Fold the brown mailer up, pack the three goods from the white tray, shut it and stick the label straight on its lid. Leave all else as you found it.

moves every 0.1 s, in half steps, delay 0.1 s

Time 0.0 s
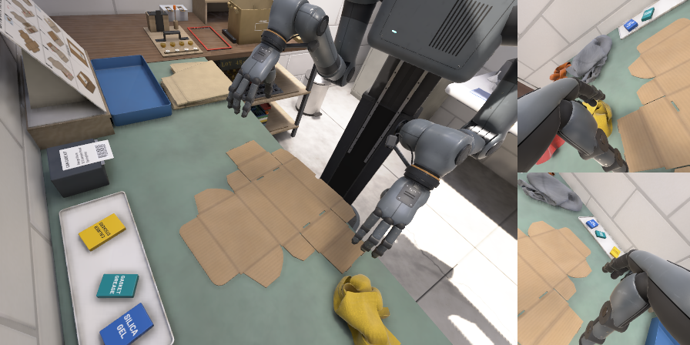C548 R510597399499600499438499422096t517487622i529606624m506607625r482607621e583597463 L582620324500600500562500579096t517513622i529394623m506393625r482393621e671597388

hold
B500500495
B501500482
L498500501 B501500464
R498500504 B502500448
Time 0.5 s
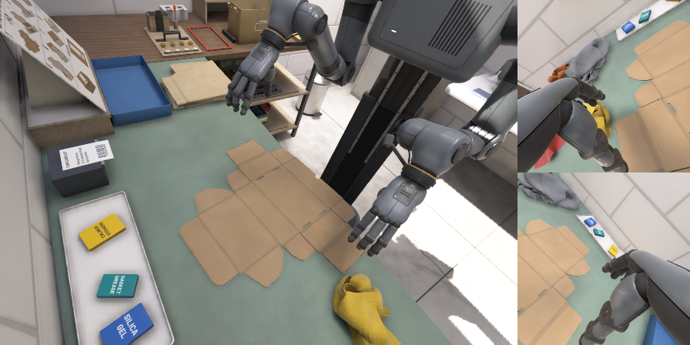C548 R509597403499600500435499424096t517487622i529606623m506607625r482607621e584597464 L578620325500600500564501577096t517513622i529394623m506393625r482393621e670597388

B502500437
L497498502 B502500432
B502500433
B502500439
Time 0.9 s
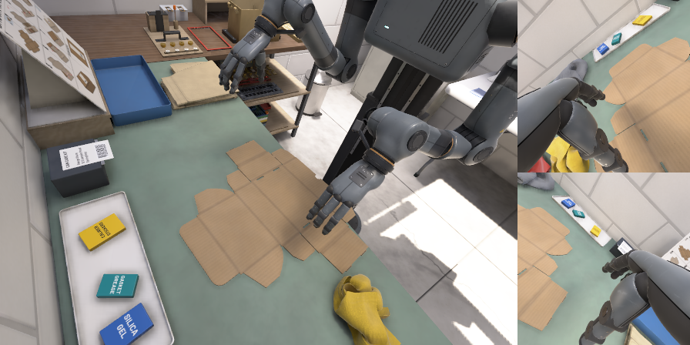C548 R503597426499600500422499437096t517487622i529606623m506607625r482607621e588597471 L556620337500600500577500564096t517513622i529394623m506393625r482393621e659597381

B502500449
B501500464
L502500499 B501500482
R501500497 L503500498
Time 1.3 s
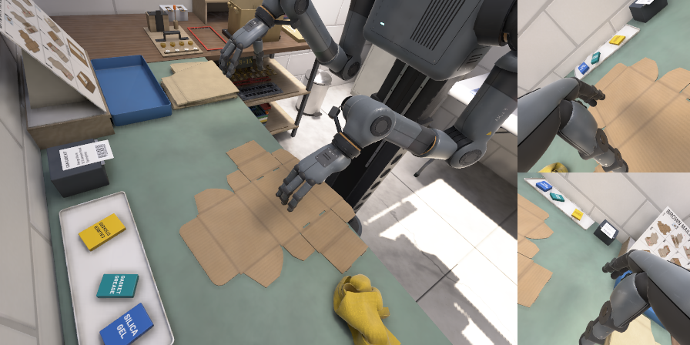C548 R501597443499600500414499448096t517487622i529606623m506607625r482607621e592597477 L542620348500600500585500552096t517513622i529394623m506393625r482393621e649597376

hold
hold
hold
R500500500 L500500500
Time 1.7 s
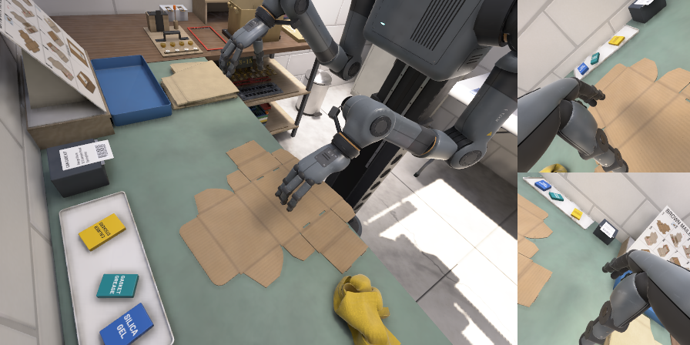C548 R501597442499600500414499448096t517487622i529606623m506607625r482607621e592597477 L542620347500600500585500552096t517513622i529394623m506393625r482393621e648597376

hold
hold
L500502500
R500510500e500512500 L500512500e500512500
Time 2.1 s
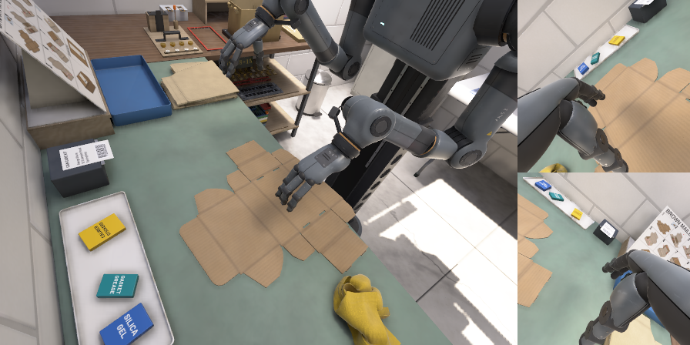C548 R501597442499600500414499448096t517487622i529606623m506607625r482607621e592597477 L543620347500600500585500553096t517513622i529394623m506393625r482393621e649597376

R500528500e500528500 L500528500e500528500
R500544500e503540501 L500542500e500540500
R500550500e506542501 L500550500e503542501
R500550500e506542501 L500548500e503542501
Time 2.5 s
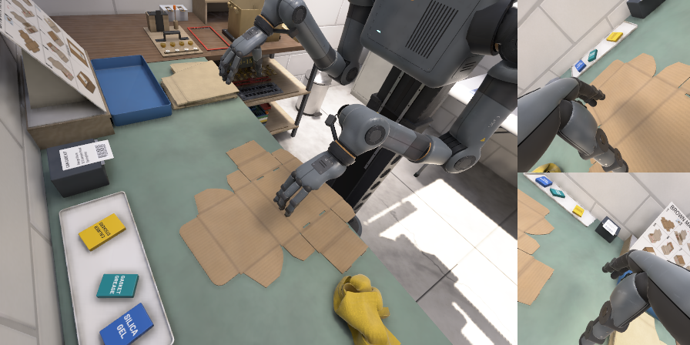C548 R501604442499600500414499448096t517487622i529606623m506607625r482607621e593602477 L542627347500600500585500553096t517513622i529394623m506393625r482393621e649602376

R500544500e501542502 L500544500e500542500
R500534500e494542499 L500532500e497542499
R500516500e491532496 L500516500e497530499
hold
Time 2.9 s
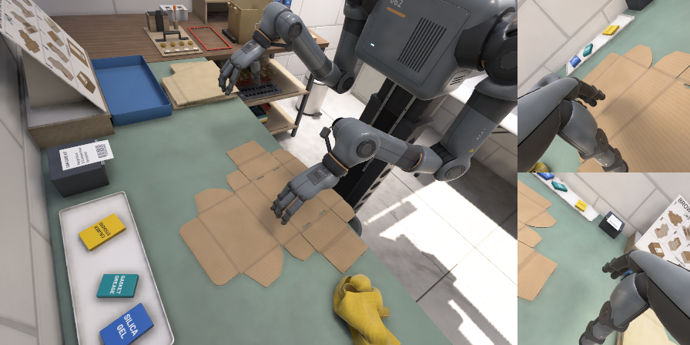C548 R501613442499600500414499448096t517487622i529606623m506607625r482607621e593611477 L543635347500600500585500552096t517513622i529394623m506393625r482393621e649611376

hold
hold
hold
hold
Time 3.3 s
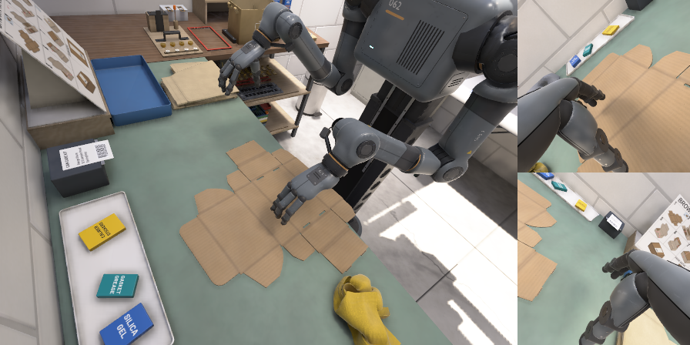C548 R501613442499600500414499448096t517487622i529606623m506607625r482607621e592613477 L543635347500600500585501552096t517513622i529394623m506393625r482393621e648612376

Rm500496500
Rm500476498r501485501
Rm500450481r504457493
Ri500499500m500445457r505438466
Rm500465457r503452449
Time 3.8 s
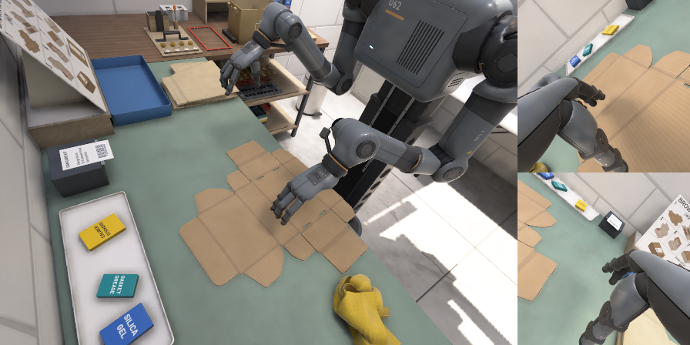C548 R501613442499600500414499448089t517487622i529606623m506580621r484588622e592613477 L542635347500600500585500552096t517513622i529394623m506393625r482393621e649612376

Rm500487474r501478458
Rm500497492r500496480
Rm500499495r500499493
R501502497t500501500i499496501r500500496
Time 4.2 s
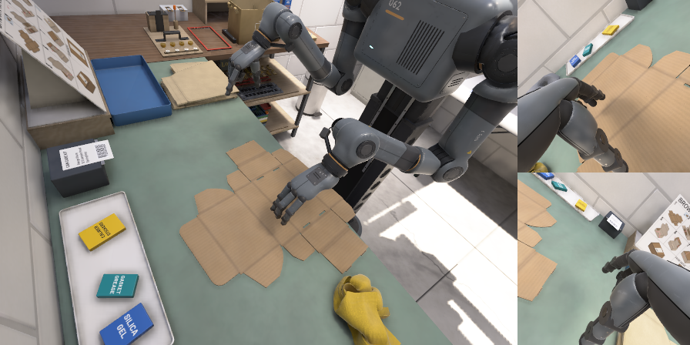C548 R501613442499600500414499448071t517487622i529605624m506544579r487540571e592613477 L542635347500600500585500552096t517513622i529394623m506393625r482393621e649612376

R499516472503496498500t500507502i499488502e483502522 L503498493500512500500
R497532438506490494500t500512502i499484499e457502548 L505498485501528502500
R494544419505486492500t500514501i499487496r500500499e438500555 L504498481500536504500
R495546416505486492500i499489490e427496550 L505498478500538504500
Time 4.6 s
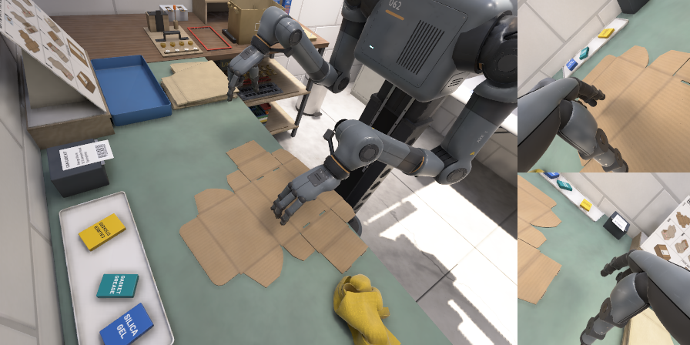C548 R501616436501600502416502445060t517493623i528593625m506544575r487540567e588613482 L543635346499600500590501544096t517513622i529394623m506393625r482393621e650612373

R498546417506486491500t500506500i499489486e420490538 L505498478501538502500
R498546417506486491500i500496493e430490506 L506494480501538502500
R495546416505486492500t500501496i500497494e448494473 L506496480502538503500
R496544415505486492500t500506491e452494464 L505498478502536503500
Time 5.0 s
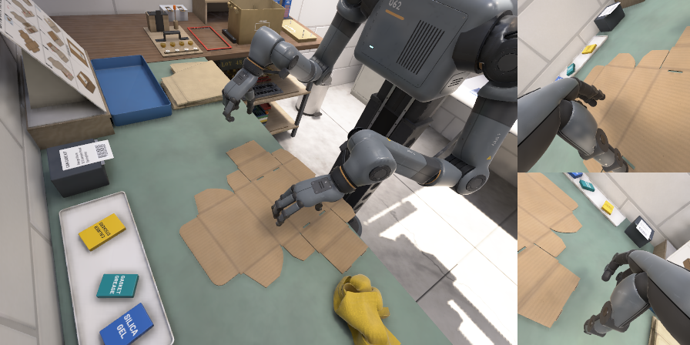C548 R500626418507599508423510437041t517504624i527579612m506544575r487540567e572611488 L544634341497600500599503517096t517513622i529394623m506393625r482393621e654609363

R497540419505488492500t500511484e445488473 L507498477502536503500
R496536429503490493500t500512495i499496499m500500499r500500499e453488473 L508496479502538503500
R499524456501492497500t500496502i500499500r500501500 L506496480501538502500
R501508483t500499497 L504496481501536502500
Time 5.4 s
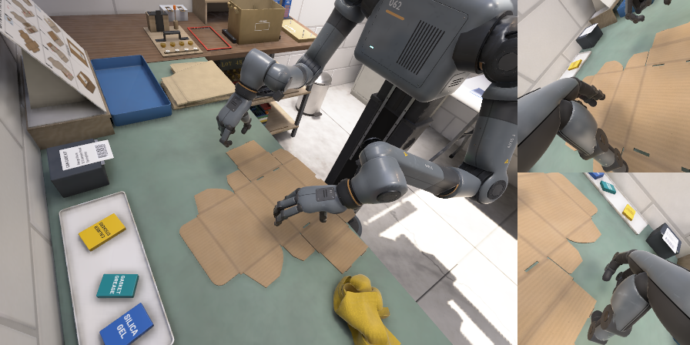C548 R500635401512599512430517431030t517514612i527577609m506544575r487540567e561609481 L545634337495600502599505488096t517513622i529394623m506393625r482393621e656604353

Rt501504497i500496499r500500499 L506496480502536503500
Rt500499498i500501500m500500501r500499500 L506496480502538503500
Rt500501496 L506496480500538504500
Rr500500501 L505498478499538503500
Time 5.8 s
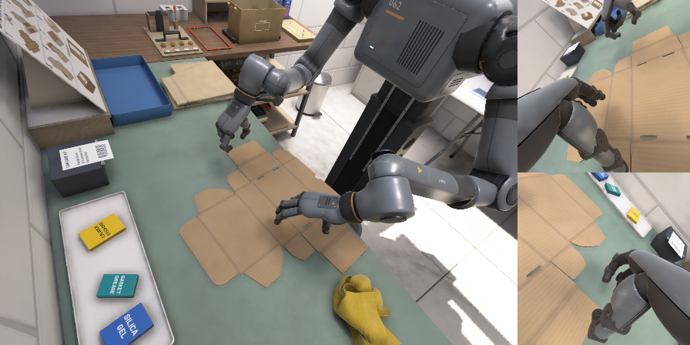C548 R500636399512599512431517430028t518515612i526574609m506544575r487540566e560609480 L546633332494600504592507461096t517513622i529394623m506393625r482393621e655600344

L505498478501536502500
L506496480501536502500
L506496480501538502500
L504496481501536502500
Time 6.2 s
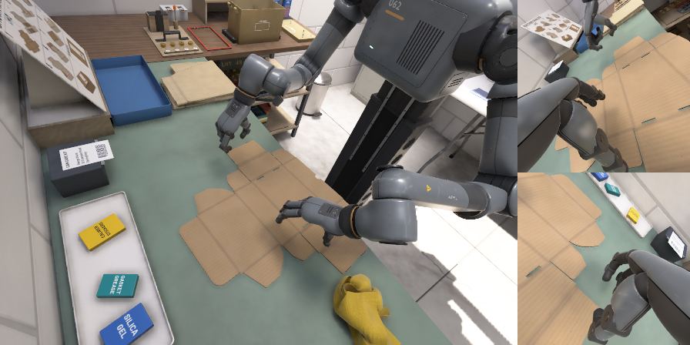C548 R500636399512599512431517430029t518515608i527577609m506544575r487540567e560609480 L547632328493600506577509437096t517513622i529394623m506393625r482393621e651595337

L503498486501524502500
L501500494501510502500
hold
hold
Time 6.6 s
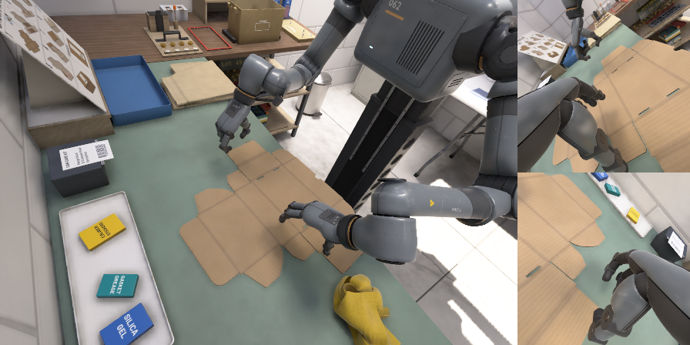C548 R500636399512599512431517430029t518515608i527577609m506544575r487540567e560609480 L548632325493599508564511424096t517513622i529394623m506393625r482393621e646593333

R501538502 L498536508
R502574503 L495572515499500498500
R500580504 L496578512
R499562503500502500500 L497560507
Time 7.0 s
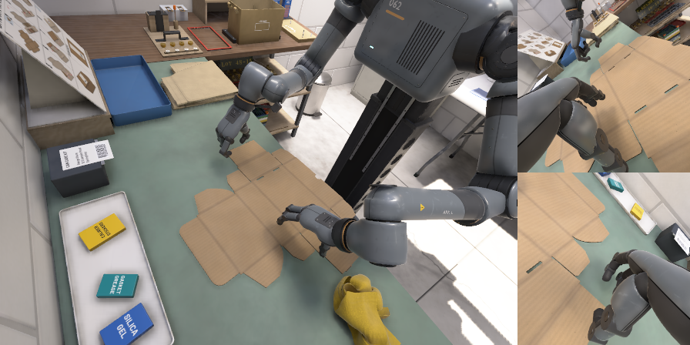C548 R500644399512599512431517430029t518515608i527577609m506544575r487540567e562610481 L548640327494599508564510424096t517513622i529394623m506393625r482393621e646594335

R501544502 L499546503
R503530501500500500500 L501532502
R503516501 L500514500
Ri500502501 L502512499
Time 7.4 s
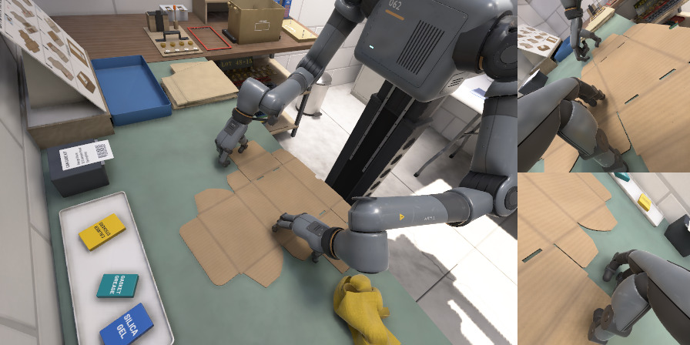C548 R500653399512599512430516430029t518515608i527576608m506544575r487540567e564610482 L547649328494600508564510424096t517514622i529394623m506393625r482393621e644596337

R503514501
Ri500502502
R504512502 L502510499t501498501
R507510515i500503504 L500508507
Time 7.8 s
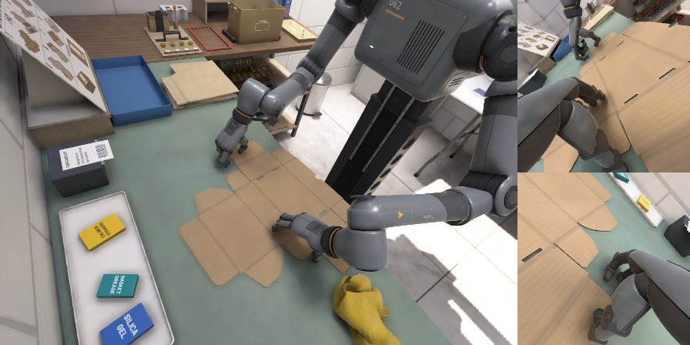C548 R500653399511599511430515430029t518515608i527576607m506544575r487540567e564610482 L547649328494600506564509424096t517514621i529394623m506393625r482393621e644596337

R512508528 L499506517504502502500
R516508542505504497500 L498506532504504502500
R520510551505506497500 L496506543504506502500t502494502
R522512557503508498500 L494504546503506501500
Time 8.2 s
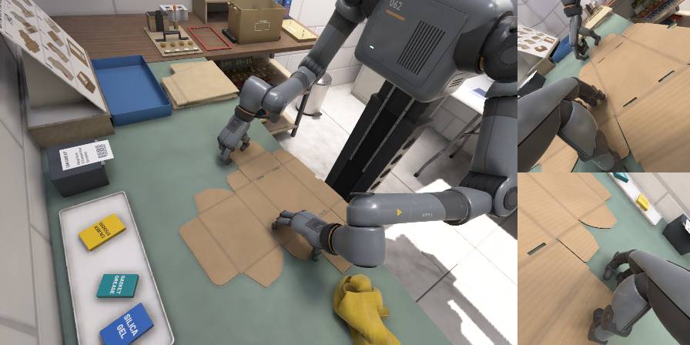C548 R502653403511599511430515431030t518515608i527579609m506544575r487540567e567611486 L547649331494600506563509423096t515517620i529394623m506393625r482393621e645597338

R520512558503508498500i500499502 L493504549504506500500t503491503
R520512558505508497500 L495506548504508500500t503492503
R520512558504508495500 L495506548504508502500t503492503e497514518
R522512557504506495500 L493506549504508502500t503491503
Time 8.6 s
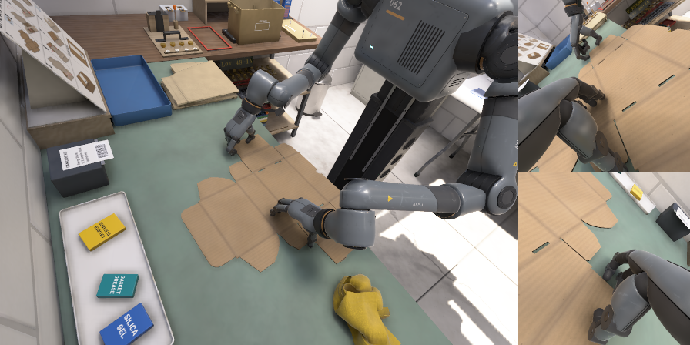C548 R506653414511599510426515435030t518515608i527578609m506544575r487540567e574611494 L545649340495600507559509420096t516516621i529394623m506393625r482393621e644598340

R523512559505506497500i500499501 L493506549503506501500t503490504
R520512558505508497500 L493506549503506501500t503489504
R520512558503508498500 L495506548504508500500
R521510556503508498500 L494506544506508501500t502490503
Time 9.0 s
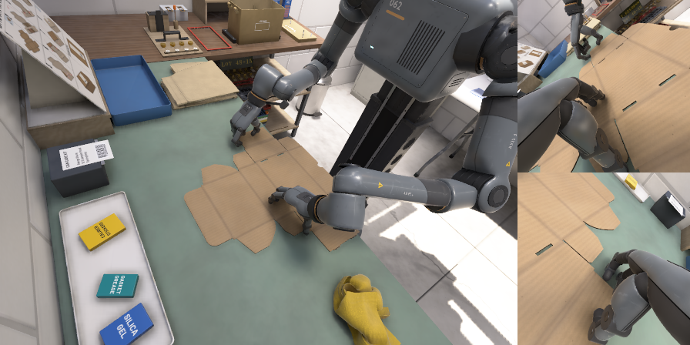C548 R510653425512599509423516438030t518515608i527578609m506544575r487540567e582610501 L544649349495600507555508417096t517515621i529394623m506393625r482393621e644600342

R519510554505508497500 L493506542504506502500t502490503
R516510544504506495500 L494506536504504502500
R512510535502504496500 L496508528504504500500
R507510522 L499508517504502500500
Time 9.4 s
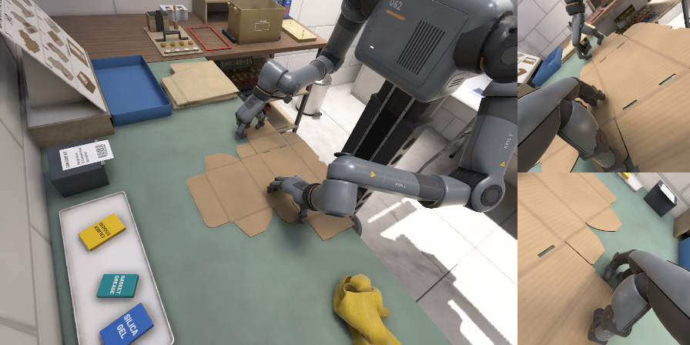C548 R514653435513599509420516442029t518515608i527577609m506544575r487540567e589607508 L543649357495600507551509414096t517513622i529394623m506393625r482393621e642601344

R505510511
hold
hold
R483482487505500497500i500500501 L506484510504500502500
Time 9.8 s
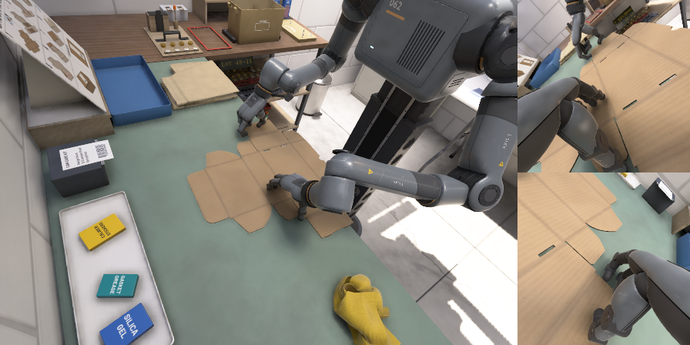C548 R514653437513599508419515443030t518515608i527577609m506544575r487540567e591607509 L543649359495600507550508414096t517513622i529394623m506393625r482393621e642601344

R461456468506502494500 L515466521503500505500
R447456441506502494500 L534470543501500509500t500498501
R446476425505500492500i500500499 L553488566500502512500t499506498
R445486416505500492500 L565496577498502515500t498507498
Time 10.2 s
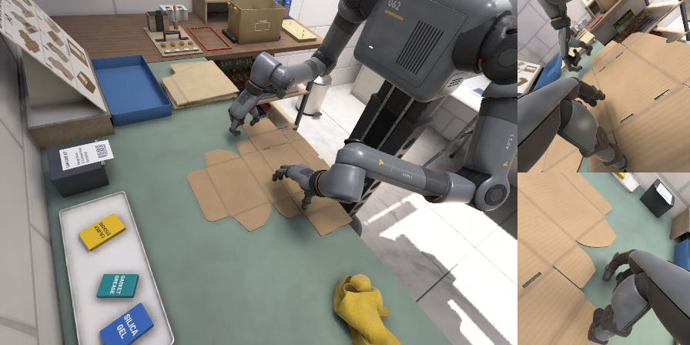C548 R506646428517598512419521444029t518515608i527577610m506544575r487540567e581609502 L548644366491599507549511413096t518506624i529394623m506393625r482393621e648602345

R445490416507500493500 L567498581498502515500t499505498e586504548
R445492416507500493500 L564500583498502515500t499503499
R445492419505502492500 L561500582497502514500
R443492420503502493500 L562500581497502514500
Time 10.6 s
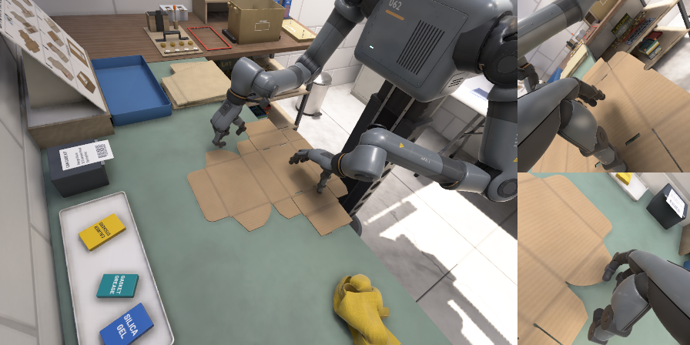C548 R494644410523596516421528446029t518515608i527577609m506544575r487540567e562610484 L561644383480598505546514413096t517513622i529394623m506393625r482393621e666603355

R445492419503502493500 L562500581497504514500e578480553
R446492418506502494500e420450432 L559500576497504514500e571476553
R445492419506502494500e418440433 L552500564497502511500e561476545
R441494421506502494500e423428430 L530500538500500507500
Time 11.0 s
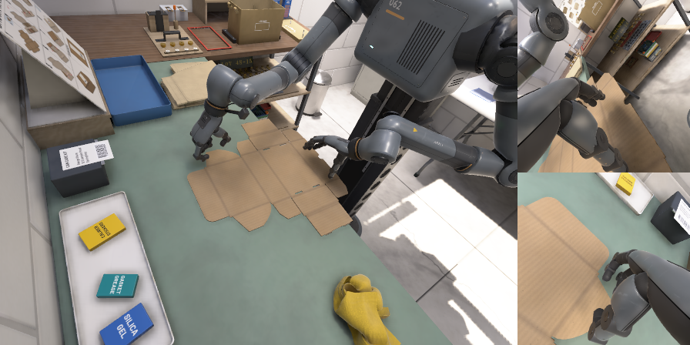C548 R483643393529593520422535448029t518515608i527577609m506544575r487540567e546602467 L574644399470595503543516411096t517513622i529394623m506393625r482393621e682599365

R444494417503500493500e434416421 L507500512499500503500
R445494423503500493500e449408414 L500502500
R454496434501502494500e467408410
R472496463e486440443
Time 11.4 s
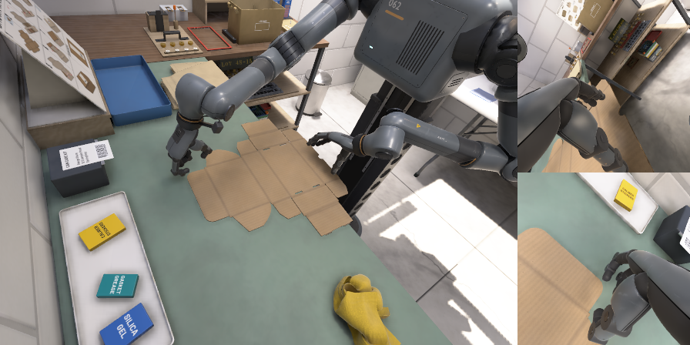C548 R472641376535591524425542450029t518515608i527577609m506544575r487540567e531583449 L576644402468595502543516411096t517513622i529394623m506393625r482393621e687596369

hold
R499502503499500503500
hold
R500502500 L500502500
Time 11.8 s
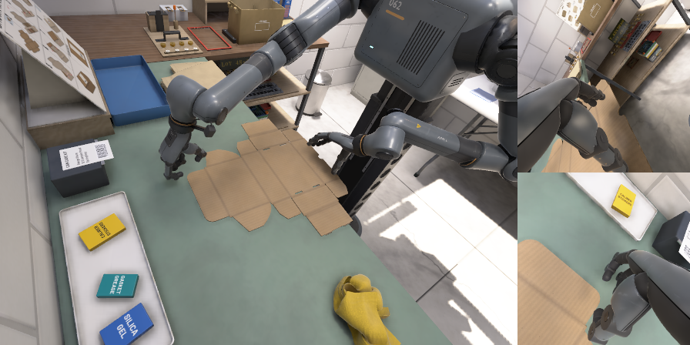C548 R470641373535591523424542450029t518515608i527577609m506544575r487540567e530576441 L576644402468595502543516411096t517513622i529394623m506393625r482393621e687596369

L500514500
R500504500 L502528503
R502518503 L503536505
R503534505 L502534503
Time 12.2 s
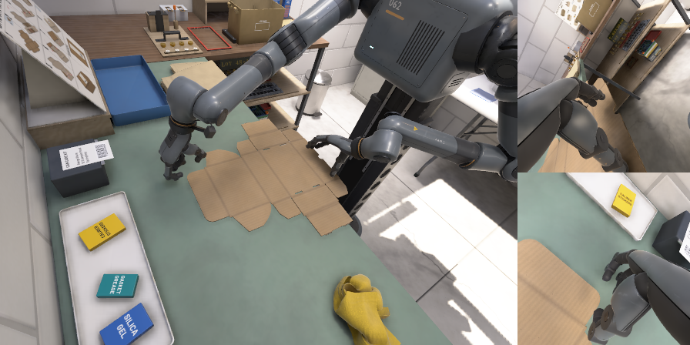C548 R469641373535591523424542450029t518515608i527577609m506544575r487540567e530576442 L576648403468595502543517411096t517513622i529394623m506393625r482393621e687596369

R503544505 L501522502
R505542504500498500500
R514526508 Lt501499500
R525510513
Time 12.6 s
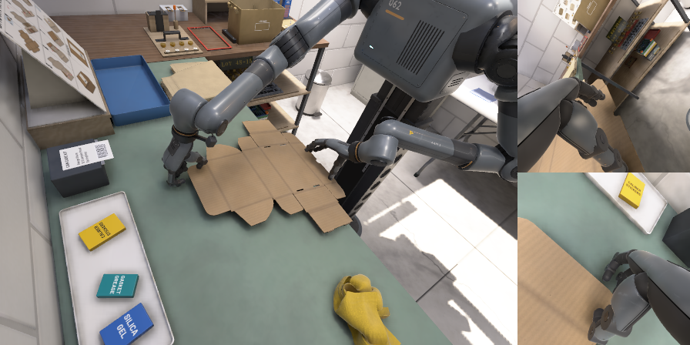C548 R471650374535591524425542450029t518515608i527577609m506544575r487540567e532576440 L576652403468595502543516411096t516513622i529394623m506393625r482393621e687597369

R527502516
R525502517 L499498498t502499501
R515500509m500500499 L490484485498498501500t502499501
R507500503 L482470467494498501500
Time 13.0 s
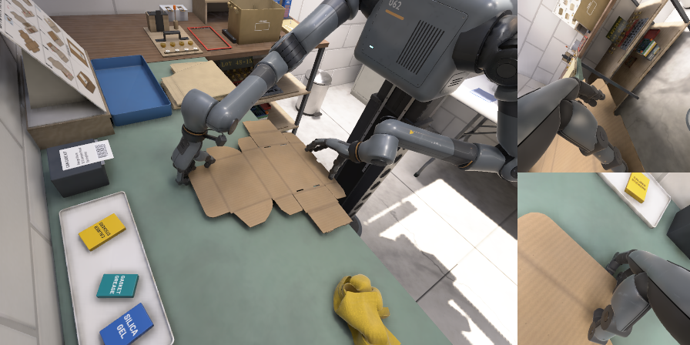C548 R476650377534591523424542450030t518515608i527578609m506544575r487540567e533584448 L576651403468595502543516411096t517513622i529394623m506393625r482393621e687597369

Rm500499499 L470476448489496502500e482510486
L463492436488496503500t499501500e475512483
L458500432486496504500e470512479
L458500432486496504500e468510475
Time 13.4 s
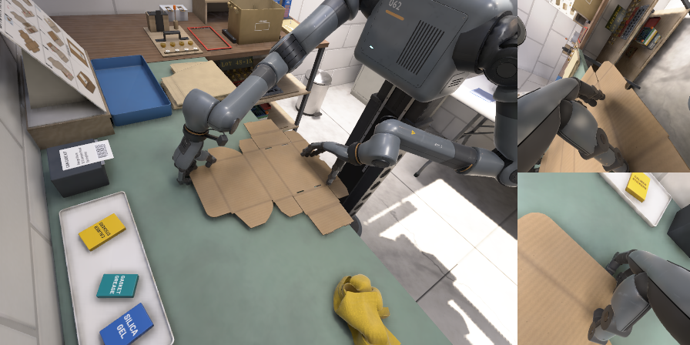C548 R476650378535591523424542450029t518515608i527577609m506543574r487540567e533585449 L570647391467594494545510411096t518512622i529394623m506393625r482393621e683598366

Rm500500501 L459502431485496502500e468510475
L462506432485496502500e471508476
L473524441488496503500e478506480
R500502500498500501500 L485540453492498503500e487502487
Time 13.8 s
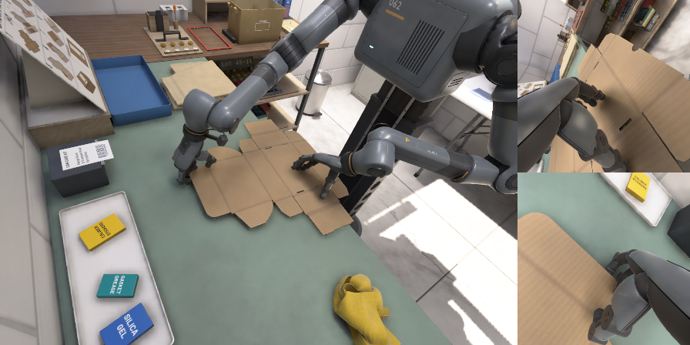C548 R476650377535591523424542450029t518515608i527577609m506543575r487540567e533585449 L561648376465592483548502412096t517513622i529394623m506393625r482393621e676600360

R500504500493498511500m500501500 L497534473
R500506500483496522500 L499528484i499507503
R498510501479496527500 Li499510504
R497510499480496529500 Lt503499501i499512505
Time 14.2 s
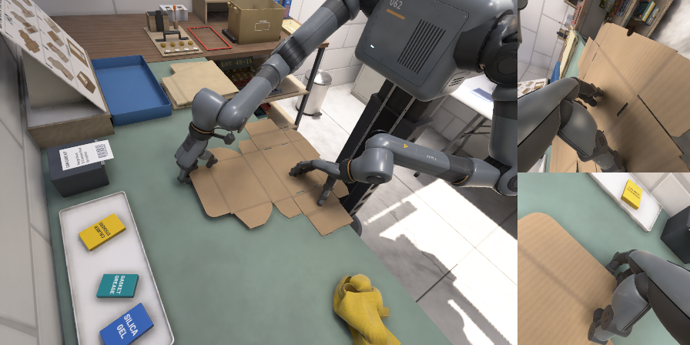C548 R476651378524596516421529445030t518515608i527578609m506544575r487540567e535589454 L560650373463591482547502412096t515514621i530386620m506393625r482393621e675600358

R497510499480494529500 Li499513505
R498510501480494529500i500498499 Li498515506
R498506501477494528500 Lt504499501i498516506
R500504500477494528500 Li498518506
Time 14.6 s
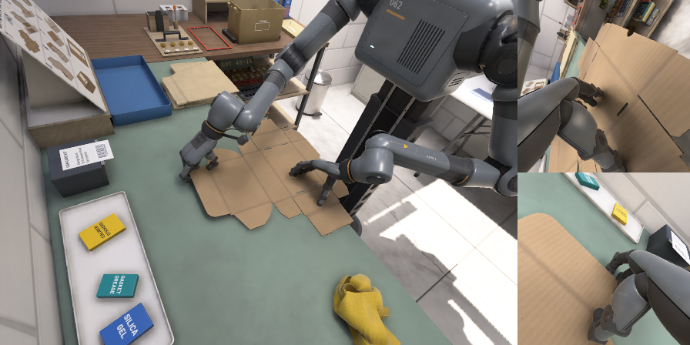C548 R476652378502600502420503440030t518515608i527579609m506544575r487540567e540598466 L560650373463591482547502412096t515514621i530387620m506393625r482393621e675600358

R500500500477492528500t499501500m500499500 Li498518506
R499498503477492528500t498501500i500497499 Lt505497501i498520506
R502498503476490526500 Li498521507
R502498503476490526500i500496498 L501528487i498523507
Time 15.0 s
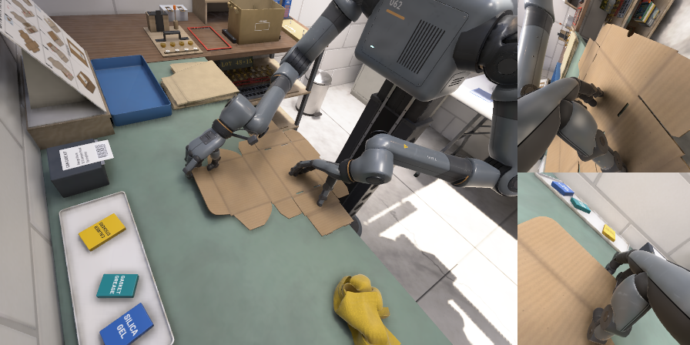C548 R476650378482597486425477438030t518515608i527579610m506544575r487540567e547603476 L560650373462591483547503412096t515515621i530388621m506393625r482393621e674600358

R505496504476488526500t498500500 L501528487t505495502i498524507
R506496506475488525500t498500500 Lt505495502i498524507
R511496507475486525500t498500500i500495497 Lt506494502i497525507
R518496510474482523500m500501501 Lt506493502i497525507
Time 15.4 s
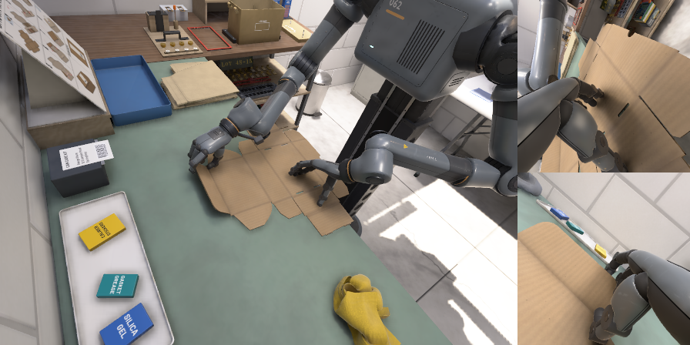C548 R477648379467589468436454438028t517516608i527579610m506543574r487540567e556607482 L560650373462591483547503412096t516516621i529390622m506393625r482393621e675600358

R527498516475478520500i500494496 Lt506492503i497525507
R532502520477476517500t500498500 Lt506491503i497525506
R538504523488476507500m500501503 Lt505490504
R539510525500476500500i499492494 Lt505489504i497525506
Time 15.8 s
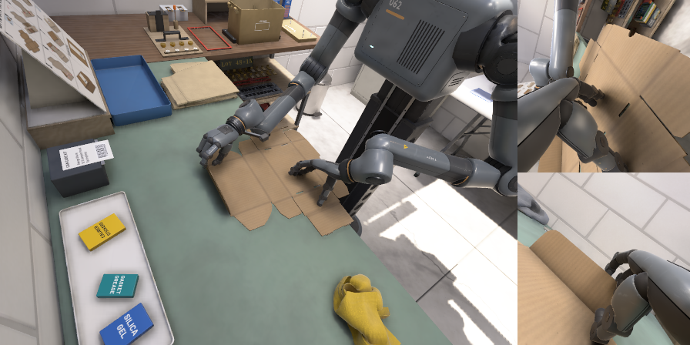C548 R483645382461578450453437439029t516516608i527581611m506543573r487540567e568611485 L559649373462591484547504412096t517516621i529392623m506393625r482393621e674600358

R526514515502482496500m500502504 Lt505488504i497525506
R508510502t501499500i499491495m500502504 Li497526506
R502490499 Lt505489503
R502470499502500499500 Lt505489503
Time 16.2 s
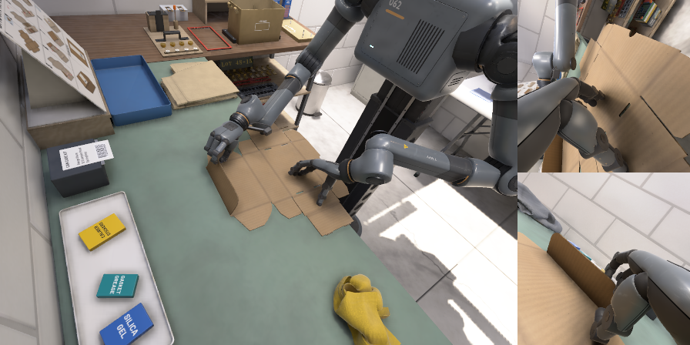C548 R487646385467579448458438434027t516516608i527576607m506544575r487540567e565609495 L559649373462591483547504412096t517514622i529394623m506393625r482393621e675600358

R494458509510500494500t501499500i500497499e422454556
R485462517519500486500i500499501 L505528492
R476480522526502481500m500499499 L508504509496500493500i498522504
R473498521529502479500i500500502m500499498 L515480531500500493500t504490503i498521504
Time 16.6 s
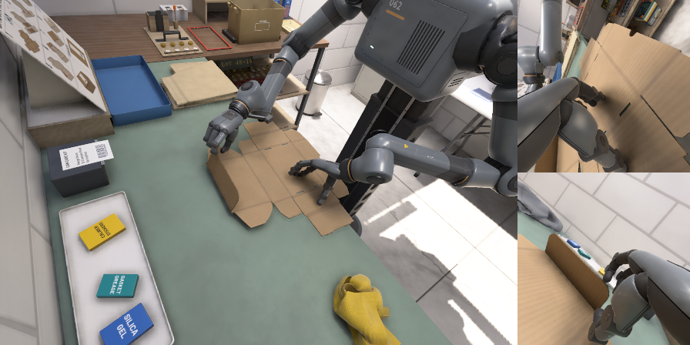C548 R487637388472585456454447428028t517515608i527574607m506545577r487540567e550599505 L559649373462591483548503412096t518510623i529398625m506393625r482393621e675600358

R475502520532502480500i500500501 L531476554506502494500t501496501i499513502
R479500520532502480500i500502501 L543482577512504497500t497506498i500495499e533492534
R483498518529502479500i500503501 L550490584515504498500t496509497i502481497e538488538
R481500514529502479500i500503501 L548492585517504497500t496508498i502479496e537486533
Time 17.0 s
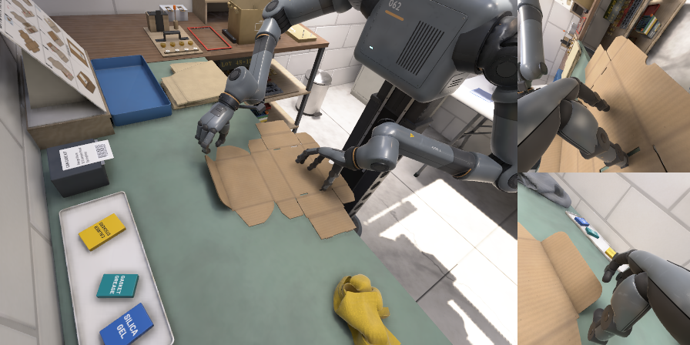C548 R482639393485596477447473420028t518515608i527575608m506544575r487540567e528578507 L567645386465593490546507412084t520506624i527418629m506393625r482393621e679600362

R482502509529502479500 L545494580517506497500t498505499i502481496e535486530
R483502506531504478500 L544496574517506497500i501487496
R486502504531504478500e462442451 L529496546
R489502505529502479500 L511498517
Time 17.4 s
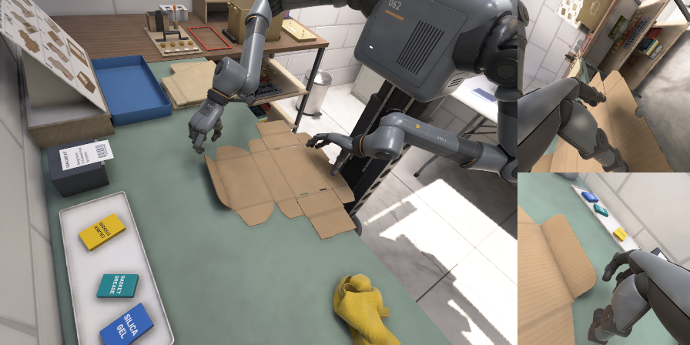C548 R479639396500600499442499418029t518515608i527577609m506544575r487540567e517563500 L576644402468595502543516411096t517513622i529398625m506393625r482393621e687597369

R488502503529502479500 L501500502502500499500
R488504503529502479500
R488504503529502479500
R489504505529502482500
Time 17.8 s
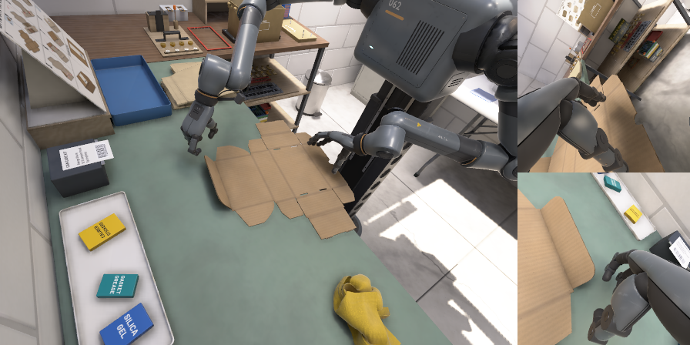C548 R476640397515597520443525422029t518515608i527577609m506544575r487540567e512555488 L577644403468595502543517411096t517513622i529398625m506393625r482393621e688596370

R494500501519500488500
hold
hold
hold
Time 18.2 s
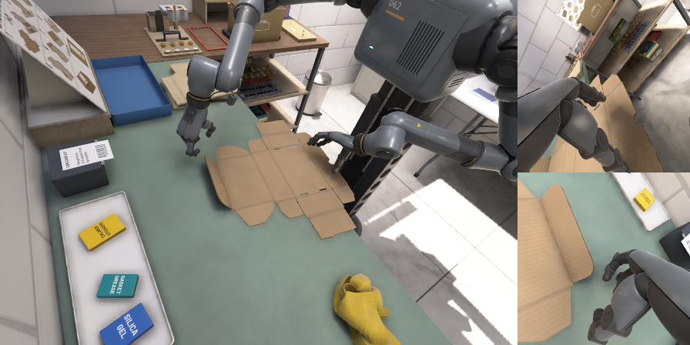C548 R476640398522593531445538425029t518515608i527577609m506544575r487540567e510554480 L577644403468595502543517411096t517513622i529398625m506393625r482393621e688596369

hold
Re507526507
Re514546510
Re517552508
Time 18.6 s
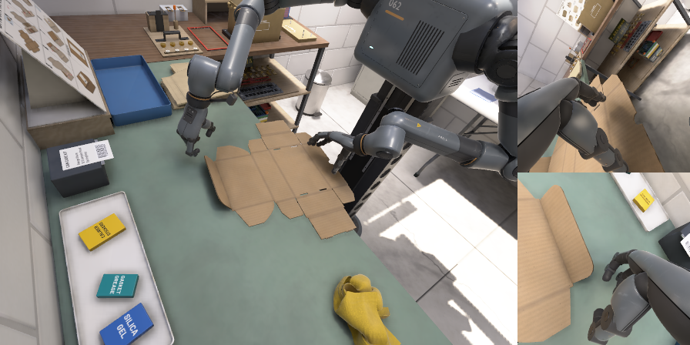C548 R476640398522593530445538425029t518515608i527577609m506544575r487540567e511556481 L577644403468595502543517411096t517513622i529398625m506393625r482393621e688596369

R500500500e518548506
Re518546503
Re514534500
hold
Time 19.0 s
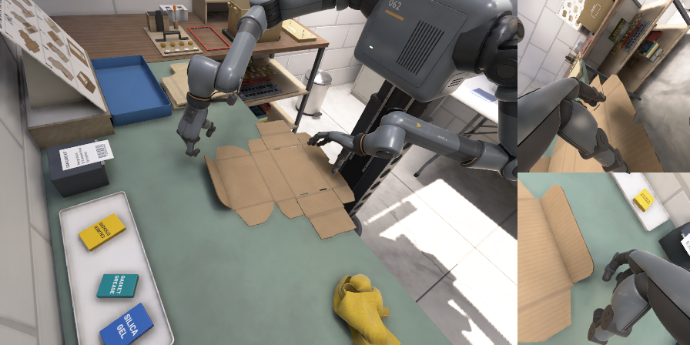C548 R475640398522593530445537425029t518515608i527577609m506544575r487540567e515567482 L577644403468595502543517411096t517513622i529398625m506393625r482393621e688596369

hold
hold
L508510495500504500500
R504502502500502500500 L520520490500508500500
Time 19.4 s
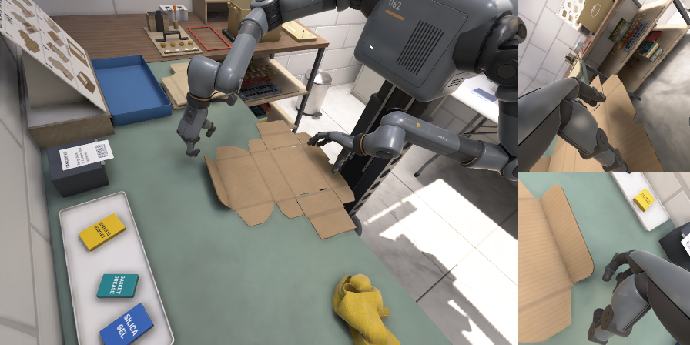C548 R475640398522593530445537425029t518515608i527577609m506544575r487540567e516569482 L577644403468595502543517411096t517513622i529398625m506393625r482393621e688596369

R512514509500504500500 L525524487500510500500
R522528517500508500500 L527524486500510500500
R525532522500510500500 L525524487500510500500
R526534524500510500500 L523524488500510500500
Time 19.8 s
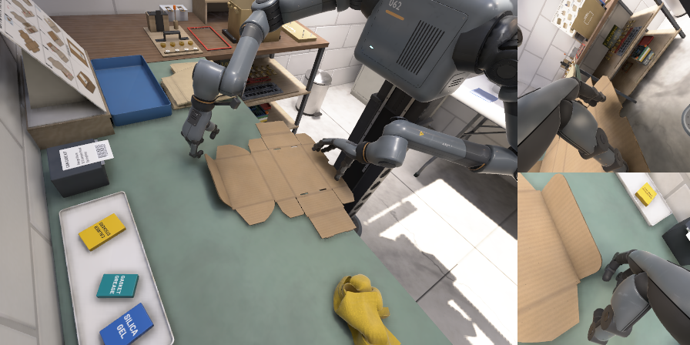C548 R479644400523593529442537428029t518515608i527577609m506544575r487540567e516570484 L582649400468595505536517408096t517513622i529398625m506393625r482393621e690593364

R528534523500510500500 L512516493500506500500
R529532520500510500500
R528520515 L500500500
R530508510
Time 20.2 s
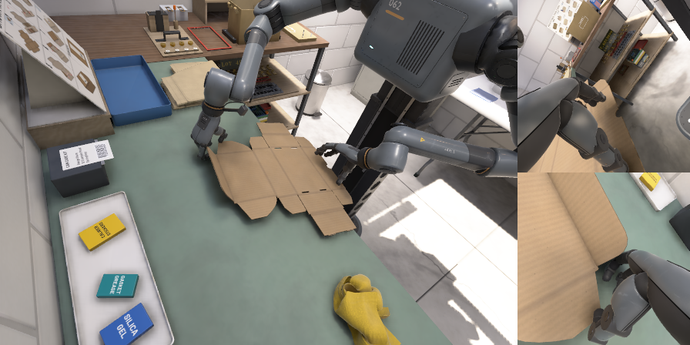C548 R485650405525593528437537432029t518515608i527577609m506544575r487540567e519574490 L584652399468595506533517407096t517513622i529398625m506393625r482393621e690591361

R529502505t500501500
R528502504 L498498497
R518502503 L489482486498500501500
L478468472494498501500t499500500e490504492
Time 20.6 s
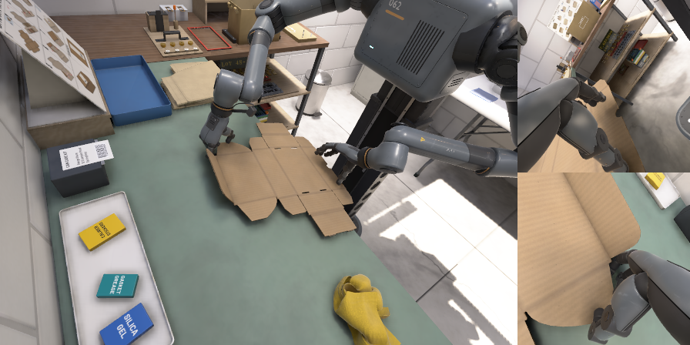C548 R491651406525593527437537432029t518516608i527577609m506544575r487540567e520575493 L584651398468595505533516407096t517513622i529398625m506393625r482393621e690591361

L464476454490498504500e481510488
L456494440486496504500e472516482
L452502434486496504500e466516479
L450502435486496504500
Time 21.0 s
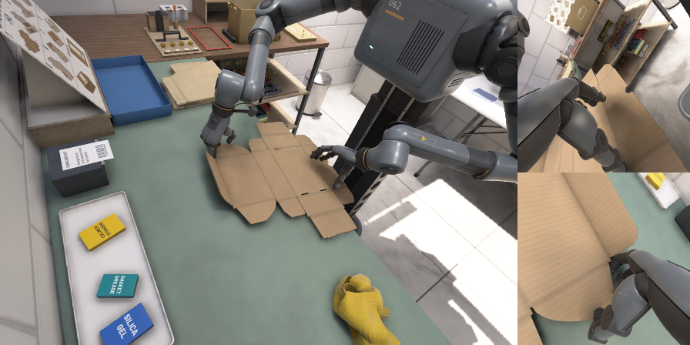C548 R491651406525593527437537432028t518516608i527577609m506544575r487540567e521575494 L576647388466594497535510407096t516513622i529398625m506393625r482393621e686592358

Ri500501500 L451500436484496505500t501500500
R503498501500502500500 L454504437484496505500
R503480501494506506500 L468524445489496505500
R507456500489510512500 L481542455
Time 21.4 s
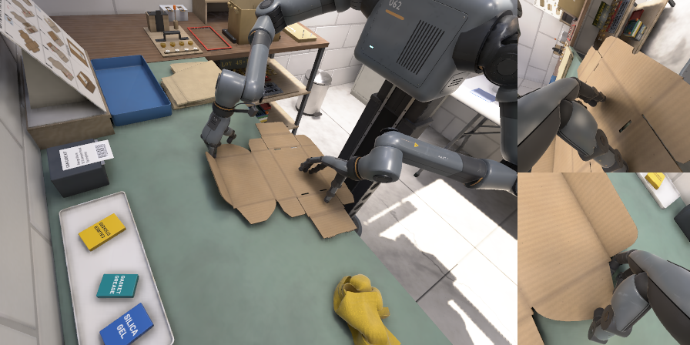C548 R491650406525593527436536432029t518516608i527578609m506544575r487540567e521575494 L565648374463592486537501407096t517513622i529398625m506393625r482393621e678595353

R520432506485508514500 L493534474
R532422510487504513500i500499500 L498530485494498499500
R542420514489500509500i500498500 Li500504502
R550424516493498507500 Li499505502
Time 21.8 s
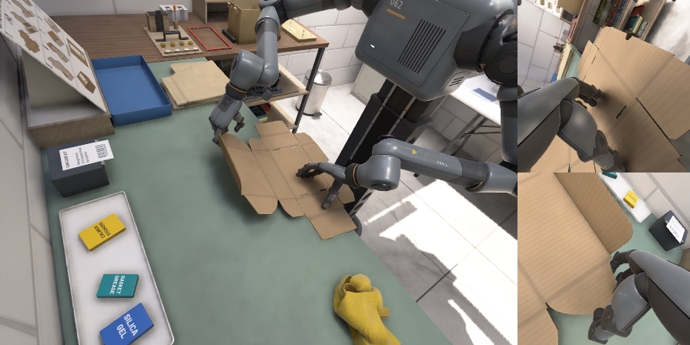C548 R497635408516597516430522433030t518516608i527580609m506544575r487540567e522572503 L564650371461591487537503407096t515514621i529390622m506393625r482393621e677595350

R552434519494492506500i500497500e507462550 Li499506503
R549444519494484506500 Lt503499501i499509504
R548456520492474505500i500496499 Li499510504
R545466519492466505500 Lt504498501i499511504
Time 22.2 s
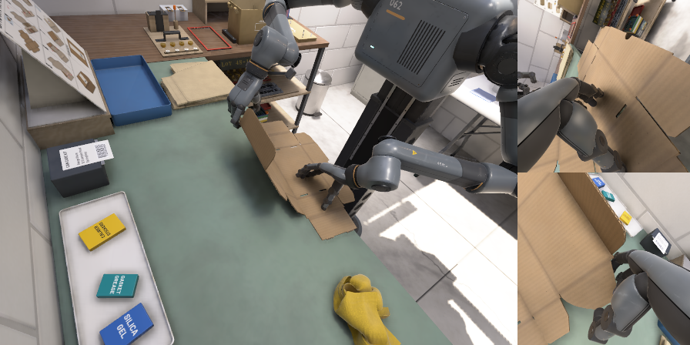C548 R508621412509599511434514426029t518516608i527578610m506544575r487540567e524564514 L564650370461591487537503407096t515514621i530388621m506393625r482393621e677595350

R540474520493464504500 Li499512505
R534478517494464501500 Lt505498501i499514505
R527486514494464501500 Lt505497501i498515505
R524492511494464501500 Li498515505
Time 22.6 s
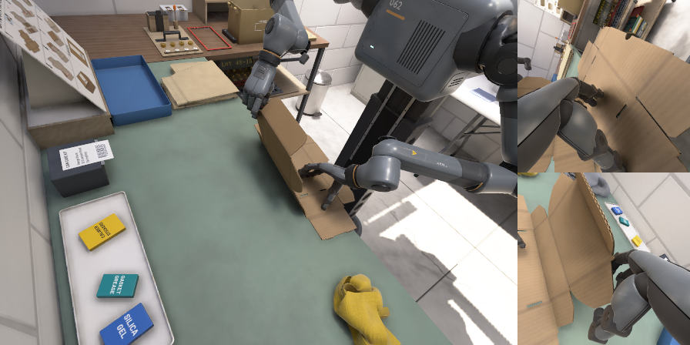C548 R517616417503600507456507411028t518516608i527577609m506544575r487540567e528555524 L564650370461591487536503407096t515515621i530389622m506393625r482393621e677595350

R520496509494466499500i500499500e528510525 Lt506495502i498515505
R520496502494468499500e554594523 Li498515505
R518496503496470500500e587664507 Lt506493503i498516505
R515496509496470500500i500501500e615690480 Lt506493503i498517505
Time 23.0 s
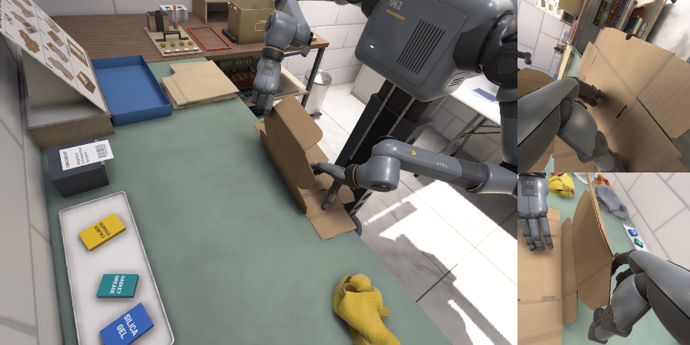C548 R522614419501600502479502402028t518516608i527576609m506544575r487540567e535559530 L564650371461591488536503407096t516516621i529391622m506393625r482393621e676595350

R515498512497470499500e616666456 Lt507492503
R513506506498468501500e567590460 Li498518505
R512514497500464500500e513524483 Lt507492503i498520506
R512518493502462499500 Li498521506
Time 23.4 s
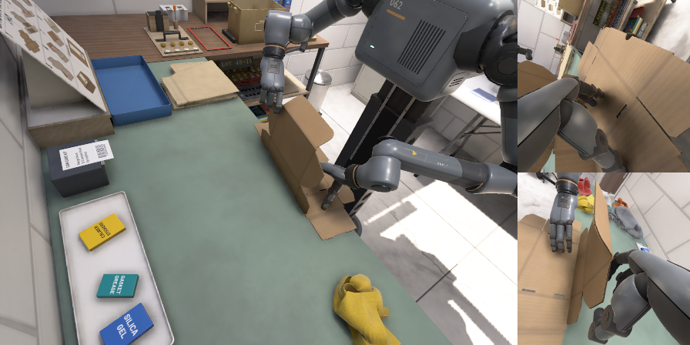C548 R526614421499600499502499400028t518516608i527577609m506544575r487540567e556590524 L564650370460591488536503407096t516514621i530389622m506393625r482393621e676595350

R514518492502464499500 Lt507492503i498522506
R514516492502464499500 Li498522506
R513520490502466499500 Lt507491503i498523506
R511538484502478499500i500501500
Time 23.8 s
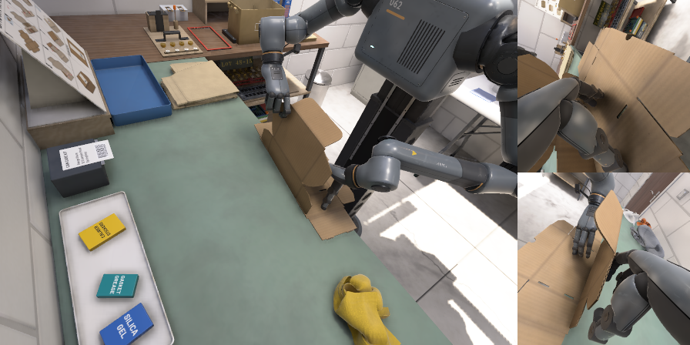C548 R529617420500600500529500404028t518516608i527577609m506544575r487540567e552589522 L564650371460591488536503407096t517515621i529390622m506393625r482393621e676595350

R508554479500490500500 Lt507490503i498524506
R507560474500494500500 Li497525506
R506562475500496500500
R504562476500498500500i500501501 Lt506489504i497526506
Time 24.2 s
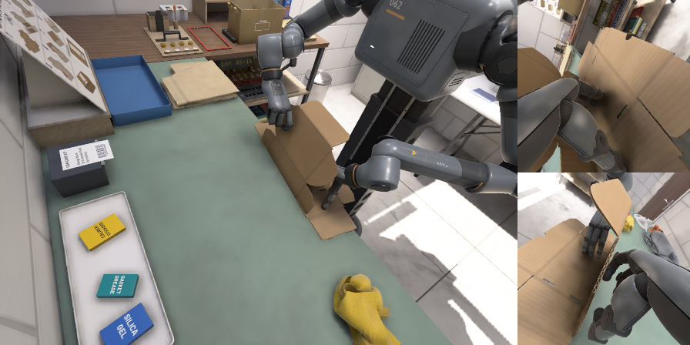C548 R532628416500600500537500407029t518516608i527577609m506544575r487540567e551591519 L564649371460591488536503407096t517515621i529391622m506393625r482393621e676595350

R505562478 Lt507488504i497527506
R511558479 Lt506487504
R513550483 Li497528506
R510532489 Li497529506
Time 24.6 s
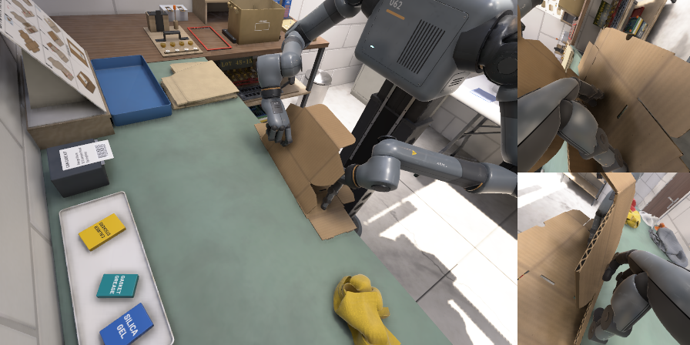C548 R533640412500600500537500407028t518516608i527577609m506544575r487540567e552594516 L564649371460591488536503407096t517514621i529391622m506393625r482393621e676595350

R498516504
R470514528499502498500e509492518 Lt507487504i497530506
R443518552498504497500i500502502e510482534
R431518567496510498500e511476540 Li497531506
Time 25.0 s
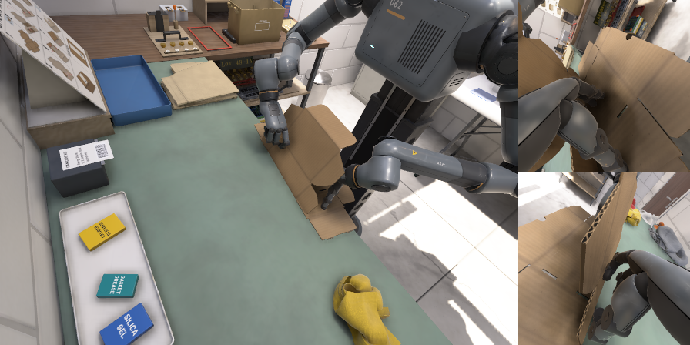C548 R530643415500600498536498407029t518516608i527579609m506544575r487540567e554595517 L564649371460591488536503407096t517513622i529391622m506393625r482393621e677595350

R431514571496514498500e518476543 Lt506487504
R440514570494522499500i500499500 Li497532506
R449516569494528499500
R455516568496532500500i500499499 Li497532505
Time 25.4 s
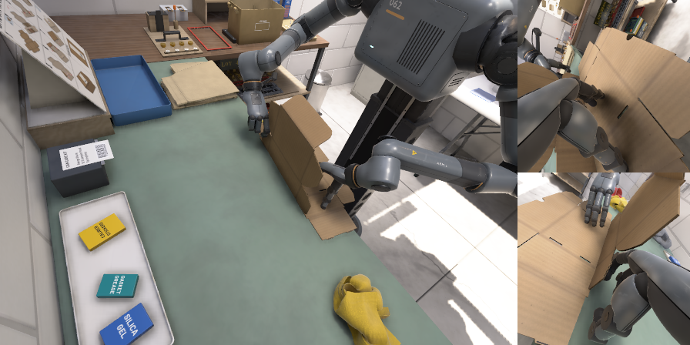C548 R518646430501600494524494403029t518516608i527579610m506544575r487540567e558590525 L564649371460591488536504407096t517513622i529393623m506393625r482393621e676595350

R460514560497530499500i500499499
R475508535499518498500i500499499
hold
Lt505489503
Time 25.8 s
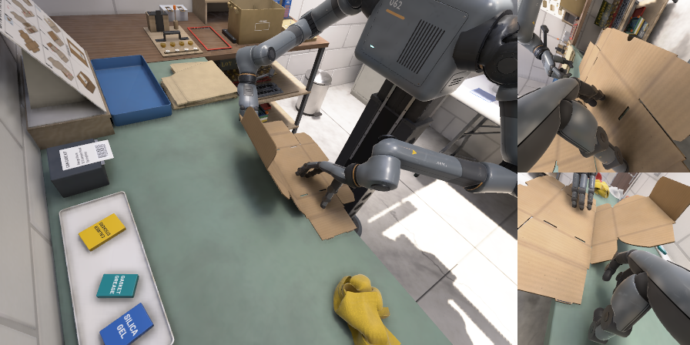C548 R511648441501600491507491401029t518516608i527577609m506544575r487540567e565587532 L564649371460591488536504407096t518512622i529395624m506393625r482393621e676595350

hold
Lt504490503
Li497528504
R494504494
R492504491 Lt503491502i497527504
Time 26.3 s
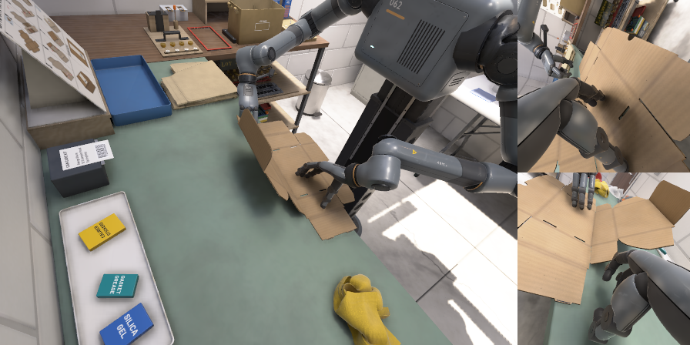C548 R511648441501600491507491401029t518516608i527577609m506544575r487540567e565587532 L564649371460591488537504407096t518511623i529396624m506393625r482393621e676595350

R495504492500500500500
R496502493 Lt503492502
Li497526505
hold
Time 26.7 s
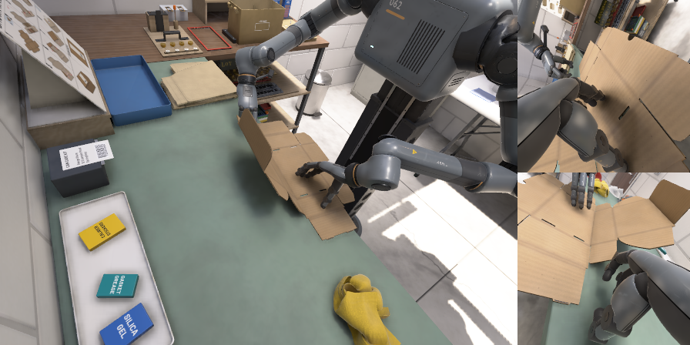C548 R511648440500600491507491401029t518516608i527577609m506544575r487540567e565587531 L564649371460591488537504407096t518512622i529396624m506393625r482393621e677595350

Lt503492502
Li498524504
Lt502492502i498522504
hold
Li498520504
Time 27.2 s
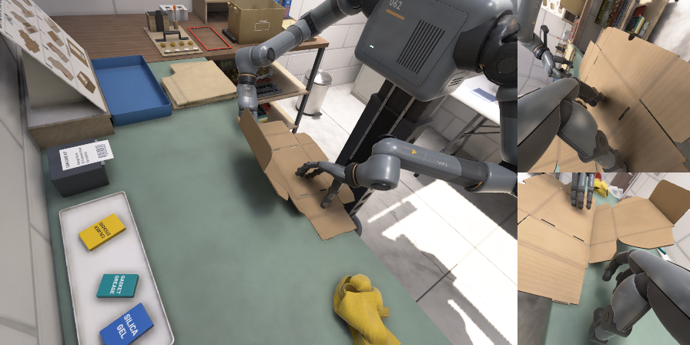C548 R511648440500600491507491401029t518516608i527577609m506544575r487540567e565587531 L564649371460591488537504407096t517513622i529399625m506393625r482393621e677595351

Li498519503
Li498518503
Li498517503
Li498516503
Li498515503
Lt502491503i499514503
Li499513502
Li499511502
R497504495501502497500 Li499510502
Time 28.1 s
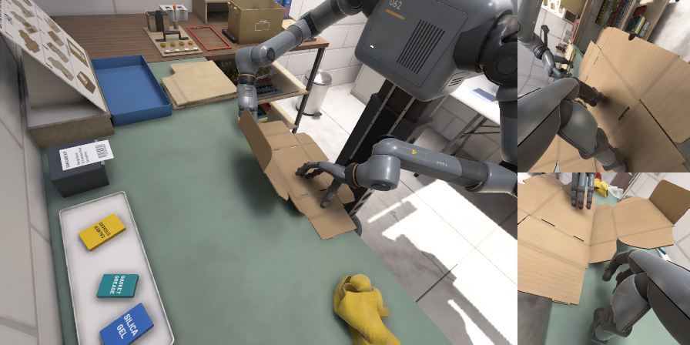C548 R511648440500600491507491401029t518516608i527577609m506544575r487540567e565587531 L564649371460591488537504407096t517512622i529398625m506393625r482393621e677595351

R496512490505512490500 Lt502492502i499509502
R495518484512524481500 Li499508502
R496520482515528479500 Lt502493501i499507501
R498520478513526480500 Lt502494501i499506501
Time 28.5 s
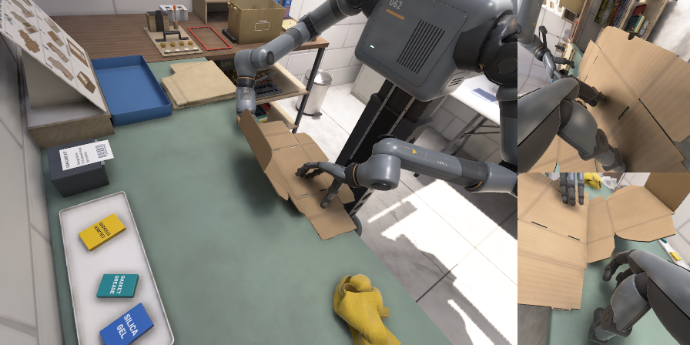C548 R511650439509599495495496400029t518516608i527577609m506544575r487540567e564589530 L564649371461591487538503408096t517511623i529397624m506393625r482393621e677595351

R507516462508518486500 Li499505501
R516506454505510492500
R525492465503508498500 Lt502495501i500504501
R532482483503510501500 Li500504501
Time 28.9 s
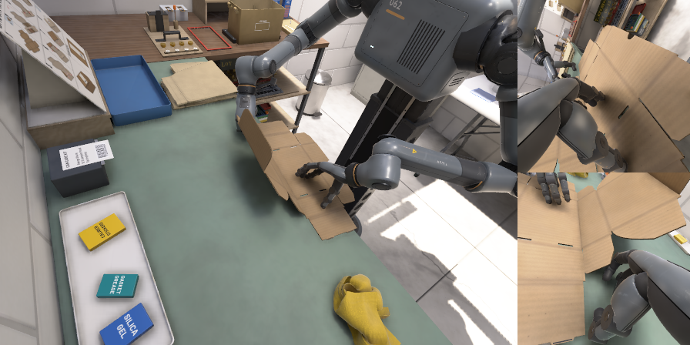C548 R514652432518598499483502401029t518516608i527577609m506544575r487540567e562593524 L564649371461591486538502408096t517510622i529395624m506393625r482393621e677595351

R539476499502514503500 Lt502498500i500503500
R545472505502516503500
R548474498501518506500 Li500503500
R548476486500520512500 Li500502500
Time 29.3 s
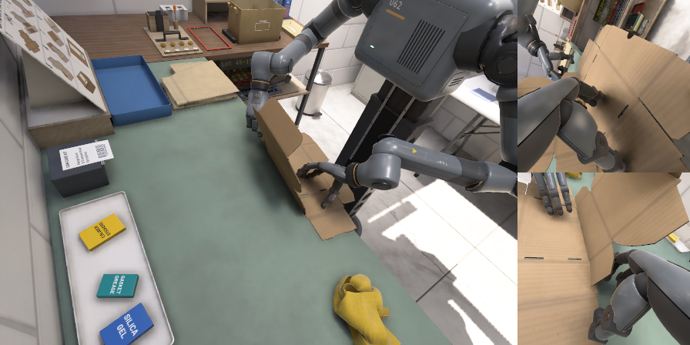C548 R523646432515599499472503404029t518516608i527577609m506544575r487540567e570593528 L564649370461591486538502408096t517510622i529394623m506393625r482393621e677595351

R547480473497516514500e571518493 Li500502500
R541486460495510515500e564522481 Li500501500
R531494448496506517500 Li500501500
R518500442495502515500 Li500500499
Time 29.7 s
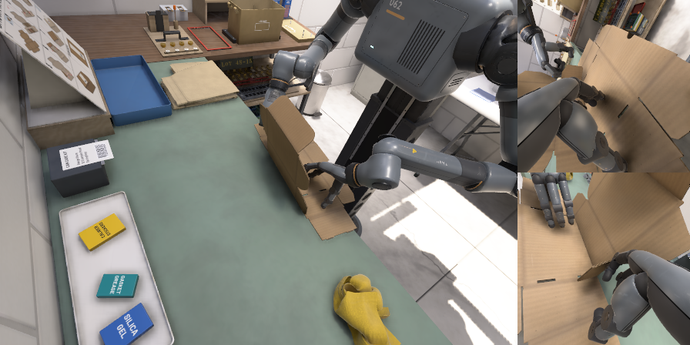C548 R533642427504600495461497408028t518516608i527577609m506544575r487540567e584596527 L564649370461591486538502408096t517510622i529394623m506393625r482393621e677595351

R506510437496498512500
R495520439498498508500i500501501 Li500500499
R486526443 Lt501499500i500500499
R479528452i500501501 Li500499499
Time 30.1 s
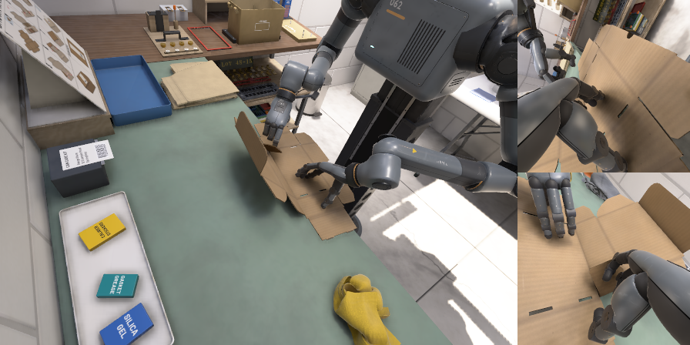C548 R534644415496600492462491408028t518516608i527577609m506544575r487540567e587602519 L564649370461591485538501408096t517509622i529393623m506393625r482393621e677595351

R484518470i500501500 Li500499499
R494500494 Li500499499
R510470527498500501500
R518448555494500501500 Lt503499501
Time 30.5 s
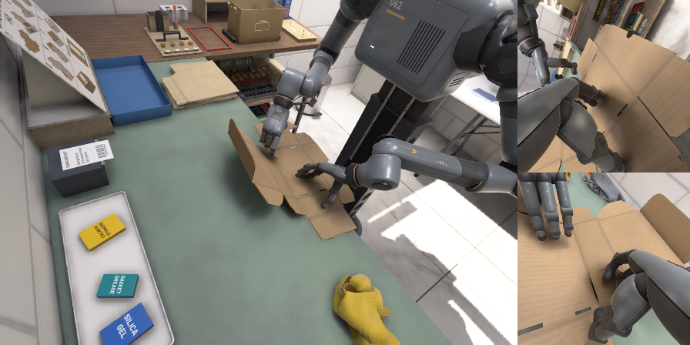C548 R532645411496600492462491408029t518516608i527578609m506544575r487540567e584605514 L564649370461591485538502408096t516509621i529392622m506393625r482393621e677595351

R520448577486500504500
R522460581483500506500
R541478555482504509500e537406593 Lt504499500i500500499
R567492520480506510500i500499500e534414570 Lt505499500
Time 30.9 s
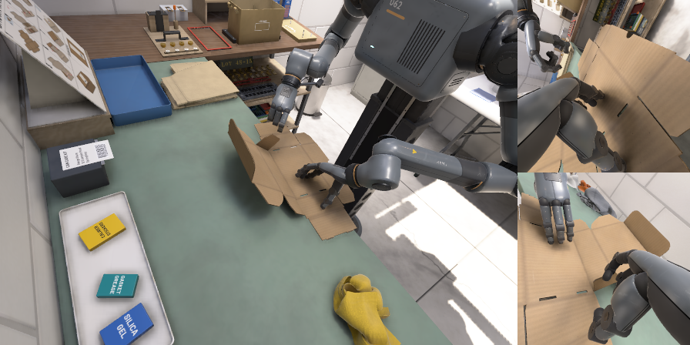C548 R538635426492598482462480410029t518516608i527578609m506544575r487540567e595593530 L564649370461591486538502407096t516510622i529392623m506393625r482393621e677595351

R588502497478504509500e577440530 L500528496501502490500i500499499
R598508486478506509500e627460489 L498526497506502480500
R601510480479506508500e651460462 L498524497510500475500t505498501i500499499
R601510477479506508500e649448447 L498520497513500475500i500499499
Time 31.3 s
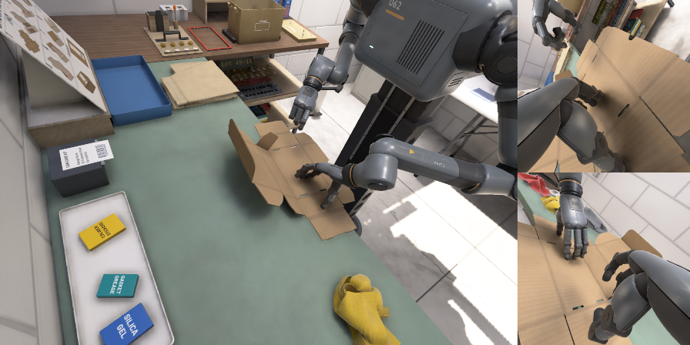C548 R556635426484593467460463416028t518516608i527577609m506544575r487540567e611579537 L563649370468594489537501407096t516511621i529392623m506393625r482393621e674596349

R591528476481506507500 L499518498514500477500
R580552474484504508500 L499516498514500477500e468510494
R561560474487500506500 L499514498517500478500t506497501i500497498
R545556477490498504500 L500512500517500478500
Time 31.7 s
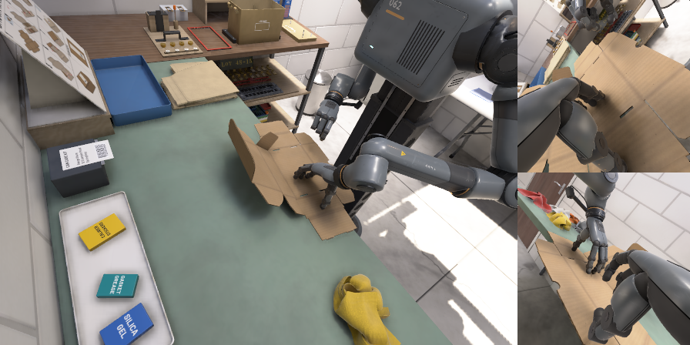C548 R575642421476587456460450423028t518516608i527577609m506544575r487540567e637570525 L563649370484599496538502407096t516511621i529394623m506393625r482393621e666597346

R525536487 L501510502517500478500i500497499
R508514495497500499500 L502508503520500478500t506498501i500499500
L503508505515498486500
hold
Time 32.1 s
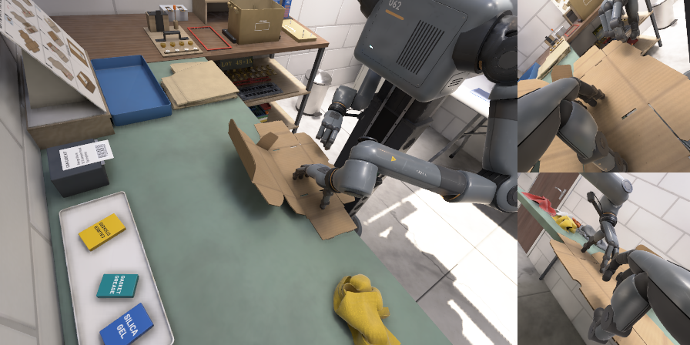C548 R579648419476585453461447425028t518516608i527577609m506544575r487540567e640572520 L563649370500600505538504408096t518511621i529393623m506393625r482393621e658598343

L506510506506500499500i500501500
hold
hold
hold
hold
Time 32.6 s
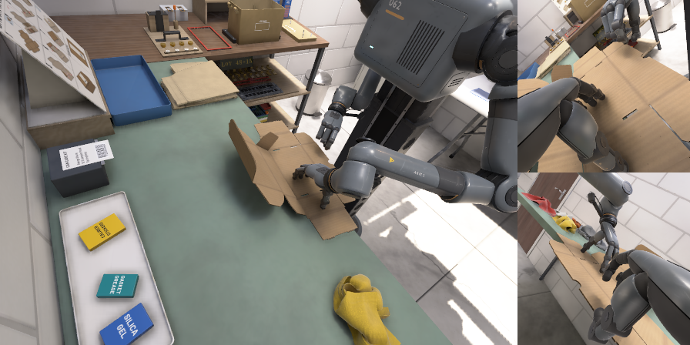C548 R579648419476585453461447425028t518516608i527577609m506544575r487540567e640572520 L562649370501600505538505408096t518512622i529394623m506393625r482393621e657598343

R501500502
R503500505 Lt503497500
hold
hold
hold
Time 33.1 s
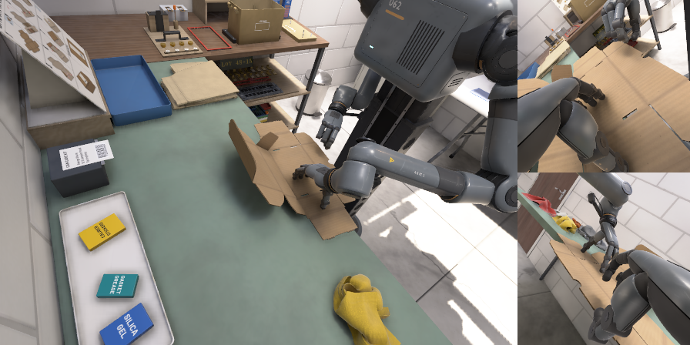C548 R580648419476585453461447425028t518516608i527577609m506544575r487540567e640571520 L562649370501600505538505408096t518512621i529394623m506393625r482393621e657598342

hold
hold
Lt502496501
hold
hold
hold
hold
Lt502496501
hold
hold
hold
hold
Lt501496501
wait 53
R498502501
R494516501
R487528501
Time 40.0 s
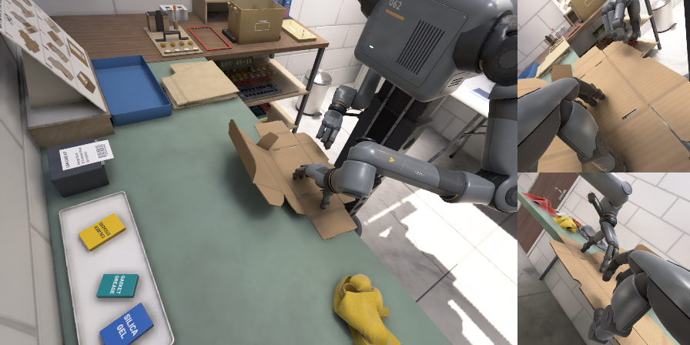C548 R580648419476585453461447425028t518516608i527577609m506544575r487540567e640571520 L563649370501600505538504408096t517512621i529394623m506393625r482393621e657598343

R482520497500498500500
R480508494 L502510503506498501500
R479502497500496500500 L502510503506496501500
R480500498500494500500 L502510503506492501500
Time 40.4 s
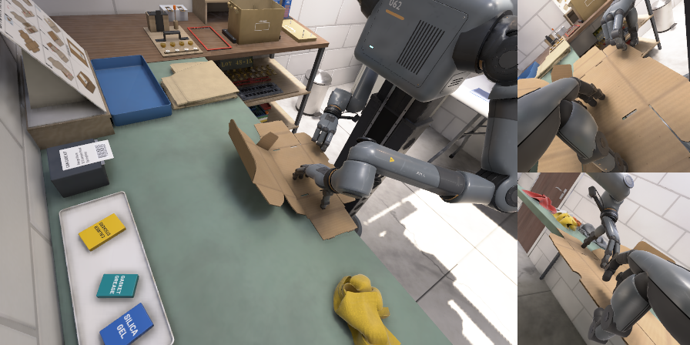C548 R577652419476585452461447425029t518516608i527577609m506544575r487540567e637576520 L563649370501600505539504408096t517512621i529394623m506393625r482393621e657598343

R479500501500492500500t499499500 L499510503506492499500
R479500501500492500500 L499510503506492499500
R479500501500492500500 L499510503506492501500
R478500499501492502500 L499510503506490501500
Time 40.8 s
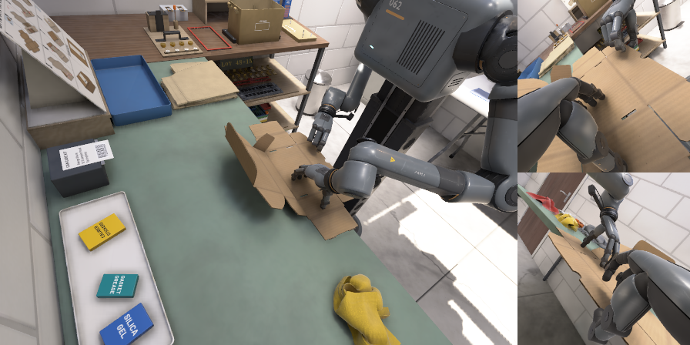C548 R573652419479585451465447423029t518515608i527577609m506544575r487540567e629579525 L562649370501600506543505410096t517512621i529394623m506393625r482393621e658599343

R478500499500492500500 L501510502506490501500
R481500500500492500500 L501510502506492501500
R488502500 L501510502
hold
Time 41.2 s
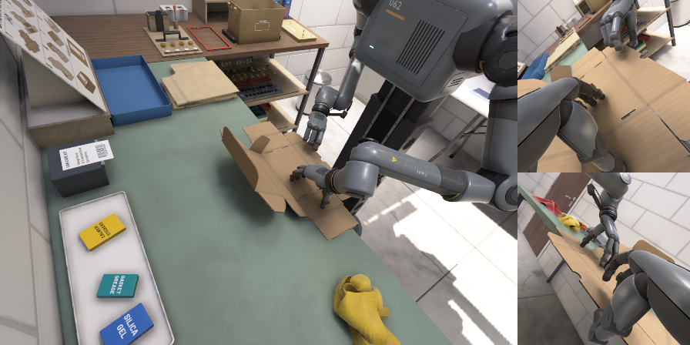C548 R569652419481585450470447421030t517515608i527577609m506544575r487540567e621582529 L561649370500600506549505413096t517512621i529394623m506393625r482393621e659599344

R499500498t499501500
hold
Rt500501500
hold
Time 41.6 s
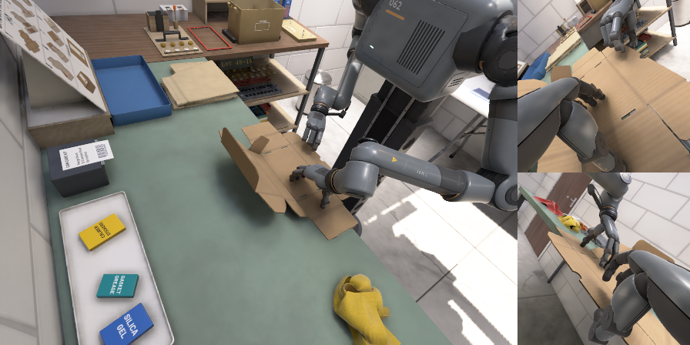C548 R568652419481585450471447421029t517515608i527577609m506544575r487540567e620582530 L561649370500600506549505413096t517511621i529394623m506393625r482393621e659599344

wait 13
Rt500500499
hold
hold
hold
hold
hold
hold
Rt500499500
hold
hold
hold
hold
hold
hold
hold
hold
hold
hold
hold
hold
Rt499500500
hold
hold
hold
hold
R499514503500498500500 L506516501502498499500
R499526506500496500500t500501500 L506522499499498498500
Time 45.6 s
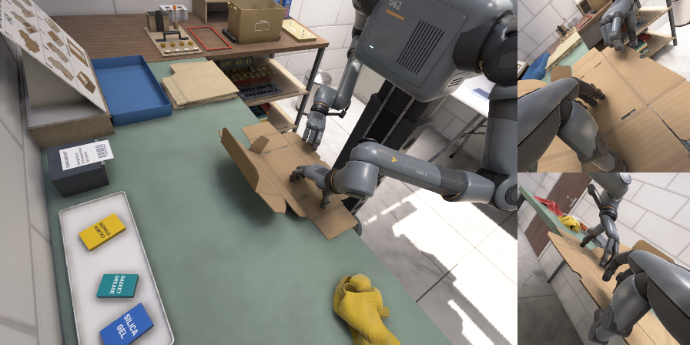C548 R568652419482585450471447421029t517515608i527577609m506544575r487540567e620582530 L561649370500600506549505413096t517511621i529394623m506393625r482393621e659599344

R491522501 L508526497499498498500
R483508492t501500500 L511530495501498497500
R476500484 L512536493499498494500
R478498483502498499500 L511540491499498494500
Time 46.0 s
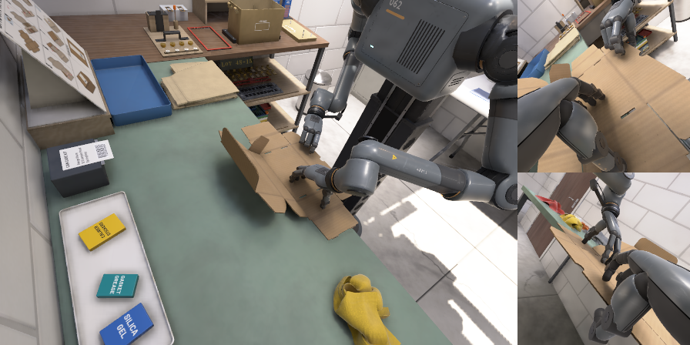C548 R566655419482584449472446420029t517515608i527577609m506544575r487540567e617585530 L561649369500600502551502414096t516509622i529394623m506391623r482393621e659599344

R488484489503494498500 L512540493499498494500m500503502
R495464492504488500500 Lm500504503
R492452486506482499500 L510540494m500505503
R483448477508476497500 Lt503500500m500506503
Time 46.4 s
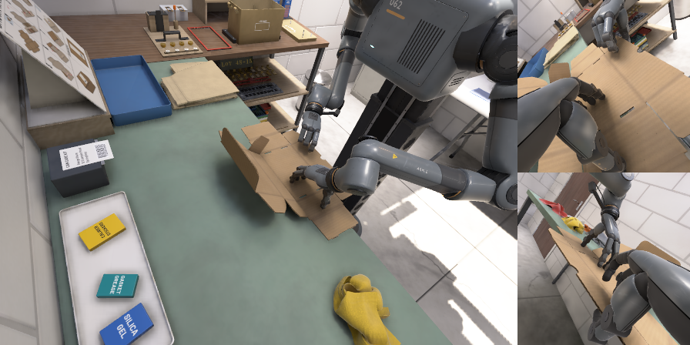C548 R565651418486586450477448417030t518515608i527577609m506544575r487540567e610585532 L561649369500600501551501414096t516508622i529394623m506390623r482393621e659599344

R472450470508472497500 Lm500507503
R462454462508472497500t498502499 Lm500507504
R456466456509470499500 Lm500508504
R451480455509470499500t497503499 Lm500508504
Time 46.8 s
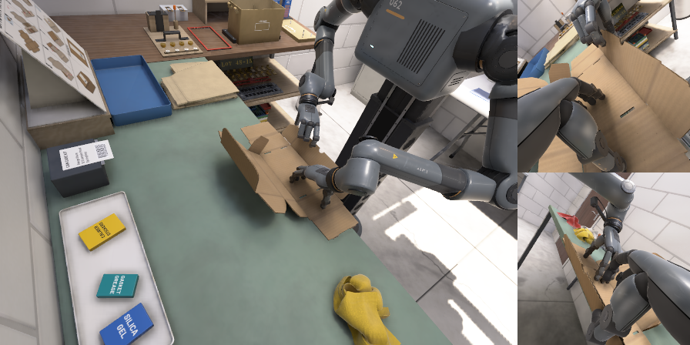C548 R560641412496589454493453412031t519514608i527577609m506544575r487540567e582584538 L561649369500600502551502414096t517509622i529394623m506390623r482393621e659599344

R446496456507470500500t497503499 Lt504500500m500509504
R447506457504472500500
R461506472503482501500t496503499 Lm500510504
R484502486500492500500i500500499
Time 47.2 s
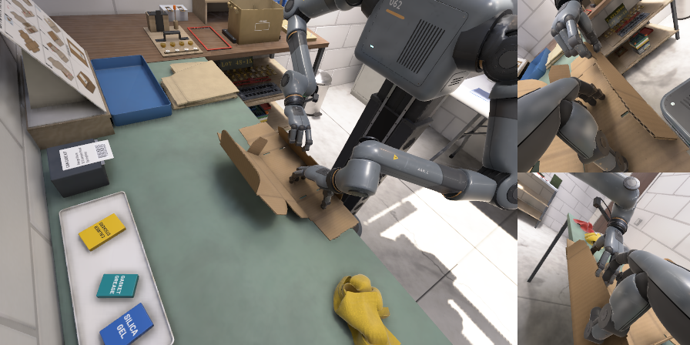C548 R552640406505591458511458410030t523514608i527578610m506544575r487540567e548577530 L561649368499600502552503414096t520509621i529394623m506391624r482393621e660599344

R511494507496504500500t492503499 Lm500509503
R526488531491512501500t491503499i500499498 Lt499499501m500510503
R527492551486506500500t492502499
R525502562480494498500 Lt499499501
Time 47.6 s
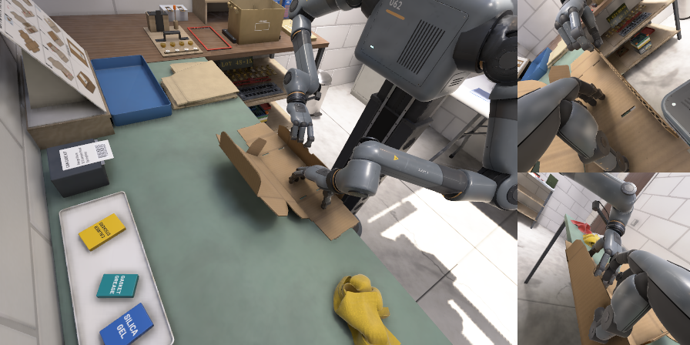C548 R555639410503589455506455411027t516517607i527577609m506544575r487540567e553577534 L561649368499600502552503415096t520509622i529394623m506391625r482393621e660599345

R521508564477488498500i500500501 Lt498499500
R520510558479486497500 Lm500510503
R512508535486490497500t502499501 Lt498498500
R502504511t504498501 Lt497498500m500511502
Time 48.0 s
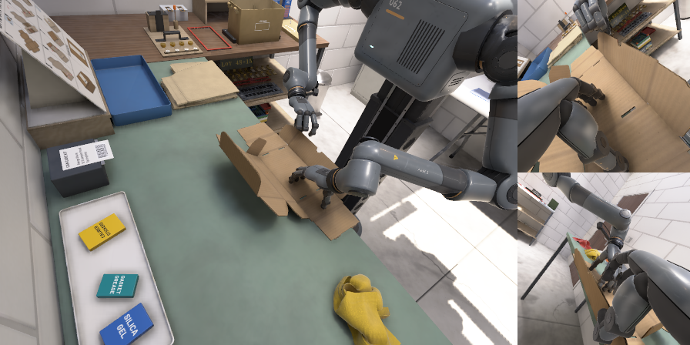C548 R560639423508581442512442420027t512517607i527577609m506544575r487540567e561569542 L561649369499600502553503415096t519510622i529394623m506392625r482393621e660599345

Rt504498501
hold
R498502497 Lt497498500
Rt501500500 Lt496498500
R497502495 Lm500512503
R496504493
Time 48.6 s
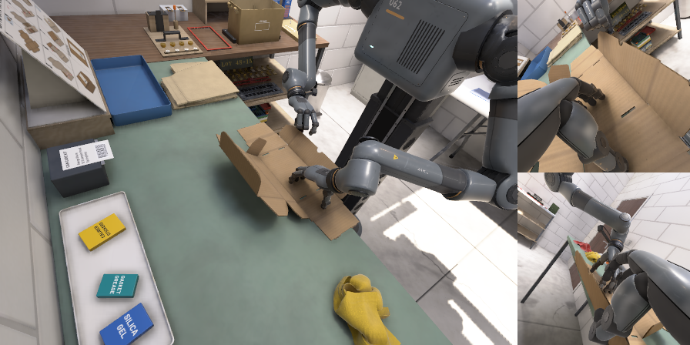C548 R560639424509581441513441420029t517515608i527577609m506544575r487540567e561568543 L561649369499600502553502415096t519510621i529394623m506392624r482393621e660599345

Lm500513504
R497502495 Lt495498500
hold
hold
Lm500514503
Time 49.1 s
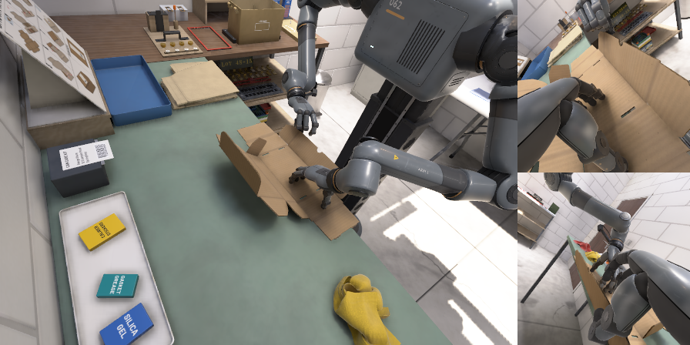C548 R560640423509581442513441420029t517515608i527577609m506544575r487540567e561568542 L561649369499600502553503415096t518510621i529394623m506392624r482393621e660599345

hold
Lt495498500
hold
Lt494497500m500515503
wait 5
Lt494497500m500516504
hold
hold
Lt493497500
Lm500517503
hold
hold
hold
hold
Lm500517503
hold
hold
hold
hold
Lt493497500m500518503
hold
hold
hold
hold
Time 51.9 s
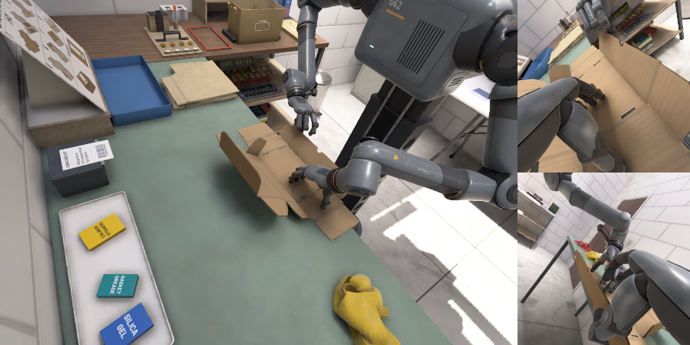C548 R560640423509581441513441420029t517515608i527577609m506544575r487540567e561568542 L561649369499600503553503416096t516510621i529394623m506393624r482393621e660599345

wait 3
Lt497497500
hold
Lt499497501
hold
Lt500498501
Lt501498501
R493504500500502500500 Lt502498501
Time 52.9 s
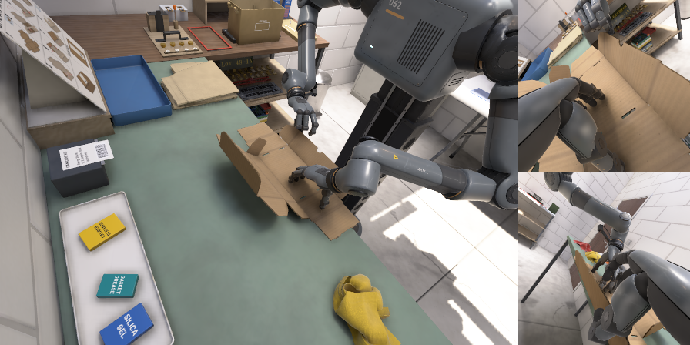C548 R560640423509581441513441420029t517515608i527577609m506544575r487540567e561568542 L561649369498600503553503415096t514510621i529394623m506393624r482393621e660599345

R475514513499504498500
R459520521497506499500 Lt503498500m500516503
R451516519497506499500
R452504506497502499500 Lt503498500
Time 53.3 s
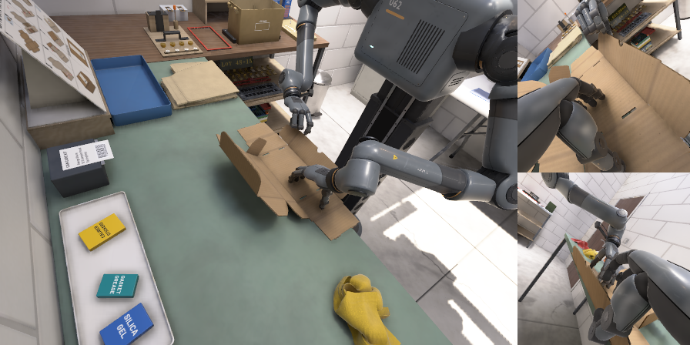C548 R555642427508580440510440421029t517515608i527577609m506544575r487540567e561567543 L561649369498600503552503415096t515510622i529394623m506394624r482393621e660599345

R453486489500494500500 Lt504498501
R459472472500488500500 Lm500516503
R466470457500484500500 Lt504498501
R479472447500482500500 Lt505498501
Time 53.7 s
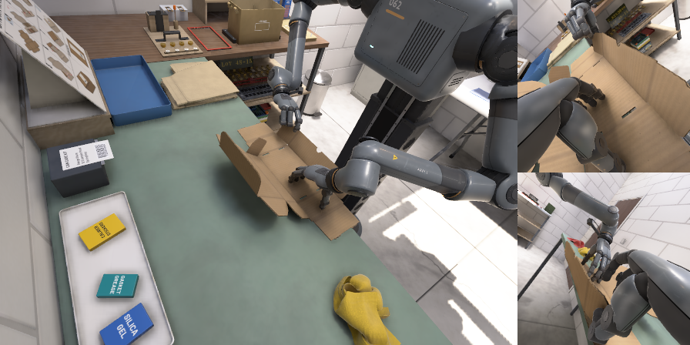C548 R546640426510579439513439422029t518515608i527577609m506544575r487540567e554565540 L561649369498600503552503414096t515510621i529394623m506394624r482393621e660599345

R493478443502480499500 Lm500515503
R508486441502480499500t499500500
R522492444500480500500 Lt505498500
R533498451500480500500
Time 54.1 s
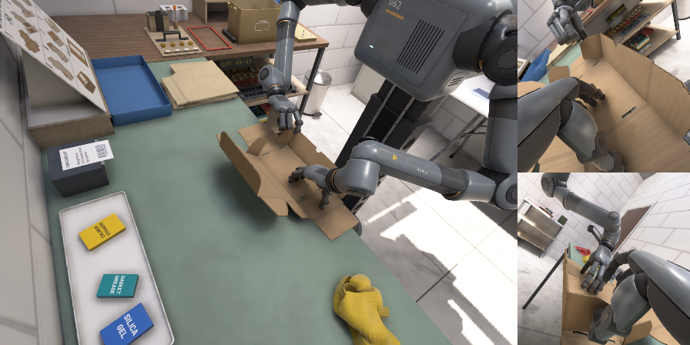C548 R545635415519579442524439425029t518515608i527577609m506544575r487540567e541566532 L560649369498600503551503414096t516510622i529394623m506394624r482393621e659599345

R543506459500482500500t499501499 Lt506498500m500515503
R549514469500482500500 Lt506498501
R549520481500484500500
R541520491502488499500 Lt506499501m500515503
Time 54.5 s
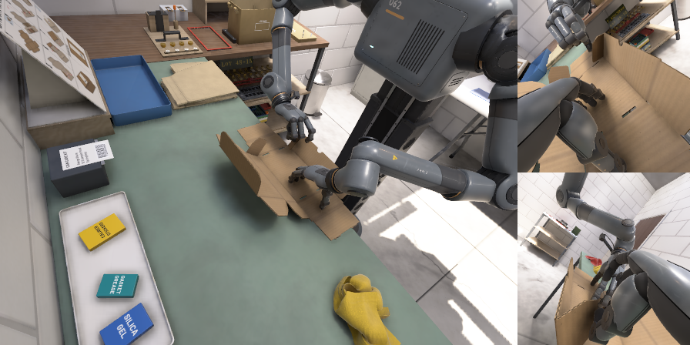C548 R554636407526579445534439429029t516516608i527577609m506544575r487540567e535570524 L561649369498600502551503414096t516510621i529394623m506393624r482393621e659599344

R525512494
R496494498503502501500t501499500
R465466501506514501500 Lt507498501
R442448505509524504500 Lm500514503
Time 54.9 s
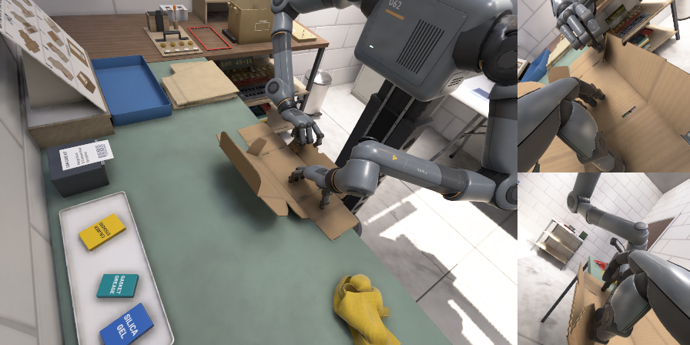C548 R560638406529579447537439430028t516516607i527577609m506544575r487540567e535571523 L560649369498600502551503414096t516510621i529394623m506394624r482393621e659599344

R436454511516528507500
R438472525518526506500
R444494549512520504500
R450514571508514505500
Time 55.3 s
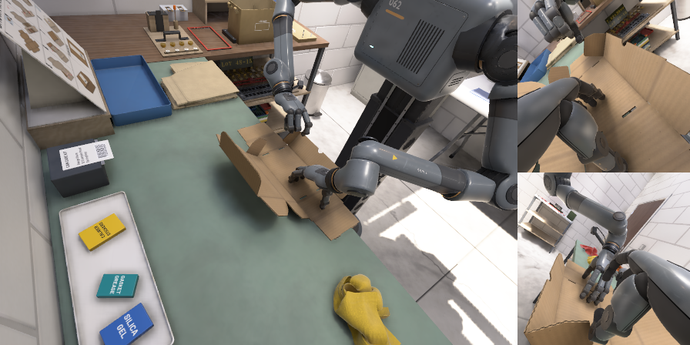C548 R547629410516585451525448418029t517515608i527577609m506544575r487540567e536560530 L560649369498600502551503414096t518510622i529394623m506393624r482393621e659599344

R459524582506510501500
R463528584503508501500
R464532586503508501500 Lm500514503
R463536584503508501500 Lt503498500
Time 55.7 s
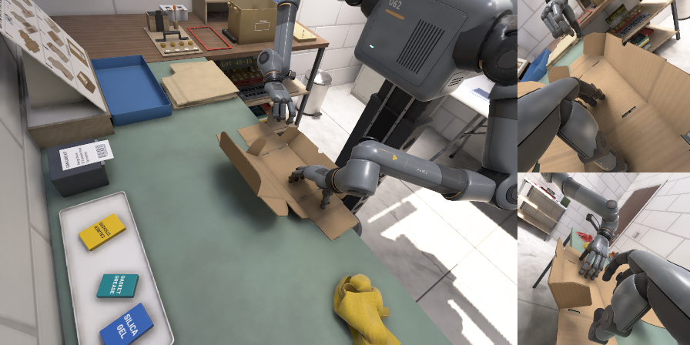C548 R537632427511588453519452415029t517515608i527577609m506544575r487540567e543552538 L561649369498600503551503414096t520511622i529394623m506393624r482393621e659599344

R466544578503506501500 Lt502498500
R471552563503504501500 Lt501498500
R478560537 Lt500498501m500514504
R486554516502502499500
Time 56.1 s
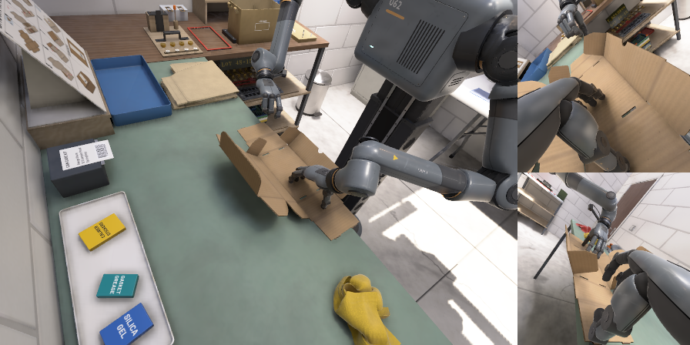C548 R531641445508588454516453413029t517515608i527577609m506544575r487540567e548549541 L561649369498600503552503414096t520511621i529394623m506393624r482393621e660599345

R494530501 Lt499498501
hold
Lt498497500m500513503
R498500497
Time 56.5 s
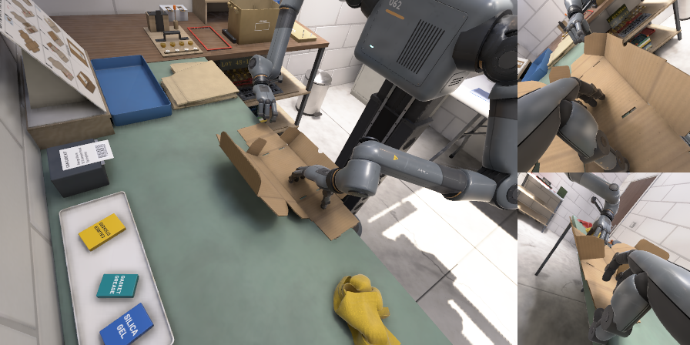C548 R529648447508588454515453413029t517515608i527577609m506544575r487540567e548554541 L561649369498600503552503415096t520510622i529394623m506393625r482393621e660599345

hold
Lt498498500m500514502
R496500498
Lt497498500
hold
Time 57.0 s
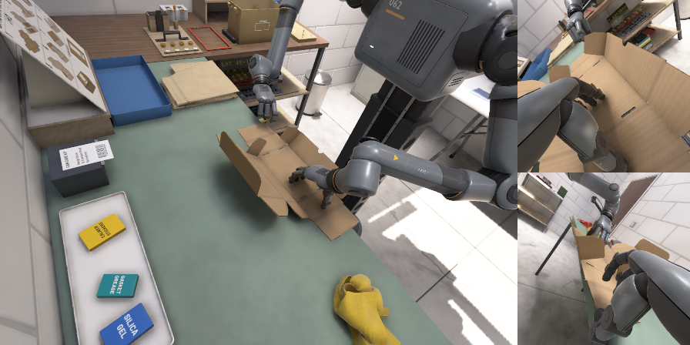C548 R529648447508588454515453413029t517515608i527577609m506544575r487540567e548553541 L561649369499600503552503415096t519510621i529394623m506392624r482393621e660599345

Lt496497501
hold
hold
hold
Lt496497500
hold
Lt495497500
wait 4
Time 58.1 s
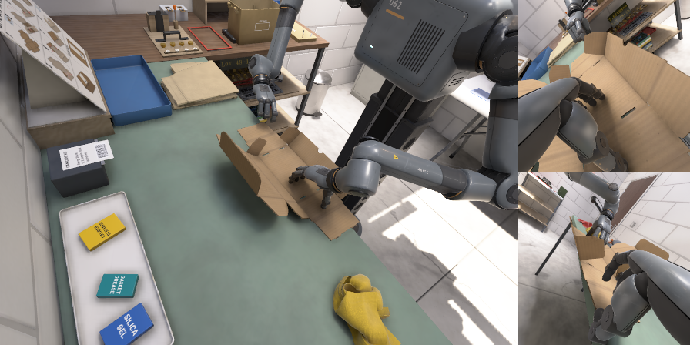C548 R529648447508588454515453413029t517515608i527577609m506544575r487540567e548553541 L561649369499600503553503415096t518511621i529394623m506392624r482393621e660599345

Lt495497500m500515503
Lm500515504
Lt494497500
hold
hold
hold
hold
Lm500516503
hold
hold
Lt494497500
hold
hold
hold
hold
Lm500517503
Lt493497500
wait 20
Lm500517502
hold
Lt493496500
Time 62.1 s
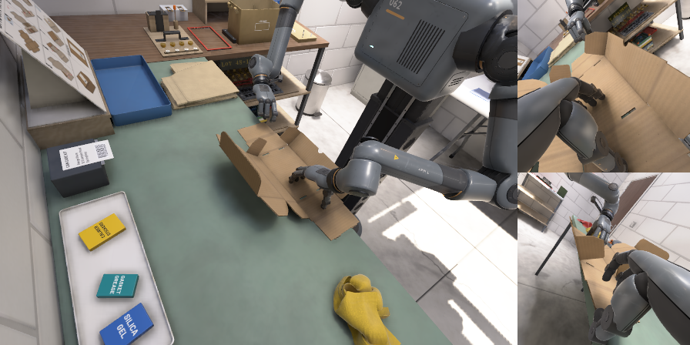C548 R529648447508588454515453413029t517515608i527577609m506544575r487540567e548553541 L561649369499600503553503416096t517511621i529394623m506393624r482393621e660599345

hold
Lm500518503
hold
hold
Lm500518504
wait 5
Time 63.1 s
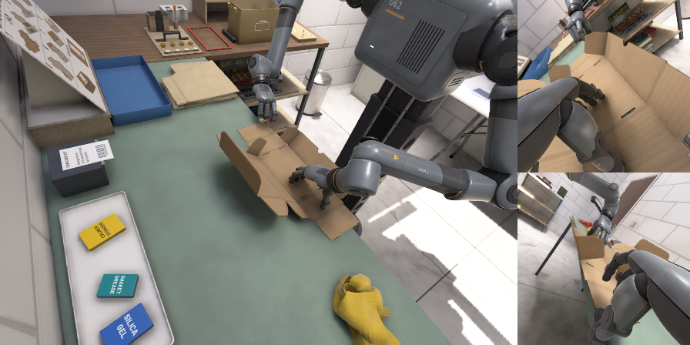C548 R529648447508588454515453413029t517515608i527577609m506544575r487540567e548553541 L561649369499600503553503415096t515510621i529394623m506393624r482393621e660599345

Lt496497500
hold
Lt498497500
hold
Lt500498501
Lt501498501
Lt502498501m500518503
Lt502498501
Lt503498501m500517503
Lt503498501
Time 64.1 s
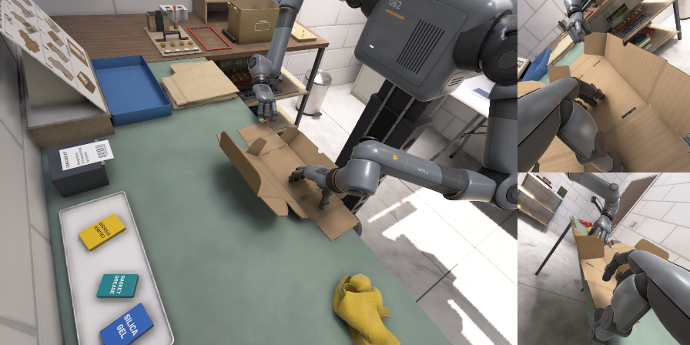C548 R529648447508588454515453413029t517515608i527577609m506544575r487540567e548553541 L561649369498600503552503415096t514510621i529394623m506394625r482393621e660599345

Lt504498501
Lt504498501m500516503
Lt505498500
hold
Lt505498500m500515503
Lt506499501
hold
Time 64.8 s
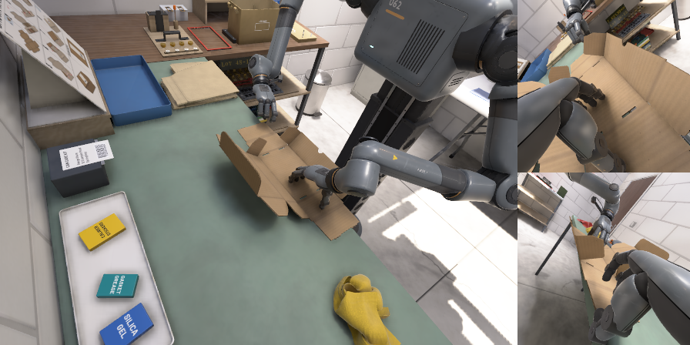C548 R529648447508588454515453413029t517515608i527577609m506544575r487540567e548553541 L561649369498600503551503414096t515510621i529394623m506394625r482393621e659599344

Lt506499501
Lt507499501
hold
Lm500514503
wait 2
Lt506498500
Lm500514503
hold
R500506496 Lm500514503
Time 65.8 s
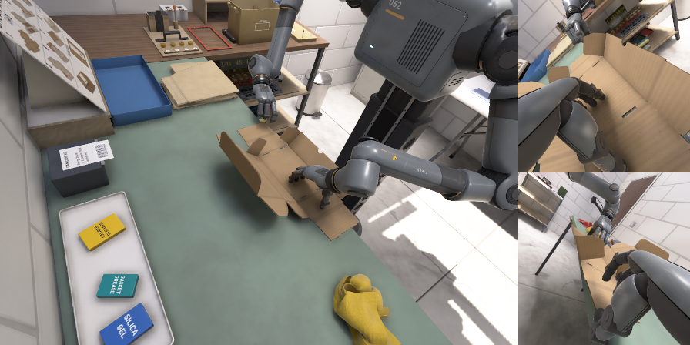C548 R529648447508588454515453413029t517515608i527577609m506544575r487540567e548553541 L561649369498600503551503414096t517510621i529394623m506393625r482393621e659599344

R500524493 Lm500514503
R500538488 Lt506499501
R498534478
R498524471
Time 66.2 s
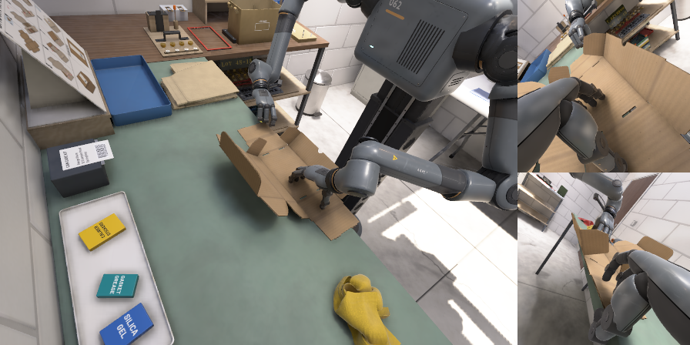C548 R529654446508588454515453413029t517515608i527577609m506544575r487540567e548558540 L560649369498600503551503414096t517510621i529394623m506393625r482393621e659599344

R500508467 Lm500513503
R504494469
R502484480
R496474486500498500500t499500500 Lm500513503
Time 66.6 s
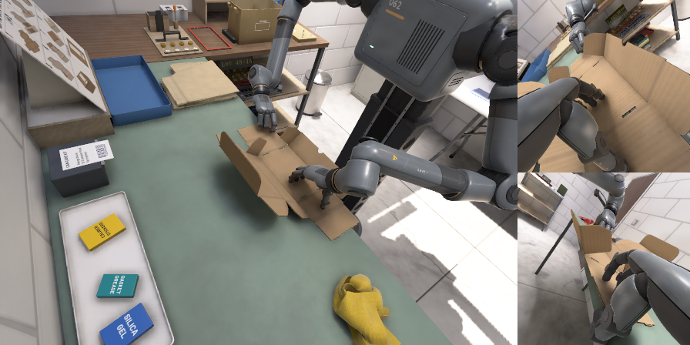C548 R530654440508588454514453413029t518515608i527577609m506544575r487540567e547562538 L561649369498600503551503414096t519511622i529394623m506393625r482393621e659599344

R486466490503496501500 Lt504498500
R479456482504492502500
R478442469506490501500 Lt503498501
R488432458504490500500t498501500 Lt503498501m500513503
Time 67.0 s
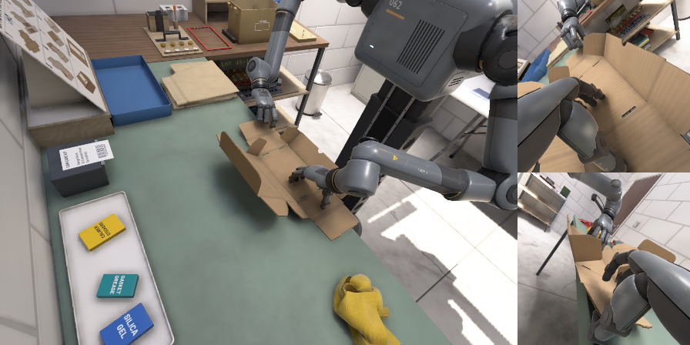C548 R528646438509589456518455413030t518515608i527577609m506544575r487540567e545557538 L561649369498600503551503414096t519511621i529394623m506393625r482393621e659599344

R498430452504490500500
R507436444506490501500 Lm500512503
R515444437506488501500t499501499 Lt502497501
R520450431506488501500
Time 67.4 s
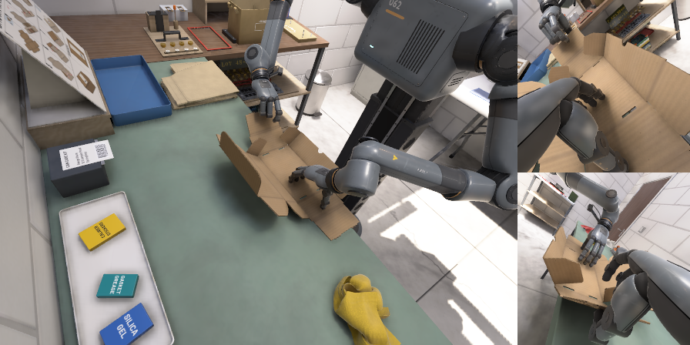C548 R529632428511591460525459413029t516515608i527577609m506544575r487540567e538549535 L561649369498600503551503414096t518511622i529394623m506393625r482393621e659599344

R527458426506486501500t500501499
R531468424506486501500
R537480423506486501500 Lt502498500
R541492422506486501500
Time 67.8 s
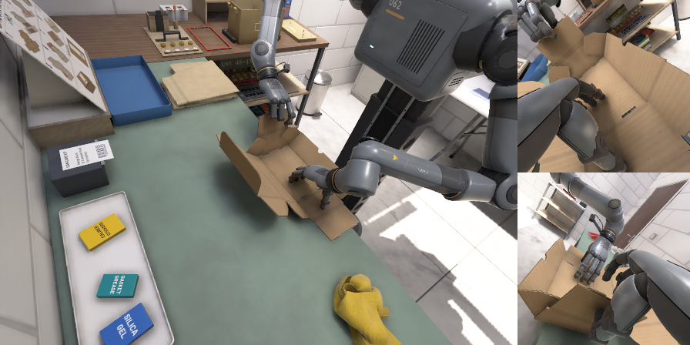C548 R535624414514593465535463414029t517515608i527577609m506544575r487540567e529548527 L561649369498600503551503414096t518511622i529394623m506393625r482393621e660599345

R544506423506490501500
R538512432506494501500 Lm500512502
R520510460t500502499
R504494483t500502499r500499499 Lt502498501
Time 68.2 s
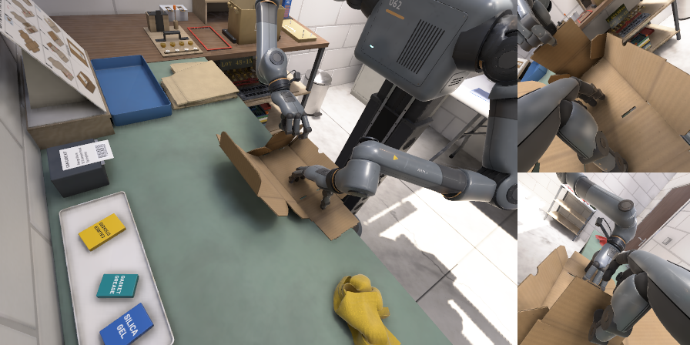C548 R544625400514594470542467415029t517515608i527577609m506544575r487541567e519550513 L561649369499600503551503414096t518510621i529394623m506393624r482393621e660599344

R496458498
R496434498502498503500t501501500
R498452489510494513500t501500500 Lt501497501m500512504
R502480480519490519500
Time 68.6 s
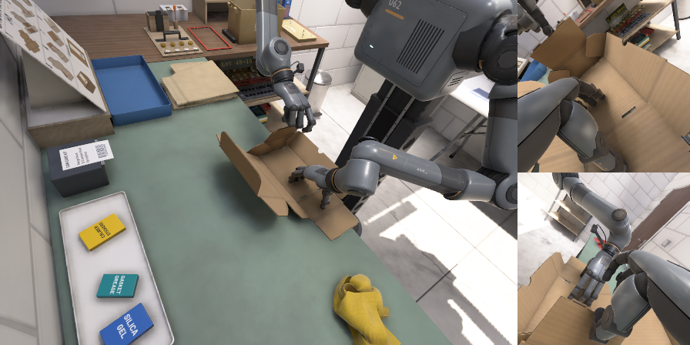C548 R544616400512595471543469415028t517516607i527577609m506544575r487540567e518543512 L561649369499600502552503414096t518511622i529394623m506393624r482393621e660599345

R502496477521490522500t500499500
R501504478522490524500
R501506478522490524500
R497504480520492521500
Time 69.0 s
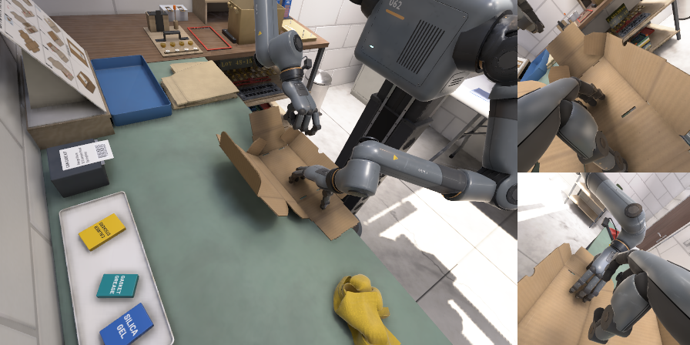C548 R545615397497599487553490416029t518516608i527577609m506544575r487540567e512526496 L561649369499600502552503414096t518510622i529394623m506393624r482393621e660599345

R497502488513496513500
hold
hold
hold
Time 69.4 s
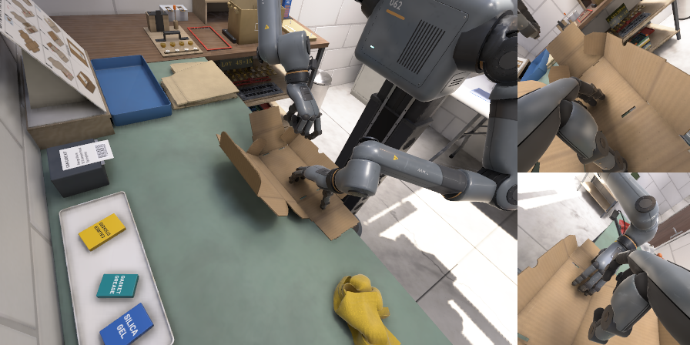C548 R544616396489599494555501417029t518516608i527577609m506544575r487540567e512514483 L561649369499600502552503414096t518510622i529394623m506392624r482393621e660599345

Lm500513503
Lt501498500
hold
hold
hold
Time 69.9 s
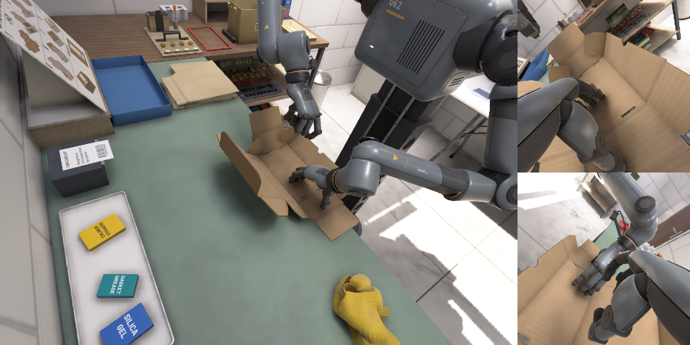C548 R544615396489599494555501417029t518516608i527577609m506544575r487540567e512514483 L561649369499600502552503414096t517510622i529394623m506392624r482393621e660599345

hold
Lm500514503
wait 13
Lm500515503
hold
hold
hold
hold
Lt500498500
hold
hold
hold
Lt500497501
hold
hold
hold
hold
hold
hold
hold
hold
hold
hold
Lm500515504
hold
hold
L512534497
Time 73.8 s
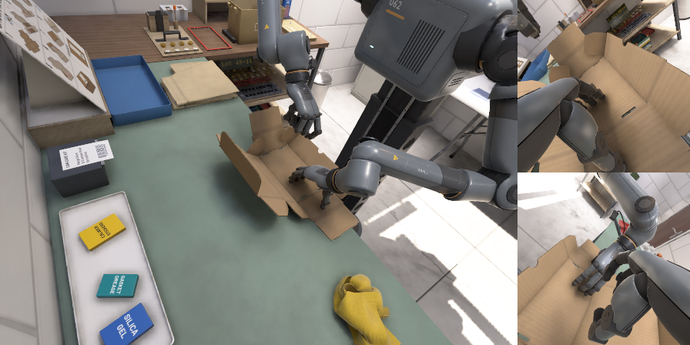C548 R544615396489599494555501417029t518516608i527577609m506544575r487540567e512514483 L561649369498600503552503415096t517510621i529394623m506393625r482393621e660599345

R498506497 L509526499m500515503
R499524498 L507518500
R498544501 L506510501
R499554503 L503502501t501499500
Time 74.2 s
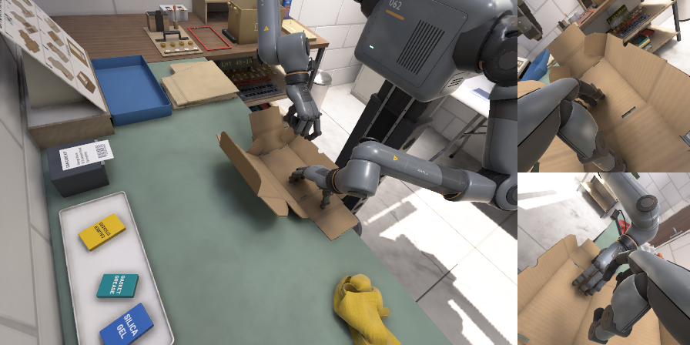C548 R544617396490599494555501416029t518516608i527577609m506544575r487540567e511515482 L561649369499600503552503415096t517510622i529394623m506393625r482393621e660599344

R500554504 L501490502496500493500t500503500
R500554504 L504456500499498498500t500504500m500509500
R500552504 L512422500505496504500t499504500m500497499e517490494
R501552506 L525424499514490510500m500488497e543490509
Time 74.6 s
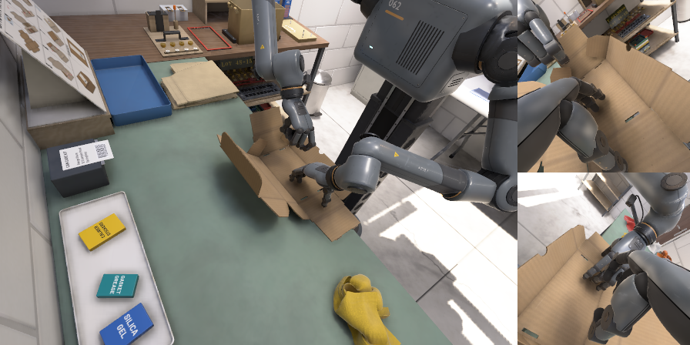C548 R544629396490599494555501417029t518516608i527577609m506544575r487540567e509523479 L561644369501600503552502415094t517511622i529394623m506407628r482393621e659598343

R499552506 L534444498519484516500m500488498e568490526
R497552507 L539466499522482520500m500492498
R496550505 L543480501523480521500m500496499
R498532504 L546492506520478521500
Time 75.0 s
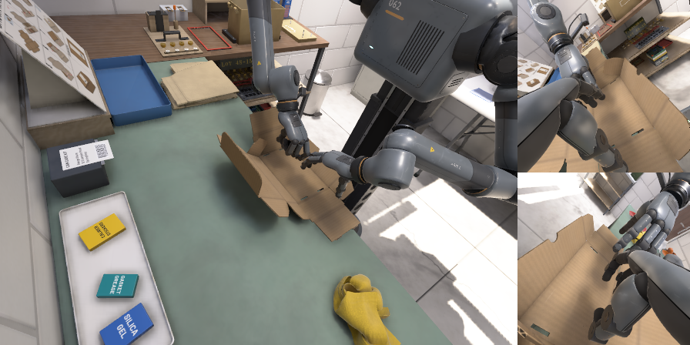C548 R544640397490599494555501417029t518516608i527577609m506544575r487540567e508533478 L567631368489598515559518422096t517513622i529394623m506395625r482393621e672596348

L549502510520476521500
L552508512517476520500
L553512514517474520500
L553512514517474520500
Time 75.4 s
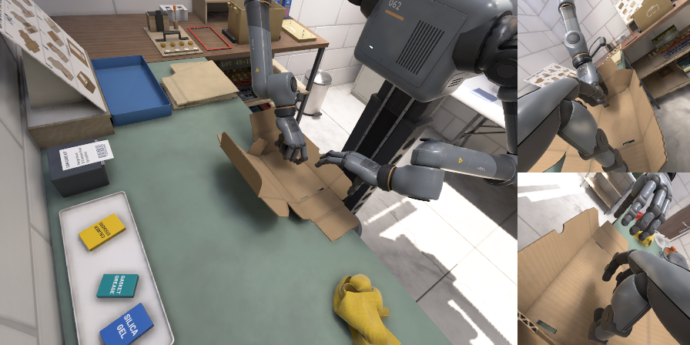C548 R544644398490599494555501417029t518516608i527577609m506544575r487540567e508536478 L577631370470592525567539437096t517513622i529394623m506393624r482393621e691592364

R500502500 L553514514517476520500
L552514515517476520500
L548514513516476518500
L530508507509486511500
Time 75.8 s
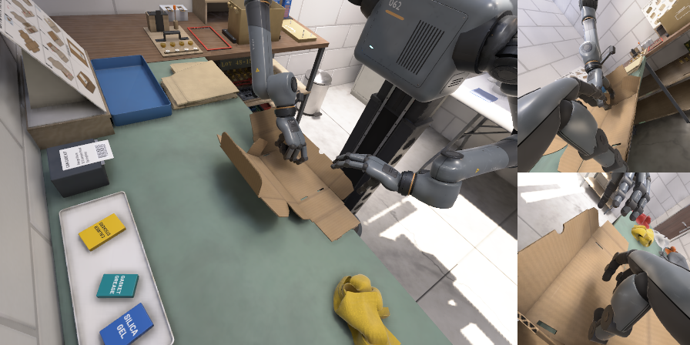C548 R544644398490599494555501416029t518516608i527577609m506544575r487540567e508536478 L588633373452583529570556456096t517513622i529394623m506393624r482393621e702584385

hold
L500502500500500500500
hold
hold
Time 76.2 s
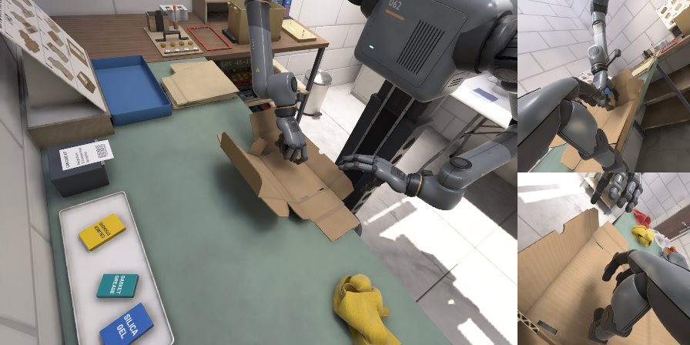C548 R544644398490599494555501416029t518516608i527577609m506544575r487540567e508536478 L591634374446579529569561463096t517513622i529394623m506393624r482393621e704581392

hold
hold
R501500502
R502500503
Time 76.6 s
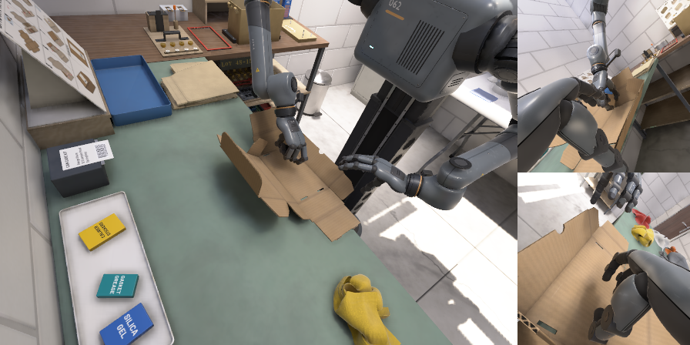C548 R544644398490599494555501416029t518516608i527577609m506544575r487540567e508536478 L592634375446579529570561463096t517513622i529394623m506393624r482393621e704581392

hold
hold
R500500500
Lm500504501
Lm500523498r501516502
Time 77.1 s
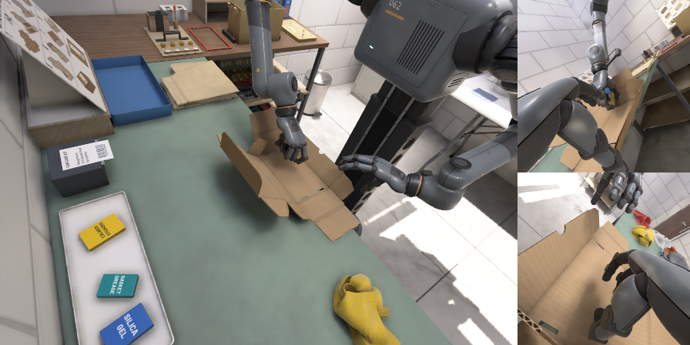C548 R544644398490599494555501416029t518516608i527577609m506544575r487540567e508536478 L591634375446579529570561463096t517513622i529394623m506393624r482393621e704581392

Lm500551481r504543493
Lm500556457r505562466
Lm500535457r503547449
Lm500513473r501522458
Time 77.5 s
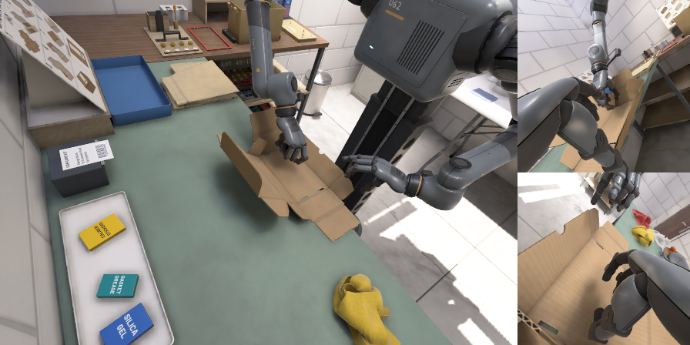C548 R544644398490599494555501416029t518516608i527577609m506544575r487540567e508536478 L591634374446579529570561463078t517513622i529394623m506443605r486438612e704581392

hold
Lm500501495r500501493
R500502500 Lt500498501i499505502r500500495
R503520498 L499502503t500493502i499513502
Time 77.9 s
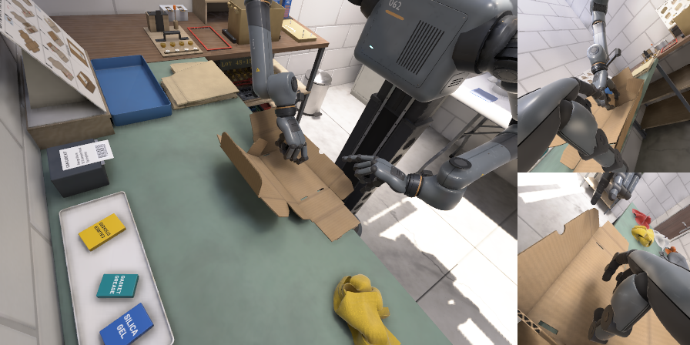C548 R544644398490599494555501416029t518516608i527577609m506544575r487540567e508536478 L591634374446579529570561463071t517513622i529394623m506456578r487460570e704581392

R507542496 L499502506t500489502i498517500
R506546494 L497504507t500490501i499512498
R502536496 L497504507t500489498i499510491
R500524500 L497504507t500490493i499511485
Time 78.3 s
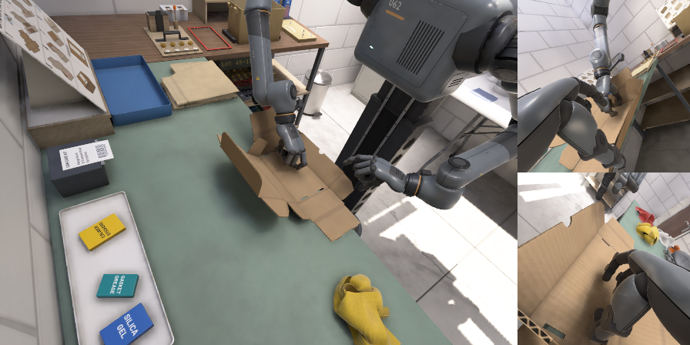C548 R545651397490599494555501417029t518516608i527577609m506544575r487540567e508542476 L591635375446579529570561463053t517503624i527411624m506456575r487460567e704581392

R499516503 L498504508t500488488
R497518507 L498504508t500489486i500503493
R496520509 L497504507t500492496i500503499m500500499
R496522509i500502502 L494506506t500502500i500500499m500501500
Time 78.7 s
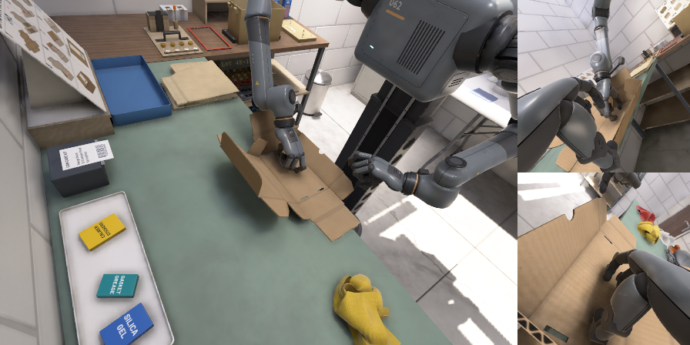C548 R545653397490599493555500416028t517516607i527576608m506544575r487540567e509546477 L591635377446579529569561463032t517488613i527422609m506456575r487460567e704582393

Rt500499501 L494506506t500500499i500501500
Rt500498501 L496504505t501491496i500508497m500500498r500500498
Ri500501503 L496504505t500498496i500499500m500499500r500500501
L493512504r500500501
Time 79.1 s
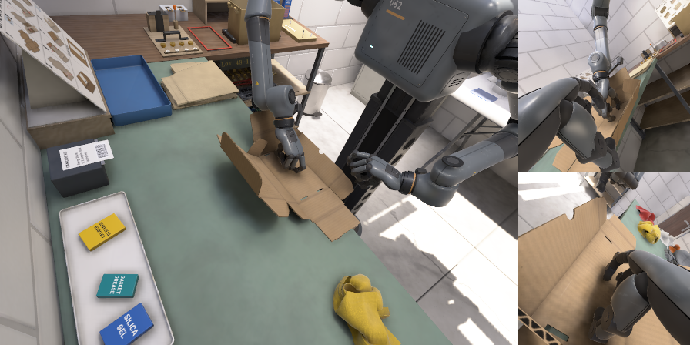C548 R545653397490599493555500416028t517517607i527577607m506544575r487540567e509546477 L590636378446579529569561463027t517484610i527425609m506457575r487460566e704582393

Rt500497501i500502504 L492522503m500500501r500500501
L492528503
L492530503
Ri500503504 L492530503
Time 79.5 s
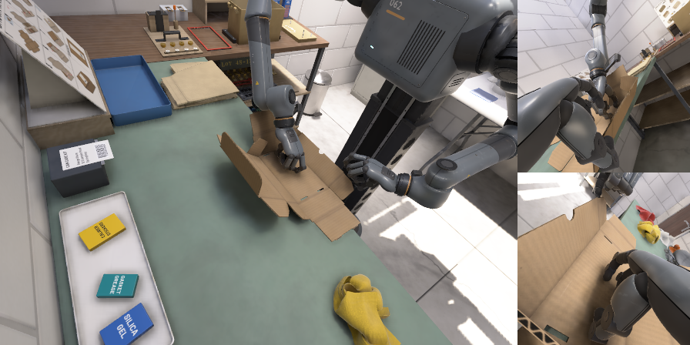C548 R545653397490599493555500416028t517516608i527577608m506544575r487540567e509546477 L590641379446579529569562463029t517485608i527423609m506456575r487460567e702584393

Rt500497501 L491528501
L482510490502504499500
Ri500504504 L471486476500506500500
L463470471500508500500
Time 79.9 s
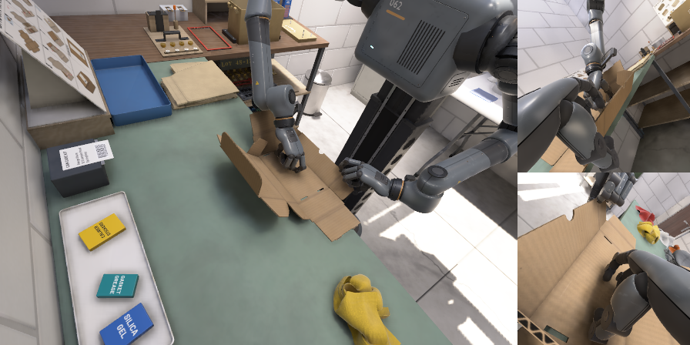C548 R545653397490599493555499416028t517516608i527576608m506544575r487540567e509546478 L587645379446579530569562462029t517485608i527422609m506456575r487460567e699587391

L460464478500512500500
Rt500496501 L456466490500516500500
Ri501505505 L453468501500518500500
L452474514500518500500t500499499
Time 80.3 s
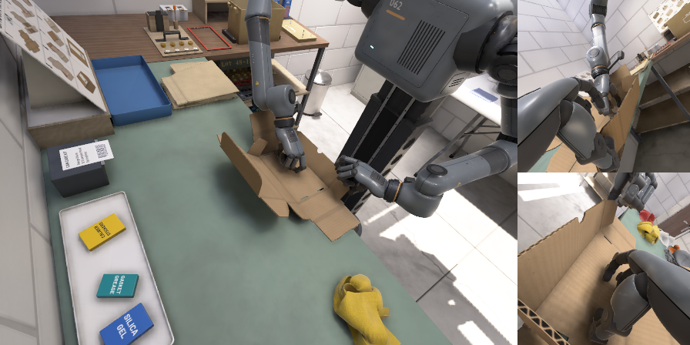C548 R545653397490599493555499416028t517516608i527576608m506544575r487540567e509546478 L580639375449579534565562456030t517486608i527422609m506456575r487460567e695592381

L453480527500518500500
Ri501507504 L459488537500520500500
L466496544500520500500
L477506550500518500500t500499500
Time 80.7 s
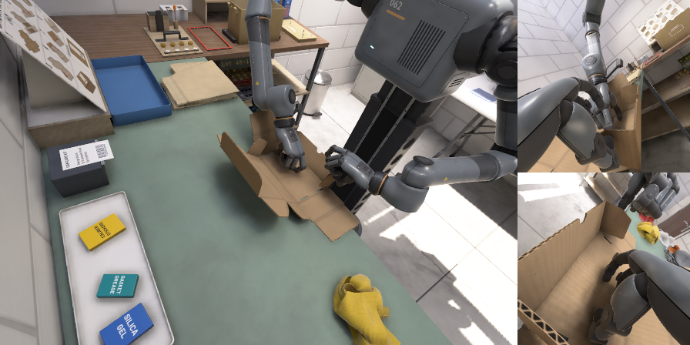C548 R545653397491599493555499416028t517515608i527576609m506544575r487540567e509546478 L571634380454579541558562447029t517485608i527422609m506456575r487460567e688597373

Ri501507504 L488512552502516499500
Ri501508504 L498520550502514499500
L505524549500514500500
Rt500495500 L506518532
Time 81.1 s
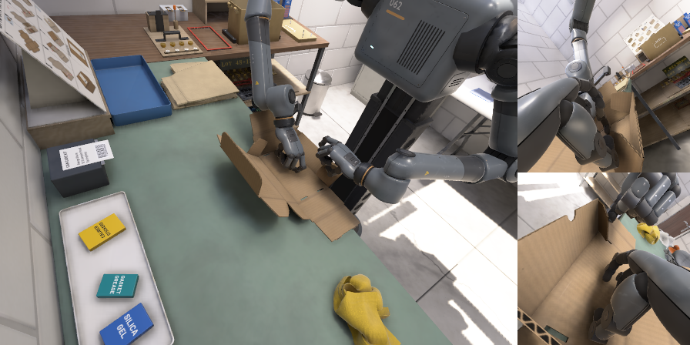C548 R545653397491599493555499416028t517516608i527576609m506544575r487540567e509546478 L568636392460579547552562441028t517484608i527422609m506456575r487460567e683600370

Ri501508504 L502508511
Lt500501500
L497502499
Ri501509504
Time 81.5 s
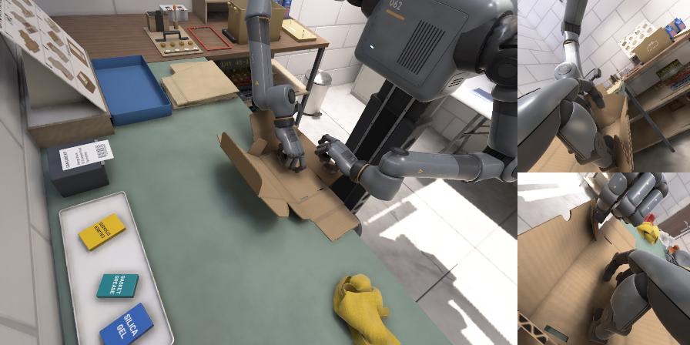C548 R545653397491599493555499416028t517516608i527577609m506544575r487540567e509546478 L569638396461579548549562439028t517484608i527422609m506456575r487460567e683600371

hold
L496502498
Rt500494499i501509504 L495502496
hold
Ri501510504 L496502498
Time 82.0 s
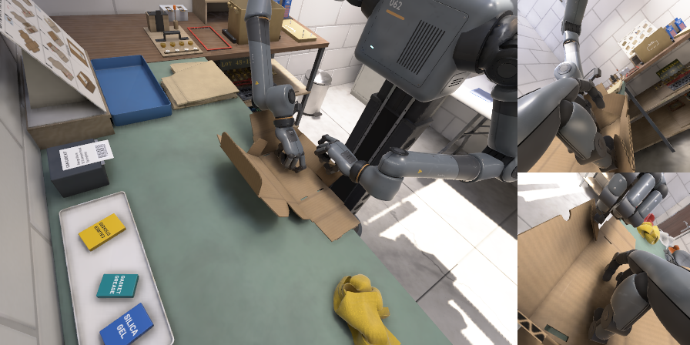C548 R545653397491599493555499416028t517516608i527577609m506544575r487540567e509546478 L569639396461579548549562439029t517485608i527422609m506456575r487460567e683600371

L497502499
Rt500495499
hold
Le501488464
Le503476432
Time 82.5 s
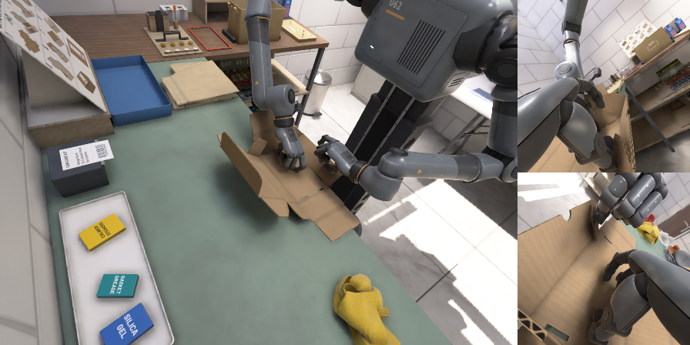C548 R545653397491599493555499416030t517514608i527577609m506544575r487540567e509546479 L569639396461579548549562439029t517485608i527422609m506456575r487460567e683600371

Rt500496499 Le501470422
L499502498e496468425
Ri501510505 Le491466428
Rt500497499 Le487466433
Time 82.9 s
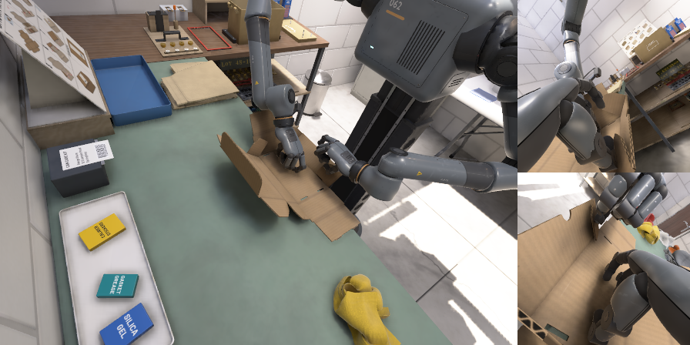C548 R545653397491599493555499416030t517514608i527578609m506544575r487540567e509546479 L569639396461579548549562438029t517485608i527422609m506456575r487460567e683594355

L499500498e485466439
L511484498e506468468
L524464497502496499500e531466493
Rt500498499 L531464500501486497500e547462508
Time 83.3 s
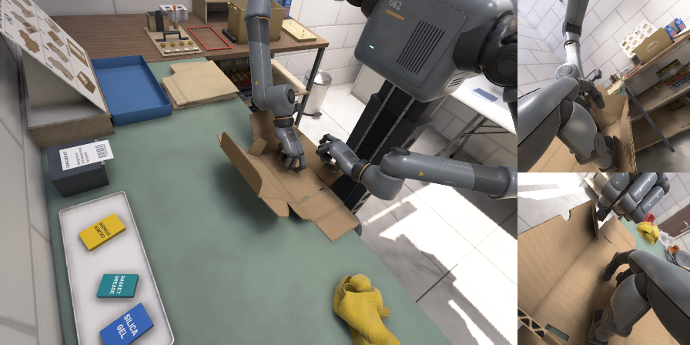C548 R545653397491599493555499416030t517514608i527578609m506544575r487540567e509547479 L571636395461579548549562439029t517485608i527422609m506456575r487460567e681587343

L527482502498476497500
L521498503498470497500
L514510503498466497500
L509516504498464497500
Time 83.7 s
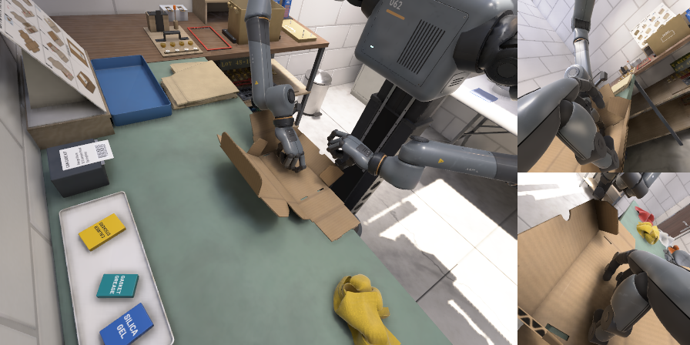C548 R545653397491599492555499416030t517514608i527578609m506544575r487540567e509547479 L576633396455580539561560448029t517485608i527422609m506456575r487460567e691579346

Rt500499499 L510518505496466498500
L512528504497470499500
L513538501499476498500
L498540489499486498500
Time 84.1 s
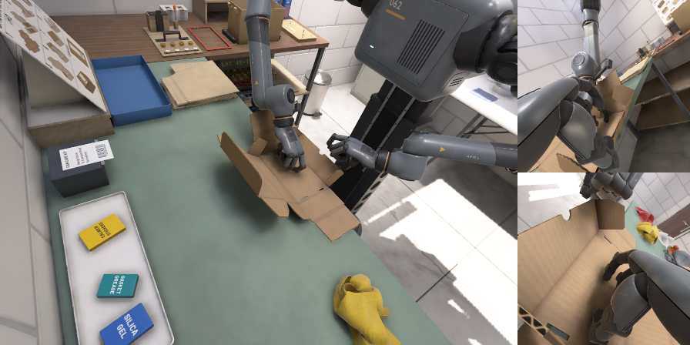C548 R545653397491599492555498416030t517515608i527578609m506544575r487540567e509547479 L579638396448581527573558463029t517485608i527422609m506456575r487460567e699577356

L476530477499494498500
L463504471
L460478470e487524513
L474460476e497510511
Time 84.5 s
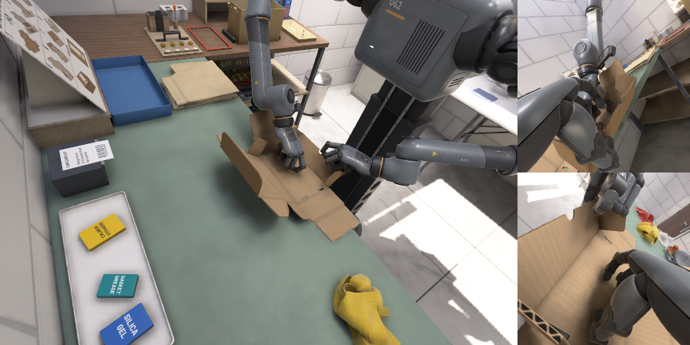C548 R545653397491599492555498416030t517515608i527578609m506544575r487540567e509547480 L574642392448582524575557467029t518485608i527422609m506456575r487460567e698581360

L491456482499502498500e508498514
Ri501509505 L502458485497502495500e509478480
L497460480497502495500e487456414
Ri501508505 L468464464497506492500t499499500e458472394
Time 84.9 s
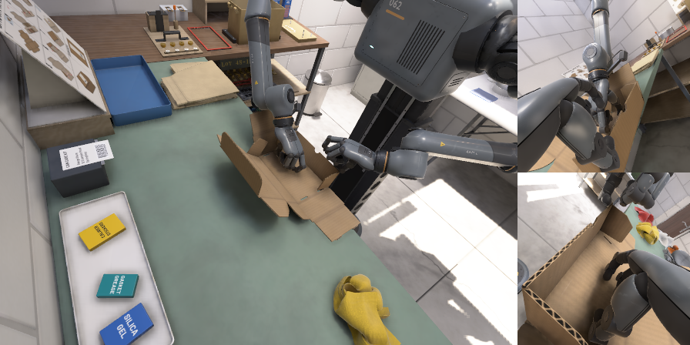C548 R545653397491599492555498416030t517515608i527578609m506544575r487540567e509547480 L573632388450584523576555465029t518485608i527422609m506456575r487460567e699581360

L444476441496510486500
Rt501499499 L447498422493508478500
L467514412493504474500e444478429
L488526409495500470500e458470444
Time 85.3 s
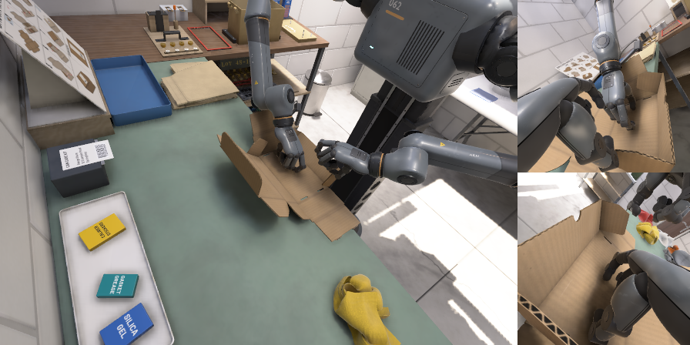C548 R545653397491599492555498416030t517515608i527578609m506544575r487540567e509547480 L564629375462590522580544459028t517484608i527422609m506456575r487460567e687577340

L499534408495498470500e465466451
L504540408495498470500e464468457
L504542408495498470500e463476464
L504542408496498467500e463486471
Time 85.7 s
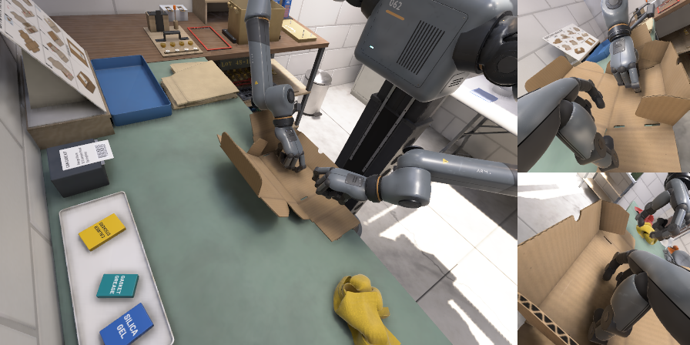C548 R545653397491599492555498416030t517515608i527578609m506544575r487540567e509547480 L565636356482597519588524458028t517484608i527422609m506456575r487460567e679570328

Rt500499499 L504542408496498467500
L499542408495500470500
Ri500507506 L489544415496500474500
L464550428498498485500
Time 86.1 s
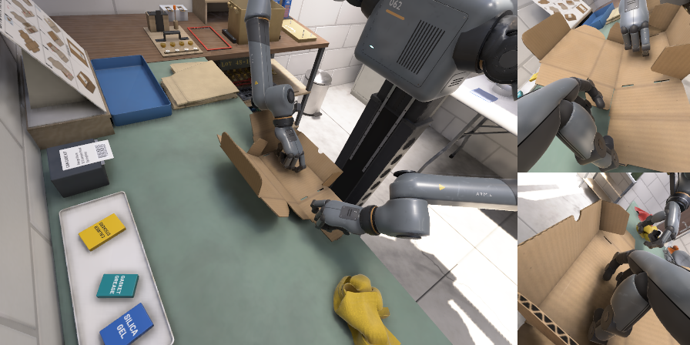C548 R545653397491599492555498416029t517515608i527578609m506544575r487540567e509547480 L566645337504599516591503459028t517484608i527422609m506456575r487460567e670569323

L445548449499498494500
Rt500499500 L447530495
L464508529497500499500
Rt499500500i501509505 L488486541497496499500
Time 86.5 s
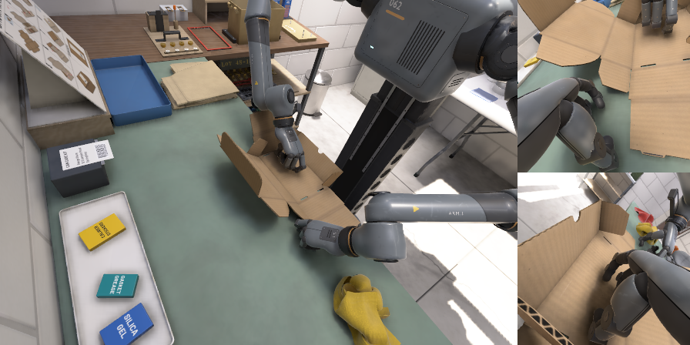C548 R545653397491599492555498416029t518515608i527577609m506544575r487540567e509548480 L556653331509598516591498459028t517484608i527422609m506456575r487460567e657576323

L506474536497492499500
L522470531496488500500
L530470533496484500500
Rt501500500 L531474542495480503500
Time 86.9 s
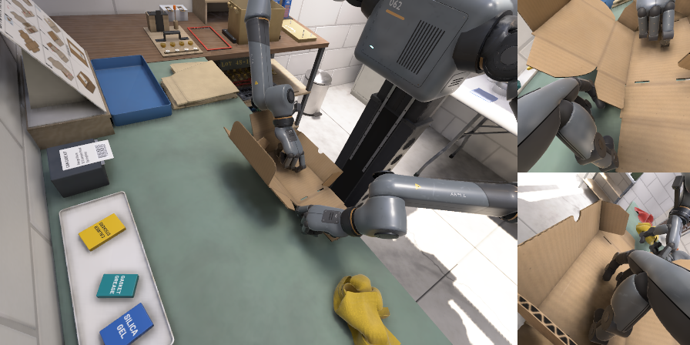C548 R545653397491599492555498416029t517515608i527578609m506544575r487540567e509548480 L559647338508599514594497466028t517484608i527422609m506456575r487460567e661575323

L522476550493480507500
L506478555490484511500
L490482556490490514500
Ri501509505 L476490553490496514500
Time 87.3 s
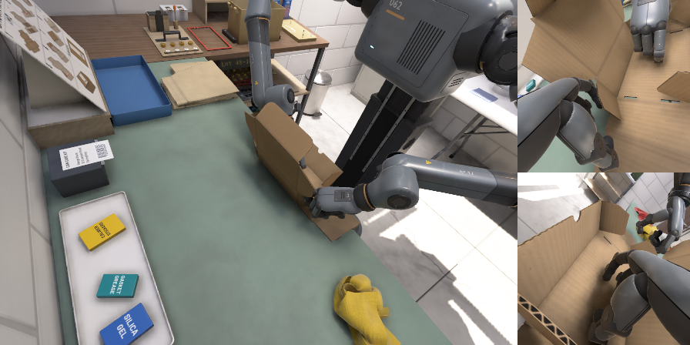C548 R545653397491599492555498416029t517515608i527578609m506544575r487540567e509548480 L562642348501600508598501480028t517484608i527423609m506456575r487460567e672575327

L464500548491500512500
L455512542495500510500
L452522532495502508500
L449530520
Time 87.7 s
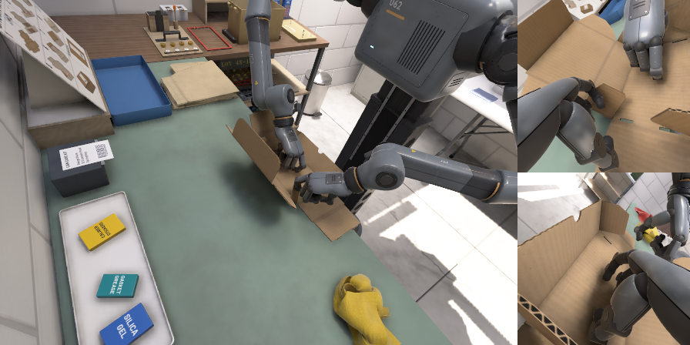C548 R545653397491599492555498416029t518515608i527578609m506544575r487540567e509548480 L555643358492600503598508481028t517484608i527423609m506456575r487460567e671585334

L455532511
L473522505
L496502500
L525468491499500503500
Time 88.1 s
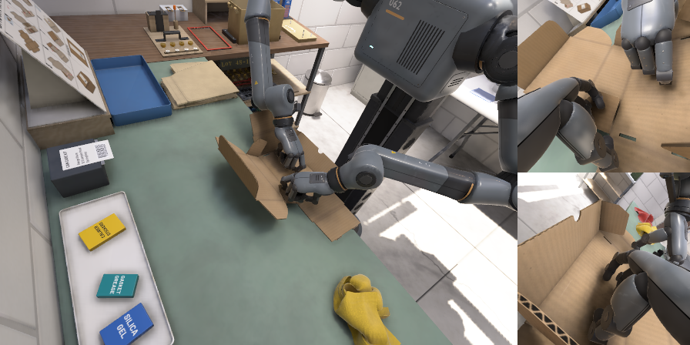C548 R545653397491599492555498416029t518515608i527578609m506544575r487540567e509548480 L548647360491600502598509480028t517484608i527423609m506456575r487460567e663592338

L552442482501498506500
Rt499500500 L572444476504498510500
R499524506 L582458473506498513500
L574474471514496510500
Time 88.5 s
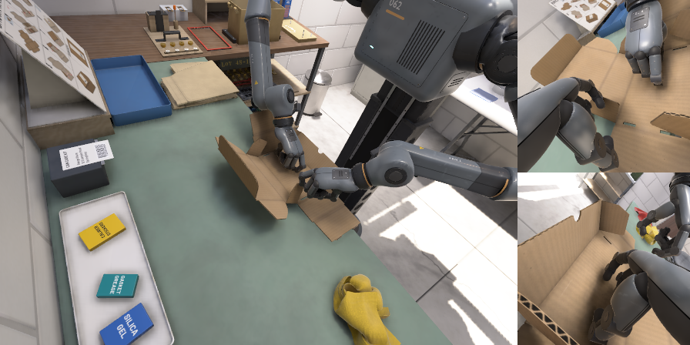C548 R545653397491599492555498416029t517515608i527578609m506544575r487540567e509548480 L560637357485599503597515481028t517484608i527422609m506456575r487460567e675584336

Ri501508505 L558484468524494504500
L538496470529492498500
Rt501500500 L523504469532490494500
L519506469532490492500
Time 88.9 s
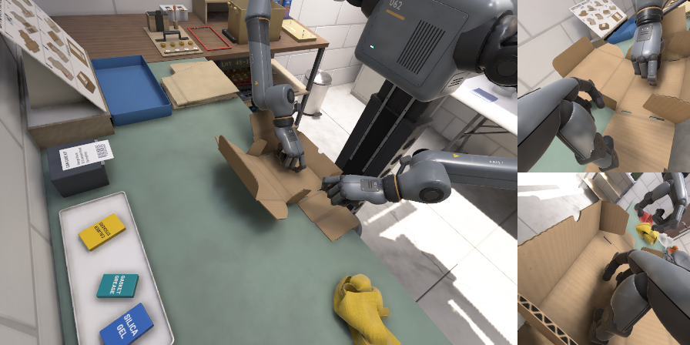C548 R545653397491599492555498416029t517515608i527578609m506544575r487540567e509548480 L571634352482596519597520489028t517484608i527422609m506456575r487460567e687565332

L515504472531490493500
L509504480518492496500
hold
L499502498
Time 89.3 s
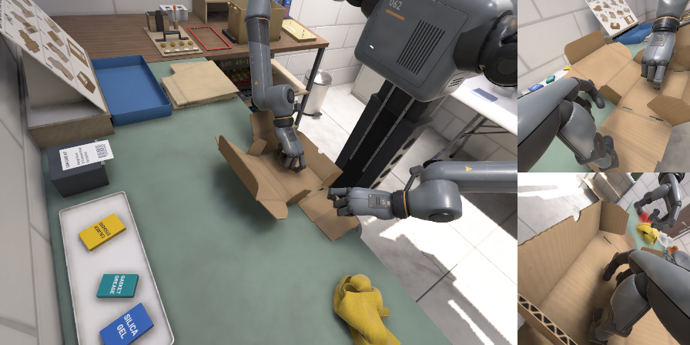C548 R545653397491599492555498416029t518515608i527578609m506544575r487540567e509548480 L574634348484592535598518498028t517484608i527422609m506456575r487460567e682549324

hold
Lt500501500
Lt500505505i501492503m500499506r500500502
Lt499518512i502474506m500487525r500497517
Lt499533510i504460501m500450539r498470543
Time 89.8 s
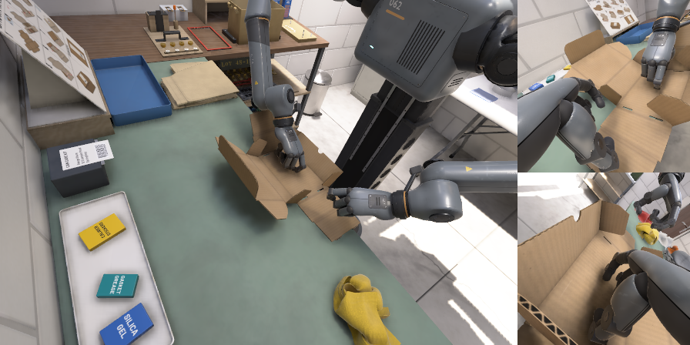C548 R545653397491599492555498416029t518515608i527578609m506544575r487540567e509548480 L574634348484593535598518498034t517487611i527418611m506456579r487460568e682549324

Lt500542497i504462495m500427529r495434543
Lt501535487i502476493m500432508r493420520
Rt499500500 Lt501521487i501487494m500460494r495442497
Lm500480492
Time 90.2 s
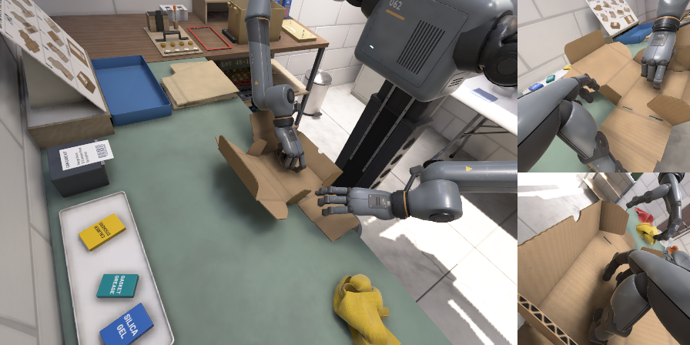C548 R545653397491599492555498416029t518515608i527578609m506544575r487540567e509548480 L574634348484593535598518498096t518522617i531375609m506382613r482390614e682549324

Ri501509504 Lr499487493
Lm500496498
hold
Rt501499500 L496500500504498500500
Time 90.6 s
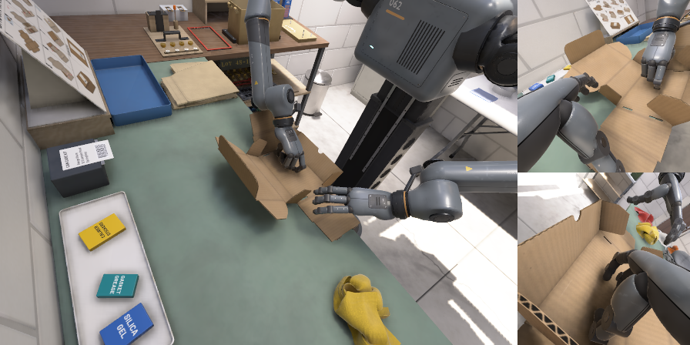C548 R545653397491599492555498416029t517516608i527578609m506544575r487540567e509548480 L574634348484593534598518498096t517537606i532371606m506369608r480370605e682549324

Ri501508505 L486498504516494499500
L476496508526490500500
L472494508532488502500
L471494511533488503500
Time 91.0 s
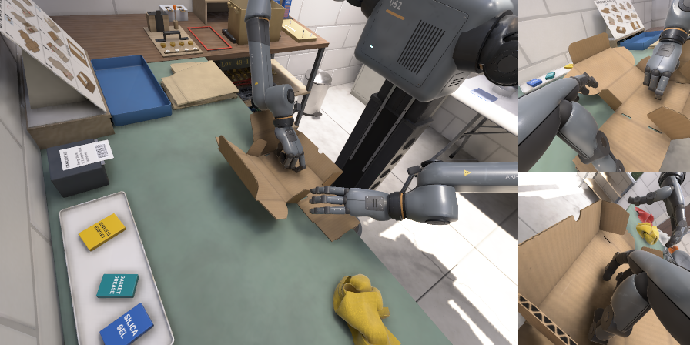C548 R545653397491599492555498416029t517515608i527578609m506544575r487540567e509548480 L571633350482587546598518505096t517537606i532371606m506369608r480370604e680549322

L471492514533488503500
Rt501499501 L473494514534488502500
L472494512534488502500
L472494512533488500500
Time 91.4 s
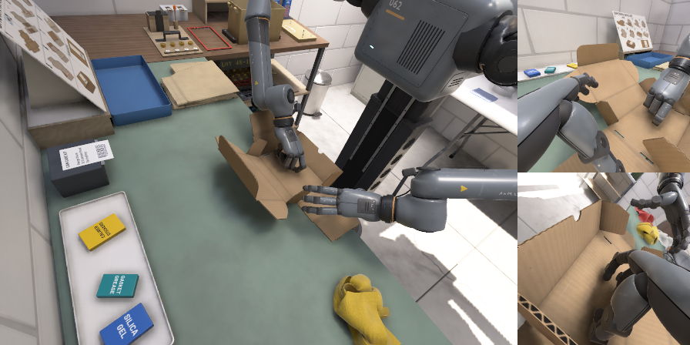C548 R545653397491599492555498416029t517515608i527578609m506544575r487540567e509547480 L565631353475573564597517518096t517537606i532371606m506369608r480370604e679558324

L472494512532488502500
L471496514533488503500
L471496514533488503500
L472494512532486502500
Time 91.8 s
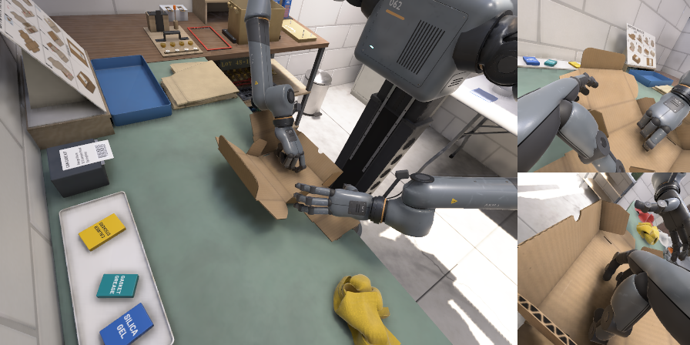C548 R545653397491599492555498416029t517515608i527578609m506544575r487540567e509547480 L559629357468555577594513530096t517537606i532371606m506369608r480370604e679570329

L473496514533488500500
L472496515534488502500
L471496514533488503500
L473496514532488502500
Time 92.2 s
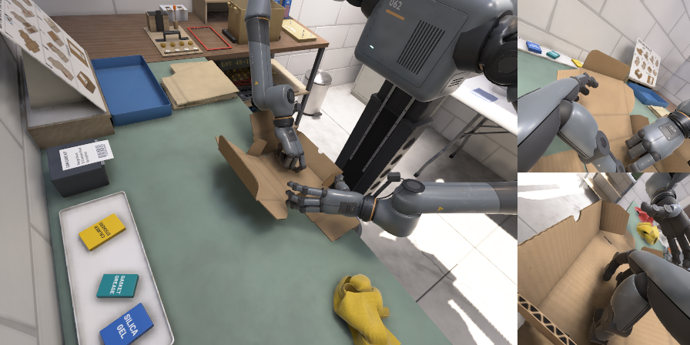C548 R545653397491599492555498416029t517515608i527578609m506544575r487540567e509547480 L553626361460534585591506541096t517537606i532371606m506369608r480370604e678579334

Ri501508506 L472496515532486502500
Rt501498501 L473496514529488501500
L484498508517494501500
L494500501506498501500
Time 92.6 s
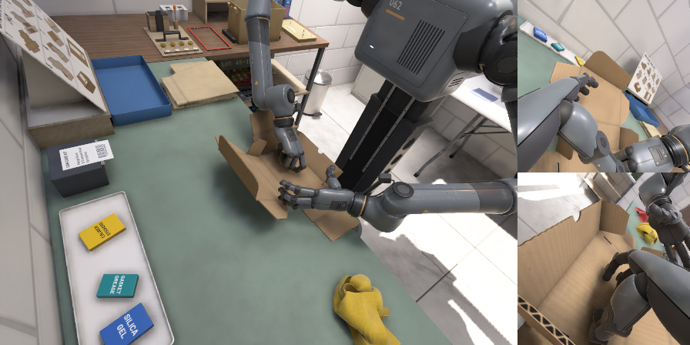C548 R545653397491599492555498416029t517515608i527577609m506544575r487540567e509547480 L548625364453515587587497548096t517537606i532371606m506369608r480370604e676587340

hold
Rt501499500
Ri501509505 L500504500501500497500
L507518507505500492500e501490490
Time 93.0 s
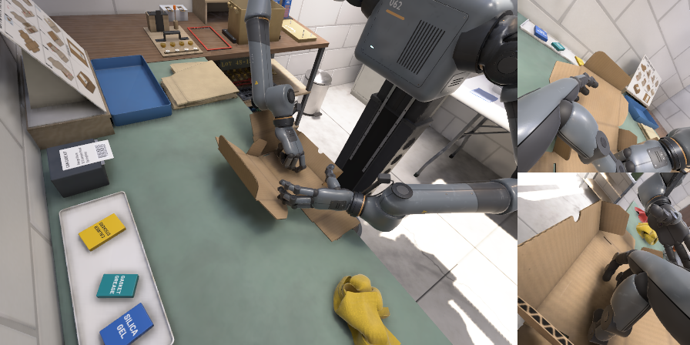C548 R545653397491599492555498416030t517514608i527577609m506544575r487540567e509547480 L548625364452514587587497549096t517537606i532371606m506369608r480370604e676589341

L516528514509500488500
Rt501500500 L516528511508500490500
L516518511504502495500
L523504514496504505500
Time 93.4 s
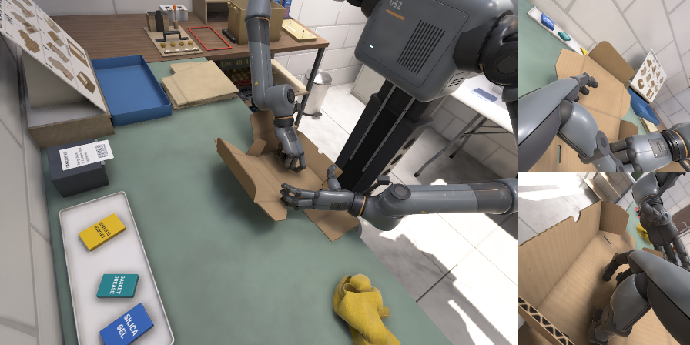C548 R545653397491599492555498416030t518515608i527577609m506544575r487540567e509547480 L551629367453512587587489548096t517537606i532371606m506369608r480370604e677587340

Rt500500501 L532494518493504511500
Rt499500500i501509504 L538492523493504511500
L540496522495506510500
L540502520494510509500r500503502
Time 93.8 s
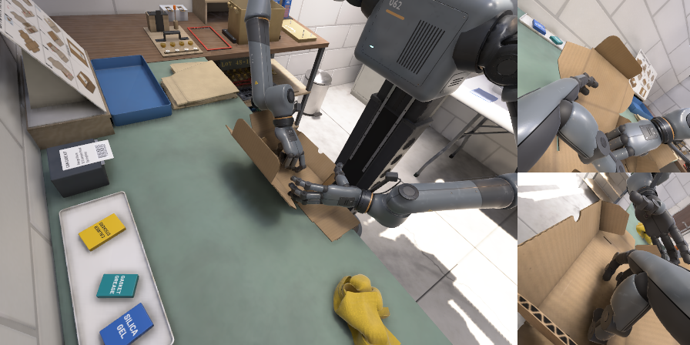C548 R545653397491599492555498416029t518515608i527578609m506544575r487540567e509547480 L558628371455514588589499546096t517537606i532371606m506369608r479367602e682588346

L541508517494510509500r500504503
L539516518493510511500
L536524516491510515500e512512535
L530530514488506519500r500504503e505518539
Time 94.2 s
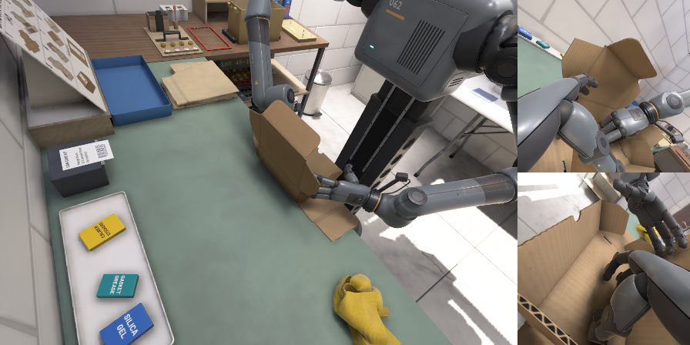C548 R545653397491599492555498416029t517515608i527578609m506544575r487540567e509547480 L567629375459516590591512539096t517537606i532371606m506369608r479368603e687589354

L521534511488502522500
L512534509488500522500
L507534507487500520500
Ri501508505 L506536506486498523500r500504503
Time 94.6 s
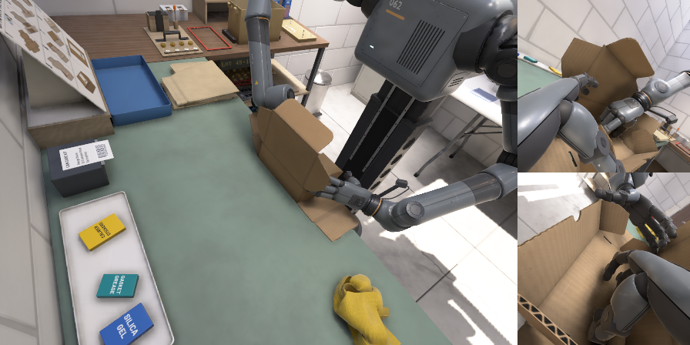C548 R545653397491599492555498416029t517515608i527578609m506544575r487540567e509547480 L571635377457519588587533535096t517537606i532371606m506369608r479368603e687594363

L505532504489496521500r501505504
L500524507499492513500r501506504
L493514511505486504500
L491508512510482501500r501507505
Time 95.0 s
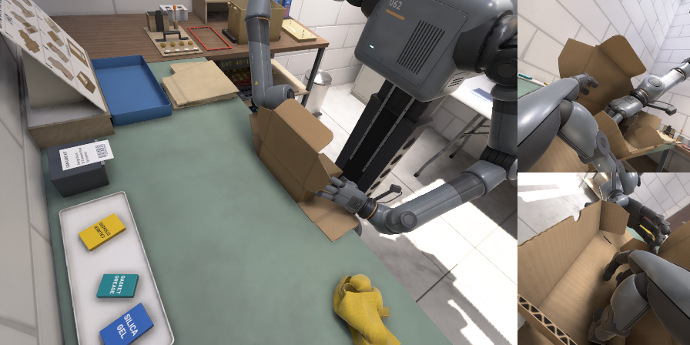C548 R545653397491599492555498416029t517515608i527578609m506544575r487540567e509547480 L571639378450518585579549536096t517537606i532371606m506369608r479367602e684599372

L492506514513482499500r501507505
L491504512514482496500r501507505
L490502514515482493500r501508505
L489500512516482492500r501508506
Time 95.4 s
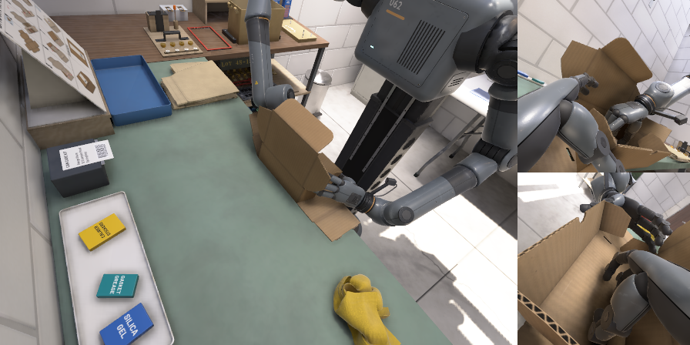C548 R545653397491599492555498416029t517515608i527578609m506544575r487540567e509547480 L569638380439512578573548549096t517537606i532371606m506369608r479368603e684600381

L489502512517482494500e508496532
L486502511517482494500
L480504513516480495500r501507505
L478504509514480496500t501500500
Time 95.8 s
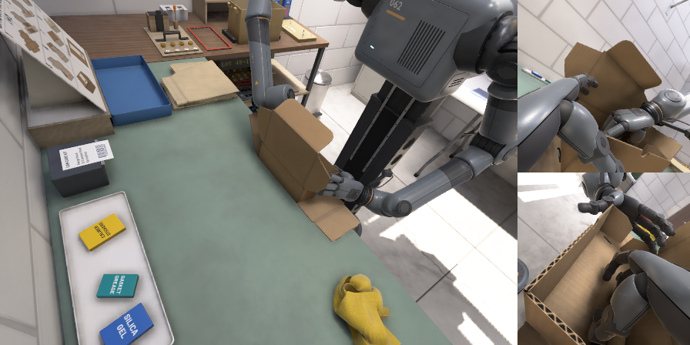C548 R545653397491599492555498416029t517515608i527577609m506544575r487540567e509547480 L566636382429507570566543562096t517537606i532371606m506369608r479369604e685600388

L477506505514484496500
L484506501512492497500
hold
Lr500502501
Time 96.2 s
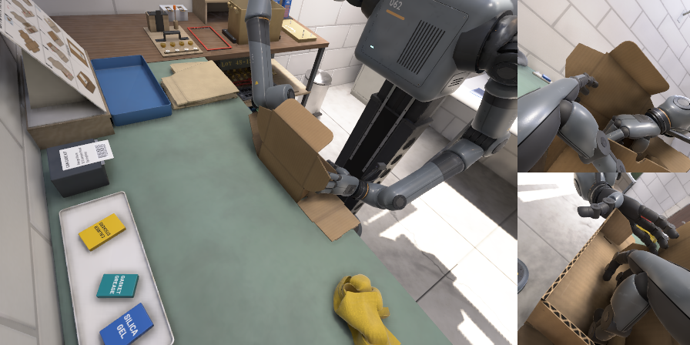C548 R545653397491599492555498416029t517515608i527578609m506544575r487540567e509547480 L563635383423503564559541570096t517537606i532371606m506369608r480373607e684600395

hold
Lr500501500
L493512497r500500499
R499522506 L491512496t499500500r500499499
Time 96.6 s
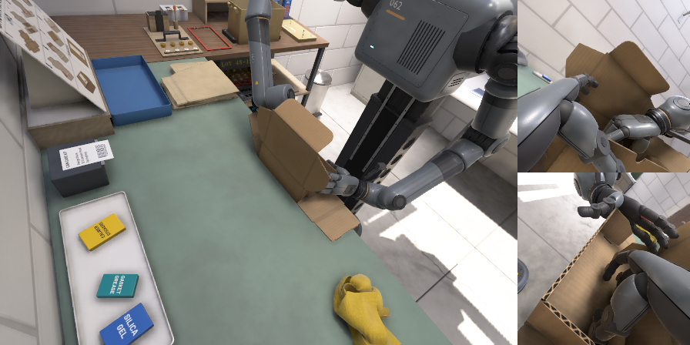C548 R545653397491599492555498416029t517515608i527578609m506544575r487540567e509547480 L563635383423503564559541570096t517537606i532371606m506369608r480373606e684600395

R498514504
R498506501 Lr500499500
R500498500
R504486500
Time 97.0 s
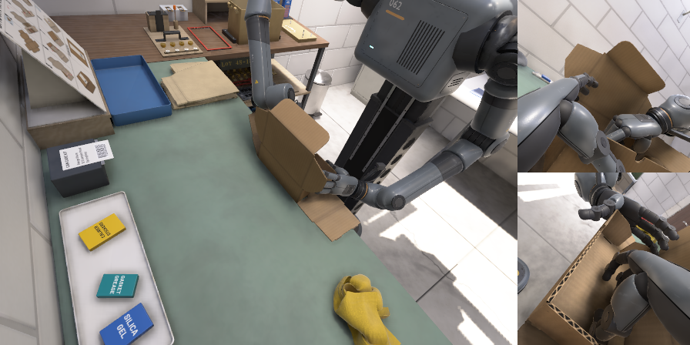C548 R545652398491599493555499416030t517515608i527579611m506544575r487540567e509546479 L562635383423503564559541570096t517537606i532371606m506369608r479369604e683601395

R515456509
R525426522503500501500i500496498
R522412531503500498500i499493496
R512412535504500495500i499493496
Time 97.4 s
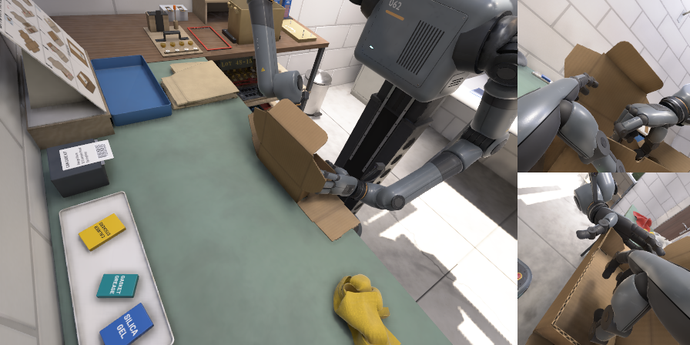C548 R549641401490599494555501416032t517515608i527583612m506544575r487540567e508533476 L562635383423503564559541570096t517537606i532371606m506369608r479369603e683601395

R504412537503500493500 Lr500502502
R494416544502500492500e524460598
R476430553501500490500e534498634 Lr500503502
R456446562500500488500e548518649 Lt500500499
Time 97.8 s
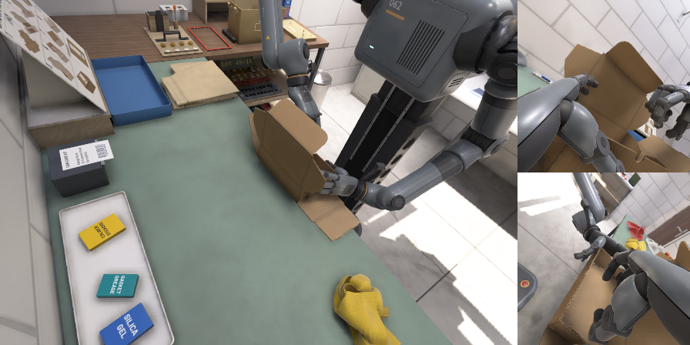C548 R550622410495600495555499416030t517515608i527578609m506544575r487540567e512519490 L562635383423503564559541570096t517537606i532371606m506369608r479368604e683601395

R443456571497500488500e562518638
R440464573495498489500
R436476575495498489500 Lr500503502
R434490576495500489500
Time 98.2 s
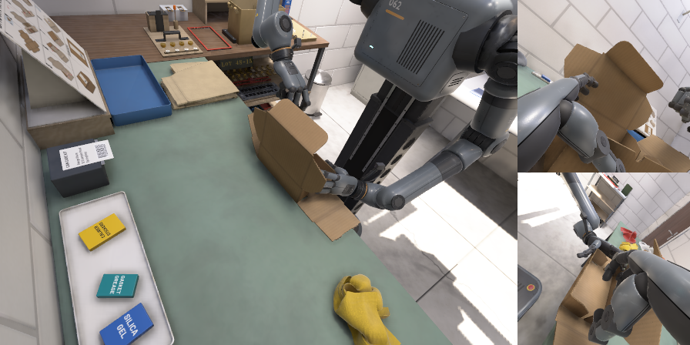C548 R539613425503600492555492417030t517515608i527578609m506544575r487540567e524521518 L562635383423503564559541570096t517536607i532371606m506369608r479369603e683601395

R433508577494500490500 Lt499502498
R435526578492500491500 Lr500503502
R437534577491500494500
R438534574491500494500
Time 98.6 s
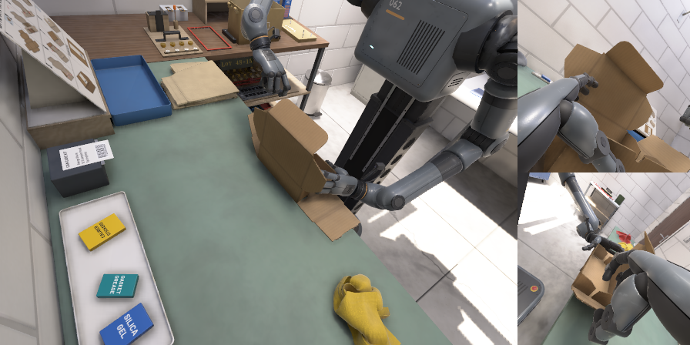C548 R526615441510598486554483418030t517515608i527578609m506544575r487540567e534522530 L562635383423503564559541570096t517537606i532371606m506369608r479369604e683601395

R440534573491500494500
R445532567492500495500 Lr500503502
R466520540496500498500 Lt500501499
hold
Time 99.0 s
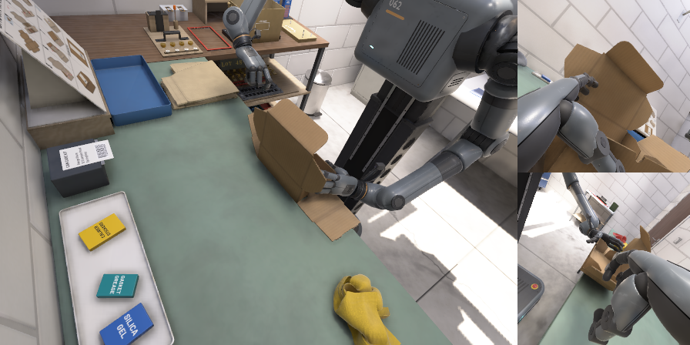C548 R514621456514597479553475419030t517515608i527578609m506544575r487540567e536523531 L562635383423503564559541570096t517537606i532371606m506369608r479369604e683601395

hold
hold
hold
R496502498
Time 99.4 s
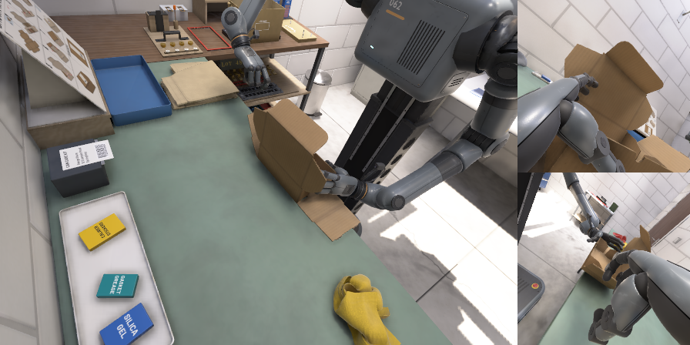C548 R514621456514597479553475419030t517515608i527578609m506544575r487540567e535524531 L562635383423503564559541570096t517537606i532371606m506369608r479369604e683601395

R495502496 Lt500501499
R495502496
hold
hold
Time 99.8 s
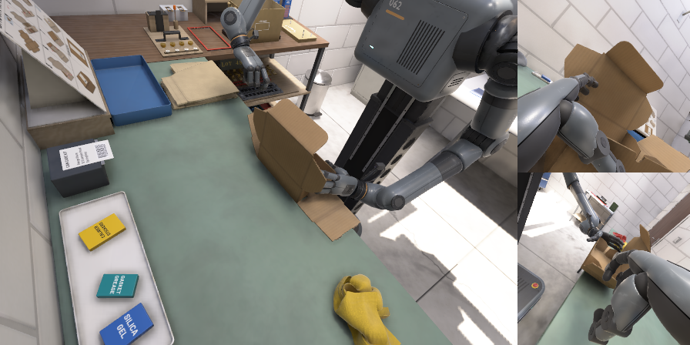C548 R513621456514597479553475419030t517515608i527578609m506544575r487540567e535524531 L562635383423503564559541570096t517537606i532371606m506369608r479369604e683601395

hold
Rt500500501i500501502m500500501
Rt500496508i500508510m500501513r500499506
Rt500486514i501518515m500513534r500503528
Rt500476513i502524511m500543546r498531551 Lt500501499r500503503
Rt500478506i502518503m500554534r496559547
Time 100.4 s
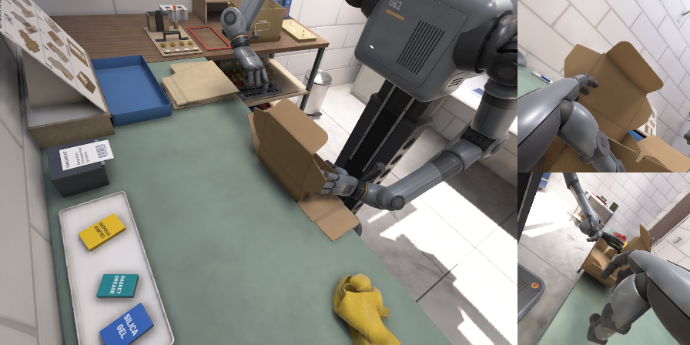C548 R513621456514597479553475419048t517506619i528593623m506549600r487539585e535524531 L562635383423503564559541570096t517537606i532371606m506369608r479369604e683601395

Rm500545514r495557525
Rt500495498m500526501
Rt500498499m500513500r498517497 Lr500503502
Rr499509498
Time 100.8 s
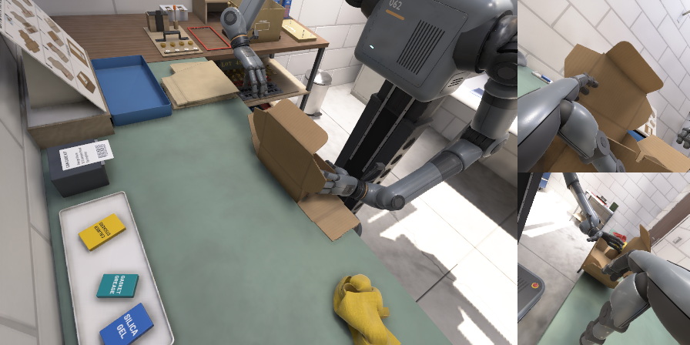C548 R513621456514597479553475419096t517488622i529602625m506603624r483599623e535524531 L562635383423503564559541570096t517537606i532371606m506369608r479369604e683601395

hold
hold
Lr500503501
hold
hold
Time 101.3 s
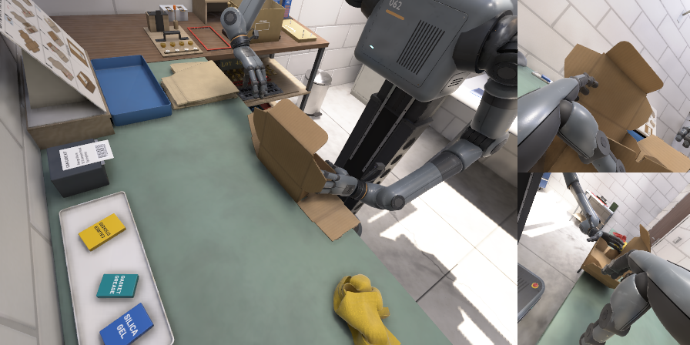C548 R513621456514597479553475419096t517487622i529602625m506607625r482607621e535524531 L562635383423503564559541570096t517537606i532371606m506369608r480369604e683601395

hold
hold
hold
hold
hold
hold
hold
hold
hold
Lr500502502
hold
Lt499501499
hold
hold
hold
hold
Lt500501499
hold
hold
hold
hold
hold
Lr500503502
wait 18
R498514497t500512502i500497500m500495500r500495500
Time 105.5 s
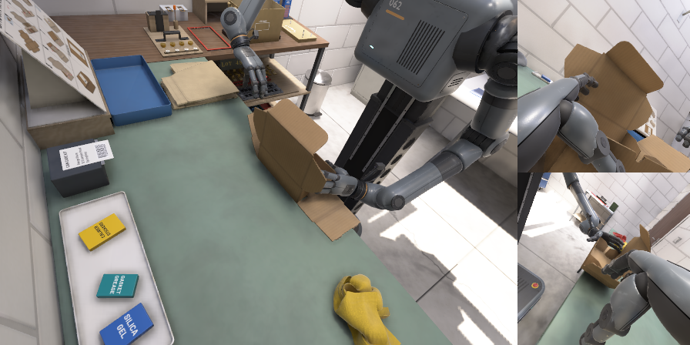C548 R513621456514597479553475419096t517487622i529602625m506607625r482607621e535524531 L562635383423503564559541570096t517537606i532371606m506369608r479369604e683601395

R498528497t500517502i499491500m500489500r501489500
R498534497t500517502i499490500m500488500r501488500
R497534495t500513501m500488500r501488500e481510484
R497532495500498500500t500512500i499494499m500488500r501488500
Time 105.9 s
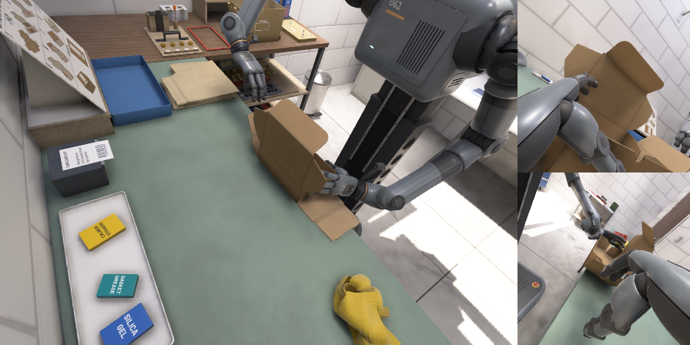C548 R513626456514597479553475419076t517502624i528593626m506598625r483597621e533526529 L562635383423503564559541570096t517537606i532371606m506369608r479369604e683601395

R497530495t500505500i499491500m500488500r501488500
R498532497t500505500i499490500m500488500r501489500
R497534495t500503500i499491500m500495500r500495500
R497534495t500502500i500496500m500495500r500496500
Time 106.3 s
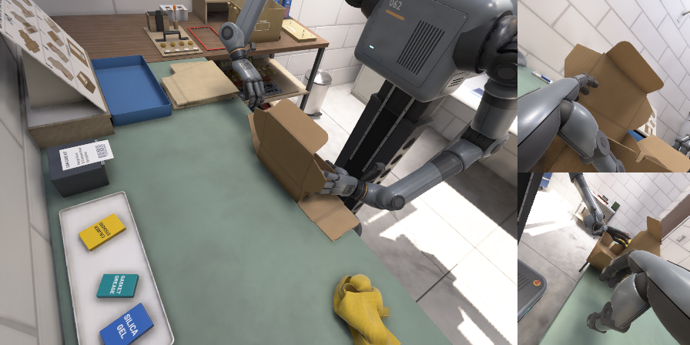C548 R513632455514597479554474420055t517512624i527583625m506583625r484582621e529529526 L562635383423503564559541570096t517537606i532371606m506369608r479369604e683601395

R497532495t500502500i500498500
R497532495i500497499m500498499
R499530491t501512498i499492499m500496499
R512526474t500501500i500500499m500499500
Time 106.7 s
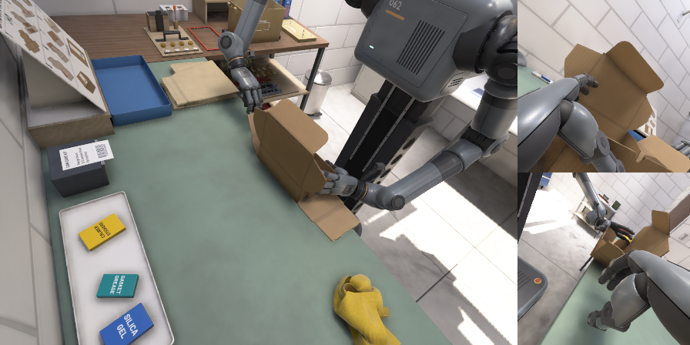C548 R513639454514597479554474420047t517515624i526578625m506578625r485578621e526533523 L562635383423503564559541570096t517537606i532371606m506369608r479369604e683601395

R523518457i500502501m500501501 Lr500503503
R525496454503498501500i500504500
R520470457504498502500m500501500
R516454462505500504500
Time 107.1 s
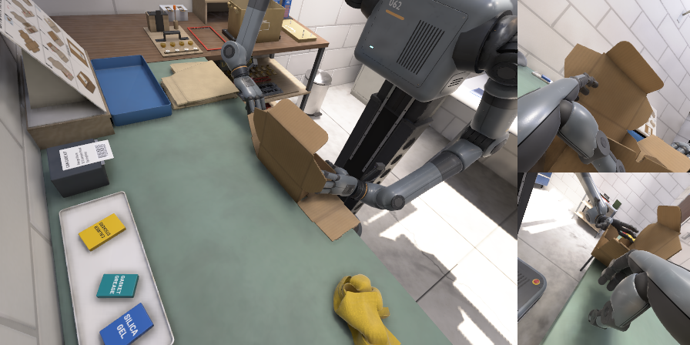C548 R517642447514597480554475420045t517516624i526577625m506578625r485578621e524536521 L562635383423503564559541570096t517537606i532371606m506369608r479369604e683601395

R517450463505502504500 Lr500503502
R518454458507500503500
R521458454508500505500 Lr500503501
R524460452508500505500
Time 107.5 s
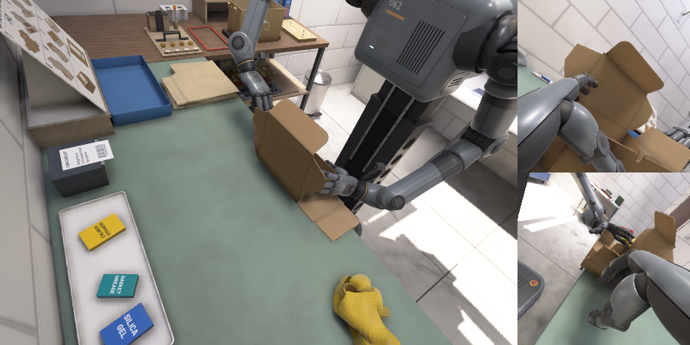C548 R521632439511598484555480419045t517516624i526578624m506578625r485578621e525530521 L562635383423503564559541570096t517537606i532371606m506369608r480369605e683601395

R524462452508500505500e490474480
R527474448508500505500
R528484443508500505500
R530490442508500505500
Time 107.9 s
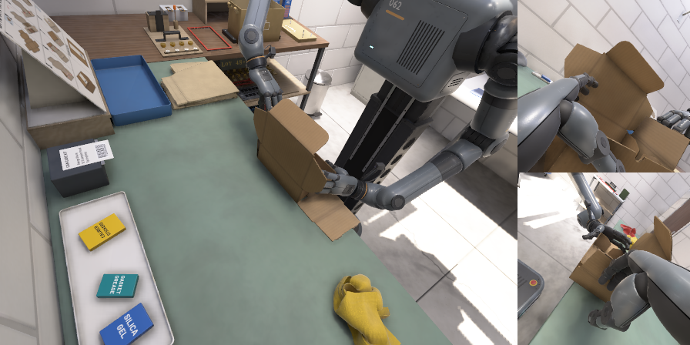C548 R526625429507599490555488418045t517516624i526578624m506578625r485578621e522525517 L562635383423503564559541570096t517537606i532371606m506369608r480370604e683601395

R530494442508500505500
R530508442508500505500
R526522444509500506500
R525532449508500505500m500503500
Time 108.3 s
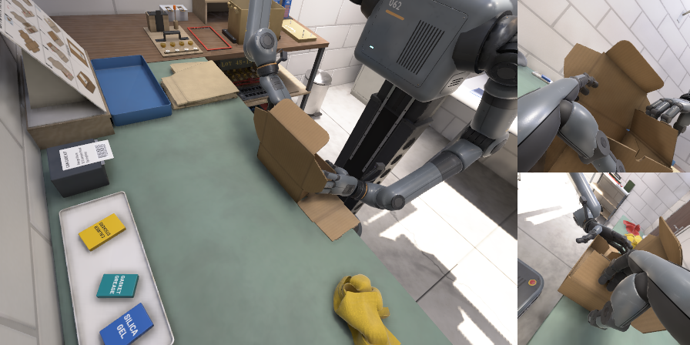C548 R533624418503600496556495417044t517516624i526578624m506576624r485578621e516523505 L562635383423503564559541570096t517537606i532371606m506369608r480370604e683601395

R522538456507500503500
R514550470504500502500i500503501m500503501
R508558483t500504500i500499501m500499501r500497500 Lr500502501
R503552493t500506499i500496500m500496500r500495500
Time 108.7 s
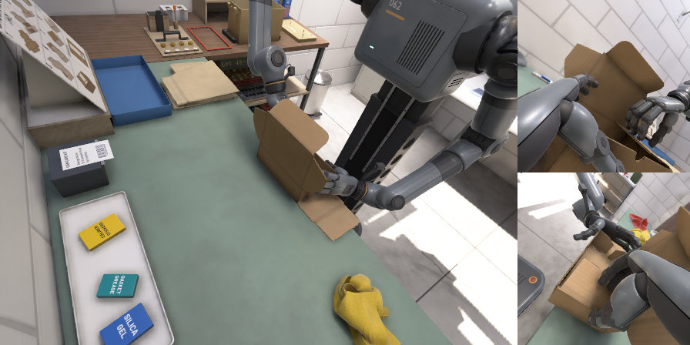C548 R538632409500600501556501417045t517516624i526576624m506578624r485578621e511526491 L562635383423503564559541570096t517537606i532371606m506369608r480370604e683601395

R501538497t500502500m500495500
R497528499i500495500m500495500r500495500
R497524502i500496500m500501500r500495500 Lr500502502
R495522503t500501499i500496500r500495500
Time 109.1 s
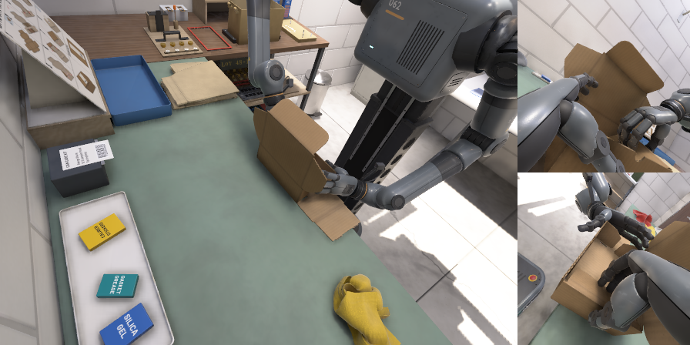C548 R538641408500600500556500417041t516516624i526572624m506573624r485573621e509533488 L562635383423503564559541570096t517537606i532371606m506369608r480370603e683601395

R494522506t501509499m500498500r500496500
R493518507r500497500 Lr500502502
R493514507 Lt501500500
R492510505t500506499i500496499m500497500
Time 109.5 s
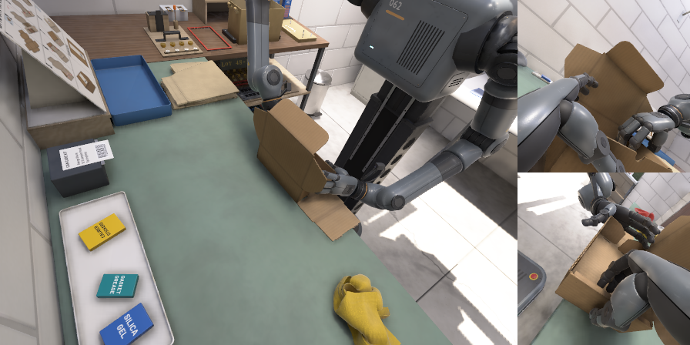C548 R538645409500600500556500417034t517520623i526569624m506572624r486568621e509536489 L562635383423503564559541570096t517537606i532371606m506369608r479369604e683601395

R493510504t500506499i500495499m500497500r500498500 Lr500502502
R493506504t500506499i500494499m500496500
R495504503t500506499i500494499m500497499r500497499 Lt499500500
R494504501t500507499i500494499m500497499r500497499
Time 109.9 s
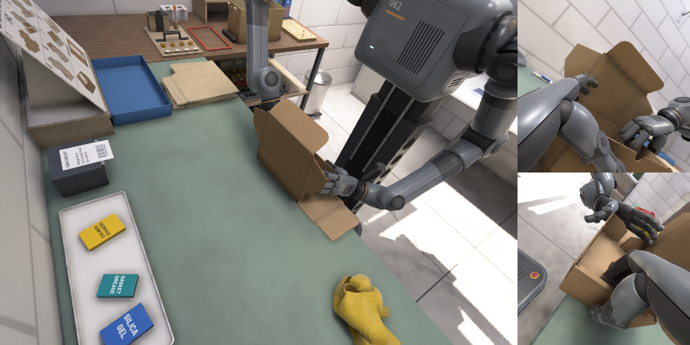C548 R537646411500600500556500417025t517526623i525566624m506568624r486566621e510537490 L562635383423503564559541570096t518537606i532371606m506369608r479369604e683601395

R495504503t500508499i499493499m500496499r500496499
R495504503t500508498i499492498r500497499 Lr500502501
R495504503t501510498i499491498m500496499r500497499
R495504503t501511497i499490497m500495499r500497499
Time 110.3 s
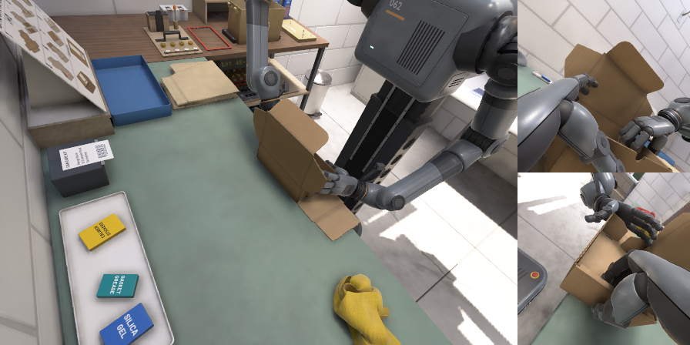C548 R537646411500600500556500417021t517528623i525565624m506566624r486565621e510538491 L562635383423503564559541570096t517537606i532371606m506369608r479369604e683601395

Rt501512497
R495504503t501512497i499489497 Lr500502501
R493502504t501513497i499488497
Rt501514496m500494498r500496499
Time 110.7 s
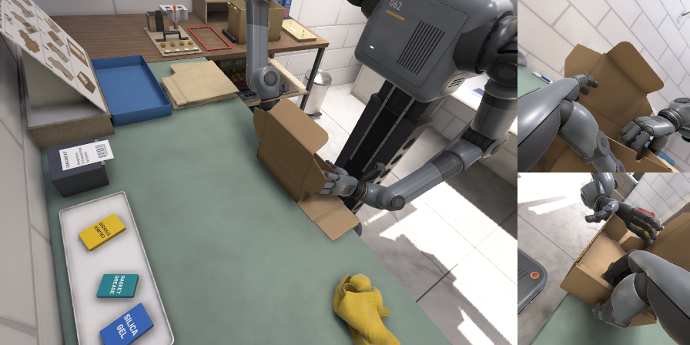C548 R537646411500600500556500417020t517528623i525565624m506566624r486565620e510538491 L562635383423503564559541570096t517537606i532371606m506369608r479369604e683601395

hold
R495502503t502516496i499487496
hold
Rt502518495i499486496m500493498r500496499
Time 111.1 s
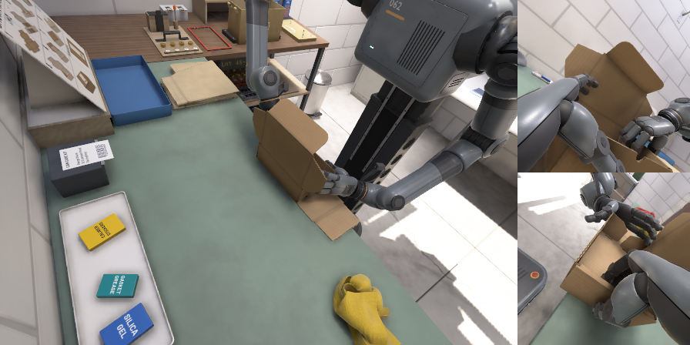C548 R536646411500600500556500417020t516529623i525564624m506566624r486565620e510538491 L562635383423503564559541570096t517537606i532371606m506369608r479369604e683601395

Rt502520494i499483495m500491498 Lt499500499
Rt502521493i499483494m500491497r500495499
Rt502522492i499483494m500491497
Rt503522492i499484494m500492497r500496499 Lt500501499
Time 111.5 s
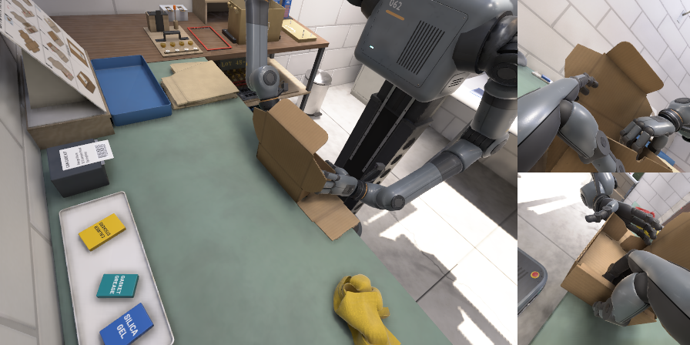C548 R536646412500600500556500417014t516531623i525561624m506562624r486562620e510537492 L562635383423503564559541570096t517536606i532371606m506369608r479369604e683601395

Rt503522492r500496499
Rt503522492i499487495m500495498r500499500
Rt503522492i499487495m500495499 Lr500503502
Rt503523490i499485494m500494498r500499500 L501512497t500501499
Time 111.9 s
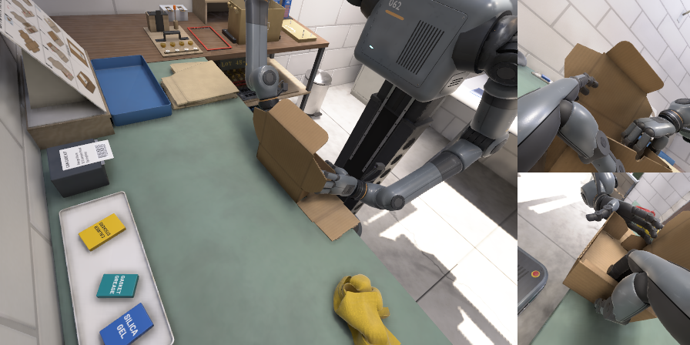C548 R536646412500600501555501417004t516536622i524556623m506557622r486559619e510537492 L562635383423503564559541569096t517537606i532371606m506369608r479369603e683601395

Rt504525490i499484494m500493498
R501500494t503520493i499488496m500494498r500499500
Rt501507498i500496498m500498499r500501500
Rt500500499i500501500m500501500
R500502496t500499500i500502500m500502500r500502500
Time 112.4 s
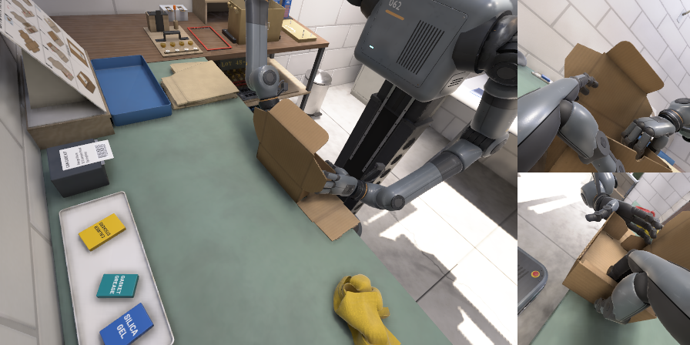C548 R536646412500600500556501417005t516535622i524555624m506556623r486558619e510537492 L562635383423503564559541569096t517537606i532371606m506369608r479369604e683601395

Rt500499500i500503500m500503500r500503500 Lr500503502
R499500498t500499500i500503500m500503500r500503500 L498510497
Rt500496500i501506500m500507500r499506501 Lt501501499
Rt501489500i501511501m500511501r499510501 Lr500502502
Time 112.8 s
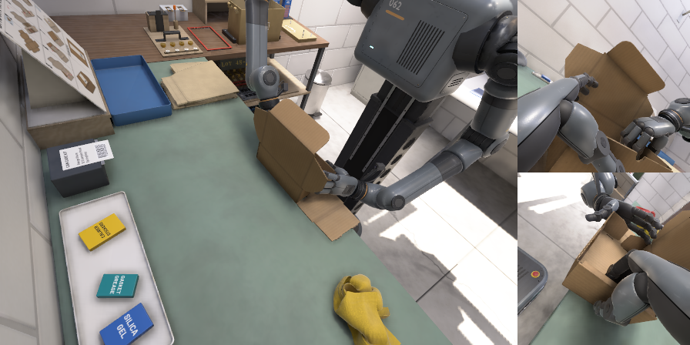C548 R536646412500600500556500417011t516532623i525559623m506560623r486561619e510537492 L562635383423503564559541569096t517537606i532371606m506369608r480370604e683601395

Rt501490501i501511501m500510501
Lt500501499
Rr500502500
Ri500502500m500501500 Lt499501499
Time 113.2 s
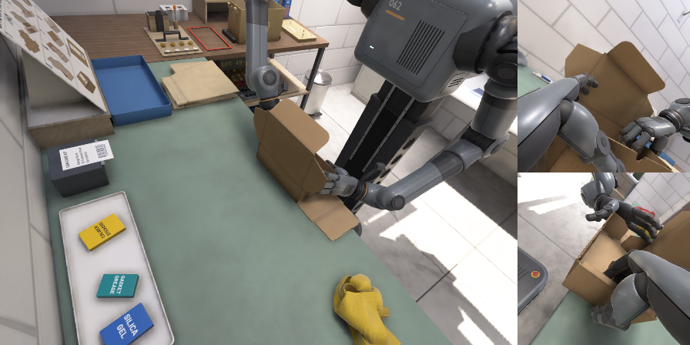C548 R536646412500600500556500417032t516522623i526570625m506571624r485571620e510537492 L562635383423503564559541570096t518537606i532371606m506369608r480369604e683601395

Ri500501500
R497502499r500501500
hold
R499500498
R500498496
R501498494
R501494494
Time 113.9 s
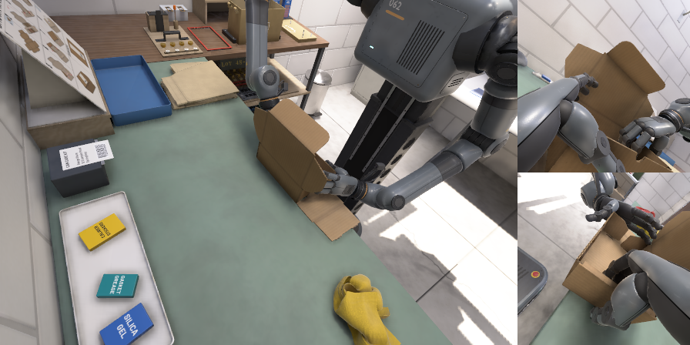C548 R536646412500600500556500417034t516521624i526572625m506571624r485572621e510537492 L562635383423503564559541570096t517537606i532371606m506369608r480369604e683601395

R500472496
R497448499 Lt499501499
R497438502
R495440503
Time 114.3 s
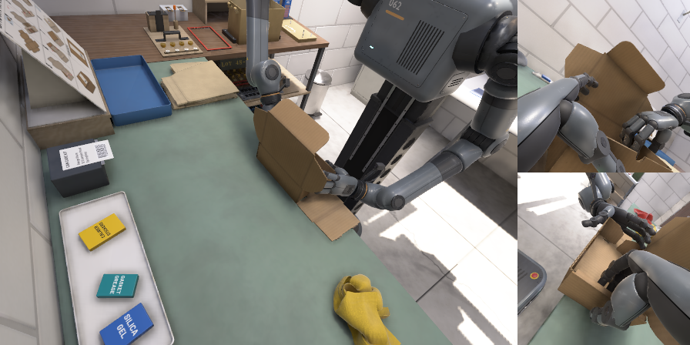C548 R536640411500600500556501417034t516521624i526572625m506571624r485572621e510532492 L562635383423503564559541570096t517537606i532371606m506369608r480369604e683601395

R482454516
R469470529
R474488523
hold
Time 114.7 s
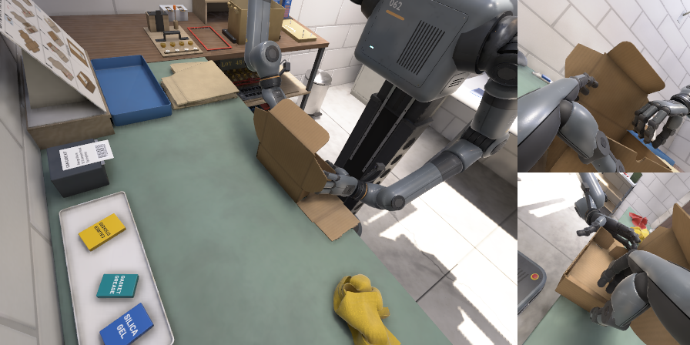C548 R533630415499600500556500417034t516521624i526572625m506572624r485572621e513524498 L562635383423503564559541570096t517537606i532371606m506369608r480369604e683601395

Lt500501499r500502501
hold
hold
hold
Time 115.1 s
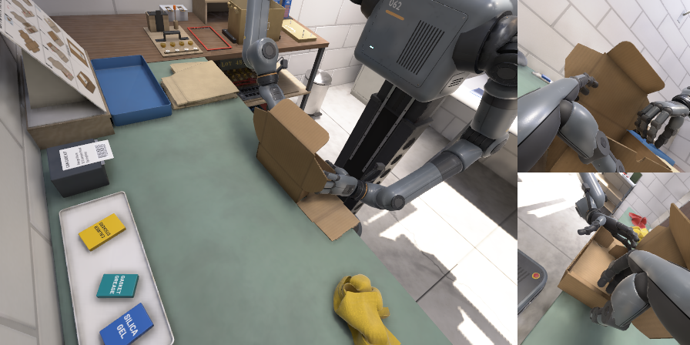C548 R532629416500600500556500417034t516521624i526572625m506572624r485572621e513524499 L562635383423503564559541570096t517537606i532371606m506369608r480370604e683601395

R499512498
R501522497500498500500
R501520497
R498514497
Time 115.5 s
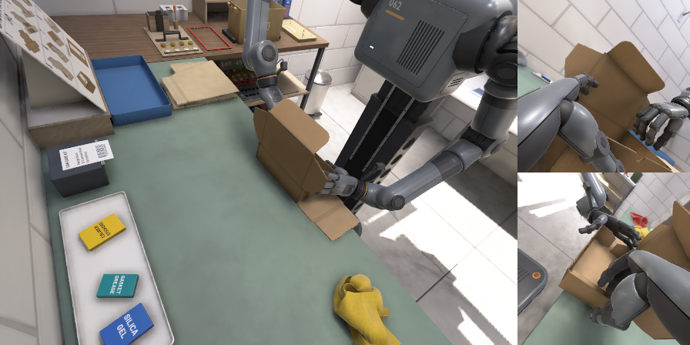C548 R532631416500600500556501417034t516521624i526572625m506572624r485572621e513525499 L562635383423503564559541570096t517537606i532371606m506369608r480369604e683601395

R497514499m500502501
R496516500m500503502
R496518500m500504503 Lt501501499
R497520502m500505504 Lt501500500
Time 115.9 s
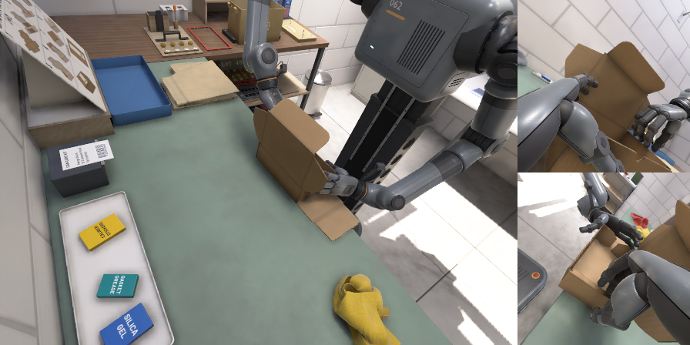C548 R532632415500600499557500418033t516521624i526572625m506569622r485572621e513527499 L562635383423503564559541570096t517537606i532371606m506369608r480369604e683601395

R495520503m500506505
Rm500507505
Rm500508506 Lt499500500
hold
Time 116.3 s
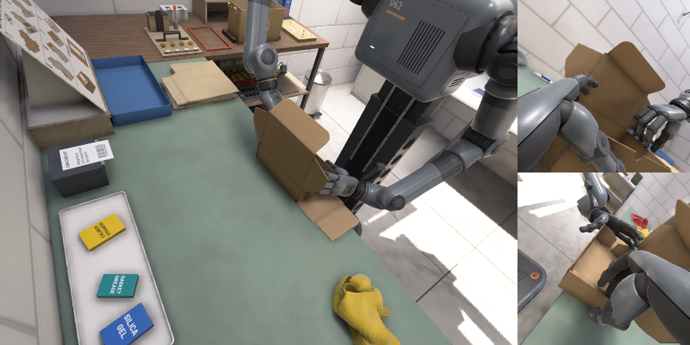C548 R532633415500600499557499418033t516521624i526572625m506569622r485572621e513527499 L562635383423503564559541570096t517537606i532371606m506369608r480369604e683601395

R495514503m500509506
R495500503m500510506 L499506498
R497486499m500511505 L500498500
R509492488 L500494500
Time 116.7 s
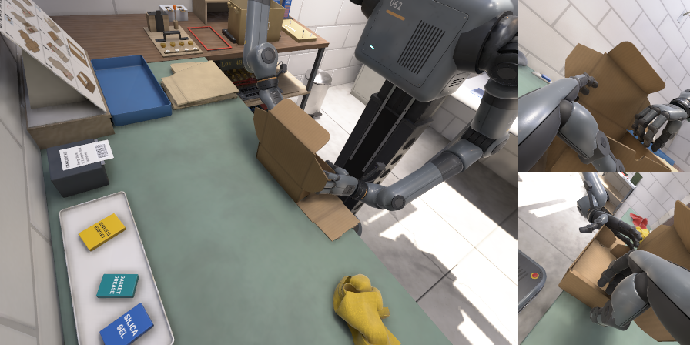C548 R532632416500600499557499418034t516521624i526572625m506571625r485572621e513526499 L563635383423503564559541570096t517537606i532371606m506369608r480369604e683601395

R518504477m500498498 L507488496
R521522480m500494497 L531478471503500498500r500501501
R513532487m500494497 L554470443r500499500
R507538493 L560470437490504499500r500498499e535472488
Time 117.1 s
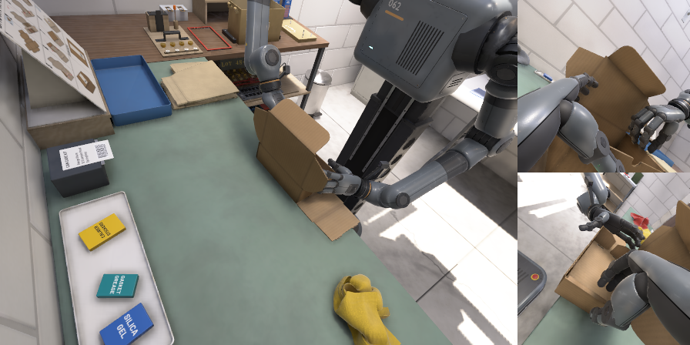C548 R535633412500600501557501418036t516521624i526572625m506575626r485572621e512526495 L565632380423503564560538571096t517537606i532371606m506369608r480371605e687598395

R503538498t500503500i500498500m500496499r500498500 L552476444477510498500e528478480
R500526500t500505500i500496500m500495500r500496500 L538484460470512497500e523482469
Ri500496500m500495500 L529490470467512497500
Rt500504500i500495500m500495500r500496500 L523492476466514498500
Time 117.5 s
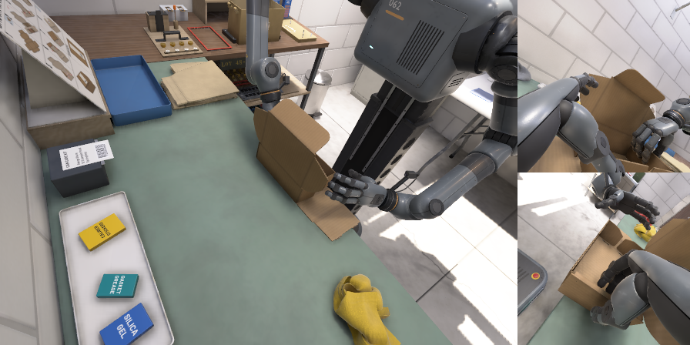C548 R536640412500600501557501418030t516523624i526570625m506570625r485571620e510532492 L576628369427514567564546561096t517537606i532371606m506369608r480369604e694593390

Rt500504500i500495500m500495500r500496500 L521496480466514498500
Rt500504500i500495500m500495500r500496500 L520496483467514497500
Rt500504500i500495500m500495500r500496500 L518496484467514497500
Rt500504500i500495500m500495500r500496500 L518496487467514497500
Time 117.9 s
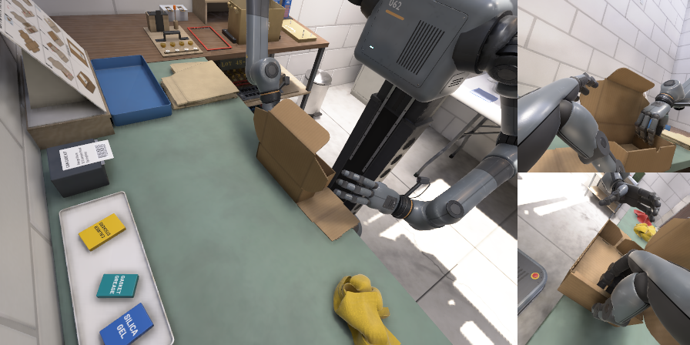C548 R536640411500600500556500417019t516528624i525564625m506564625r486566620e510532492 L581627364434533568571557541096t517537606i532371606m506369608r480369604e697590383

Rt500504500i500495500m500495500r500496500 L518496484466512498500
Rt500505500i500495500m500495500r500496500 L518496484466512498500
Rt500505500i500495500m500495500r500496500 L519496486467514497500e514478470
Rt501500500i500495500m500497500r500496500 L518496487467514497500e513476468
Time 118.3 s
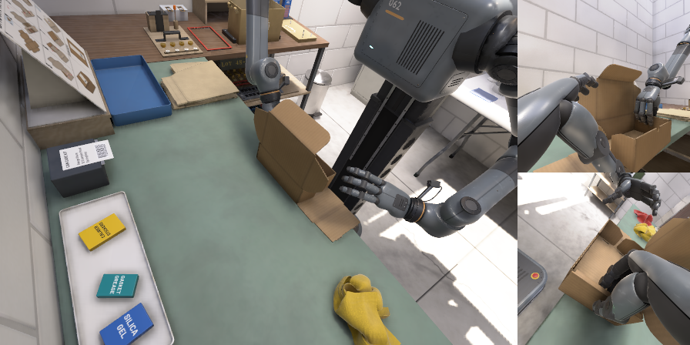C548 R536640412500600500556500417009t517533624i524558625m506558625r486561621e510532492 L586627361441551563575563519096t517537606i532371606m506369608r480369604e700586378

Rt501508498i500496499m500497499r501494500 L517496485467514497500
Rt503523491i499489495m500494496r501493500 L518496487465514496500
Rt505537482i499482490m500490494 L518496487465514496500
Rt506539479i498480489m500489494r500494497 L518496487467514497500
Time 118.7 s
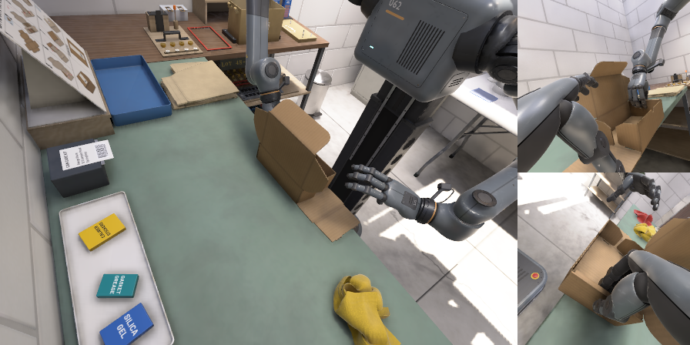C548 R536640411500600500557500418005t517534624i524555625m506556625r487556621e510532492 L590626357449567554577563495096t517537606i532371606m506369608r480369604e703581372

Ri498479489m500488494r501492497 L519496486467512497500
L520498487467512497500
Rt505537480r500494497 L519498488467514497500
Rr501493497 L517498489466514498500
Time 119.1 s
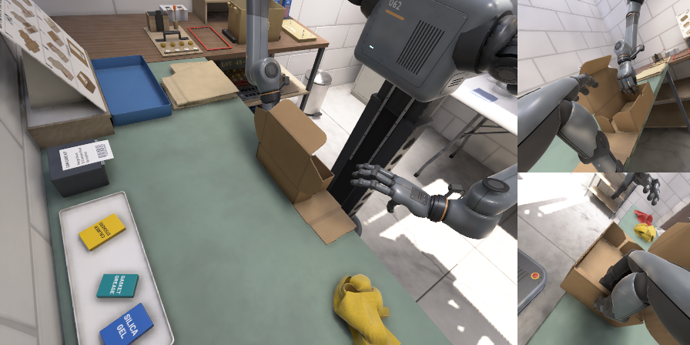C548 R536640411500600500557500418003t517536623i524556624m506555624r487554621e510532492 L594626354455580539577557472096t517537606i532371606m506369608r480369604e705576369

L516496488467512497500
L512498493480508498500
hold
hold
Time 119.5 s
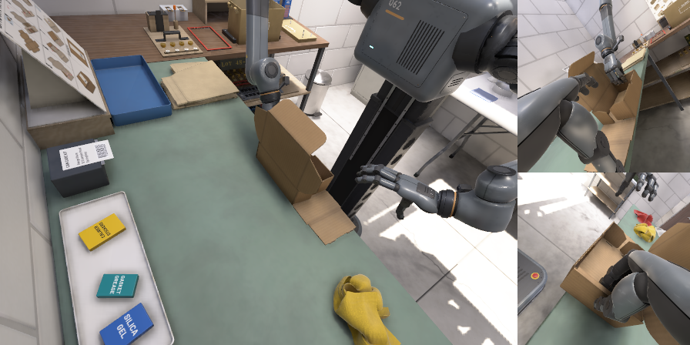C548 R536640412500600500557500418003t517536623i524556624m506555624r487554621e510532492 L598626351460588525575547454096t517537606i532371606m506369608r480369604e707572368

hold
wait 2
R501498502 L503500501
R502498503
L501498502
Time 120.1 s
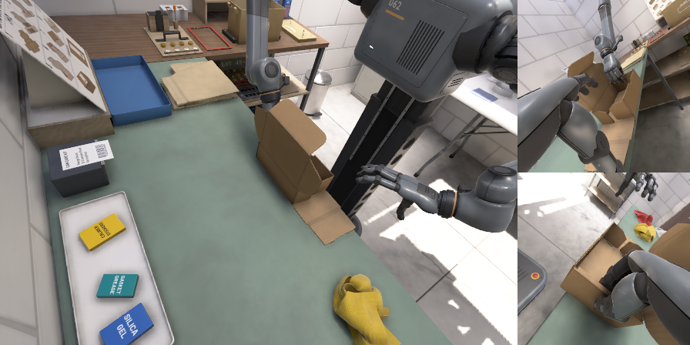C548 R536640412500600500557500418003t517536623i524556624m506555624r487554621e510532492 L598626351460588525575547454096t517537606i532371606m506369608r480369604e707572368

hold
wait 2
Lt500498502i499503503m500507503r500502501
Lt500491508i499510510m500539508r502524510
Lt500483512i498515513m500572491r506566503
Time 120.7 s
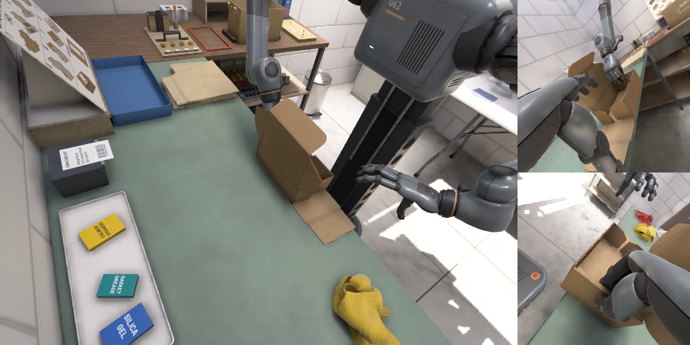C548 R536640412500600500557500418003t517536623i524556624m506555624r487554621e510532493 L598626351460588525575547454096t517537607i532371607m506371608r480370604e707572368

Lt500480513i497521514m500573468r507580477
Lt500485508m500546461r505561453
Rt505537481m500489495r501493496 Lt500491504
hold
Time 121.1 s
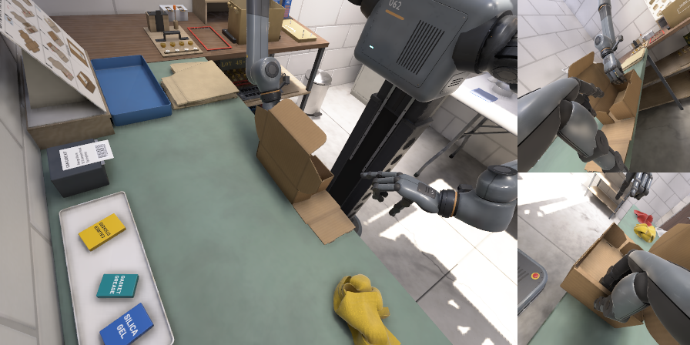C548 R536640412500600500557500418003t517536623i524556624m506555624r487554621e510532493 L598626351460588525575547454078t517516621i529391622m506452585r487453587e708572368

hold
hold
R500500504 L496514500t500497501i500502501
R501500509 L491526501500502500500t500492502i499508501e492508484
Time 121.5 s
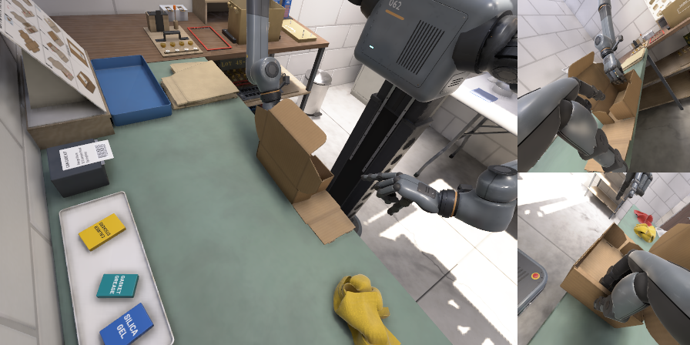C548 R536640412500600500557500418003t517536623i524556624m506555624r487554621e510532493 L598626351460588525575547454071t517513622i529395624m506456575r487460567e708572368

R501500513500498500500 L490530499t500489502i499511501
R503500512 L490528499500502500500t500490501i499511500
R503500512 L490530499499502498500t500490498i499512494
R502500511 L489530502499504498500t500490493i499512489
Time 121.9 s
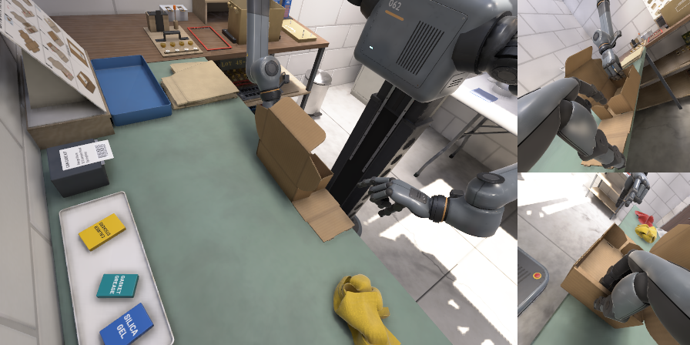C548 R536640414500600500557500418003t517536623i524556624m506555624r487554620e511532495 L596632351460588526575547453055t517503624i528406625m506456575r487460567e705574365

R500500512500498500500 L489530502t500489488i499512485
R502500511 L490528499500502500500t500489486i500503493
L490528499500502500500t500496493i500503495
L491530501500502500500t500497495
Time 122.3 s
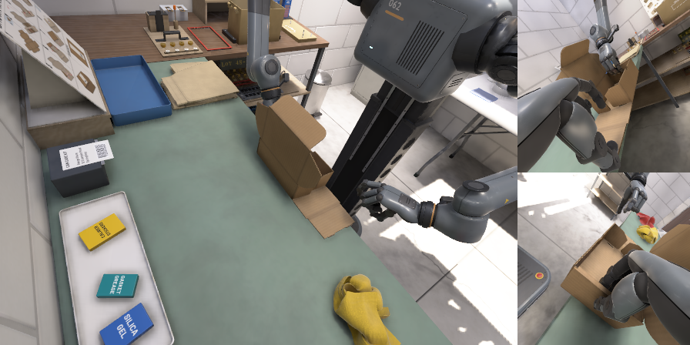C548 R537640417500600500558500418003t517536623i524556624m506555624r487554620e512532497 L593638351461588526574547451033t517488613i527421611m506456575r487460567e702578363

L489530502500502500500t500496501i499506497m500500499r500500498
L488530500500502500500t500499498i500500499r500500499
L490528499500502500500t500500499i500499500
L491526501498502501500t500501498r500500501
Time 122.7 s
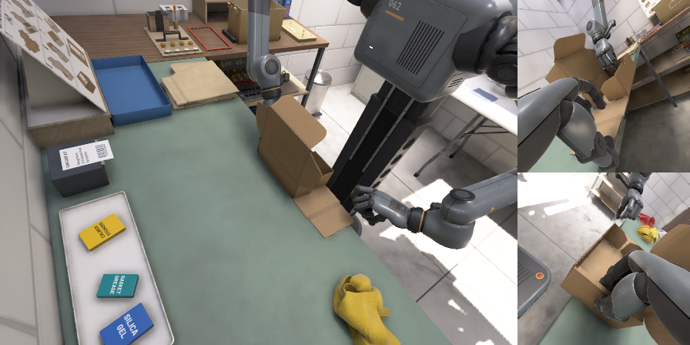C548 R537640417500600500558500418003t517536623i524556624m506555624r487554620e512532497 L591645351462588527573547450027t517484610i527425609m506456575r487460566e699582361

L496516500
L497506499
hold
R499500503
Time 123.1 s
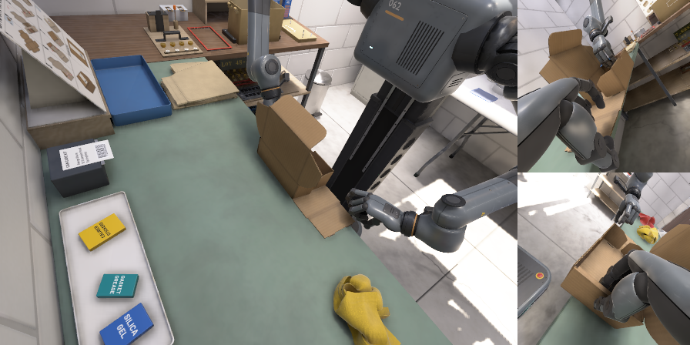C548 R537640417500600500558500418003t517536623i524556624m506555624r487554620e512532497 L590648351461588527572547449029t517485608i527423609m506456574r487460567e697584361

hold
L500504500
L498522501500502500500
L491538501
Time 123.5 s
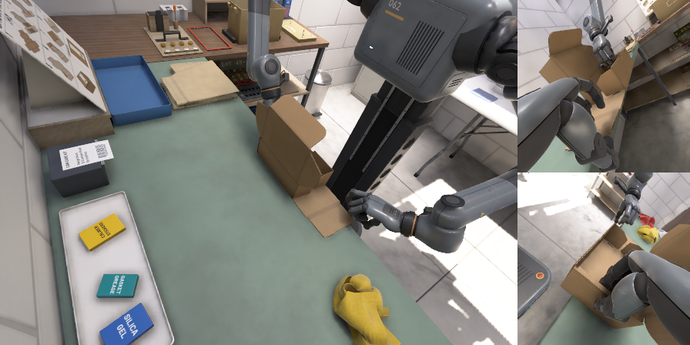C548 R537640417500600500558500418003t517536623i524556624m506555624r487554620e512532497 L590649351461588527572547449029t517485608i527423609m506456574r487460567e697584361

L478538502
L467526504
L463508509
L465496512
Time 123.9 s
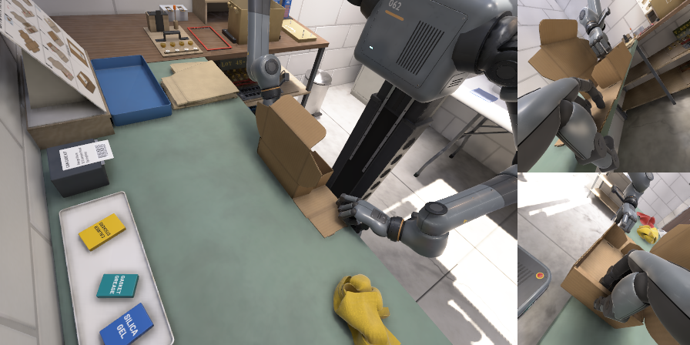C548 R537640417500600500558500418003t517536623i524556624m506555624r487554620e512532497 L584656352462588528572547449029t517485608i527423609m506456574r487460567e692589360

L479486508500500500500
L492476503e501490487
R502498499 L494466499499504498500
L492460498498506497500
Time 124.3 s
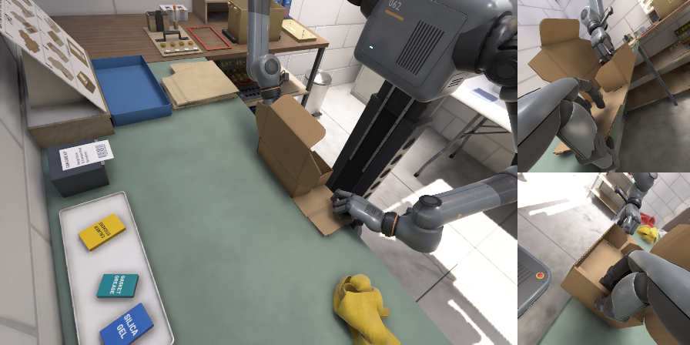C548 R537640417500600500558500418003t517536623i524556624m506555624r487554620e512531497 L581652353462588528572547448029t518485608i527423609m506456574r487460567e690590358

L482446502498508497500
L474436511498510497500
L468432520498510497500
L463438528498510497500
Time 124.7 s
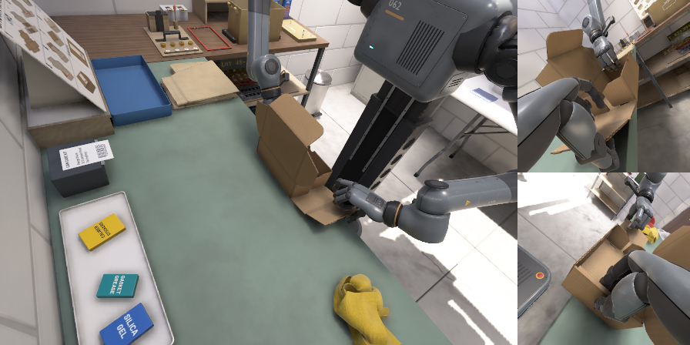C548 R537640417500600500558500418003t517536623i524556624m506555624r487553620e512531497 L577640355466590528569544443029t517485608i527423609m506456574r487460567e690586352

L458444538496510498500t500499500
L456450544495512496500
L455456549497512495500
L454464555498512497500
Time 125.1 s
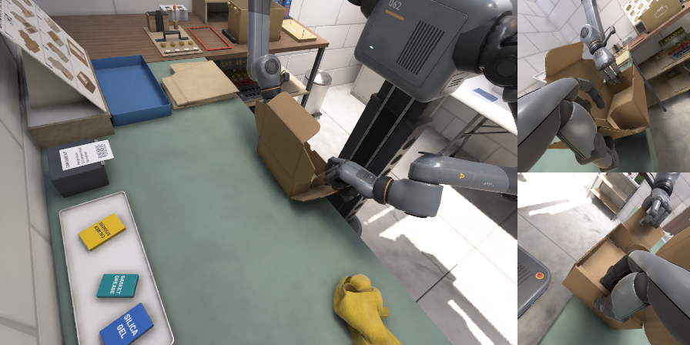C548 R537640417500600500558500418003t517536623i524556624m506554624r487552619e512531497 L568629363471592528566540436029t517485608i527423609m506456574r487460567e684586345

Rt503537480m500491495r500497498 L454476559496512498500
L456484565496514498500
L460496568496512498500
L463504565496508498500r500501499
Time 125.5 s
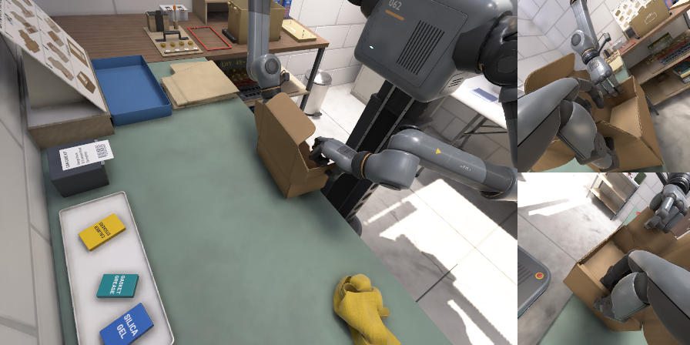C548 R536640417500600500557500418003t517535623i524556624m506554624r487551619e512531497 L559624376477593527560536429032t517487609i527423609m506456574r487459567e673589339

Ri498479490m500493497r500499500 L473502547502504499500t501494498
Rt506541479m500492496r500501501 L488496522t501489496r500502499
L508476483508494505500t501485494
L527456453508490505500t501484493r500502498
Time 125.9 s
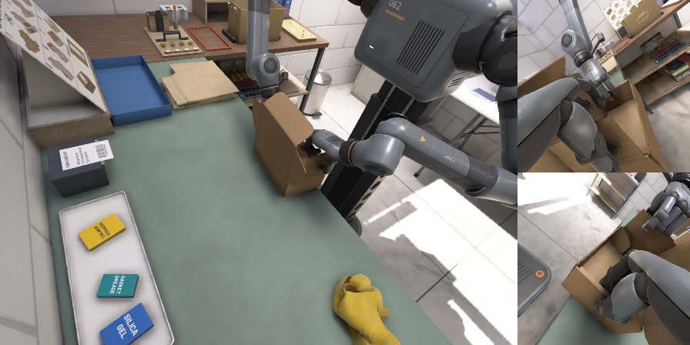C548 R535640418499600501557501418003t517533624i524553624m506551623r487550619e512531498 L556624381480595525558532425038t516494612i527423609m506456574r487458568e665592338

L544456435504496500500t502486492r500503498
L554470424497502495500t502491493r500503498
Rt505539480i498479489m500491495r500499500 L558482419489508490500t501496496
L558492419487510487500t500500498e529458486
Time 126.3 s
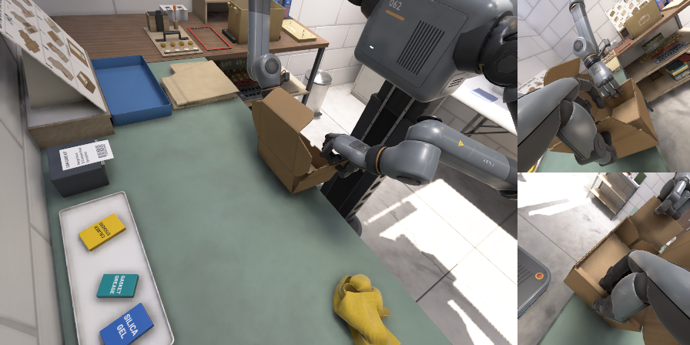C548 R537640417500600500558500418004t517534623i524554624m506553623r487551619e512531497 L566616367480595523559531425022t518478604i527423609m506456574r487461566e674583335

L557502417489510490500t500503500
Rr500496498 L558512415496510493500t499507503r500499501
L558518412501510497500t499507503r500498501
L557520410503510501500t499506503
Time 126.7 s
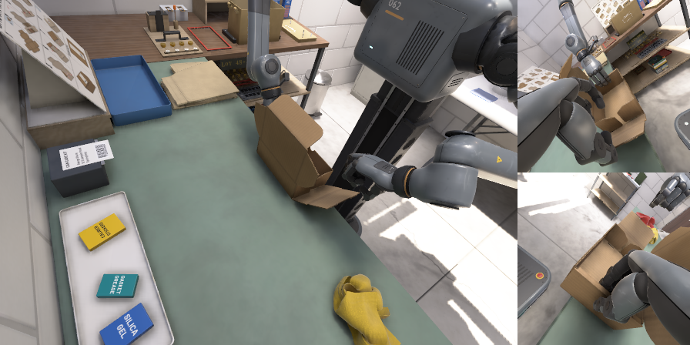C548 R537640417500600500558500418003t517534623i524554624m506553624r487552620e512531497 L578617349487597519555523419024t518480606i527423609m506456574r487461566e681576334

L554520410504510502500
L550520417504508502500
L531512448
L513504480
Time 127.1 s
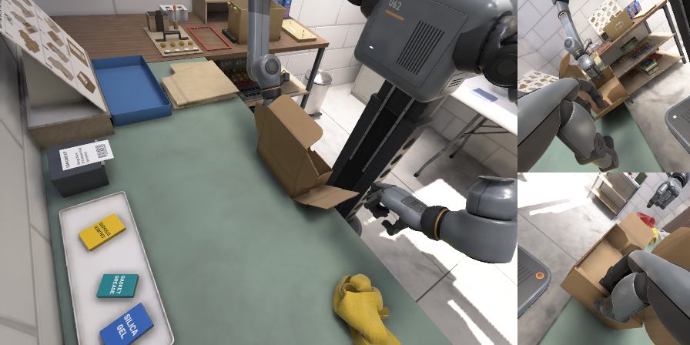C548 R537640417500600500558500419003t517534623i524554624m506553624r487552619e512531497 L588621332487597522549526417029t517485608i527423609m506456574r487460567e684575335

hold
L501500502500500500500
hold
hold
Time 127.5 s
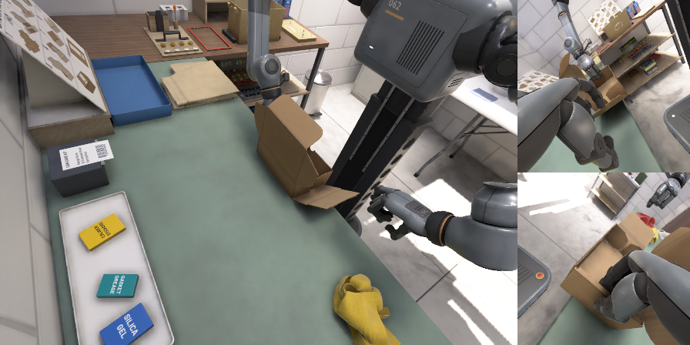C548 R537640417500600500558500418003t517534623i524554624m506553624r487552619e512531497 L589621331487597523549526417029t517485608i527423609m506456574r487460567e684575335

Lt500502503i500497505m500500504r500500501
Lt500508511i501488513m500499521r500501513
Lt500519514i502478514m500471543r500487540
Lt500525510i502477508m500445544r497456552
Lm500447527r495440539
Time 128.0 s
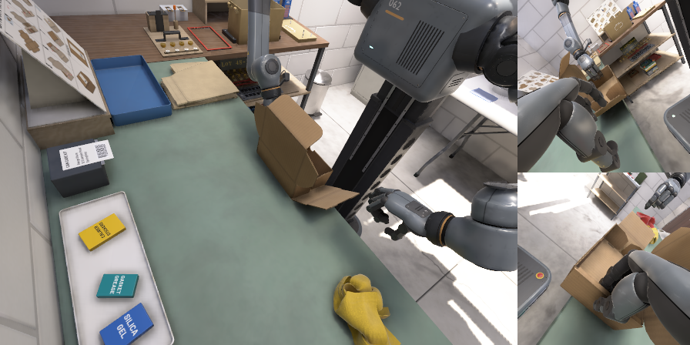C548 R537640417500600500558500418003t517534623i524554624m506553624r487552619e512531497 L589621331487597523549526417046t517493619i528409622m506453598r487461584e684575335

Li501494499m500463507r496451515
Lt500504499m500483499r497472500
Lm500492499r499487498
hold
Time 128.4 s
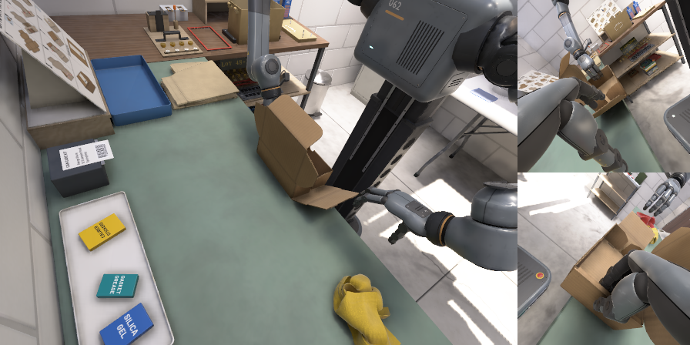C548 R537640417500600500558500418003t517534623i524554624m506553624r487552619e512531497 L589621331487597523549526417096t517512622i529394624m506396625r483400622e684575335

L500502500t500498501i500503501m500503500r500502499
L500514500t500492502i499508501m500509500r501509500
L498526501t500489502i499512501m500512500r501512500
L498532501500502500500t500487501i499510500m500512500r501512500
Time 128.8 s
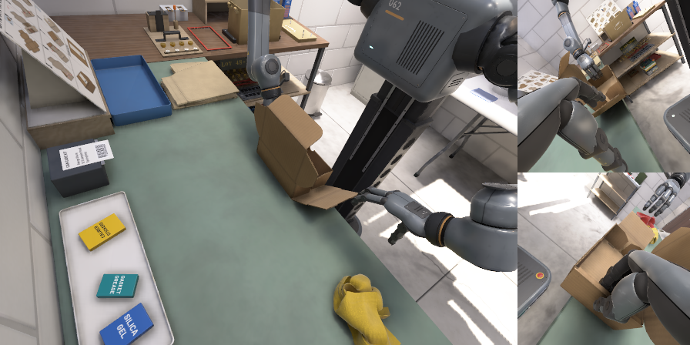C548 R537640417500600500558500418003t517534623i524554624m506553624r487552619e512531497 L589622331487597523549526417096t516511622i529399625m506397625r482398621e684575335

L498532501m500512500r501511500
L498530501i499506499m500512500r501512500
L498532501i499509499m500512500r501512500
L500532500t500497498i499510499m500505500r500505500
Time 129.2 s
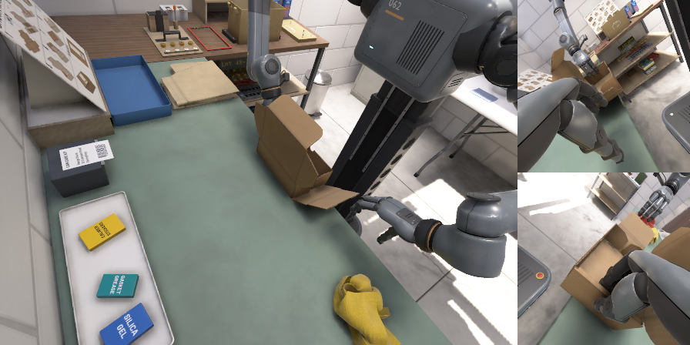C548 R537640417500600500558500418003t517534623i524554624m506553624r487552619e512531497 L588629332487596523548526416069t517497625i527410625m506413625r484413621e682577336

Rm500489494 L499532503t500491499i500504500m500505500r500504500
L498530501t500489500i500505500m500503500r500502500
L498532501t500496500
L498532501t501485499i499513499m500506499
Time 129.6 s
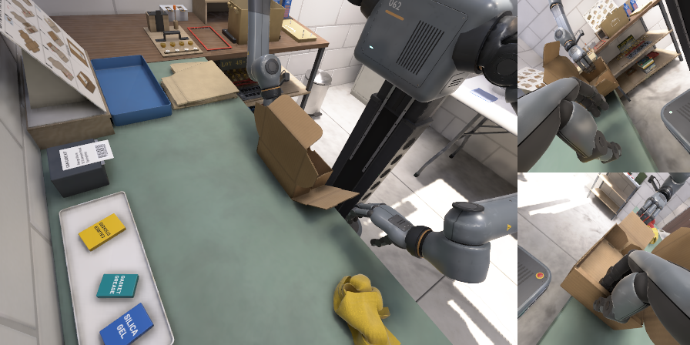C548 R537640417500600500558500418003t517534623i524554624m506553623r487552619e512531497 L588636332487596523548526416053t517490623i527419625m506421625r485421621e681580337

L496530505t500497500i500501500m500501500
L485526521t501488499i500505500m500503500
L473518540t500503500i500495500m500498500
L471492544497502499500m500498500
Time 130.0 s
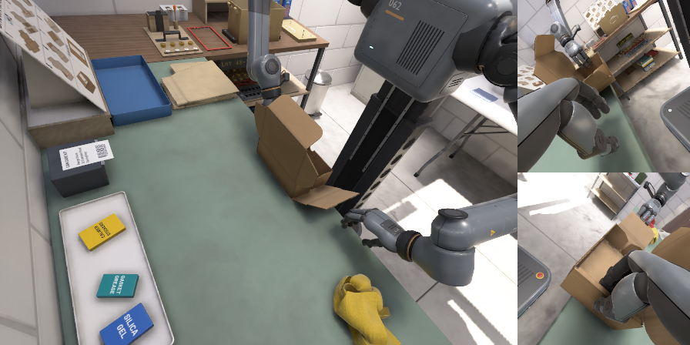C548 R537640417500600500558500418003t517534623i524554624m506553623r487552619e512531497 L587643334487596523548526416040t517481623i526426624m506424624r485421621e679583338

L473468540494502499500
L476454534493500497500
L476450534495500496500
L476452536495500496500
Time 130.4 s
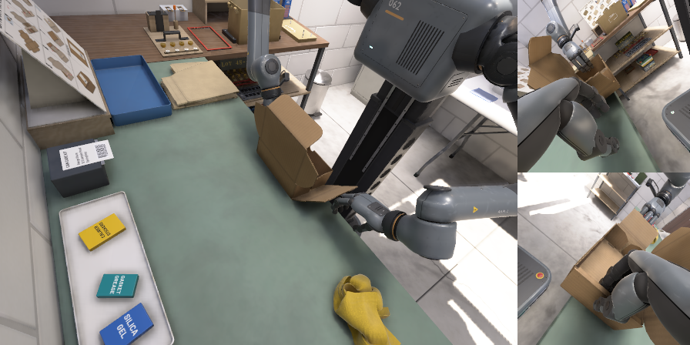C548 R537640417500600500558500418003t517534623i524554624m506553623r487552619e512531497 L581638342489597520548523415045t517484623i526422624m506422624r485421621e678583337

L472458539492500495500
L470460542492500495500
Rt507538481 L469462545492500495500
L469472548492500495500
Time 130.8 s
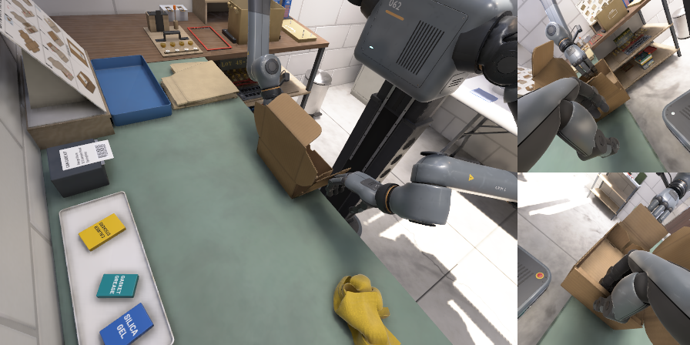C548 R537640417500600500558500418003t517534623i524554624m506553623r487552619e512531497 L575628350492599515549516414045t517484623i526422624m506422624r485421621e675582334

L465484550491500496500
L465490553492500498500
L465492553493500497500
L465506553492500495500
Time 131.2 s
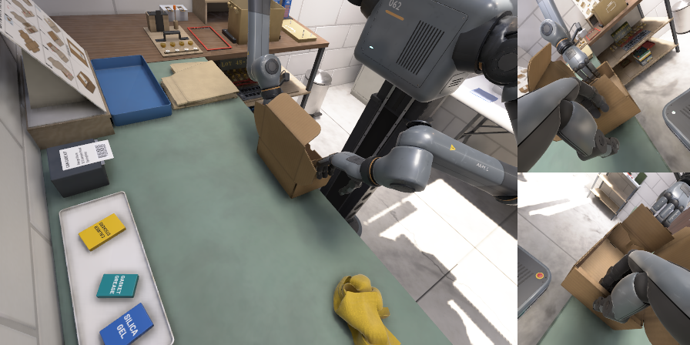C548 R537640417500600500558500418003t517534623i524555624m506553623r487551619e512531497 L568624361495600508549509413045t517484623i526422624m506422624r485421621e668583331

L466520552490500495500
L470532547492500495500m500496501
L475540539493500497500
L482550528i500497501m500497501
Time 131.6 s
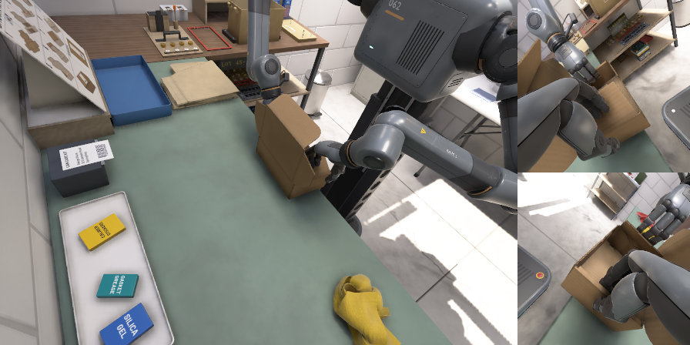C548 R536640417500600500558500418003t518534623i524555624m506553623r487551619e512531497 L561627371500600502550502413043t517484623i526425624m506423624r485421621e658588331

L491558515t500497501i500502501m500501501r500503500
L497550507t500495500i500504500m500504500r500505500
L501538502i500505500m500505500r500505500
L503528498t499500500i499505500m500499500r500505500
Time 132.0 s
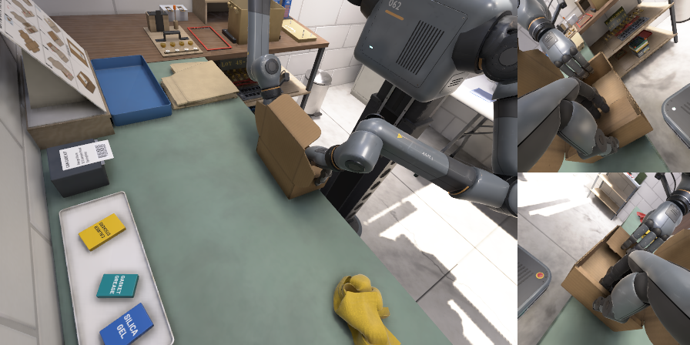C548 R537640417500600500558500418003t518534623i524555624m506553623r487551619e512531497 L558638375500600500550500413041t517483624i526425625m506424625r485424621e654592334

L504524495i500505500m500498500r500505500
L503520493t500501500i500502500r500505500
L505518492t501493499i500503499m500503500r500504500
L505516492r500501500
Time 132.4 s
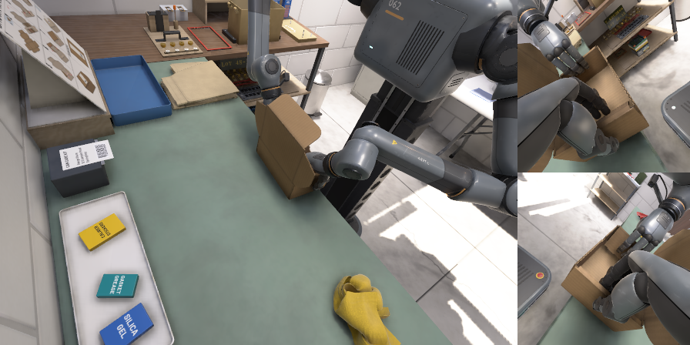C548 R537640417500600500558500418003t518534623i524555624m506553623r487551619e512531497 L558643375500600500550500413039t516483624i526430625m506424624r485430621e655593335

L505512492t501493499m500504499r500501500
Rt505537481i498478488 L505510492t500495500i500502500m500503500r500502500
L505508492t500496500i500503500
L504506495t500495499i500504500m500503500
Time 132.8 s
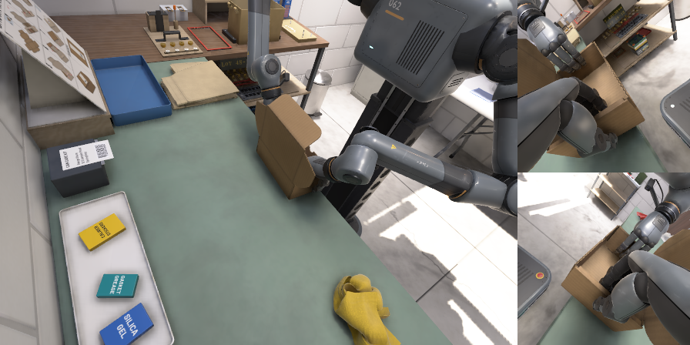C548 R537640417500600500558500418003t518534623i524555624m506553623r487551619e512531497 L559646373500600500550500413029t517476623i525432624m506428624r485431621e656593335

L502504496t500494499i500505500m500504500
L502504496t500493498i499506499m500504499r500502499
L501504494t500492498i499507498m500504499r500503499
L503504493t501491498i499508498m500504499
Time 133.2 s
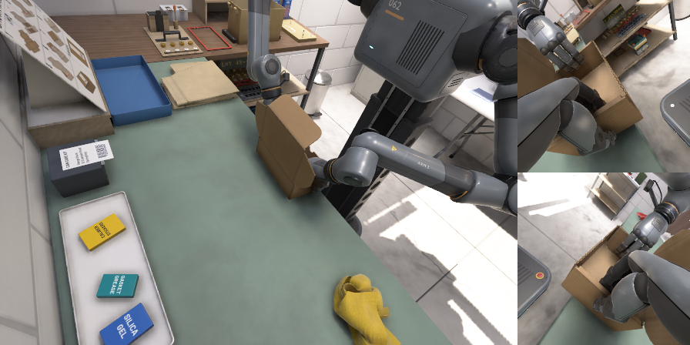C548 R537640417500600500558500418003t517534623i524555624m506553623r487551619e512531497 L559646373500600501550501413024t517472623i525433625m506431624r486432621e657592335

L503504493t501491498i499509498m500504499r500502500
Lt501490498
L504504495t501489498i499509498m500504499
L503502493t501488497i499510498r500503499
Li499511497m500505498
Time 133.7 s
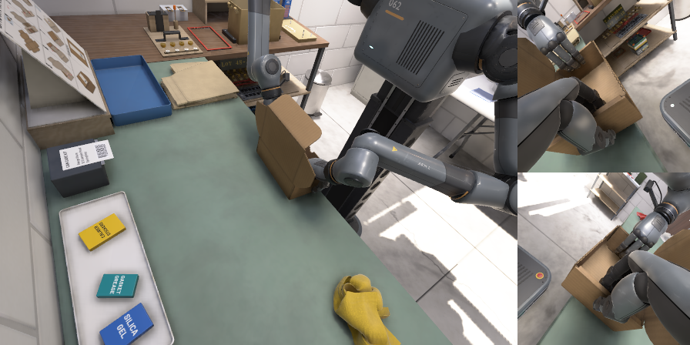C548 R537640417500600500558500418003t517535623i524555624m506553623r487551619e512531497 L560646372499600501550501413021t517471623i525434624m506432624r486432621e657592335

Lt501487496i499512497m500506498r500504499
L503502493t502486496
hold
Rt504536482i498477488m500488493 Lt502485495i499513496m500506498
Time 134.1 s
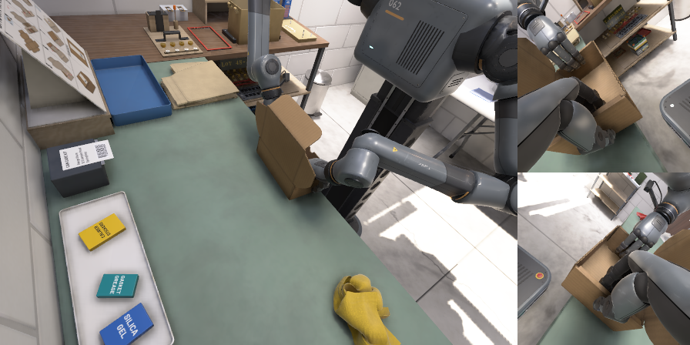C548 R537640417500600500558500419003t517535623i524555624m506553623r487551619e512531497 L560646372500600501550501413021t517470623i525434625m506432624r486432621e657592335

L502502496t502484495i499514496
Lt502483494m500507498
Lt502482494i499515495
hold
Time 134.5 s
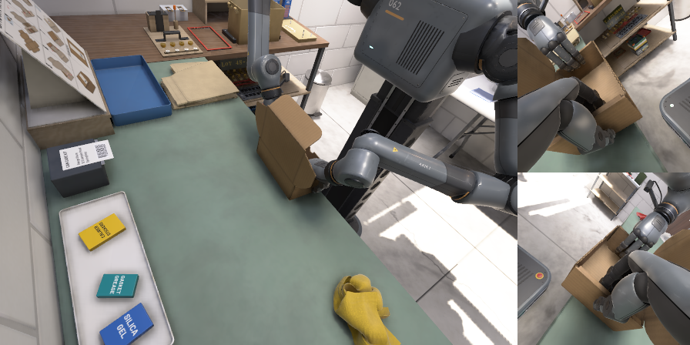C548 R537640417500600500558500419003t517535623i524555624m506553623r487551619e512531497 L560646372500600501550501413020t517470622i525434624m506432624r486432621e657592335

Lt502480493i499516495m500507498r500504499
Lt503478492i499517495m500508498r500504499
hold
Lt503478492i499516495m500508498r500503499
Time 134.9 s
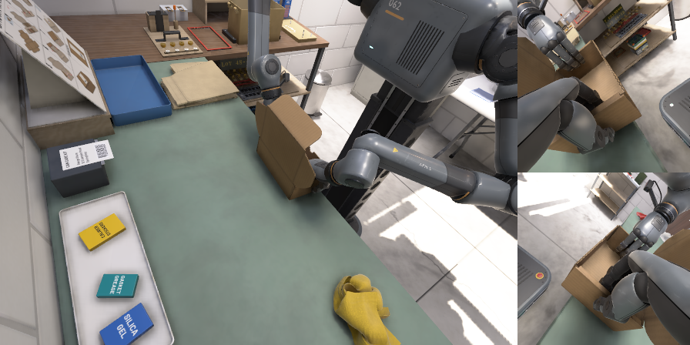C548 R537640417500600500558500418003t517535623i524555624m506553623r487551619e512531497 L560646372500600501550501413014t517467622i525437624m506435624r486435620e657592335

Lt503477491i499516494m500507498r500503500
Lt503477491i499516494m500507498
Lt503477490i499516494m500506498
Lt502484493i499511496m500505498
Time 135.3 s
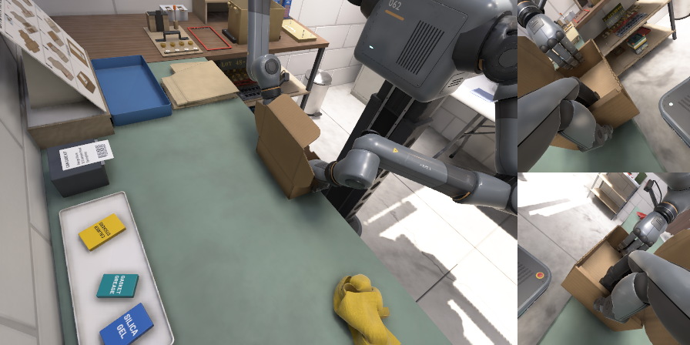C548 R537640417500600500558500418003t517535623i524555624m506553623r487551619e512531497 L560646371500600500550500413004t517462621i524442623m506441623r486439620e657592335

L496500500500502500500t501495498i500503498m500501499
L492500498500504500500t500501500i500499500m500499500r500499500
L490500499500506500500t500501500i500498500m500498500r500498500
L490500499t500501500i500498500m500497500r500497500
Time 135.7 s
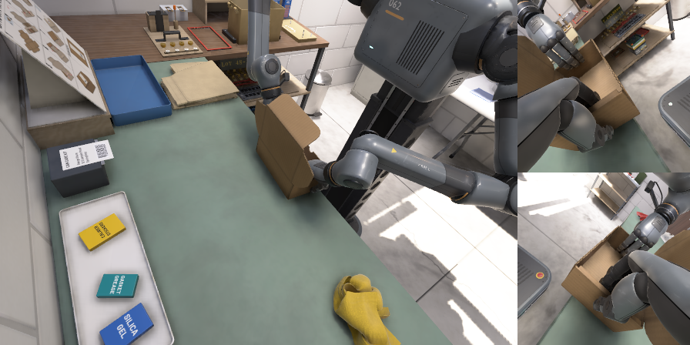C548 R537640417500600500558500418003t517535623i524555624m506553623r487551619e512531497 L559646371500600500548500412007t517465622i525441623m506440623r486438620e656592334

L493498500500502500500t500501500i500497500m500497500r500496500
L495498503t500506500i501493500m500493500r499493500
L496496505t500511501i501491501m500492501r499493501
L499490506t500512501i501491501m500493501
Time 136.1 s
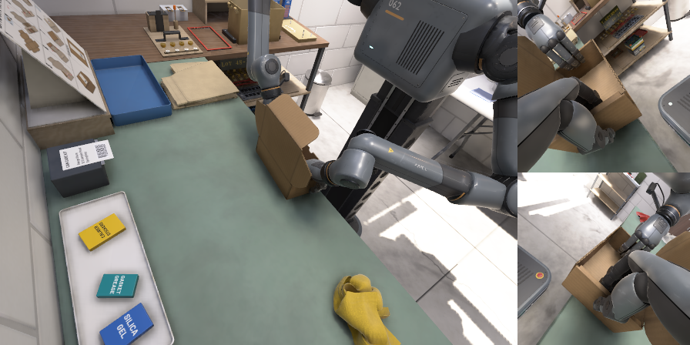C548 R537640417500600500558500418003t517535623i524555624m506553623r487551619e512531497 L558646371500600500547500412018t517470622i525436623m506435623r486432620e654592334

L501468502m500495501r500497501
L501446497t500503501i500497501
L501436497r500499500
L502440492t500499500
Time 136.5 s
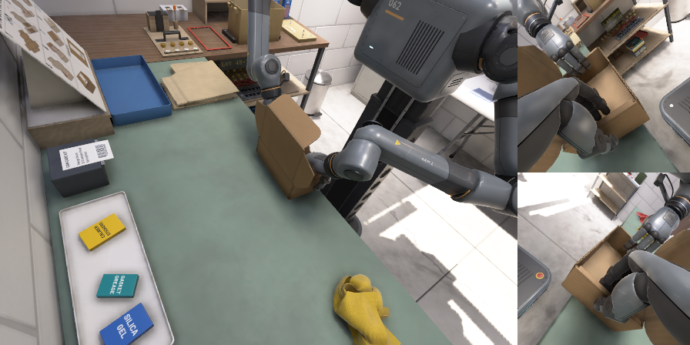C548 R537640417500600500558500418003t517535623i524555624m506553623r487551619e512531497 L558638372500600500547500412035t517480623i526429625m506428624r485428621e654591333

L509454473t500499500
L513472461
L511488472
hold
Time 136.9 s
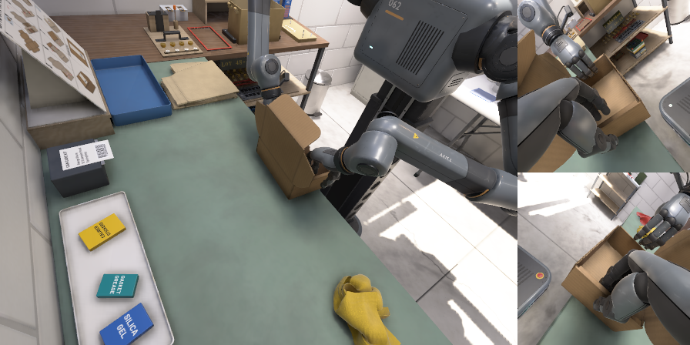C548 R537640417500600500558500418003t517535623i524555624m506553623r487551619e512531497 L560629366500600500547500412034t517479624i526429625m506428624r485428621e656586329

hold
L498502501
L500510500500502500500
L503518501
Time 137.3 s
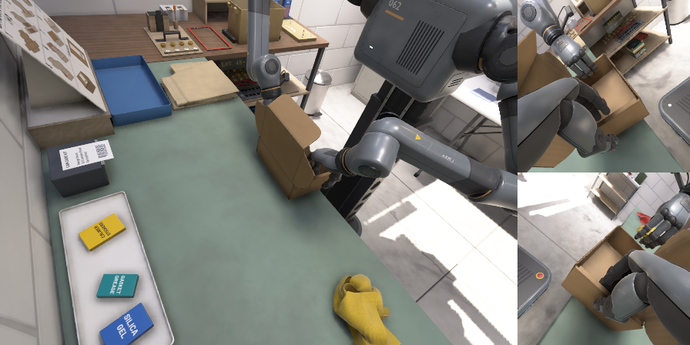C548 R537640417500600500558500418003t517535623i524555624m506553623r487551619e512531497 L560630366500600500547500412034t517479624i526429625m506428624r485428621e656586329

L503516501
L501512502m500499501
L502514499
L502516499
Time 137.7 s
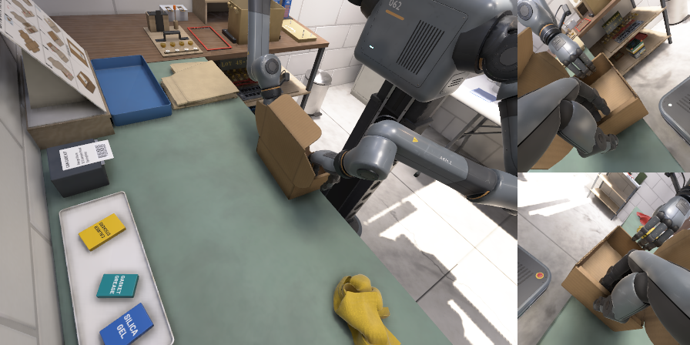C548 R537640417500600500558500418003t517535623i524555624m506553623r487551619e512531497 L560632366499600500546501411033t517479624i526429625m506430623r485428621e656586329

Ri498476487 L502520496m500497503
L502522496m500496504
Lm500495505
Lm500493505
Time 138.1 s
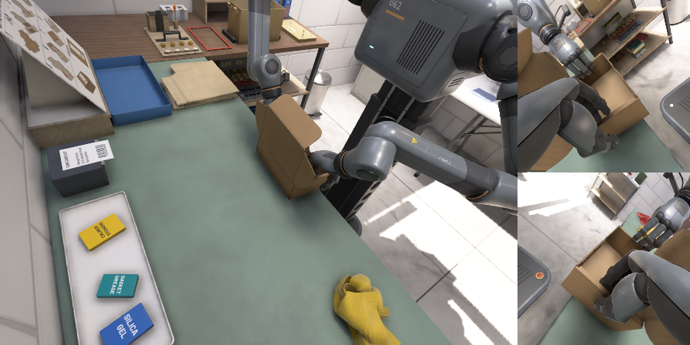C548 R537640417500600500558500418003t517535623i524555624m506553623r487551619e512531497 L560632367498600501546502411032t517479624i526429625m506432622r485428621e657587330

Lm500492506
Lm500491506
L505516492m500490506
L505498490500496496500
L509480485501492497500m500489506
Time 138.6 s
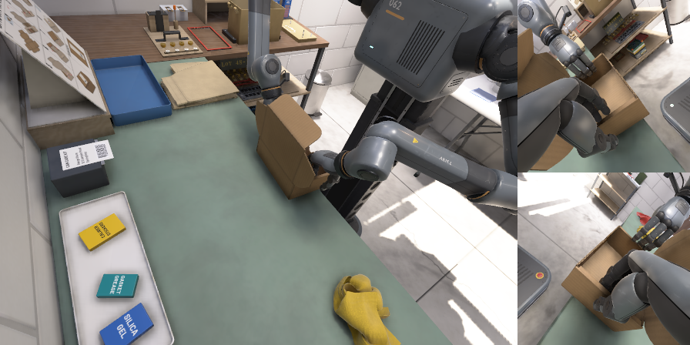C548 R537640417500600500558500418003t517535623i524555624m506553623r487551619e512531497 L560632366498600501546502411033t517479624i526429625m506430624r485428621e657587330

L515470474506484501500m500492503
L520464464509476506500m500503498
L522468460510472508500m500506496e562484516
R499500503 L524472459510470508500m500506497e560488521
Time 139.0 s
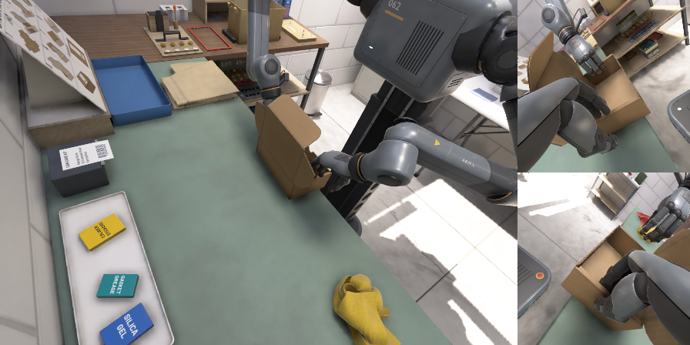C548 R537640417500600500558500418003t517535623i524555624m506553623r487551619e512531497 L563625360495600505558507419036t517479624i526429625m506424627r485428621e664583329

R489500512 L522474460511470507500
R476500526500498500500 L519476462511474507500
R467500542500496500500 L512484478506484506500
R461500550t505536483 L506494494
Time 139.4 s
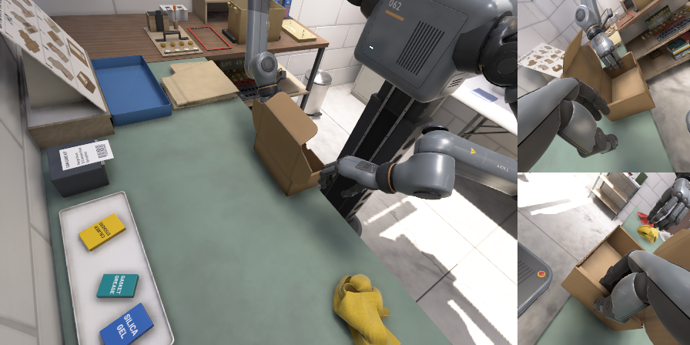C548 R533640421500600500559500419003t517535623i524555624m506553623r487551619e513531500 L568620352488598512572517433034t517479624i526429625m506428625r485428621e677581334

R457500553500498500500
R457502555502496499500
R455502556
R454500555500496500500
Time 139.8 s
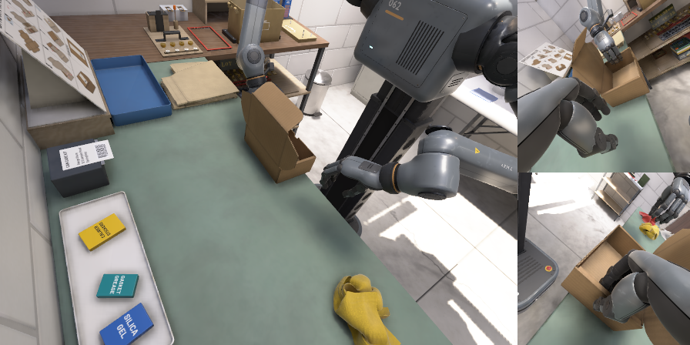C548 R524640432500600500561500421003t517534623i524555624m506553623r487551619e517531509 L568620352487598512572518433034t517479624i526429625m506428625r485428621e678580335

R456500554
R459500551500498500500
R465500543
R473500533501498502500
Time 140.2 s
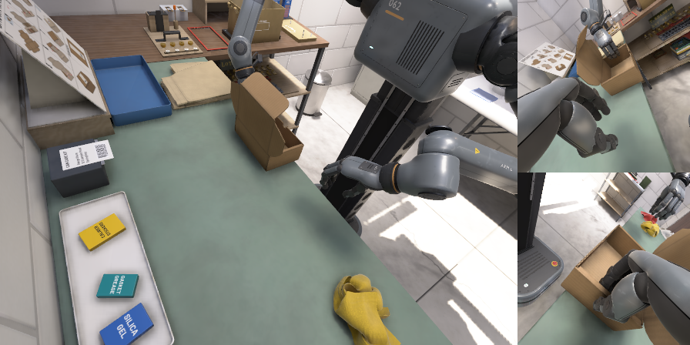C548 R515640444500600500562500422003t517534623i524555624m506553623r487551619e521530516 L568620352487598512572517433034t517479624i526429625m506428625r485428621e678580335

R486500518
hold
R500500500
hold
hold
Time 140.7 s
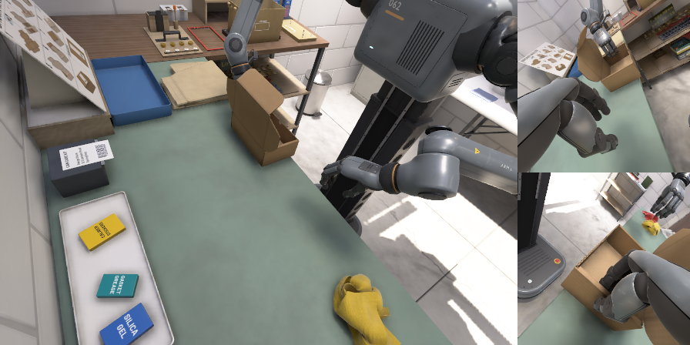C548 R512640447499600500563501422003t517534623i524555624m506553623r487551619e522530518 L568620352487598512572517433034t517479624i526429625m506428625r485428621e678580335

B507500500
B518500500
B531500500
R492504495501500497500 B542500500
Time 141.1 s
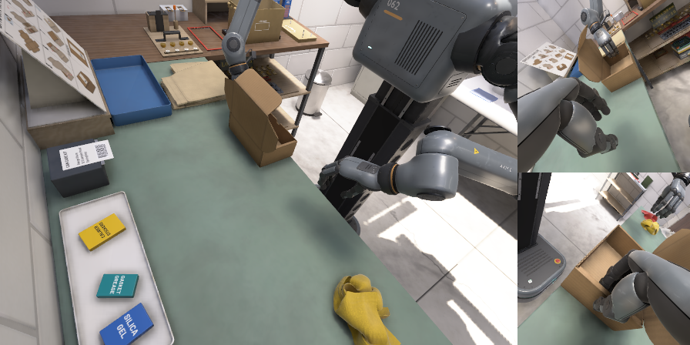C548 R509639445499600500563501422003t517534623i524555624m506553623r487551619e519530516 L565619350486598511572518433034t517479624i526429625m506428625r485428621e676580333

B552500499
B558500499
B562500499
B564500499
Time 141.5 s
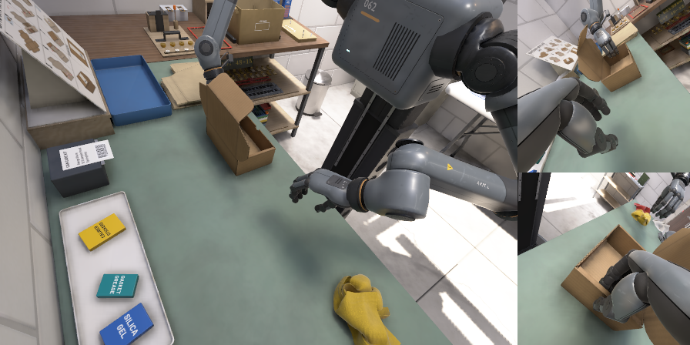C548 R489640432500600500563500422003t517534623i524555624m506553623r487551619e501530505 L544620337487598512573517433034t517479624i526429625m506428625r485428621e658580322

B564500499
R499500498 B560500499
B553500500
B544500500
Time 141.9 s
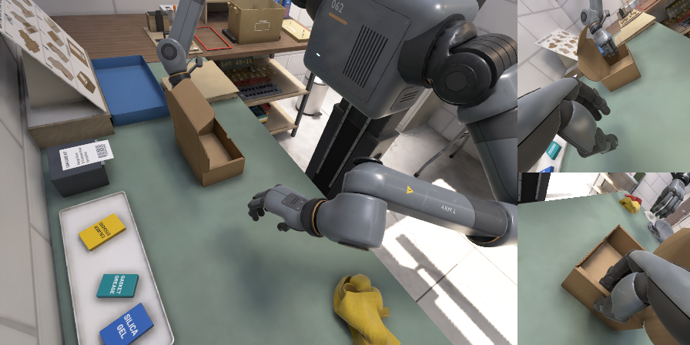C548 R465640419500600501563500422003t517534623i524555624m506553623r487551619e478530491 L521620323487598512572517433034t517479624i526429625m506428625r485428621e634580308

B533500500
B521500500
B509500500
hold
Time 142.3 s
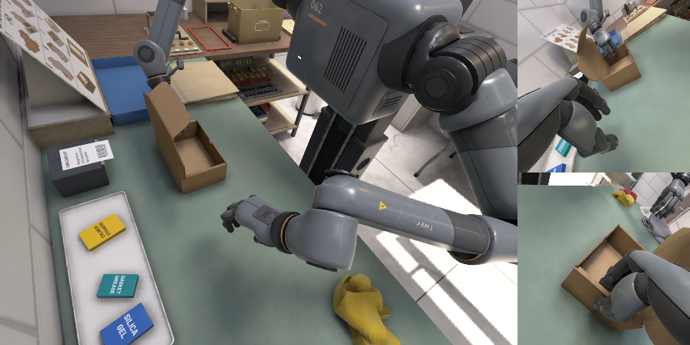C548 R455640412500600501563500422003t517534623i524555624m506553623r487551619e465530483 L510620317487598512572517433034t517479624i526429625m506428625r485428621e621580300

hold
hold
hold
hold
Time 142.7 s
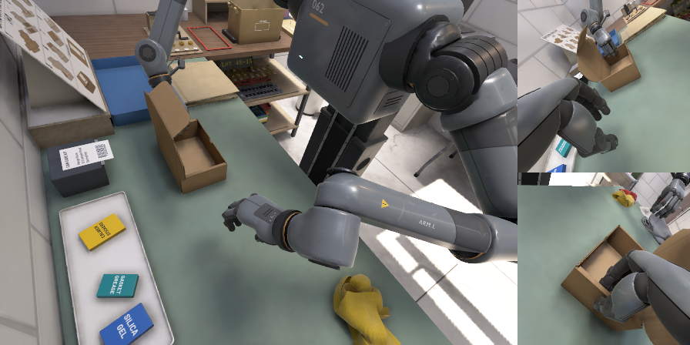C548 R456640413500600500563500422003t517534623i524555624m506553623r487551619e465530483 L511620317487598512572517433034t517479624i526429625m506428625r485428621e621580300

L457508503498496497500t500505500i501494500m500495500r500495500
L416514510497492495500t500511500i501489500m500489500r499489500
L399516511494490494500t500515500i501484500m500485500r499486500
L396518511494490494500t500518500i502483500m500483500r498483500
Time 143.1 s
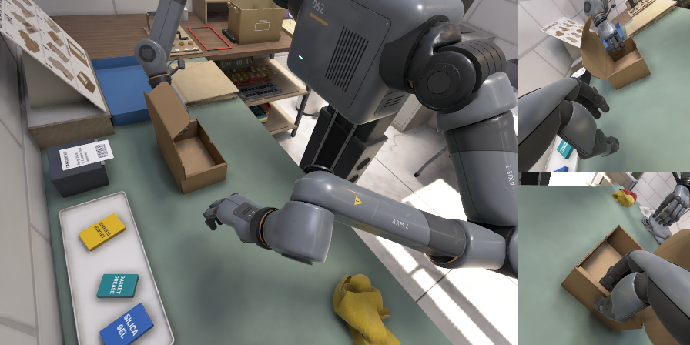C548 R456640412500600500563501422003t517534623i524555624m506553623r487551619e465530483 L500622318489599510575515436048t517485624i526421625m506420625r485421621e613583297

L396516511495490496500i501487500m500487500r499487500
L399516511495492496500t500508500
L399516511495494496500
L398516510495496496500
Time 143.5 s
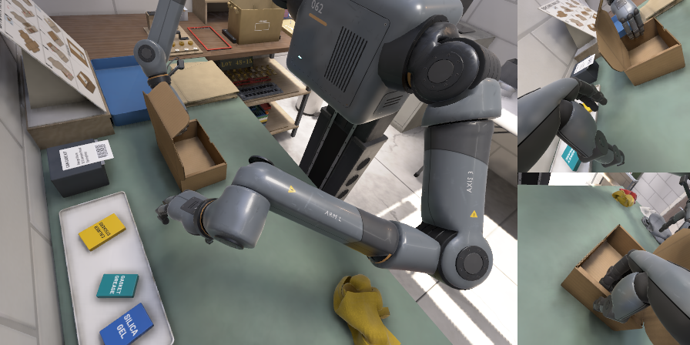C548 R455640412500600500563500422003t517534623i524555624m506553623r487551619e465530483 L478625321494600506580509440079t517501624i528405625m506405625r483406621e590589295

L398516510496500498500
L398518510496502498500
L398518510496504498500
L398516510494508499500
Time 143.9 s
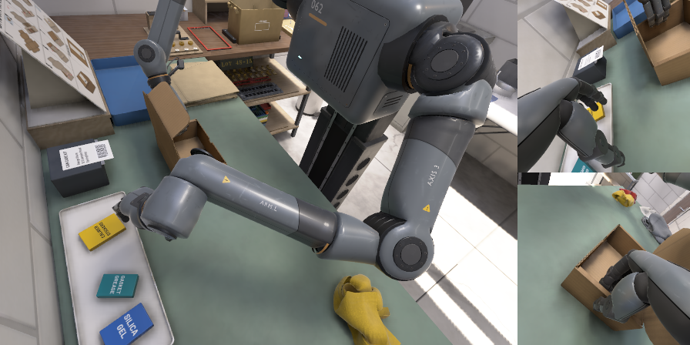C548 R455640412500600500563500422003t517534623i524555624m506553623r487551619e465530483 L456629323497600503580504440080t517502624i528405625m506405625r483405621e567590298

L396516511496508498500
L399518511496508498500
L406516509497508499500
L419512506497506499500
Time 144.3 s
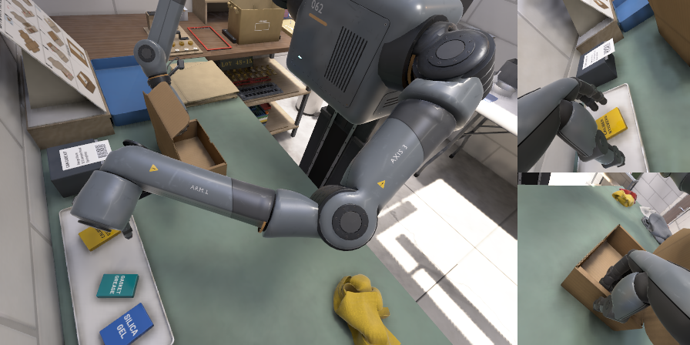C548 R455640412500600500563500422003t517534623i524555624m506553623r487551619e465530483 L435633325500600501575500434080t517502624i528405625m506405625r483405621e543584305

L451506505
hold
L501500497499500503500
hold
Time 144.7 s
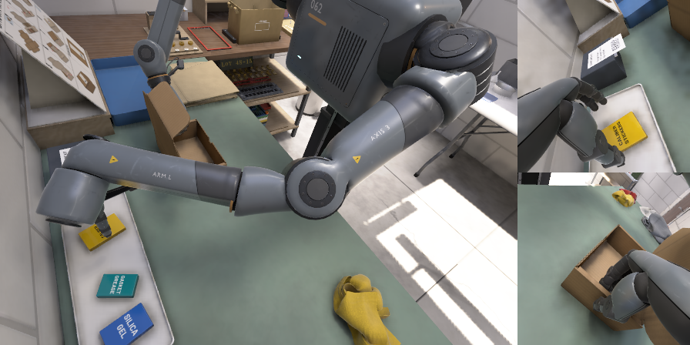C548 R455640412500600500563500422003t517534623i524555624m506553623r487551619e465530483 L426634326501600500574499433080t517502624i528405625m506405625r483405621e530577313

L500500500
hold
hold
R501500502 L499500503
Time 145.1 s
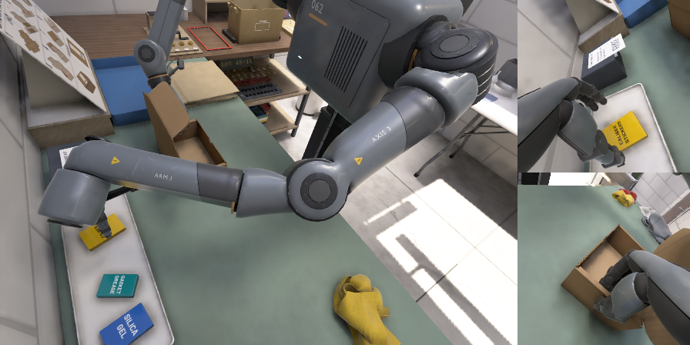C548 R455640412500600500563500422003t517534623i524555624m506553623r487551619e465530483 L426634326500600500574500433080t517502624i528405625m506405625r483405621e530577313

L499500503
hold
hold
L497528502500504500500
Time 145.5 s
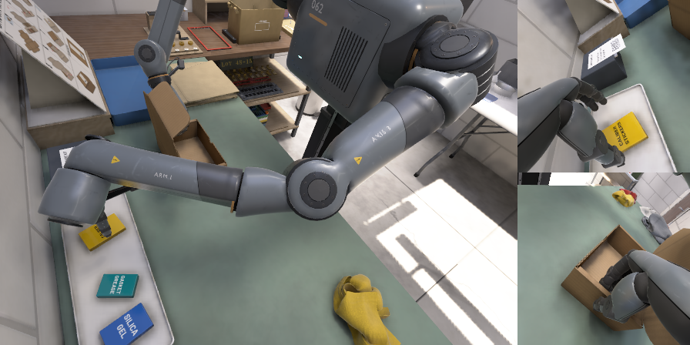C548 R455640412500600500563500422003t517534623i524555624m506553623r487551619e465530483 L426634326500600500574500433080t517502624i528405625m506405625r483405621e530577313

L493556504500506500500
L495562503
L496550500500502500500
L499538498
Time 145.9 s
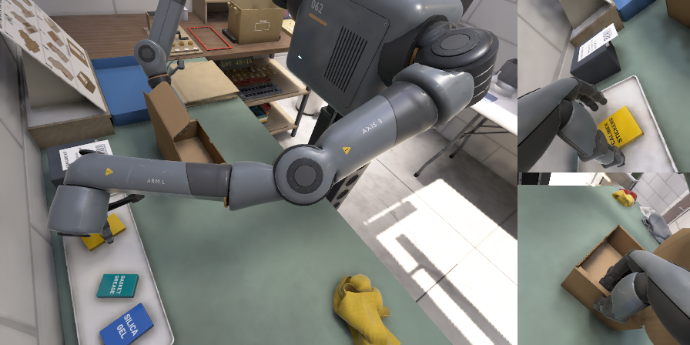C548 R455640413500600500563500422003t517534623i524555624m506553623r487551619e465530483 L425645327500600500572500431080t517502624i528405625m506405625r483405621e526576319

L502524499
L503514498498500501500
R499500498 Lm500499500
hold
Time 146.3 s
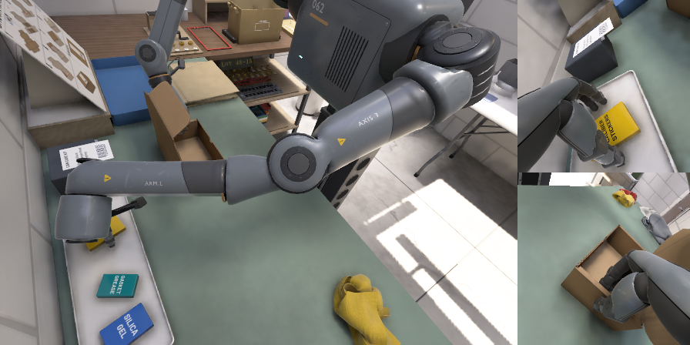C548 R456640413500600500563500422003t517534623i524555624m506553623r487551619e465530483 L425648327498600501572501430080t517502624i528405625m506405624r483405621e523574323

hold
L502504499
Rt505535483i498476487r500496498 L503498498t500498500i500501500m500503501r500502500
Lt500496500i500504500m500506501r500504500
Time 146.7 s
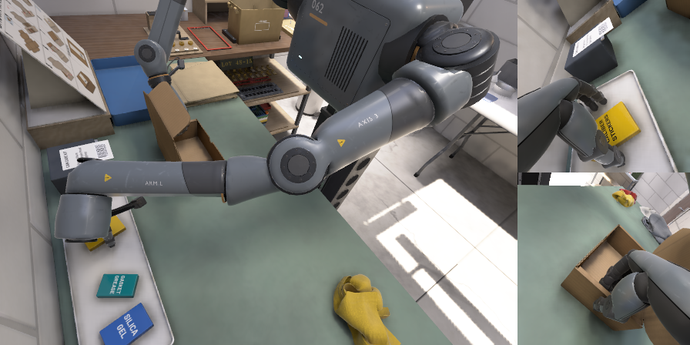C548 R455640413500600500563500422003t517534623i524555624m506553623r487551619e465530483 L425648327499600500572501430080t517502624i528405625m506405624r483405621e524575322

Lr500505500
L502500499t500496500i500503500m500505500r500505500
Lt500496500i500503500m500505500r500505500
Li500504500m500505500r500505500
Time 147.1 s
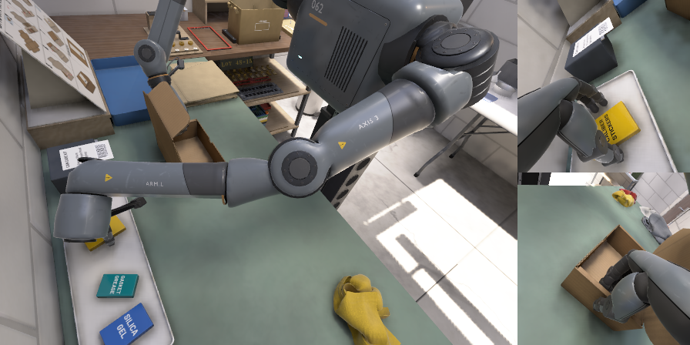C548 R455640413500600500563500422003t517534623i524555624m506553623r487551619e465530483 L425648327500600500572500430071t517497624i528409625m506410625r484411621e524575322

Lt500497500m500505500r500505500
Lt500497500i500504500m500505500r500505500
Lt500496500i500504500m500505500r500505500
Li500504500m500505500r500505500
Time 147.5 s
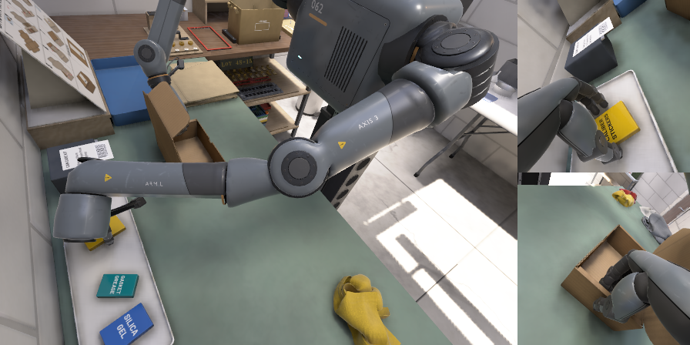C548 R455640412500600500563500422003t517534623i524555624m506553623r487551619e465530483 L425648327500600500572500430062t517493624i527414625m506416625r484417621e524575322

Lt500496500i500504500m500505500r500505500
Lt500496500i500504500m500505500r500505500
Li500504500m500505500r500505500
Lt499501500i500504500m500502500r500500499
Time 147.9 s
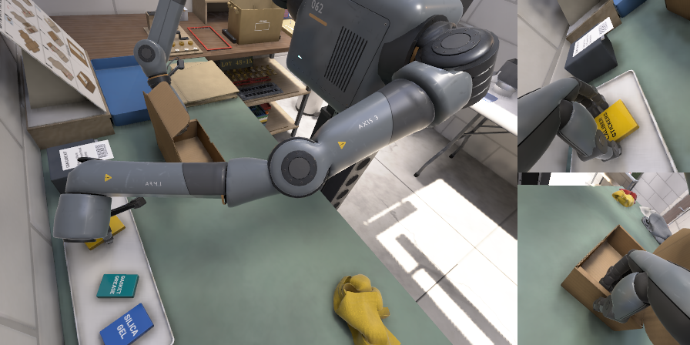C548 R455640412500600500563500422003t517534623i524555624m506553623r487551619e465530483 L425648327500600500572500430054t517490624i527418625m506421625r485422621e524575322

Li500505500m500499500r500499500
Li500505500m500499500
Li500505500
Lt500499500i500501500m500501500
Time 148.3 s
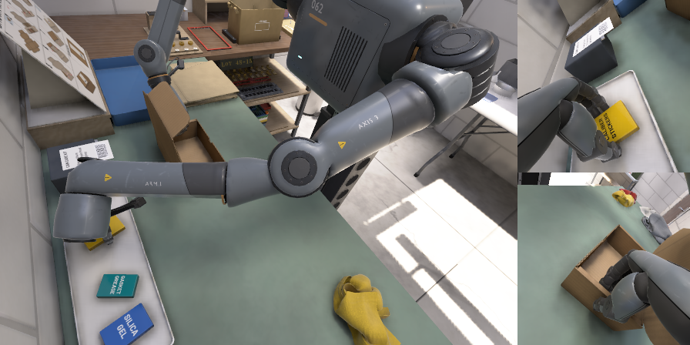C548 R455640412500600500563500422003t517534623i524555624m506553623r487551619e465530483 L425648327500600500572500430054t517492624i526422625m506421625r485422621e524575322

Lt501494500i500503500m500502500r500501500
Lt501489499i500505499m500503499r500502500
Lt501487499i500506499m500503499
Li499507499m500503499r500502500
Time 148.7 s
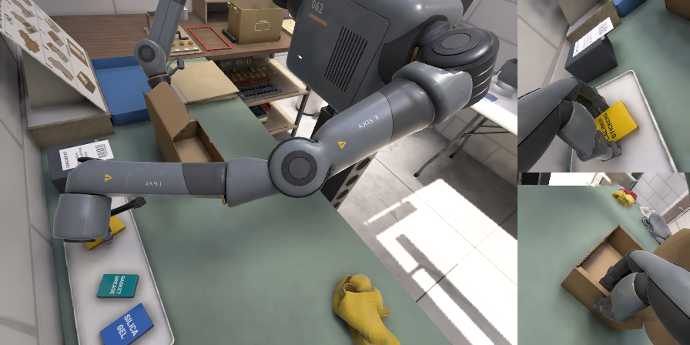C548 R455640412500600500563500422003t517534623i524555624m506553623r487551619e465530483 L425648327500600500572500430051t517490624i526422625m506422624r485423621e524575322

Lt501488499i499509499m500505499
Lr500502499
hold
L500500500
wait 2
L501500497
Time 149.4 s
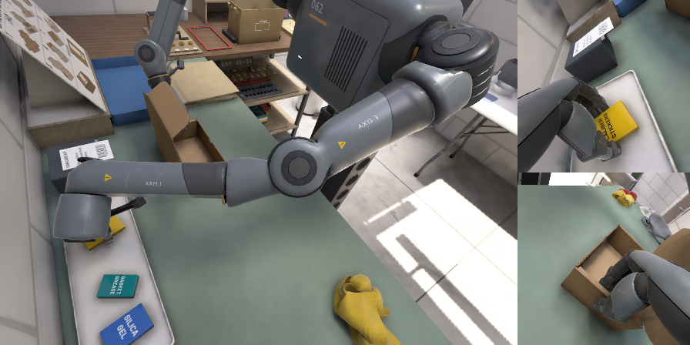C548 R455640412500600500563500422003t517534623i524555624m506553623r487551619e465530483 L425648327500600500572500430050t517490624i526423625m506423624r485423621e524575322

hold
hold
hold
L500472500
L503440501
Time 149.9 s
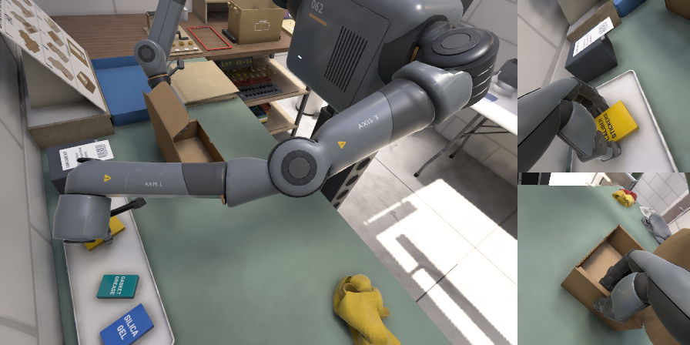C548 R455640412500600500563500422003t517534623i524555624m506553623r487551619e465530483 L425648327500600500572500430050t517490624i526423625m506423624r485423621e524575322

L516418495500496500500
L533414489502490499500
L561432481502480499500
L586460475502470499500
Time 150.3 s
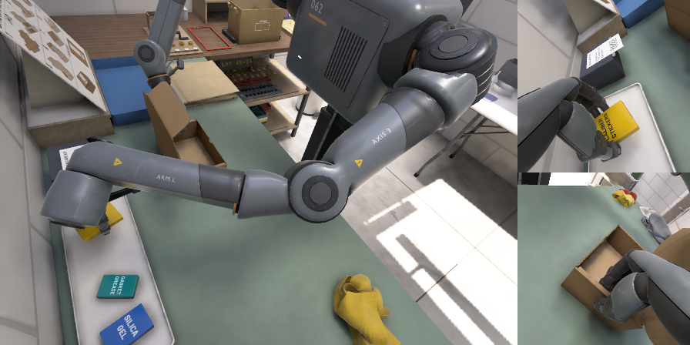C548 R455640412500600500563500422003t517534623i524555624m506553623r487551619e465530483 L428632325500600500574500433050t517490624i526423625m506423624r485423621e533579311

L601480473502466499500
L603488473500464500500
L605494484499464498500
L603496499501466497500t500487499m500504500r500501500
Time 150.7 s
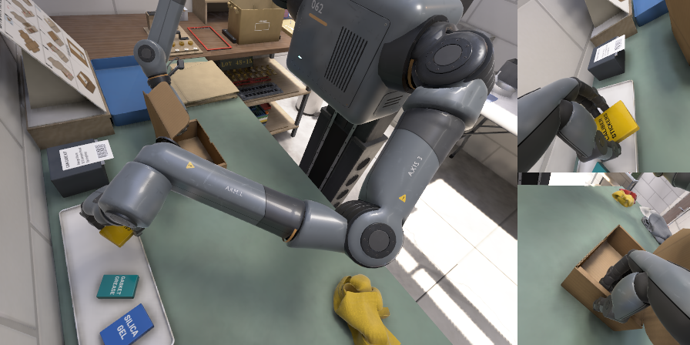C548 R455640412500600500563500422003t517534623i524555624m506553623r487551619e465530483 L448626319499600500588501453050t517490624i526423625m506423624r485423621e557588300

L600498517502466499500
L598500536502468499500
L594500549501470497500
L591500559499470498500
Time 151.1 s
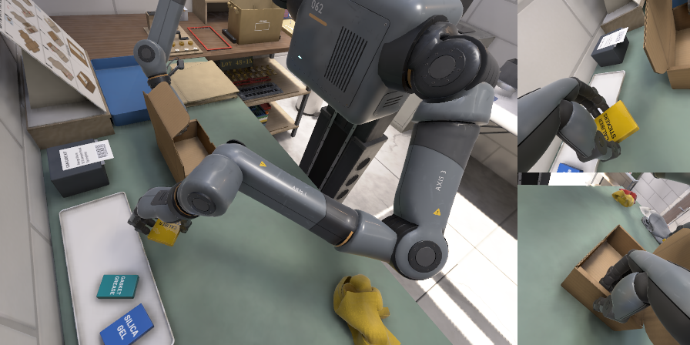C548 R455640412500600500563500422003t517534623i524555624m506553623r487551619e465530483 L469625322499600500597501477050t516490623i526424625m506423625r485423621e580595301

L589500563499472498500
L583502566501472497500
L567502574502468499500
L546502582500466500500
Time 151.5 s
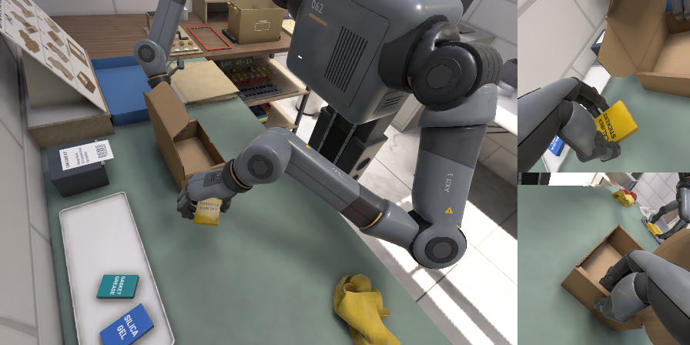C548 R455640412500600500563500422003t517534623i524555624m506553623r487551619e465530483 L489625334500600500600500498050t516490623i526424625m506423625r485423621e597600309

L508502589499466498500
Rt504535484i498475486 L474504594499466498500
L449504593499468498500
L441502591500468500500e403526575
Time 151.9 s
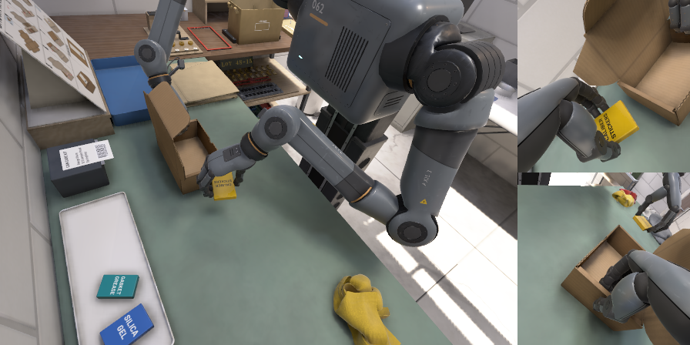C548 R455640412500600500563500422003t517534623i524555624m506553623r487551619e465530483 L492626353500600500597500524050t516490623i526424625m506423625r485423621e594608324

L438500590500470500500e405514574
L441504586500472500500
L444510587500478500500
L448514582500486500500e428488552
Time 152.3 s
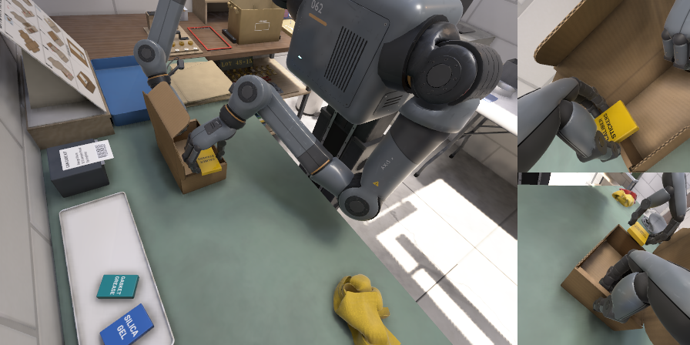C548 R455640412500600500563500422003t517534624i524554624m506553623r487551619e465530483 L479626372500600500589500546050t516490623i526424625m506423625r485423621e574612341

L468508551e453490520
L489502516
Lt502487499m500504499
L502500496501500502500
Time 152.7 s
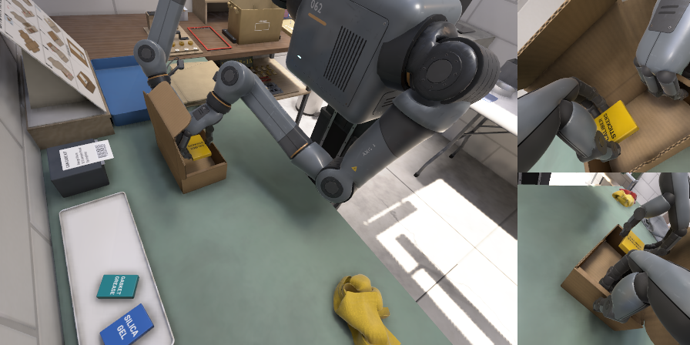C548 R455640413500600500563500422003t517534624i524554624m506553623r487551619e465530483 L472628384501600500586500552050t516490623i526424625m506423625r485423621e564610348

hold
hold
L500522500
L502546499
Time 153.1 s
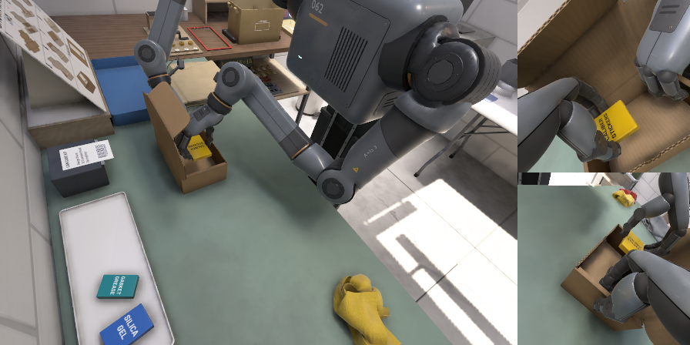C548 R455640412500600500563500422003t517534624i524554624m506553623r487551619e465530483 L472628383500600500586500552050t517490624i526423625m506423625r485423621e564610348

L503564498
L503570498
L502560499
L500544500
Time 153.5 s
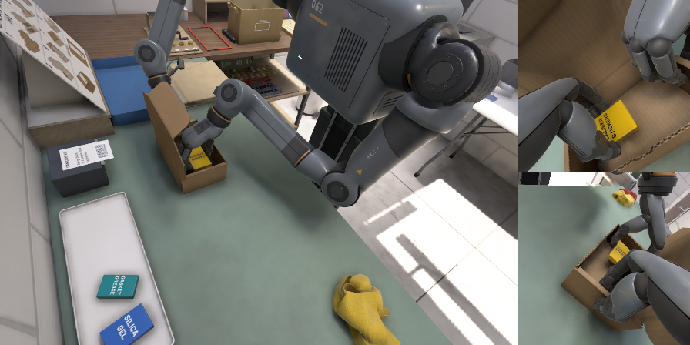C548 R455640412500600500563500422003t517534624i524554624m506553623r487551619e465530483 L472641383500600500586500552050t517490624i526423625m506423625r485423621e567611347

L500532500502500499500
L502522499t501490499i500506499m500503499
L502512499t500497500i500502500m500501500r500501500
Lt500501500i500499500m500499500r500499500
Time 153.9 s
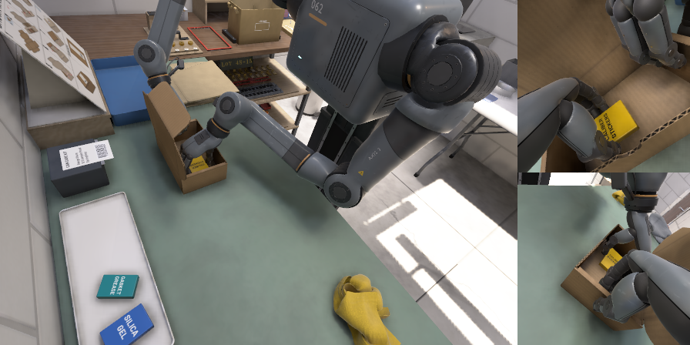C548 R455640412500600500563500422003t517534624i524554624m506553623r487551619e465530483 L472648383500600500586499552050t517490623i526423625m506423625r485423621e569611346

Lt500501500i500498500m500498500r500498500
Lt500501500i500497500m500497500r500497500
Lt500502500i500497500m500497500r500497500
Lt500505500i501491500m500492500r499493500
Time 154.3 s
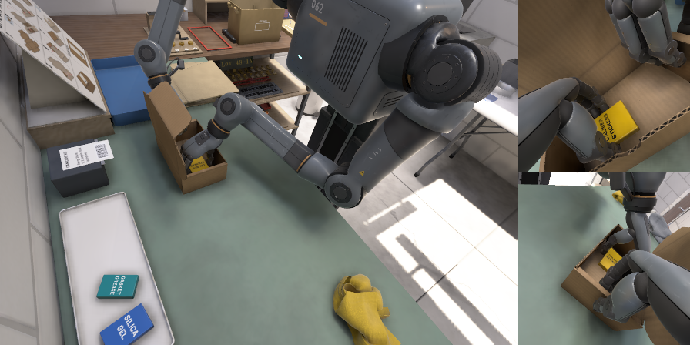C548 R455640412500600500563500422003t517534624i524554624m506553623r487551619e465530483 L472648383500600500586500552054t517493623i526423625m506422624r485421621e569611346

Lt500506500i501487500m500488500r499491500
Lt500502500i501487500m500488500
Lt500498500i501490499m500490500
hold
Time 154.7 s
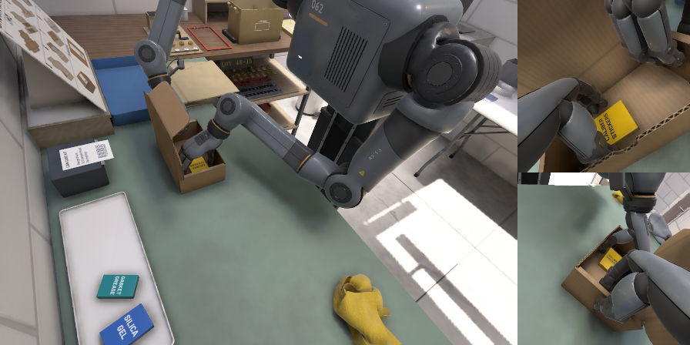C548 R455640412500600500562500422003t517534624i524554624m506553623r487551619e465530483 L472648383500600500586500552070t517497623i528410625m506412624r484413621e569612346

Lt500496500i500502500m500500501
Lt500492501i499507501m500504501
Lt501488500i499510501m500506500
Lt500502500i500502500m500502500
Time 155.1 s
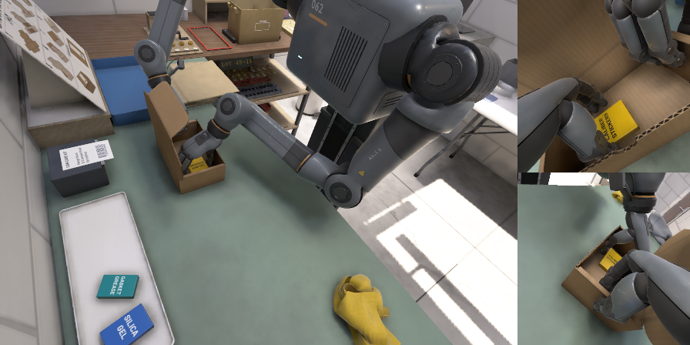C548 R455640412500600500562500422003t517534624i524554624m506553623r487551619e465530483 L472648383500600500586500552063t517491624i527412625m506410624r484412621e569611346

L502500499
L502484499t500509500e494498494
L500464500t500504500m500499501
L498450501
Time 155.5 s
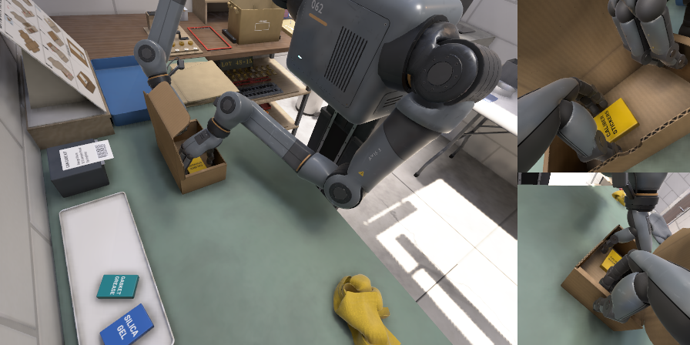C548 R455640412500600500563500422003t517534624i524554624m506553623r487551619e465530483 L472646383500600500586500552065t517494624i527412625m506412624r484412621e569611346

L500440500t500502500i500498500m500498500r500498500
L506424491500504500500
L515414479500508500500
L535436450500518500500
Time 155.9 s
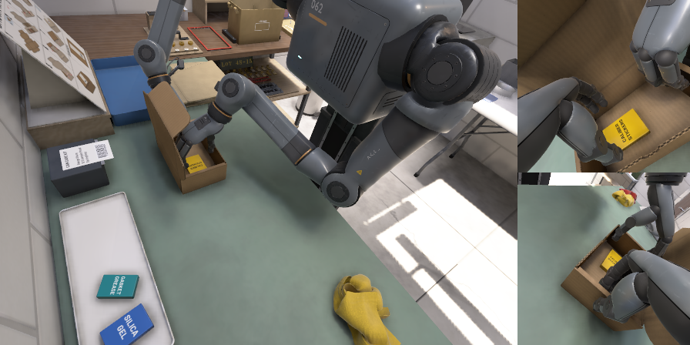C548 R455640413500600500563500422003t517534624i524554624m506553623r487551619e465530483 L473632382500600501587500550069t517496624i527411625m506410625r484410621e567611346

L551468423500528500500e557502425
L562490410500532500500
L564498406500532500500
L563502409499534498500
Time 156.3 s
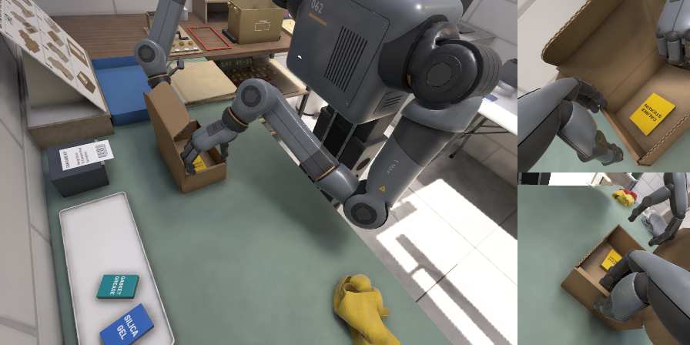C548 R455640412500600500563500422003t517534624i524554624m506553623r487551619e465530483 L484625366500600501595500532070t517497624i527410625m506410625r484410621e578611333

L561500413499534498500
L554502410500534500500
L545504406502534499500
L520506400502536499500
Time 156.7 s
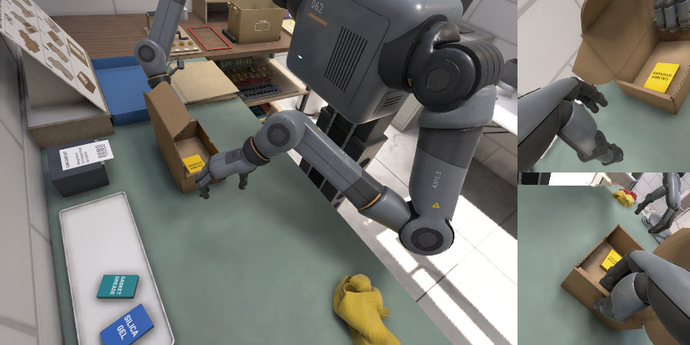C548 R455640413500600500563500422003t517534624i524554624m506553623r487551619e465530483 L496626346500600500600500506070t517497624i527410625m506410625r484410621e599604316

L494508400500536500500
L466512404500534500500
Rt505536483 L447512408500534500500
L438512412500532500500
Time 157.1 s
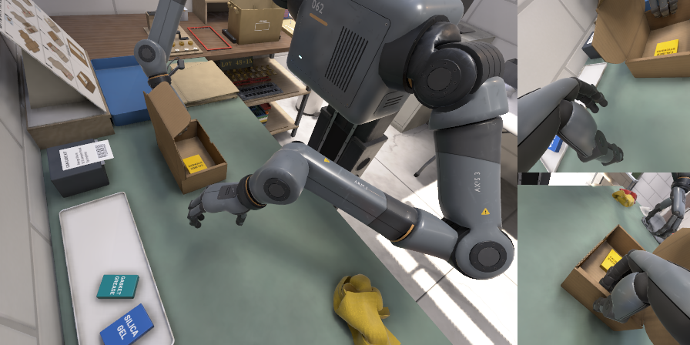C548 R455640412500600500563500422003t517534624i524554624m506553623r487551619e465530483 L493627325500600500598500479070t517497624i527410625m506410625r484410621e605591301

L435512411500532500500
L437512410500532500500
L438512412500530500500
L439512413500530500500
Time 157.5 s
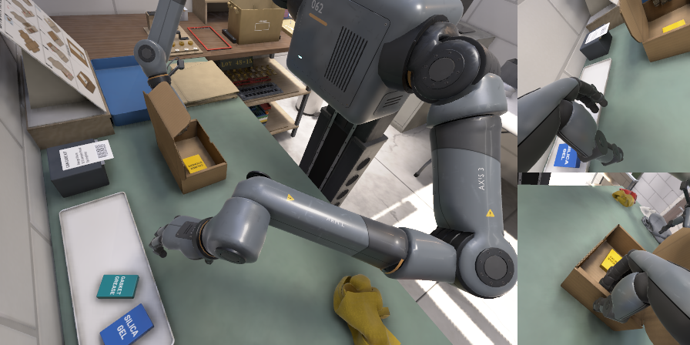C548 R455640412500600501563501422003t517534624i524554624m506553623r487551619e465530483 L479630306501600500590499456070t517497624i527410625m506410625r484410621e591583290

L437512414501532502500
L436512413501532502500
L438512412498530501500
L444510417498528501500
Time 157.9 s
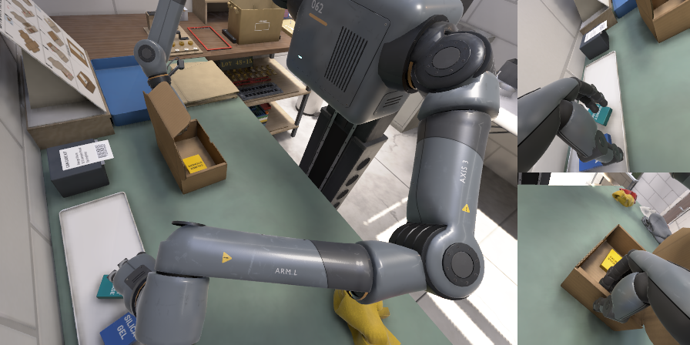C548 R455640412500600501563501422003t517534624i524554624m506553623r487551619e465530483 L465632287500600501577500436070t517497624i527410625m506410625r484410621e572579288

L449510430498526501500
L468506456498516501500
hold
L506502494
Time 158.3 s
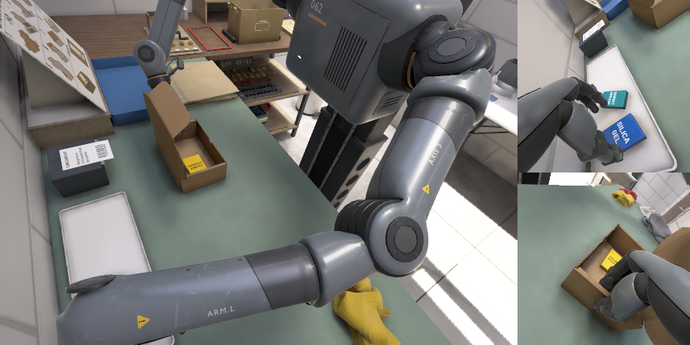C548 R455640412500600501563500422003t517534624i524554624m506553623r487551619e465530483 L456634276500600501566501425070t517497624i527410625m506410625r484410621e549572292

hold
hold
hold
L499502498
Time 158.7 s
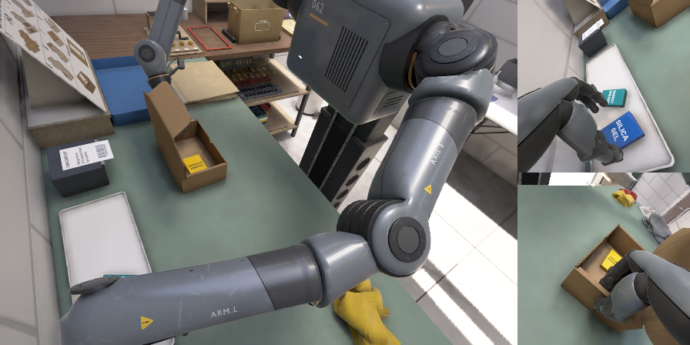C548 R455640412500600500563501422003t517534624i524554624m506553623r487551619e465530483 L457634276500600500567500425070t517497624i527410625m506410625r484410621e550572292

L498502501
L498500501
hold
hold
L498528504
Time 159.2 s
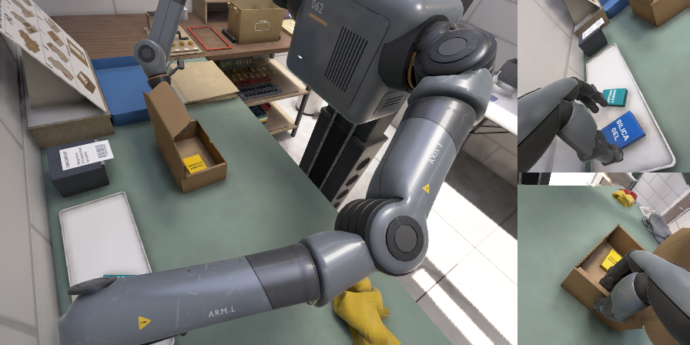C548 R455640412500600500563500422003t517534624i524554624m506553623r487551619e465530483 L456634276500600500567500425070t517497624i527410625m506410625r484410621e549572292

L494554506
L494560506
L497546502
L500534500
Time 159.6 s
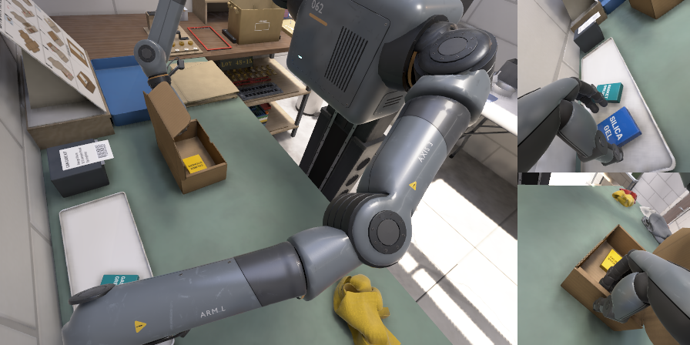C548 R455640412500600501563500422003t517534624i524554624m506553623r487551619e465530483 L455643276500600500567500425070t517497624i527410625m506410625r484410621e545574296

L502522499
L503512501
hold
L502504499499500498500
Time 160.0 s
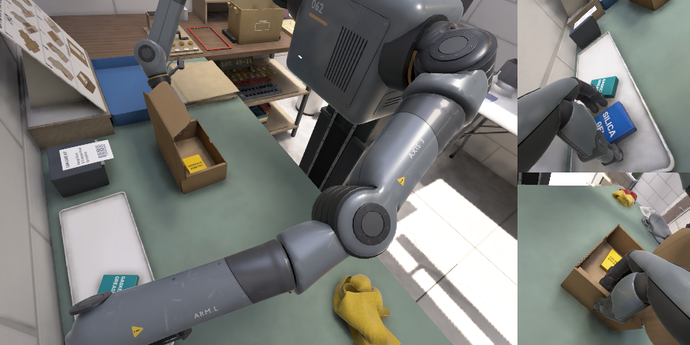C548 R455640413500600500563500422003t517534624i524554624m506553623r487551619e465530483 L455648277499600500567501425070t517497624i527410625m506410624r484410621e542574298

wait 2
L502502499
L502500499t500499500i500504500m500503501r500503500
Lt500496499i499506500m500505500r501506500
L502500499t500496500m500505500
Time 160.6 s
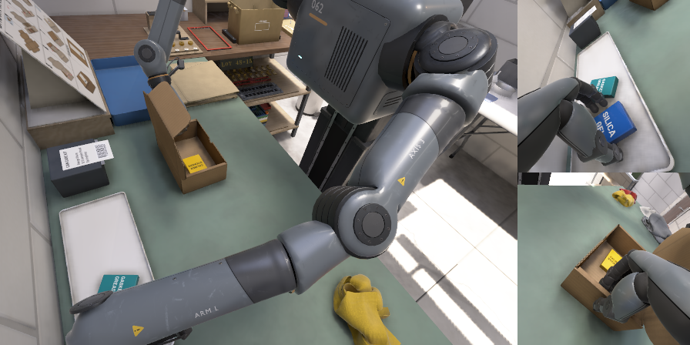C548 R455640412500600500563500422003t517534624i524554624m506553623r487551619e465530483 L455648277500600500567500425069t517497624i527411625m506410624r484411621e542574298

Lt500496500i499506500m500505500r500505500
Lt500495500i499505500m500505500r500505500
Li499505500m500505500r500505500
Lt500496500i500505500m500505500r500505500
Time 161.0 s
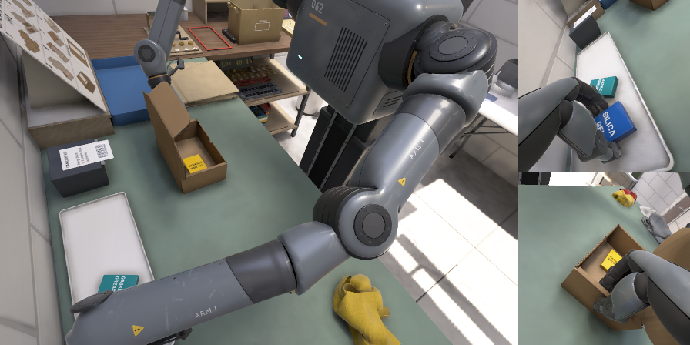C548 R455640412500600500563500422003t517534624i524554624m506553623r487551619e465530483 L455648277500600500567500425057t517491624i527419625m506416624r484418621e542574298

Lt500495500i500505500m500505500r500505500
Li500505500m500505500r500505500
Lt500501500i500499500m500505500r500500501
Li500499500m500505500r500499500
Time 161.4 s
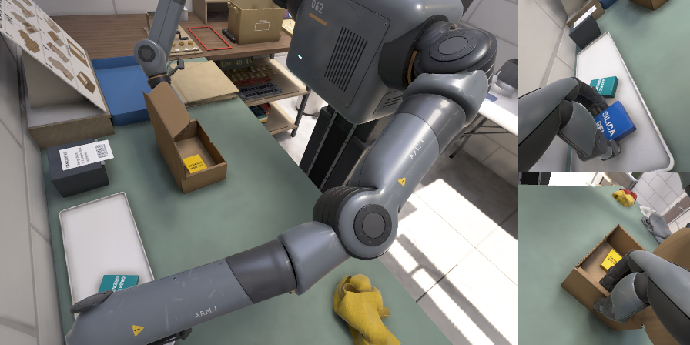C548 R455640412500600500563500422003t517534624i524554624m506553623r487551619e465530483 L456648277500600500567500425049t517488624i526423625m506422624r485423621e542574298

Lt500495500i500502500m500499500r500501500
L498500501t500489499i500505499m500500499
Lt500484498i499507499m500501499
Lt500487498r500502500
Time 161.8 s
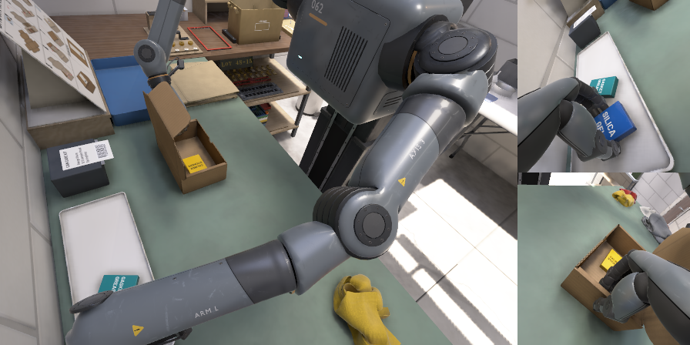C548 R455640412500600500563500422003t517534624i524554624m506553623r487551619e465530483 L455648277500600500567500425049t517488624i526423625m506423624r485423621e542574298

Lt501488499i499508500m500504500
Li499508499
hold
hold
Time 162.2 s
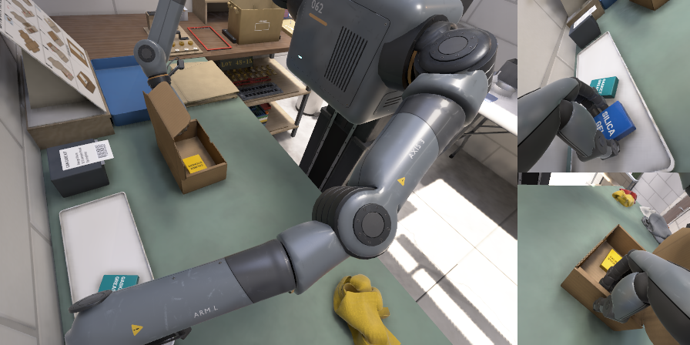C548 R455640412500600500563500422003t517534624i524554624m506553623r487551619e465530483 L455648277500600500567500425047t517487623i526424625m506423625r485423621e542574298

hold
hold
L503500501
hold
L502498499
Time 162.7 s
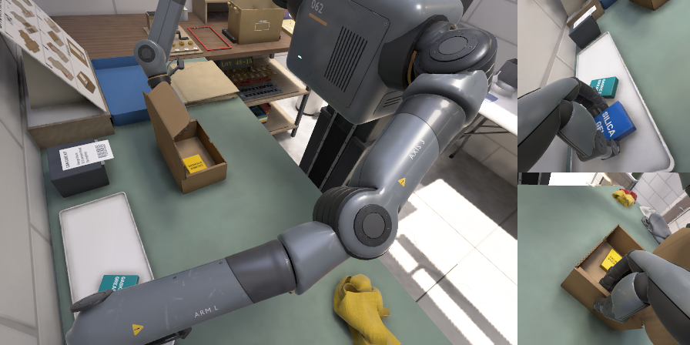C548 R455640412500600500563500422003t517534624i524554624m506553623r487551619e465530483 L455648277500600500567500425047t517488623i526424625m506424625r485423621e543574298

hold
hold
L500472500
L502442503
L510420513500496500500
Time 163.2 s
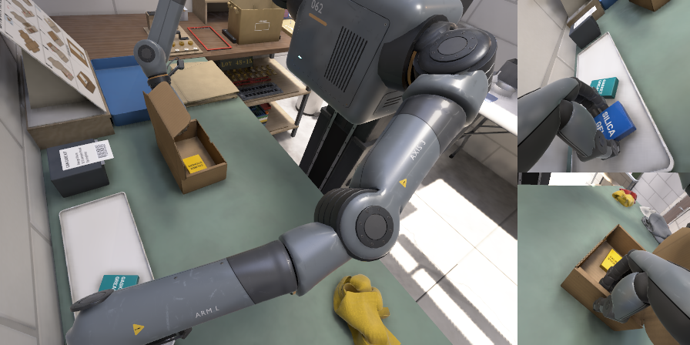C548 R455640412500600500563500422003t517534624i524554624m506553623r487551619e465530483 L455646277500600500567500425047t517487623i526424625m506424625r485423621e544574297

L522418528500490500500e580502457
L543438553502480499500
L557466576502474499500
L563484586502470499500
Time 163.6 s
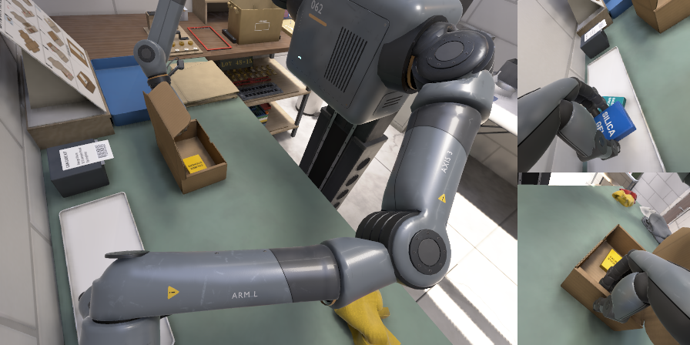C548 R455640412500600500563500422003t517534624i524554624m506553623r487551619e465530483 L460630282500600499573499431047t517488623i526424625m506424625r485423621e561575288

L564490587503470501500
L562494588501470502500
L562494588500470500500
L562494588502470499500
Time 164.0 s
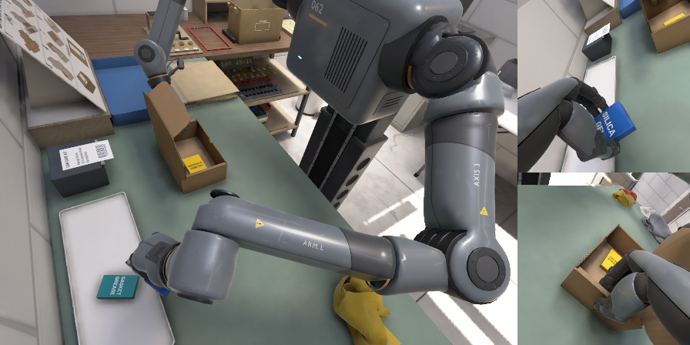C548 R455640412500600500563500422003t517534624i524554624m506553623r487551619e465530483 L474628300500600499586499449047t517487623i526424625m506424625r485424621e583579287

L564494587502470499500
L564494587502470499500
L563494586502470499500
L557494587500468500500
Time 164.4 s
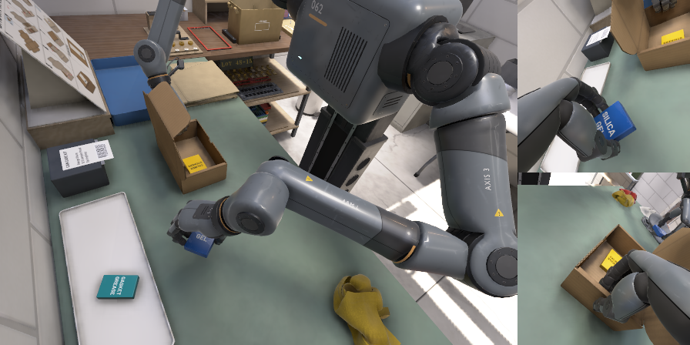C548 R455640412500600500563500422003t517534624i524554624m506553623r487551619e465530483 L488627318500600499596499470047t517487623i526424625m506424625r485424621e598583292

L551494589500466500500
L530496590500466500500
L504498589500464500500
L476498586499464498500
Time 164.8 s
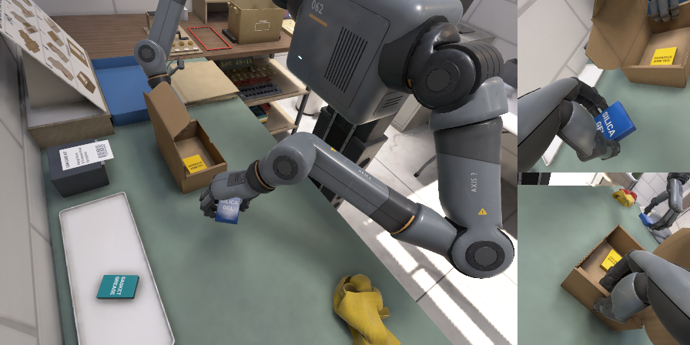C548 R455640412500600500563500422003t517534624i524554624m506553623r487551619e465530483 L498626337500600500600500495047t517488623i526424625m506424625r485424621e606593303

L455500587499464498500
L445500586500464500500
L441500586498464501500t502487499i500506499m500503499r500502499
Rt506536483i498475486r500497499 L440500585498466501500
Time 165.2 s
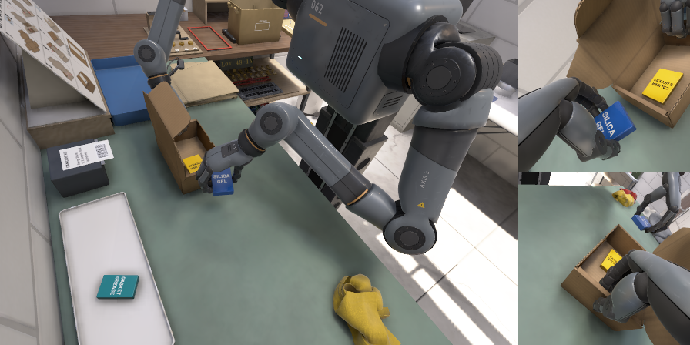C548 R455640412500600501563501422003t517534624i524554624m506553623r487551619e465530483 L490626356501600501597499523047t517488623i526424625m506424625r485424621e590607319

L441502586500466500500
L442506585500470500500
L445512582498476501500
L460542560500486500500
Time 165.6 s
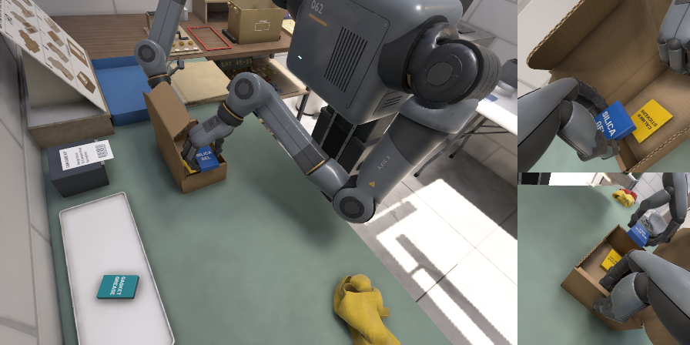C548 R455640412500600501563501422003t517534624i524554624m506553623r487551619e465530483 L478627374501600500589499546047t518487624i526424625m506424624r485424621e570611339

L478572537e489498516
L492576514501500502500
L501562502
L503544498
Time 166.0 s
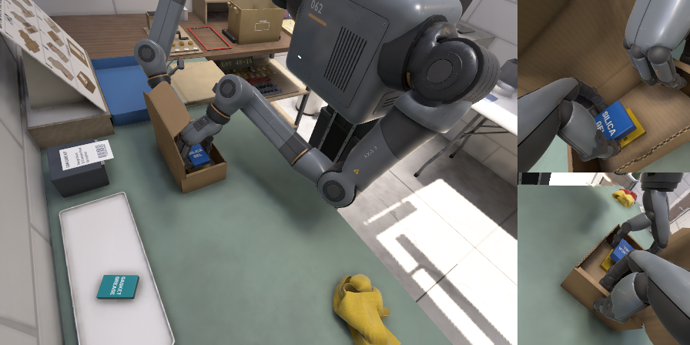C548 R455640413500600500563500422003t517534624i524554624m506553623r487551619e465530483 L471638384501600500585500552047t518487624i526424625m506424624r485424621e565610345

L502530499t500490499i500505499r500501500
L500516500t500497500i500502500m500501500
Lt500501500i500499500m500499500r500499500
Lt500501500m500498500
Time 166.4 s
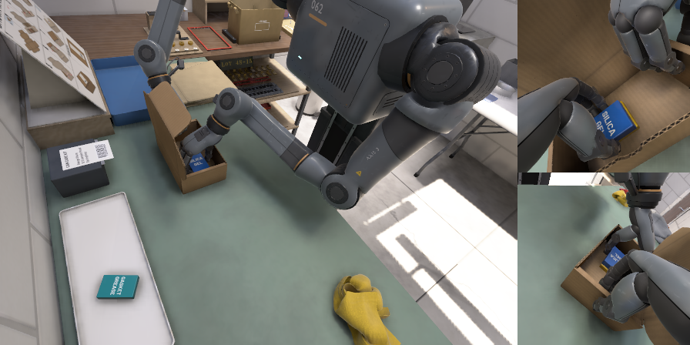C548 R455640413500600500563500422003t517534624i524554624m506553623r487551619e465530483 L472645384500600500585500552047t518488624i526423624m506424624r485424621e566611344

Lt500501500i500498500m500498500r500498500
Lt500502500i500497500m500497500r500497500
Lt500505500i501493500m500492500r499493500
Lm500491500r499493500
Lt499502500
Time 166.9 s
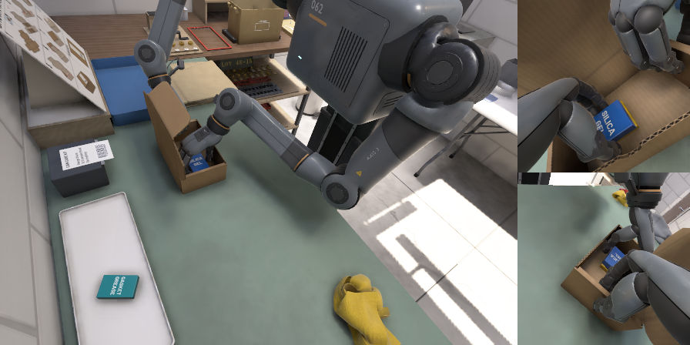C548 R455640412500600500563500422003t517534624i524554624m506553623r487551619e465530483 L472646384500600500585500552058t518492624i527417625m506418624r484418621e566611344

L500500500t499499500m500498500
hold
hold
L500484500
L500470500
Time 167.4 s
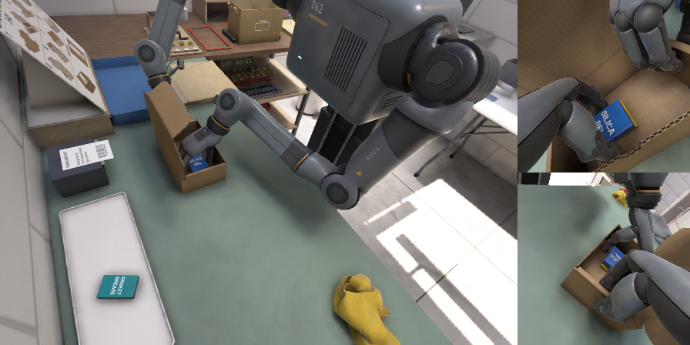C548 R455640412500600500563500422003t517534624i524554624m506553623r487551619e465530483 L472646384500600500585500552061t517492624i527415625m506414624r484415621e566611344

L500458500
L502450496t500503500i500497500m500498500r500497500
L508432486500498500500t500504500i500496500m500497500r500495500e492496495
L520420471500496500500
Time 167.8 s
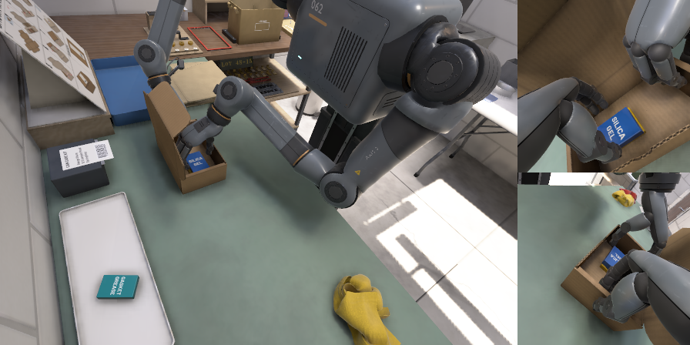C548 R455640412500600500563500422003t517534624i524554624m506553623r487551619e465530483 L472636383500600500585500552063t517493624i527414625m506413624r484413621e565611345

L538440443500490500500i500498500
L556472420499486498500
L563492409499484498500
L565500408500484500500e571504456
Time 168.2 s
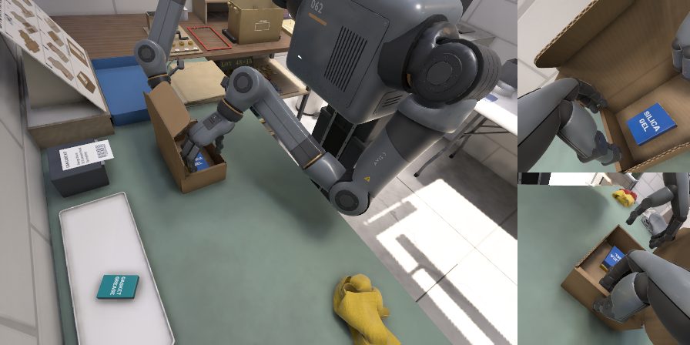C548 R455640413500600500563500422003t517534624i524554624m506553623r487551619e465530483 L481625370500600500581500559068t517496624i527411625m506411624r484410621e571611341

L563502409500482500500e574498456
L558502407499482498500
L543504403499478498500
L522506399499474498500
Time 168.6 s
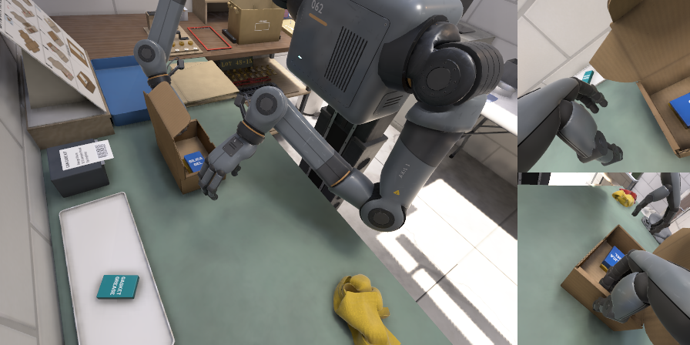C548 R455640412500600500563500422003t517534624i524554624m506553623r487551619e465530483 L494625350500600501573500569068t517496624i527411625m506411624r484410621e587611332

L485510404497468499500
L449512411497464499500e450500496
L425512422499464498500e422500497
L415512428500464500500e410496499
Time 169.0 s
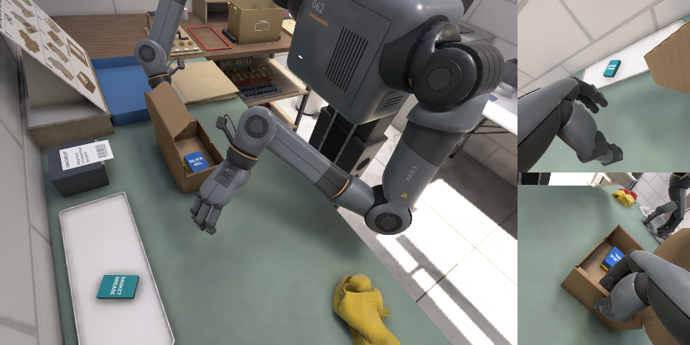C548 R455640412500600500563501422003t517534624i524554624m506553623r487551619e465530483 L489627330500600500554499584068t517496624i527411625m506411624r484410621e587611330

L414514431498464501500e407490502
L414514431498464501500e406484500
L414512431498464501500e405476498
L413512429498464501500e405466495
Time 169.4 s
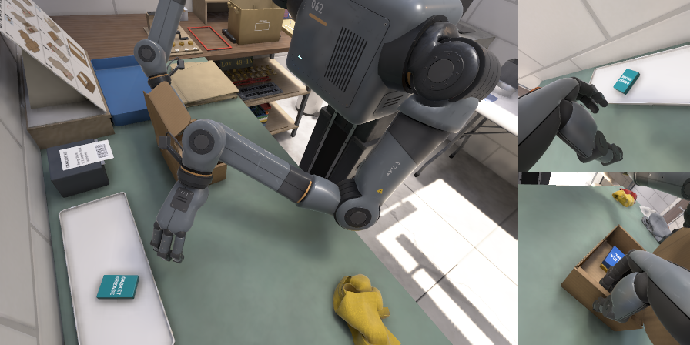C548 R455640412500600500563501422003t517534624i524554624m506553623r487551619e465530483 L470630315501600501530499595068t517496624i527411625m506411624r484410621e567609330

L413512429497466502500
L414512431497466502500
L419510435498468501500
L429508443498470501500
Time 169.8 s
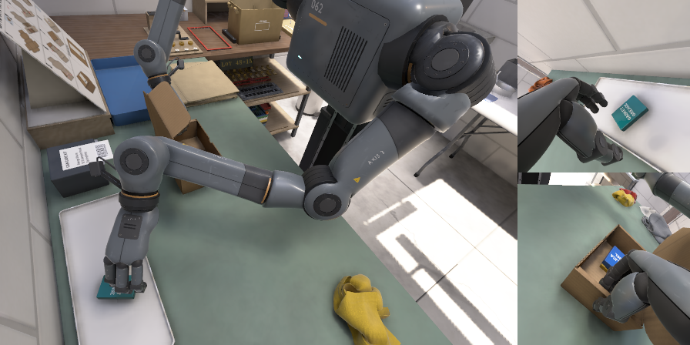C548 R455640412500600500563501422003t517534624i524554624m506553623r487551619e465530483 L452633300501600501504499600068t517496624i527411625m506411624r484410621e546600329

L457504465498482501500
hold
hold
L502498499
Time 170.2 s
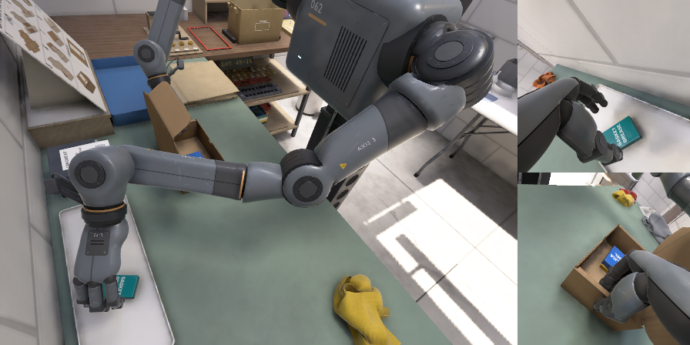C548 R455640412500600500563500422003t517534624i524554624m506553623r487551619e465530483 L445634294501600501493499600068t517496624i527411625m506411624r484410621e533590330

hold
hold
L498500501
L497500502
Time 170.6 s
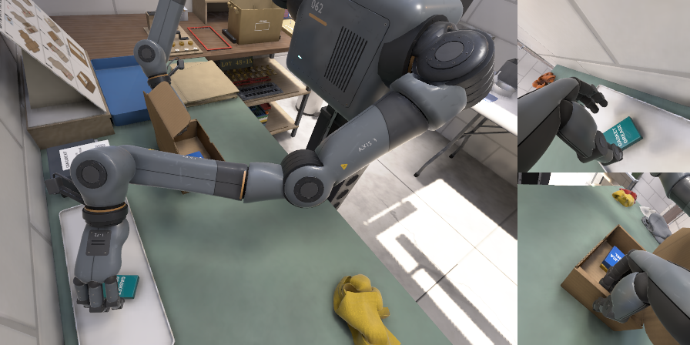C548 R455640412500600500563500422003t517534624i524554624m506553623r487551619e465530483 L445634294501600500494500600068t517496624i527411625m506411624r484410621e534590329

hold
hold
hold
L502530499
L503556501
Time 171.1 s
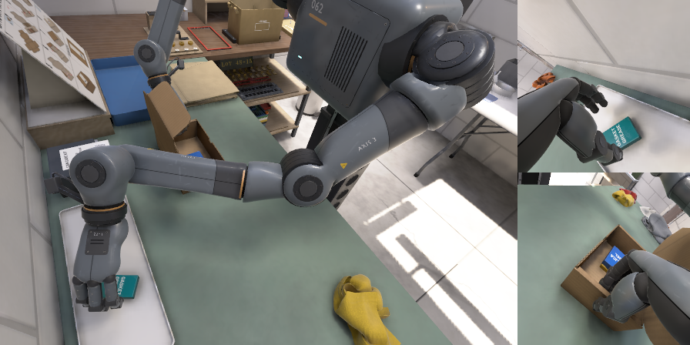C548 R455640412500600500563500422003t517534624i524554624m506553623r487551619e465530483 L444634294500600500494500600068t517496624i527411625m506411624r484410621e533590330

L503562501
L500550500
Rt504536483i498474485m500490494r500496498 L500536500
L502524499
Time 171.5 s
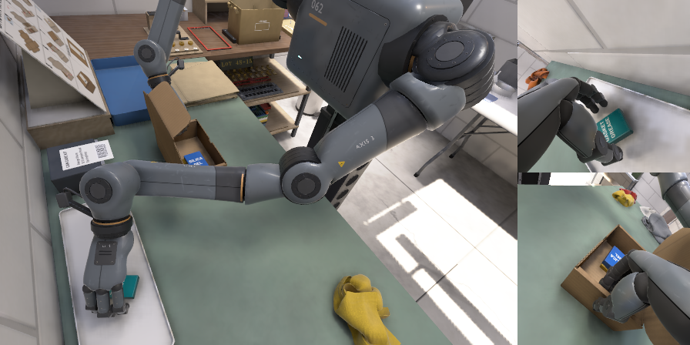C548 R455640412500600500563500422003t517534624i524554624m506553623r487551619e465530483 L445646294501600500494500600068t517496624i527411625m506411624r484410621e533590331

L503512501
L503506501501500502500m500499501
hold
hold
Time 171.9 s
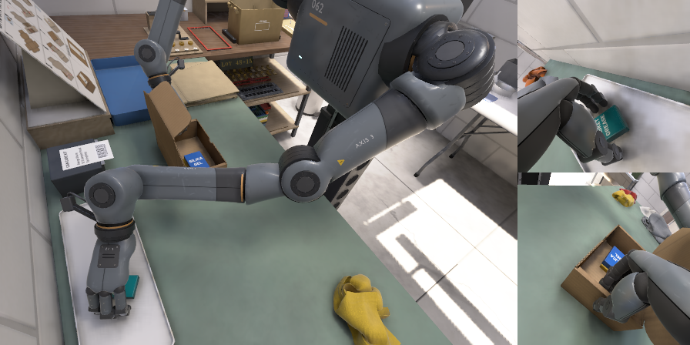C548 R455640413500600500563500422003t517534624i524554624m506553623r487551619e465530483 L445648294500600500494500600068t517496624i527411625m506411624r484410621e533590332

L500502500
L500498500t500497500i500503500m500503501r500503500
Lt500495500i499505500m500505500r501506500
L502498499t500495500i499505500
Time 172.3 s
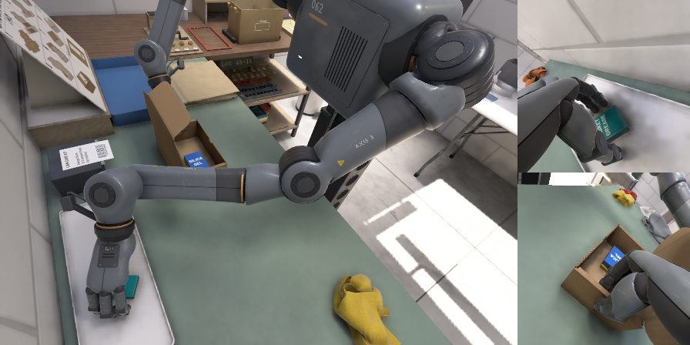C548 R455640412500600500563500422003t517534624i524554624m506553623r487551619e465530483 L444648295500600500494500600066t517495624i527412625m506412625r484412621e533590332

Lt500495500i499505500m500505500r500505500
Lt500496500i500505500m500505500r500505500
L502500499t500496500i500505500m500505500r500505500
L500500500t500496500i500505500m500505500r500505500
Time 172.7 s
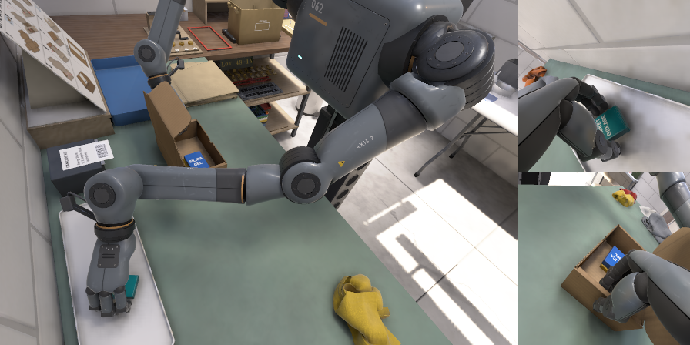C548 R455640412500600500563500422003t517534624i524554624m506553623r487551619e465530483 L445648294500600500494499600054t517489624i527419625m506418625r484419621e533590332

Lt500496500i500505500m500505500r500505500
Lt500496500i500505500m500505500r500505500
Lt500496500i500505500m500505500r500505500
Lt500496500i500505500m500505500r500504500
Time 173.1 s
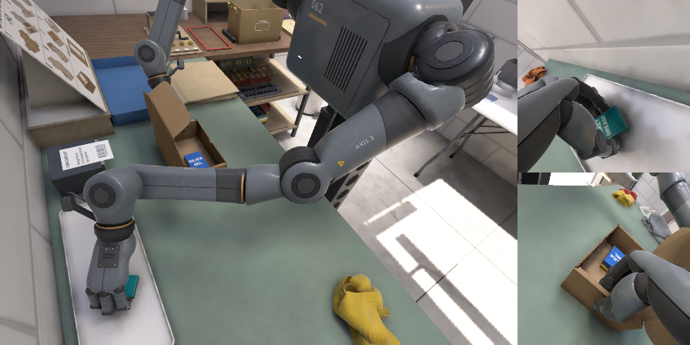C548 R455640412500600500563500422003t517534624i524554624m506553623r487551619e465530483 L445648294500600501494499600044t517485624i526425625m506424625r485425621e533590332

Lt500501500i500501500m500502500r500505500
Lt500495500i500501500r500500501
Lt500490499i500503499m500501499r500501500
Lt500486498i500505499m500502499
Li500506499r500502499
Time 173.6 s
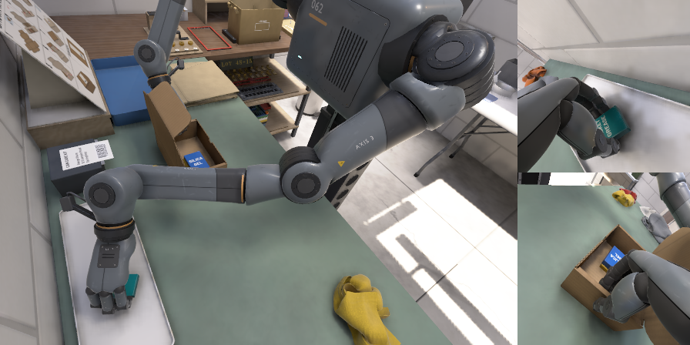C548 R455640412500600500563500422003t517534624i524554624m506553623r487551619e465530483 L445648295500600501494499600042t517485624i526426625m506426625r485427621e533590332

Lt500487498i499507499m500505499
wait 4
L503498498
hold
hold
L501500502
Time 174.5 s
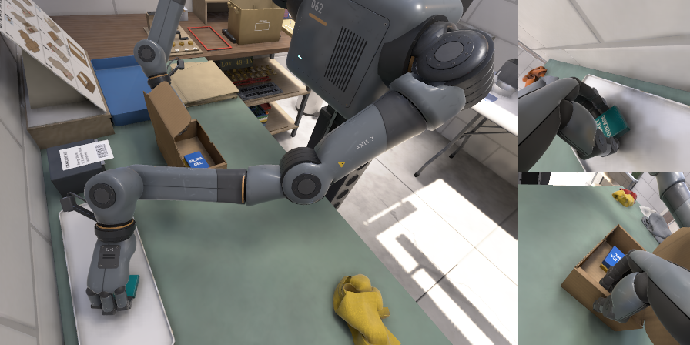C548 R455640412500600500563500422003t517534624i524554624m506553623r487551619e465530483 L445648294500600500494499600040t517483624i526427625m506426625r485426621e534591332

hold
L501494502
L500468500
L501440502
L516420514500506500500e524516482
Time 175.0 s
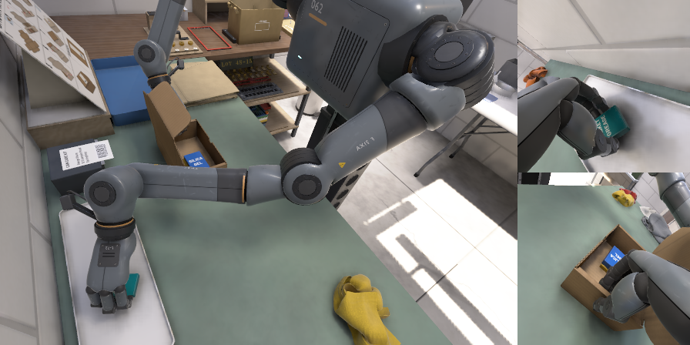C548 R455640412500600500563500422003t517534624i524554624m506553623r487551619e465530483 L445645294500600500494500600040t517483624i526427625m506426625r485426621e534591331

L535416530500514500500
L560438547500524500500
L577468563499532498500
L587486571501536497500
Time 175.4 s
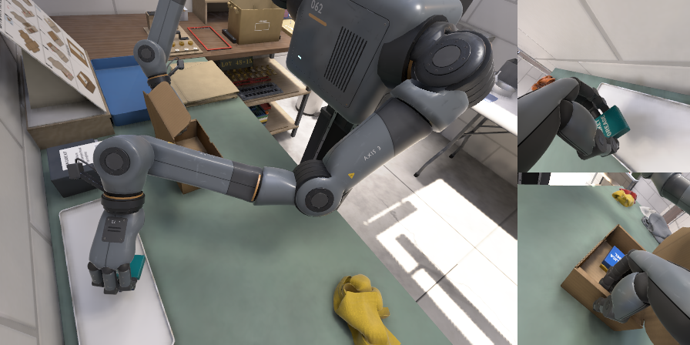C548 R455640412500600500563500422003t517534624i524554624m506553623r487551619e465530483 L452629300499600500504500600040t517483624i526427625m506426625r485426621e543598329

L588492573502536499500e598546505
L587496571502536499500e598536502
L587496571501536497500e596528503
L586494574501538497500e594520503
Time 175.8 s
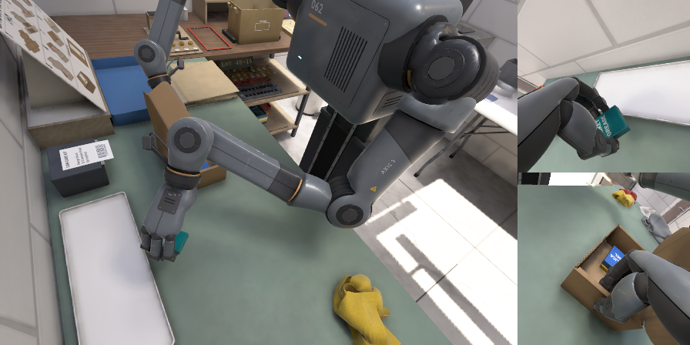C548 R455640412500600500563500422003t517534624i524554624m506553623r487551619e465530483 L470627315499600500529500596040t517483624i526427625m506426625r485426621e564608330

L587496575502538499500e595512502
L586496574502536499500e594506500
L579496578502536499500e583500498
L555496588502536499500
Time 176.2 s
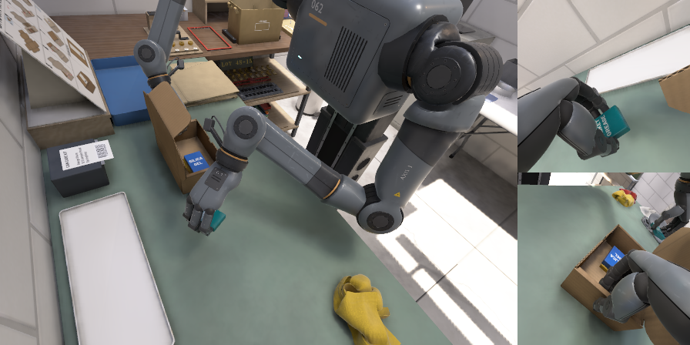C548 R455640412500600500563500422003t517534624i524554624m506553623r487551619e465530483 L489626330499600500554500584040t517483624i526427625m506426625r485426621e585611330

L524498598502536499500
L484500602501530497500
L454502600502524499500
L439502595502522499500e425504528
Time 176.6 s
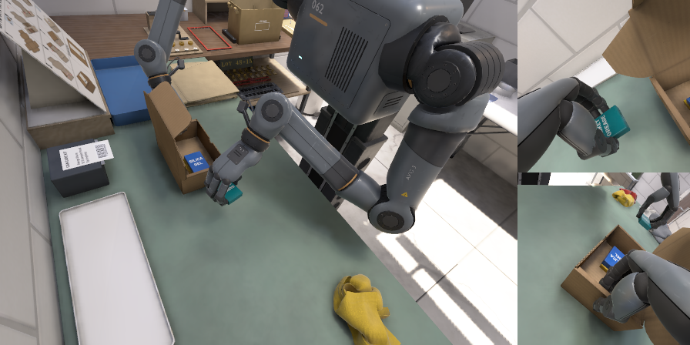C548 R455640412500600501563501422003t517534624i524554624m506553623r487551619e465530483 L494625350500600500573500568040t517483624i526427625m506426625r485426621e589611332

L437502591500520500500e424500529
L438502590500518500500e425496535
L439508587501516502500t502487498m500504499e432494538
L445526579501512502500e447494536
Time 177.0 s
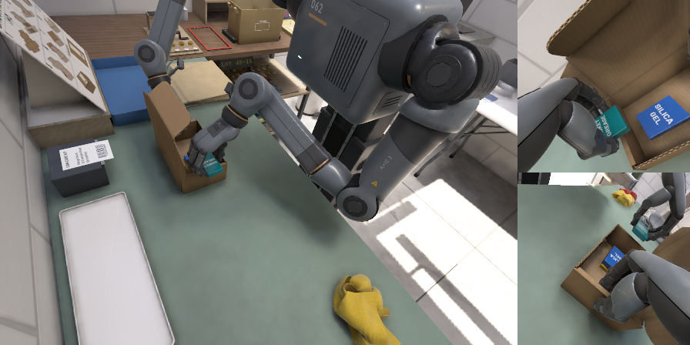C548 R455640412500600501563501422003t517534624i524554624m506553623r487551619e465530483 L481626370501600499582500557040t517483624i526427625m506426625r485426621e573611339

L459546566e465494531
L477558538503502501500
L492560514
L502550499
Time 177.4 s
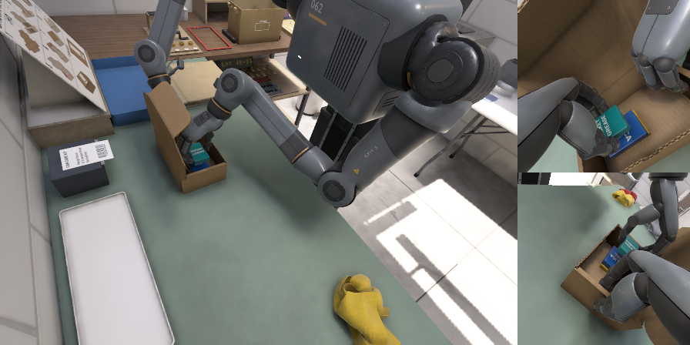C548 R455640413500600500563500422003t517534624i524554624m506553623r487551619e465530483 L472634384501600500585500552040t518483624i526426625m506426625r485427621e564610346

L502534496t500491499i500506499m500503499r500501500
L502518499t500497500i500502500m500501500
Lt500501500i500499500m500499500r500499500
Lt500501500i500498500m500498500r500498500
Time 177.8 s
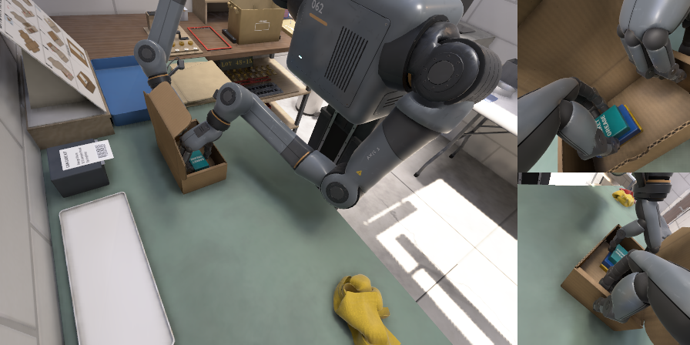C548 R455640412500600501563501422003t517534624i524554624m506553623r487551619e465530483 L472641384500600500585500552041t518484624i526426625m506426624r485427621e566611345

Lt500501500i500498500m500498500r500497500
Lt500502500i500498500m500497500r500497500
Lt500506500i501494500m500494500r499493500
Li501494500m500494500
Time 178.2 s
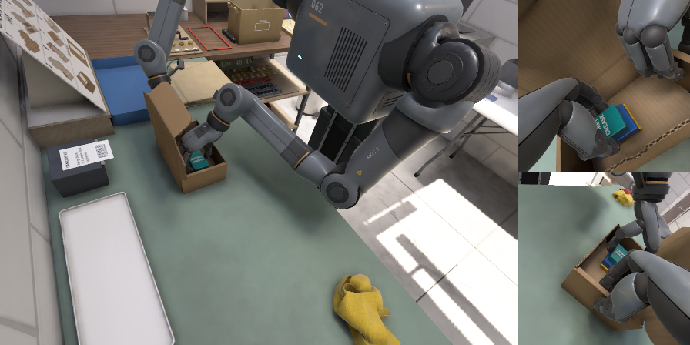C548 R455640412500600500563500422003t517534624i524554624m506553623r487551619e465530483 L472642384500600500585500552045t518486624i526424625m506424625r485424621e566611345

Lt499503500
Lt499500500m500498500r500498500
hold
Lt500499500
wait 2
Lt500505500i501494500m500494500r499494500
Lt500509500i501491500m500491500r499491500
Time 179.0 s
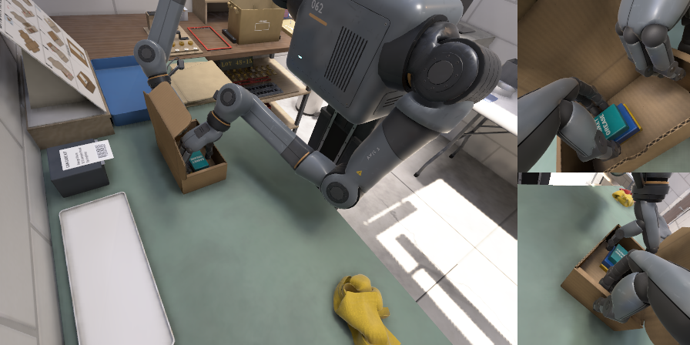C548 R455640412500600500563500422003t517534624i524554624m506553623r487551619e465530483 L472642384500600500585500552055t517489624i527418625m506418625r484418621e566611345

Lt500508500m500492500
hold
hold
Rt506536483m500490495
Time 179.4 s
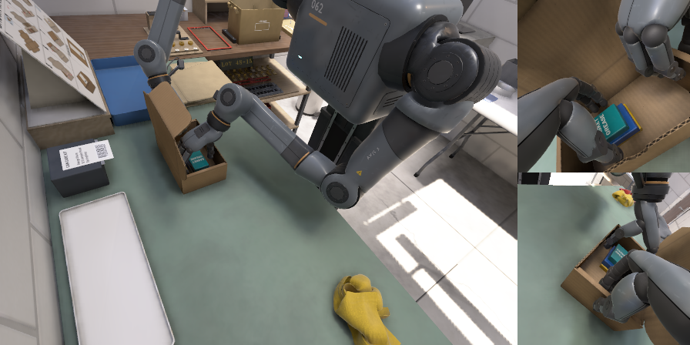C548 R455640412500600500563500422003t517534624i524554624m506553623r487551619e465530483 L472642384500600500585500552072t517498624i528409625m506409625r483409621e566611345

R501498494 L500494493500502500500
R499498484 L500484481499504503500
R497498469 L499476465500506504500
R496500460 L499474453501508506500
R495500451 L497480446e514498458
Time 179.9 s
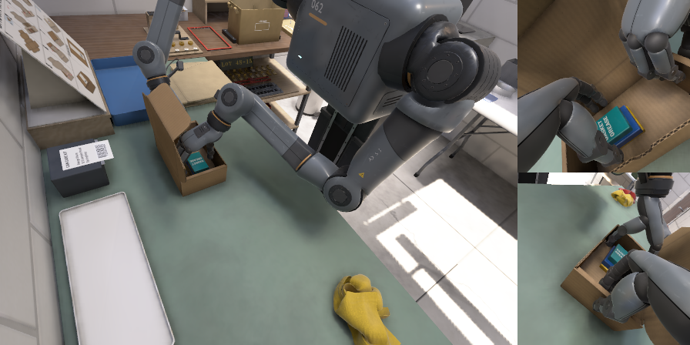C548 R455640409500600500563500422003t517534624i524554624m506553623r487551619e463531481 L472639380498600500587501549073t517498624i528409625m506409625r483409621e568611342

R495498447500502500500 L496492444501502502500e506494449
R493498440 L493498440e505492452
R494498438 L493500436500502500500
R495498435 L493500436
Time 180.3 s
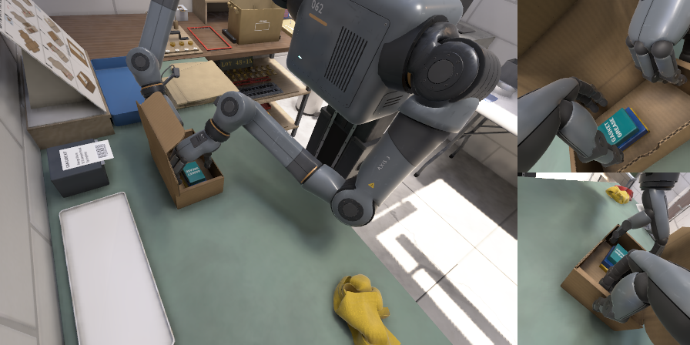C548 R454640398500600501562501422003t517534624i524554624m506553623r487551619e459532473 L471637368496600501588503547073t517498624i528409625m506409625r483409621e570610332

R495500435498502501500 L495500435
R494498438 L494500438
R495498442 L493500440
R494498445500502500500 L494500445
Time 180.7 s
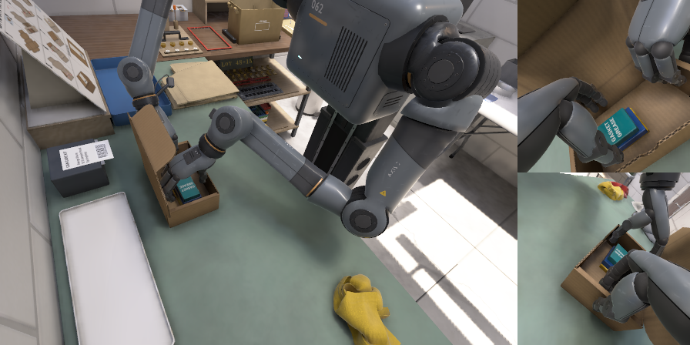C548 R453640384500600500562501421003t517534624i524554624m506553623r487551619e455535464 L469637354497600501589502546073t517498624i528409625m506409625r483409621e573608326

R497500450 L494500449500502500500
R497498457 L497500457
R498498466 L499498468
R499498479 L499498479
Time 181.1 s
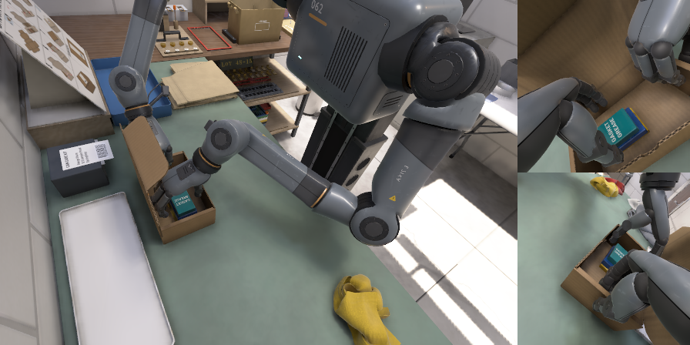C548 R452640374500600501561501421003t517534624i524554624m506553623r487551619e453537455 L468637343497600502589502545073t517498624i528409625m506409625r483409621e575607321

L499500491
hold
R500500500
hold
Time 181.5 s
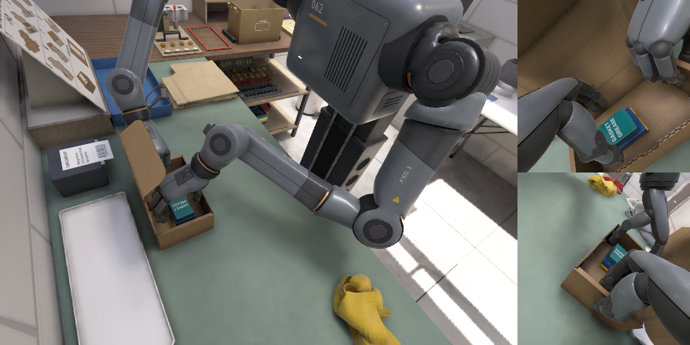C548 R451640371500600501561501421003t517534624i524554624m506553623r487551619e452537453 L468636340497600502589502545073t517498624i528409625m506409625r483409621e576606320

L500514500
L500536500e505500497
L500548500
L502546499
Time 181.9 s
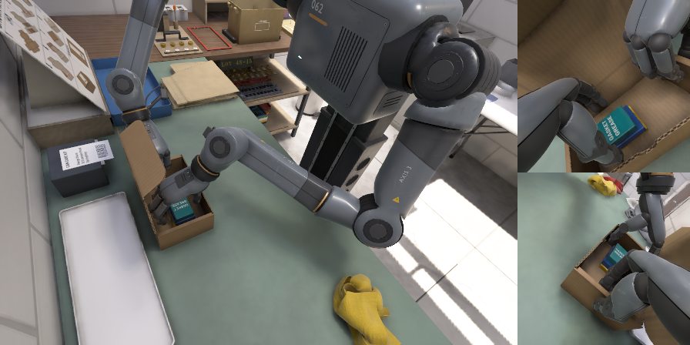C548 R451640371500600501561501421003t517534624i524554624m506553623r487551619e452537453 L468640340497600501589502545073t517498624i528409625m506409625r483409621e576607320

L503538501
R502498499 L500528500
Rt502519494i499486494m500495498r500498499 L500520500
Rt500501500i500499500m500499500r500499500 L504516502
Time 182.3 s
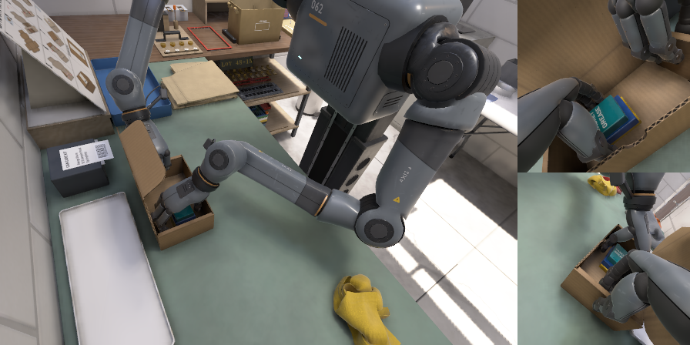C548 R451640371499600501561501421003t517534624i524554624m506553623r487551619e452537453 L468648340497600501589503545073t517499624i528409625m506409624r483409621e577607320

Rt500499500i500501500m500501500r500501500 L507520503
R500500500t500499500i500502500m500502500r500502500 L507526503m500499500
R498500501t500499499i500502499m500503499r500503500 L507528503t501499500
Rt500499499i500503500m500503500r500503500
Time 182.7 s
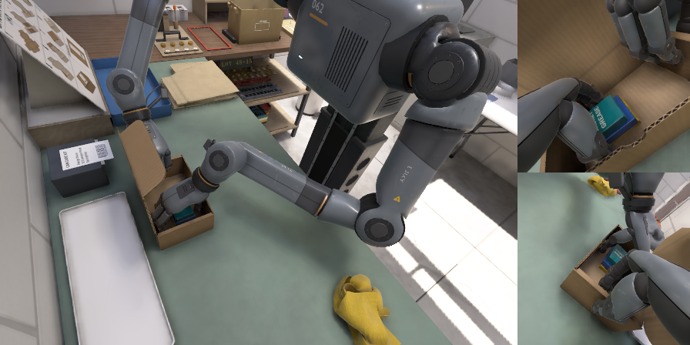C548 R452640371499600500561501421008t517530624i524556624m506554624r487552619e452537453 L468648340496600502589503546073t516499623i528409625m506408624r483409621e577607321

Rt500494499i501509500m500510500r499510501 Lt502499500
Rt500490500i501514501m500515501r499513501
R497492499500502500500t500487500i502518501m500519501r498517501 Lm500501501
R497478499500508500500t500485500i502518501m500517501r498518501 Lt503499501
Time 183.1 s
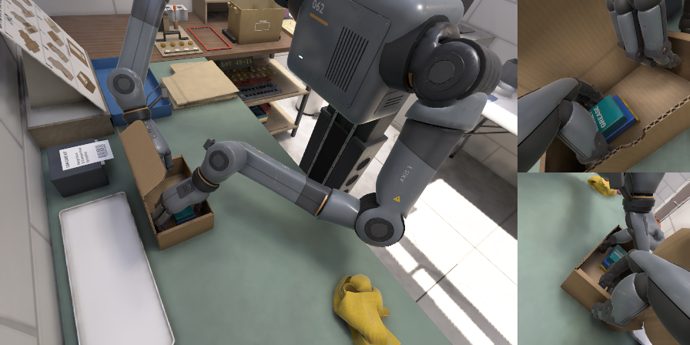C548 R452640371500600500561501421023t517525623i525564624m506564624r486561620e452537453 L468648341497600502589502545073t516498623i528409625m506408624r483409621e577607321

R497460502499512498500t500490500i501512500m500513500
R497446502499516498500m500507500r499510500
R495450510499522498500
R489470524497530499500 Lm500501502
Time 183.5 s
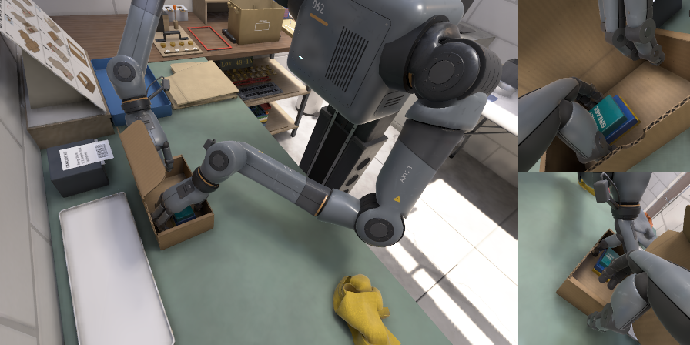C548 R452632371500600500554500416054t517512624i527582625m506582624r485579621e453532457 L468648341497600502589502545073t516498623i528409625m506408624r483409621e577607321

R484484536496536500500 Lt503499501
R484490538494538501500r500501500
R484490538494538501500 Lt504499500m500501501
R484490538494538501500
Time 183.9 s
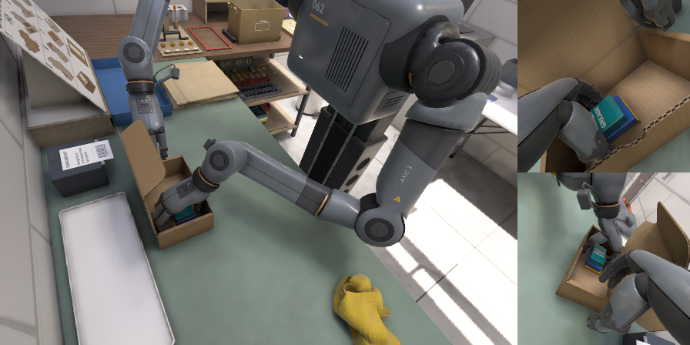C548 R449627378499600497532497405055t517511624i527582625m506582624r484582621e457527468 L468648341496600501589503545073t516498624i528409625m506408625r483409621e577607321

R483488537494538501500 Lt502497500i500502500m500501500
R486490537496538500500 Lt501491501i500505501m500503500
R486490537496536500500 Lt501490501
R484490536494536501500 L506528501t501493501i500502500m500503500
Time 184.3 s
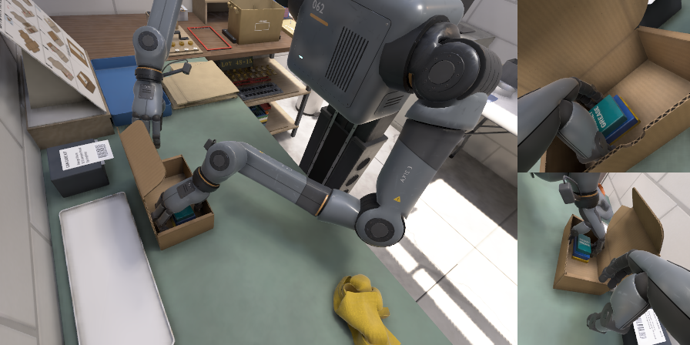C548 R447624386496600493503494400055t517511624i527582625m506582624r484583621e464525480 L468648341496600501589503545072t516498623i527411625m506408625r483409621e577607321

R485492533496538500500 Lt501495501i500499500m500502500
R486492527497538499500 Lt501497500i500497499
R487494520497538499500 Lt502498500
R489498512499538498500e511492510 Lt502499500
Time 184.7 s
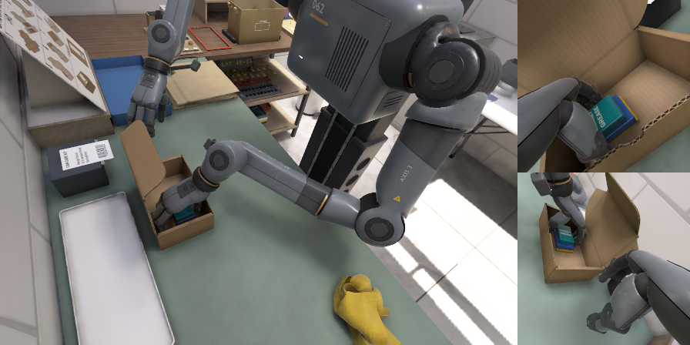C548 R444621393493599491476490404055t517511624i527582625m506582624r484583621e470522488 L468648341497600502589502545070t515497624i527412625m506408624r483409621e577607321

R490500506501538497500e505498504 Li500498500
R492502503502538496500e499506498 Lm500501501
R493502497504538495500e494506499
R496504490504536495500
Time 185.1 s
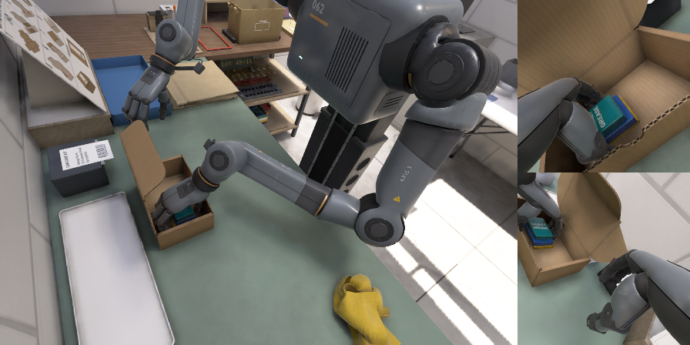C548 R442621395493600493449490415055t517511624i527582625m506582624r484583621e471522489 L468648341497600502589502545072t515498623i528410625m506408624r483409621e577607321

R496506486504536495500e482516483
R495506484505538492500 Lt502499500
R496506486505538492500
R496506486503536493500
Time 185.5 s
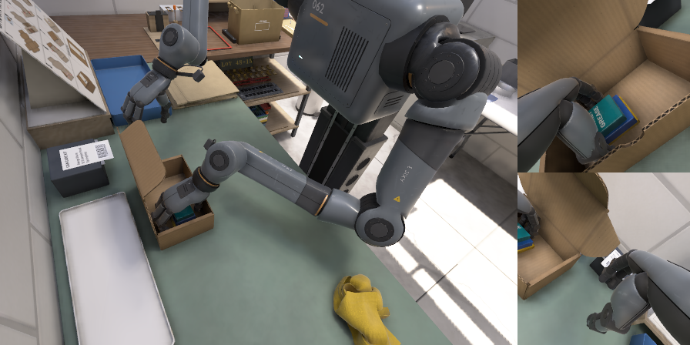C548 R442622393497600497427496432055t517511624i527582625m506582624r484583621e468524486 L468648341496600502589503545072t515498623i528410625m506408624r483409621e577607321

R495504489502528496500
R495504496503514498500
R496502498502504499500
hold
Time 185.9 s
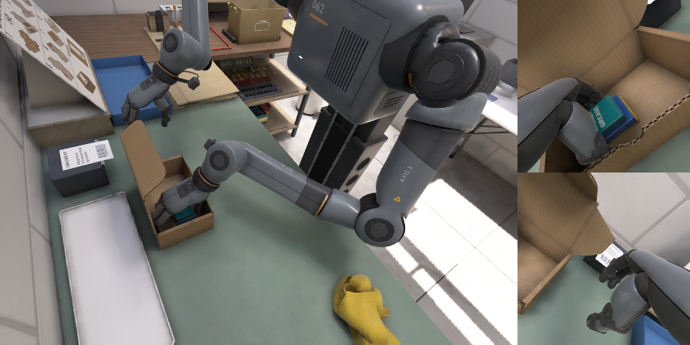C548 R442622392500600500415500448055t517511624i527582625m506582624r484583621e464525481 L468648341496600501589503545072t515498623i528410625m506408624r483409621e577607321

hold
hold
R496502498
R493502497
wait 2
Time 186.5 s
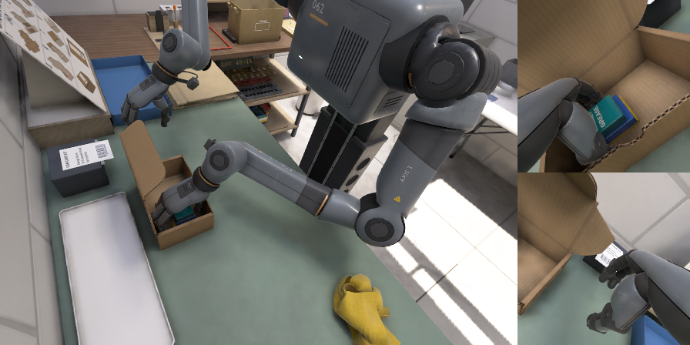C548 R441622392500600500415500448055t517511624i527582625m506582624r484583621e464525481 L468648341496600501589503545072t515498623i528410625m506408624r483409621e577607321

hold
R469500481
R440496464
R428494456e476492454
R435496456500502500500
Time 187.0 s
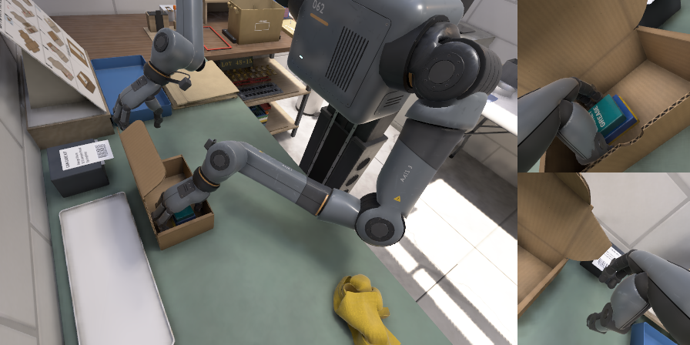C548 R436622388500600500415500448055t517511624i527582625m506582624r484583621e462525477 L468648341496600501589503545072t515497623i528410625m506408624r483409621e577607321

R472500456
R512504459
R535506473499500503500
R546508490496500505500
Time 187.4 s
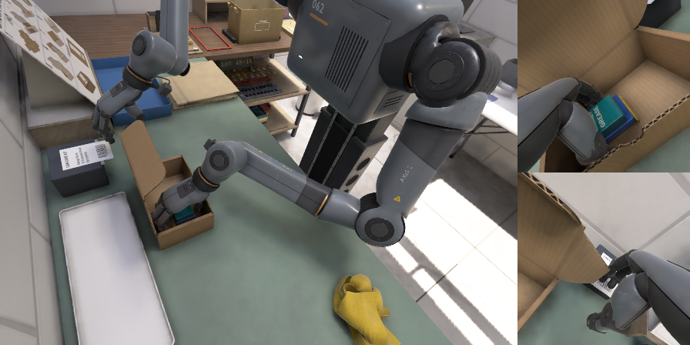C548 R430621379500600500414500449055t517511624i527582625m506582624r484583621e458525468 L468648341496600501589503545072t515498623i528410625m506408624r483409621e577607321

R551510506495500508500
R553512517495500510500
R557514512491500515500e502522515
R559516503487498520500
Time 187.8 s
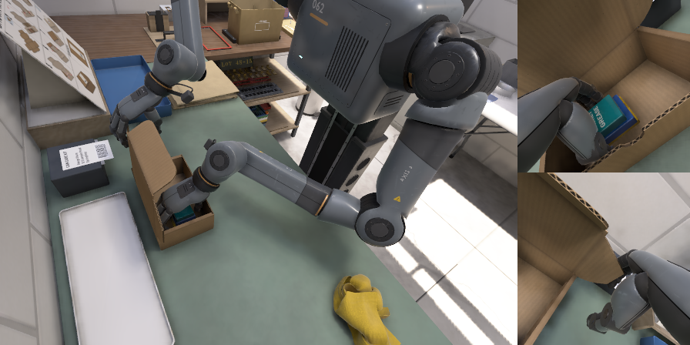C548 R440623380494600497414494449056t517511624i527584625m506582624r484583621e458529471 L468648341496600501589503545072t515498623i528410625m506408624r483409621e577607321

R555514487484498524500i500497500
R550512471482498523500
R539510457478496514500i500498500
R525508449479494504500e489530471
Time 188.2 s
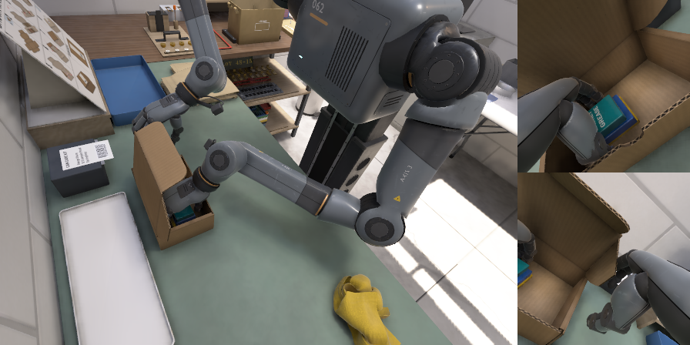C548 R451625378478597486417474451055t517511624i527583625m506582624r484583621e457538469 L468648341496600501589503545072t515498623i528410625m506408624r483409621e577607321

R507508446481492496500
R491508444483492492500
R476508447489494490500
R467506447494496490500
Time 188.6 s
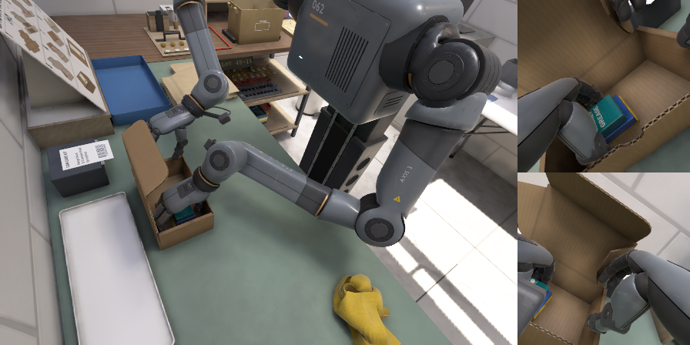C548 R454626366480594470419468452054t517511624i527581625m506582624r484583621e455543464 L468648341496600501589503545072t515498623i528410625m506408624r483409621e577607321

R459502450498498489500i500501500e492494472
R459500457503498489500e492486468
R472500470i500501500
R491502489i500501500m500505501
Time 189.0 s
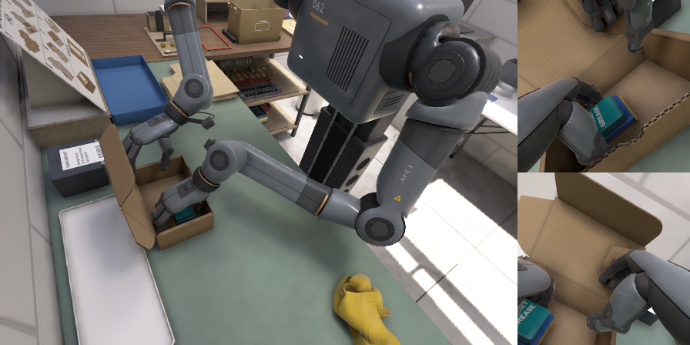C548 R448627357488594468417473451053t517511624i527581625m506579624r484583621e453542458 L468648341496600501589503545072t516497623i528410625m506408624r483409621e577607321

R520506509499500503500m500506501
R544510525497498507500m500507501
R554512534496492505500e509516525
R555512539497488502500m500503500e510506534
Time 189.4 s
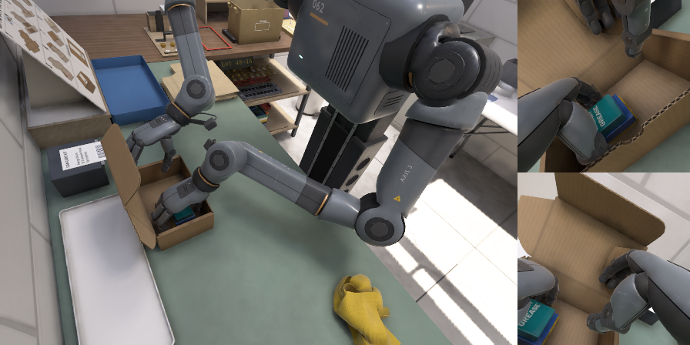C548 R451627358487593467418471451055t517511624i527582625m506583625r484583621e454544459 L468648341496600501589503545072t516497623i528410625m506408624r483409621e577607321

R553508540496486500500m500500499e512502538
R549508538496486498500m500499500e512498538 L506528501
R530504521498490497500m500498500
R509504506m500498500
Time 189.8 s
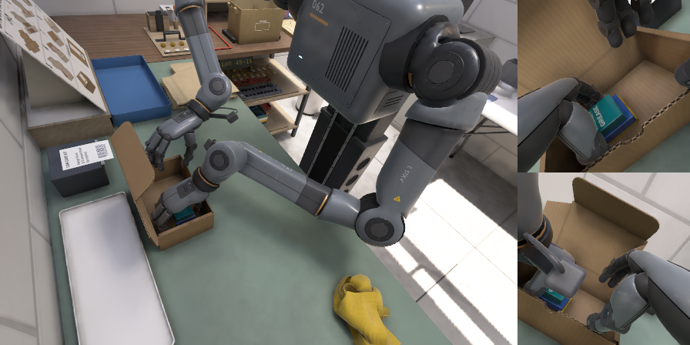C548 R463628366489592463423468444056t517511624i527582625m506585624r484583621e456545466 L468648341496600501589503545072t516497623i528410625m506408624r483409621e577607321

hold
hold
hold
hold
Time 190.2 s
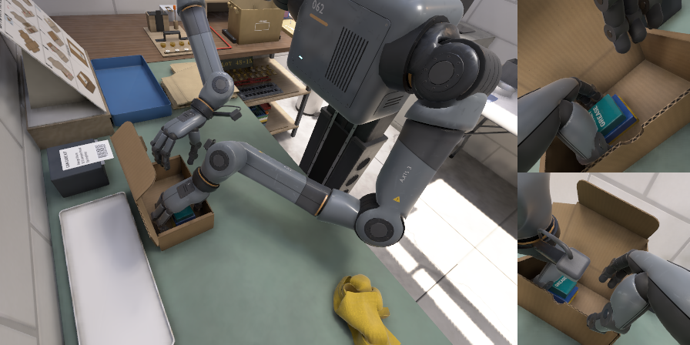C548 R465629367490592462424469443055t517511624i527582625m506583624r484583621e456545468 L468648341496600501589503545072t516497623i528410625m506408624r483409621e577607321

hold
Rt500497500i500504500m500503500r500503500 L506518501
Rt500491500i501509500m500509500r499509500 L503508501
L501500502
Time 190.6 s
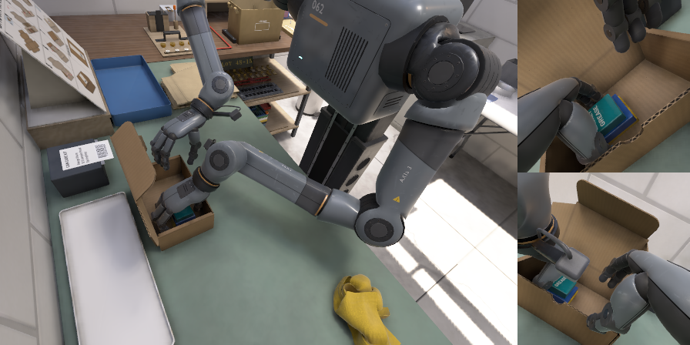C548 R465629367491592462424469443058t517510624i527584625m506584624r484584621e456545468 L468648341497600501589502545071t516496623i528410625m506407624r483409621e577607321

L500486500
R502498499 L499454498503498501500e496492490
L499426494507500503500t500501501i500499500
L502424492515504505500
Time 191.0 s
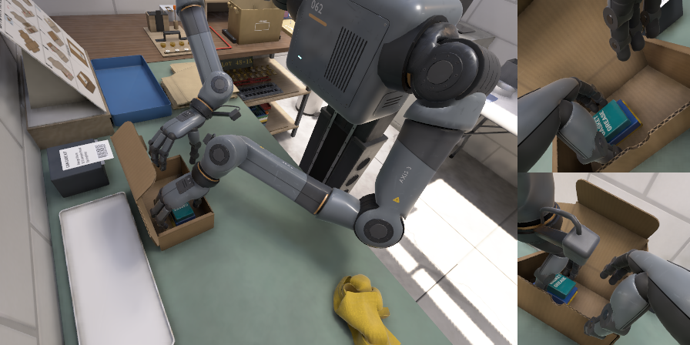C548 R464629367491592462424469443073t517502624i528591625m506592624r483591621e457545468 L468642341496600503589502546071t517497623i528410625m506409625r483409621e577607320

R498502497502500499500 L511434488520508506500t500501500
R494500483514502496500 L530448472517506504500
R490496469526504493500 L547462454
R490496461531506493500 L554472443499498498500
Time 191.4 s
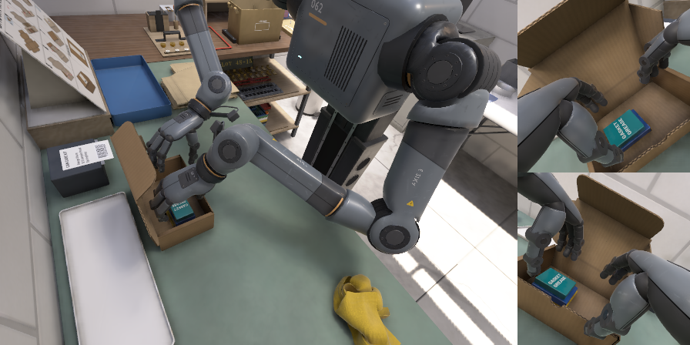C548 R463629365492595469423475442073t517502624i528591625m506592624r483592621e456544465 L472629337493599514591500542072t517498623i528409625m506409625r483409621e581605316

R486498462532506492500 L555478440496496498500t500496500i500503500m500503500r500503500
R478506469532504492500 L547484440494492494500t500494500i500505500m500505500r500505500
R472512475528502492500e490470438 L536486437489490493500t500494500r500505500
R480510487517502494500 L529488437488490491500t500494500i500505500m500505500r500505500e522482475
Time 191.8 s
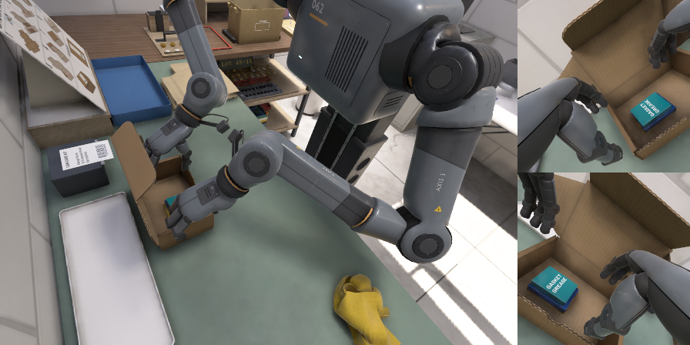C548 R460629358498600492420493440073t517502624i528591625m506592624r483592621e452539452 L483624323495599510589500546065t517494623i527412625m506412625r484412621e592602312

L530490439489490493500t500499500i500501500m500501500r500504500e520480476
L529490444490492495500t500489500i500506500m500503499
L524490455490492495500t500498500i500502500m500502500
L513494475t500490500i500506500m500504500r500501500
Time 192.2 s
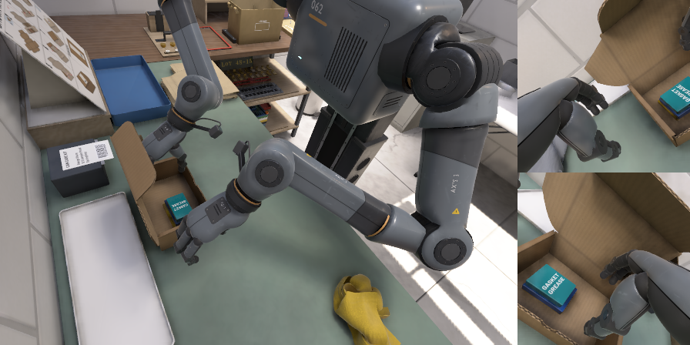C548 R458630357500600497419498441073t517502624i528591625m506592624r483592621e451536446 L489622310499600502585500552054t517487623i527417625m506416624r484417621e597599307

Lt500503500i500499500m500501500
Li500499500
L500500500
L502500499t500503500
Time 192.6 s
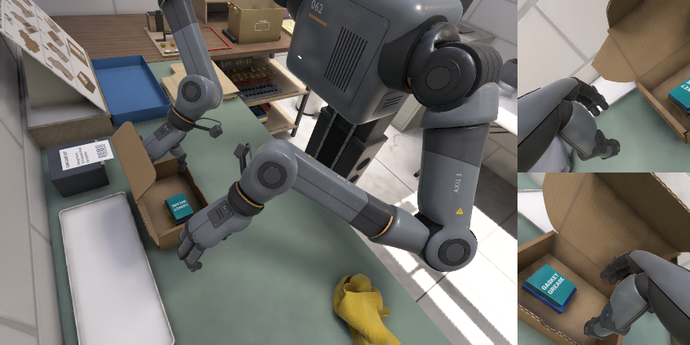C548 R458630357500600497419498441073t517502624i528591625m506592624r483592621e451536447 L490621308500600500585500553053t517487624i527418625m506418624r484417621e598598306

hold
R503500501
R504500502
hold
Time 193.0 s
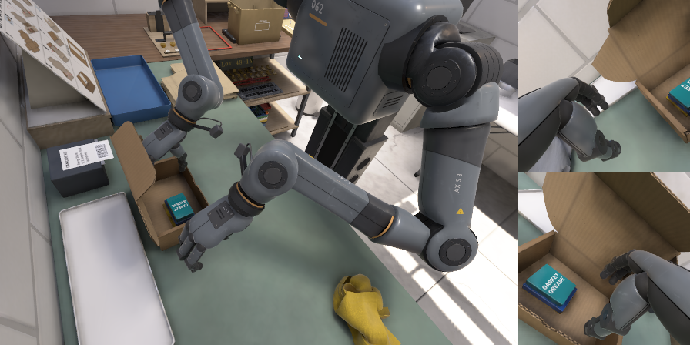C548 R459630357500600497419498441073t517502624i528591625m506592624r483592621e451536447 L490621308500600500585500553055t517489624i527417625m506417624r484417621e598598306

hold
R500514500
R499528498
R499536498
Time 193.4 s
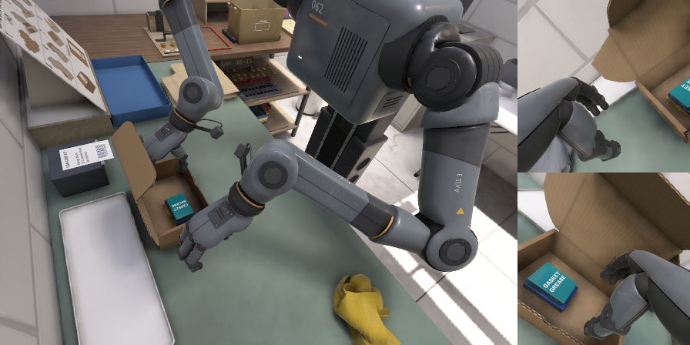C548 R459632357499600497419498441073t517502624i528591625m506592624r483592621e451537446 L490621308500600500585500553055t517489624i527417625m506417624r484417621e598598306

R499538498
R500546500
R501552502e503534489
R501550502e503532486
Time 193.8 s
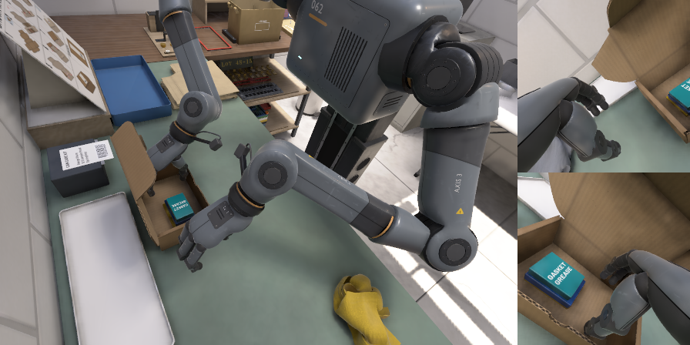C548 R458641357500600497419498441073t517502624i528591625m506592624r483592621e452543445 L490621308500600500585500553055t517489624i527417625m506417624r484417621e598598306

R501542502e503524489
R500530500
R502522499
R501516502
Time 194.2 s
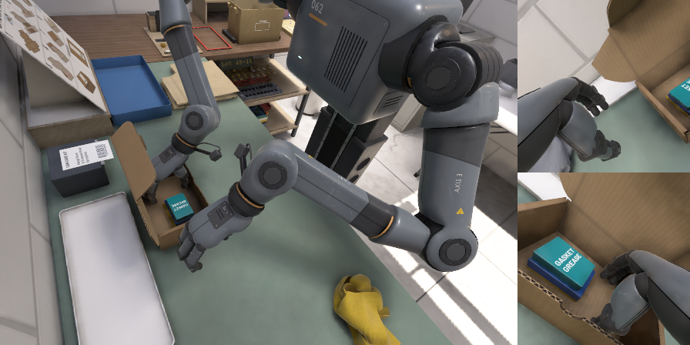C548 R458649357500600497419498441074t516501623i528591625m506592624r483592621e452549442 L490621308500600500585500553055t517489624i527417625m506417624r484417621e598598306

R505520504
R506524506
R506528506
Rt502501500
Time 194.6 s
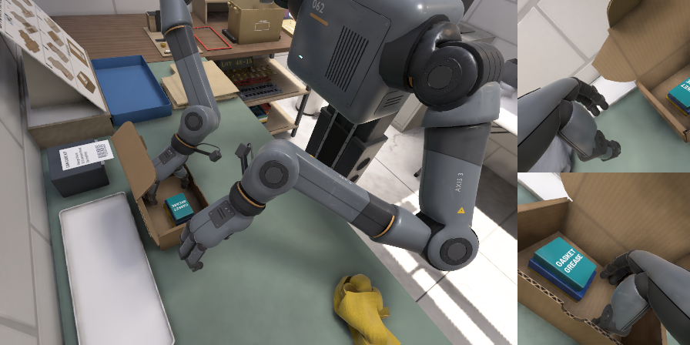C548 R459649357501600497419499441073t515502623i528591625m506592624r483592621e452549442 L491621308500600500585500553055t517489624i527417625m506417624r484417621e598598306

Rt503501500
R504528507t503501501
Rt504501501m500499501
L492500495
Rt504501501 L466498479
Rm500499501 L438496461
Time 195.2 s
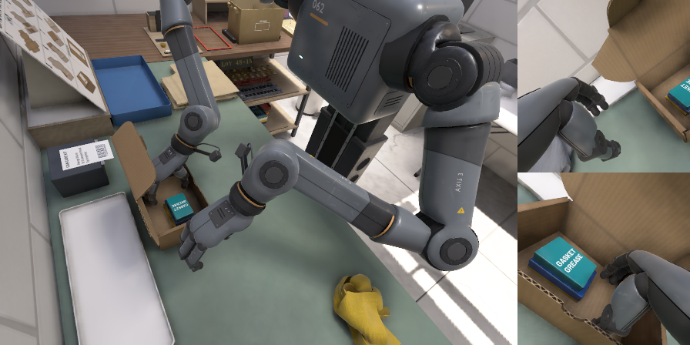C548 R459649357501600497419499441073t515502623i528591625m506592624r483592621e452549442 L490621308500600500585500553055t517489624i527417625m506417624r484417621e598598306

Rt505501501 L423494452
L425494455
L444496493
Rt505502501 L467502530
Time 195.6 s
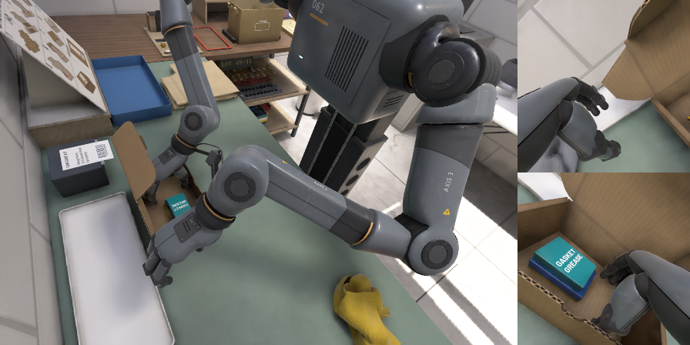C548 R459649357501600497420499441073t515501623i528591625m506592625r483592621e452549442 L477620300500600501585499553055t517489624i527417625m506417624r484417621e584597303

Rt506502501 L492506547498500504500
L512508546496500505500
L529510543495500508500
Rt506502501 L537512541495500510500e548508513
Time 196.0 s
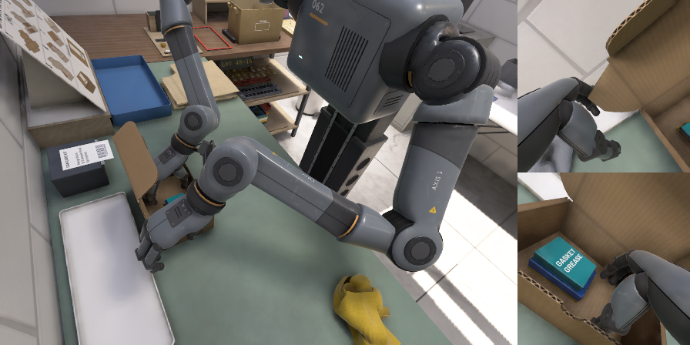C548 R459649357501600497420499440073t516502624i528591625m506592625r483592621e452549442 L474620308498600499585502553055t517489624i527417625m506417624r484417621e582599306

L536514546492500514500i500501500
L529514550488500519500
L513514555487502525500i500503500
Rt507501500m500499500 L498512558488502526500i500503500
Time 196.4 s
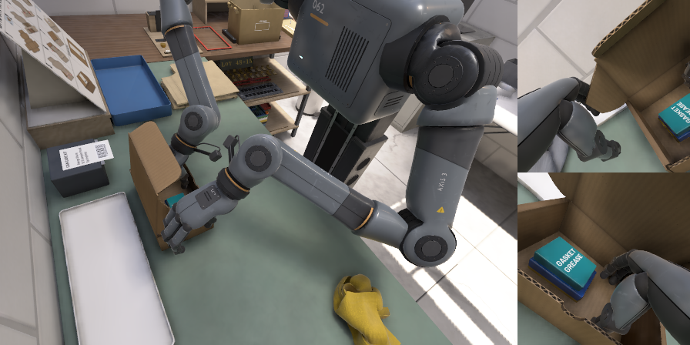C548 R459649357500600497420499440073t516502624i528591625m506592625r483592621e452549442 L481623317487599492583515554056t517489624i527416625m506417624r484417621e593601310

L480510555497504525500
L465508546507506522500
L452508530512508516500e484506508
Rt507501501 L447508517515508512500e473502498
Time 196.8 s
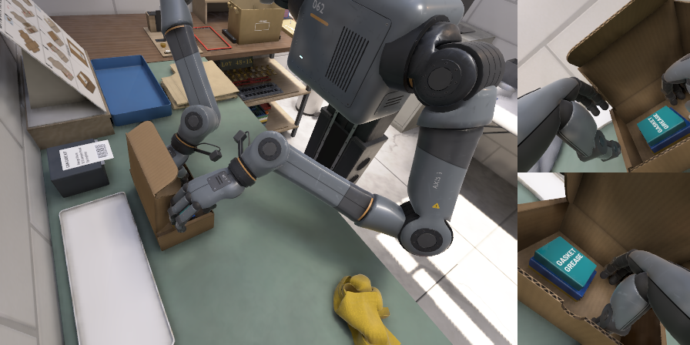C548 R459649357500600497420499440073t516502623i528591625m506592625r483592621e452549442 L478624328469595490580531551055t517489624i527418625m506417624r484417621e597604316

Rm500498500 L441508504513506506500
R504528507 L439508493512504500500i500499500
Rt508502501 L438504487510502496500
L443500484507502493500
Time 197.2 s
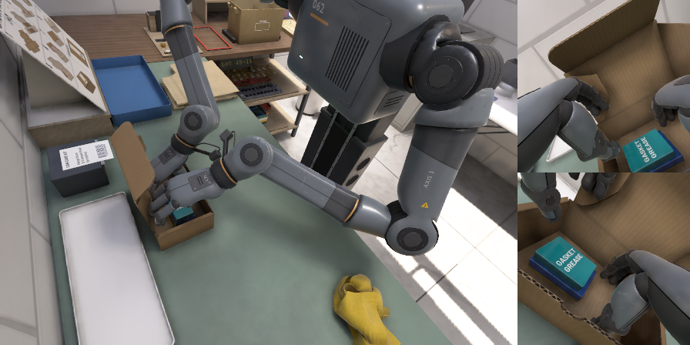C548 R459649357501600497420499440073t516502624i528591625m506592624r483592621e452549442 L467625330464593500580530551054t517489624i527419625m506419624r484417621e589605316

L462498488i500499500
L487502494m500495501
L519506512499500503500m500494501
Rt506501500 L545510531497500507500i500498500m500493501e550506512
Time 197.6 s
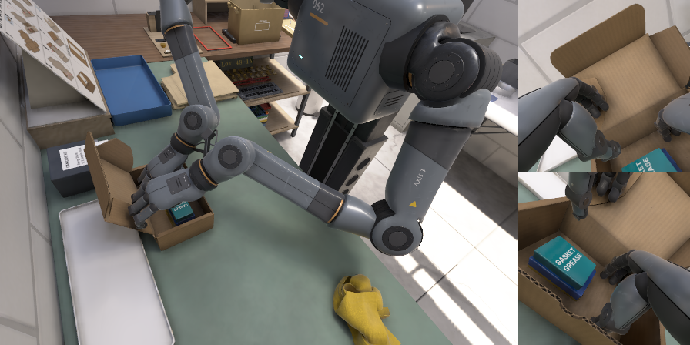C548 R459649357501600497420499440072t517502624i528591625m506591624r483592621e452549442 L460625329467594504582527551052t517489624i527419625m506421624r484417621e581605315

R508528505 L559512538499506506500i500499500
Rm500499501 L562510535500512504500m500497500
L563508534504516502500
R505528504t506501501 L558508530504516502500
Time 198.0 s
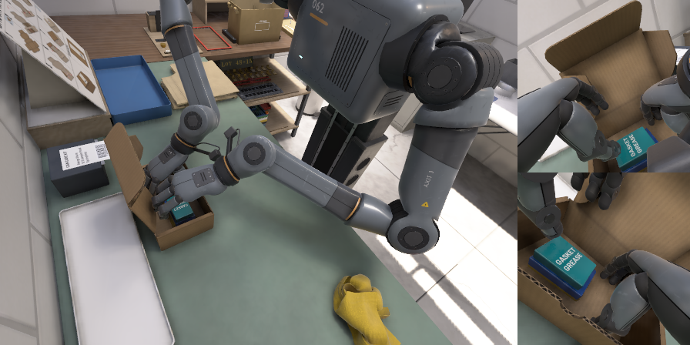C548 R459649357501600497420499440073t517502623i528591625m506592624r483592621e452549442 L471626336463593504582531548056t517489624i527417625m506415625r484417621e594605317

L537506517503510501500m500502500
Lm500503500
hold
L496502498
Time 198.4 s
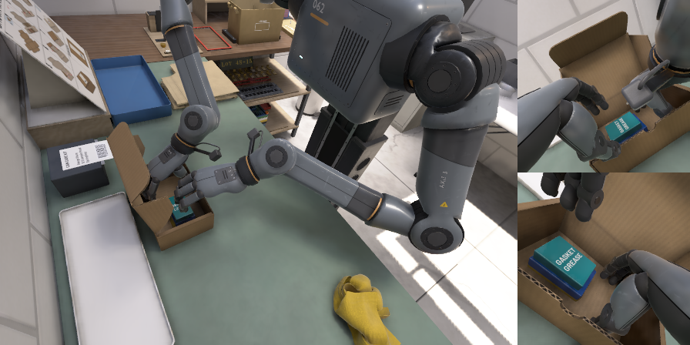C548 R459649357501600497420499440073t517502624i528591625m506591625r483592621e452549442 L479627341462592508585531542056t517489624i527417625m506416625r484417621e603603317

hold
hold
Rm500501500
R506526506 L499498494502502499500t500496500i500504500m500505500r500504500
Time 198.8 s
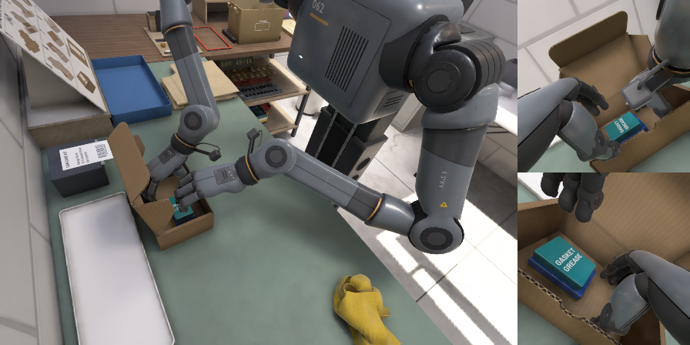C548 R459649357501600497420499440073t517502624i528591625m506591625r483592621e452549442 L479627341462592508585531542055t517489624i527417625m506417625r484417621e603603316

R505516504 L507486484502504496500t500495500i500505500r500505500
R504506502m500500501 L512474478506506494500t500495500i500505500m500505500r500505500
R502498499t505500500 L516468476506506494500t500496500i500505500m500505500r500505500e510470459
R500480500 L517468478506508494500t500496500i500504500m500504500r500504500
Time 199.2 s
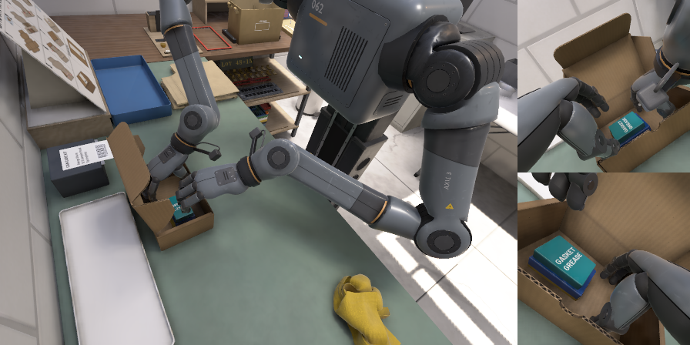C548 R459649357501600497420499440073t520503624i528591625m506592625r483592621e452549442 L481624338464593511587528540047t517485624i526422625m506422625r485422621e604601313

R498454501t498500500e496470509 L517468478504508495500t500499500i500501500m500501500
R499432503t495503499i500495500m500496499r500495500e495452515 L514474484505506497500t501488498i499507499m500504499
R507424507496502500500t495508499i499490500m500491499r501489500e497452530 L506486491t500498500i500501500m500501500
R518428517487502499500t497511500i499488500m500488500r501487500e502464548 Lt500490498i500506499m500504499
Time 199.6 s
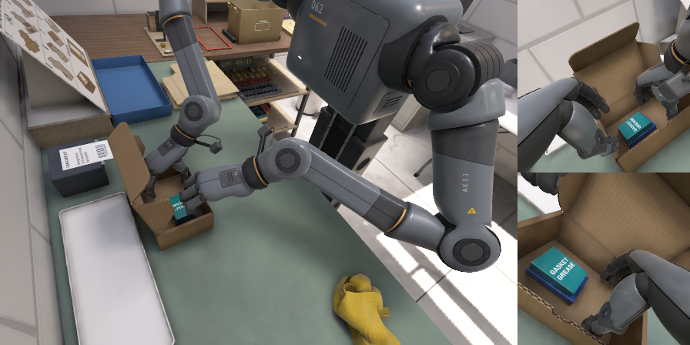C548 R459641357500600497419498441070t520503624i528590625m506591625r483591621e452543445 L484617334468593517590524537038t517480623i526426625m506425625r485425621e606594305

R532450536478502495500t499512500i499489500m500488500r501489500e509486572 Lt499504501i500498500m500499500
R532468551472506489500t500508500i500497500m500499500r500496500e517500588 L501500502
R513484563475512483500t500498500i500499500m500499500e525498597
R491496565479514478500t499501500i500498500m500497500r500498500e531490599 L494488506498498497500
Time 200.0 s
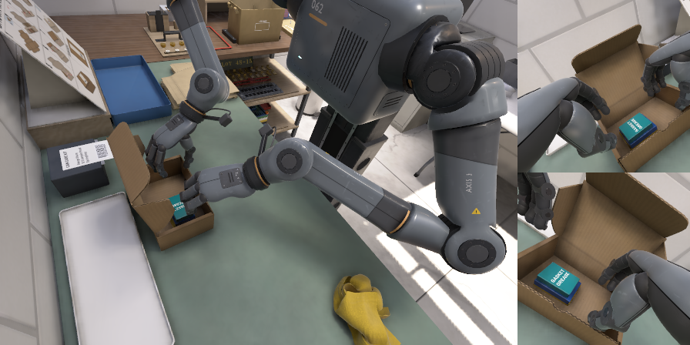C548 R464628363503598482418492444045t517516624i526577625m506578625r485577621e453538459 L484617333468593517590524537034t517478623i526428624m506427624r485425621e606593304

R477500561481516477500t500509499i499493499m500496499e538486592 L476450515491494489500
R469502560482518476500t500501500i500499500m500499500r500499500e541482581 L461420524485490483500
R461504558484518475500t500504500i500498500m500498500r500499500 L455408530481490481500
R452506540486514478500t500498500i500502500m500499500 L455408530483490480500
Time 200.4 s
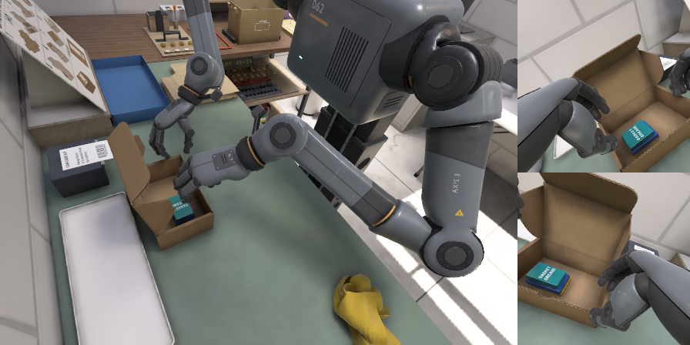C548 R461627376516593467411499455038t517520623i526573624m506576624r485576621e461536478 L481607336474596511590520539037t517480624i526427624m506426624r485425621e593596302

R441510499492508486500 L453410527485488479500
R442512475496504493500t500499500i500501500 L441424515488488477500
R465508477 L419452499496490472500
L403478485507490470500
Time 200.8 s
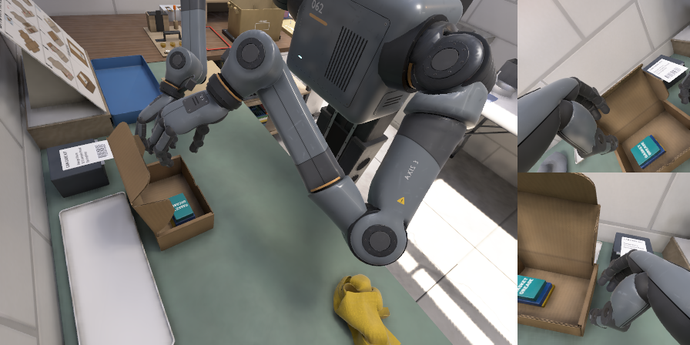C548 R450629378524588459408507461040t517519623i526575624m506575624r485575621e463535482 L470589342489599499589511545037t517480624i526427624m506426624r485426621e558593305

L397496479514490470500e405448529
L400506475515492472500
L406510474515492474500
L426510476512494481500
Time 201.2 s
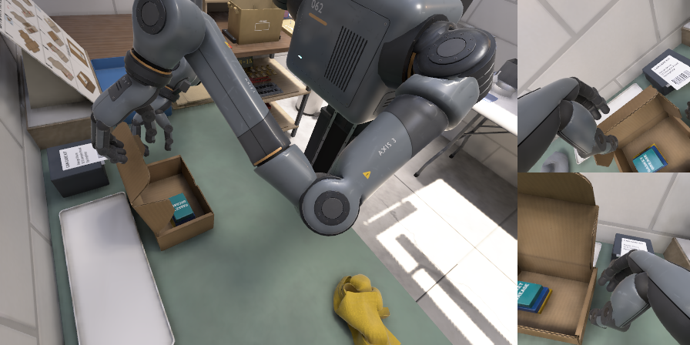C548 R448629378524588459408507461040t517518623i526575624m506575624r485575621e463536481 L450587339513599507585486550037t517480624i526427624m506426624r485426621e536582312

R500500500 L461506487506496491500
L490502492
hold
hold
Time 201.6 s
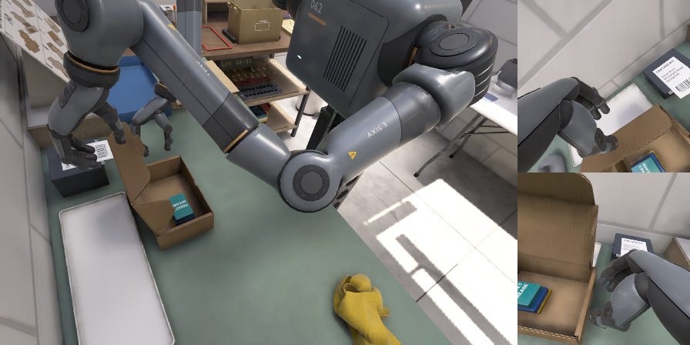C548 R448629378524588459408507461040t517518623i526575624m506575624r485575621e463536481 L440588337522597513582474551037t517480624i526427624m506426624r485426621e528575316

hold
L498504501
R497502499 L497504499
R500502500
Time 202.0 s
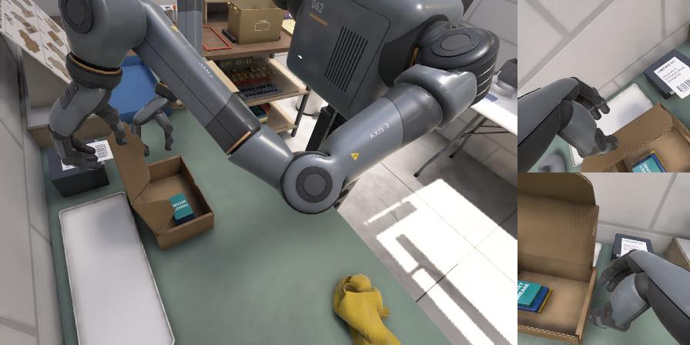C548 R448629377524588459408507461040t517518623i526575624m506575624r485575621e463536481 L441588336521597513582475552037t517480624i526427624m506426624r485426621e528576315

L500500500
L500500500
hold
R499502498
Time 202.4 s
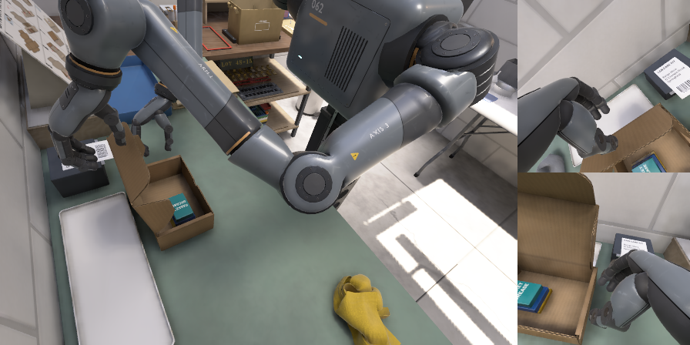C548 R448629377524588459408507461040t517518623i526575624m506575624r485575621e463536481 L440588336521597513582475552037t517480624i526427624m506426624r485426621e528576315

R505508492 L501504502501500502500
R513518483500502500500 L503510505
R511520484 L504512507
R504516491 L505514504499500503500
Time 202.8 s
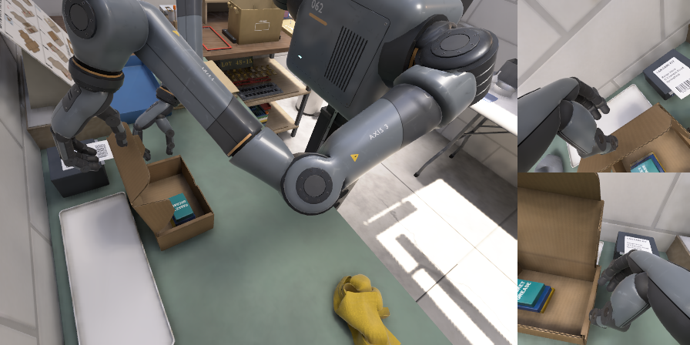C548 R450632375524588459408507462040t517518623i526575624m506575624r485575621e462538479 L441589337521597513582476552037t517480624i526427624m506426624r485426621e529576315

R501514497 L505522504
R501516502e497506495 L508534505
R503518501e495508492 L511536507
L518534510e520520497
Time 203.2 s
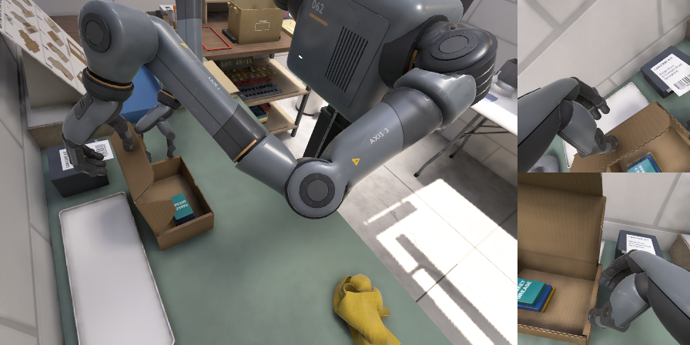C548 R450633375524588459408507462041t519518623i526575624m506575624r485575621e461539478 L442595338519597513582477552037t517480624i526427624m506426624r485426621e531580315

R502516499501500502500t497501500 L523532514
L526534515
Rt496501500 L526536515
Rt495501501 L522534512
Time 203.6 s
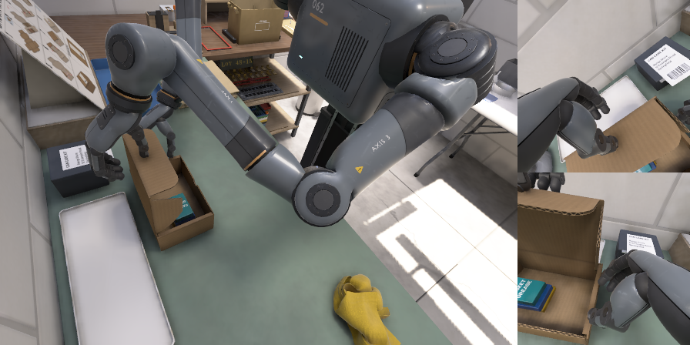C548 R450633375524588459408507461040t519519623i526575624m506575624r485575621e461539477 L448601342519597513583477552038t516481624i526427624m506426624r485426621e535584315

R501516497 L522538512
Rt495500501 L522540512t501498499
L528542515496502505500t501496499
Rt495500500 L537542522490502514500
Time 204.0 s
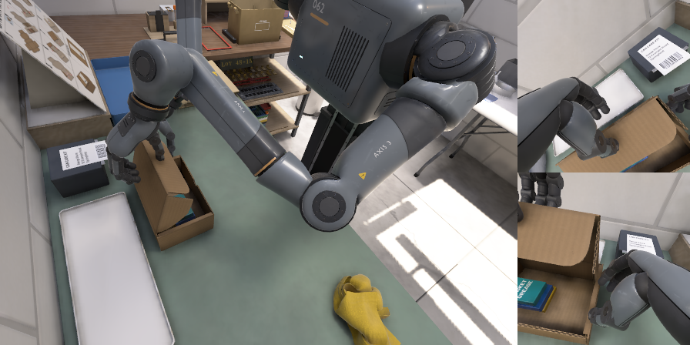C548 R450633375524588459408507461039t518519624i526575624m506575624r485575621e461539477 L453607345519597513583478552042t516485623i526427624m506426624r485426621e540589316

L539540521485500521500t502492500
Rt494500500 L532534518482498528500t502492500
L528530515481500533500t501493500
R500518500t495500500 L527532516481502533500t500495500i500502500m500502500r500504500
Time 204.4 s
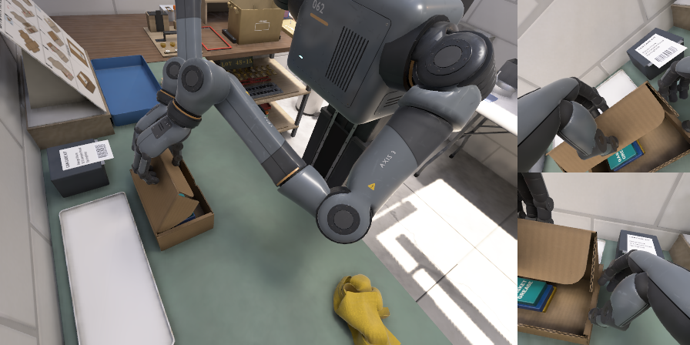C548 R450633375524588459408507461040t517519624i526575624m506575624r485575621e461538477 L460613349501600501585499553040t517481623i526425624m506424624r485425621e551595314

L528540518480500532500i499506499m500505499r500501500e549512484
Rt495500500 L523538514480500532500r500501500
Rt495499500 L520538513481500531500t500494499i500504500
L519540512481500531500m500502500r500501500
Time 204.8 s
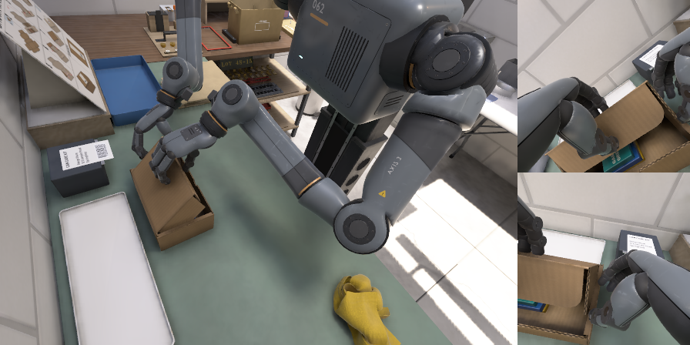C548 R450633375524588459408507461040t517519624i526575624m506575624r485575621e461538477 L465619352476596486582528551040t517482624i526426624m506426624r485427621e561598311

L518542510480500532500
L515542509480500529500e521504496
Rt494499500 L511534507491502512500
L504522502505502492500r500501500
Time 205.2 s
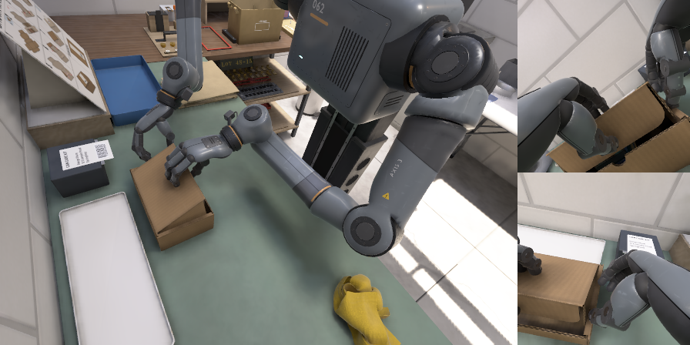C548 R450633375524588459408507461040t517519624i526575624m506575624r485575621e461538477 L469626355456586473573551545039t517481623i526426625m506425625r485427621e567600310

L501516502512500478500
L501514502515500474500t500496500
L501514502516500473500t500498500i500501500m500501500
L504512502518500472500t501500500i500499500m500501500r500499500
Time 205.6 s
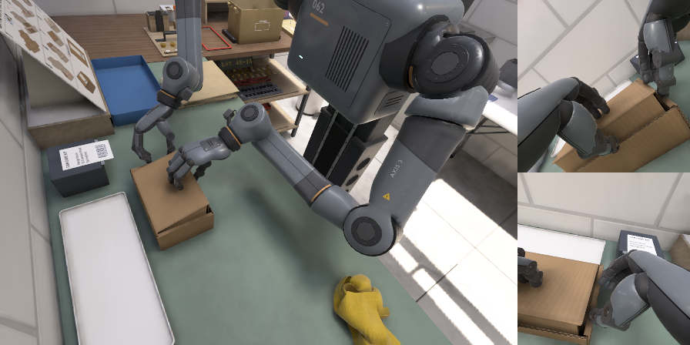C548 R450633374524588459408507461040t517519624i526575624m506575624r485575621e461538477 L470629356469593481579536549040t517481624i526427625m506424625r485428621e568601311

L507512503519500469500t500502500i500498500m500499500r500498500
L508510505519500469500t500503500i500497500m500499500r500497500e488502507
L505510504515500474500t500504500i500496500m500498500r500497500
L500510500510500482500t500505500i501495500m500497500r500495500
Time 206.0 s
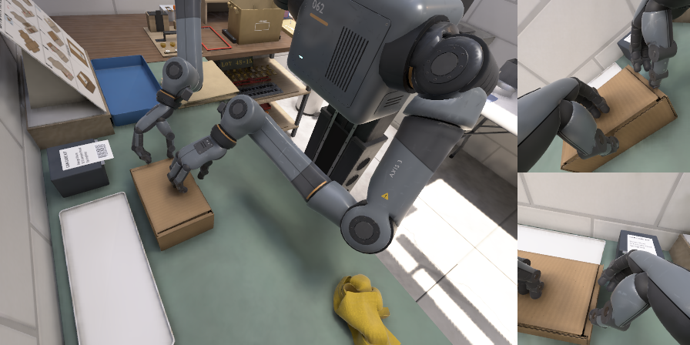C548 R450633374524588459408507462040t517519624i526575624m506575624r485575621e461538477 L473631357489599494585512552043t517483624i526424625m506422625r485425621e567601313

L497510499509498488500i500495500m500497500r499494500
L497510499507498489500m500497500
L497508499505500492500i500499500
Lm500498500
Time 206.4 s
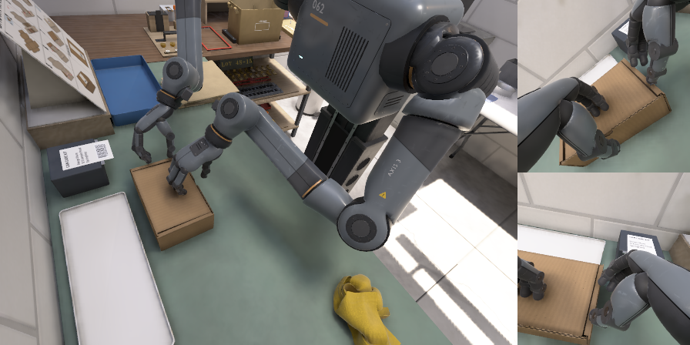C548 R450633375524588459408507462040t517519624i526575624m506575624r485575621e461538477 L473632357498600500585502553051t517487624i527419625m506419624r484419621e565602314

Rt495499499
L497510499501500497500
hold
L497508499
R498504501t495498500 L497498499
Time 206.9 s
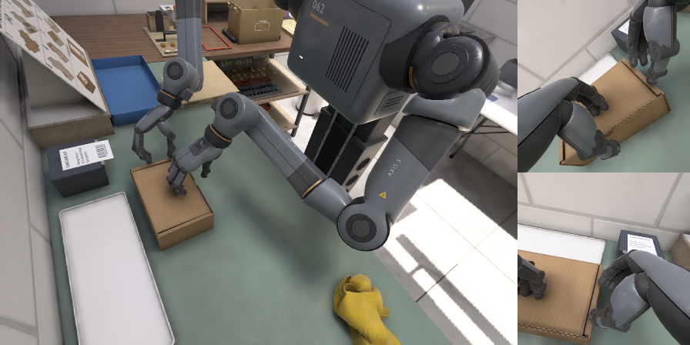C548 R450633374524588459408507462040t517519623i526575624m506575624r485575621e461539477 L473632357499600500585501553052t517487624i527419625m506418624r484419621e565602315

R499486503t497499500i500499500m500499500r500499500 L498482497501502497500t500498500i500502500m500500501r500502500
R503460508499500510500t501503501i500496500m500496500r500495500 L493474481502514499500t500495500i500505500m500504500r500505500
R507440519501500521500 L490476461502528499500i500505500m500505500
R507448526502502529500t503505500i500496500m500496500r500496500 L489482448503536501500t500496500i500505500m500505500r500505500
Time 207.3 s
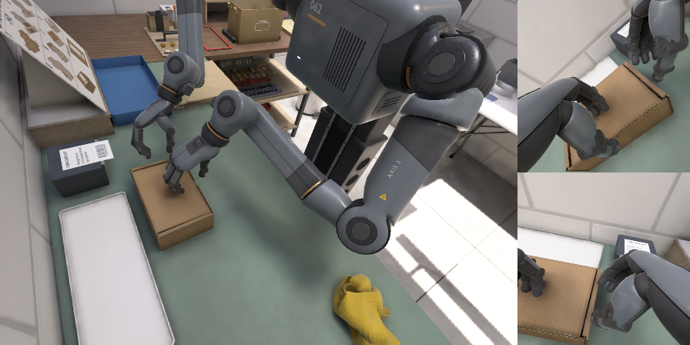C548 R450628376520589459408503462037t515519623i526573624m506573624r485572621e462536479 L472629355500600501588500547047t517484624i526422625m506419625r485422621e565601313

R500468526502502534500t502501500i500499500m500500501 L487484445503538501500t500496500i500505500m500505500r500505500e524460440
R490484522503500536500t502513498i499494499m500497500 L484486444503538501500t500496500i500505500m500505500r500505500e521458442
R483490518503500536500t500502500i500498500m500498500 L482488445504538500500t500496500i500505500m500505500r500505500
R477494517503500536500t501511498i500494499m500495499 L484488444504538500500t500496500i500505500m500505500r500505500
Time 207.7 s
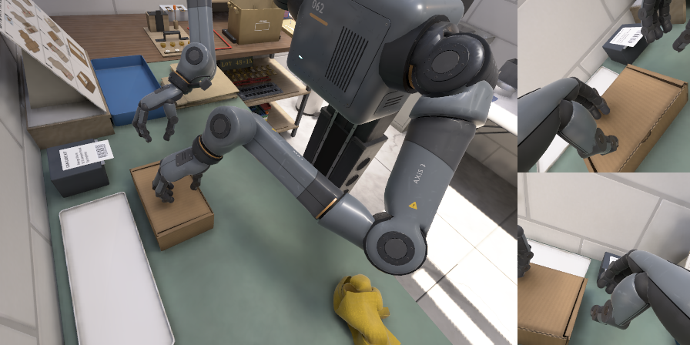C548 R448621381497592461409481462025t517527623i525568624m506570625r485570621e465534484 L469625343501600502598499520036t517480624i526428625m506426625r485428621e569593301

R473496514502500537500t500496501i500502501m500499500 L485484446503536501500t500496500i500505500m500505500r500505500
R468502508502500537500m500501500 L487484445503536501500t500496500i500505500m500505500r500505500
R459506502503502536500t499494501e483520477 L485486446503538501500t500496500i500505500m500505500r500505500
R450510498503502536500i500501500m500501500 L484488444503538501500t500495500i500505500m500505500r500505500
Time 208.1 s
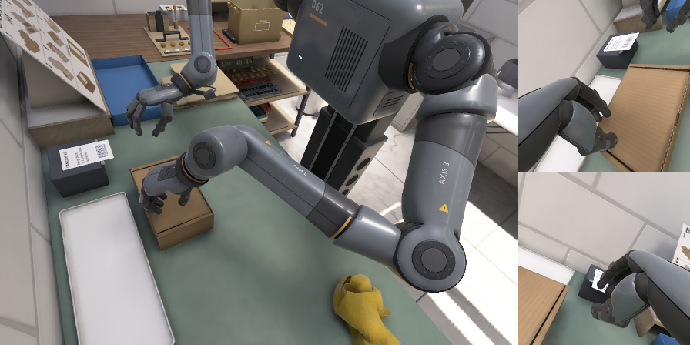C548 R441620384472588463418458462026t517526623i525569625m506569624r485570621e465537484 L466622332502600504600499492026t517475624i525434625m506432625r486434621e572584292

R445514494502500537500 L484486444504538500500t500495500i500505500m500505500r500505500
R443516495503500536500 L485486446504538500500t500495500i500505500m500505500r500505500
R444514497503502536500 L484486448503538501500t500495500i499505500m500505500r500505500
R464510499501502525500 L484486448503538501500t500495500i499505500m500505500r500505500
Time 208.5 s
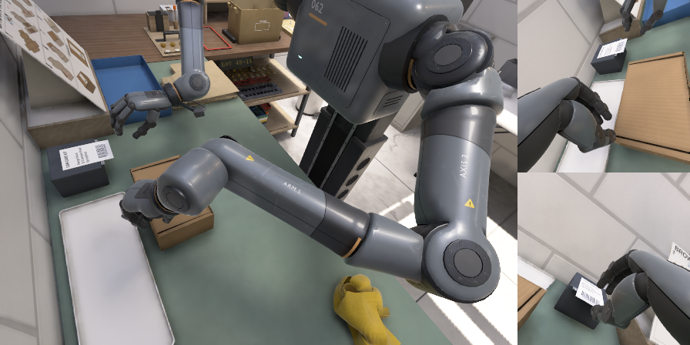C548 R428623383449579465432438461028t517524623i526569625m506569624r485570621e462543478 L462619320503600505593499464014t517470624i525440625m506438625r486440621e571574285

R486504500 L485486446502536499500t500495500i499506500m500505500r500505500
R497500499 L490490466502524499500t500495500i499506500m500505500r500505500
L497494488t500495500m500505500r500504500
L502498499500502500500t500495500m500505500
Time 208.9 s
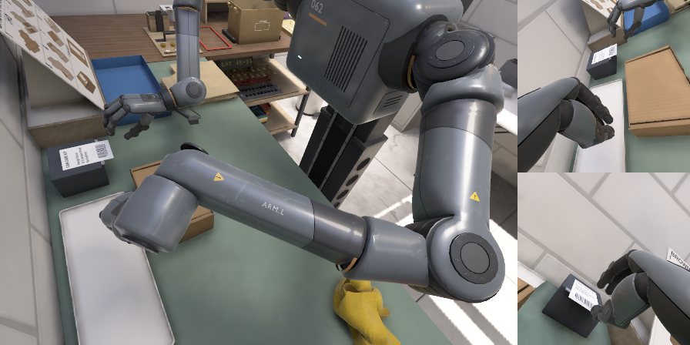C548 R424624383443574466436433462028t517524623i526569625m506569624r485570621e460546476 L460616311504600506583500445002t517464624i524447625m506444625r487446621e566569283

Lt499495500m500504500
Lt500492497i500505498m500502499
L500502500t502479492i499512495m500506497
Lt504474488i499515493m500507496
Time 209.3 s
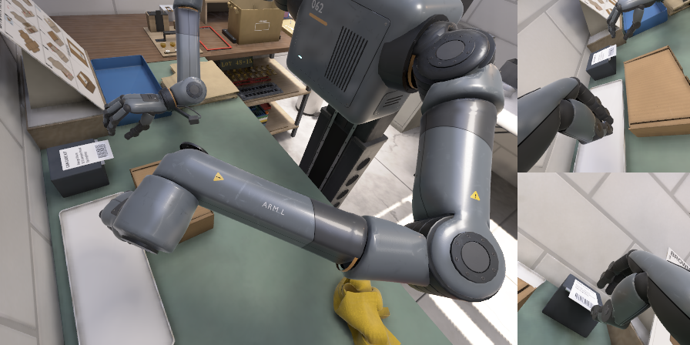C548 R425624383443575466436433462028t517524623i526569625m506569624r485570621e460546476 L460616311504600506583500444000t516459623i524448625m506448624r487448621e566568283

L501500502t503480491i499513494m500506497
R502500499 L503500501t502489496i499508497m500503499
L503500501t501498499i500503499m500501500
Lt501501499i500501499m500499500
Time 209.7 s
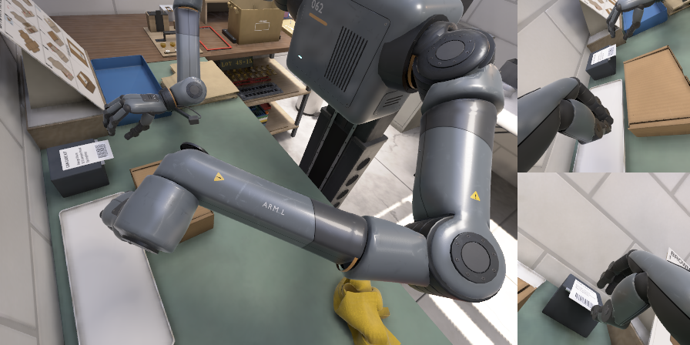C548 R425624383443575466436433462028t517524623i526569625m506569624r485570621e460547476 L460616311504600506583500445000t516457623i524448625m506449624r487448621e566568283

R500500500
R497508499499500503500 Lm500501500
R492524495495500508500e493520481 Lm500501500
R488538491491498512500e490538466
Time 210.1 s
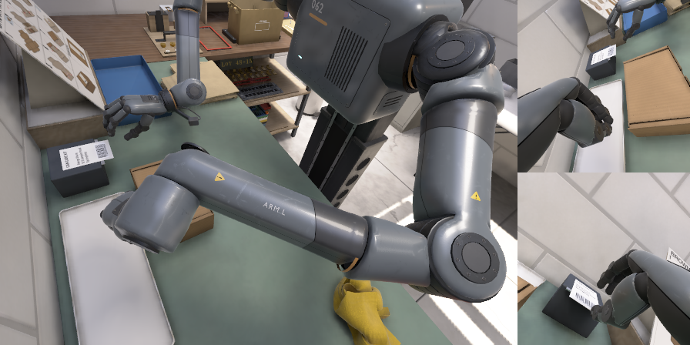C548 R424625383442573465437432462028t517524623i526569625m506569624r485570621e460547475 L460616312504600506583500445000t516459622i524448624m506449624r487448621e566568283

R483544487491500515500 Lt500498500
R479538485492500514500
R472520482
R467506481 Li500502500
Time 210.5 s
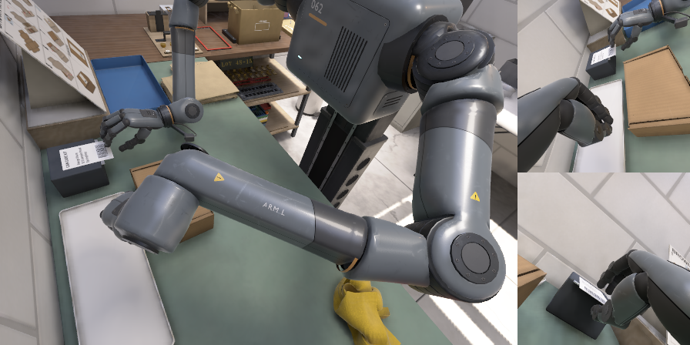C548 R420633380435565461444424466028t517524623i526569625m506569624r485570621e459556468 L460616311504600506583500445000t516459623i524448624m506449624r487448621e566569283

R471500483
R480500487500500500500
R490500495
hold
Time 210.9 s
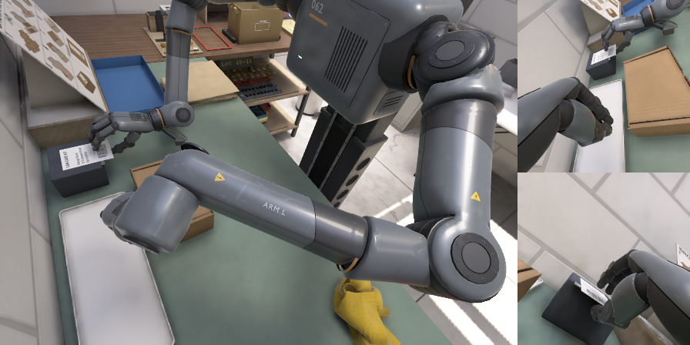C548 R414633376435565461445424466028t517524623i526569625m506569624r485570621e458558465 L460616311504600506583500445000t516459623i524448625m506449624r487448621e566569283

Rt500502500i500498500m500499500r500499500 Lt501497499
Rt500505500i500495500m500495500r500496500
hold
Rt500504500i500495500m500495500r500496500
Rt500504500i500495500m500495500r500496500
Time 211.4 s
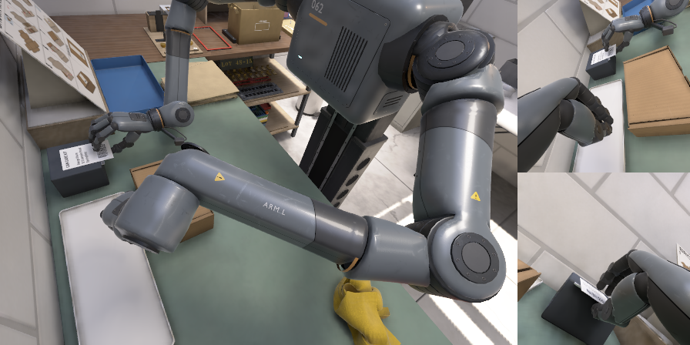C548 R414633376435565461445424466021t517528623i525565625m506565624r486567621e458558465 L460616312504600506583500445000t516459623i524448625m506449624r487448621e566569283

Ri500495500m500495500r500496500
Rt500504500i499495500m500495500r500496500
Rt500504500i499495500m500495500r500496500
Rt500504500i499494500m500495500r500496500
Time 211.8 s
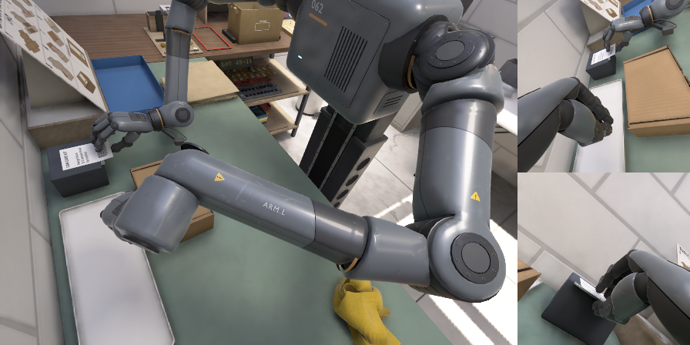C548 R414633376435565461445424466011t517532623i525560625m506560625r486562621e458558465 L460616312504600506583500445000t516459623i524448625m506449624r487448621e566569283

R499500498t500504500i499494500m500495500r500496500
Rt500504500i500495500m500495500r500496500
Rt500501500i500498499m500499500r501494500
Rt501507498i500495498m500499499r501491500
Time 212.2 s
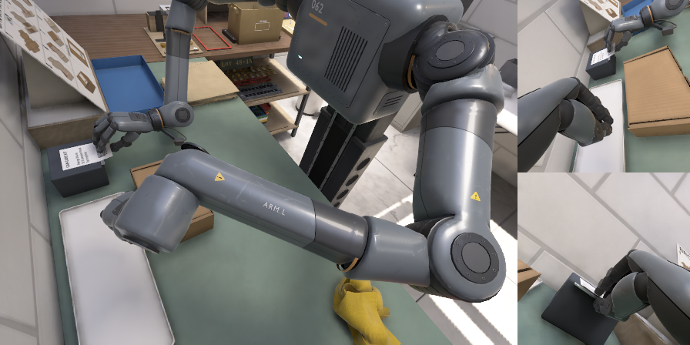C548 R414633376435565461445424467003t516535624i524554626m506554625r487557621e458558465 L460616312504600506583500445000t516459623i524448625m506449624r487448621e566569283

Rt502513495i499492496m500497497
Rt502515494i499490496m500496497
Rt502513495m500496498r500496498
Rm500496499
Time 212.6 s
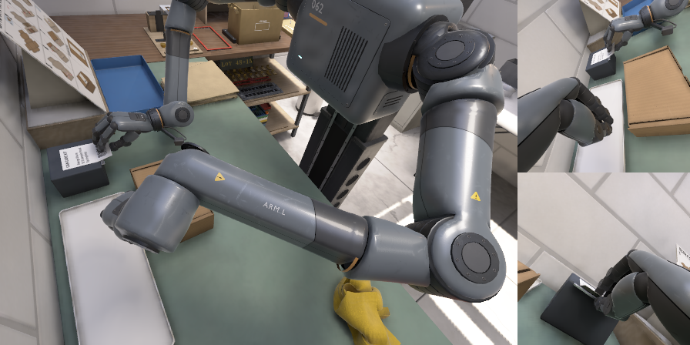C548 R414633376434564461445424467000t517538623i524553625m506554624r487551622e458558465 L460616312504600506583500445000t516459623i524448625m506449624r487448621e566569283

hold
hold
R500492500
R499480498
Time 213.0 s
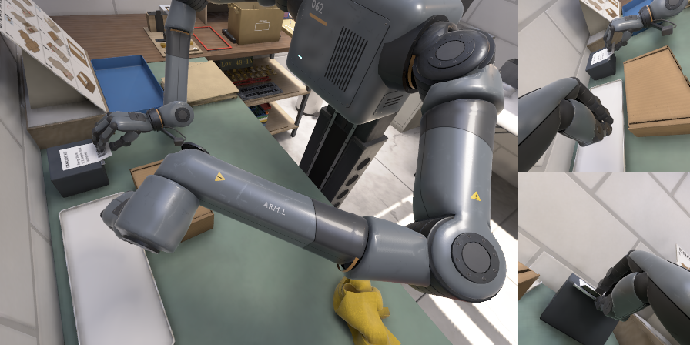C548 R414633376434564461445423466000t517539622i524553625m506553624r487551621e458558465 L460616312504600506583500445000t516459623i524448625m506449624r487448621e566569283

R496464498e495472508
R492452495
R489446493 L501498502
R483444492
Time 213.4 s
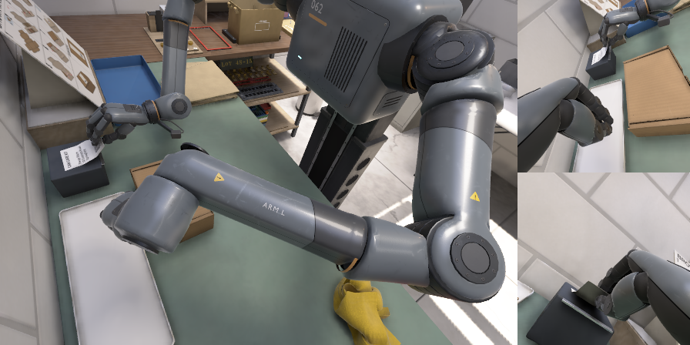C548 R413625375435565461445424466000t517540622i524552624m506553624r487548620e457553467 L460616311504600506583500445000t516459623i524448625m506449624r487448621e566569283

R479444489
R480444487e498468504
R494430483498500501500e499464506
R516420481498500504500e501466509
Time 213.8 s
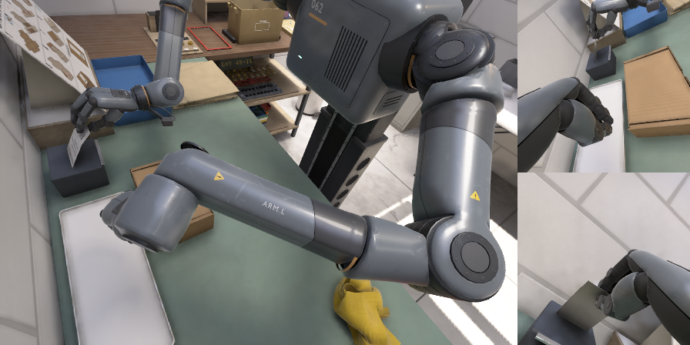C548 R408612373435565461445424466000t517540622i524552624m506553624r487548620e457546469 L460616312504600506583500445000t516459623i524448625m506449624r487448621e566568283

R556450477495500508500e499494498
R591490472495500510500e494524483
R608514468493498511500e492546468 L501500497i500503499
R608518468493498511500t502510497m500496498e493554462 Lt501497500
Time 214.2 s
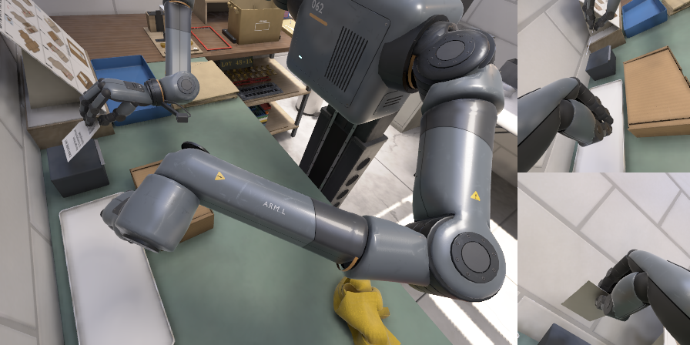C548 R422604367431560458449420469000t517540622i524552624m506553624r487548620e457544469 L460616312504600506583500445000t516459623i524448625m506449624r487448621e566569283

R609516470493498511500e496558455
R609516470493500511500e500566451 Li500502499
R609514470493500511500e506570445
R607514471494498509500e511568441
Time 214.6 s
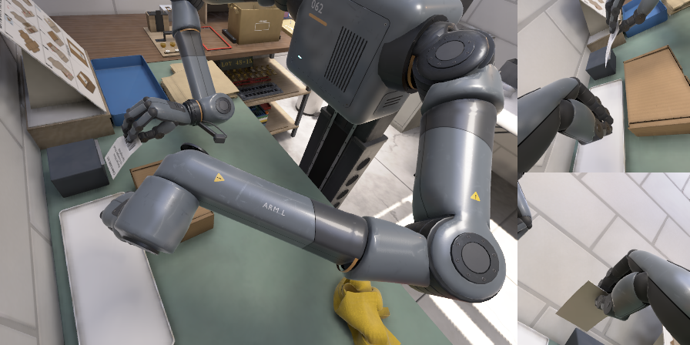C548 R445607361427551455456414473000t517540622i524552624m506553624r487548620e456557459 L460616311504600506583500445000t516459623i524448625m506449624r487448621e566569283

R597516475494498509500e521572454 L498500501
R585514478494498509500e534580472
R551508487497500507500e527554490
R518502496
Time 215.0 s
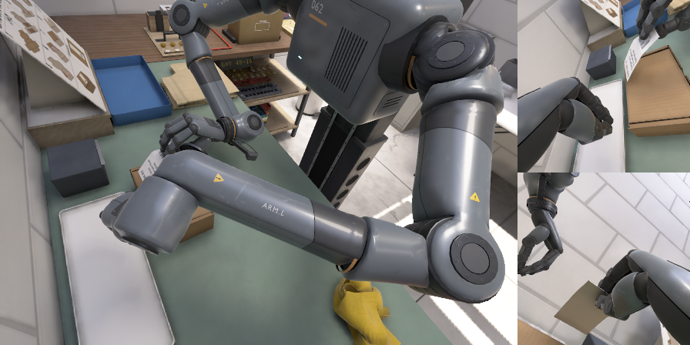C548 R465609355424545452462411476000t517540622i524552624m506553624r487548620e461573450 L460616311504600506583500445000t516459623i524448625m506449624r487448621e566569283

hold
hold
R491522494497502499500e512520504 L500500500
R488540491494504499500e525538503
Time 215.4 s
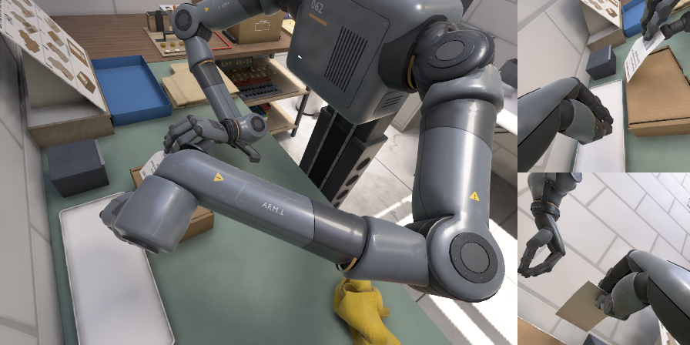C548 R465610355424544452463410477000t517540622i524552624m506553624r487548620e462576449 L460616311504600506583500445000t516459623i524448625m506449624r487448621e566569283

R491532494e520530502
Lt500498499
hold
R500500500m500495497 L502498499
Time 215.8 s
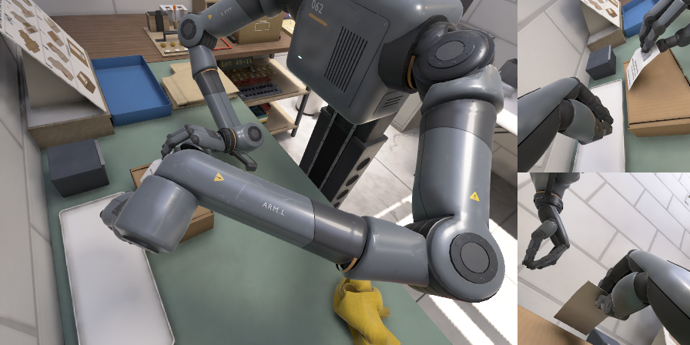C548 R464615354423543453462410479000t517540622i524552624m506553624r487548620e466581450 L460616312504600506583500445000t516459623i524448625m506449624r487448621e566569283

hold
R502506499500502500500
R503512501e514516503
R503514501e515520509
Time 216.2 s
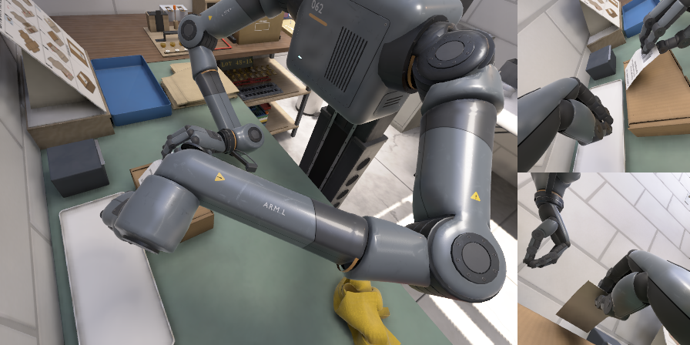C548 R464616353423543453462410480000t517540622i524552624m506553624r487548620e466581449 L460616311504600506583500445000t516459623i524448625m506449624r487448621e566569283

R501512502501500502500e512516509
R499510503 L499500503
R501512502500500500500 L498502508500498500500
R506516501501500497500 L491512543500488500500
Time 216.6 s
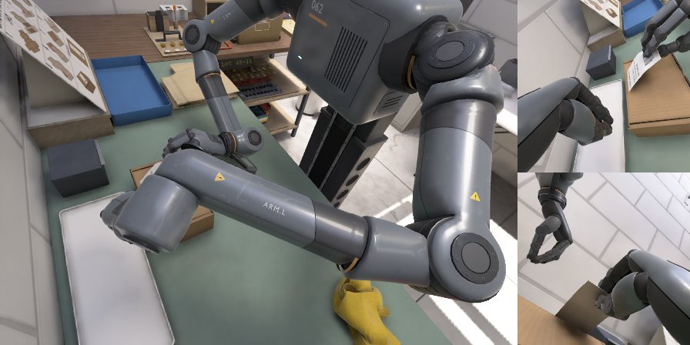C548 R464619354422543454462410479000t517540622i524552624m506553624r487548620e468585451 L460616312504600506583500445000t516459623i524448625m506449624r487448621e566569283

R509518504503500493500 L484522581500478500500
R512522509505500490500 L481526602500474500500
R512526511507500489500 L480524604498472501500
R510530508507500489500 L480524604498470501500
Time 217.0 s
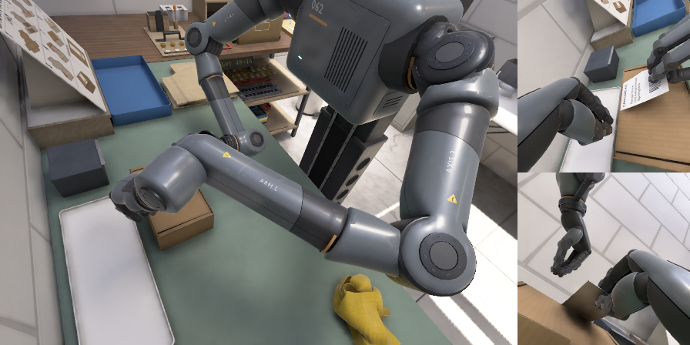C548 R466623355425548455457412477000t517540622i524552624m506553624r487548620e470586452 L457621328504600507591499459000t516459623i524448625m506449624r487448621e563574287

R508528505507500489500 L483528598501472502500
R507518503505500492500 L487536574501474502500
R503506501 L491542546500476500500
L497540521500482500500
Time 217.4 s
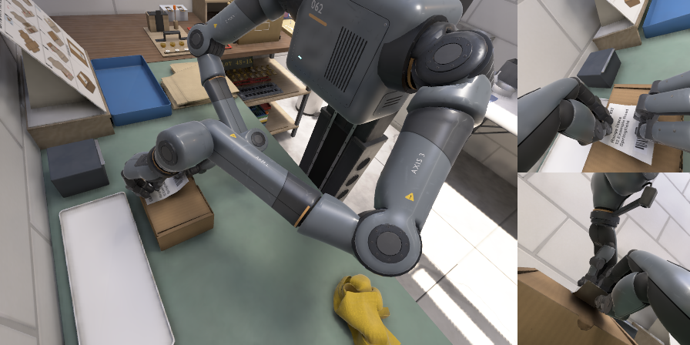C548 R468628356428555457452416474000t517540622i524552624m506553624r487548620e471588453 L453628347502600507598500478000t516459623i524448625m506449624r487448621e558584296

L500530507498488501500
L502518499
Lt503483494i499511496m500503499
L503516498t505470485i498519491m500507496
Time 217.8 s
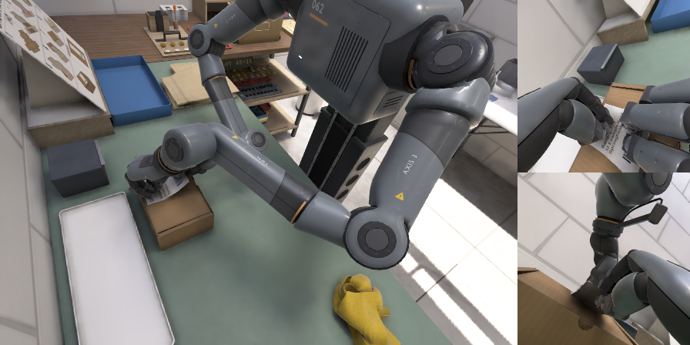C548 R468628356428555457452416474000t517540622i524552624m506553624r487548620e471588453 L453631348500600507599501486000t516459623i524448625m506450623r487448621e557588300

Lt507463479i498523488m500510495
L503516498t507465479
hold
hold
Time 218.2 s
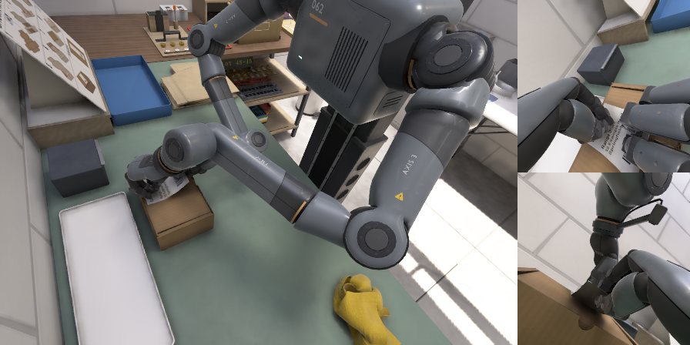C548 R468628356428555457452416474000t517540622i524552624m506553624r487548620e471588453 L452631348500600507599501486000t515454622i524449624m506450623r487449621e557588300

R500498500
hold
Lt506470482i498520489m500508496
Lt505477487i499516492m500506497
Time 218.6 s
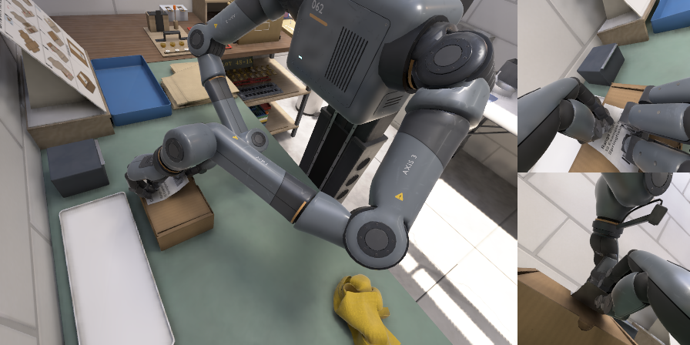C548 R468628356428555457452416474000t517540622i524552624m506553624r487548620e471588453 L452631348500600507599501486000t515454622i524449624m506450623r487449621e557588300

Lt503485492i499511495m500503499
Lt502492495i499506497m500501500
L503514498t501499499i500501500m500498502
Rt501505499i500495499m500497499 Lt500502500i500499501m500496503
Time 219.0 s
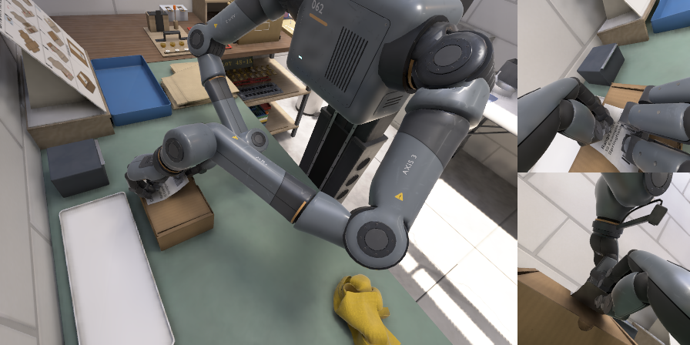C548 R468628356428555457452416474000t517540622i524552624m506553624r487548620e471588453 L452631348500600507599501486000t515457621i524449624m506451623r487449621e557588300

Rt500499500i500499500m500499500
Ri500501500m500501500r500501500 Lt500500499m500496502
Rt500499500i500502500m500502500r500502500 Li500498500
Rt500498500i500503500m500503500r500503500
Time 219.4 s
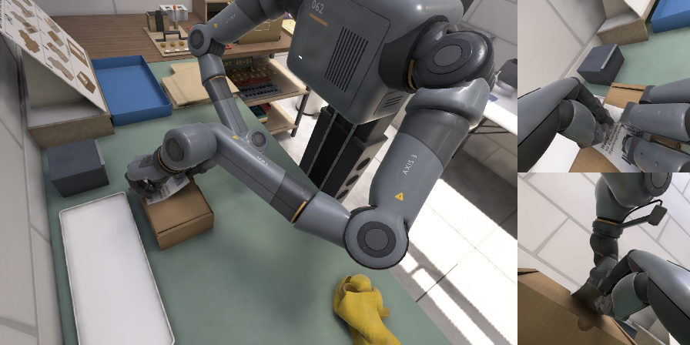C548 R468628356428555457452416474000t517538623i524553625m506553624r487548620e471588453 L452631348500600507599501486000t515460622i524450625m506450623r487448621e557588300

Rt500497500i500503500m500504500r500504500
Rt500491500i501510500m500509500r499512501
Rt500490500r499512501
Rt500490500r499510501
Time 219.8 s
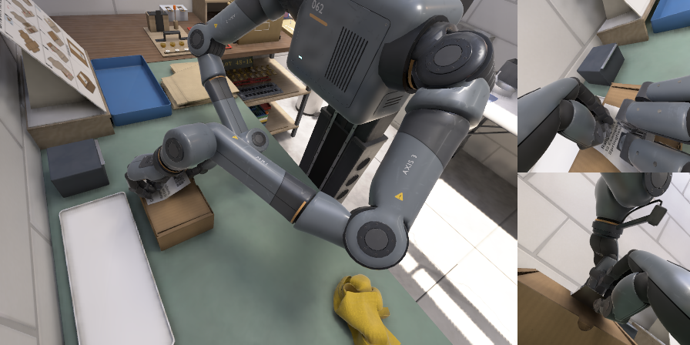C548 R468628356428555457452416474011t517532623i525559625m506560624r487557620e471588453 L452631348500600507599501486000t516460621i524449624m506450623r487449621e557588300

Rt500493500
Rt500495500
Rr500501500
R504502502t500499501
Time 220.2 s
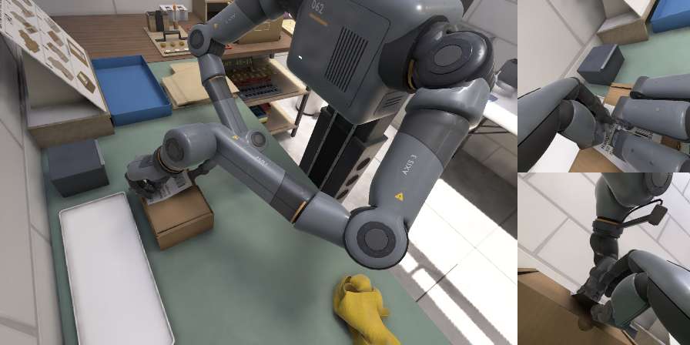C548 R468628356428555457452416474024t517524623i525564625m506564624r486564621e471588453 L452631348500600507599501486000t516460621i524449624m506450623r487449621e557588300

R509504506t500501501
R514506508t500502501 Li500499501
R518504510t500503500
R519502512e501500502
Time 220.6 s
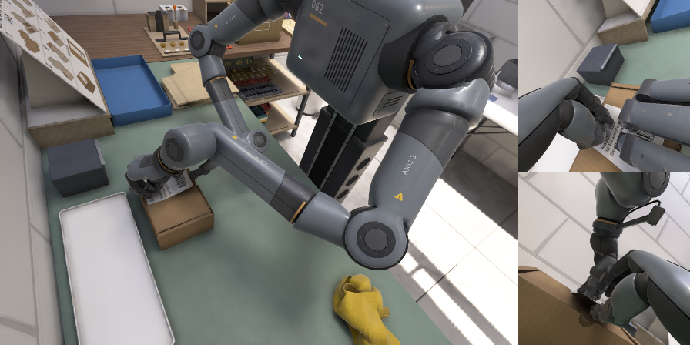C548 R469629357428554457452416474022t517525624i525564625m506564624r486564621e472588453 L452631349500600507599501486000t515460621i524450624m506451623r487449621e557588300

R520500513t500502499
R531496519 Lt500498500
R552490531e521518527
R534482547505496497500t500502500e514500553 L514514503501498497500
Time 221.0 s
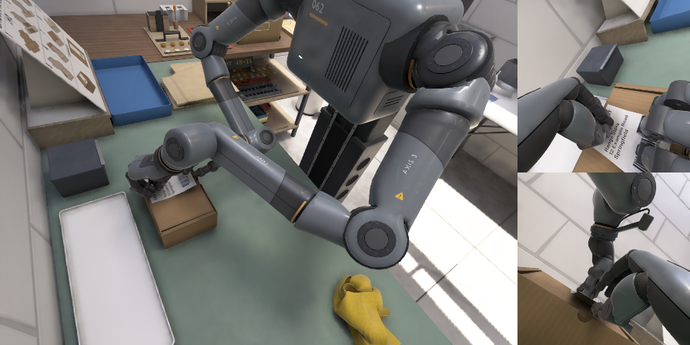C548 R475628360428555457452416474020t517528623i525564625m506564624r486564621e473589454 L453631349500600507599501486000t515461622i524451624m506451623r487449621e557588300

R489478561511490491500e483452579 L538514519501494497500
R448476572513484487500e463406592 L556516533501492497500t500499499i500499500m500498502
R435472578515482486500e463376599 L565516540501492497500
R433470582517482485500e478358601 L563516541501490497500m500499501
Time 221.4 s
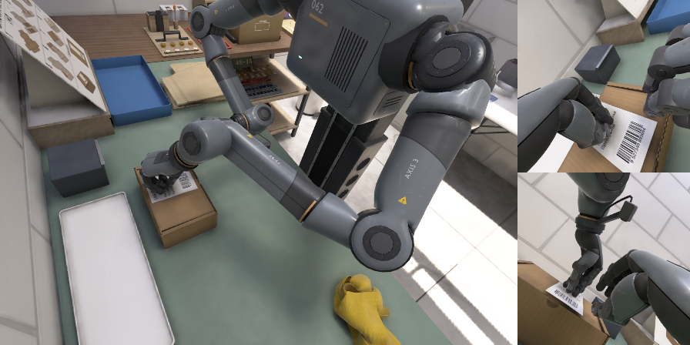C548 R472624374436563456449422463018t517529624i525564625m506564624r486564621e471580469 L460631353499600507600502491000t515460622i524448625m506448624r487448621e562591301

R435470581517482485500e500350594 L553516540500484496500t501485494i499509496m500503499
R433472582517482485500 L532514536501476497500t500490497i500505498m500501500
R430470581517482485500 L507510531501468497500t499500500i500500501m500499501
R448478563511488488500 L486510518501470497500t500501501m500498502
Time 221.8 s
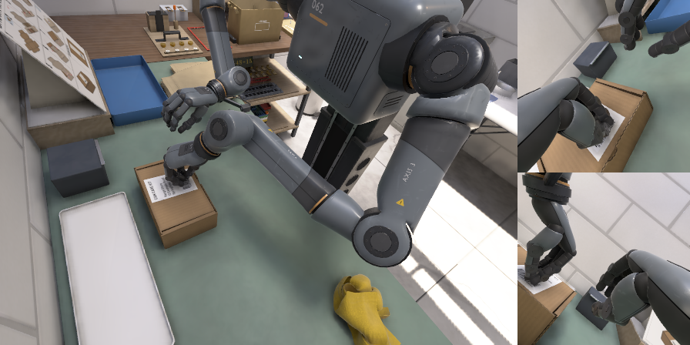C548 R459618391450575456447434447018t517529624i525564625m506564624r486564621e470548490 L468632361498600507600502505000t515458621i524450624m506450623r487448621e568597305

R473490533506494494500 L466510502501476497500
L451508481501486497500
L440508464501494497500e462486500
L438508456e462480493
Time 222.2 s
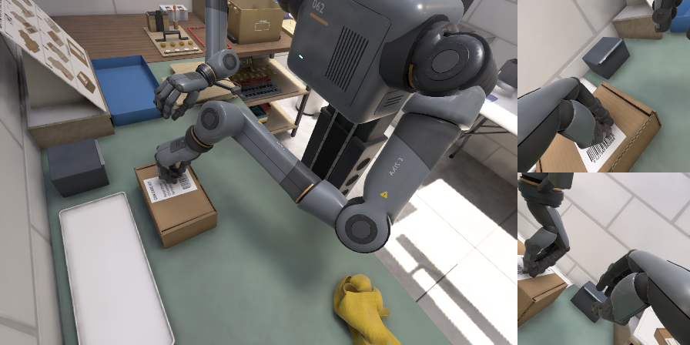C548 R454615398455578457447438442018t517529624i525564625m506564624r486564621e477534497 L461632361498600507598500520000t515460622i524450625m506451623r487448621e562599312

L438508454e465480493
L460508447t500498499e485486488
L495510439e517492475
L528510450e539498471
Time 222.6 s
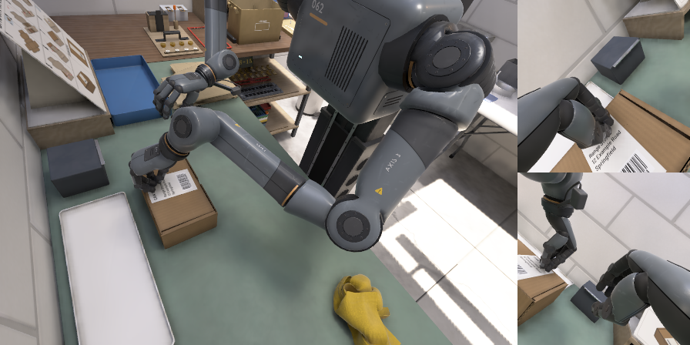C548 R454616398455578457447438442018t517529624i525564625m506564624r486564621e477534497 L451631352498600508598500520000t515460622i524450625m506450623r487448621e555595311

L550512478t500499499e548506479
L563514506e549512491
L566514527e547514499
L565514537t500499500i500501499
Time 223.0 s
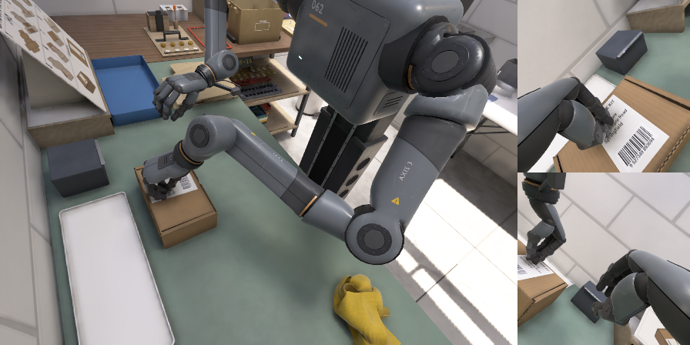C548 R454616397455578457447438442018t517529624i525564625m506564624r486564621e477534497 L461631349497600507598501521000t515460621i524449625m506449624r487448621e564596306

L564514538501500497500m500499501
L551512529t500498500
L527512514i500501500
L509510504
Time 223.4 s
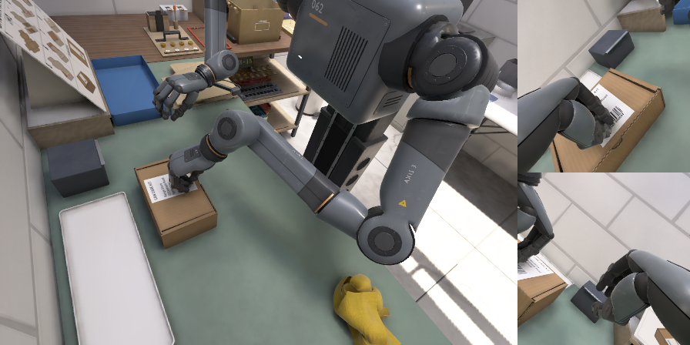C548 R454616398455578457447438442018t517529624i525564625m506564624r486564621e477534497 L472632356497600507598501521000t515460622i524449624m506449623r487448621e572599308

Lm500500501
Li500502499
L504500500
L504478500t500498500
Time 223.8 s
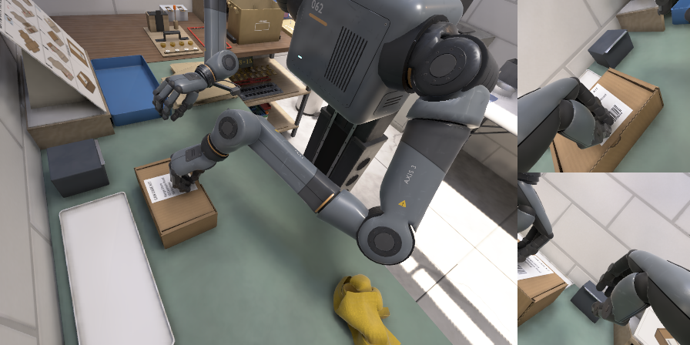C548 R454616398455578457447438442018t517529624i525564625m506564624r486564621e477534497 L472632356498600507598501521000t515460622i524449625m506449624r487448621e572599308

L509456488t499499500i500501500m500499501r500499500
L518442465t499506501i501494501m500493501r499493500
L526446444t500513501i501487501m500492500r499489500
L530456432t500514501i502483501m500487500r499486500e541470456
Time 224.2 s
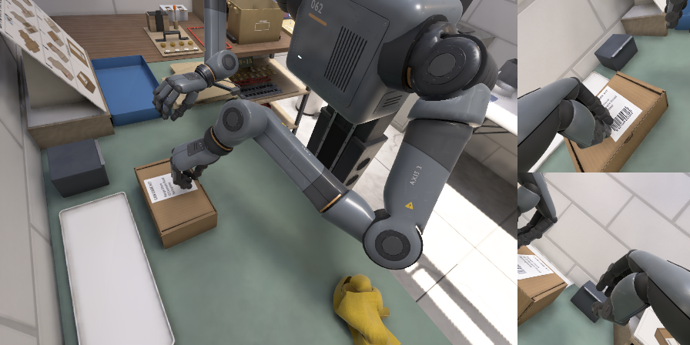C548 R454616398455578457447438442018t517529624i525564625m506564624r486564621e477534497 L475622352498600507598500521000t514462622i524447625m506445625r487445621e573598305

L532462426t501510501i501489500m500490500
L531466424m500493500
L529468425t501501500
R500500500 L529468425t501500500
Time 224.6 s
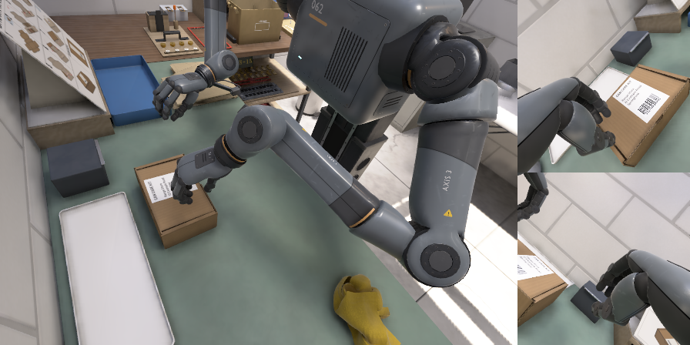C548 R454616398455578457447438442018t517529624i525564625m506564624r486564621e477534497 L481614336498600507598500521024t515474624i525433625m506434625r486433621e583591296

L522474441
L513488471t501500500
Li500500499
L498500501
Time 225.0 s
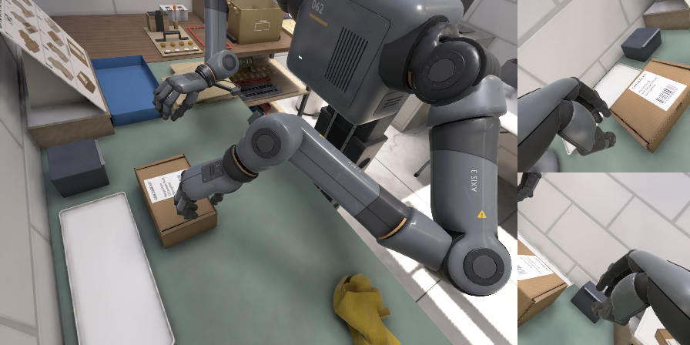C548 R454616397455578457447438442018t517529624i525564625m506564624r486564621e477534497 L485610326498600507598500520024t516474623i525433625m506433625r486433621e591585292

hold
hold
hold
hold
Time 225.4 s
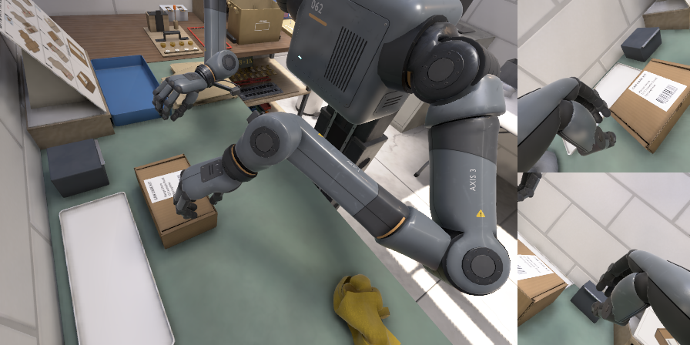C548 R454616398455578457447438442018t517529624i525564625m506564624r486564621e477534497 L485610326499600507598500521024t516474623i525433624m506433625r486433621e591585292

hold
L500500500
hold
hold
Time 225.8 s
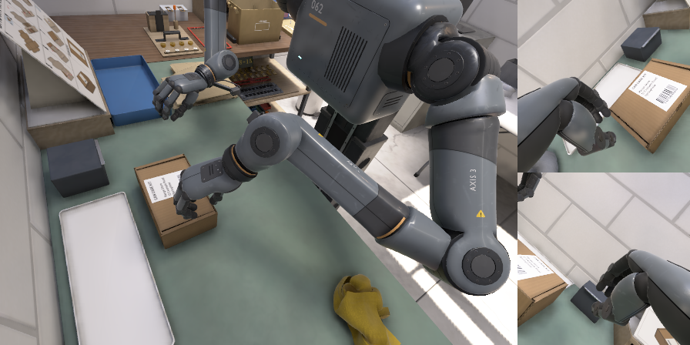C548 R454616398455578457447438442018t517529624i525564625m506564624r486564621e477534497 L485610326499600507598500521024t516474623i525433624m506433625r486433621e591585292

hold
hold
hold
hold
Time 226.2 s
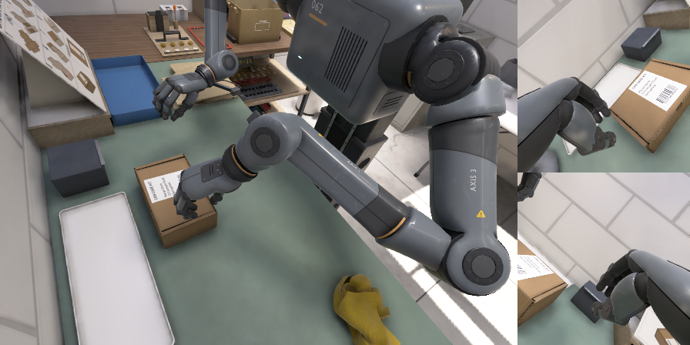C548 R454616397455578457447438442018t517529624i525564625m506564624r486564621e477534497 L485610326499600507598500521024t516474623i525433624m506433625r486433621e591585292

done
